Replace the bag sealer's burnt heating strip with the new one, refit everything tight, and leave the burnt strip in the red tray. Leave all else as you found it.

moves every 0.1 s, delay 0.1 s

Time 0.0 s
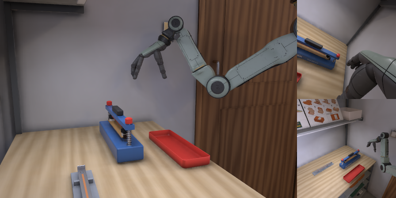C509 R500520553500600500400500493115t519487648i527625649m505626650r484626645e578532541

hold
B505500500
B516500500
B529500500
B534500500
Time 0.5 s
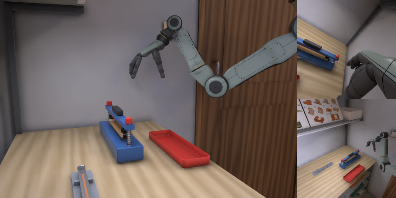C509 R494520552499600500400499493115t519487648i527625649m505626650r484626645e571532540

B530500500
B517500500
hold
hold
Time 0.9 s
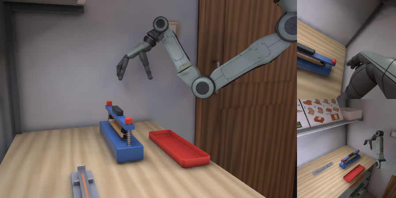C509 R484521552500600500400500493115t519487648i527625649m505626650r484626645e562531540

hold
hold
hold
hold
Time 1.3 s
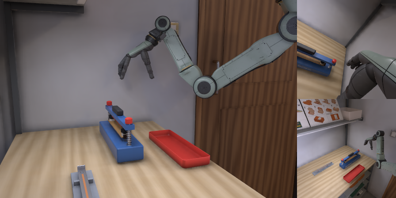C509 R485521552500600500400500493115t519487648i527625649m505626650r484626645e563532540

hold
hold
Ri501500500r500497500
Ri502500500m501500500r500471500
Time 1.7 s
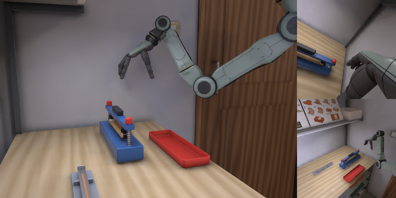C509 R485520552500600500400500493115t519487648i528625649m505626650r484625645e563532540

Ri503500500m502500500r501436480
Rm503500500r502432450
Rr503457443
Rr502486461
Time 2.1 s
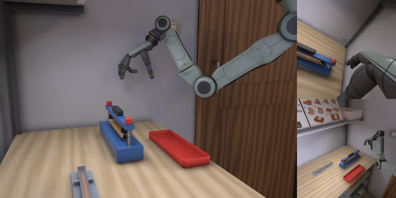C509 R485520552500600500400500493115t519487647i530625649m508626650r486550599e563532540

hold
Rr500499493
R500500498t500502501i500495501m500498500r500501495
R500502492t500505501i500492501m500494500
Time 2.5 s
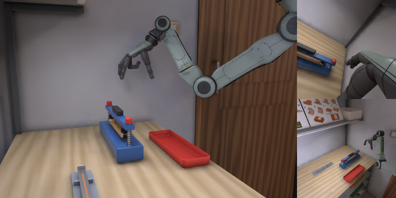C509 R485520551500600500400500493115t519487648i530623650m508625650r487547582e563532539

R500504483500499500500t500508501i500490500m500491500
R499506469500497500500t500511501i500490500m500490500
R499507458500496500500t500510501i500490500m500490500
R499509452500496500500i500490500m500490500
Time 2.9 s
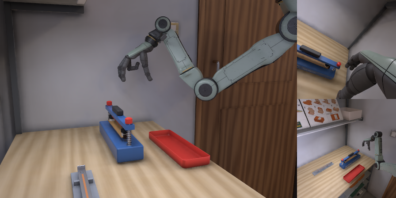C509 R485523539500600500401500490094t520499650i530610650m508613650r487548580e563535532

R499509450500496500500t500504498i500490500m500489500
R499510450500496500500t500503498i500490500m500489500
R499510450500496500500t500506499i500489500m500489500
R500510450500496500500t500508500i500489500m500489500
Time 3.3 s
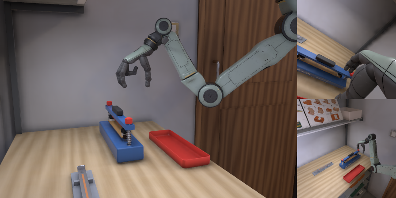C509 R484527516500600500401500484074t520505649i530596650m508599650r487548580e564539519

R499509450499496500500t500510500i500489500m500489500
R499509450499496500500t500511500i500495500m500489500
R499510450500496500500t500511500i500495500m500495500
R499510450500496500500t500511500m500496500
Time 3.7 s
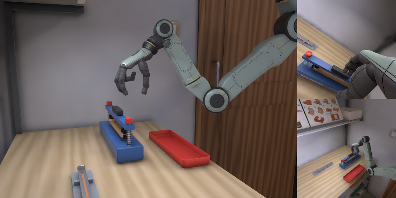C509 R483532494500600500403500478050t520518649i530586650m508586650r487548580e565541507

R499509450500495500500t500501500i500499500m500499500
R499509451499496500500t501511498i500493498m500492498r500500498
R499509451499496501500t500501500i501500500m500499500r500500499
R500509453500496501500t500504500
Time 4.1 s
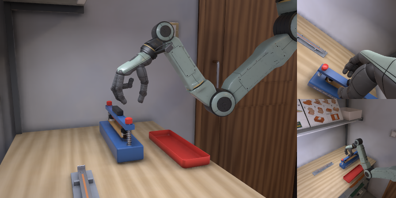C509 R483536472500600500404500471035t520527648i530581649m508581649r487548579e567542496

R500508456500496500500t500508499i500498500m500498500
R499506468t501524494i498489497m500489496r500500497
R499503481499499501500t499500500i500501500m500501500r500500501
R500501492499499501500t499492502
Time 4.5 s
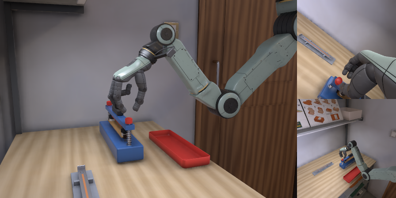C509 R482539457500600500405500468017t520541645i530577648m508577647r487548578e568542489

hold
hold
R500506501
R499512500
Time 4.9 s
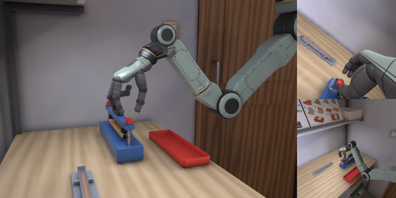C509 R482540457500600500406500467037t519528649i531584650m508584650r487548580e569542489

R499516500
R500517500
R501514500
R500507500
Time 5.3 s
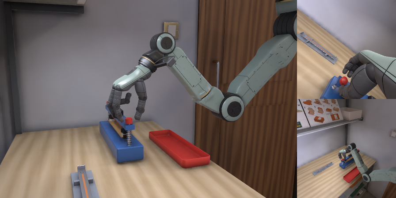C509 R482546457500600500406500467037t519528649i531584650m508584650r487548580e572545489

R500503500
hold
Rt500502500i500499500m500499500
Rt500506500i500495500m500496500
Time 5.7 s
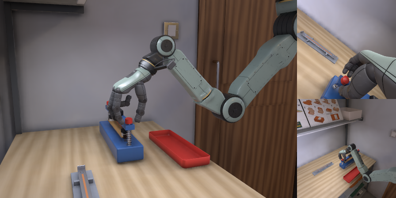C509 R482547457500600500406500467036t519529649i531584650m508584650r487548580e572546490

hold
Rt500505500i500495500m500496500
Rt500504500i500495500m500496500
Rt500504500i500495500m500496500
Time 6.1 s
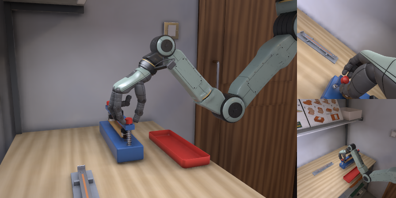C509 R482547457500600500406500467024t519535649i531577650m508579650r487548580e572546490

Rt500504500i500495500m500496500
Rt500499500i500495500m500496500
Ri500495500m500496500
Ri499500500m500495500
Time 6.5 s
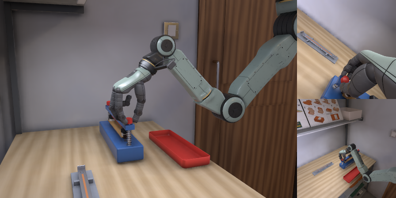C509 R482547457499600500406500467019t519536649i531572650m508574650r487548580e572546490

R500500500500500499500t501513497i499495498m500496498r500500498
Rt502525492i498489495m499491495r500500496
Rt503529490i498486495m499489494
Rt502522493i498489497m499491496r500500496
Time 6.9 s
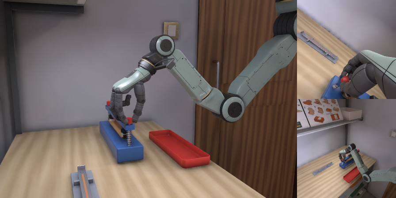C509 R482547457500600500406500467014t520539648i531571649m508572649r487548576e572545490

Ri498489497r500500497
Rt502522493i498489496m500490496r500500497
R500500501t502523492r500501497
Rt502524492i498488496r500501497
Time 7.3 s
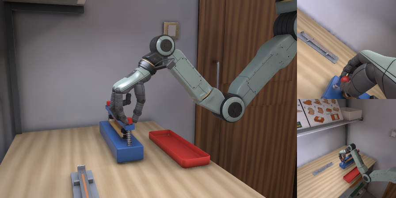C509 R482547457500600500406500467014t520539648i531571650m508573649r487549572e572545490

Rt502524491m500489495r500501497
R500499500t502525491i497488495r500501497
R500496500i497487495
R500494500t502526491m499488495r500501498
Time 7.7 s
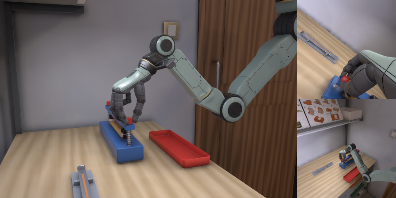C509 R482547457501600500406501467014t520539648i531571650m508573649r487550569e572545490

R500491500t503529489i497485495m499487494r500502499
R500488500t503531488i497485494m499486493
R501487501t503530488
R500492501
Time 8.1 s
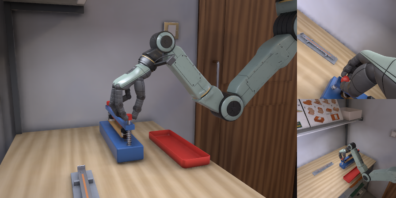C509 R482543457500600500406500467013t520539648i531570650m508573649r487552568e570544489

R499492500
R500491499
R501490500
R501492500
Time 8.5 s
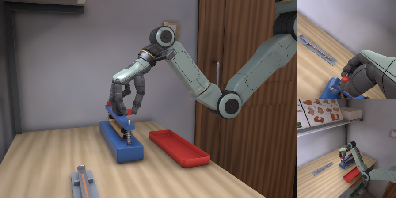C509 R482539457500600500406500467013t520540648i531570650m508573649r487552568e568542489

hold
hold
hold
hold
R494503498t502525490i497488495m499489495
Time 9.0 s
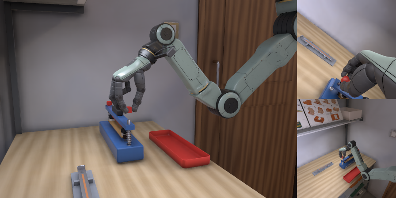C509 R482538457500600500406500467013t520540648i531570650m508573649r487552568e568541488

R486508494t502522492i497489496m500491496
R476515489t502519494i498490497m500492497
R466522485t502517495i498491497
R461524483t502516495
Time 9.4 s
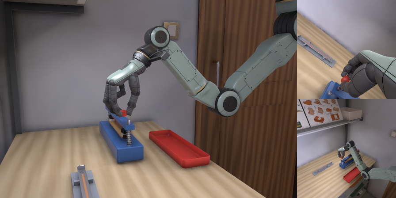C509 R474543453501600500406501467014t519539648i531571650m508574650r487552568e565537487

R460525482t502516495i498492497
R462524484t502515495m499492497
R466522486m499493497
R470525488t502514496
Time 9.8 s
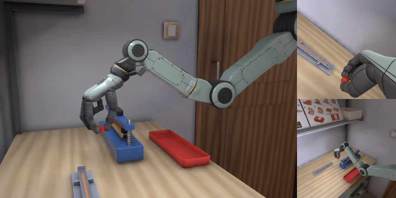C509 R457554446502600500406502467014t519539648i530571650m508573650r487552568e558528484

R475532490m500493497
R483538493
R492541496i499493498
R498536499
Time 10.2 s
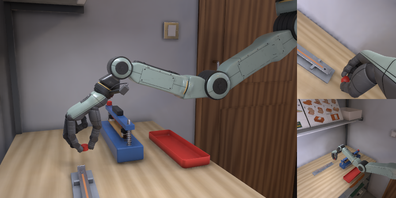C509 R448569442502600500406502467015t519539648i530571650m508573649r487552568e555523482

R501524501
R500512501t501514496
R500506500
R500503500t501507498i499496499m500497499
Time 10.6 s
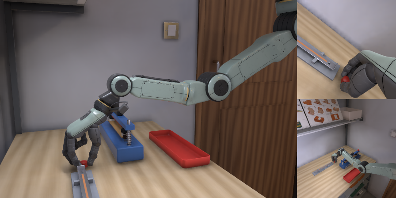C509 R448578442501600500406501467015t519539648i531571650m508573649r487552568e556525483

Rt501500500i500501500m500499500
Rt500499500m500501500
Ri500501500
Rt500500499i500501500m500501500
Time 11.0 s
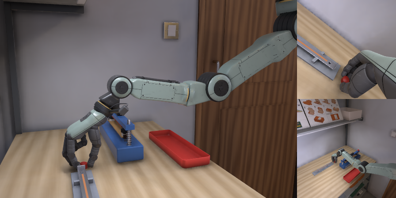C509 R448579442500600500406500467018t519537649i531573650m508574650r487552568e556525483

Rt500499500i500501500m500501500
Rt500495500i500505500m500505500r500500501
Rt500491501i500512500m500510500r500498505
Rt500493500i500510500m500508500r500499506
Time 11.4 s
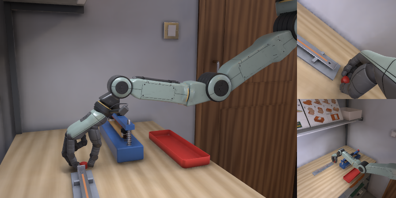C509 R448579442500600500406500467024t519534648i531576650m508578650r487552568e556525483

Rm500504500r500499506
Ri500501500r500499506
Rr500498505
Rr500498504
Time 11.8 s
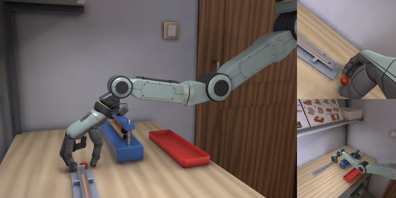C509 R448579442500600500406500467037t519529648i531584650m508584650r487550577e556525483

hold
hold
R500495501
R500488504
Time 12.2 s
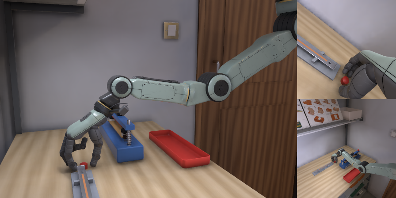C509 R448578442500600500406500467037t519528648i531584650m508584650r487548580e556525483

R501477513
R502467521
R502461528
R502458533
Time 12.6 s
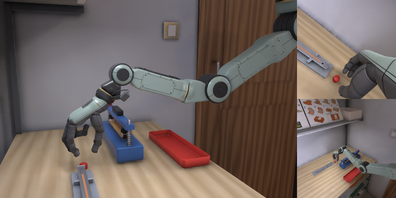C509 R449565450500600500406500467037t519528648i531584650m508584650r487548580e556527487

R502458535
R502458535
R502462537
R502467541
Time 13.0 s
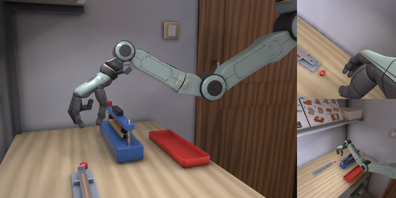C509 R450547466500600500406500467037t519528648i531584650m508584650r487548580e554525494

R503479546
R504489550
R504495553
R503497554
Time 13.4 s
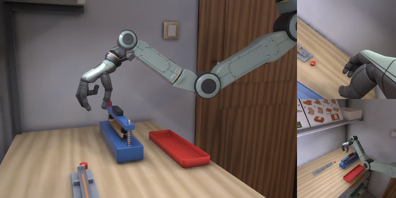C509 R451541488500600500406500467037t519528648i531584650m508584650r487548580e553526505

R503498554
R504499554
R504498554500500500500
R504498554
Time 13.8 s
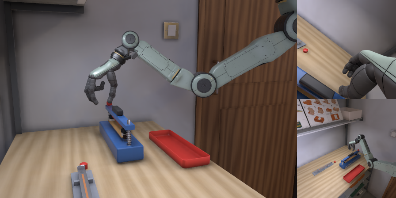C509 R453540512500600500406500467037t519528648i531584650m508584650r487548580e554526519

R504498552
R503498548
R502499536
R502499522
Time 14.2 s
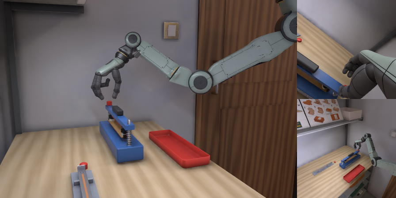C509 R455540532500600499406500467037t519528648i531584650m508584650r487548580e554524530

R501499509
R500500502
hold
hold
R500505499
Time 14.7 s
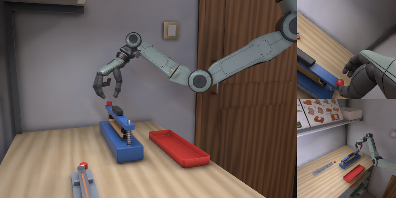C509 R455540535500600500406500467037t519528648i531584650m508584650r487548580e554524531

R501511499
R501515500
R500515500
R500512500
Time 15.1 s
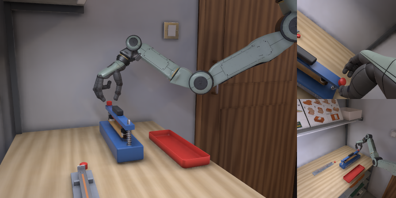C509 R455545535500600500406500467037t519528648i531584650m508584650r487548580e556527530

R500507500
hold
hold
Rt500501500i500498500m500499500
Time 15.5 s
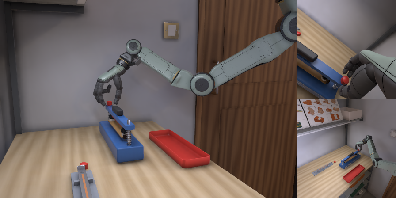C509 R455547535500600500406500467037t519528648i531584650m508584650r487548580e557528530

Rt500504500i500494500m500495500
hold
Rt500504500i500494500m500495500
Rt500503500i500494500m500495500
Rt500503500i500494500m500495500
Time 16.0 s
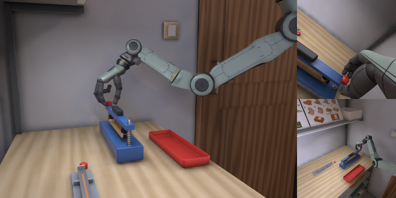C509 R455547535500600500406500467026t519533648i531577650m508578650r487548580e557528530

Rt500503500i500494500m500495500
Rt500503500i500494500m500495500
Rt500503500i500499499m500495500
Rt500499500i500498499m500499500
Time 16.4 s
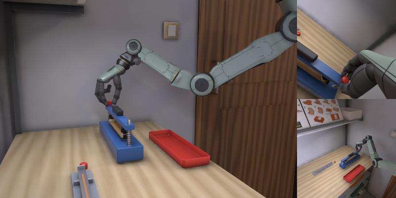C509 R455547535500600500406500467018t519536648i531572651m508573650r487548580e557528530

Rt501511497i498492497m500495497r500500499
Rt502522493i497486496m500490495r500500496
Rt503530489i497483494m499486493
Rt503530489i497483494m499485493r500500496
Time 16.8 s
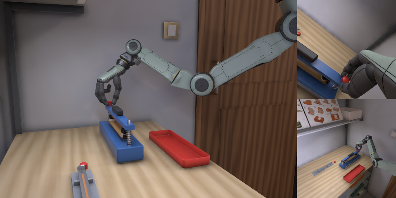C509 R455547534500600500406500467014t520538648i531570650m508572649r487548576e557528530

Rr500500497
Rr500500497
Rr500501497
Rr500501497
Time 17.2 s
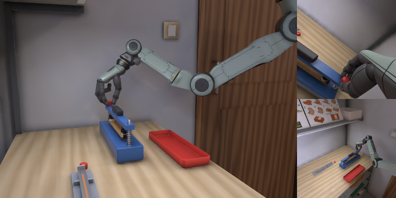C509 R455547534500600500406500467013t520538648i531570650m508572649r487549572e557528530

R500497501
R500495500r500501497
R501492500
R501489501
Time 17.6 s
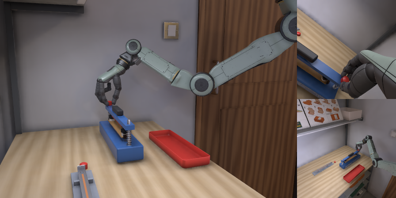C509 R455547534501600500406500467013t520539648i531570650m508572650r487550569e557528530

R500487500i497483493r500502499
R501487500
R500492500
R499492500
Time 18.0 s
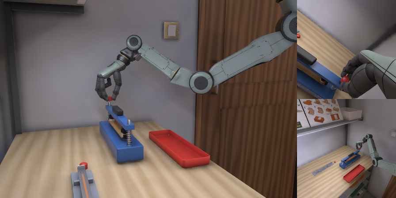C509 R455542535500600500406500467012t520539648i532568650m508572650r487552568e555525531

R500491500i496486495
R501490500
R501494500
hold
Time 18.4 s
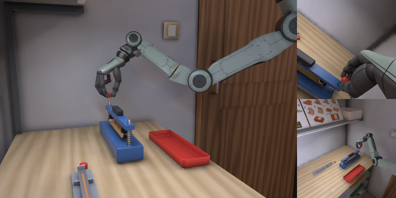C509 R455538535500600500406500467012t520539648i531568650m508572650r487552568e554524531

hold
hold
R498504505t502526490i497487494m500487493r500500499
R496509512t502522492i497489495m500489494
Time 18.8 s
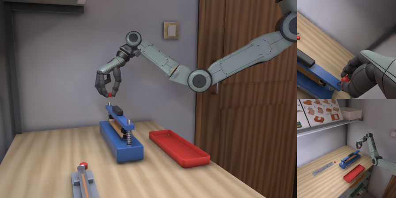C509 R455539535500600500406500467012t520539648i531568650m508572650r487552568e554523531

R492516522t501519493i498490496m500490495
R489524529t501517494i498491497m499491496
R491533526t501516495i498492497
R494540518t501515496
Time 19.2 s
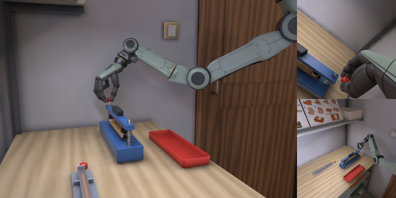C509 R451549546501600500406501467013t519539648i532569650m507572649r487552567e554521536

R497545508t501514496m500492497
R499548502t501514496i498493498
R500547500t501514496
R500541500t501513496
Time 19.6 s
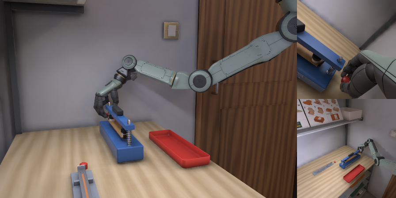C509 R450570548501600500406500467014t519538648i531569650m507572649r487552567e557526537

R501528500
R501516500
R500507500m500493497
R500504500t501510497i499495498m500495498
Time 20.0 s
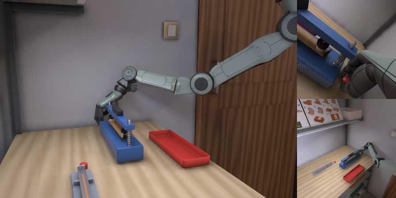C509 R450579548500600500406500467014t519538648i531569650m508572649r487552567e558527536

Rt500503499i500498499m500498499
Rt500499500i500501500m500501500
hold
Ri499501500m500501500
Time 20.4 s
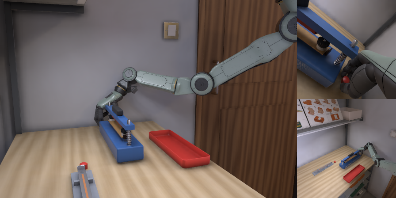C509 R450579548500600500406500467017t519536648i531570650m507574650r487552567e558528536

Rt500499500i500501500m500501500
Rt500497500i500503500m500503500
Rt500492500i500509500m500507500r500498504
Rt500491501i500513500m500509500r500497507
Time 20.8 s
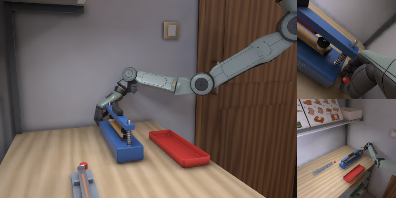C509 R450579548500600500406500467024t519533648i531574650m507577650r487551568e558528536

Rt500495501i500510500r500497509
Ri500504500m501503500r500499507
Rt501501500r500500505
Rr500500503
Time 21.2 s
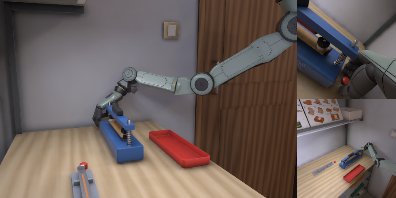C509 R450579548500600500406500467037t519528649i531584650m508584650r487549578e558528536

hold
Rr500500501
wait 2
R500494499t500497500i500503500m500503500
R500486498
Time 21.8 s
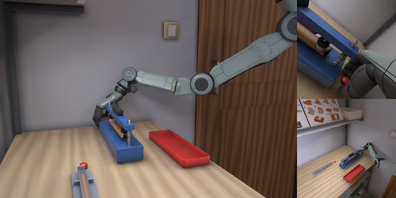C509 R450578548500600500406500467038t520528649i531584650m508584650r487549579e558528536

R501473497
R502461494
R503451492
R503447490
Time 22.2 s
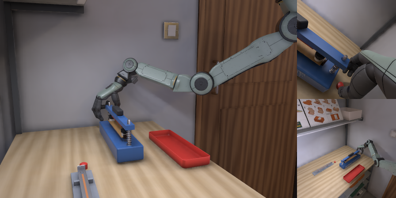C509 R451562546500600500406500467042t519525649i531586650m508587650r487549579e557527535

R503448488
R505452485
R509464476
R512478466
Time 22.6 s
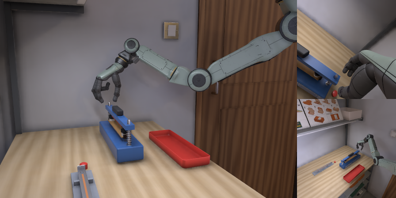C509 R454542539499600500405499467042t519525649i531586650m508587650r487549579e555523533

R515491455
R517498450
R518501448
R518501448
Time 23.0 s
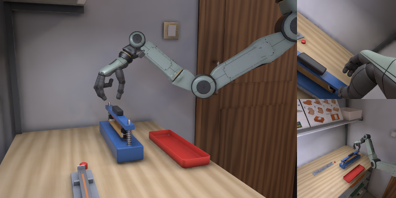C509 R461539518499600500405499467042t519525649i531586650m508587650r487549579e558531522

R518501450
R517500454
R512500466
R507501478
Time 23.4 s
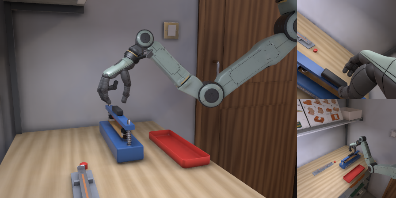C509 R468539498500600500405500467042t520525649i531586650m508587650r487549579e561537511

R503500490
hold
hold
hold
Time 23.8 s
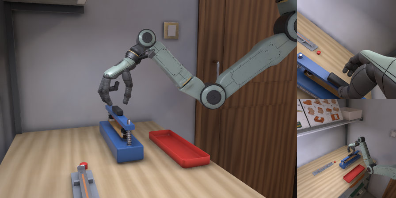C509 R468540496500600500406500467042t520525649i531586650m508587650r487549579e561537510

R500509500
R500518500
R500524501
R500524501
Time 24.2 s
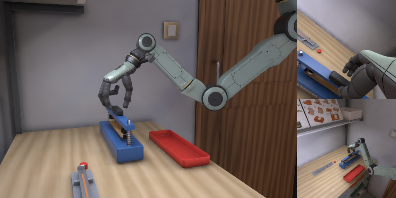C509 R468546496500600500406500467042t520525649i531586650m508587650r487549579e564540510

R500519500
R501513500
R500506500
hold
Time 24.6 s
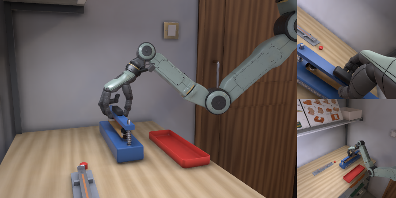C509 R468552496500600500406500467042t520525649i531586650m508587650r487549579e566543510

hold
Rt500503500i500497500m500498500
Rt500506500i500494500m500495500
Rt500506500
Rt500505500i500494500m500495500
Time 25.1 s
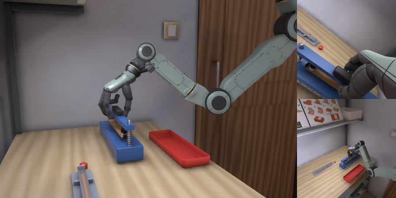C509 R468552496500600500406500467035t520529649i531582650m508583650r487549579e566543510

Rt500504500i500494500m500495500
Rt500504500i500494500m500495500
Rt500499500i499499500m500495500
Rt500505499i499496499m500498499
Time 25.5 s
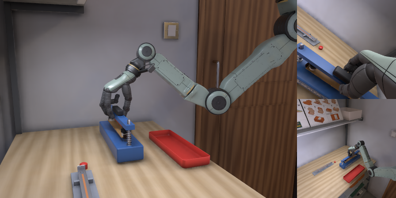C509 R468552496500600500406500467028t520531649i531578651m509578650r487549579e566543510

Rt501515496i498491497m499495497r500500498
R501500500t502525493i498487496m499491496r500500496
Rt502527492i498486496m499489496
Rr500500497
Rr500500497
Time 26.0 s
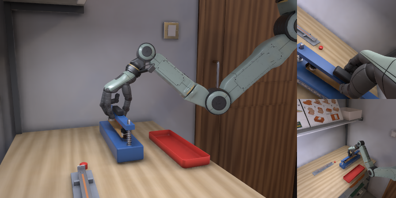C509 R468552496500600500406500467025t519534649i531577650m508577649r487549576e567543510

Rr500500497
Rr500500497
Rr500501497
R499498500
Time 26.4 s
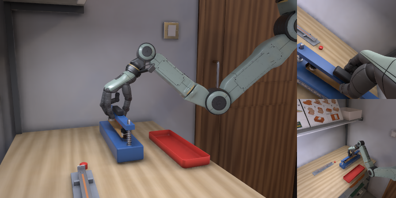C509 R468552496500600500406500467024t519534649i531577650m508577650r487549572e567543510

R499494499r500501497
R499486499
R500478499
R500475500r500502499
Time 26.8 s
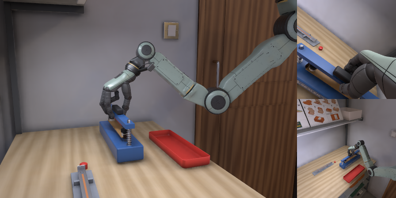C509 R468549495500600500406500467025t519534649i531577650m508577650r487550569e564541510

R500479500
R500488500
hold
hold
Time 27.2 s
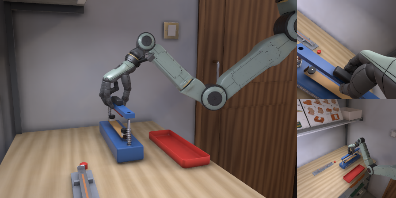C509 R468542495500600500406500467024t519534649i531577650m508577650r487552568e562538510

R503496494
R506494486
R510490473
R513487463
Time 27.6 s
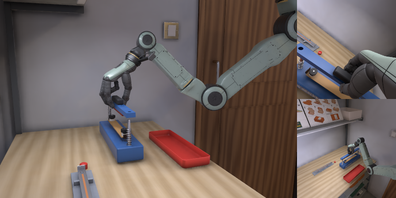C509 R470541491500600500406500467024t519534649i531577650m508577650r487552568e563539506

R515485457
R517486456
R517489455
R517492455
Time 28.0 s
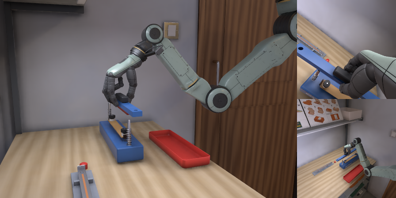C509 R476535472500600500406500467024t519534649i531577650m508577650r487552568e564539495

R517495454
R517498454
R517499454
R517499454
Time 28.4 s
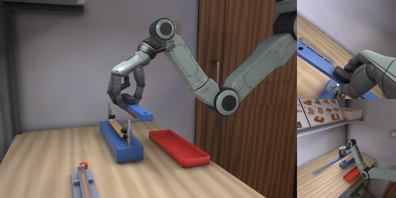C509 R483534452500600500406500467024t519534649i531577650m508577650r487552568e567539484

R516500454500501500500
R516502454
R517505455
R517508456
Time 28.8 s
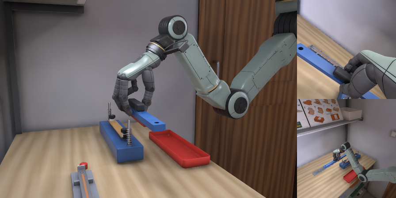C509 R490536431500600500405500468024t519534649i531577650m508577650r487552568e572539472

R516509457
R515508460
R511505470
R507503483
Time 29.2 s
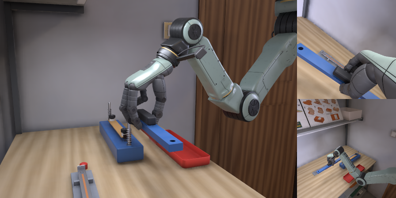C509 R497540412500600501405500468024t519534649i531577650m508577650r487552568e577539464

R503500493
R501499499
hold
hold
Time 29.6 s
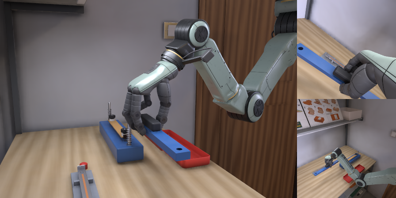C509 R498541409500600500405500468024t519534649i531577650m508577650r487552568e578539463

hold
hold
R500497501
hold
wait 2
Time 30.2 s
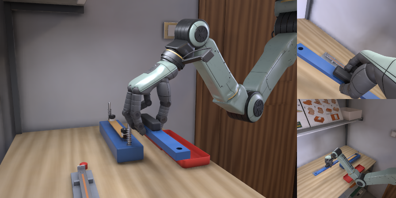C509 R498541409500600500405500468024t519534649i531577650m508577650r487552568e578539463

R501505499
R502514497
R504527493
R504537489
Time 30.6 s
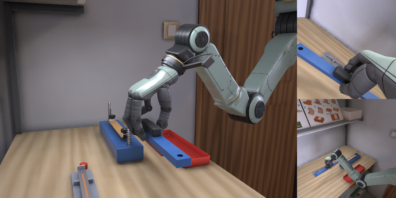C509 R499547408500600500405500468024t519534649i531577650m508577650r487552568e580541464

R505544488
R505544488
R505541490
R504536492
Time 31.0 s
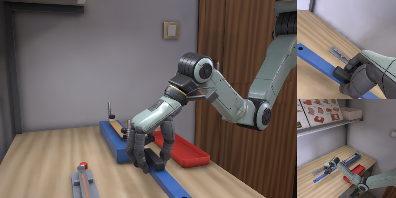C509 R501567403500600501405501468024t519534649i531577650m508577650r487552568e587548466

R502524495
R501513498
R501505500
R501503501t502519495i499489497m500491497
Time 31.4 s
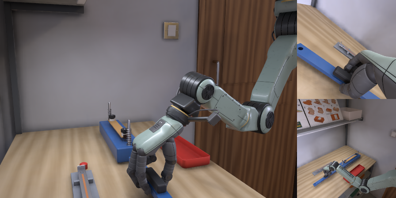C509 R501576401500600500405500468024t519534649i531577650m508577650r487552568e589550467

Rt501507499i500496499m500497499
Rt500499500i500501500m500501500
hold
Ri499501500m500501500
Rt500500499i500501500m500501500
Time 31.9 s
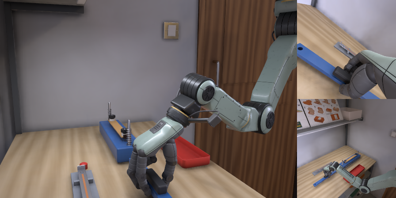C509 R501576401500600500405500468029t519531649i530579651m508579650r487552568e589550467

Rt500498500i500503500m500503500
Rt500494500i500507500m500506500r500499503
Rt501493500i500508500m500507500r500499506
Rt501496500r500499506
Ri500502499r500499506
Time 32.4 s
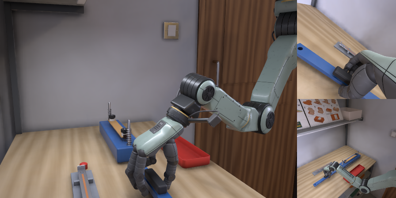C509 R501576401500600500405500468043t519525649i531587651m508586650r487551573e589550467

Rr500498505
Rr500498505
hold
R500500500
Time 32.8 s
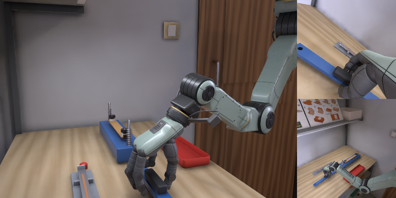C509 R501576401500600500405500468043t520525649i531587650m508587650r487548580e589550467

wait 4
R500500500
hold
hold
R500496501500501500500t500504500i500497500m500496500
R499489503t500506500i500496500m500495500
R497478509499503500500i500496500m500495500
R494469516499506500500i500499500m500498499
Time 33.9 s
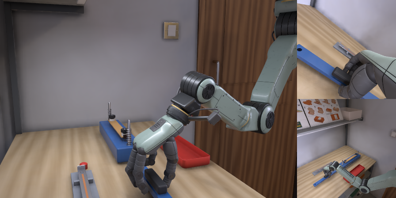C509 R501572402500600500405500469035t520529649i531584650m508583650r487548580e588549467

R492463522499508500500t500510498i500496499m500495498r500500498
R491460526498510500500t500501500i500498500m500499500r499500500
R490460528498510500500t500506499i500497500m500497500r500500499
R490461529499510500500t500496501i500501501m500502501r500500501
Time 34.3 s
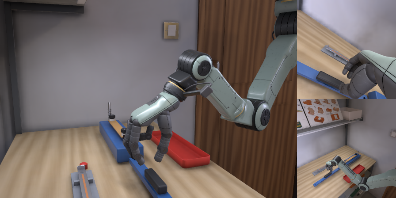C509 R497556412499600497402499483027t520535648i531581649m508580649r486548579e583546468

R489467532498512500500
R488476535498513500500i500501500
R486486540498514500500t500498500
R485494544497516500500
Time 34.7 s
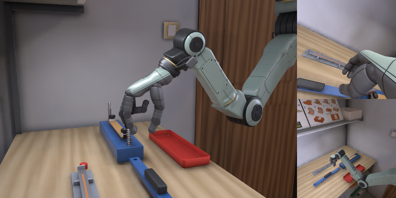C509 R492543427498600493400498501030t520532649i531581650m508581650r487548580e578543471

R485499545497517500500
R484500545497517500500
R484500546497517500500
R485500546498516500500
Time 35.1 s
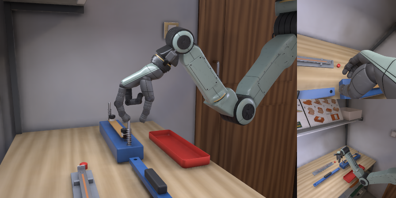C509 R486542447495599489404499527031t520531649i531581650m508581650r487548580e575544479

R485501545498516501500
R486504542497516501500
R489512532498512500500
R493520521499508500500
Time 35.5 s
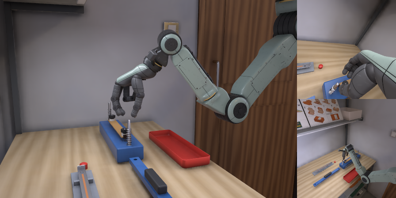C509 R479544466492599485413500549031t520531649i531581650m508581650r487548580e573545486

R497521510
R499517503
R500509500
R500503500
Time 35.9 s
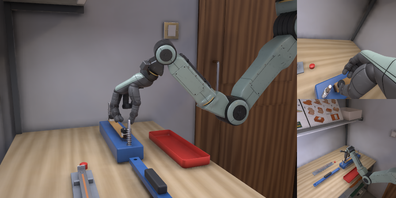C509 R478552470491599485415500553031t520531649i531581650m508581650r487548580e576548488

hold
R500500500500501500500
hold
hold
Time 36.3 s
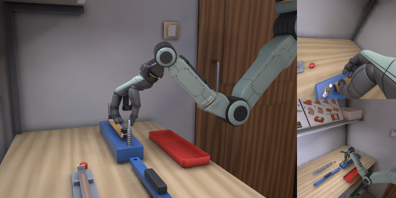C509 R478552470491598485416500554031t520531649i531581650m508581650r487548580e576548488

R500508499t500501500i500499500m500499500
R500515499
R500516500
R500513500
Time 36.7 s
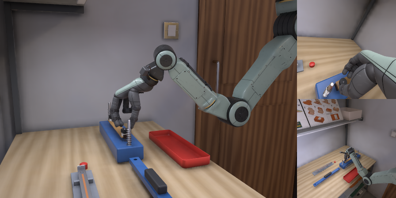C509 R478556470491599485416500554029t520532649i531580650m508580650r487548580e578550488

R500507500
hold
hold
Rt500503500i500497500m500497500
Rt500505500i500496500m500495500
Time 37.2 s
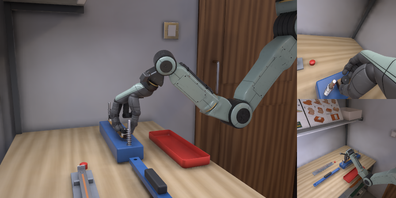C509 R478559470491598485416500554028t520533649i531580650m508579650r487548580e579551489

Ri500496500m500495500
Rt500504500i500496500m500495500
Rt500499500i500496500m500501500
Ri500496500m500501499
Rt500506499i500499500m500496499
Rt501517496i499494498m500491497r500500497
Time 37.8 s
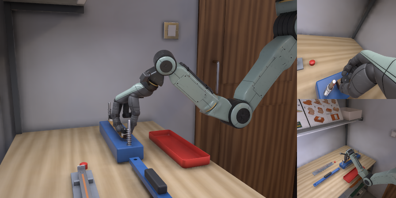C509 R478559470491598485416500554021t520535649i531574650m508576650r487548580e579551489

R501500500t502522493i498491496m499489496r500500496
Rt502520494
Ri499491497m499489496r500500497
Rt502522493i499489497m500488496r500500497
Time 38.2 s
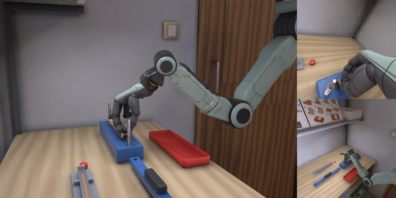C509 R478559470491599485416500554018t520538649i531574649m507575650r487548575e579551489

Rt502525492i498488497m500486495r500500497
Rt502526491i498488496m500486494r500501497
Rr500501497
R500500500500490500500r500501497
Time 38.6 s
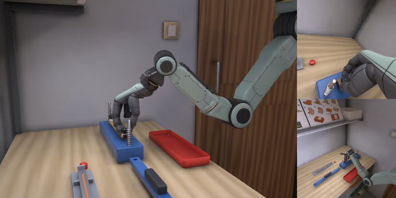C509 R478559470491599485416500554017t520538649i531573650m508575650r487549571e579551489

R499500501500473500500r500501497
R499500501500462500500
R499500501500459500500
R498500500499459500500t502527490i497488496m499486494r500502499
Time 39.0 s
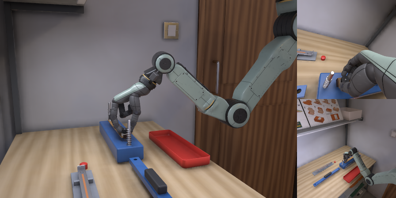C509 R478559470499599484400500506017t520538649i531573650m508574650r487550568e578552496

R498500500499459500500
R499500500499459500500
R499500500499465500500t501517495i499492498m500492497
R499500500499481500500t500503499i500498499m500498499r500499500
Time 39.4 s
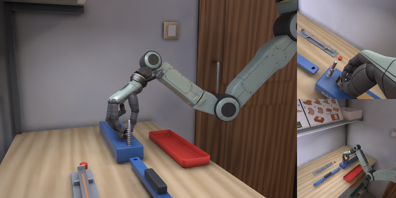C509 R478559470508599486414500449017t521538649i530574650m508574650r486552568e570546504

Rt499499500i501500500m500501500
hold
Rt499500500i500501500m500501500
R500500500t499500500m500501500
Rt499496500i499504500m500504500
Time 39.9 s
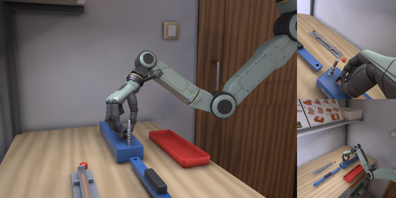C509 R477559470509599486416500445022t521535649i531575650m508576650r487551568e569546504

Ri499504500m500505500
Ri500503500m500503500r500500501
Rr500498506
R500500501500507500500t500501500r500499506
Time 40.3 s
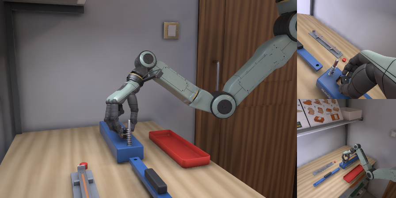C509 R477559470509599486416500445029t520532649i531579650m508580650r487550570e569546504

R500500503500524499500r500499507
R500500505500534500500t499501500r500499506
R500499503500524501500r500499505
hold
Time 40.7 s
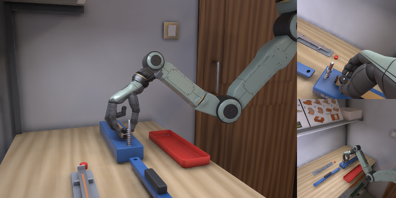C509 R477559471503598483402500479028t520533649i531579650m508580650r487549578e575550501

hold
Rr500500501
R499500500
R493500502
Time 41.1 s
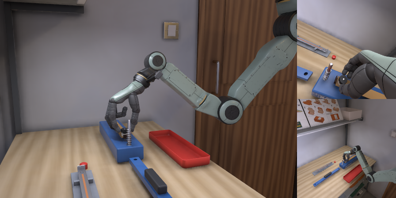C509 R477559471503598483402500480028t519533649i531579650m508580650r487549580e575550501

R488500506
R496500512
R508501515
R515501506
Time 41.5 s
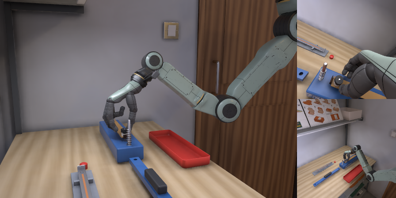C509 R476559476503598483402500480029t519532649i531579650m508580650r487549580e575550503

R515500492
R511498479
R508498470
R503498472i499492498
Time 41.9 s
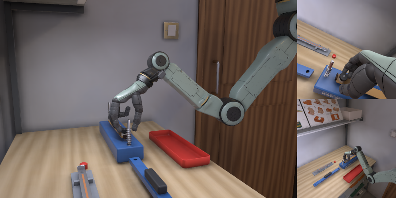C509 R480559469503599483402499481032t519532649i531582650m508584651r487549580e577552500

R498499478500500499500m501495499
R488501493i500499500m501494499
R481502508i500501501m500498500
R484501520
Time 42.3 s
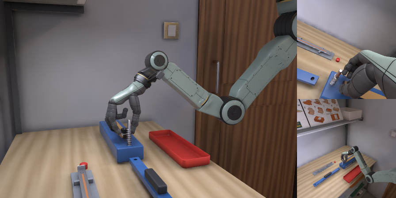C509 R476559465504599483402501481028t519532649i531579650m509579650r487549580e574549498

R492500527m500501500
R502500528
R509502523t493509498
R513502507
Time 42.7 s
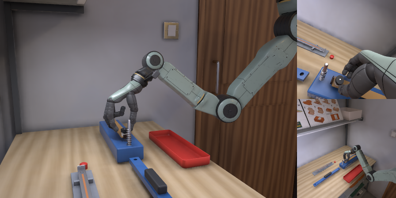C509 R476559476503598483402500481029t519532649i530579650m508580650r487549580e575550503

R514500491t500501500
R512497478
R509497470t501499500
R503498473i500492498
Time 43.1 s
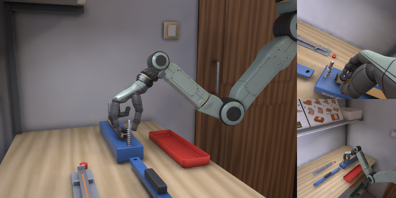C509 R480558469503599483402500482032t519533649i531582651m508585651r487549580e577552500

R497500479m500494499
R488501493i500499500m500494498
R481501507i500501500m500498499
R484501520
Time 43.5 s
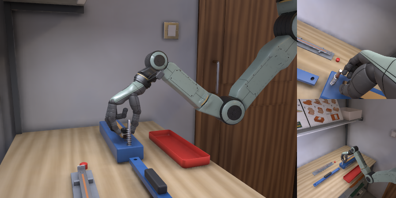C509 R476559465504599483402501481028t519532649i531579650m508579649r487549580e574549498

R492500527i500501500m500501500
R502501528t494505499
R509502523t493510498
R513502508
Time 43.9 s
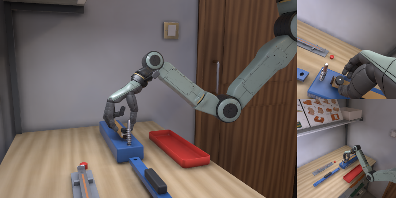C509 R476559476503598483402500481028t519532649i531580650m508580649r487549580e575550503

R515500491t500501500
R512497478
R508497470t501499500
R503498473i500492499
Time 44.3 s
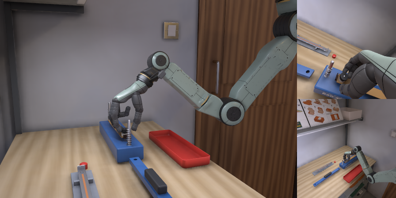C509 R480558469503599483402500482031t519533648i531582650m508584651r487549580e577551500

R498500479
R488501493i500499500m500494499
R481501507m500498500
R484501520i500501500
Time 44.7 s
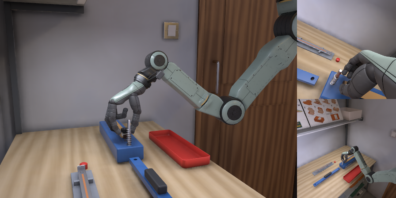C509 R476559465504599483402501481027t520533648i531579650m508579650r487549580e574549498

R492500527m500501500
R502500528t494504500
R509502523t492509499
R513502508
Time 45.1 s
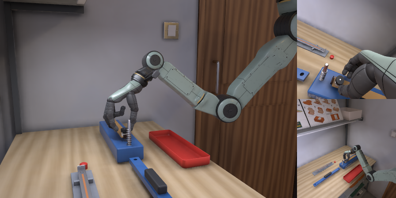C509 R476559476503598483402500481029t519532649i531580650m508580650r487549580e575550503

R514501491t500501500
R512498478t501499500
R509497470
R503498473i500492499
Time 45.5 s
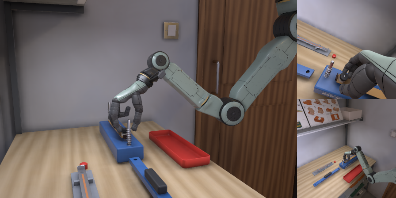C509 R480558469503599483402500482032t519533649i531582650m508585651r487549580e577552500

R497499479m500494499
R488501493i500499500
R481501507i500501500
R484501520m500501500
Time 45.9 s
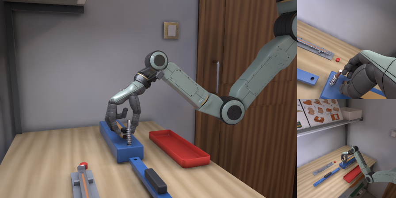C509 R476559465504599483402501481028t519532649i531579650m508579650r487549580e574549498

R492500527m500501500
R502501528t494505499
R509502523t493510498
R513502508t498505499
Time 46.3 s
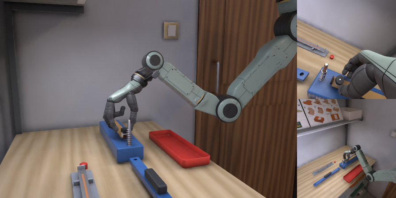C509 R476559476503598483402500481029t519532649i531580650m508580650r487549580e575550503

R515500491t500501500
R512497477
R509497470t501499500i500496499
R503498473t501499500i500492498
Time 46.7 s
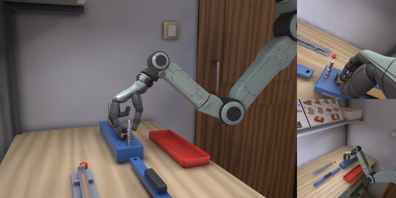C509 R480558469503599483402500482031t519533648i531582650m508585651r487549580e577552500

R497499479i500496499m501495499
R488501492i500499500m500493498
R481501507m500498499
R484501520i500501500
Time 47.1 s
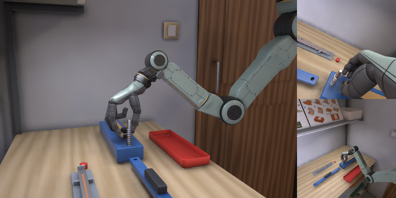C509 R476558465504599483402501481027t520532648i531579650m508579649r487549580e574548498

R492501527i500501500
R502501529t494505499
R509502524t492510499m500501501
R513502508t497505499
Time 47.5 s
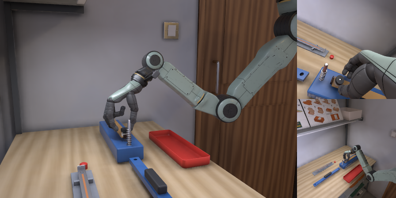C509 R476559476503598483402500481028t519532649i531580650m508579649r487549580e575550503

R515500490t500501500
R512497477t501499500
R509497470i500496500
R503498473i500492499
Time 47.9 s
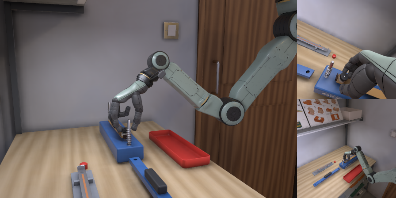C509 R480558469503599483402500481032t519533648i531582650m508585651r487549580e577552500

R498499481m501494498
R493501504i500499500m500493498
R490501524i500501500m500498499
R493501521
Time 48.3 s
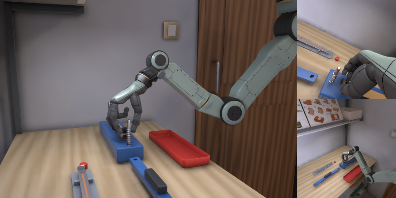C509 R478558469504599483402500481027t519533648i531579650m508579650r487549580e575550500

R498500508
Rm500501500
hold
hold
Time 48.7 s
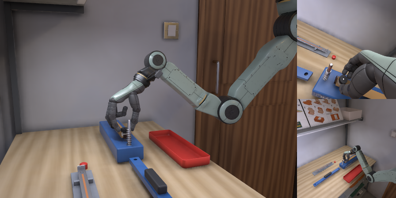C509 R477558471504599483402500481028t519533648i531580650m508580649r487549580e575550501

hold
hold
R500501500
hold
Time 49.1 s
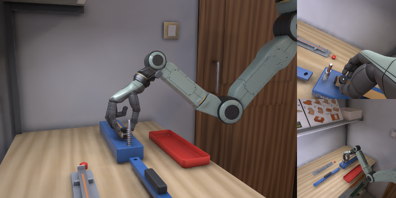C509 R477559471504599483402500481028t519533648i531580650m508580649r487549580e575550501

hold
hold
R492499503
R487499506
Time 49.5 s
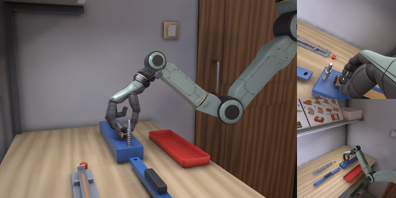C509 R476559472504599483402500481029t519532649i531580650m508580649r487549580e574549501

R496501511
R509502514
R515501506
R515499492
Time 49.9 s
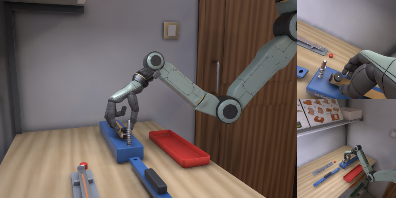C509 R478559476503598483402500481029t519532649i531580650m508580649r487549580e576551503

R510498479
R508498470i500495499
R503498472i499492499
R497499479
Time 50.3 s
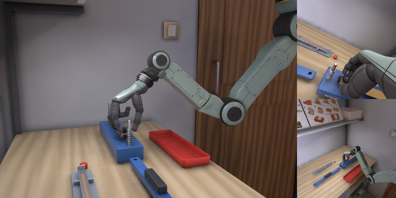C509 R480558468503599483402500481031t519533648i531580650m508585651r487549580e577551500

R488501493i500499500m500494499
R481501507i500501500m500498500
R484501520
R492500528i500501500m500501500
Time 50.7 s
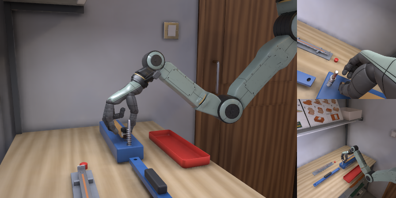C509 R474559468504598483402501480032t525528649i530579650m508579650r487549580e573548499

R502501529t494505499
R509502523t493510498
R513502506
R514500490t500501500
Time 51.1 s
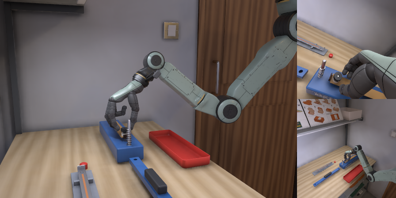C509 R477559476503598483402500481027t518534648i530580650m508580650r487549580e576551503

R512498478
R509497471
R503498473t501499500i500492499
R497499479m500495499
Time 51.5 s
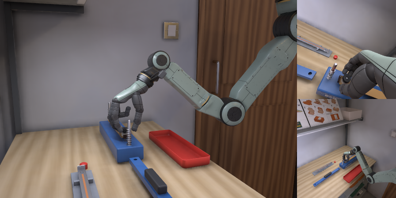C509 R480558467503599483402500481030t519533648i531580650m508585651r487549580e577551499

R488501493i500499500m500494499
R481501507i500501500m500498500
R484501520
R492500528m500501500
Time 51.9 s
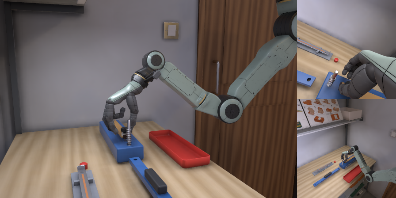C509 R474559468504598483402501480032t525528649i531579650m508579650r487549580e573548499

R502501529t493505499
R509502523t492510499
R513502507t498505500
R515500491t501501500
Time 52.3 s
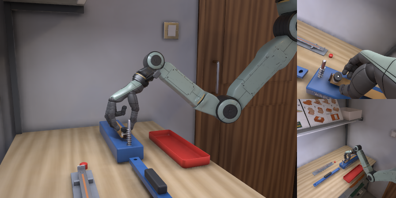C509 R477559477503598483402500481028t518533649i531579650m508580650r487549580e574550503

R512497478
R508497470t501499500
R503498472i500492499
R497500479i500496499m501495499
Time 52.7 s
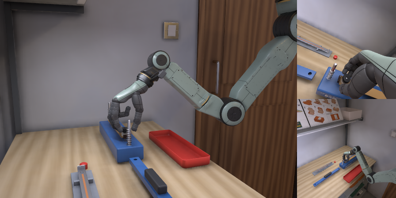C509 R480558467503599483402500481030t519533649i531580650m508584651r487549580e577551499

R488501493i500499500
R481501507i500501500
R484501520
R492500527m500501500
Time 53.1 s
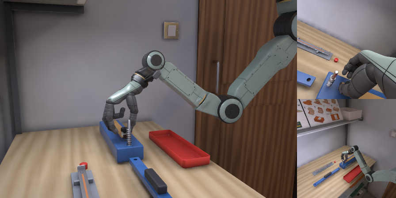C509 R474558468504598483402501480032t525528650i531580650m509579650r487549580e573548499

R502501529t493505499
R509502523t492510498
R513502508
R515500491t500501500
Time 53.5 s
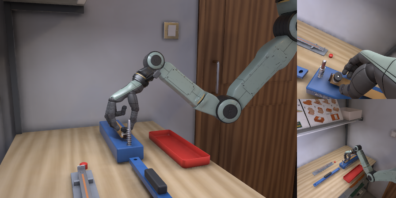C509 R477559477503598483402500481027t518534648i531580650m509580650r487549580e576551503

R512498477t501499500
R508497470
R503498473t501499500i500492499
R497499479m500495499
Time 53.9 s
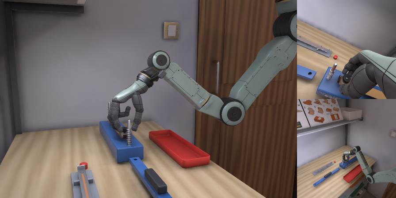C509 R480558467503599483402500481031t519533648i531580650m508585651r487549580e577551499

R488501493i500499500m500494499
R481501507
R484501520i500501500m499500500
R492500528m500501500
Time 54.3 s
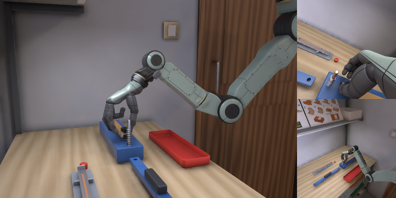C509 R474559468504598483402501480033t524527649i531579650m508579650r487549580e573548499

R502501528500500501500t495506499
R509502521t496510499
R514502506t499503500
R515500491t501500500
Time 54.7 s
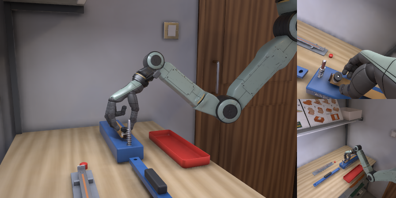C509 R477559476503598483402500481027t518533649i531579650m508580650r487549580e576551503

R511498478t501499500
R508497471
R503498474i499493499
R498499483m500494498
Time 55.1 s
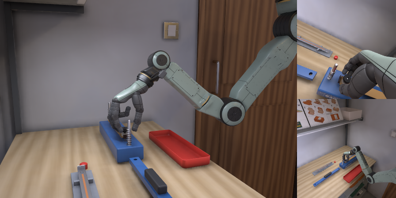C509 R480558466503599483402500481030t519533649i531580650m509584651r487549580e577551498

R492500505i500499500m500494498
R490501524i500501500m500498500
R493501522i500501500
Rm500501500
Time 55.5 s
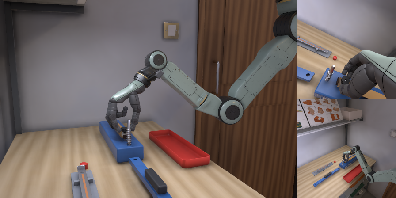C509 R477558471504599483402500481028t519533649i531579650m508579650r487549580e575550500

Rm500501500
hold
hold
hold
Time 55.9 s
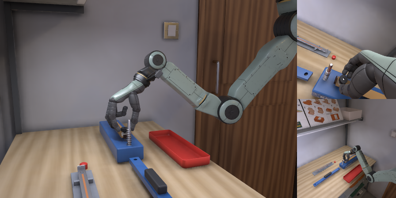C509 R477558472503599483402500480028t519533649i531580650m508580650r487549580e575550501

R501499495509500502500
R503498490517500504500t500502500i500498500m500498500
R503498491513499503500t500505500i500495500m500495500
R501499497i500495500
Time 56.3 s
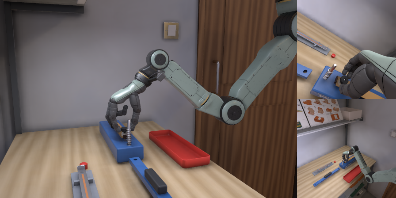C509 R478558469500600499402500480024t519535649i531578650m508578650r487549580e575550496

R499500502501499500500t500504500i500495500m500498500
R500500502500496500500t500499500i500495500m500501500
R500500500500486500500t499504499i500498499m500498499
R500500500500476500500t500511497i499496498m499494498r500500498
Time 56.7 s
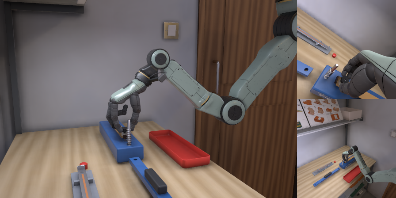C509 R478558470500600500405500470021t520535649i531574650m509577650r487549580e575549497

R500500501500470500500t501517495i499494498m499491497r500500496
R499499502500470500500t501519495i499493498m499491497
R499497501499481500500t499518495i499492498m500492497r500500496
R500495500t497517495i498491497r500500497
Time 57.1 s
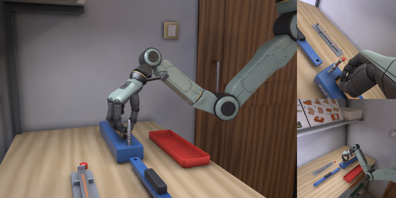C509 R478558470500600501423500437017t524538649i531574650m507574649r487549575e570546501

R500495500t496517495r500500497
R500495500500500500500t495516494r500501497
hold
Rr500501497
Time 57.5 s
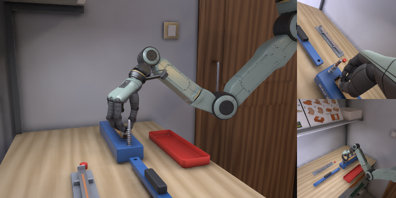C509 R478556470500600500423500436018t520538648i530573650m508575650r487550571e570545501

Rt499513496i499494498m500494497r500501497
R499498501t499510498i500495499m500494498r500501497
R499493501t500511497r500501498
R496483501t500513497m500493498r500501499
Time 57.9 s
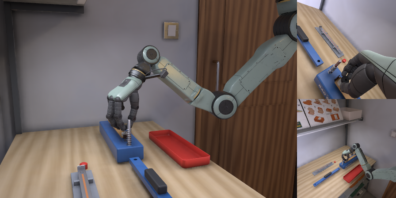C509 R478555470500600500423500436018t519537648i531573650m508576650r487551568e569545501

R491476501500502500500t500511497
R478479501500505500500i499497499m500493498
R466487501500507499500t500510497m500493497
R458497502500509500500i499496498
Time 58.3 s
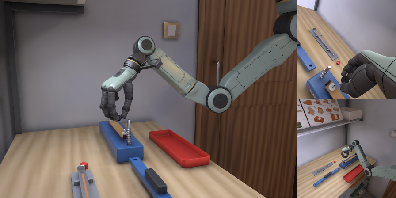C509 R468547471501600500419501441018t519538648i531573650m508576651r487551568e561536500

R457507503500510501500t501512497i499495498m500492497
R464521503500508501500t501514496i499494498
R472533502500506501500t501515496m499492497
R479543501499505501500
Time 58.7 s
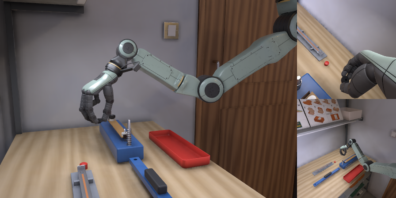C509 R452555472502600500413502451018t519537648i531572649m508576650r487551568e555528500

R484547501500505501500
R487547502500504501500
R489541501
R493529501500502502500
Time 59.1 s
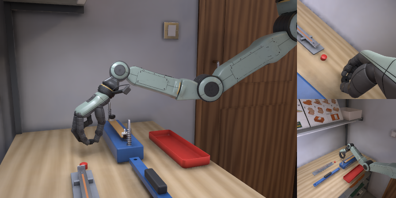C509 R446574472502600499410501456018t519538648i531573649m508576650r487551568e554528500

R497518500
R500510499
R501505500t501509498i499497499m500494498
R500502500t500503499i500499499m500498499
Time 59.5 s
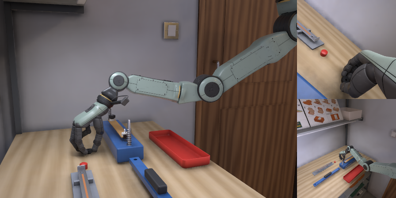C509 R445579472500600500410500457018t519538648i531573649m508576650r487551568e555529500

Rt500499500i500501500m500501500
hold
Ri500501500m500501500
Rt500499500i500501500m500501500
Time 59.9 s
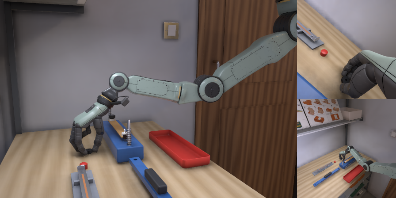C509 R445579472500600500410500457021t519536649i531574649m508577650r487551568e555529500

Rt500497500i500503500m500504500
Rt500493500i500508500m500507500r500499503
Rt501491500m500508500r500497507
Rt501491500i500506501m500507500r500497508
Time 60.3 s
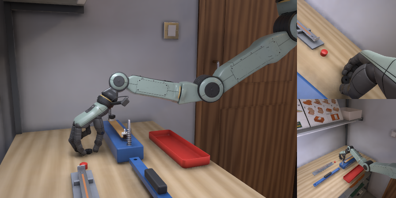C509 R445579472500600500410500457033t519530648i531581649m508583650r487550571e555529500

Rt501494500m501504500r500499507
Rr500500505
Rt500501500i499501500m501500500
Rt500503500m500497500r500500502
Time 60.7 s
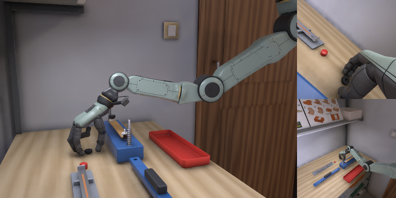C509 R445579472500600500410500457041t520525648i531583650m509587650r487549579e555529500

hold
Rt500502500i500501500m499497500
Rt500504500i500498500
R500499500t500510499i500494499m500496499r500500497
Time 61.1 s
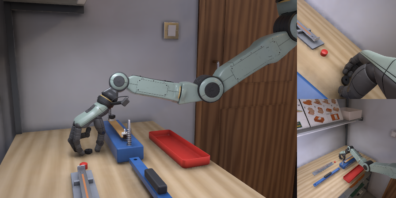C509 R445579472500600500410500457036t520528648i530583650m508584650r487549579e555529500

R501495500t501515497i499491498m500494498
R502488500t500498500i500502500m501500500r500500501
R507476499m500502501
R513464499500501500500t499491502
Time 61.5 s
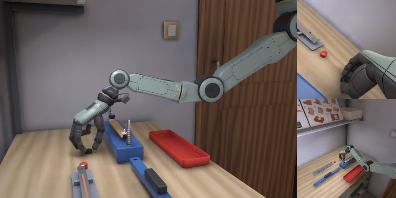C509 R447573472500600499410500457030t520533648i530581649m508582649r487548579e556530500

R519458499500502501500
R523458498500502501500
R530467498499503501500
R536479497499503501500
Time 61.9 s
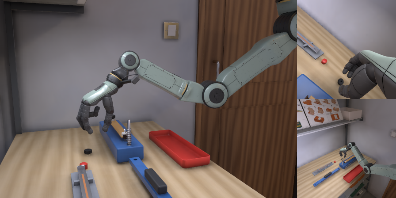C509 R457556472497600499408497461035t519529649i530583650m508582650r487549580e561536499

R542491497500504501500
R545498497500504501500
R538502497500503500500
R525502498500502500500
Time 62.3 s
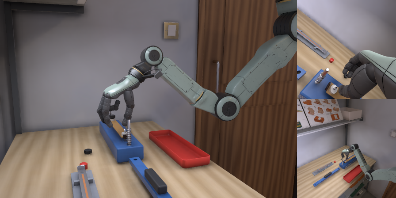C509 R475554470494600498406494466035t519529649i530583650m508582650r487549580e573548498

R512502499
R504502500
R501500500500500499500
R500500500
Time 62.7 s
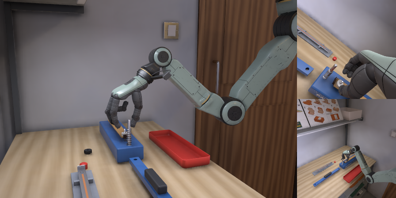C509 R478554470494600498406494467035t519529649i530583650m508582650r487549580e576550498

hold
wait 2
R500500499
hold
hold
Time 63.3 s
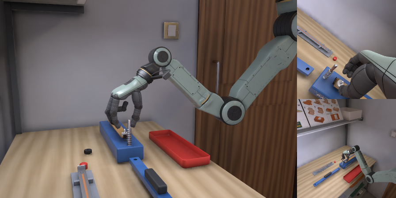C509 R478555470494600498406494467035t519529649i530583650m508582650r487549580e576550498

R501505500
R501511500
R500514500
R500514500
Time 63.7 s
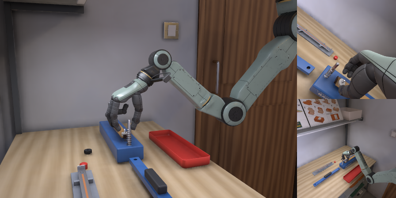C509 R478558470494600498406494467035t519529649i530583650m508582650r487549580e577552498

R501512500
R500507500
hold
R500501500
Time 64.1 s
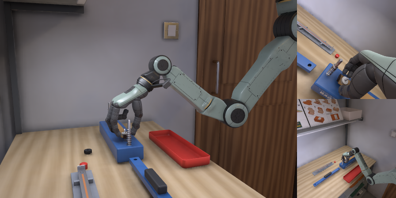C509 R478562470494600498406494467035t519529649i530583650m508582650r487549580e579553498

Rt500503500i500499500m500498500
Rt500506500i500496500m500495500
Rt500506500
Rt500505500i500496500m500495500
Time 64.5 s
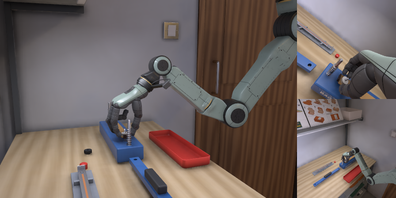C509 R478562470494600498406494467026t520534649i530580650m508578650r487549580e579553498

Rt500504500i500496500m500495500
Rt500504500i500496500m500495500
Rt500499500i500496500m500500499
Ri500496500m500500499
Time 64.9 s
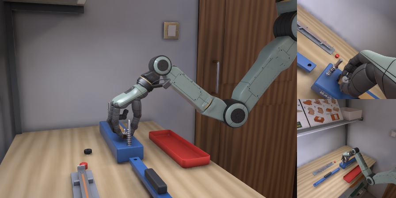C509 R478562470494600498406494467020t520536649i530575650m508576651r487549580e579553498

Ri500496500
Ri500496500
Ri500495500
Rt500504499i500499499
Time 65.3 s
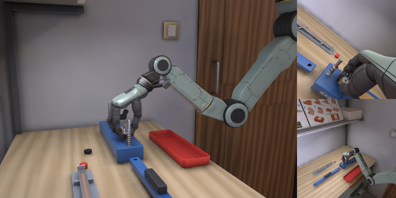C509 R478562470494600498406494467020t520535649i531572650m508576650r487549580e579553498

Rt500508498i500498499m500497499r500500497
Rt501509498i499497499r500500496
Ri499497499
Ri499496499m500496499r500500497
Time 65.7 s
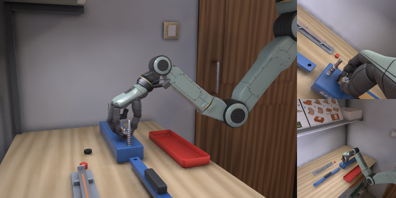C509 R478562470494600498406494467016t520539648i531572650m508576650r487549576e579553498

Rt500504499r500500497
Rt500503499i500497499m500497499r500500497
Rt500504499r500501497
R500500500t500505499i500496499m500496499r500501497
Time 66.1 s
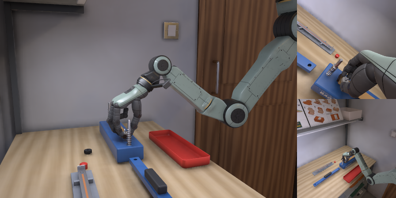C509 R478562470494600498406494467017t519539648i531572650m508576650r487549572e579553498

R500497500t501506499r500501497
R501493500r500501497
R501484500t501506499
R499477500t500507499i499496499m499496499r500501498
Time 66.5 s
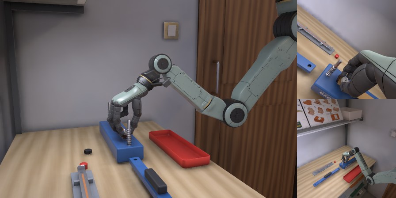C509 R478559470494600498406494467015t520539648i531571650m508575650r487550569e578552498

R495471500t500505499i499497499m499497499r500501499
R489470501m500497499r500500501
R476477502
R464488503r500499502
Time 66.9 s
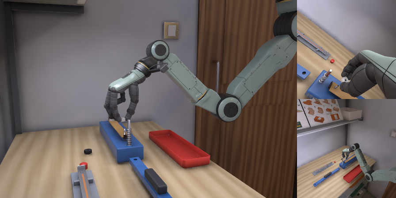C509 R472547470494600498406494467016t519538649i531571650m508575650r487551569e569544497

R457499503
R456508503t501507498
R463522503t501508498r500501499
R472534502m500496498
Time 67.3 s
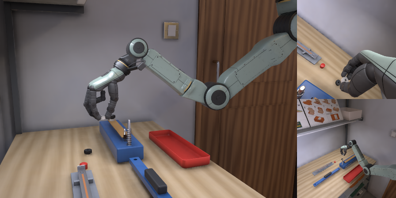C509 R454550471496600499406495467015t519539649i531571650m508575650r487550570e559534498

R478541502r500501498
R482542501
R488534501
R493522501
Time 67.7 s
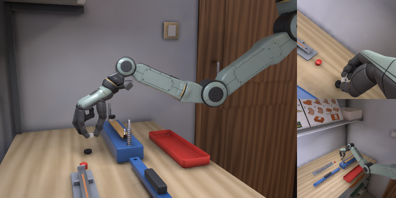C509 R446567472496600498406495467015t519539649i531571650m509575650r486551568e558533499

R497510500
Rt501506498m499497499
Rt501505498i500498499m499498499r500500501
R500501500
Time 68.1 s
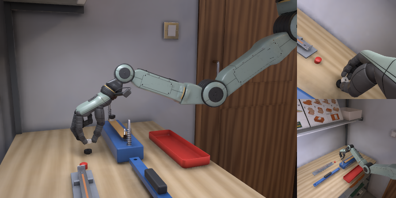C509 R445569472495600498406494467015t520539648i531571650m508575650r486551568e559533499

R500502500r500499502
R499509500t500505499
R498515500
R498516500
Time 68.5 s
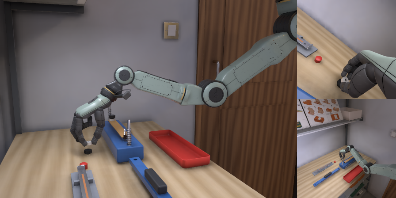C509 R445573472495600498406494467016t519539648i531571650m508575649r487550570e559533499

R499512500t500504500
R500506500t500501500i500499500m500499500
R500502500t500500499i500501500m500501500
Rt500499499
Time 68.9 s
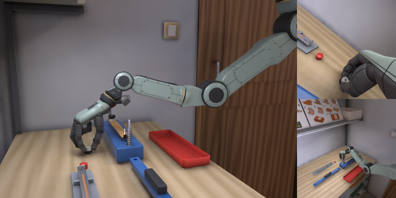C509 R445576472494600498406494467017t519538649i531572650m508575650r487550570e559533499

Ri500501500m500501500
Rt500499500i500502500m500501500
Rt500497500i500503500m500503500
Rt500493500i500509500m500507500r500499503
Ri500509500r500499506
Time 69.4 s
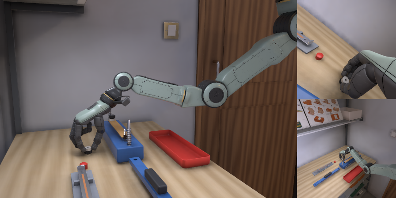C509 R444576472494600498406494467022t519535648i531575650m508578650r487550570e559533499

Rr500499507
Rt500498501r500499506
hold
hold
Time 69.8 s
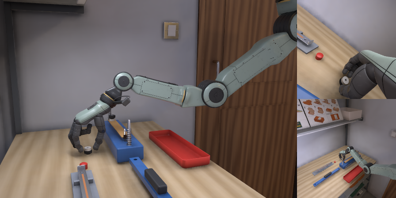C509 R444576472494600498406494467035t519530648i531583650m508583650r487549578e559533499

Rr500500501
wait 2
R501496501500501500500t501502500
R502490504t501506499i499499500m500498500r500500499
R504483513501504500500t500501500m500499500r500500501
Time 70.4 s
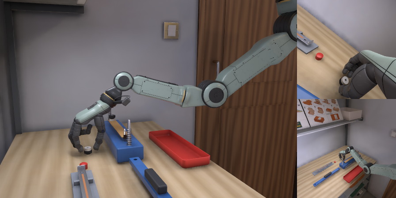C509 R445575472494600498406494468034t519530649i531583650m508583650r487548579e559534499

R506477524503507499500t500502500r500500501
R510475532504509499500t500498500i500499500m500499500
R512475539504510499500
R513479543504512498500
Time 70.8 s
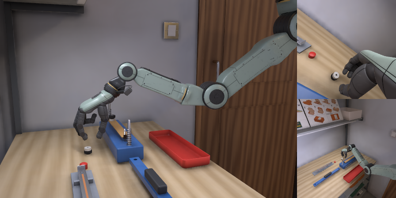C509 R448565484495600503403495478031t519532649i530582650m508582650r487548580e561537502

R512482545505512498500
R513484546506512498500
R513485545506513498500
R513486544505513498500
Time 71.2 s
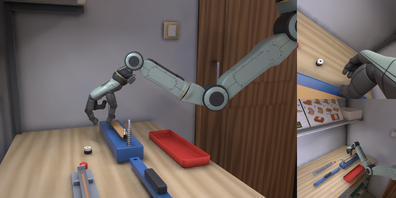C509 R454557504498599511400498496031t519531648i530581650m508581650r487548580e563539507

R512487541505511498500
R509491531504509498500
R505494519503506499500
R502497510
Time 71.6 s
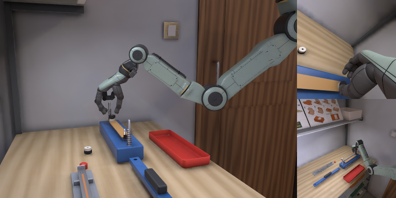C509 R459553520502599516401500512031t519531648i530581650m508581650r487548580e563539510

hold
hold
hold
R500508500i500501500
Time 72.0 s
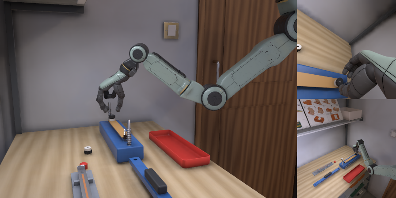C509 R459552521502598517401500513031t519531648i530581650m508581650r487548580e563539511

R501516500t501507499i500498500m500497499r500500498
R501517500t500501500i500499500m500499500r500500499
R500513500t500505499i500498499m500498499
R500507500t499498501i500500501m500501501r500500501
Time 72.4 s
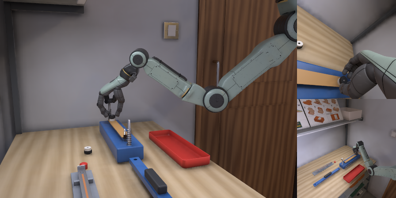C509 R460559521502598517401500513027t520534648i530580649m508579649r487548579e565541511

R500502500i500500501
hold
Rt500503500i500498500m500497500
Rt500506500i500494500m500495500
Rt500506500i500494500m500495500
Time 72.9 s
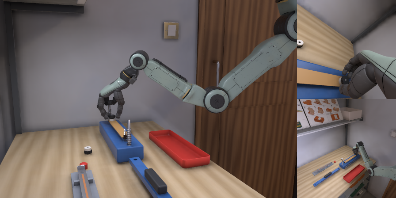C509 R460559521502598517401500513026t519534649i530579650m508579650r487549580e565541511

Rt500500499i500493500m500495500
Rt501505499i500496499m500497499
Rt502516495i499492497m500493496r500500497
Rt503527491i498489495m500489494r500500496
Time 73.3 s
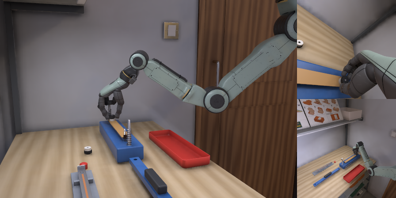C509 R459559521502598517401500513019t519536649i531574650m508575650r487549579e565541511

Rt503529489i498487495m500488494
Rt503528490r500500497
Rr500500497
Rr500500497
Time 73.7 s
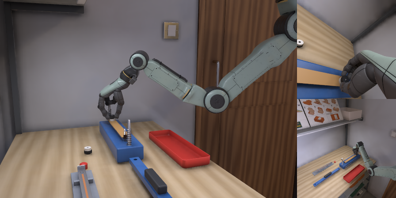C509 R460559521502598517401500513018t520538648i531573650m508575649r487549574e565541511

Rr500501497
Rr500501497
hold
Rr500501497
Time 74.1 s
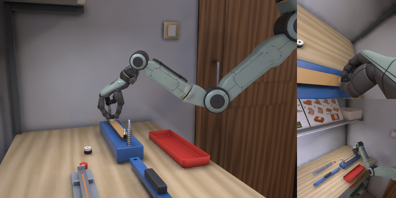C509 R460559521502598517401500513018t520538648i531573650m508575649r487550571e565541511

hold
hold
R500498500500483500500r500501498
R501498500500466500500
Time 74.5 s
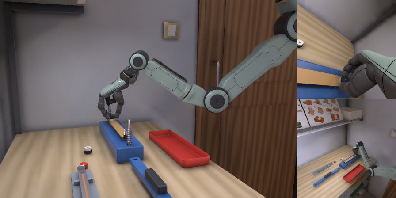C509 R460559521501598518400500502017t520538648i531573650m508575649r487551568e566542512

R501499500500461500500
R501499500499460500500
R501498500499460500500
R501499501499460500500
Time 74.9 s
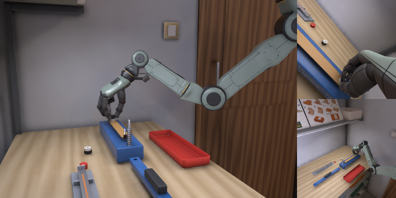C509 R460559522492598516412501452017t520538648i531573650m508575649r487551567e565541519

R501499501499460500500
R501498500499470500500t501514496i499494498m499494498
R500498500499486500500t499500500i500499500m500501500
Rt500499500i500501500
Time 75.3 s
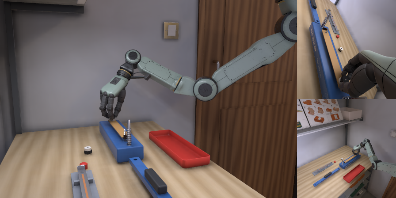C509 R460559522485598510447500415019t521537649i531574650m508575649r487551567e559532527

hold
Rt500500499i500501500m500501500
Ri500501500m500502500
Rt500498500i500503500m500504500
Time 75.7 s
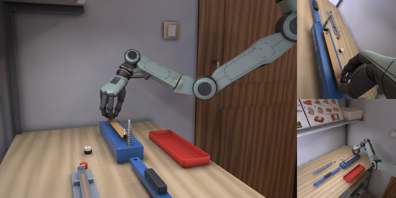C509 R460559522485598509447500415023t521535648i531575650m508577649r487551567e559531527

Rm500502500
Rt499498500
Ri500502500r500499504
R500501500502507501500r500497507
R499501500505519505500m500501500r500498509
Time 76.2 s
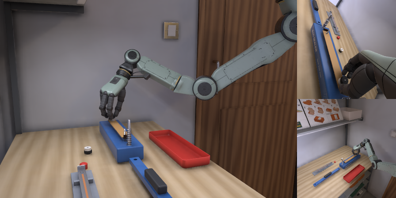C509 R460559522485598510445500416027t520532648i531578650m508579649r487550569e559533526

R498501499507528508500i499501500r500499507
R499500499507526507500r500500505
R499499499504514504500r500500503
hold
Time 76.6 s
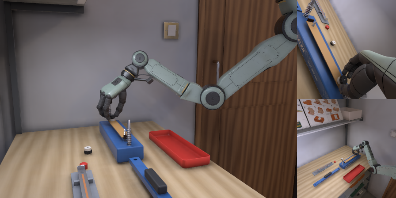C509 R459559522483595524420500440029t520532648i530580650m508580649r487549578e566542519

hold
hold
hold
hold
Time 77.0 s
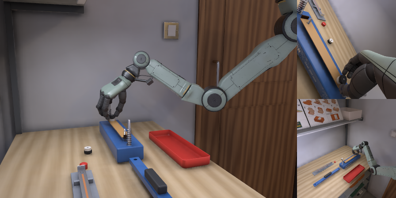C509 R459559522482595525419500441029t520532648i530580650m508580649r487549579e566542519

R501501500
hold
hold
hold
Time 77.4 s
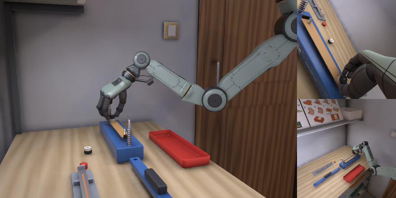C509 R459559522482595525419500441029t520532648i530580650m508580649r487549579e567542519

R492500499
R486499500
R492497509
R502497517t500504500
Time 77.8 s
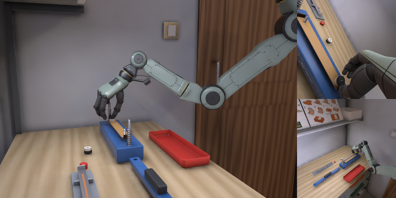C509 R456559523483595525419501441032t519529649i530580650m508580649r487549579e564540519

R511497511
R516499498t500501500
R518504486
R519508477i500494499
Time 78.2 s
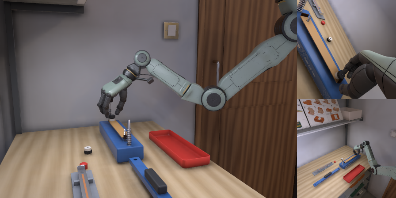C509 R460558525482595525419500441031t520533649i530586651m508580649r487549579e566542521

R514506476i500491499
R507504480i500496499m500495499
R492499490i501500500m500494499
R480497499i500501500m500499500
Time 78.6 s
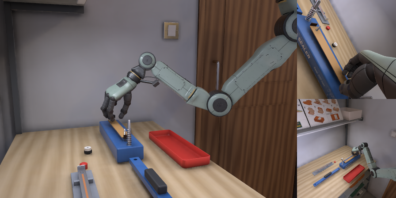C509 R463559516482595525419500441027t520533648i531578650m508579649r487549579e569545516

R477498510
R481499521i500501500
R490498527t494504499
R498498525t492509498
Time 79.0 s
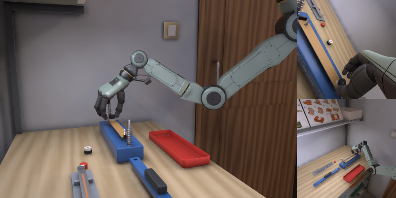C509 R456558523483595525419501441031t521529649i531579650m508580649r487549579e564539520

R509499512t497505499
R517499497t500501500
R520502485
R520507478i500495499
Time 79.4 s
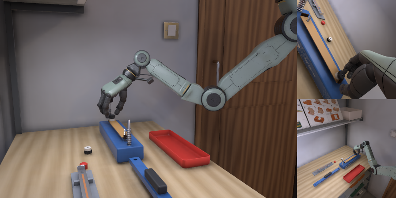C509 R461558524482595525419500441031t519533648i531586651m508580649r487549579e568543520

R513506478i499492499
R506505480
R492500489i500499500m500494499
R480497499i500501500m500498500
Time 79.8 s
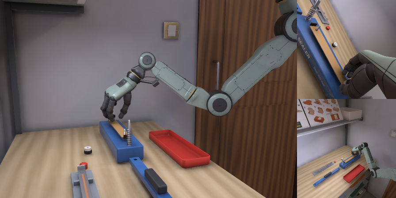C509 R463559516482595525419500441027t519533648i530578650m508580650r487549579e569545516

R477498511
R481499521m500501500
R490498527
R499498524t493510499
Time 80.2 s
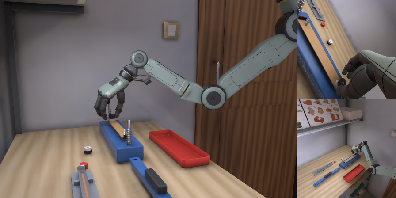C509 R456558523483595525419501441031t521529649i531580650m508580650r487549579e564539520

R510498512t497505499
R517499497t500501500
R519503485t501499500
R519507478
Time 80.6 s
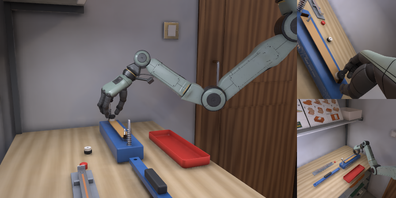C509 R461558524482595525419500441031t519534648i531586651m508580650r487549579e568543520

R514506478i500492499
R506504480m501494499
R492499489i500499500m500493498
R480497499i500501500m500498500
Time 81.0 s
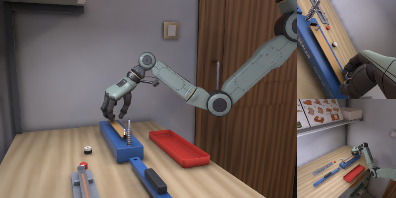C509 R463559516482595525419500441027t519533648i531578650m508579650r487549579e569545516

R477498511
R481499521m500501500
R490498527t494505499m500501500
R499498524t493510499
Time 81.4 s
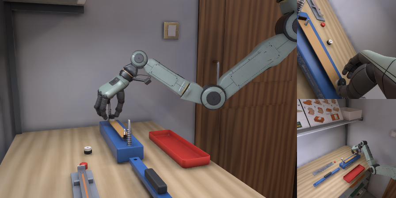C509 R456558522483595525419501441034t522526650i531580650m508579650r487549579e564540518

R510499512
R517499497t500501500
R519502485t501499500
R519507477i500494499
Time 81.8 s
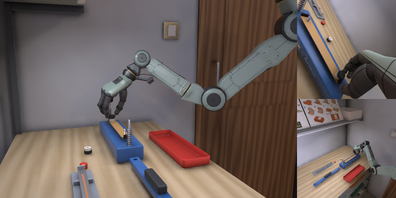C509 R461558524482595525419500441030t519534649i531586651m508580650r487549579e568543520

R514506478i500492498
R506504481i500497499m500494498
R492499489m500494498
R480497498i500501501m500498500
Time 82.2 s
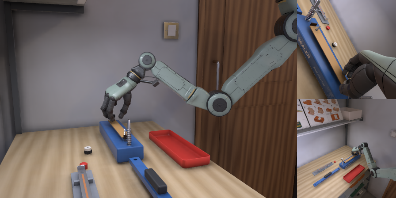C509 R463559516482595525419500441027t519533649i531578649m508579649r487549579e569545516

R477498511m500500501
R481499521m500501500
R490498527
R499498525t492510499
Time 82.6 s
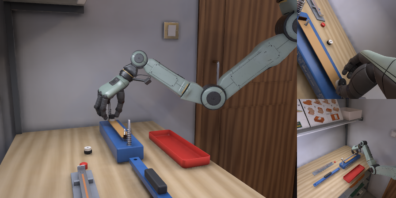C509 R456558523483595525419501441031t521529649i531579650m508580650r487549579e564539520

R509499512t497505499
R517499497t500501500
R520502485t501499500
R520507478
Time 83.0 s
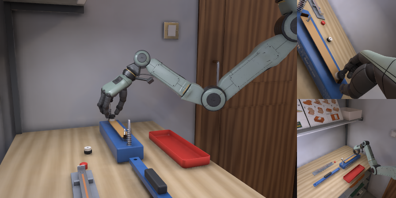C509 R461558524482595525419500441031t519534649i531586651m508580649r487549579e568543520

R513506478i499492498
R506504480m501494499
R492499489i500500499m500494499
R480497499i500501500m500498500
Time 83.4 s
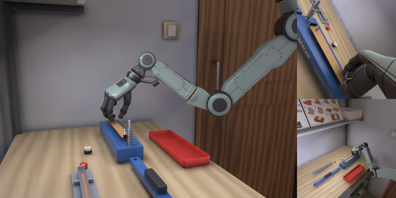C509 R463559516482595525419500441027t519533649i530578649m508579650r487549579e569545516

R477498511
R481499521m500501500
R490498527t494505499
R499498524t493510498
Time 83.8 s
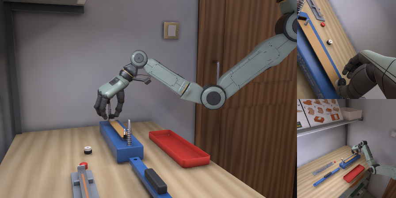C509 R456558523483595525419501441031t520529649i530580650m508580650r487549579e564539520

R510499512t498505499
R517499497t500501500
R520502485t501499500
R520507478
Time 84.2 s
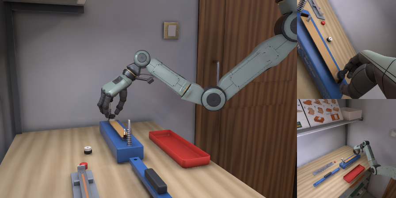C509 R461558524482595525419500441031t519533648i531586651m508580650r487549579e568543520

R513506478i500492499
R506504482m500494499
R492499501i500499500m500493498
R481497518i500501500m500498499
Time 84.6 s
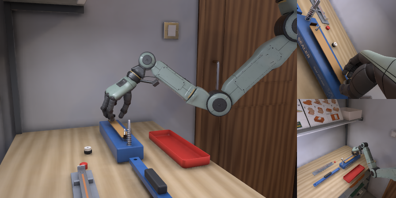C509 R463559518482595525419500441027t519533648i531579650m508580650r487549579e569545517

R485498516
R495499506m500501500
hold
hold
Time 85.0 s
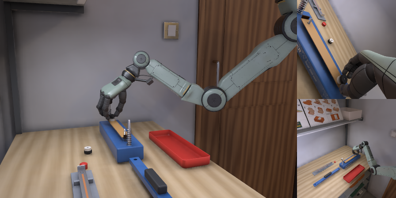C509 R459559522482595525419500441028t519533648i531580650m508580649r487549579e566542519

R492500499
R485501500
R491498509
R502497516t501503500
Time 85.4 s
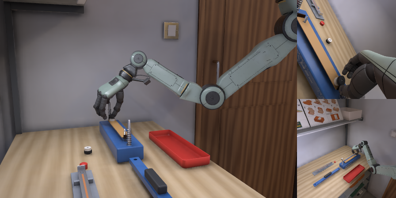C509 R455559524483595525419501441030t519531649i531580650m508580649r487549579e564539520

R512497511
R517499498
R518503486
R519507477i500494499
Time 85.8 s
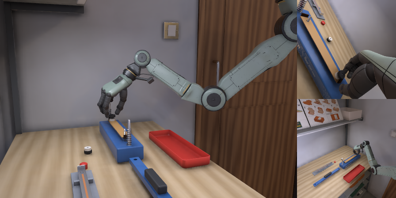C509 R461558524482595525419500441031t520533649i531586651m508580649r487549579e568543520

R514506477i500491499
R506504480m501494499
R492499489i500499500m500494499
R480497499i500501500m500498500
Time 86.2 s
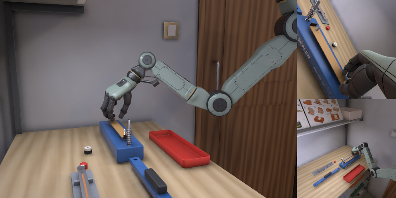C509 R463559516482595525419500441027t520533649i531578650m508579650r487549579e569545516

R477498511i500502500m500501500
R481499521m500501500
R490498527t493504499
R499498525t491509498
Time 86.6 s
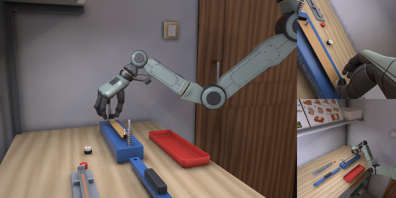C509 R456558523483595525419501441031t521529649i531580650m508580650r487549579e564539520

R509499512t497505499
R517499497t500501500
R520502485
R519507477t501499500i500494499
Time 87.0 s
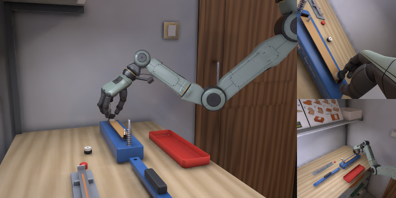C509 R461558524482595525419500441031t518533648i531586651m508580650r487549579e568543520

R513506477t501499500i500491498
R506504481i500496499
R492499489i500500501m500494499
R480497499i500501501m500498500
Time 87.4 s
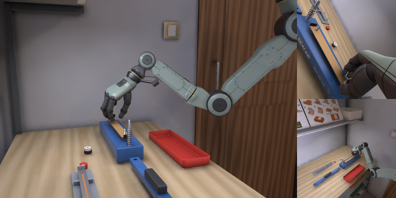C509 R463559516482595525419500441028t519533648i531578650m508580650r487549579e569545516

R477498511i500501500m500500501
R481499521m500501500
R490498527t494505500
R499498524t493510499
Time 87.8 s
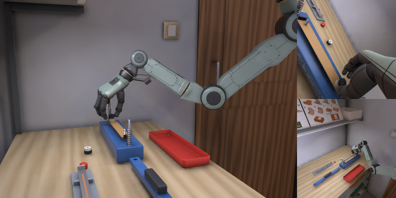C509 R456558523483595525419501441031t520529649i531579650m508580650r487549579e564539520

R510499512t498505499
R517499497t500501499
R519502486t501499500
R519507478
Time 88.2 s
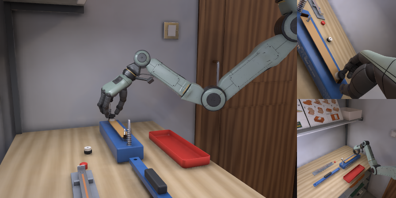C509 R461558524482595525419500441031t519533648i531586651m508580650r487549579e568543520

R514506477i499492499
R506503480
R492499489i500499500m500494498
R480497499i500501500m500498500
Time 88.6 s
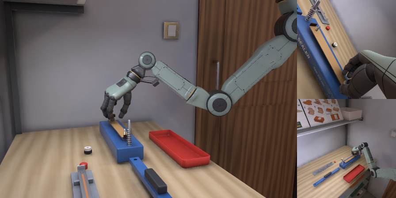C509 R463559516482595525419500441028t519532649i530578650m508580650r487549579e569545516

R478498511m500500501
R481499521m500501500
R490498526t494505499
R499498524t494510498
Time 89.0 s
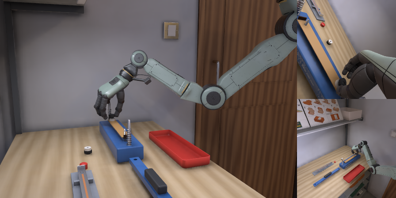C509 R456558523483595525419501441031t520529649i530579650m508580650r487549579e564539520

R510499512t498505499
R517499498t500501500
R519502485
R519507477t501499500
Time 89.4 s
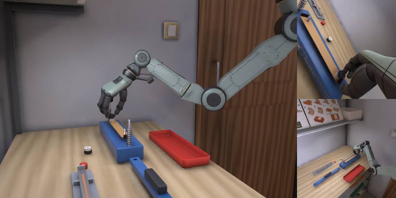C509 R461558524482595525419500441031t519533648i531586651m508580649r487549579e568543520

R514506477t501499500i500491498
R506503481i500496499m500494499
R492499489i500499500m500494499
R480497499i500501501m500498500
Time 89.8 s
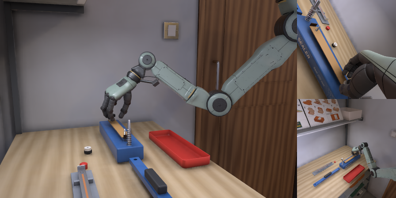C509 R463559516482595525419500441027t519533648i531578649m508579650r487549579e569545516

R477498511m500501500
R481498521i500501500m500501500
R490498526t495505499
R500498523t496510499
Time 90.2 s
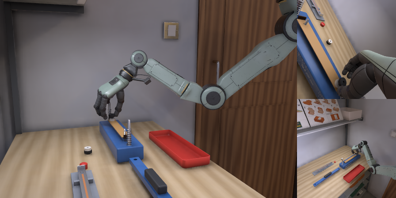C509 R456558523483595525419501441031t520530649i531579650m508580650r487549579e564539520

R511498512t499504500
R517499497t500501500
R519503486t501499500
R519507479i500495499
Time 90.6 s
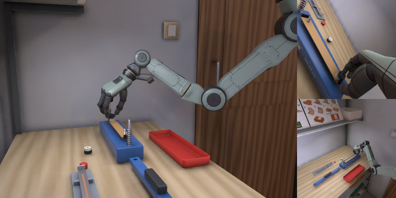C509 R461558523482595525419500441031t519533649i531585651m508580650r487549579e568543520

R513506478i500492499
R505504481i500497500m500494499
R491499490i500499500m500495499
R480497499i500501500m500499500
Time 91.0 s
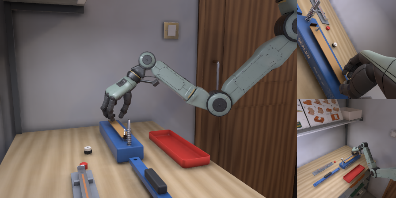C509 R463559516482595525419500441027t519533649i531578650m508579650r487549579e569545516

R478498511
R481499521
R490498526t494505499
R499498523t496509499
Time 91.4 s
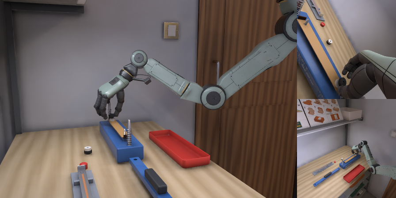C509 R456558524483595525419501441030t520530649i531579650m508579650r487549579e564539520

R510498512
R517499498t500501500
R520503486t501499500
R519507478
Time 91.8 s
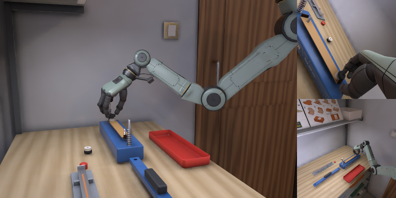C509 R460557525482595525419500441030t519534649i532586651m508579650r487549579e566542521

R513506478i499492499
R505504483i499497499
R491500502i499500500m500495498
R481497518i500501500m500499499
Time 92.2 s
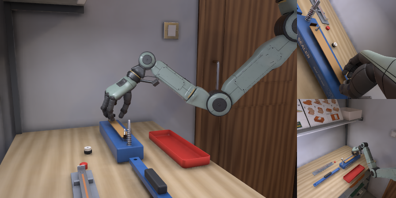C509 R463559518482595525419500441027t520533649i530578650m508580650r487549579e569545517

R486498516500500500500
R495499506
hold
Rm500500501
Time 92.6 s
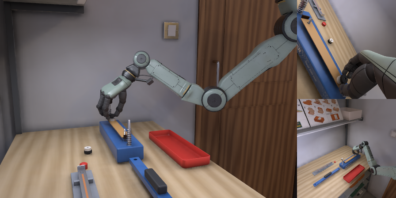C509 R459558522482595525419500441028t519533649i531579650m508579649r487549579e566542519

R500500500498500499500
R499499501489500492500
R499498502480500485500
R500497502480500485500t500503500i500497500m500496500
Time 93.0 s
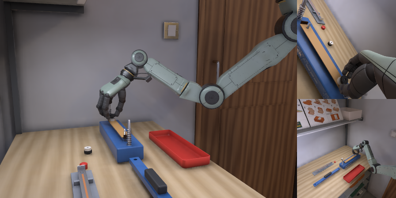C509 R459558522493599510419501441028t520533649i531579650m508579650r487549579e562536524

R501498501489499492500t500505500i500495500m500494500
Rt500505500m500494500
R500499499500499500500t500504500i500495500m500497499
R500499499500493500500t500503499i500499499
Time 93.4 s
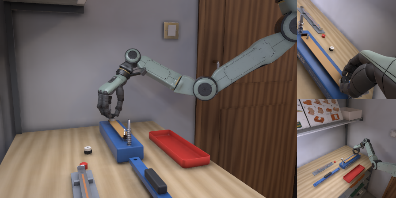C509 R460558522501600500420501440020t519536649i531575650m508575651r487549579e559532527

R500500500500482500500t501510497i499497498m500494497r500500498
R500500501500474500500t502516495i499494498m500492497r500500496
R500499500500472500500t502518494i499493498m500491496
R500499500499475500500t502517495r500500497
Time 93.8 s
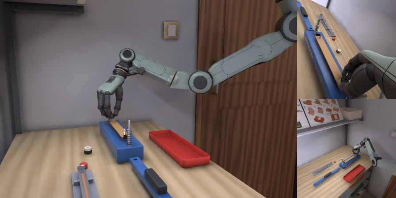C509 R460558522501600501446501416018t520538648i531574649m508575650r487549576e553521530

R500497500499485500500i499493498m499490496r500500497
R501495500500495500500r500500497
Rt501514496i499494498m500492497r500501497
R500498499t501511497i499495499m500494498r500501497
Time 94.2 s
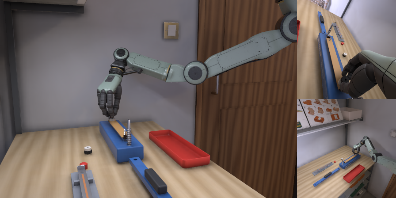C509 R460557522500600500458500409018t520538648i531574649m508574650r487549572e550515531

Rr500501497
Rr500501497
hold
R500496500
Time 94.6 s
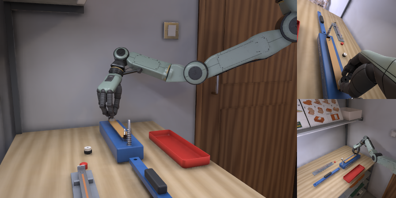C509 R460556522501600500457500410018t520537648i531574650m508575650r487550569e550515531

R499492499t501510498r500501499
R496487496500503500500
R491484492500506500500i499496499
R484488485500511500500
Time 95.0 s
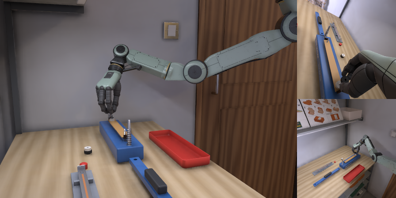C509 R458551520500600500453500412018t520537649i531574650m508574650r486551568e548513530

R478494479499515500500
R474499476499517500500t501511497
R474502476499518500500t501512496i499495498
R477512478500516500500t501514496i499494498m500493497
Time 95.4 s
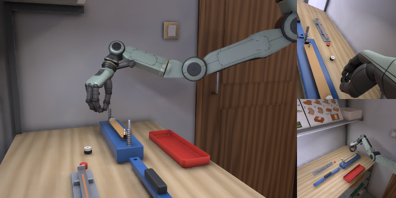C509 R447550510502600498433500426018t520537649i530574650m508574650r486551568e546510524

R479523481500514501500t501514496i499493498m500492497
R482535484500512501500
R485544486500510501500
R488543489500508501500
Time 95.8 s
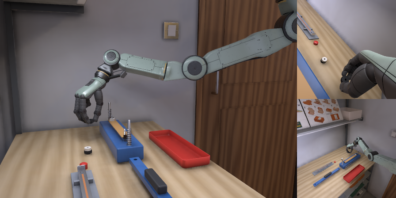C509 R439564503502600498420500439018t520538648i530574650m508574650r486551568e545509518

R491538492500507501500
R494529495500505502500
R496520497
R497511499500501501500
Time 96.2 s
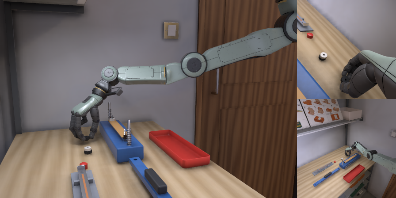C509 R436577500501600498416499445018t520538648i530574650m508574650r486551568e543505516

R499505500i499494498m500493497
R500503500t500506498i500497499m500497499
Rt500499500i500501500m499500500
Rm500501500
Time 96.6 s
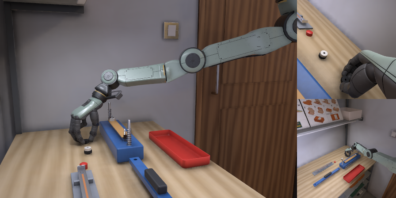C509 R436579500500600498416499446020t520536648i531575650m508575650r486551568e542502516

hold
Rt500499500i500501500m500501500
Ri500502500m500502500
Rt500495500i500506500m500506500r500499501
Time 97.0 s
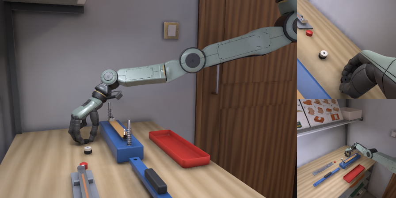C509 R436579500500600498416499446023t520535648i531577650m508577650r486551568e542502516

Rt500491500i500507500m500509499r500498506
Rt500491500m500506500r500497508
Rt500493500m500502500r500498508
Rt500496500r500499506
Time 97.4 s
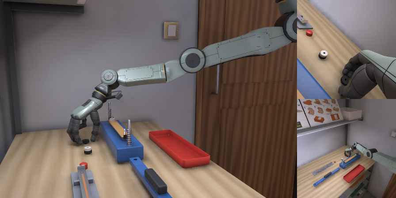C509 R436579500500600498416499446039t520526648i531583650m508584650r487548576e542502516

Rt500499500
Rt500501500r500500502
hold
Rt500502500
Rt500502500
Rt500500501
R500497501t500503500i500499500m500499500
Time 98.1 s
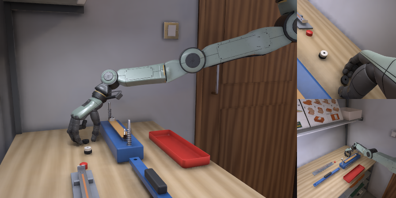C509 R436579500500600498416499446038t520527648i531583650m508584650r487548579e542502516

R501492501i500498500m500498500
R502486502500501500500t500509498i500495499m500495499r500501498
R504481504t500501500i500501500m501500500r500500501
R506479505500502500500i500502500m500501500r500500501
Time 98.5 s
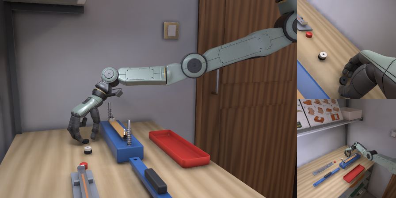C509 R436574500500600498416499446029t520532648i531580649m508581649r487549578e545511516

R507479505
R508475508500502500500
R511469511500503501500
R515468513500504501500
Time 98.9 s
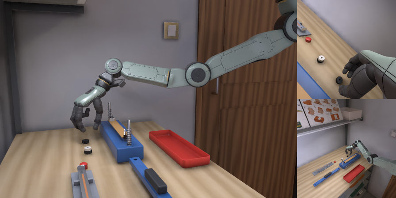C509 R440564504499600498414498449034t520530649i531583650m508582650r487548580e550520517

R520476517500506500500
R523484521500507500500
R528492526500508501500
R532497529500509501500
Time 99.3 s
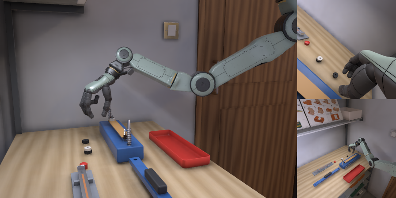C509 R449554512496600498409496458034t520530649i531583650m508582650r487548580e557531521

R528502525500508501500
R519503517500505500500
R509503509500502499500
R502502503
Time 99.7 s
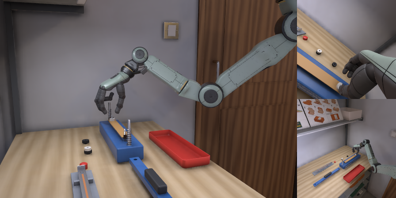C509 R459554521494600498406494467034t520530649i531583650m508582650r487548580e564539523

hold
R500500500500500500500
hold
hold
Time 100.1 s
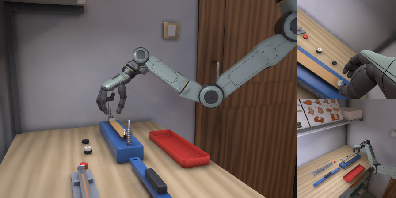C509 R460554522494600498406494467034t520530649i531583650m508582650r487548580e565539523

R500504500
R499509500
R499513500
R500515500
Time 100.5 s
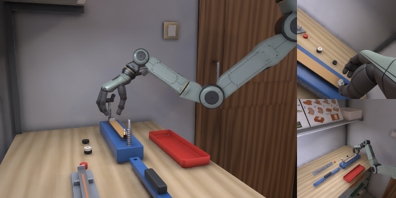C509 R460557522495600498406494467034t520530649i531583650m508582650r487548580e565540523

R500513500
R500509500
R501504500
hold
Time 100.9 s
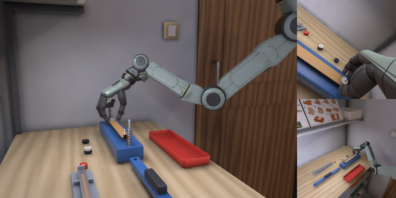C509 R460562522495600498406494467034t520530649i531583650m508582650r487548580e567542523

R500500500
Rt500502500i500499500m500498500
Rt500505500i500496500m500495500
hold
Rt500504500i500496500m500495500
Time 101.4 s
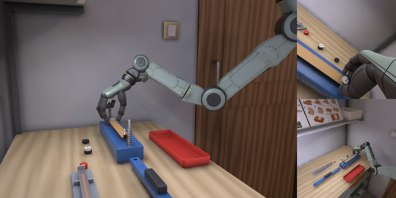C509 R460562522495600498406494467028t520533649i531581650m508579650r487548580e567542523

Rt500504500i500496500m500495500
Ri500496500m500495500
Rt500499500i500496500m500499500
Ri500496500m500500499
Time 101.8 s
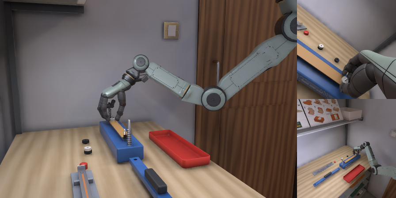C509 R460562522494600498406494467021t520536649i531576650m508575651r487548580e567542523

Ri500496500
Ri500496500
Ri500495500
Rt500502500i500499500
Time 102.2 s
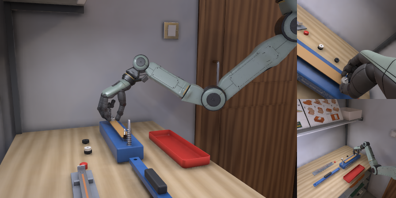C509 R460562522494600498406494467021t520534649i531572650m508576650r487548580e567542523

Rt500506499i499498499m500498500r500500498
Rt500508498i499497498m500497499r500500496
hold
Rr500500496
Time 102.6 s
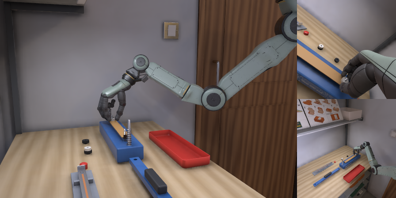C509 R460562522494600498406494467017t520538648i531572650m508576650r487548577e567542523

Rr500500497
Rr500500497
Rr500501497
R500500500r500501497
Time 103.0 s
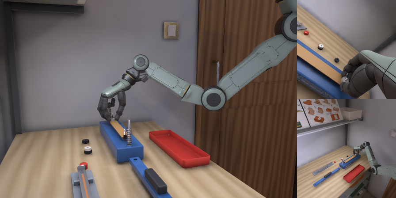C509 R460562522494600498406494467017t520539648i531572650m508576650r487548573e567542523

R500497500
R500492500r500501497
R500485500
R500478500t500502500i500498500r500502498
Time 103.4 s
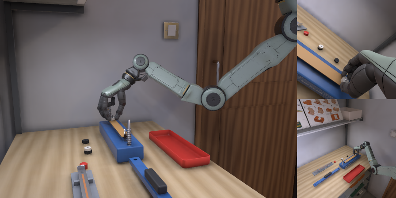C509 R460560522495600498406494467016t520538648i531571649m508575649r487550569e566541523

R496474497m500498500r500501500
R491475491r500500501
R481482482t501504499i500498499r500499502
R473490475
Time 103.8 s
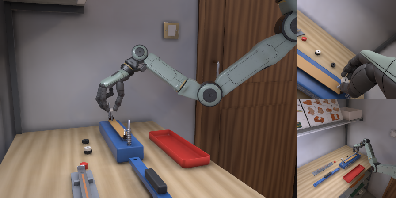C509 R457549519494600498406494467016t519538648i531571650m508575650r487551569e560534522

R469499471t501505499i499497500m500497499
R469508471t500506499i499497500
R474521475r500501499
R480532481t500507499m500497499r500501498
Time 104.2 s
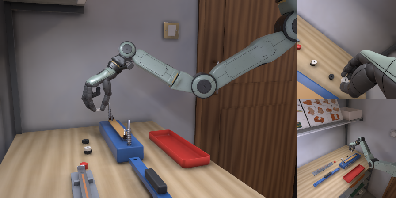C509 R443550507495600498406495467016t520538648i531571650m508574650r487550570e553525515

R484539485t501508498i500496499m500496499
R487539488
R491530492
R495518495
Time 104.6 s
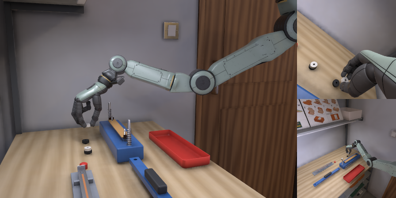C509 R437567500496600498406495467015t520539648i531570650m508575650r487551568e551523513

R498508498
Rt501506499
Rt501505499i499497499r500500501
hold
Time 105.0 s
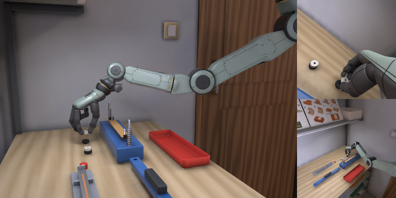C509 R436570500495600498406494467015t520538649i531570650m508574650r487551568e551523512

Rm500497499r500499502
R500500500
R500505499
R500513499
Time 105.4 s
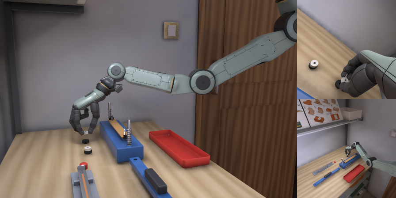C509 R436570500494600498406494467015t520538649i531570650m509574650r487550570e551523512

R500516499
R500514499
R500508499t500503499i500499499m500499499
Rt500499500i500501500m500501500
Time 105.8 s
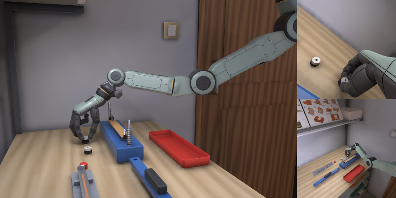C509 R436576499495600498406494467015t520538649i531570650m509574650r487550570e552524512

hold
Rt500499500i500501500m500501500
Rt500499500i500501500m500501500
Rt500498500i500502500m500502500
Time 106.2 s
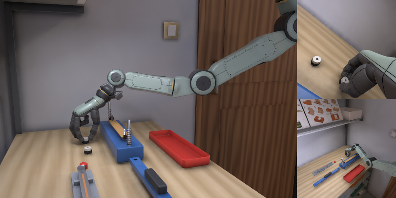C509 R436576499495600498406494467019t520536649i531572650m509576650r487550570e552524512

Rt500495500i500506500m500505500r500500501
R500500500t500492500i500511500m500508500r500499505
Rt500494500m500506500r500499506
Rt500497500r500499506
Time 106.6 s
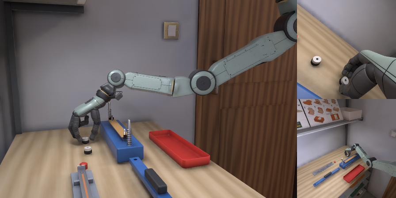C509 R436576499495600498406494467034t519529649i531582650m509583650r487549575e552524512

Rr500499504
Rr500499503
hold
Rr500500501
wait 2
R501496500t500499500i500502500m500501500
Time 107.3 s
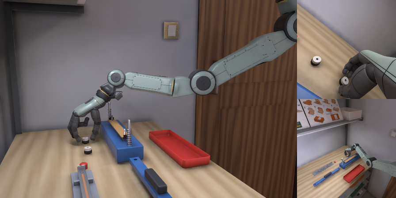C509 R436576499495600498406494467036t519529649i531583650m509584650r487548579e552524512

R503490500t500497500i500503500m500503500
R508480499
R515472499
R522470498
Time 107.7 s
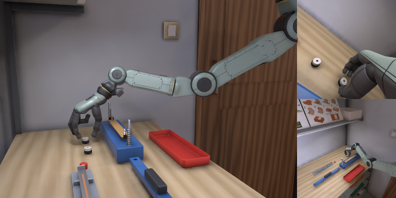C509 R438570499494600498406494467041t519526649i531586650m509586650r487548579e554528512

R527472497500500499500
R533479496
R539487495500500498500
R542493495
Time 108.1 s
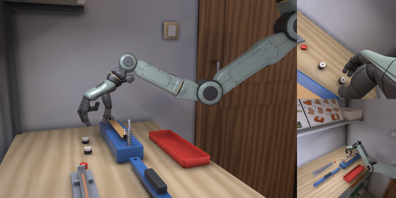C509 R451559498494600498406494468042t519526649i531586650m509587650r487548579e562538511

R541496496
R532499497
R520500498
R510500499
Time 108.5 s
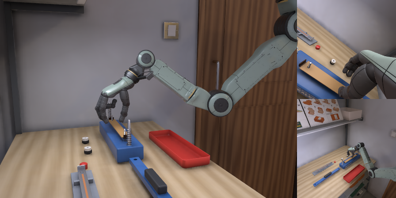C509 R467557496494600498406494468042t519526649i531586650m509587650r487548579e571547510

hold
hold
R500500500501500499500
hold
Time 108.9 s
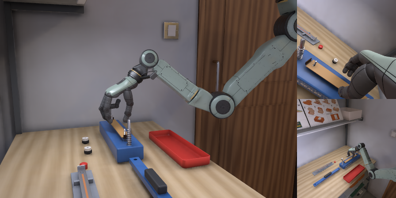C509 R468557496495600498406495468042t519526649i531586650m509587650r487548579e571547510

hold
R500506500
R500511500
R501514500499499500500
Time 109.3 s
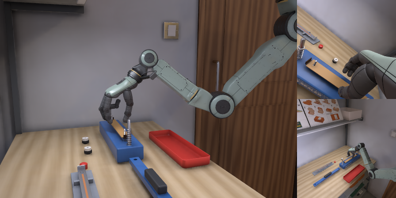C509 R468559496496600499405496468042t519526649i531586650m509587650r487548579e571547510

R501515500
R501512500
R500506500
R500503500
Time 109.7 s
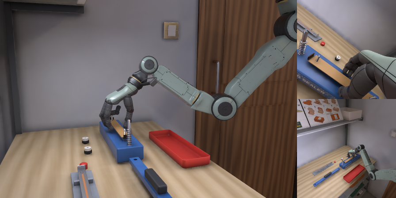C509 R469564496496600498406496467042t519526649i531586650m509587650r487548579e573549510

R500501500
hold
Rt500503500i500497500m500498500
Rt500506500i500494500m500494500
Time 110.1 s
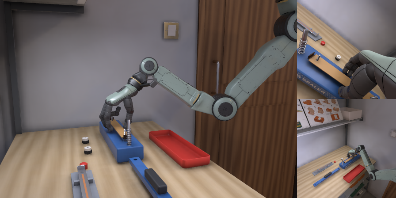C509 R468565496496600498406496467041t519526649i531586650m509586650r487548579e573549510

Rt500506500i500494500
Rt500505500i500494500m500494500
Rt500505500i500494500m500494500
Rt500499500i500499500m500497500
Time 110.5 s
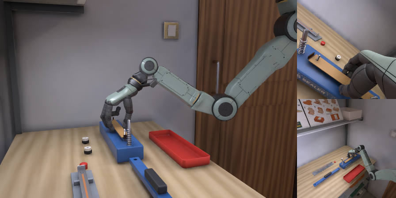C509 R468565496496600498406496467029t519531649i531579651m509579651r487548579e573549510

Rt501505499i499497499m499498499
Rt501511497i499495498m499497498r500500497
Rt501515496i499493498m499495497r500500496
hold
Ri499492498m500493498r500500497
Rr500500497
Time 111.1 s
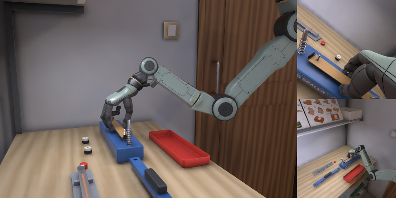C509 R468565496496600498406496467027t519533648i531579650m508579650r487548576e573549510

Rr500500497
Rm500494498r500501497
R499499500r500501497
R499497499
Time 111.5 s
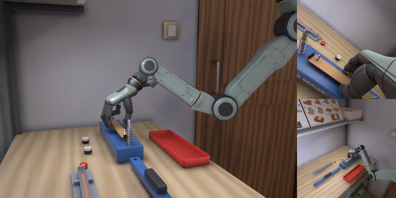C509 R468565496496600498406496467027t519532648i531578650m508579650r487549572e573549510

R499496499r500501497
R500495500
R500496500
Ri499493498r500502499
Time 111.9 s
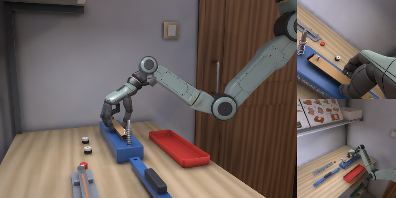C509 R468563495496600498406496467027t519532648i531578650m508579650r487550568e573548510

hold
hold
R500498500
R501496500
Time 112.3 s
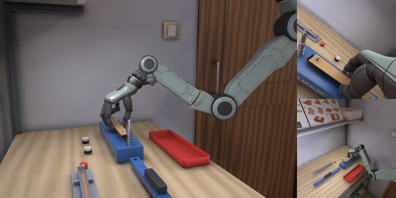C509 R468563495496600498406496467027t519532648i531578650m508579650r487552568e572548510

R501490500
R500486500
R500485500
R500488500
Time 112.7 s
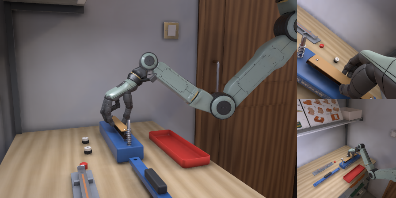C509 R468558495496600498406495467027t519532648i531578650m509579650r487552568e571547510

R500492500
hold
hold
hold
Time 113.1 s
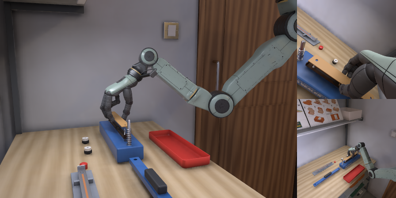C509 R468556495496600498406496467027t519532648i531578650m509579650r487552568e570546510

R493501498
R485501495500501500500
R475502491501502500500
R465503488
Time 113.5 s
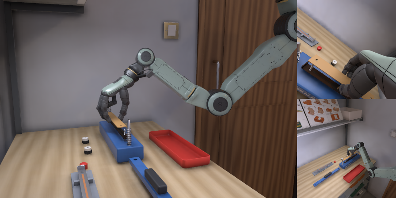C509 R462556493496600499405496468027t519532648i531578650m509579650r487552568e566542509

R461507486500502501500
R462512487500502501500
R467521488
R473526490500501501500
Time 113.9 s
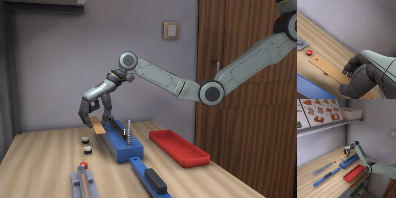C509 R445562488497600499405497470027t519532648i531578650m509579650r487552568e557531506

R482522493
R489514496500501502500
R495507499
R499502500
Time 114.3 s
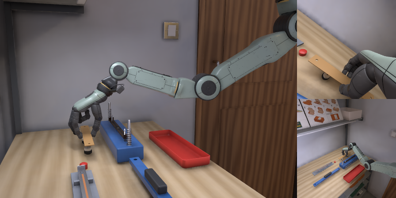C509 R440569486496600499404496471027t519532648i531578650m509579650r487552568e554527504

hold
hold
R500509500
R500516499
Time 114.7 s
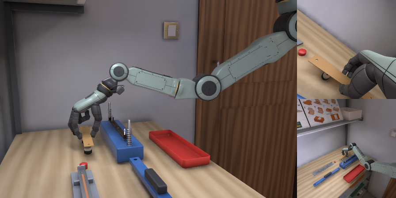C509 R440570486496600499404496471027t519532648i531578650m509579650r487552568e554528504

R500517499
R500512500t501510498i499495499m500495498
R500506500t500503500i500498500m500498500
R500501500t500499500i500501500m500501500
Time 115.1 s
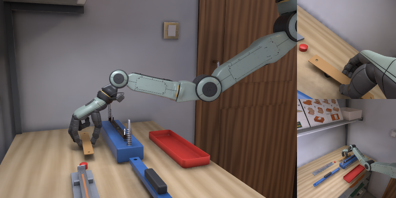C509 R440576486496600499404496471028t519532649i531579650m509579650r487552568e555529504

hold
Ri500501500m500501500
Rt500499500i500501500m500501500
Rt500497500i500503500m500503500
Rt500493500i500507500m500507500r500498503
Ri500507500m500507500r500499506
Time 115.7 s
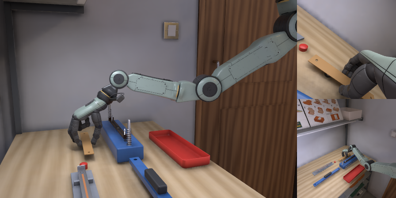C509 R440576486496600499404496471035t519528649i531582650m509582650r487552568e555529504

Rt501497500r500499506
Rr500499507
Rr500499505
Rr500498505
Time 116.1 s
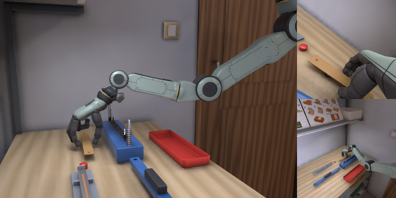C509 R440576486496600499404496471045t520524649i531588650m509588650r487550576e555529504

hold
hold
R502495501t500504500i500496500m499496500
R504488502t500505500i500494500m499494500
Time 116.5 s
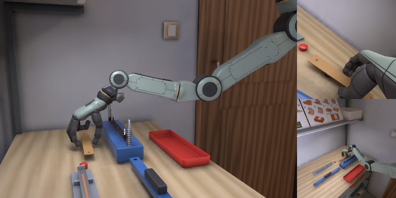C509 R440576486496600499404496471045t520524649i531588650m509588650r487548580e555529504

R511477504t500505500
R519469507500499500500t500501500i500498500m500499500
R528471510t500506499i499497499m500497499r500500498
R534477512500498499500t500501500i500499500m500499500r500501500
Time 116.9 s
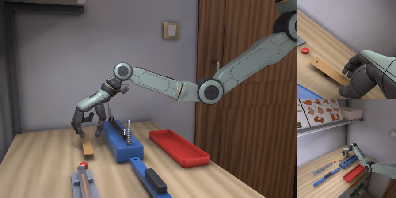C509 R446565488495600499405495470035t520529649i531582650m508583650r487548580e560535506

R539484514t500503499i500498499m500497499
R543490515500498498500t499499500i500501500m500501500r500500501
R537495513
R526498509
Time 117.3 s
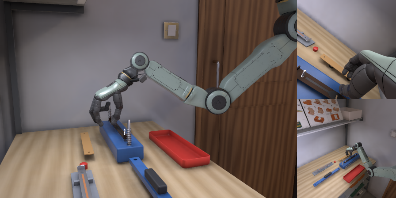C509 R463559494495600499405495468030t520532648i531581649m508581650r487549580e569545509

R513500505500499499500
R504500502
hold
R500500500
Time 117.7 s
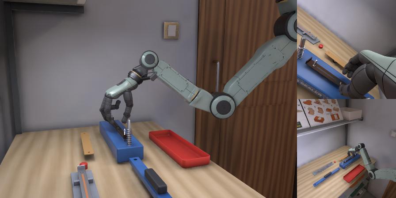C509 R468558496495600499406495467032t519531648i531581650m508582650r487548580e571547510

hold
R500504500
R500509500
R501514500500499499500
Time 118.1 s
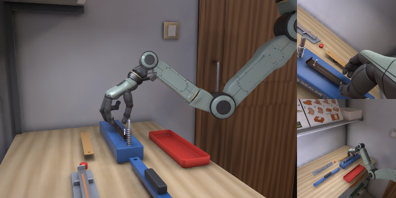C509 R468560496496600499406496467032t519531648i531581650m508582650r487548580e572548510

R501516500
R500513500
R500507500
R500503500
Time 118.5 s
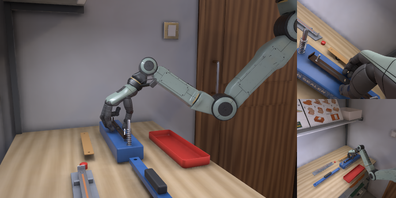C509 R469565496497600499406496467032t519531648i531581650m508582650r487548580e573549510

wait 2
Rt500499501
R500500500t500500501i500499500m500499500
Rt500504500i500496500m500495500
Rt500505500
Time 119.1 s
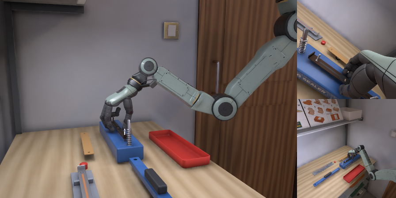C509 R469565496497600499406497467031t519531649i531581650m508581650r487548580e573549510

Rt500505500i500496500m500495500
Rt500504500i500496500m500495500
Rt500505500i500496500m500495500
Rt500502500i500496500m500498500
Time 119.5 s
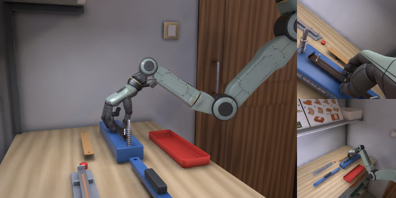C509 R469565496497600499406497467021t519536649i531576650m508575650r487548580e573549510

Rt500502499i500499500
Rt501507498i500498499m500497498r500500499
Rt501511497i499496499m500495498r500500496
Rt501512497i499495499m500495498
R500500500m500494498r500500496
Ri499495498r500500497
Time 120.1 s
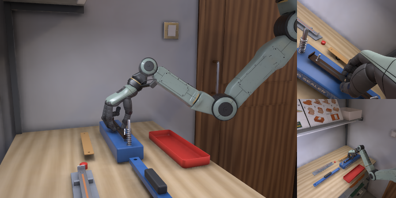C509 R469565496497600499406496467018t520538649i530574650m508574650r487548576e573549510

Rr500500497
Rr500501497
hold
R500499500r500501497
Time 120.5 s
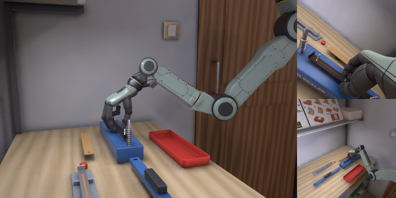C509 R469565496497600499406496467018t520538649i530574650m508574650r487549572e573549510

R499498500
R499496500r500501497
R500495500
R500496500
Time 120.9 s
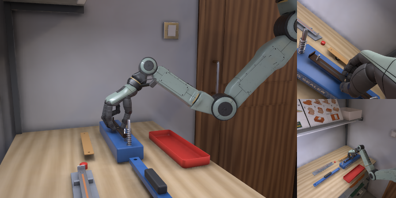C509 R468564496497600499406496467018t520537649i530574649m508574650r487550569e573549510

Rr500501499
hold
hold
R500498500
R500495499
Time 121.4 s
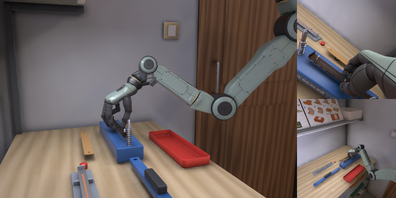C509 R468564496497600499406496467018t520537649i530574649m508574650r487551567e572548510

R500489499
R500485500
R500484500
R500487500
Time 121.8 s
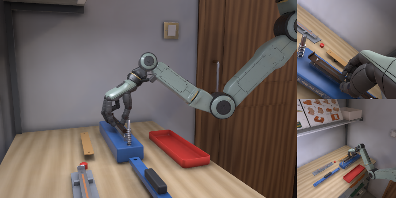C509 R468559495496600499406496467018t519537649i530574649m508574650r487551567e570546510

R500492500
hold
hold
hold
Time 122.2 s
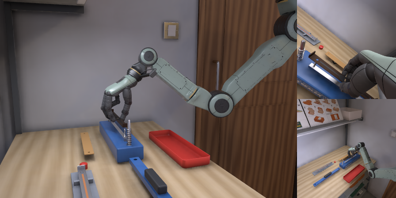C509 R468556495497600499406496467018t520537649i530574649m508574650r487551567e569546510

R507501498
R515502496
R528503493
R539505491
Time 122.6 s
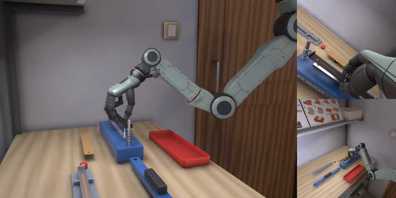C509 R475557494496600499406496467018t520537649i530574649m508574650r487551567e574550509

R545506489
R547506489
R548507489
R548507488
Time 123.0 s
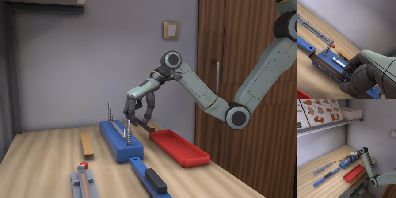C509 R495559489496600499406495467018t520537649i530574649m508574650r487551567e589560507

R547509488500499499500
R546513489
R544516489
R540517490
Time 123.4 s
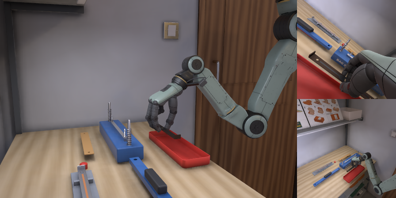C509 R516564484495600499406495466018t520537649i530574649m508574650r487551567e607568506

R529514493
R518509496
R508504498
R502501499
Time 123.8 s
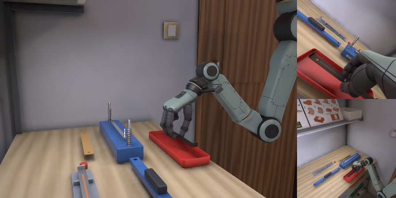C509 R525568482496600499406496466018t520537649i530574649m508574650r487551567e616570506

hold
hold
R500506501
R500512501
R499516500
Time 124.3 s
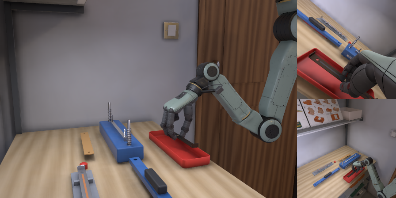C509 R525570482497600499406496466018t520537649i530574649m508574650r487551567e618571506

R499517500
R499514500
R500510500t500509498i500497499m499496498
R500505500t500503500i500499500m500498500
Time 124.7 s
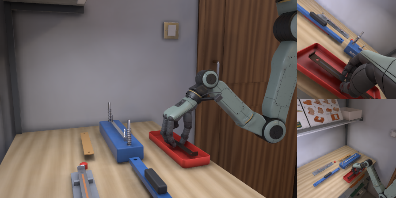C509 R524576482497600499406496466018t520537649i530574649m508574650r487551567e621571507

Rt500499500i500501500m500501500
hold
Rt500499500i500501500
Rt500499500i500501500m500501500
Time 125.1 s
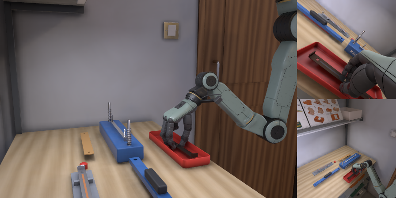C509 R524578482497600499406496466021t519536649i530576650m508575650r487551567e622571507

Rt500497500i500503500m500503500
Rt500495500i500504500m500505500
Rt500495500i500503500m500503500
Rt500496500i500501500
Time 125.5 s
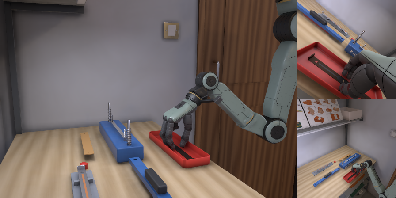C509 R524578482496600499406496466028t519533649i530579650m508579650r487551567e622572507

hold
Ri500499500
hold
hold
R500495500t501498500m500501500
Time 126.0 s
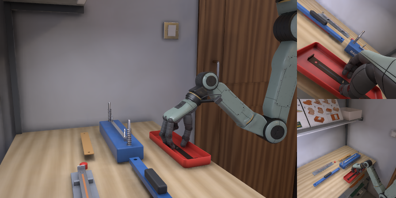C509 R524578482497600499406496466029t519531649i530579650m508579650r487551567e622571507

R500489500
R499480499t500501500i500501500m500501500r500499503
R497472497m500501500r500499506
R491473488r500499506
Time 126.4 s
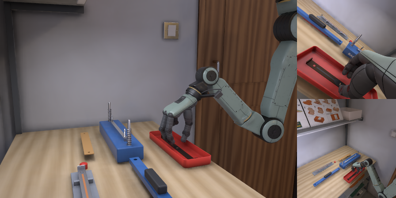C509 R524569481496600499406496466030t520530649i530579650m508580650r487550570e616570506

R483480478t500501500i500501500r500499507
R475489467r500499506
R470497460499501500500r500499505
R468500457
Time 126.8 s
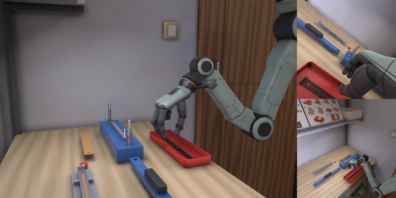C509 R514564468497600499406497467030t520531649i530580650m508581650r487549579e603566499

R468500457
R468500457500500501500
R468500457
R468500457
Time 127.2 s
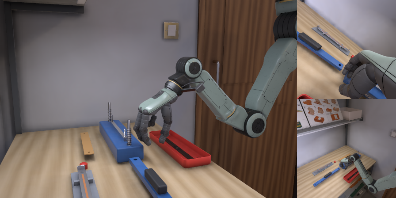C509 R499564449497600499406497467030t520531649i530580650m508581650r487549580e591559490

R468500457
R468500457
R467500457
R467502457499501501500
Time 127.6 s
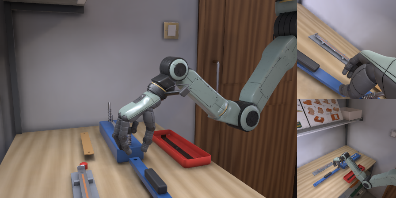C509 R485564430497600499406497467030t520531649i530580650m508581650r487549580e580549479

R468505458
R471506461
R474507465
R476508469
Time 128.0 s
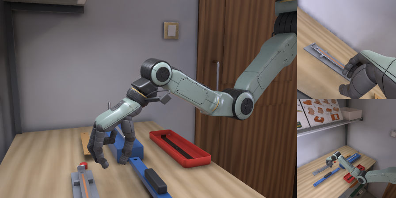C509 R472566412498600499405498468030t520531649i530580650m508581650r487549580e571535469

R479507473
R481506476
R483506479
R486505482
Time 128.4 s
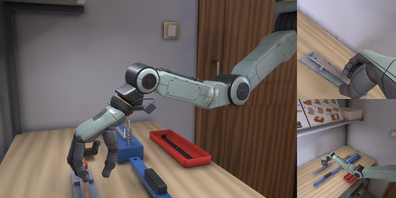C509 R463569401497600499405497468030t520531649i530580650m508581650r487549580e564521462

R490504487
R495502494
R498501499
hold
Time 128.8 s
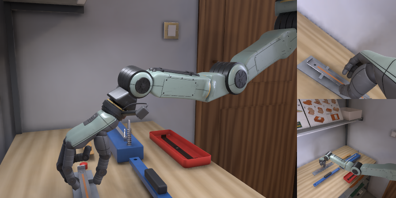C509 R460570397497600498405496468030t520531649i530580650m508581650r487549580e561515459

hold
hold
hold
R500500501
hold
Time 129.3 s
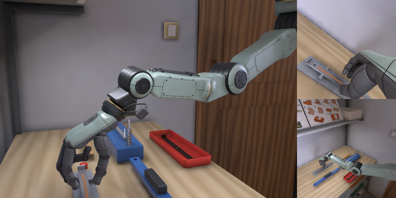C509 R460570398497600498405496468030t520531649i530580650m508581650r487549580e562516459

hold
R499505500
R499511500
R499514500
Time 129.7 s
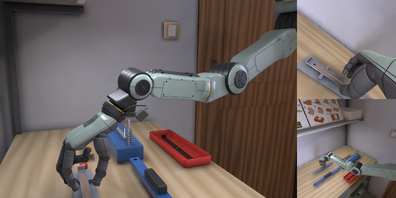C509 R460572398497600498405496468030t520531649i530580650m508581650r487549580e561515459

R499514500500500501500
R500510500
R501507500
hold
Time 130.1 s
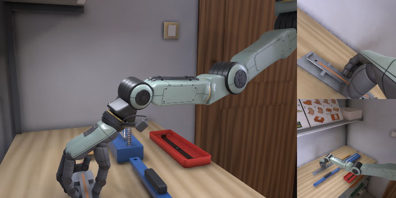C509 R460577398496600498405495468030t520531649i530580650m508581650r487549580e561515459

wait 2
R500500500
Rt500501500i500499500m500498500
Rt500505500i500496500m500495500
R500499500m500495500
Rt500505500i500496500m500495500
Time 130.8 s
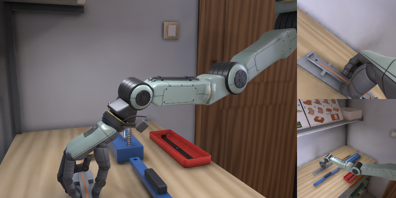C509 R460577398496600498405496468023t520535649i530577650m508576650r487549580e561515459

Rt500504500i500496500m500495500
Rt500499500i500496500m500499500
R500500500i500495500
Rt500505499i500499500m500497499
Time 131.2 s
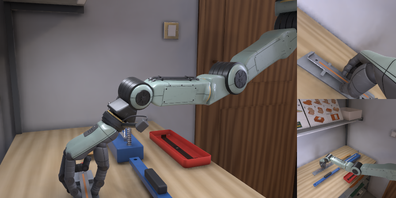C509 R460577398496600498405495468020t520535649i531574650m508574650r487549580e561515459

Rt501511497i500499499m500495498r500500497
Rt501515496i499498498m500494497
Rt501513497i499496499r500500496
Ri499495499m499494498r500500497
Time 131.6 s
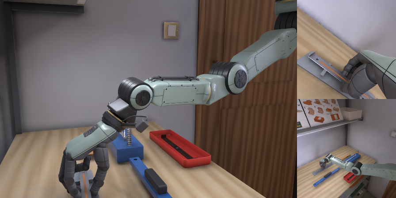C509 R460577398496600498405496468018t520538648i530575650m509574650r487549576e561515459

Rt500511497r500500497
Rr500500497
Rr500500497
R500499500r500501497
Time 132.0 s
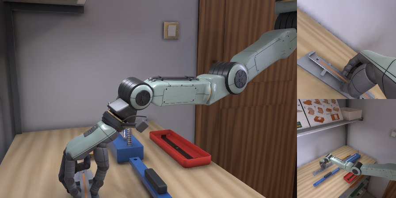C509 R460577398496600498405495468018t520538648i530575650m508574650r487549572e561515459

R500497500r500501497
R500492502
R501483508r500501497
R501474516
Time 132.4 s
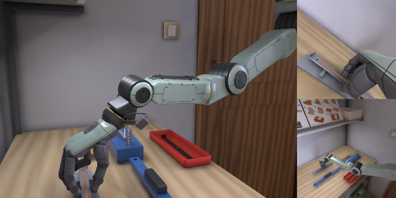C509 R460573399496600498405495468018t520538648i530575650m508574650r487550569e562517460

R502469523
R502466528
R502464532
R503462534500500499500
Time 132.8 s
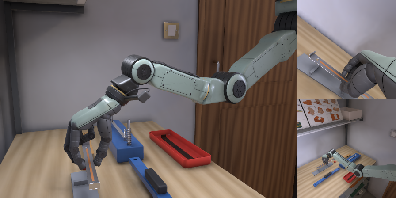C509 R461558411495600498406495468018t520538648i530575650m508574650r487551567e563525467

R503461535
R503462536
R502469540
R502478544500500499500
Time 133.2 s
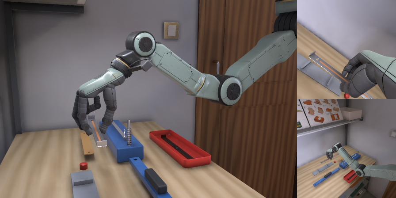C509 R462542427495600498406495468018t520538648i530575650m508574650r487551567e561527474

R503488548
R504496552
R504500553500500498500
R504500553
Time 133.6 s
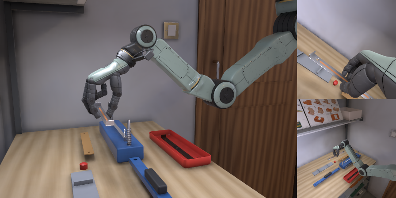C509 R464539448496600497406495468018t520538648i530575650m508574650r487551567e561532485

R504500554499500499500
R504501554
R504501553
R504503551
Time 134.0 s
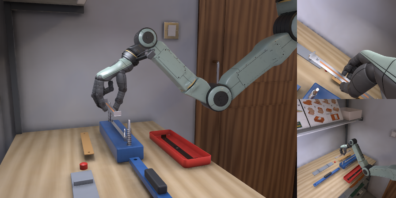C509 R466539472496600496406495468018t520538648i530575650m508574650r487551567e562537498

R503511547500500499500
R503521542
R503529535
R502531527
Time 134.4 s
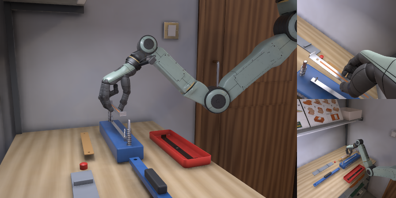C509 R468547491497600495406496467018t520538648i530575650m508574650r487551567e566542509

R502524517
R501514508
R500506503
hold
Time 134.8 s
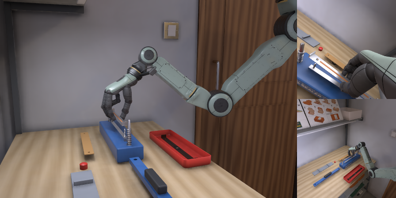C509 R468555496497600496406496468018t520538648i530575650m508574650r487551567e569545511

R500500500t500510497i499494498m500493497r499501500
hold
hold
R500501500499499500500
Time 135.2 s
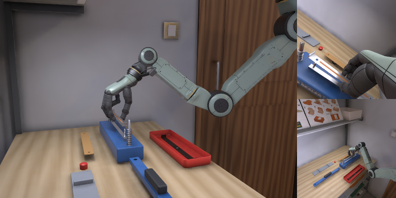C509 R468555496497600496405496468018t520537648i530574650m508573650r486552567e569546511

R499504500499497500500
R499504501
R500503501
R500503500
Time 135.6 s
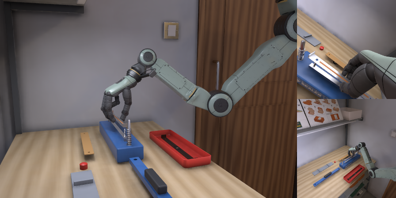C509 R468557496497600495406496465018t520537648i530574650m508573650r486552567e570546512

R500505499
R500504500
hold
hold
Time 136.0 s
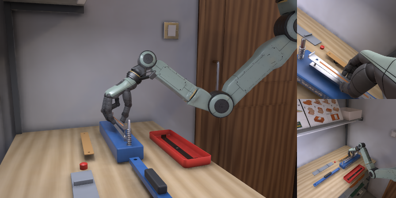C509 R468558496497600495406496465018t520537648i530574650m508573650r486552567e570546512

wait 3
R501499499
hold
hold
R499504500
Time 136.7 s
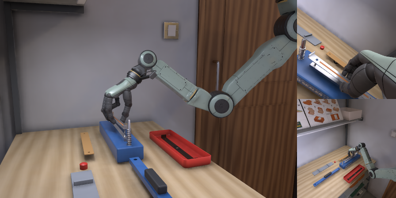C509 R468558496497600495406496465018t520537648i530574650m508573650r486552567e570546512

R499508500
hold
R500501500
hold
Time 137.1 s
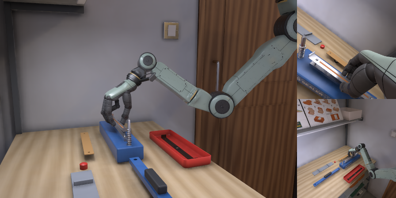C509 R468560496497600495406496465018t520537648i530574650m508573650r486552567e571547511

hold
R500502500501500500500
R501505500502500501500
R501509500502500501500
R501511500
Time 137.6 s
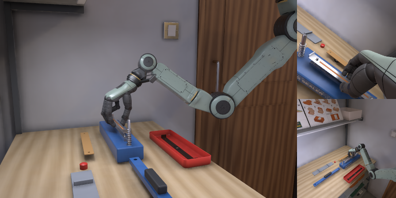C509 R468562496496600497406496465018t520537648i530574650m508573650r486552567e572548511

R500509499
R500506500t500508498i500496499m500495498
R500503500t500503500i500499500m500498500
Rt500499500i500501500m500501500
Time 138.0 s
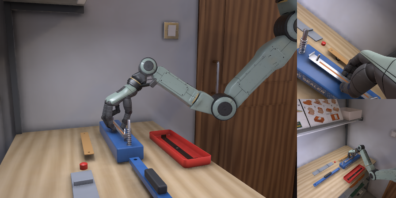C509 R468565496496600497406496465018t519536649i530574650m509573650r486552567e573549511

hold
Ri500501500m500501500
Rt500499500i500501500m500501500
Rt500497500i500503500m500503500
Rt500493500i500506500m500508500r500499503
Rt500495500i500506500r500499506
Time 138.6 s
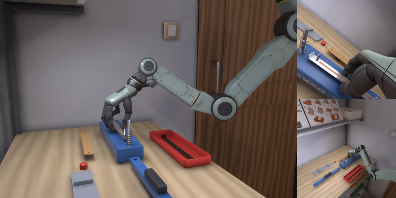C509 R468565496496600497406496465025t519533649i530577650m509577650r486552568e573549511

Rr501499506
Rr501499507
Rr500499506
Rr500498505
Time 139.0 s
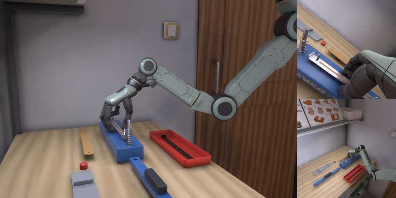C509 R468565496496600497406496465034t519530649i530582650m509583650r487550576e573549511

hold
hold
R500496500t500496500i500504500m500503500
R499491500t500495500m500504500
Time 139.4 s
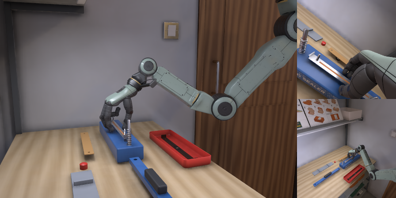C509 R468565496496600497406496465036t519529649i530583650m509584650r487548580e573549511

R494485498t500497500
R486483495501500500500
R475488490501501500500
R466495487500503500500
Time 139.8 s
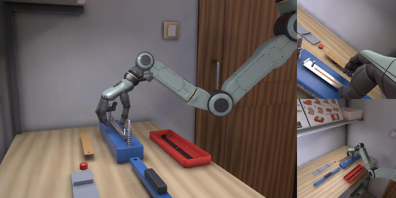C509 R462559494497600498406496465042t519526649i530586650m509587650r487548580e566543509

R463502487500503500500
R463507487501502501500
R467515488501502501500
R473521490500502501500
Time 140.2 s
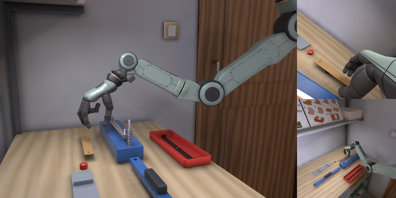C509 R446562488498600499405497469042t519526649i530586650m509587650r487548580e557531506

R481520493500502502500
R488514496
R495507498
R499502500
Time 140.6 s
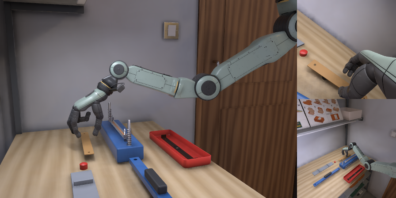C509 R440568486497600499405496470042t519526649i530586650m509587650r487548580e554527505

hold
hold
hold
R499505500
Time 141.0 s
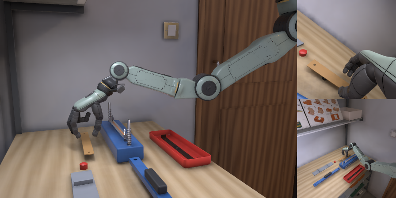C509 R440568486496600499405496470042t519526649i530586650m509587650r487548580e554528505

R499511500
R499515500
R500516500
R500511500
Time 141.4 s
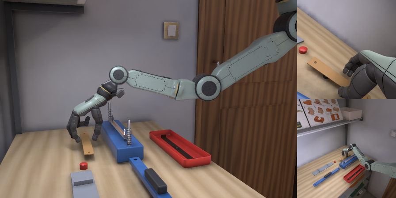C509 R440574486496600499405496470042t519526649i530586650m509587650r487548580e555528505

R500506500
R500502500
R500501500
Rt500503500i500499500m500498500
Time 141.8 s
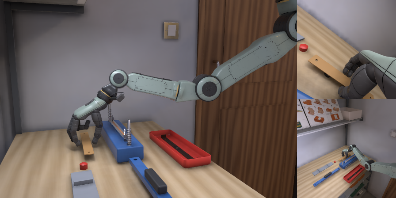C509 R440576486496600499405496470042t519526649i530586650m509587650r487548580e555529505

Rt500506500i500495500m500494500
hold
Rt500505500i500495500m500494500
Rt500504500i500495500m500494500
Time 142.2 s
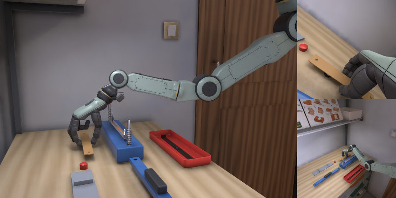C509 R439576486496600499405496470032t519531649i530582650m509582650r487548580e555528505

Rt500499500i500495500m500497500
Rt500502499i500499500m499498499
Rt501509498i500499499m499497498r500501498
Rt501514497i500497499m500495498r500500496
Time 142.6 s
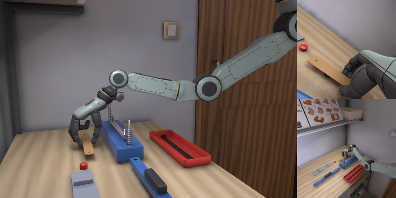C509 R440576486496600499405496470029t519531649i531579650m508579650r487548579e555528505

Rt501514497i499495499
Ri499494499m500493498r500500497
Rr500500497
Rr500500497
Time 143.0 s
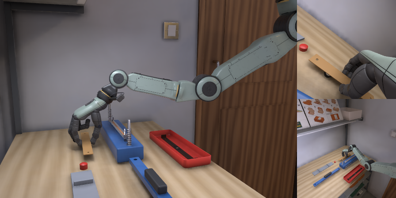C509 R440576486496600499405496470028t520533648i530579650m508579650r487549574e555528505

Rr500501497
Rr500501497
hold
R501497500r500501497
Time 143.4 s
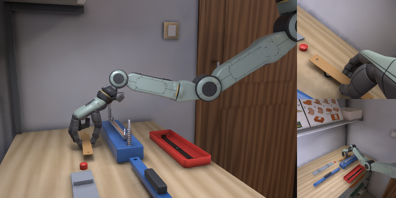C509 R440576486496600499405496470028t520533648i530579650m508579650r487549571e555528505

R503492501
R508483503
R515475506499499500500r500502498
R524472509
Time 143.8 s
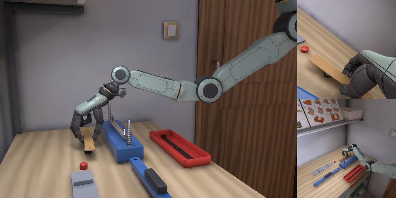C509 R443569487495600498405495470028t520533648i530579650m508579650r486551568e557532506

R531473511499499499500
R536475512
R539477514499499498500
R537483514498498498500
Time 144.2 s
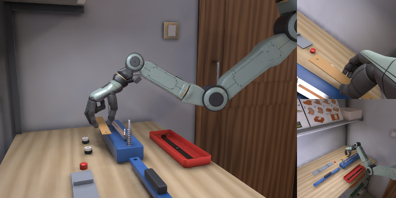C509 R458558492495600497405495469028t520533648i530579650m508579650r486552567e565541509

R532488511
R521495507
R509500503
R503502501
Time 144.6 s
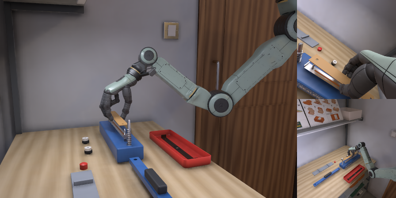C509 R468555496496600496405495468028t520533648i530579650m508579650r486552567e570546511

hold
hold
R500502500500499499500
R499504499
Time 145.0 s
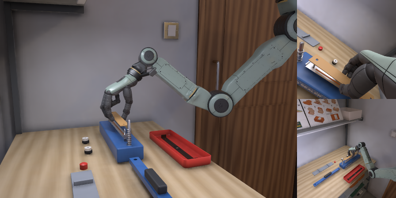C509 R468555496497600496406496467028t520533648i530579650m508579650r486552567e569546511

R499504499500499500500
hold
R501503500
R501504500
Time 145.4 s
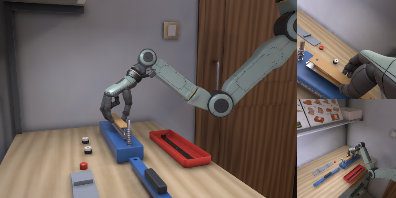C509 R468557496497600496406496466028t520533648i530579650m508579650r486552567e570546511

R500504500
hold
hold
hold
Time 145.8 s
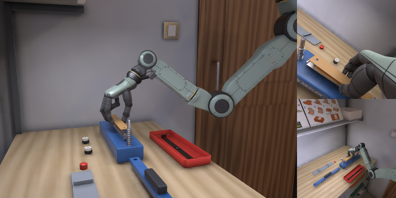C509 R468558496497600496406496466028t520533648i530579650m508579650r486552567e570546511

R501499501
R501500501
R501503501
R500505500
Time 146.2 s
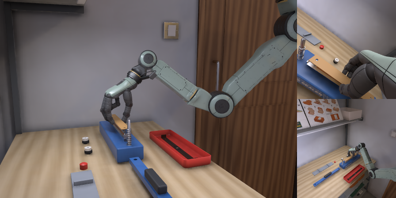C509 R468558496497600496406496466028t519533648i530579650m508579650r486552567e570547511

R500504500
hold
hold
hold
R500502500
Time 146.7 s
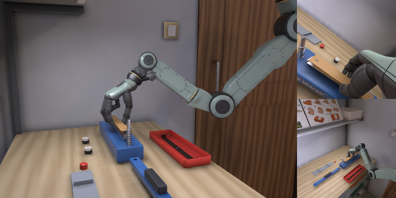C509 R468560496497600496406496466028t519533648i530579650m508579650r486552567e571547511

R500504499501500501500
R500508499
R501511499501500500500
R500509500
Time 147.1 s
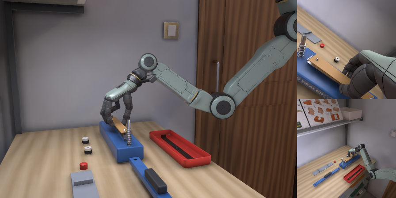C509 R468562496497600497406496466028t519533648i530579650m508579650r486552567e572548511

R500505500t500509498i500495498m500495498
R500502500t500503499i500498499m500498499
Rt500499500i500501500m500501500
R500500500
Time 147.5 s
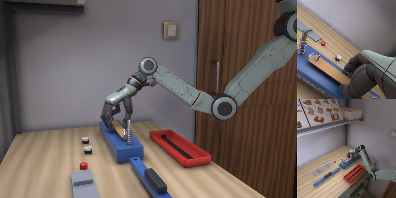C509 R468564496497600497406496466029t519531649i531579650m509579650r486552567e573549511

Ri500501500m500501500
Rt500499500i500501500m500501500
Rt500497500i500503500m500503500
Rt500493500i500507500m500507500r500498504
Rm500507500r500497507
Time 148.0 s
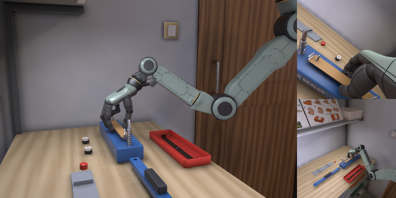C509 R468565496497600497406496466035t519529649i531582650m509582650r486552567e573549511

Rt500497500r500497508
Rr500499507
Rr500500505
Rr500500504
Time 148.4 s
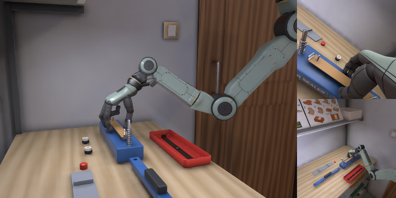C509 R468565496497600497406496466045t519524649i531588650m509588650r487549577e573549511

hold
hold
R499496499t500504500i500497500m500496500
R497490497t500505500i500495500m500494500
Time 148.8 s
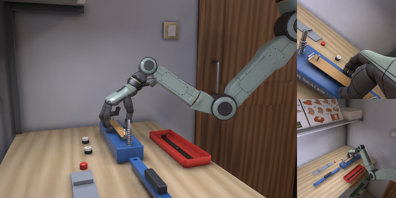C509 R468564496497600497406496466044t519525649i531588650m509588650r487549580e573548511

R491484491t500502500i500499500m500498499
R483480484500500501500t501506499i500497500m499497499r500500498
R475482476t500501500m500499500r500499500
R471489470501501501500t500503500m500497500r500500499
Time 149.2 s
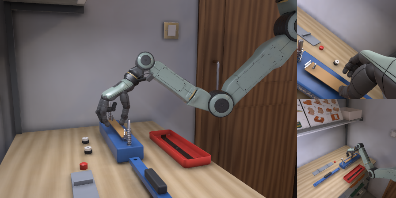C509 R463557491496600497406495466034t520530648i531584650m508583649r487549579e565542507

R470501470t500499500m500500501r500500501
R472512472t500499500
R476523476500500502500m500501500
R480529480
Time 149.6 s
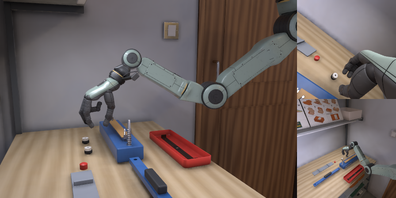C509 R450559478496600498406496467033t519530648i531582650m508583650r487548579e558533501

R487526486
R492517492
R496508497
R499502500500501501500
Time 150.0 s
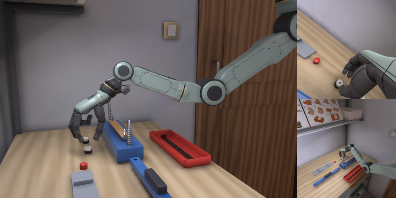C509 R444569472495600498406495467034t519530648i531582650m508583650r487548580e557531499

hold
hold
R501506499
R501511500
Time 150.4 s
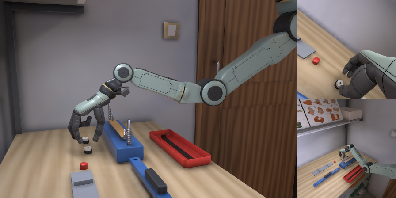C509 R444569473494600498406494468034t519530648i531582650m508583650r487548580e558532499

R501515500
R500515500
R501512500
R500506500
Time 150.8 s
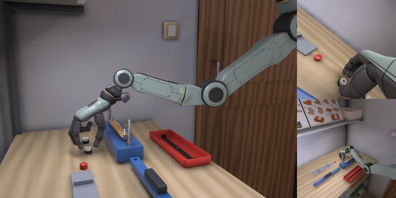C509 R445575472495600498406494468034t519530648i531582650m508583650r487548580e559533499

R500503500
hold
hold
Rt500503500i500497500m500496500
Rt500504500i500495500m500495500
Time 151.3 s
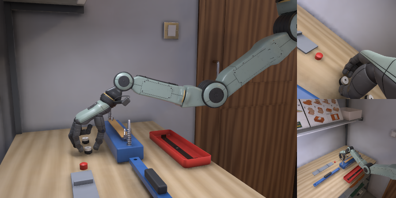C509 R444576472494600498406494468034t519530648i531582650m508583650r487548580e559534499

Rt500504500i500495500m500495500
Rt500504500i500495500m500495500
Rt500503500i500495500m500495500
Rt500503500i500495500m500495500
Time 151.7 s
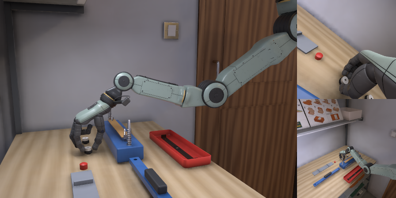C509 R444576472494600498406494468022t520535648i531576650m508576650r487548580e559534499

Rt500503500i500495500m500495500
Rt500499500i500495500m500499500
Ri500495500
Rt500502499i500499499m500498499
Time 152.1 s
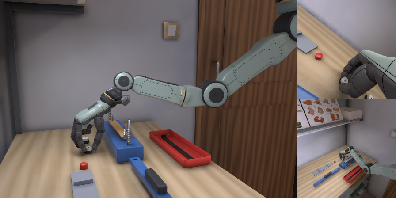C509 R445576472494600498406494468018t520535649i531570650m508573650r487548580e559534499

Rt501508499i500499499m500496499r500500498
Rt501507499r500500496
Rt500505499m500498499
Rm500497499r500500497
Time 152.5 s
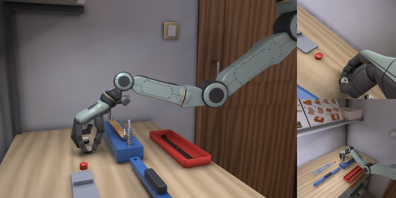C509 R445576472494600498406494468016t520536649i531570650m508572650r487548577e559534499

Rt500506499r500501497
Rr500501497
Ri499498499m499496498r500501497
Rr500501497
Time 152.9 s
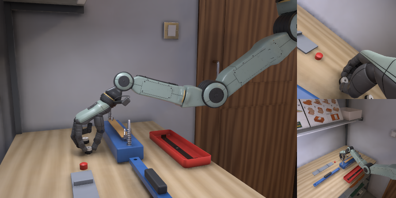C509 R445576472494600498406494468016t520537649i531570650m509572650r487549573e559534499

Ri499497499
hold
Rr500501499
Rt500507498
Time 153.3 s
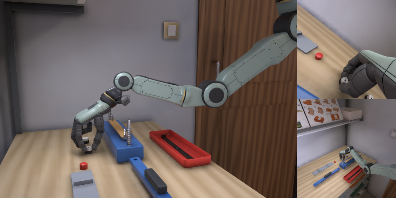C509 R445576472494600498406494468016t520536649i531570650m508572650r487551570e559534499

hold
Rr500500499
R501499500
R501496500r500500499
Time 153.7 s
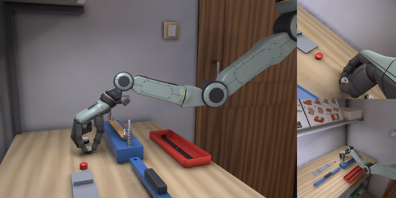C509 R445576472494600498406494468015t520537649i531570650m508572650r487551569e559534499

R503489500t501507498
R508477500r500500499
R514468499
R518462498t500508498
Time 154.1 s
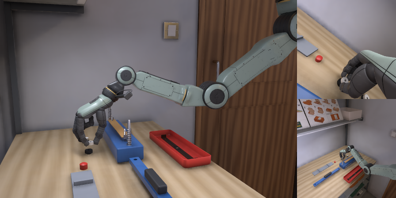C509 R448567472494600498406494468015t520537648i531570650m508572650r487551568e560535499

R523463498r500501499
R530470498
R537480497
R543490496
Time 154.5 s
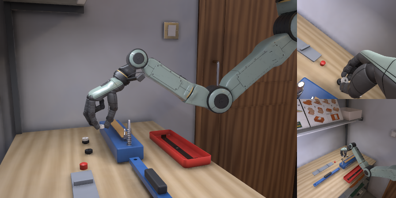C509 R461554471493600498406493468015t519537648i531570650m508572650r487552567e566541498

R543497496
R537502497500499499500
R526505498
R513506499
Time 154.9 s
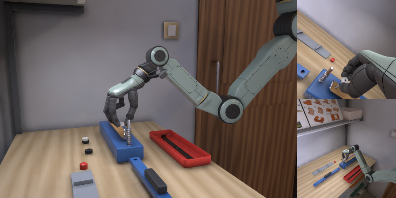C509 R477554470493600498406493467015t519537648i531570650m508572650r487552567e575550498

R504505500
hold
R500501500
hold
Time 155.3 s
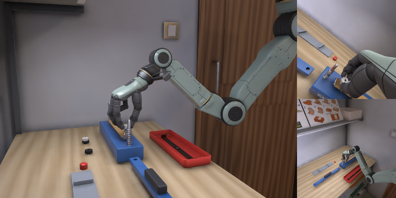C509 R478555470494600498406494467015t519537648i531570650m508572650r487552567e576551498

hold
R499500500
R499501499
R499501499
R500501500
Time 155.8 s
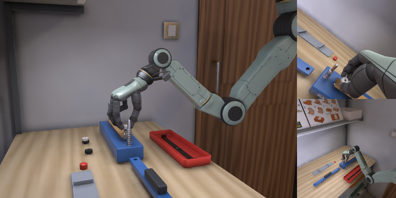C509 R478556469494600498406494467015t519537648i531570650m508572650r487552567e576551498

R500502500
R500503500
R500502500
R500501500
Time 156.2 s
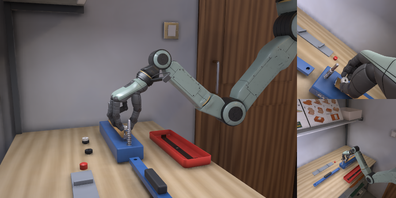C509 R477557469494600498406494467015t519537648i531570650m508572650r487552567e577551498

hold
hold
R500502500
R500505500
R500509501
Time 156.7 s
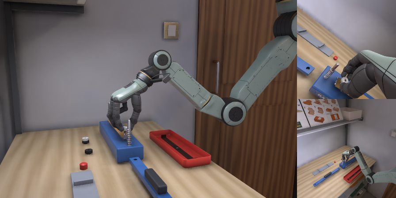C509 R477558469494600498406494467015t519537648i531570650m508572650r487552567e577551498

R500512501
R500510500
R500506500t500506499
R500503500t500502500i500499500m500499500
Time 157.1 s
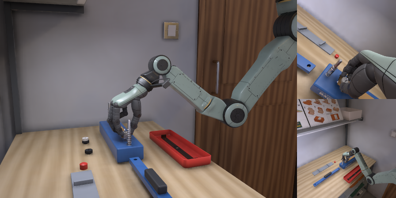C509 R477562470494600498406494467015t519537648i531570650m508572650r487552567e579553498

Rt500499500i500501500m500501500
hold
Ri500502500m500501500
Rt500499500i500502500m500502500
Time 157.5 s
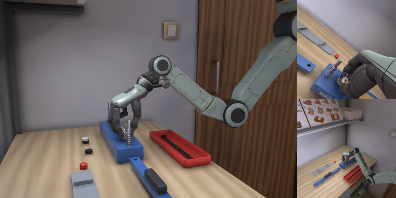C509 R477562470494600498406494467018t519535649i531570649m508573650r487552567e579553498

Rt500497500i500505500m500504500
Rt500493500i500511501m500510501r500498503
Rt501490500i500514501m500513501r500497507
Rt500494500i500508500m500509500r500497508
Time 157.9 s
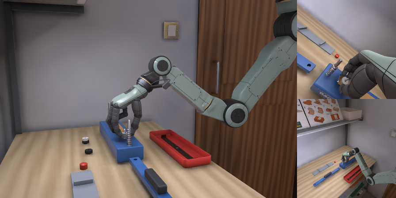C509 R477562470494600498406494467034t519528649i531581650m508582650r487550571e579553498

Rt500499500m500502500r500499507
Rt500503500m500498500r500500505
Rr500500504
hold
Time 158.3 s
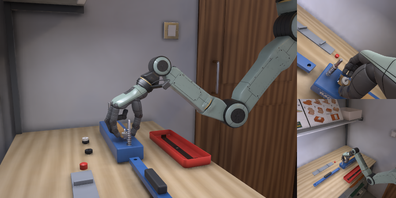C509 R477562470494600498406494467036t520528649i531584650m508584650r487549579e579553498

hold
R500495500
R500489500
R496481500
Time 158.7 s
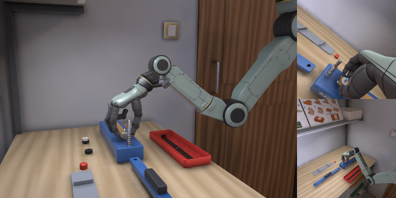C509 R477561470494600498406494467036t520529649i531584650m508583650r487549580e579553498

R490476501
R478480502500500498500
R465488503
R458497504501500498500
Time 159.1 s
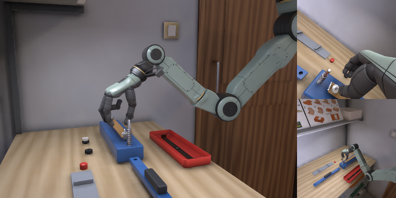C509 R468552470496600498406496467036t520529649i531584650m508583650r487549580e568543498

R457505504501500498500
R462516503501501499500
R469526502
R476535502500500500500
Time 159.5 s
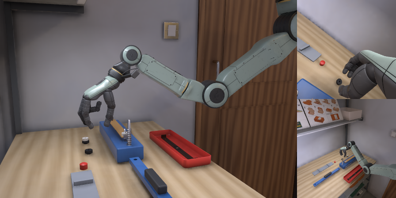C509 R451558472500600500405500467036t520529649i531584650m508583650r487549580e558532498

R480537502
R486530501
R492519500
R496509500
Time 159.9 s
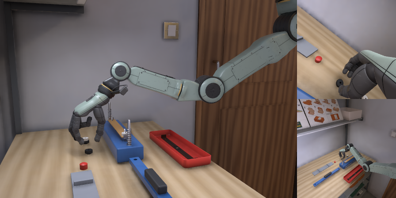C509 R445571473500600500406500467036t520529649i531584650m508583650r487549580e555529498

hold
hold
hold
hold
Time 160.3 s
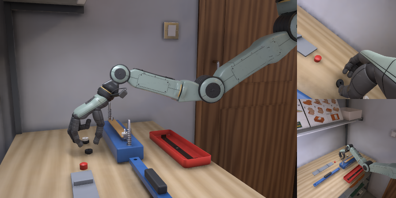C509 R444572473500600500406499467036t520529649i531584650m508583650r487549580e556529498

R501505499
R502511499501500499500
R502514500
R501514500
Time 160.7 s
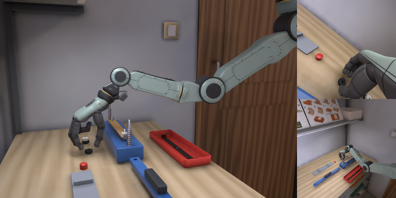C509 R445575472500600501406501467036t520529649i531584650m508583650r487549580e556530498

R501511500
R500506500
R500502500
R500501500
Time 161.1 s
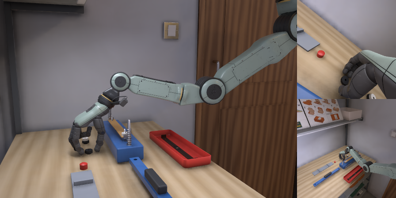C509 R445579472500600500406501467036t520529649i531584650m508583650r487549580e557530498

hold
Rt500501500i500499500m500498500
Rt500504500i500496500m500495500
Rm500495500
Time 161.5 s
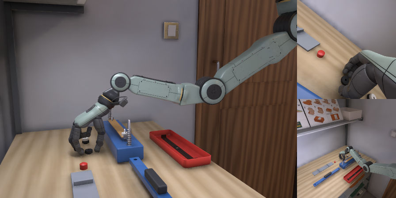C509 R445579472500600500406501467033t520530649i531582650m508581650r487549580e557530498

Rt500504500i500496500m500495500
Rt500504500i500496500m500495500
Rt500504500i500496500m500495500
Rt500504500i500496500m500495500
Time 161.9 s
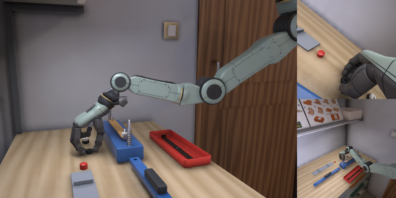C509 R445579472500600500406501467023t520535649i531577650m508575650r487549580e557530498

Rt499499500i500496500m500500499
Ri500496500
Ri500495500
Rt500504499i500500499m500499500
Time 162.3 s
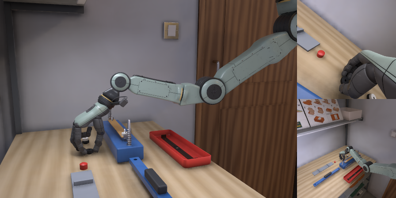C509 R445579472500600500406501467022t519533649i531573650m508575650r487549580e557530498

Rt501509498i500500499m500497499r500500498
Rr500500496
Ri499498500m500496499
Rt501507499i499496500r500500496
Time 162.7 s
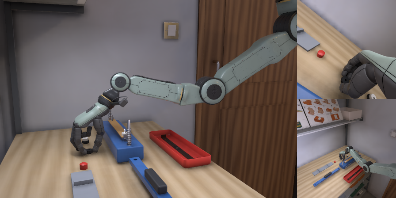C509 R445579472500600500406501467020t520536648i531574650m508575650r487549576e557530498

Rt501508498i499495499m500495498r500500497
Rr500500497
Rr500501497
R501496500r500501497
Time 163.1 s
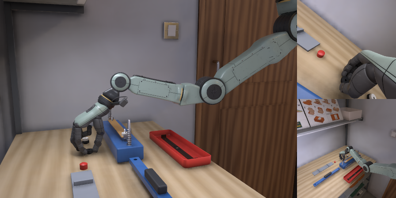C509 R445579472500600500406501467019t520536648i530573650m508575649r487549572e557530498

R502491500
R506481500500501500500i500497499r500501497
R512472499500502500500
R517464498500502500500
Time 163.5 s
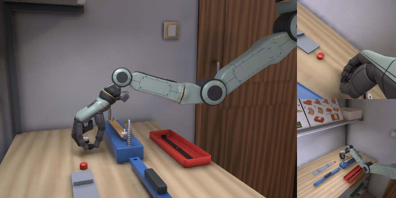C509 R448571472500600500405500469019t520536648i531573650m508575649r487550569e558532498

R521460498500503500500t501510498i499496499m500495498r500501499
R528465498500504499500t501511497i499495498m500494498
R534474497500504499500t501512497
R540482496500504499500
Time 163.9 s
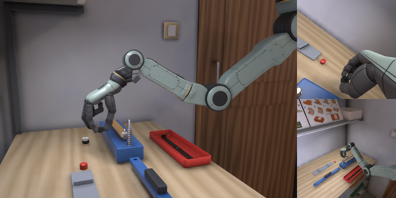C509 R460556471499600500403499474019t520536648i531573649m508575650r487551568e564539496

R543488496500505499500
R538495497501505499500
R529500498500504498500
R517503499500502498500
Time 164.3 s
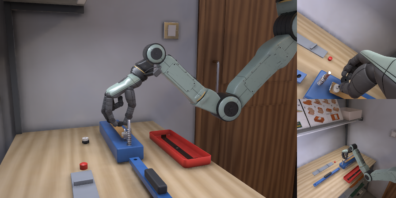C509 R476553470499600500402499481018t520536648i531573649m508575650r487551568e573547495

R506504500
R501503500t501509498i499496499
Rt500507498i499497499m500495498
hold
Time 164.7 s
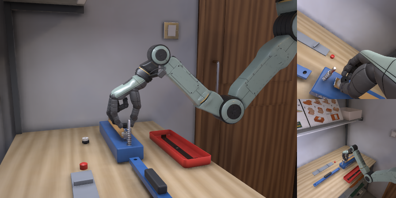C509 R478554470500600500402500481019t520536648i531573649m508575650r487551568e574548495

hold
R500501500
R500502499
R500504499
R500504500
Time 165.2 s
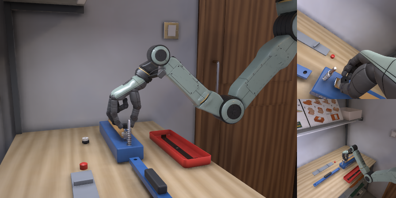C509 R478555469500600500402500481019t520536648i531573649m508574649r487551568e574548495

hold
hold
hold
hold
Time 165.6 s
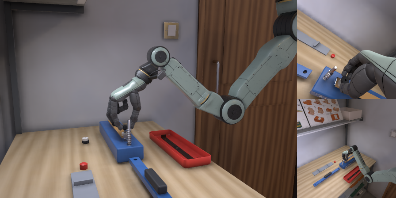C509 R478556469500600500402500481019t520536648i531573649m508574649r487551568e574548495

R500503500
R500505500
R500506500
R500505500500501500500
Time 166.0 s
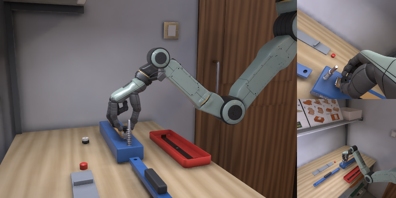C509 R477558469500600500402500481019t520535648i531573649m508574649r487551568e575549495

R500503500500508500500
R500501500500514500500t501506499i500498500m500496499
R500501500500510500500t501502500i500499500m500499500
Rt501500500i500501500m500501500
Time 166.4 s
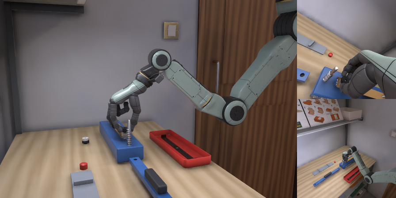C509 R477558469500600500400500495020t519535648i531573650m508575650r487551568e576549493

R501501500t501500500
Rt501499500i500501500m500501500
Ri500501500m500501500
Rt500498500i500502500m500502500
Ri500502500
Rt500499500
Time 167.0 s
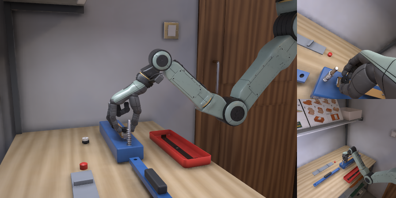C509 R478558469500600500400500495026t520533649i531576650m508578650r487551568e576550493

Ri500502500m500501500r500499502
Ri500502500m500501500r500499506
R499500502495496500500i500502500m500501500r500497508
R498500505491492499500i500502500m500501500r500498508
R498500508489491498500
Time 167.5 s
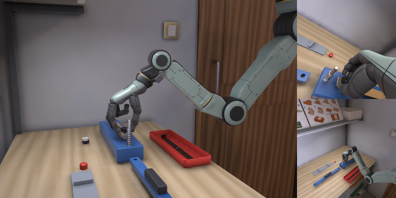C509 R477559470501600494401500489027t520533649i531579649m508579650r487548576e576550496

R499499507489492498500r500500503
R499500504493495499500r500500502
R500500501
hold
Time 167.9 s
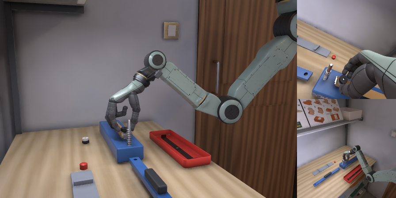C509 R477558471504599483402501481028t520533649i531579649m508580650r487548579e575550501

hold
R495500489
R492500479
R503499480t500502500
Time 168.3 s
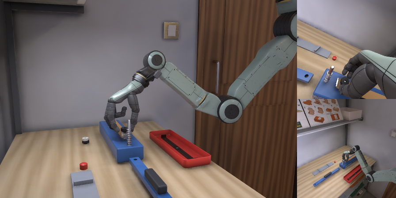C509 R476558467504599483402501481032t519529649i531579649m508580650r487548580e573549499

R514498487
R515498501
R510499514
R502502523
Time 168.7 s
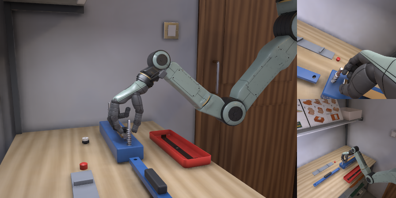C509 R481558465503599483402500481029t519533649i531579649m509582650r487548580e576551497

R495505529
R492504526m499491498
R489501519m499494499
R486499502i498494500m500499500
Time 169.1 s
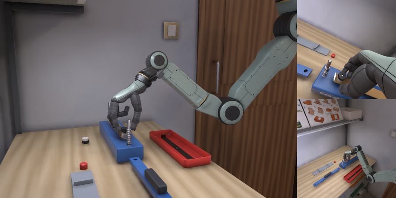C509 R477559476504599483402501481028t519533649i531581650m508579650r487548580e575550503

R485498486i499497500m500501500
R493500475i500499500
R503499472i500501500
R513499474t508505500
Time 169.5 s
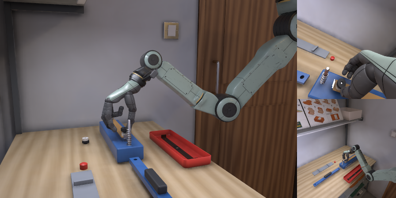C509 R475558468504599484402501481036t512524649i531579650m508579650r487548580e573548499

R518500483t509510499
R515500498
R510500514t500501500
R502501525
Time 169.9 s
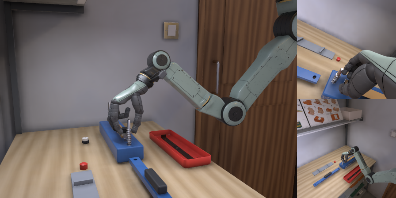C509 R481558466503599483402500481029t521534648i530580650m509584651r487548580e577551498

R496504530
R492504526m499492498
R489502518i499495499m500494499
R486500502i499493499m500499500
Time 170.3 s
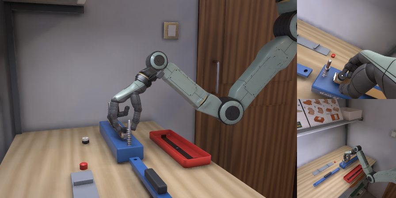C509 R477559476504599483402501481028t520533649i531581650m508579650r487548580e575550503

R485498486i500498499
R493499475
R503499472i500501500m500501500
R513499474
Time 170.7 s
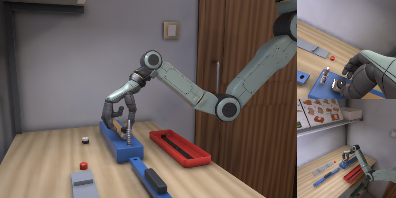C509 R475558468504599484402501481036t513524649i531579649m508579650r487548580e573548499

R518498483t508510499
R516499499t503505499
R510500514t500501500
R501502525t499499500
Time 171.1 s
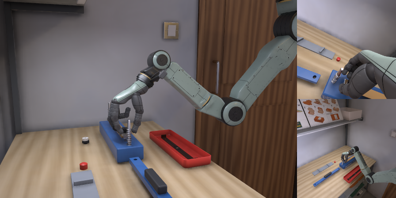C509 R481558465503599484402500481028t521534649i531580650m508581650r487548580e576551497

R495505530
R492504526m499491498
R489502518
R486499502i499494499m500499500
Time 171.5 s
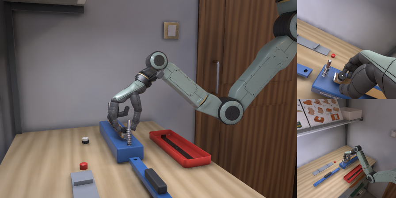C509 R477559476504599483402501481028t520533649i531581650m508578650r487548580e575550503

R486498486m500501500
R494499475i500499500
R503499472i500501500
R512499475t507506500i500501500
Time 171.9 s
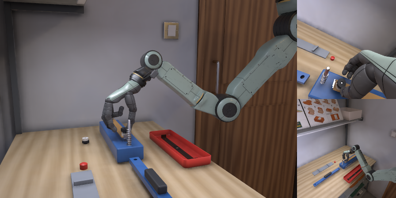C509 R475558468504599484402501481036t513524649i531579650m508579650r487548580e573548499

R517499483t508510499
R516500498t503505499
R510500514t500501500
R502501525t499499500
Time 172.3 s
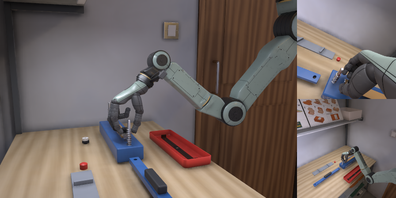C509 R481558466503599483402500481029t521534648i531580650m509583651r487548580e577551498

R496504530
R492504526m499491498
R489502519i499495499
R486500502i499493499m500499500
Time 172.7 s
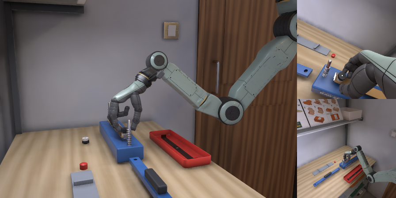C509 R477559476504599483402501481028t520533648i531581650m508579650r487548580e575550503

R485498486i500497500m500501500
R493499475i500500501
R503499472i500501500
R513499474
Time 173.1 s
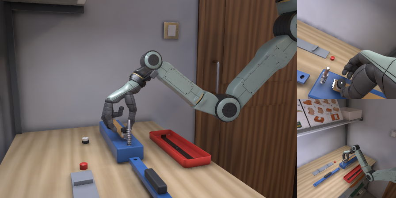C509 R474559470504599484402501481035t513525649i531579650m508579650r487548580e572548500

R517498483t508510500
R515499499t503505500
R510500514t500501500
R502502525t499499500
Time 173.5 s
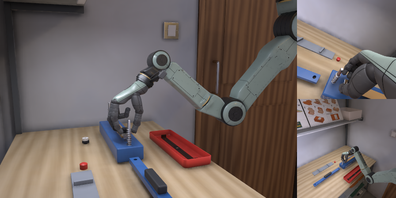C509 R481558466503599483402500481029t521534649i531579650m509584651r487548580e577551498

R496504530
R492504526m499492498
R489502518m499494498
R486500502i499494499m500499500
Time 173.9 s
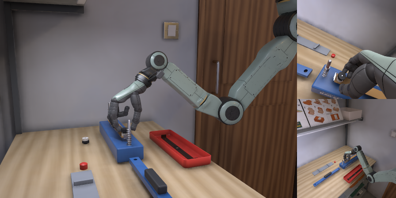C509 R477559476504599483402501481028t520533649i531581650m508579649r487548580e575550503

R486498486
R493499475
R503499472i500501500m500501500
R513499475i500501500
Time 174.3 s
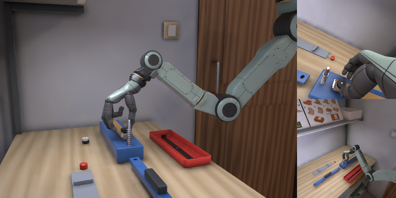C509 R475558468504599484402501481036t514524649i531579650m508579650r487548580e573548499

R517499483t508511499
R515499499t503505499
R510500514t500501500
R502501525
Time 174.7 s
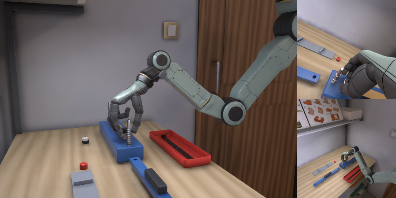C509 R481558466503599483402500481029t521534648i531580650m509584651r487548580e577551498

R496504530
R492504526t499499500m499491498
R490502518i499495500
R494500500i499493499m500499500
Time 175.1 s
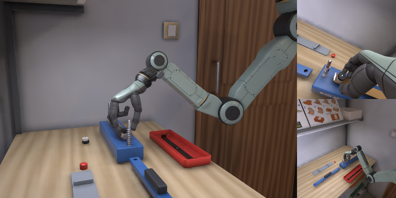C509 R478559476504599483402501481028t520533649i531581650m508579650r487548580e575551503

R498498484m500501500
R500499485i500500499
hold
Ri500501500
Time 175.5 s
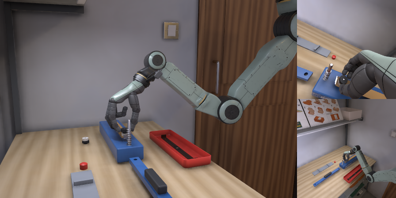C509 R477559471504599484402501481028t519533649i531579649m508579650r487548580e575550501

hold
hold
hold
R500500499
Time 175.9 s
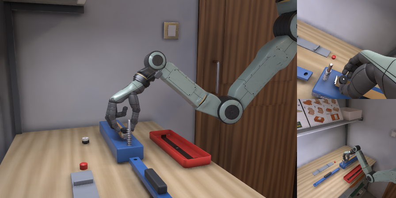C509 R477559471504599483402501481028t519532649i531580650m508579650r487548580e575550501

hold
hold
R495500489
R493500479
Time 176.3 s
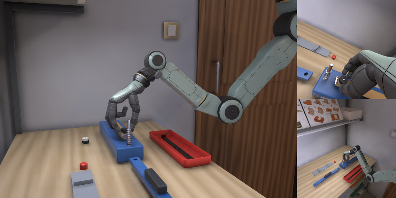C509 R476559470504599483402501481030t518531649i531579650m508579650r487548580e574549500

R503499480
R514499486t502505499
R515499500
R510500514
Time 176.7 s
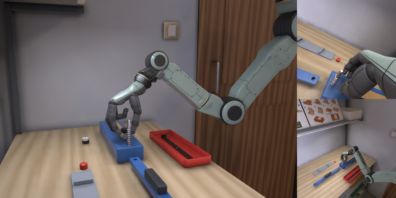C509 R480559464504599484402500481028t520533648i531579650m508580650r487548580e577551497

R502501524
R495504530
R492504526t500499500m499491498
R489502518
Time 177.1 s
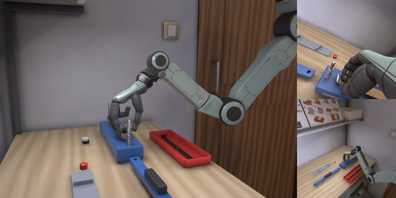C509 R479559474504599483402500480030t520533648i532585651m508580650r487548580e576551502

R486500502i498494499m500499500
R485498486i499497500m500501500
R493499475i500499500
R503499472i500501500
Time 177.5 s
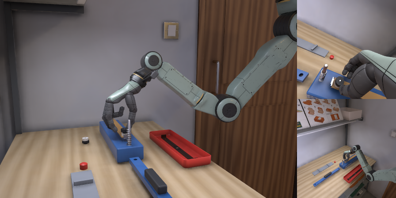C509 R474559472504599484402501481031t516529648i530579650m508579650r487548580e573548502

R513499475t507507500
R518498483t507511499i500501500
R515499499t502505500
R509500514t500501500
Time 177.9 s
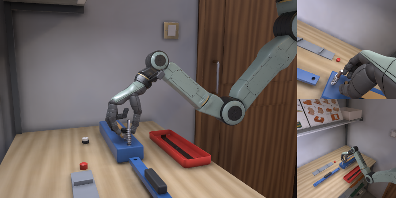C509 R480559464504599484402500481027t520534648i530580650m508579650r487548580e576551497

R502502525t499499500
R496504530
R492504526m499492498
R489502518m499494499
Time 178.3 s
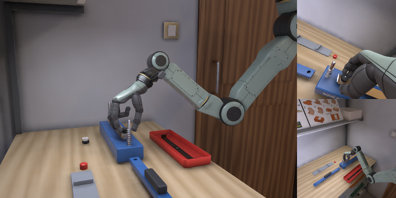C509 R478559474504599483402500480031t520533648i531585651m508580650r487548580e576551502

R486500502i499494499m500499500
R486498486
R493499475i500499500
R503499472m500501500
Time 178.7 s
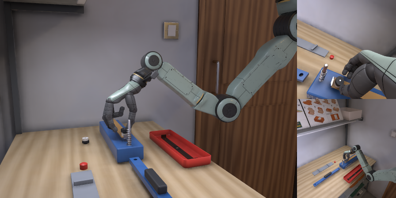C509 R474559471504599484402501481033t513527649i530579650m508579650r487548580e573548500

R513499474t507506500i500501500
R517499483t508510499
R515499499t503505500
R510500514t500501500
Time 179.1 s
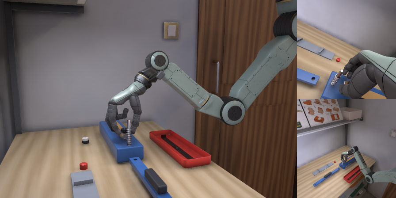C509 R480559464504599484402500481027t521534648i530580650m508580650r487548580e577551497

R502501525t499499500
R496504530
R492504526m499492498
R489502518i499495499m500494498
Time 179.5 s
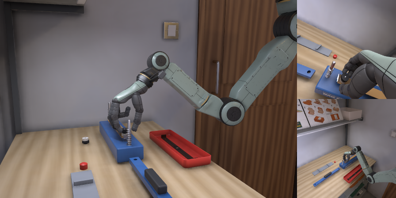C509 R479559474504599483402500480031t520533648i531585651m508580650r487548580e576551502

R486500502i499493499m500499500
R485498486i500498500
R493499475
R503499472m500501500
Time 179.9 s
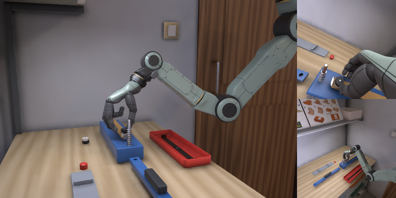C509 R474559471504599484402501481033t513527649i531579650m508579650r487548580e573548500

R513499474t507506500
R517499483t508511499
R515500499t503505500
R510500514t500501500
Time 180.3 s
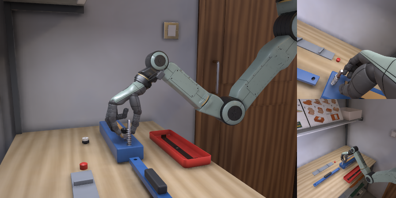C509 R480559464504599484402500481027t521534648i531579650m508580650r487548580e577551497

R502501525t499499500
R496504530
R492504526t499499500m499492498
R490502518m499493498
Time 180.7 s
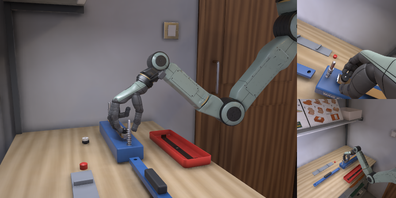C509 R479559474503599483402500480031t520533648i532585651m508580650r487548580e576551502

R494499500i498494499m500499500
R499498484i499497499
R500499485i500499500
hold
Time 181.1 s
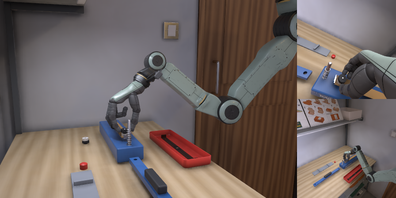C509 R477559471504599484402501481027t520533649i530579650m508579650r487548580e575550501

Ri500501500
Ri500501500
hold
hold
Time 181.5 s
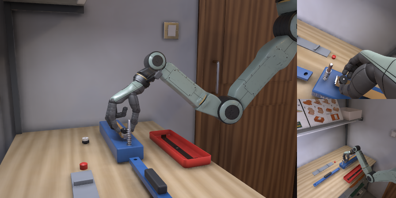C509 R477559471504599483402501481028t520533649i530580650m508579650r487548580e575550501

R496500489
R493500479
R502499480
R514498487t501505499
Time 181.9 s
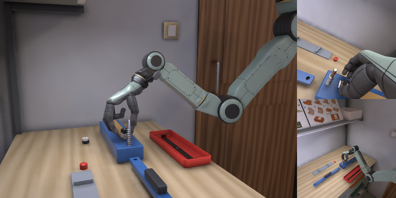C509 R476559465504599484402501481029t519531649i530580650m508579650r487548580e574549497

R515498501t500502500
R510499514
R502502524
R495505530
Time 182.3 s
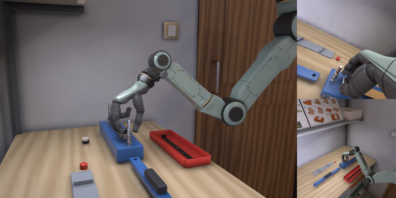C509 R480559468503599483402500480032t519533649i530580650m509587652r487548580e577552500

R492504527m499491498
R490501518i499496499m499493498
R494499500i499494499m500499500
R498498484m500501500
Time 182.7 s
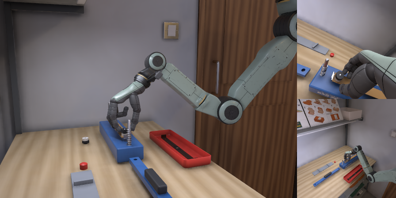C509 R477559475504598483402501481027t519533649i531580650m508578649r487548580e575550502

R500499485
hold
Ri500501500
hold
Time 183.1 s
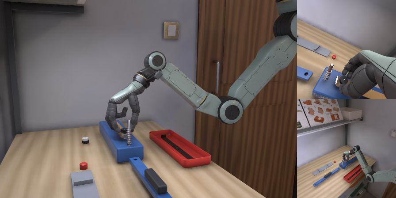C509 R477559471504599483402501481027t519533649i531579650m508579650r487548580e575550501

hold
hold
R501500496500484500500
R501500494500467500500
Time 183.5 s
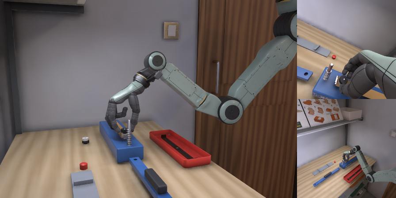C509 R477559470505599484404501471028t519533649i531580650m508579650r487548580e574549501

R500500497499461500500
R499500499499464500500t500502500i500499500m500499500
R499499500499479500500t500505500i500496500m500495500
Rt500505500i500496500
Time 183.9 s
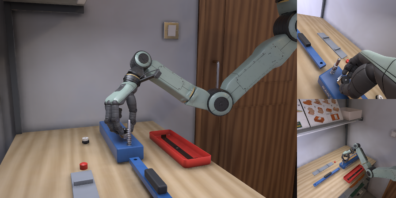C509 R477559470512599488428501430025t519534649i531579650m508578650r487548580e566542505

Rt500500499i500495500m500495500
R500499500500505500500t500499499i500495500m500500499
R500500500500520500500i500495500m500500499
R501500501500534500500i500495500
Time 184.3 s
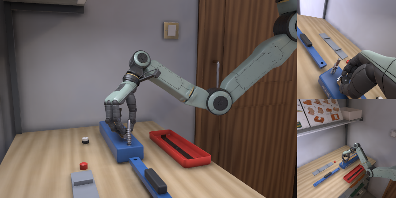C509 R477559470511598486420500440022t519533648i531573650m508576649r487548580e568544505

R503500500500540500500t501505499i500499499m500498500
R502500500501541500500t501513497i499495498m500494498r500500497
R501501500501541500500t502520494i498491496m499489496r500500496
R501500500501541500500t502520494i498490497m499488496
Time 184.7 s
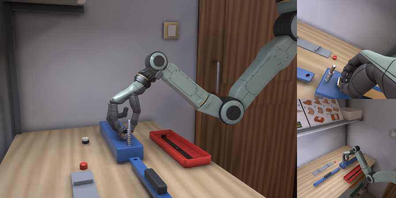C509 R478559469501598482400501498017t519537648i531570649m508576650r487548577e577551498

R502500501501542500500t503520494m499488495r500500497
R502500501501542500500m499487495r500500497
R502500501501533500500t502510497i499495498m500493497r500500499
R502500501501517500500t501500500i500499500m500499500r500500502
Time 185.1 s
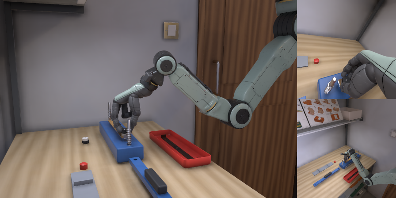C509 R477559469490598485416500554017t518538647i531570649m508577650r487548574e579551488

Rt501499500i500501500m500499500
Rt501499500m499499500
Rt500499500i499501499m500500499
Rt500499500
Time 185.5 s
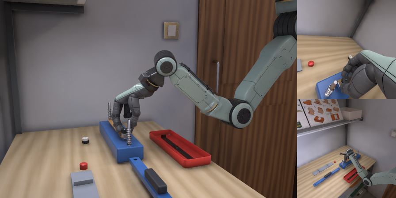C509 R478559469489598486418499558021t518536648i531573650m508579651r487548576e579551488

Rt500495500i499503499m500504499
Rt500496500i499503500
Rt500498500i500503500
Rt500501500i500501500
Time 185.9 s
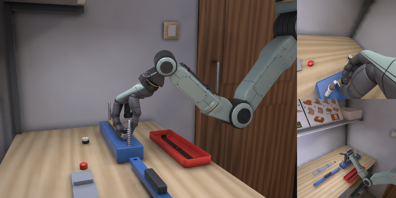C509 R478559470490599486418500558028t518533648i531577649m508583650r487548576e579551488

hold
Ri500499500m500499500
hold
Ri500499500
hold
R499498500t501498500i500504500m500501500r500500501
R499493500t501497500i500506500r500500502
R497489502500498500500t501497501r500500503
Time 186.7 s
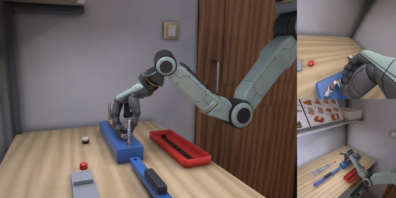C509 R478558469490599486418500557030t519532648i531580649m508582650r487548577e578550487

R491486506501494500500
R484487512502490500500
R477493516503486501500r500500501
R474498519503483501500
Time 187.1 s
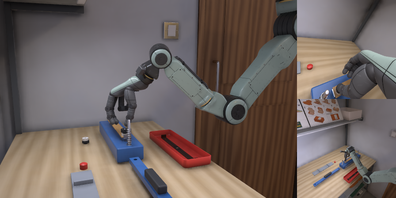C509 R471553474492599488411498545034t519530649i531583649m508583650r487548579e573546491

R473499519503482501500
R472499519503482501500
R472500519503482501500t500499500
R472501520503482502500
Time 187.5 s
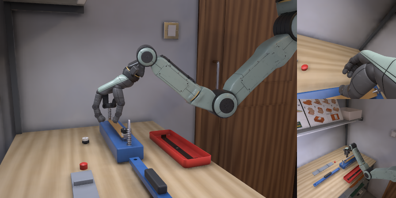C509 R459553483495599491402496518034t519530649i531583649m508583650r487548580e566541498

R472502520503483502500
R472507520503483502500
R472515519503482502500
R474523518503483501500
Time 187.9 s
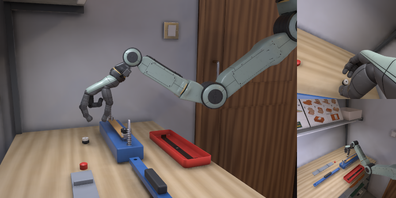C509 R447556492495600495401495491035t519529649i531583649m508583650r487548580e558534506

R476527517503485501500
R479527515502486502500
R484521512502489502500
R490513508501494501500
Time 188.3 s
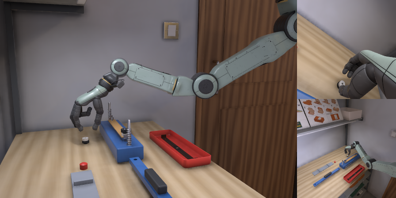C509 R437567498495600498405495470035t519529649i531583649m508583650r487548580e552525511

R496506503500497501500
R499502500
hold
hold
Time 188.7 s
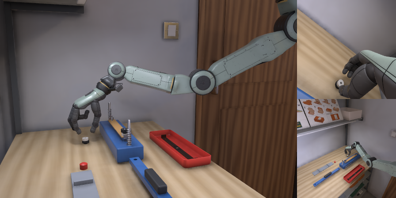C509 R436569499494600498406494467035t519529649i531583649m508583650r487548580e551524512

R500506500
R499511500
R499514500
R499514500
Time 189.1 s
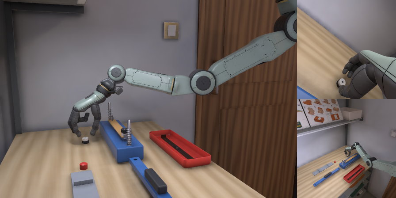C509 R436573499495600498406494467035t519529649i531583649m508583650r487548580e552524512

R500511500
R500506500
R500503500
hold
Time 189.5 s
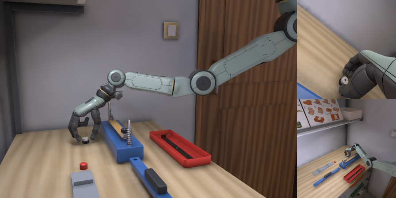C509 R436576499494600498406494467035t519529649i531583649m508583650r487548580e552524512

hold
Rt501504500i500498500m500497500
Rt501505500i500497500m500495500
Rt500505500i500497500
Rt500504500i500497500m500495500
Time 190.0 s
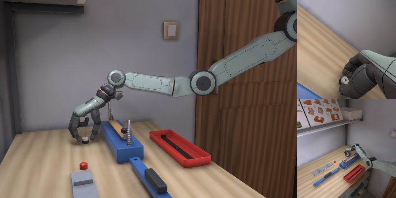C509 R436576499494600498406494467028t520533649i531580649m508579650r487548580e552524512

Rt500504500i500497500m500495500
Rt500504500i500497500m500495500
Rt500504500i500497500m500495500
Rt500499500i500497501m500500499
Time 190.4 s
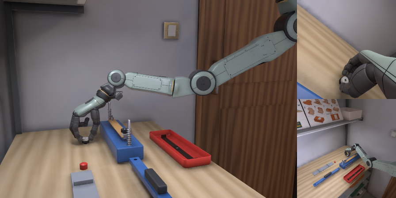C509 R436576499494600498406494467020t520537649i531577649m508574650r487548580e552524512

Ri500497501m500501500
Ri500495500
Ri500493500
Ri500494500
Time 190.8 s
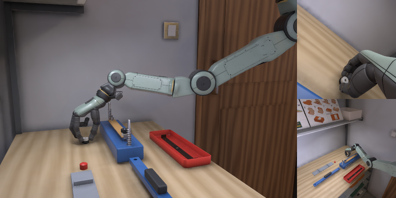C509 R436576499494600498406494467019t520536649i531572650m508575650r487548580e552524512

Ri500494500
Rt500505499i499499499m500497499r500500499
Rt500506499r500500497
R500500500501500500500t501507499i499499499m500497499r500500496
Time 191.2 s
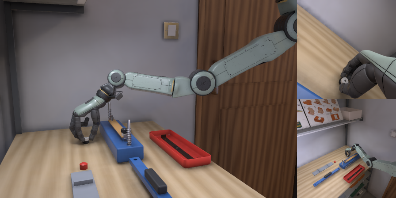C509 R436576499494600498406494467017t519536649i531569650m508574650r487548579e552524512

Ri500497499r500500496
Ri500496499m500497499r500500497
Rt501506499r500501497
Rr500501497
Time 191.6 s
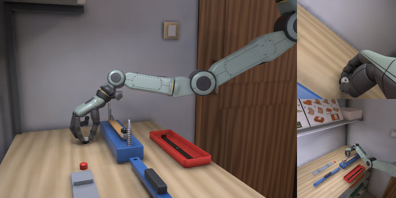C509 R436576499494600499406494467015t519537649i531569650m508573650r487548574e552524512

hold
Rr500501498
hold
R501497500
R502492501
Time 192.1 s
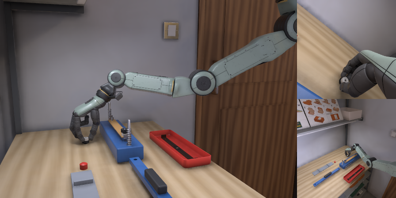C509 R436576499494600499406494467015t519537649i531569650m508573650r487550571e552524512

R505482505
R509473509
R513466512
R516464515t501508498i499496499r500500499
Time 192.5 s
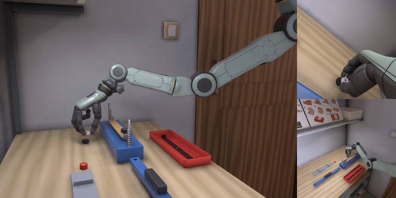C509 R439567502494600499406494467015t519537649i531569650m508573650r487550571e554527514

R521470520m500496499r500501498
R526479524t501509498r500501498
R530486528r500501498
R531492530i499495498
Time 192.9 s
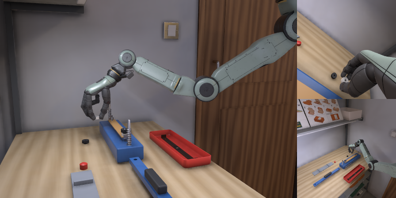C509 R449555511493600499406493467015t520538649i531569650m509573650r487551569e559534519

R527498526t501508498
R520502519
R511505511
R505505505t501507498i499496499
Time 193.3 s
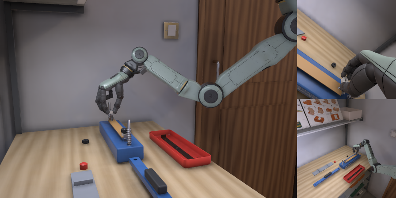C509 R459554521493600499406493467015t519537649i531569650m509573650r487551568e565540523

R501503501i499497499m499497499
Rt501506498r500500501
Rr500499502
hold
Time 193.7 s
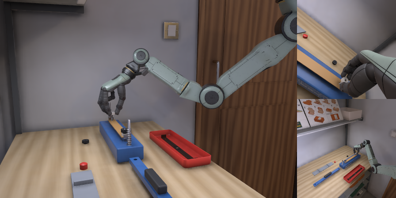C509 R460555522494600499406494467015t519537649i531569650m508573650r486551569e565540523

hold
R499501500
R499502499
hold
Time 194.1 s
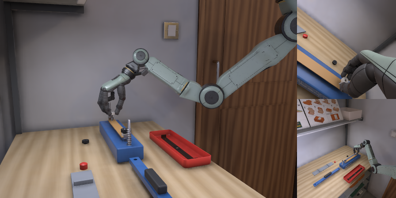C509 R459556521494600499406494467015t519537649i531569650m508573650r487550570e565540523

R500501500
R500502500
R500503500
R500502500
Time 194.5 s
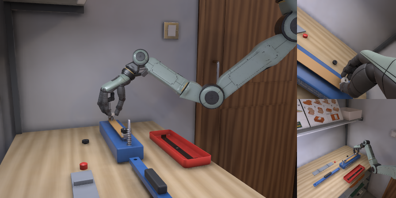C509 R459557521494600499406494467015t519537649i531569650m508573650r487550570e565540523

hold
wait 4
R500500501
hold
hold
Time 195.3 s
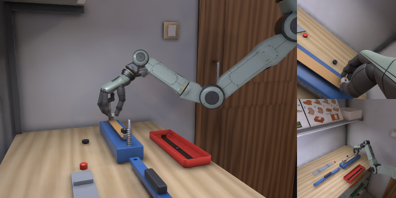C509 R459557522494600499406494467015t520537649i531569650m508573650r487550570e565540523

hold
R500502500
R500505500
R500509500
R500511500
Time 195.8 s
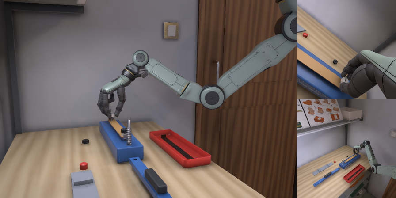C509 R459558522494600499406494467015t520537649i531569650m508573650r487550570e566541523

R500510500
R500507500t500505499i500497499m500498499
Rt500502500i500499500m500499500
Rt500499500i500501500m500501500
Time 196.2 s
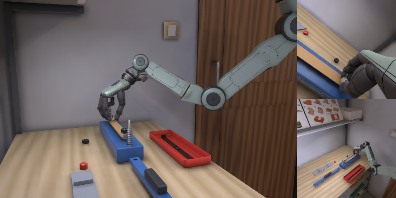C509 R459562522494600499406494467015t520537649i531569650m508573650r487550570e566542523

hold
R500503500i500502500m500501500
Rt500499500i500502500m500502500
Rt500497500i500505501m500504500
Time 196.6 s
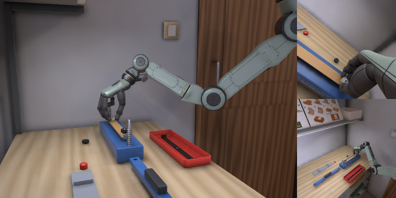C509 R459562521494600499406494467018t519535649i531569650m508574650r487550570e567542523

Rt500493500i500511501m500508500r500499503
Rt500493500i500517500m500509500r500499506
Rt500496500i500517500m500506500r500499506
Rt500499500i500505500m500502500r500499506
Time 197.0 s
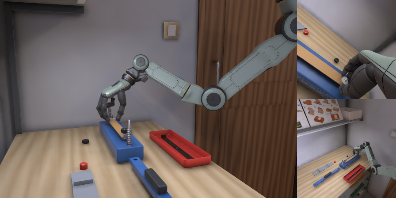C509 R459562522494600499406494467035t519528649i531583650m508583650r487549574e567542523

Rt500501500i500498500
hold
Rr500500501
hold
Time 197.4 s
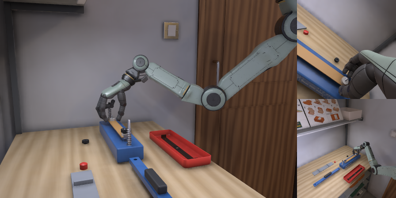C509 R459562522494600499406494467036t519529649i531584650m508583650r487549579e567542523

hold
R500495500
R500489499
R497480497
R493475493
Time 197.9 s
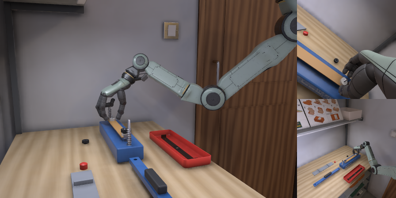C509 R459559521494600499406494467036t519529649i531584650m508583650r487549579e565540523

R484480485500500499500
R476489477500500498500
R470497472501500498500
R468504471501501498500
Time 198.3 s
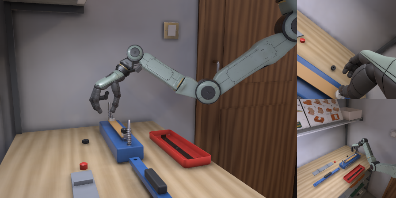C509 R451552514497600499406496467036t519529649i531583650m508583650r487549579e556530518

R473516474501501499500
R478527479501500499500
R483535484t500499500
R486536487
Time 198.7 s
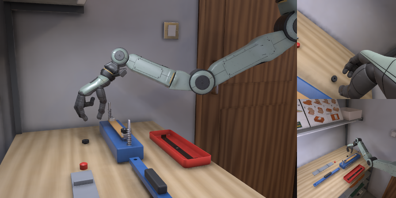C509 R440560503500600500405500468036t519529649i531583650m508583650r487549579e550521513

R490530491500500501500
R494519494
R497509497
hold
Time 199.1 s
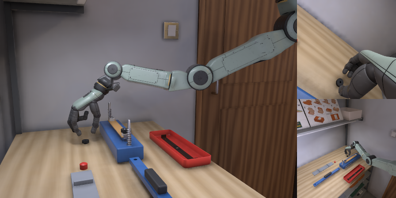C509 R436571499500600500405500467036t519528649i531583650m508583650r487549579e548518512

hold
hold
R500506501
R500511501
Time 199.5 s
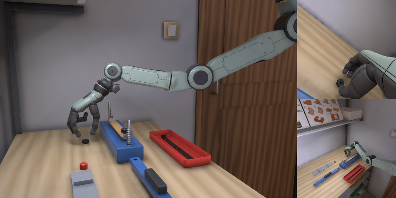C509 R436572499500600500405500468036t519528649i531583650m508583650r487549579e549519512

R501515500500500499500
R500515500
R500511500
R500506500
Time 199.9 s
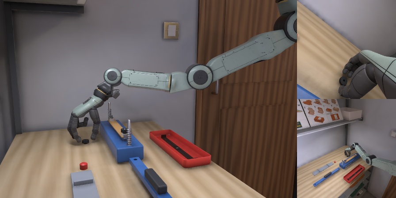C509 R436578500501600500405501467036t519528649i531583650m508583650r487549579e548518512

hold
hold
Rt500502500i500499500m500498500
Rt500506500i500495500m500495500
hold
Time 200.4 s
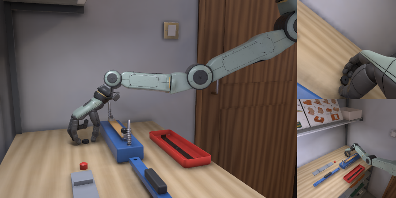C509 R436579500501600500405501468035t519529649i531583650m508582650r487549579e548518512

Rt500505500i500495500m500495500
Rt500505500i500495500m500495500
Rt500504500i500495500m500495500
Rt500500499i500495500m500495500
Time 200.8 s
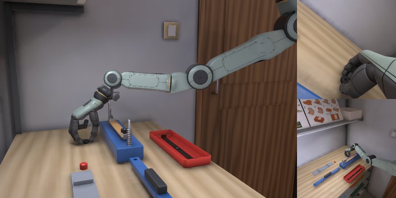C509 R436579500500600500405501468022t519535649i531576650m508576650r487549579e548518512

Rt500504499i500499500m500499499
Rt501509498i499498499m500498498r500500498
Rt502515496i499497498m500496497r500500496
Ri499495498m500494498
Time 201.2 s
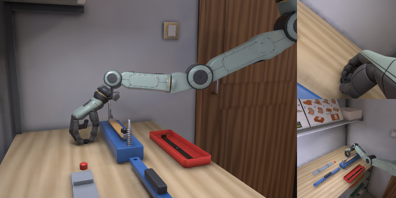C509 R436579500501600500405501468020t519537649i531575650m508575650r487549578e548518512

Rt501512497i499493498r500500497
Rr500500497
Rr500500497
Rr500501497
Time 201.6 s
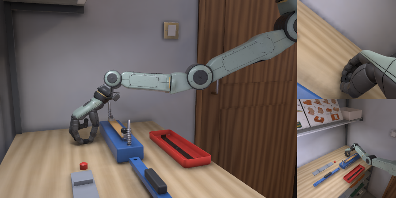C509 R436579500501600500405501468019t520537648i531575650m508575650r487549574e548518512

Rr500501497
R501497500
R502492501r500501497
R505481505500498500500
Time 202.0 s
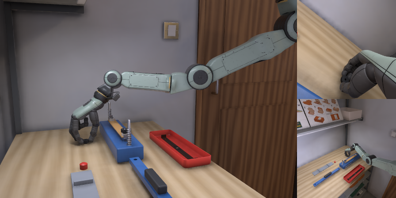C509 R436578500500600500405501468019t520537648i531575650m508575650r487550570e549518512

R508471508500497500500
R512464512500496500500r500501499
R516461515500494500500
R520465520500492499500
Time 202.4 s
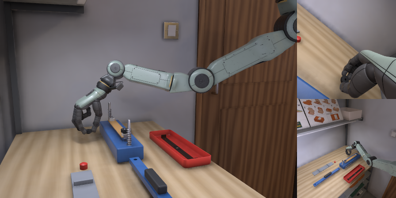C509 R440565504499600500407500463019t520537648i531575650m508575650r487551568e551523515

R525473523500491499500
R529482529500490499500
R531489530500488499500
R528495527500489499500
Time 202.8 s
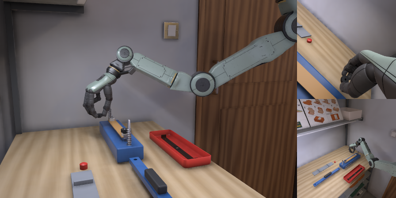C509 R452554514499600501413500450019t520537648i531575650m508575650r487551568e556528523

R522500521500492499500
R512503512
R504504504499498498500
R501503501
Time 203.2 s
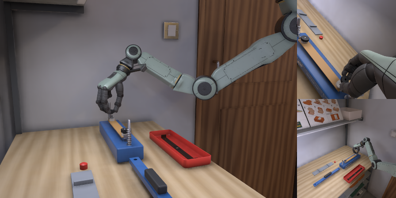C509 R460554522499600501419500442019t520537648i531575650m508575650r487551568e558531527

hold
hold
hold
hold
R501501500
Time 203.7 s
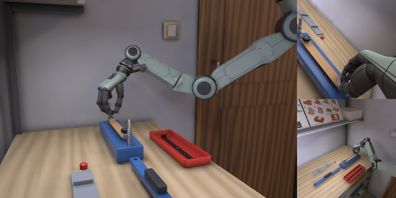C509 R460554522501600500419500441019t520537648i531575650m508575650r487551568e558531527

R501502500
hold
R500502500
R500503500
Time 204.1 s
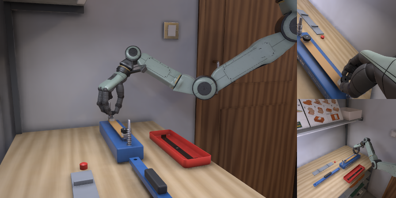C509 R460555522501600500419500441019t520537648i531575650m508575650r487551568e558531527

R500503500
hold
hold
hold
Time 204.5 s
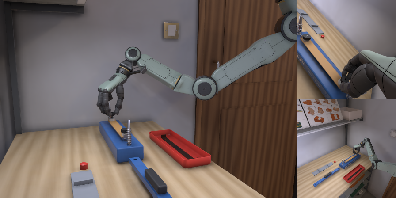C509 R460556522501600500419500441019t520537648i531575650m508575650r487551568e559531527

R500502500
R500504500
R500505500
R500504500501502501500
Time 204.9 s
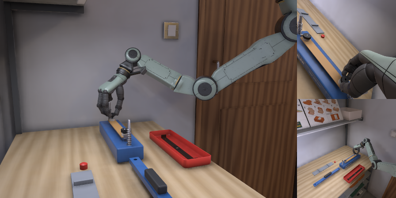C509 R460558522501600500419501441019t519537648i531575650m508575650r487551568e559532527

R500502500501508501500
R500500500500513500500t500509498i499495499m500495498
R500500500500510500500t500503499i500499499m500498499
R500500501500504500500t501500500i500501500m500501500
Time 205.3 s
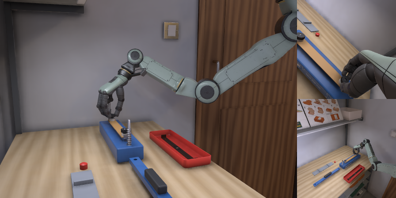C509 R460558522500600500412500453019t518537649i531575650m508575650r487551568e561535525

Rt501500500
Rt501499500i500501500m500501500
Ri500501500m500501500
Rt501497500i500503500m500503500
hold
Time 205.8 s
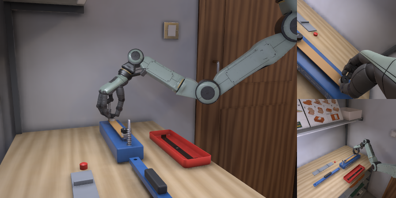C509 R460558522500600500412500453024t519535649i531578650m508578650r487551568e561535525

Rr500499502
Rr500498506
R500500499501499501500r500499506
R500501499507496505500r500499507
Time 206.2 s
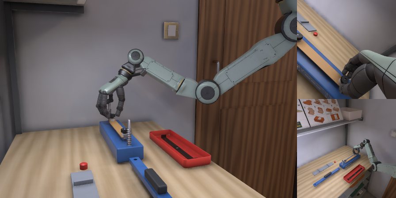C509 R460558522499600501412500453028t520533649i531580650m508580650r487550573e561535525

R501501498514493508500r500499506
R501501497517491510500
R500501498517491510500
R500501500510495506500r500500501
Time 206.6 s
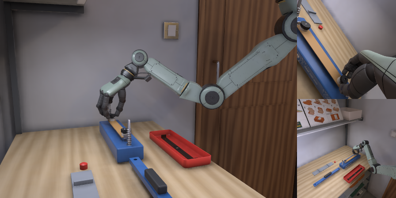C509 R459558522484596523418500442028t520533649i531580650m508580650r487549579e566541520

R500500500r500500501
hold
R500500500500500500500
R500500498
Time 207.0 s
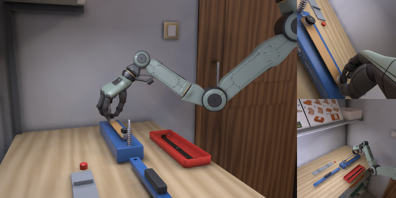C509 R459558523482595525419500441028t520533649i531580650m508580650r487549580e566542519

R500500488
R502501479
R511502483
R519503493
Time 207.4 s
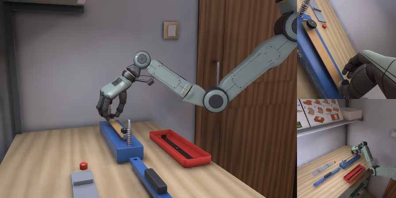C509 R460559517482595525419500441031t519530649i531580650m508580650r487549580e567543517

R514502506
R503500517
R491497523
R484495526
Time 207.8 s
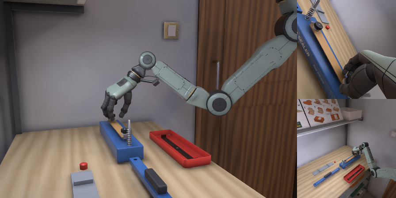C509 R463559521482595525419500441032t520533649i531580650m509586652r487549580e569545519

R482496521m499492498
R483498512
R487501497i498494499m500499499
R493503481m500501500
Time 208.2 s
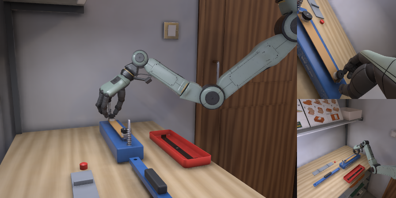C509 R456558526483595525419501441028t520533649i531580650m508578650r487549580e564539521

R504501474i500499500
R515500476
R522502482i500501500
R522503491t505508499
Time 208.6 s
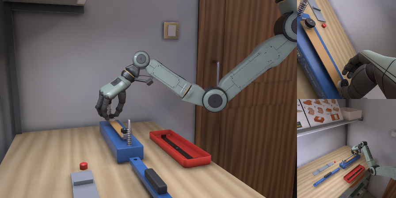C509 R461559517482595525419500441030t519530649i531579650m508580650r487549580e568544516

R514503505
R503501517t500501500
R492497524t499499500
R484494527
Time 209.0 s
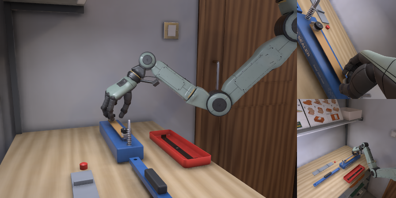C509 R463559521482595525419500441031t520533649i530580650m508586651r487549580e569545519

R482495521m500492498
R483497513i499495499
R487501497i499494499m500499500
R493503481m500501500
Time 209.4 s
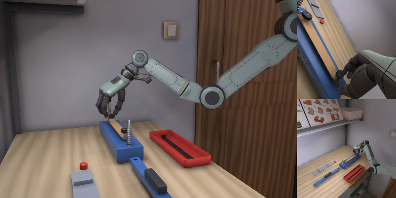C509 R456558526483595525419501441028t519533648i530579650m508579650r487549580e564539521

R504502473
R515501475i500501500
R522502483t505506500
R522502492t506509499
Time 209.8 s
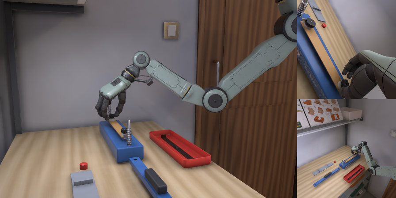C509 R461559517482595525419500441031t518530649i530580650m508580650r487549580e568544516

R514503505t502504499
R503501517t501500500
R492497524t499499500
R484494526
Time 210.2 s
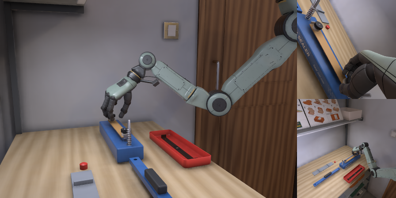C509 R463559521482595525419500441031t520533648i530580650m509586651r487549580e569545519

R482495521m499492498
R483497514i499496500
R487501497i499494499m500499500
R493503481i500498500
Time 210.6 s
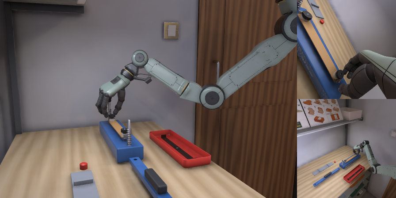C509 R456558526483595525419501441027t519533648i530580650m508579649r487549580e564539521

R504502473m500501500
R515501475m500501500
R522502482t506505500
R523503491t507508500
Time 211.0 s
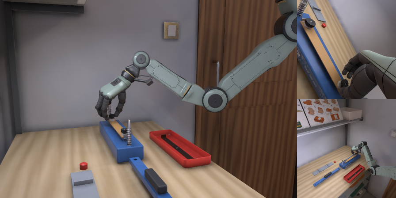C509 R461559517482595525419500441031t518530649i531579650m508580650r487549580e568544516

R514503505t503504500
R503500517t500501500
R492496524t499499500
R484494527
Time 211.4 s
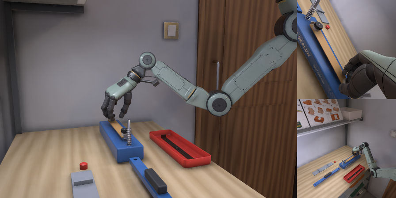C509 R463559521482595525419500441031t520533649i531579650m509586651r487549580e569545519

R482496521m499492498
R483498514
R487501498i499494499m500499500
R493503481
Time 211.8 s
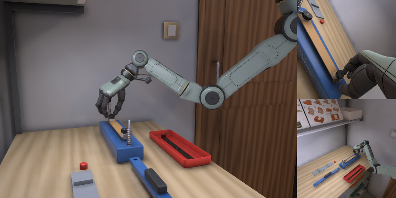C509 R457558527483595525419501441028t520533649i531580650m508579649r487549580e565540522

R504502473i500500499
R515501475i500501500m500501500
R522501482t505505499
R522502491t505509499
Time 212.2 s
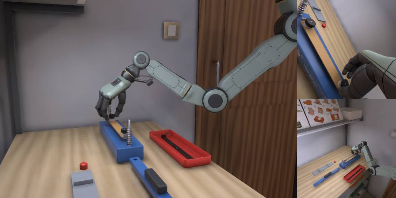C509 R461559517482595525419500441031t519530649i531580650m508580650r487549580e568544516

R514503505t502504499
R503501517t500501500
R492497524t499499500
R484494527
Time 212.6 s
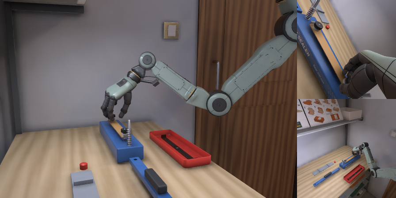C509 R463559521482595525419500441031t520534648i531580650m509586651r487549580e569545519

R482496521m499492498
R483498513i499495499
R488501497i499494499m500499500
R493502481
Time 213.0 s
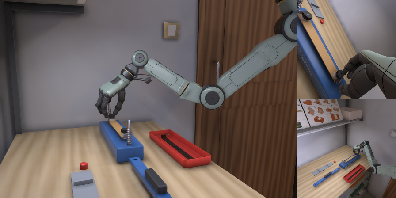C509 R456558526483595525419501441027t519533648i531579650m508579649r487549580e564539521

R503502473i499500500
R514501475i500501500m500501500
R522502482t506505500
R523502491t507509499
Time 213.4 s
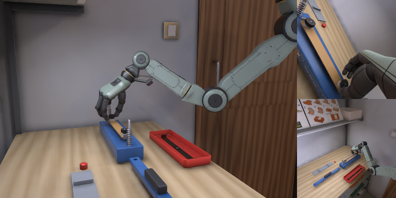C509 R461559517482595525419500441031t518530649i530580650m508580650r487549580e568544516

R515503505t503504499
R503501517t500501500
R492497524
R484494527
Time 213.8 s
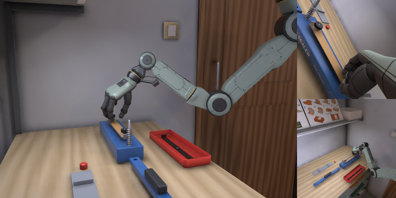C509 R463559521482595525419500441031t520533649i531580650m509586651r487549580e569545519

R482496521m499492499
R484498514
R496501499i499494499m500499500
R506502484i500498500m500501500
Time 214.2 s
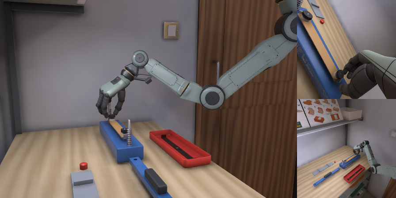C509 R458558526483595525419500441027t520533649i531580650m508578650r487549580e565540521

R506502485
R503501494
hold
hold
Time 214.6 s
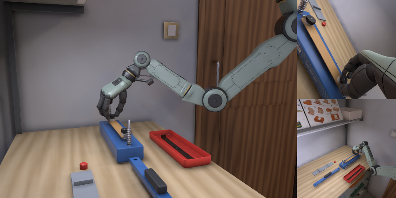C509 R459559522482595525419500441028t520533649i531579650m508580650r487549580e567542519

hold
hold
R500500488
R502500479
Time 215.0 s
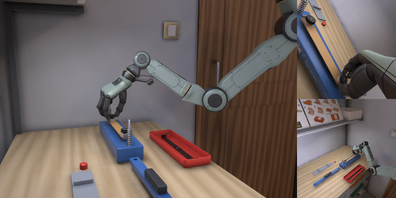C509 R459559521482595525419500441029t520532649i531579650m508580650r487549580e567542518

R511502483t500501500
R518503492
R513502506
R503500517
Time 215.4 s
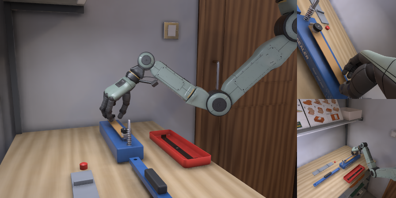C509 R464560517482595526419500441028t519533649i531579650m508580650r487549580e571546517

R492497523
R484495526
R482496521m499492498
R483497513
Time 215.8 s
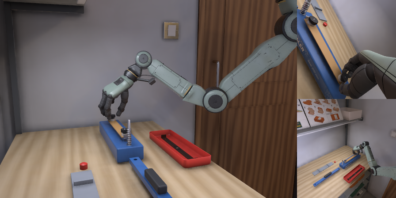C509 R459558525482595525419500441031t519533649i532584651m508580650r487549580e566541521

R487500497i498494499m500499500
R493503481i499498499m500501500
R504502473
R515501475i500501500
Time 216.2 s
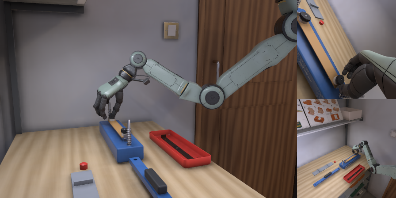C509 R456559521482595526419501442032t515528649i530578650m508580650r487549580e565540518

R522502482
R522503491t506508499
R514503505
R503500517t500501500
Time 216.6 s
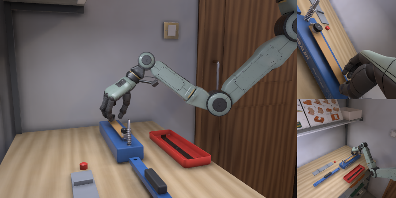C509 R465560517482595526419500441028t520533649i530579650m508580650r487549580e571547516

R492496524t499499500
R484494527t499499500
R482496522m499492498
R483498514
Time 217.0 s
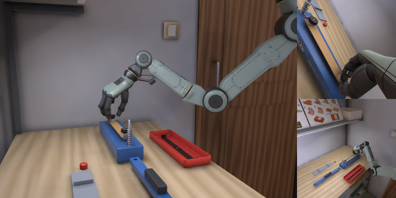C509 R459558525482595525419500441031t520533649i531585651m508580650r487549580e566541521

R487501497i499494499m500499500
R493503481
R504502473i500499500
R514501475i501500500m500501500
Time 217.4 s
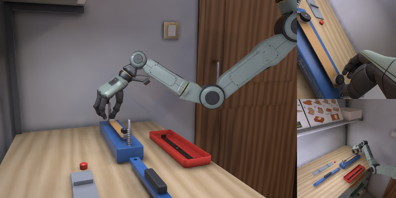C509 R456559521482595526419501442032t515528649i530579650m508579650r487549580e565540519

R522501482
R523502491t506509499i500501500
R514503505t502504499
R503501517t501501500
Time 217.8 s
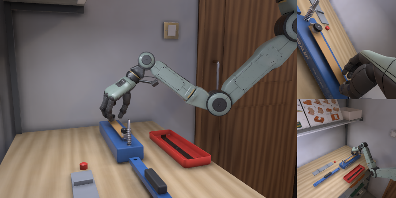C509 R465560517482595526419500441027t520533648i531580650m508580650r487549580e571546516

R492497524t500499500
R484494527
R482496521m500492498
R483498513i499495499
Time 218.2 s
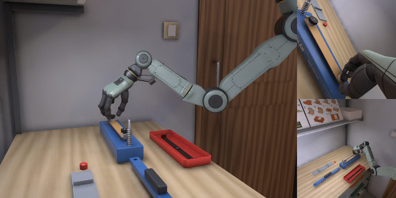C509 R459558525482595525419500441031t520533648i531584651m508580650r487549580e566541521

R488501497i499494499m500499500
R493502481
R503502473i500500501m500501500
R514501475i500501500m500501500
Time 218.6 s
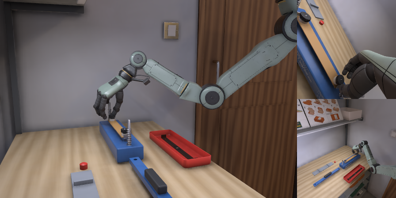C509 R456559521482595526419501442033t515527649i530579650m508579650r487549580e565540518

R522502482t505506500
R523502491t505509499
R515503505
R503501518t500501500
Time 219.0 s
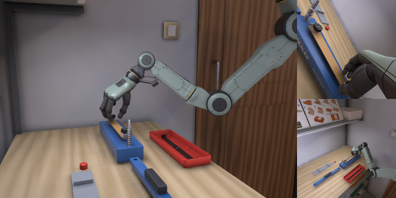C509 R465560517482595526419500441027t520534648i530580650m508580650r487549580e571547516

R492497524t499499500
R484494527
R482496521m499492498
R483498513
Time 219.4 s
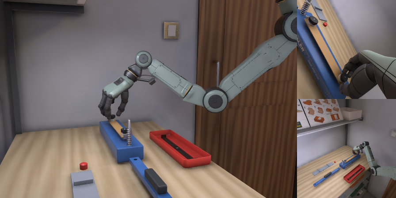C509 R459558525482595525419500441031t519533648i531584651m508580650r487549580e566541521

R487501497i499494499m500499500
R493502481i500498500
R504502473m500501500
R515501475m500501500
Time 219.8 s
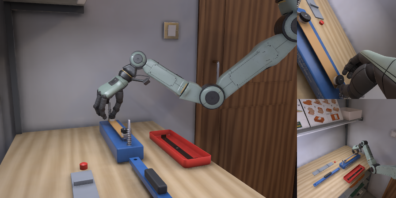C509 R456559521482595526419501442033t514528649i531579650m508579650r487549580e565540518

R522502482t506505500
R523503491t507509499
R514503505t503504500
R503500518t500501500
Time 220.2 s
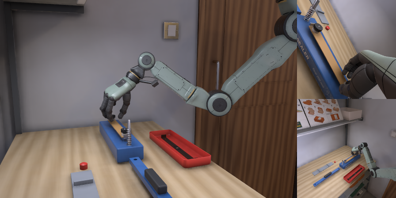C509 R465560517482595526419500441027t521533648i531579650m508580650r487549580e571547516

R492496525t499499500
R484494526
R482496521m499492498
R483498514
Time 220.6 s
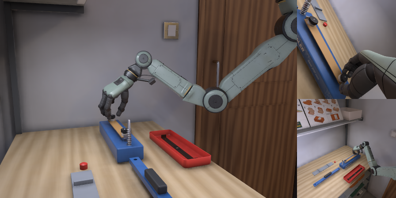C509 R459558525482595525419500441031t520533648i532584651m508580650r487549580e566541521

R487501498i499494499m500499500
R493503481
R504502473i499500500
R515501475i500501500m500501500
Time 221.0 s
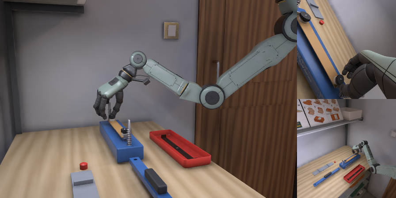C509 R456559521482595526419501442032t515528649i531579650m508579650r487549580e565540519

R522502482t505505500
R523502491t507509499
R514503505t502504500
R503501517t500501500
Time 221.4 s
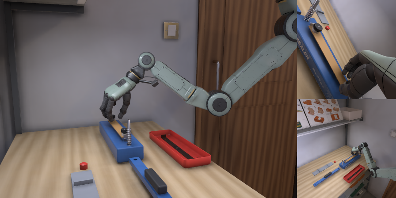C509 R465560517482595526419500441027t521534648i531580650m508580650r487549580e571547516

R492497524t499499500
R484494527m499497500
R481495523m499492499
R483498515
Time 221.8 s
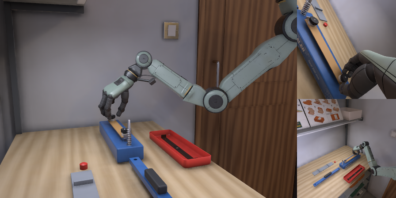C509 R459558525482595525419500441031t520533648i532584651m508580650r487549580e566541521

R495501499i499494499m500499500
R506503485m500501500
R507502485i500499500
hold
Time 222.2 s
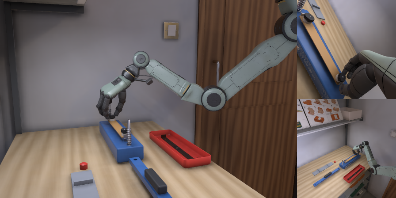C509 R459559522482595525419500441028t520533648i531579650m508579650r487549580e567542519

hold
Ri500501500
hold
hold
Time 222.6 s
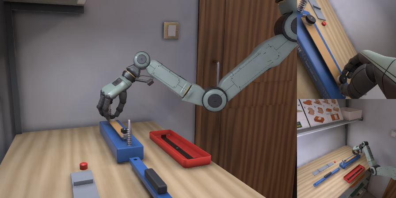C509 R459559523482595525419500441028t520533648i531580650m508580650r487549580e567542519

R500500488
R502500478
R511502482
R518503493
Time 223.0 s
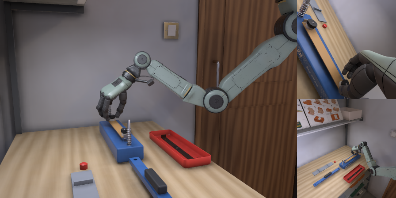C509 R461559516482595525419500441030t519531649i531580650m508580650r487549580e568544516

R514502507
R503500517
R492497522
R484494526
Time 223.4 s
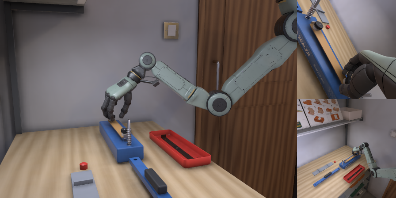C509 R463559521482595525419500441032t519532648i531580650m509587652r487549580e569545519

R482495522m499492498
R484498514i499496499m500495498
R495501498i499494499m500499499
R505503485m500501500
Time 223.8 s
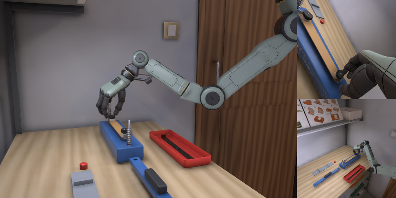C509 R458558526483595525419500441028t519533648i531580650m508579649r487549580e565541521

R506502486
R503501494
hold
Ri500501500
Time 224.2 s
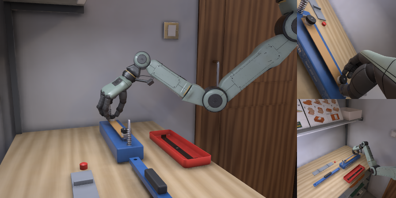C509 R459559523482595525419500441028t519533648i531579650m508580649r487549580e567542519

hold
R500499500
hold
R500499500
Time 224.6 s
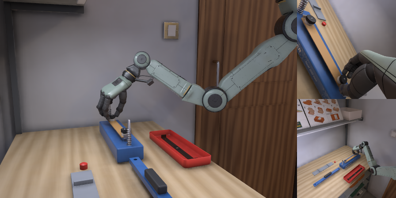C509 R459559522482595525419500441028t519533648i531580650m508580649r487549580e567542519

hold
hold
hold
R500500488
R502500478
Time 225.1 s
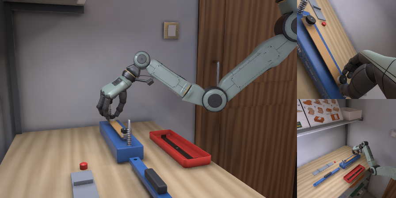C509 R459559521482595525419500441029t519532649i531580650m508580649r487549580e567542518

R511502482
R518503493
R513502507
R503500517
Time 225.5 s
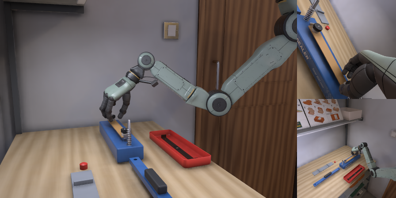C509 R464560517482595526419500441029t519532649i531580650m508580650r487549580e571546517

R492497523
R484495526m499496499
R482496521m499492498
R484497513i499496499m500495499
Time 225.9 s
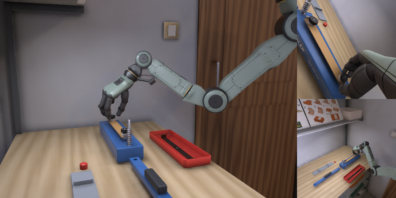C509 R459558525482595525419500441031t519533648i532584651m508580650r487549580e566541521

R495501498i499494499m500499500
R505503485
R506502486i500499500
Rm500501500
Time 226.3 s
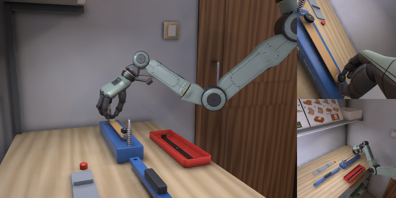C509 R459559522482595525419500441028t519533648i531579650m508579649r487549580e566542519

hold
R500500501i500501500
R501500500499499499500
R502500499494491495500
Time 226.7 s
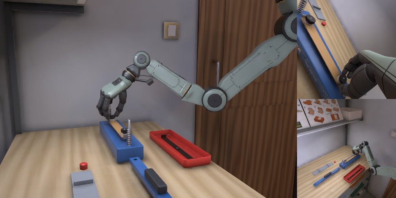C509 R459559522483595525419501441028t519533648i531580650m508580649r487549580e566542519

R502499499490485491500t500501500i500499500m500499500
R501499500492490494500t500504500i500496500m500496500
Rt500504500i500496500
Rt500504500i500496500m500496500
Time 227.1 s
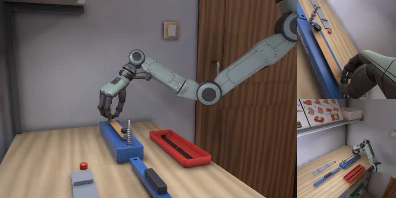C509 R460559522488598513428500430023t520535649i531577650m508577650r487549580e562537524

R500499499500504500500t500499500i500495500m500501500
R500500500500519499500
R499500499500533500500t500504499i499499499m500498499
R499500499501539500500t501512497i499496498m500493498r500500497
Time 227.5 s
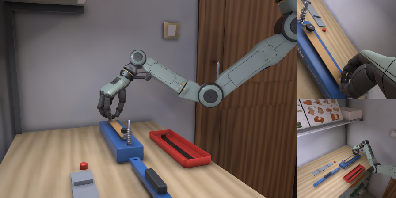C509 R460559521492599515412500452022t519535648i531574650m508577650r487549580e565540520

R499500499501540500500t502519495i498492497m500490497r500500496
R498500499501539501500t503522493i498490497m499489496
R498499500501539501500r500500497
R498499501501540500500t505521493m499488495r500500497
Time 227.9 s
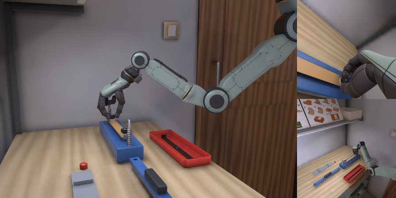C509 R460559521501599517400500503018t517538648i531573649m508576650r487549576e566542513

R498499502501540500500r500500497
R499499502501537500500t504515496i499494499m500491497
R500499503501523500500t501505499i500499500m500497499r500500501
R501499503t500499500i500501500m500499500r500500502
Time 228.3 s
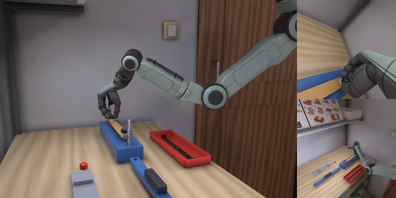C509 R459559520510599514417500556017t517538648i531571649m508577650r487549573e560536504

Rt500499500i500502500m500501500
Ri499502500
Rt500499500m500501500
Rt499498500i499502500m500503500
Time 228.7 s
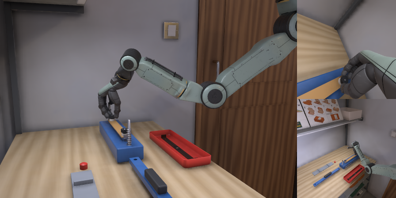C509 R459559521510598515418500557022t517536648i531575650m508578650r487549575e560535504

Rt499496499i500504499m500504499
Ri500504499
Rt500498500m500501500
Rt502499501i500502501r500500502
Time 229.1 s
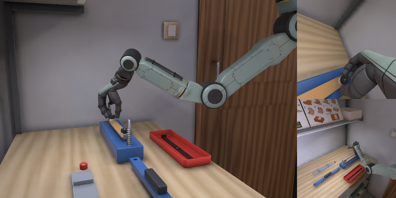C509 R460559521510598515418500557030t516532647i531579649m508582649r487549575e560535504

Ri500502501r500500504
Rt502499501r500500504
Rt502499500
hold
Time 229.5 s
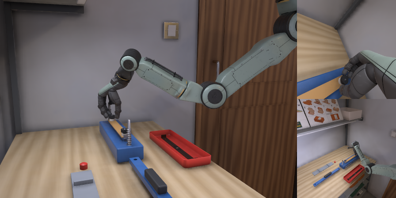C509 R459559521510598515418500557032t519531648i531581650m508581650r487549579e560535504

Rr500500501
hold
hold
R500501500
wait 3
R501495499t500496500i500505500m500504500
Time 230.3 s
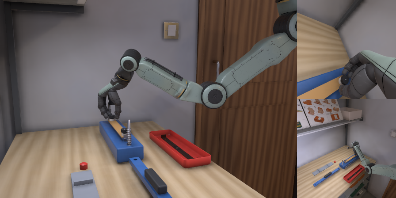C509 R459559521510598515418500557032t519531648i531581650m508581650r487549580e560536504

R502490496
R504482488499498500500
R507475479499495500500
R511473469499493500500
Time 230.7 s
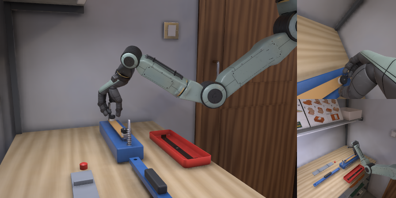C509 R461553517510599514417500555040t519527648i531586650m508585650r487549580e560535502

R514477462498491500500
R515485457498490500500
R516492455498490499500
R517498453498490499500
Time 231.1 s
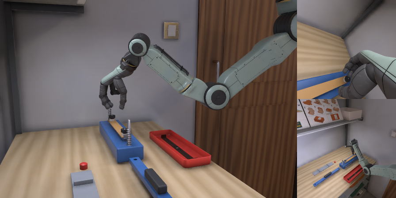C509 R467545500507599513410500543040t519527648i531586650m508585650r487549580e562536495

R517500453498489500500
R517500453498489500500
R517500453497489499500
R517500453497490500500
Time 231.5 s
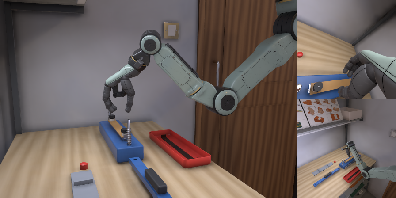C509 R474544479505599511404502527040t519527648i531586650m508585650r487549580e567540487

R517500453498490500500
R517500452498489500500
R517501453497489500500
R517501453497489500500
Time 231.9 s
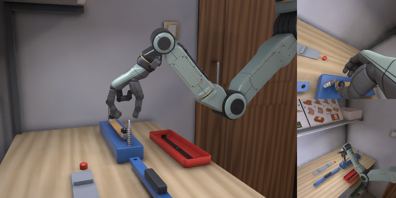C509 R482544457503600509401502511040t519527648i531586650m508585650r487549580e572542479

R516501453497489500500
R516504454498489500500
R516509455498490500500
R516515456497490500500
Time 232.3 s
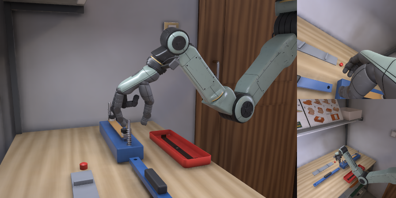C509 R489546436501600506400502494040t519527648i531586650m508585650r487549580e576542472

R516520457497490500500
R515522459498491500500
R515522459498491500500
R515521459497490500500
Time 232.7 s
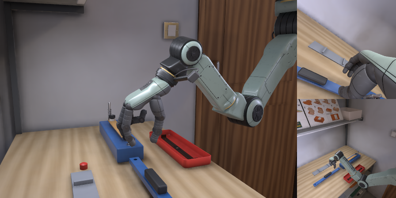C509 R495555417501600504402501480040t519527648i531586650m508585650r487549580e582545467

R514519462497491500500
R510514472498494500500
R506509483499496500500
R503504492
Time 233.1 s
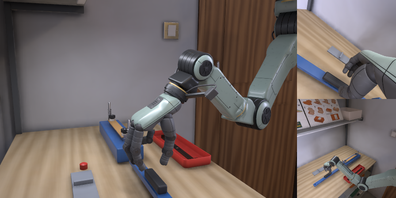C509 R501562402500600501405501469040t519527648i531586650m508585650r487549580e585545464

hold
hold
hold
hold
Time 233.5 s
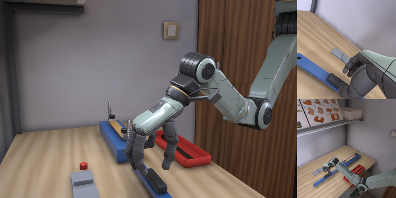C509 R501563401500600501405501468040t519527648i531586650m508585650r487549580e586545464

R501506501
R501512501499499500500
R501515501
R501515501
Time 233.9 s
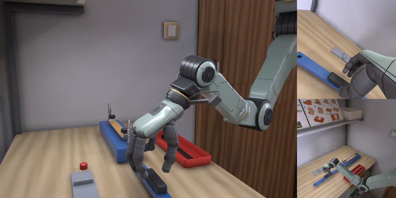C509 R501566401500600500406500467040t519527648i531586650m508585650r487549580e587547466

R501513501
R500508500
hold
hold
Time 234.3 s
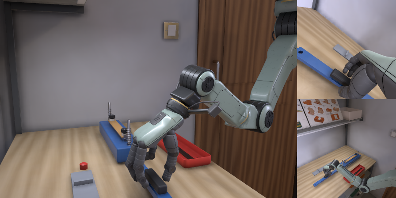C509 R501571401500600500406500467040t519527648i531586650m508585650r487549580e588549466

Rt500502500i500499500m500498500
Rt500505500i500496500m500495500
hold
Rt500504500i500496500m500495500
Rt500503500i500496500m500495500
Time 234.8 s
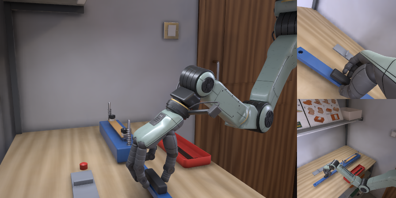C509 R501571401500600500406500467031t519531648i531582650m508581650r487549580e588549466

Rt500503500i500496500m500495500
Rt500503500i500496500m500495500
Rt500503500i500496500m500495500
Rt500504500i500496500m501500500
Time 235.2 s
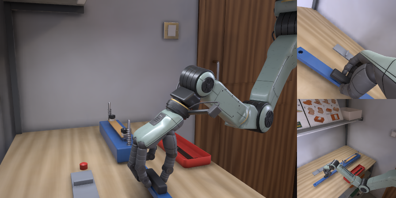C509 R501571401500600500406500467023t520534648i531577650m508575650r487549580e588548466

Rt500499500i500496500m500501499
Ri500498500
Rt501509498i499496499m499493498r500500499
Rt502520495i499492497m499489497r500500496
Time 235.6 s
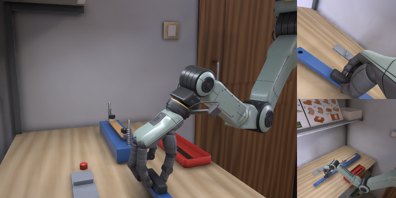C509 R501571401500600500406500467023t520534649i531575650m508576649r487549580e588548466

Rt502526492i498488496m499487495
Rr500500496
Rt502525492m500487495r500500497
R500500500r500500497
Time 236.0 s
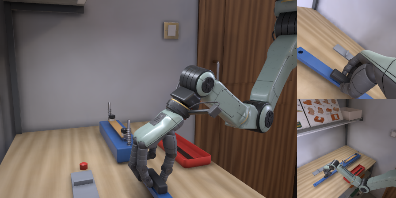C509 R502571401500600500406500467019t519536648i530574650m507574649r487549575e588549466

Rr500501497
hold
Rr500501497
R500496500
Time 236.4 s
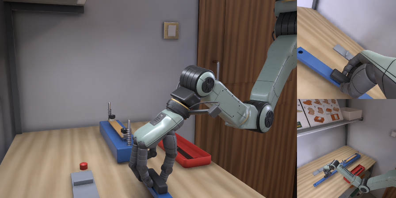C509 R502571401500600500406500467018t520536649i530574650m508573650r487550571e588549466

R499490501r500501497
R498475504
R497461508
R496451512r500501499
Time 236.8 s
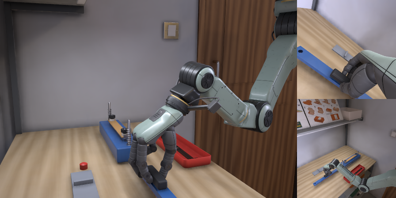C509 R501564403500600500406500467019t520536649i530574650m508574650r487551568e586546465

R495448514
R494448516
R494451518
R492462525
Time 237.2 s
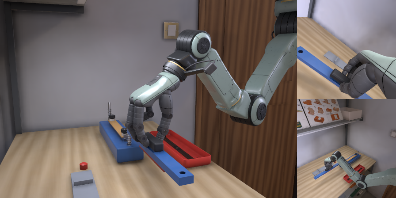C509 R499542409500600500406500467019t520536649i530574650m508574650r487552568e578539464

R488475535
R484488544
R482495549499500500500
R482498551
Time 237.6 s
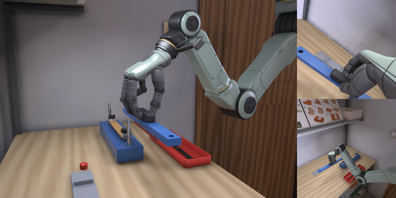C509 R493533425500600500406500467019t520536649i530574650m508574650r487552567e571538472

R482498551
R482499551
R482499551
R483499551500501499500
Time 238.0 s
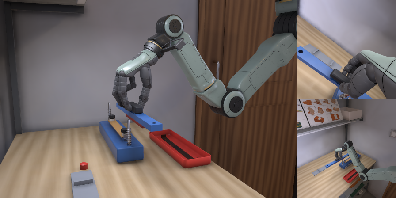C509 R485534448500600499406500467019t520536649i530574650m508574650r487552567e567539485

R483498551
R482498551m499486494
R482498550
R482499550
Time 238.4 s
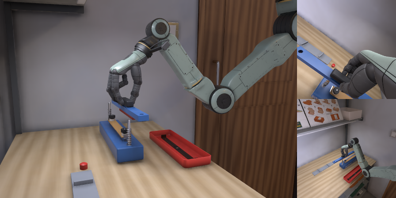C509 R477534471501600499405501467018t520536649i530574650m508574650r487552567e562537498

R483501549
R485504545499500501500
R488506537
R492506523
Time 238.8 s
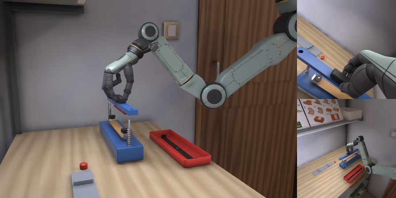C509 R470535492501600498406500467018t520536649i530574650m508574650r487552567e560536509

R496504510
R499502503
hold
hold
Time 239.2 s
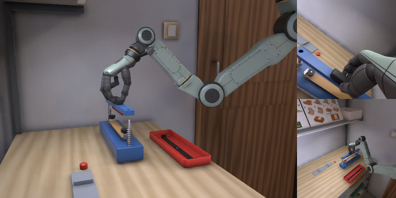C509 R468537496501600498406500467018t520536649i530574650m508573650r487552567e560536511

R501498500
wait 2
R499498500
hold
R499498499t501524492i499490497m499486493
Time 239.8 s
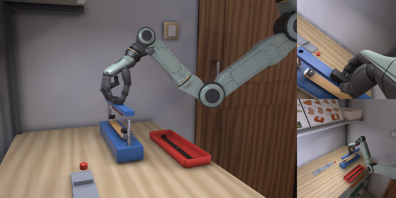C509 R468537496501600498406500467018t520536649i530574650m508573650r487552567e560536511

R500499499
R500501500
R501504501
hold
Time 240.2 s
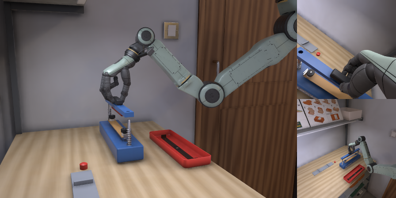C509 R468538496501600498406500467018t520536649i531574650m508573650r487552567e561536511

R500500500
hold
hold
hold
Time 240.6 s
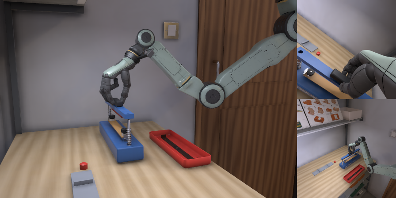C509 R468539496500600498406500467018t520536649i531574650m508573650r487552567e561537511

hold
R501497500
hold
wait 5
R501501500
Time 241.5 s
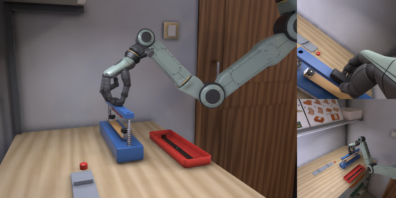C509 R468539496500600498405500467018t520536649i531574650m508573650r487552567e561536511

R501503500
R501504500
R500504500
R501503500
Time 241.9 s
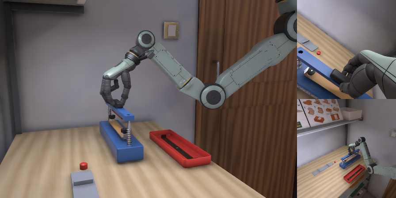C509 R468541496500600498406500467018t520536649i531574650m508573650r487552567e562538511

R501500500
hold
hold
R500501500501500500500
R501504500
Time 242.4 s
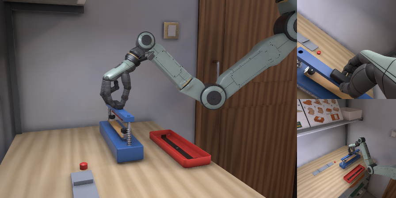C509 R468542496500600498406500467018t520536649i531574650m508573650r487552567e562538511

R501507499501500500500
R501510499
R500509499
R500506500t500519494i499493498m499489495
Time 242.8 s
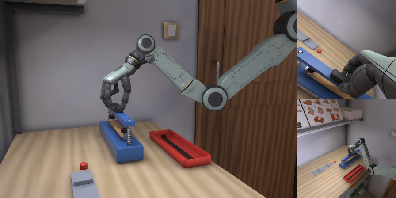C509 R468546496501600499405500467018t520536649i531574650m508573650r487552567e564540510

R500502500t500506498i500498499m500496498
Rt500499500i500501500m500501500
hold
Ri500501500m500501500
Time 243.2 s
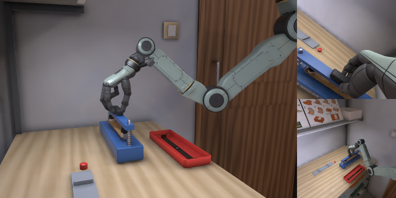C509 R468547496500600499405500467023t520534649i531575650m508575650r487552567e564540510

Rt500500499i500501500
Rt500498500i500503500m500503500
Rt500494500i500507500m500508500r500499503
Rt500491500i500509500m500510500r500499506
Rt500494500r500499506
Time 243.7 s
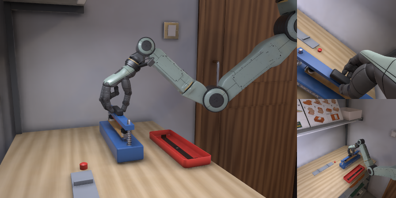C509 R468547496500600499405500467035t520529649i531582650m508583650r487551571e564540510

Rt500498500m500503500r500499507
Rr500499506
Rr500498505
hold
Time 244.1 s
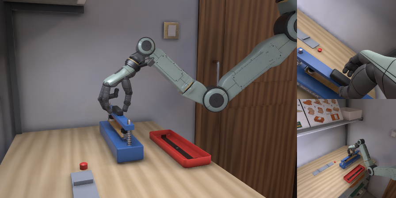C509 R468547496500600499405500467040t520526649i531585650m508586650r487549579e564540510

hold
hold
R500496502t500502500i499498500m500498500
R499491506t500504499m500498499
R495488516t501512498i499494499m500494498r500501497
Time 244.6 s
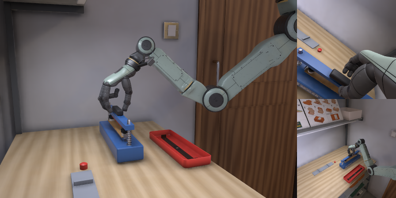C509 R468545497500600499405500467037t520528648i530584650m508584650r487548580e563539511

R490487528t500501500i500499500m500499500r500501500
R486491539i500501500r500500501
R484496547
R484499550
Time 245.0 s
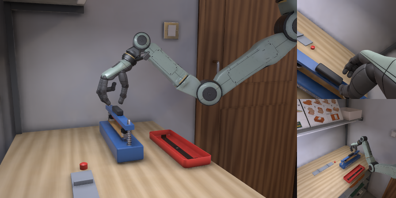C509 R462542513501600499406501467034t520530648i530583650m508583650r487548580e559533519

R484499550501500501500t500499500
R484499549
R484501547
R486509542
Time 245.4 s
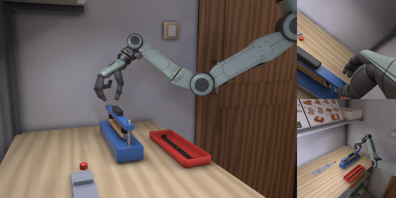C509 R455542535501600500406500467035t520529648i530584650m508583650r487548580e555525531

R488520534
R492533523
R496544514
R497549509
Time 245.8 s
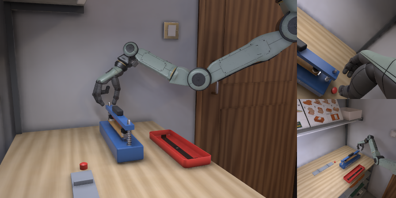C509 R452555547501600500406501467036t519529648i530584650m508583650r487548580e556524536

R497547507
R498535505
R499522503
R500510501
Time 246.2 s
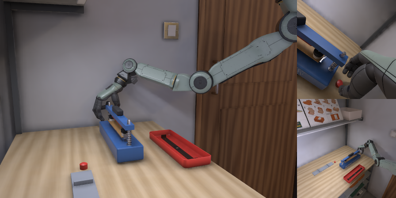C509 R450571549500600500406500467036t520529648i530584650m508583650r487548580e558526537

hold
hold
hold
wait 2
R500505499
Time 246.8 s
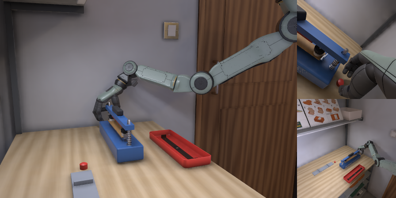C509 R450571549500600500406500467036t520529648i530584650m508583650r487548580e558527537

R500511499
R500515499
R499515499
R500511500
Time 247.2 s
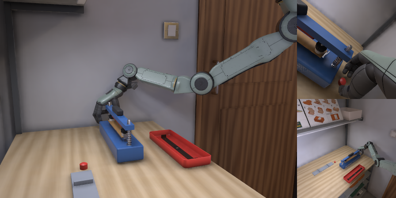C509 R450576549500600500406500467036t519529648i530584650m508583650r487548580e558527536

R500506500
R500503500
hold
hold
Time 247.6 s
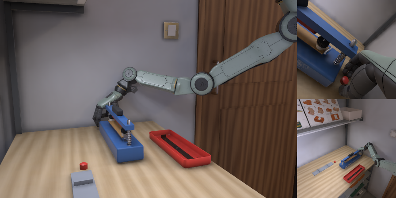C509 R450579549500600500406500467036t520529648i530584650m508583650r487548580e558528536

Rt500501500i500499500m500498500
Rt500504500i500496500m500495500
hold
Rt500504500i500496500m500495500
Rt500503500i500496500m500495500
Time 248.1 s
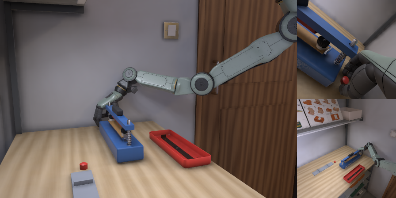C509 R450579549500600500406500467028t520532648i530580650m508579650r487548580e559528536

Rt500503500i500496500m500495500
Rt500503500i500496500m500495500
Rt500503500i500496500m500495500
Rt500499500i500496500m500499500
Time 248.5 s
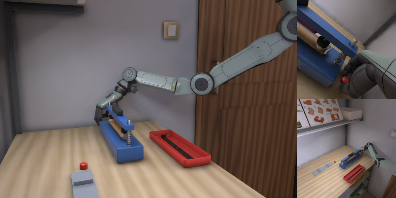C509 R450579549500600500406500467020t520535649i530575650m508573650r487548580e559528536

Ri500495500m500501499
Ri500495500
Ri500495500
Rt500506499i500499499m500497499r500500499
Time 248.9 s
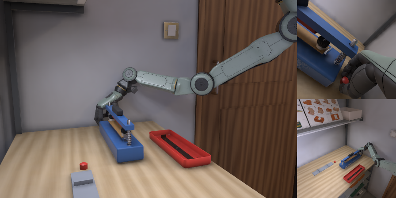C509 R450579549500600500406500467020t520533649i531570650m508574649r487548580e559528536

Rt501511498i500498499m499495499r500500496
Rt501509498i500499499m499496499
Rt501508498i499497499r500500496
Rt501509498i499496498m500496498r500500497
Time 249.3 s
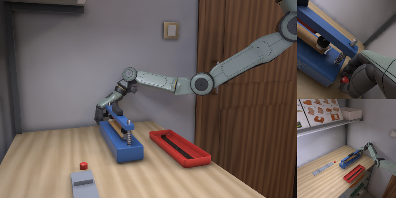C509 R450579549500600500406500467016t520536648i531571650m508572649r487548576e559528536

Ri499495498m500495498r500500497
Rt501510497r500500497
Rt501510498r500501497
Rr500501497
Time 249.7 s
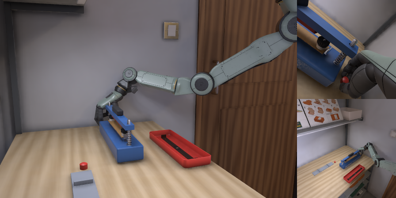C509 R450579549500600500406500467016t520536648i531570649m508572649r487548572e559528536

R500497500
R500493500r500501497
R500484500
R500472500
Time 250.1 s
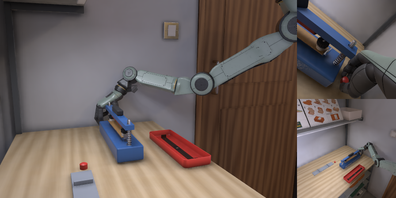C509 R450577549500600500406500467016t520536649i531570649m508572649r487550569e558527536

R500462500r500502499
R500456500t501511497m500495498
R500453499
R501454496t501512496i499494498m500494498
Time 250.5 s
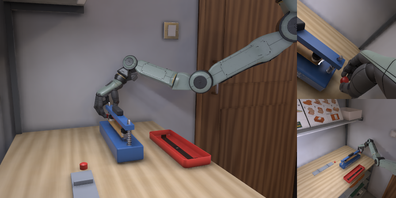C509 R450560549500600500405500467016t520537649i531570649m508572649r487552567e556523537

R504460488t501513496i499493498m500493498
R508470477t501514496
R509480471
R509490472i498493498m499492497
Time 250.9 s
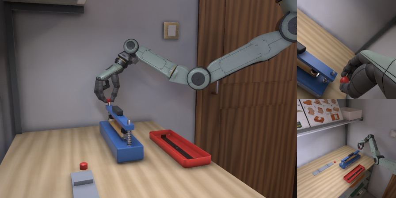C509 R453543542499600500406499467015t520537648i531570650m508572650r487552567e555523533

R507498479
R503502490
R501503497t501512497i499494498m500494497
Rt501509498i499495499m500495498
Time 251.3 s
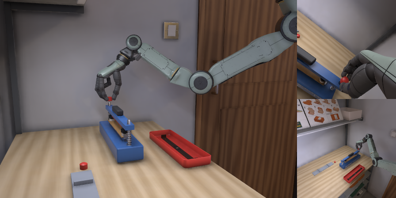C509 R455543535500600500405500467015t520537648i530570650m508571650r487552567e556526530

hold
Ri499495498
hold
R499501500
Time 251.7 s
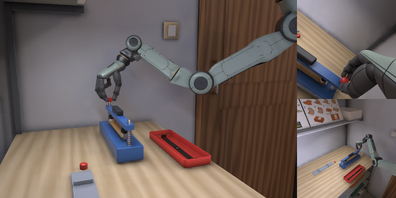C509 R455543534500600500406500467016t520536648i530570650m508571650r487552567e556526530

R498502500
hold
R500501500
R500501500
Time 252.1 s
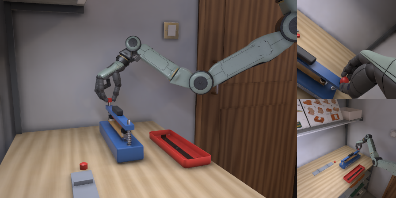C509 R455543534500600500406500467016t520536648i530570650m508571650r487552567e555526530

R500503500
R500503500
hold
hold
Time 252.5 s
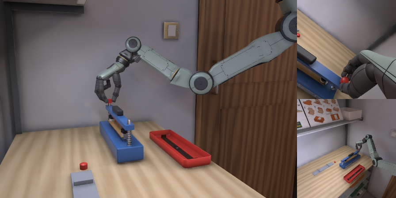C509 R455545534500600500406500467016t520536648i530570650m508571650r487552567e556526530

hold
R500502500
R500504500
R500505500
R500504500t500508498i500497499m500496498
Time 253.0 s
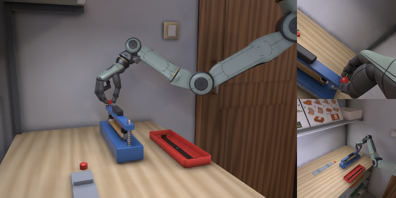C509 R455546534500600500406500467016t520536648i530570650m508571650r487552567e556527530

Rt500503500i500499500m500499500
Rt500499500i500501500m500501500
hold
Rt500499500i500501500m500501500
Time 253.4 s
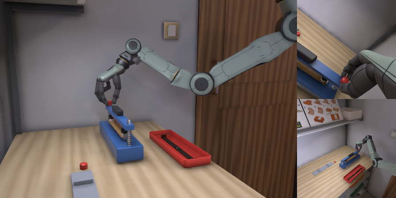C509 R455546534500600500406500467019t520534649i531571650m508573650r487552567e556527530

Rt500499500i500501500m500501500
Rt500497500i500503500m500503500
Rt500494500i500509500m500508500r500498503
Ri500509500m500508500r500497507
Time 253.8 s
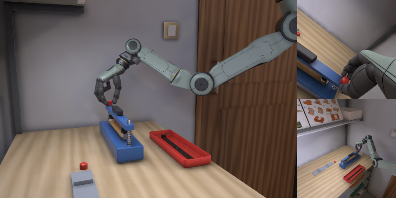C509 R455547534500600500406500467026t519531649i531575650m508576650r487551568e556527530

Rt500498500i500507500m500506500r500497508
Rt500501500r500498507
Rr500500505
R500499500r500500504
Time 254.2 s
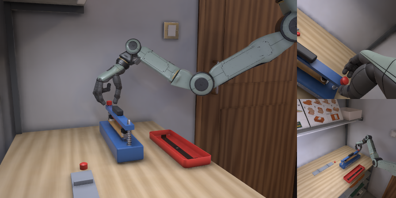C509 R455547534500600500406500467034t520530649i531582650m508582650r487548577e556527530

R500493500
R499487499
R493486497
R487490495
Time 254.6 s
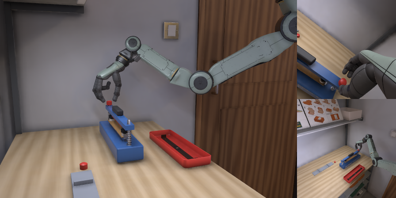C509 R453542534500600500406500467033t520530649i531582650m508582650r487548579e554524530

R485496494
R486500495
R491500498
hold
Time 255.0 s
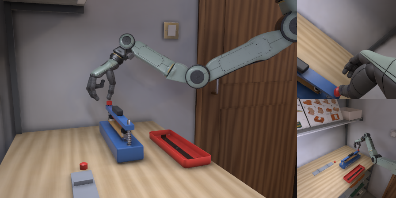C509 R448541532501600500406500467033t520530649i531582650m508582650r487548580e551519529

hold
hold
hold
hold
hold
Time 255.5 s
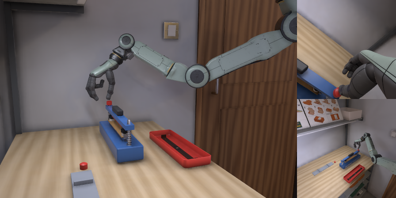C509 R448541532500600500406500467033t520530649i531582650m508582650r487548580e551519529

R500500500
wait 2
R500502500
R500505500
R501507500
R501509500
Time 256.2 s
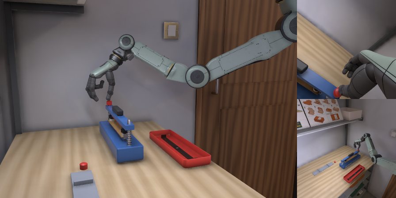C509 R448542532500600500406500467033t520530649i531582650m508582650r487548580e551519529

R500512500
R500516500
R500517500
R499518500
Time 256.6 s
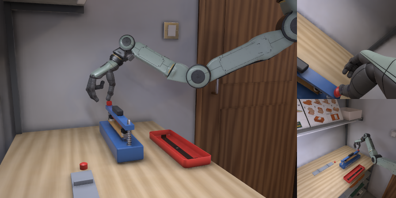C509 R448543532500600500406500467031t520532648i531582650m508582650r487548580e551519529

R499518500t499497501
R499517500
R499512500
R499506500t499496501
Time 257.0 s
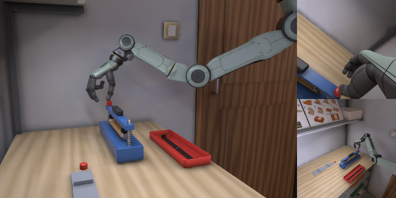C509 R448543532501600501405501467032t520532648i531582650m508582650r487548580e551519529

R499500500
R500496500
R501495501t499497501
Rt500501500
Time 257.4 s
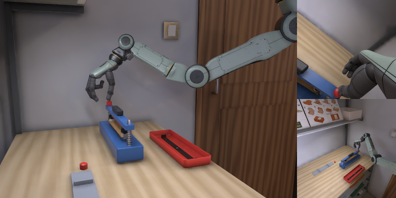C509 R448541532500600500406500467035t519528649i531582650m508582650r487548580e551519529

hold
hold
R499498498t500500499i500502500m500502500
R500495494t500499500
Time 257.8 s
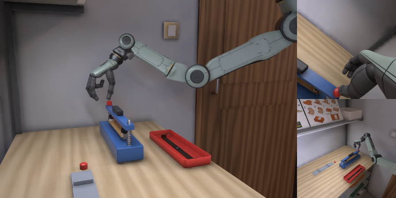C509 R448541532500600500406500467034t519529649i531582650m508583650r487548580e551519529

R500498482i500501500m500501500
R500504469
R500511458
R500517451
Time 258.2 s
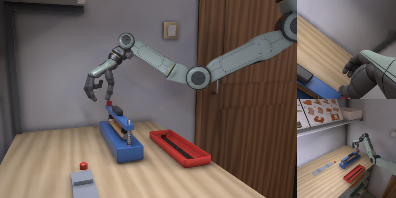C509 R447541522500600500406500467037t519528649i531584650m508584650r487548580e551520525

R500519449
R501519450
R501518450
R501519449
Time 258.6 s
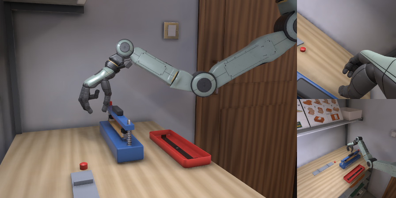C509 R448551497500600500406500467037t519528649i531584650m508584650r487548580e553527510

R500518449
R500518450500500500500
R500519450
R500519450
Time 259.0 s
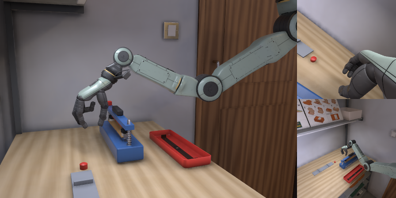C509 R447559474501600500405501467037t519528649i531584650m508584650r487548580e555528499

R501518449
R501518450
R500518452
R500517456
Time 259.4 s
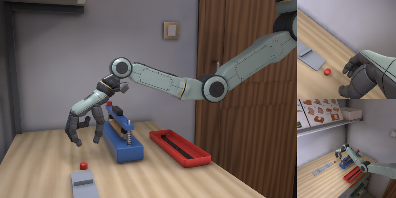C509 R447568452501600500405501467037t519528649i531584650m508584650r487548580e556526488

R500513468
R500509480
R500503491
hold
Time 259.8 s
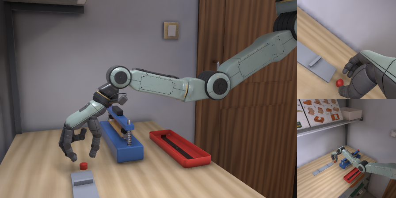C509 R447572442500600500405501467037t519528649i531584650m508584650r487548580e555523482

hold
R501505500
R501511500
R501514500
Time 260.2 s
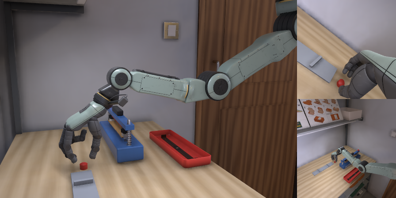C509 R448574442500600500406500467037t519528649i531584650m508584650r487548580e556524482

R500514500
R501511500
R500506500
hold
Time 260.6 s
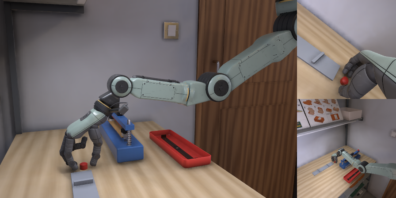C509 R448579442500600500406500467037t519528649i531584650m508584650r487548580e556525483

hold
Rt500503500i500499500m500498500
Rt500506500i500496500m500495500
Rt500506500i500496500
Rt500506500i500495500m500495500
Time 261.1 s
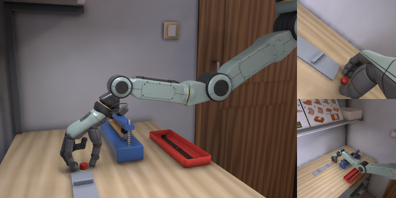C509 R448579442500600500406500467028t519533649i531580650m508580650r487548580e556525483

Rt500505500i500495500m500495500
Rt500505500i500495500m500495500
Rt500505500i500495500m500495500
Rt500500499i500495500m501500500
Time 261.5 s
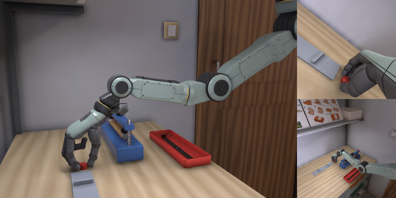C509 R448579442500600500406500467018t519538649i531574650m508575650r487548580e556525483

Rt500500499i500495500m500501499
Rt500506499i500499500m500497499
Rt501513497i499498498m499494498r500500497
Ri499498499r500500496
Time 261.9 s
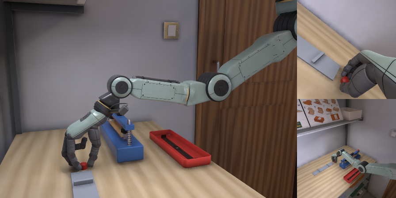C509 R448579442500600500406500467016t519539649i531573650m508575650r487548579e556525483

Rt501512497i499496499m500494498
Ri499495499m500493498r500500497
Rr500500497
Rt501512497i499495498m500493497r500500497
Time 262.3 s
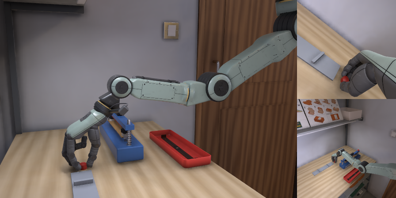C509 R448579442500600500406500467016t520539649i531573650m508575650r487548574e556525483

Rr500501497
Rt501513496i499495498m500493497r500501497
R501496500r500501497
R502490501t501514496r500501497
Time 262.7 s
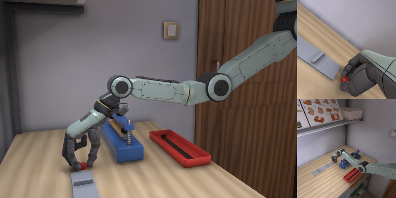C509 R448578442500600500406500467015t520540649i531573650m508575650r487549570e556525483

R505479502i499494498m499492497
R509468504r500501498
R513459506t501515496r500502499
R515454507t501516495m500491497
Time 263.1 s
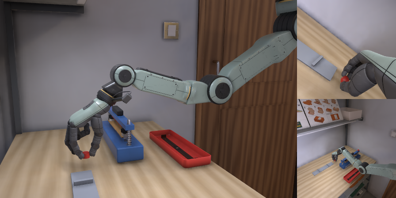C509 R452565443500600500405500467015t520540649i531573649m508574650r487551568e558528483

R517455508
R519458509
R526466511
R533475515
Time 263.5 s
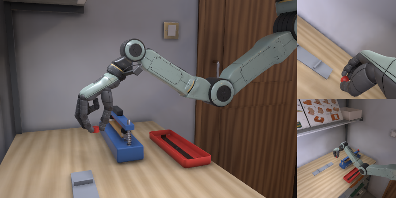C509 R461547447499600500405499467015t520540649i531573650m508575650r487552568e560531484

R539483518
R542488519
R537495516
R528499512
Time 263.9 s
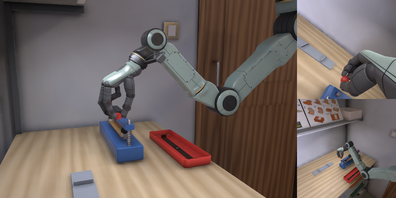C509 R478542455499600500405499467015t520540649i531573650m508575650r487552568e568541488

R516502507
R506504503
hold
hold
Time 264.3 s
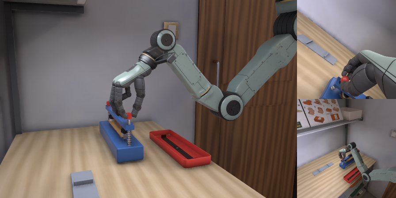C509 R482543457500600500405500467015t520540649i531573650m508575650r487552568e570544489

R500500500
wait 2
R501501500
Rt500515495m500490495
R501501500
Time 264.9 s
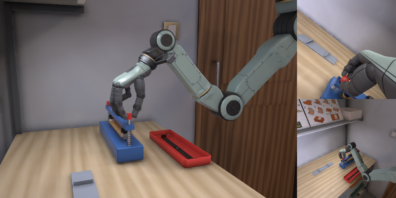C509 R482543457500600500405500467015t520540649i531573650m508575650r487552568e570544489

R500501500
R500502500
R500503500
hold
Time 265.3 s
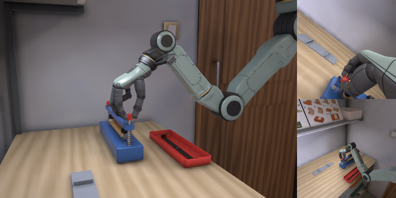C509 R483544457500600500405500467015t520539649i531573649m508574649r487552568e571544489

R500501500
hold
hold
R500502500
R500504500
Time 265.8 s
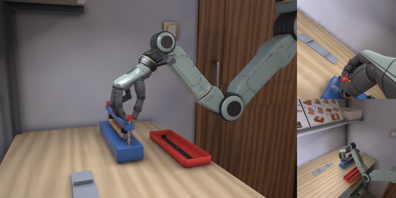C509 R483545457500600500405500467015t520539649i531573649m508574649r487552568e571544489

R500504500
R500504500t500512497i499496499m499493498
Rt500504499i500499500m500498499
Rt500499500i500501500m501500500
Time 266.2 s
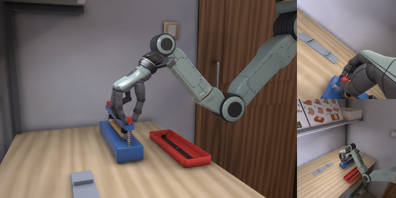C509 R482546457500600500406500467016t520539649i531573650m508574650r487552568e572545489

Rm500501500
Rt500499500i500501500
Ri500501500m500501500
Rt500497500i500503500m500503500
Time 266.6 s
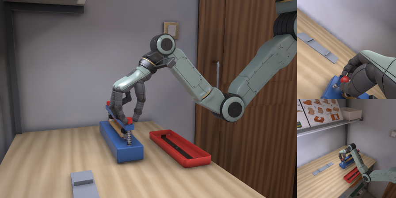C509 R482546457500600500406500467019t520537649i531575650m508576650r487552568e572545489

Rt500492500i500507500m500507500r500498503
Ri500507500m500507500r500497507
Ri500504500m500503500r500497508
Rt500499500r500499507
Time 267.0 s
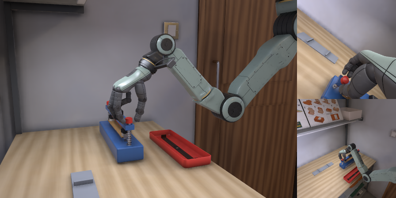C509 R482546457500600500405500467034t519530649i531582650m508583650r487549574e572545489

Rr500500505
R500499500
R500493500r500500502
R499486500
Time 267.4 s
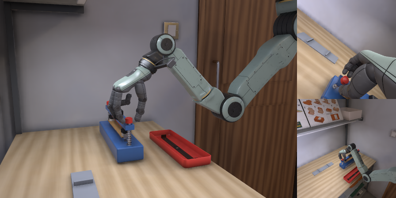C509 R483545457500600500405500467033t519530649i531582650m508582650r487549579e571545489

R492487497i500501500
R485491495
R483496494
R484499495
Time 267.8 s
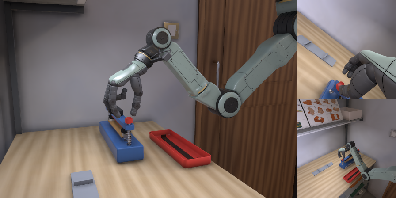C509 R477541455501600500406501467034t519530649i531582650m508582650r487549579e566539488

R491500497
hold
hold
R500502501
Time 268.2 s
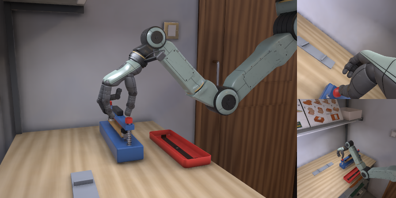C509 R475541454500600500406500467034t519530649i531583650m508582650r487549579e565538487

R499505501500501501500
R499507500
R501509500500500500500
R500512500
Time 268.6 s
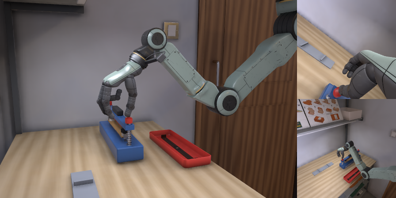C509 R475542454499600500405499468033t519530649i531583650m508582650r487549579e566539488

R499516500
R499517500t500499500
R499518500
R499518500
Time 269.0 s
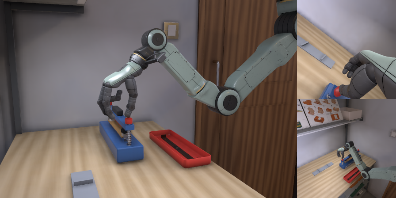C509 R475543454500600500405500468032t519531648i531583650m508582650r487549579e566539488

R499517500
R499512500t500498501
R499506500
R499500500t500498502
R500495500t500498501
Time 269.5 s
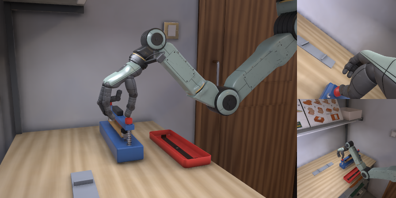C509 R475542454501600500405501468033t519530648i531583650m508582650r487549579e565538487

hold
R500497500t501500500
R500499500t500501500
hold
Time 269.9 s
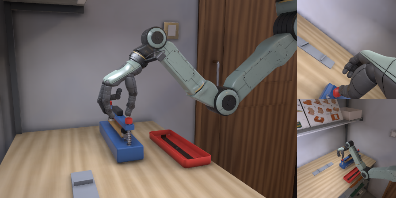C509 R475541454500600500405500468034t520529649i531583650m508582650r487549579e565538487

R500500500t500499499i500501500m500502500
R500495500t500495499i500505500m500505500
R502489501t500492500i500508500m500508500
R508482503t500490500i500510500m500510500
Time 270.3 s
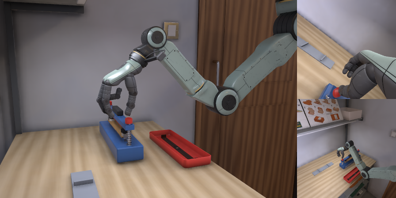C509 R475540454500600500405500468040t519527648i531586650m508586650r487549579e565537487

R515477505t500491500i500508500m500509500
R524475508i500505500
R530478510
R524485509
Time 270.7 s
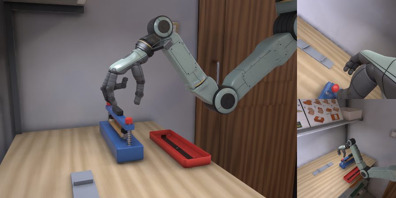C509 R483530457499600500405499468059t519517648i531595650m508596650r487549579e565538487

R515491506
R507496503
hold
hold
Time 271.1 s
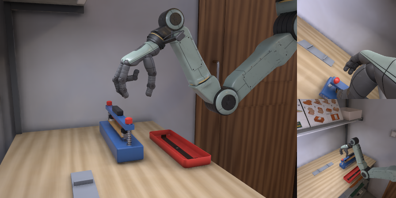C509 R489526459499600500405499468060t519517648i531595650m508596650r487549579e565538488

hold
hold
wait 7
R501500500
hold
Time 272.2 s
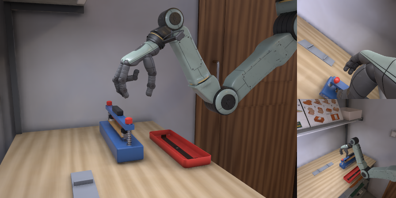C509 R489526459500600500405500468060t519517648i531595650m508596650r487549579e565538488

hold
hold
hold
hold
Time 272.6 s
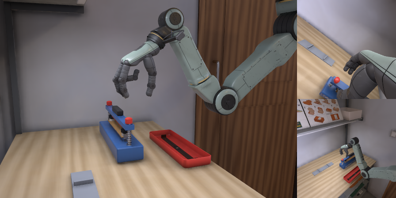C509 R489526459500600500405500468060t519517648i531595650m508596650r487549579e565538488

done
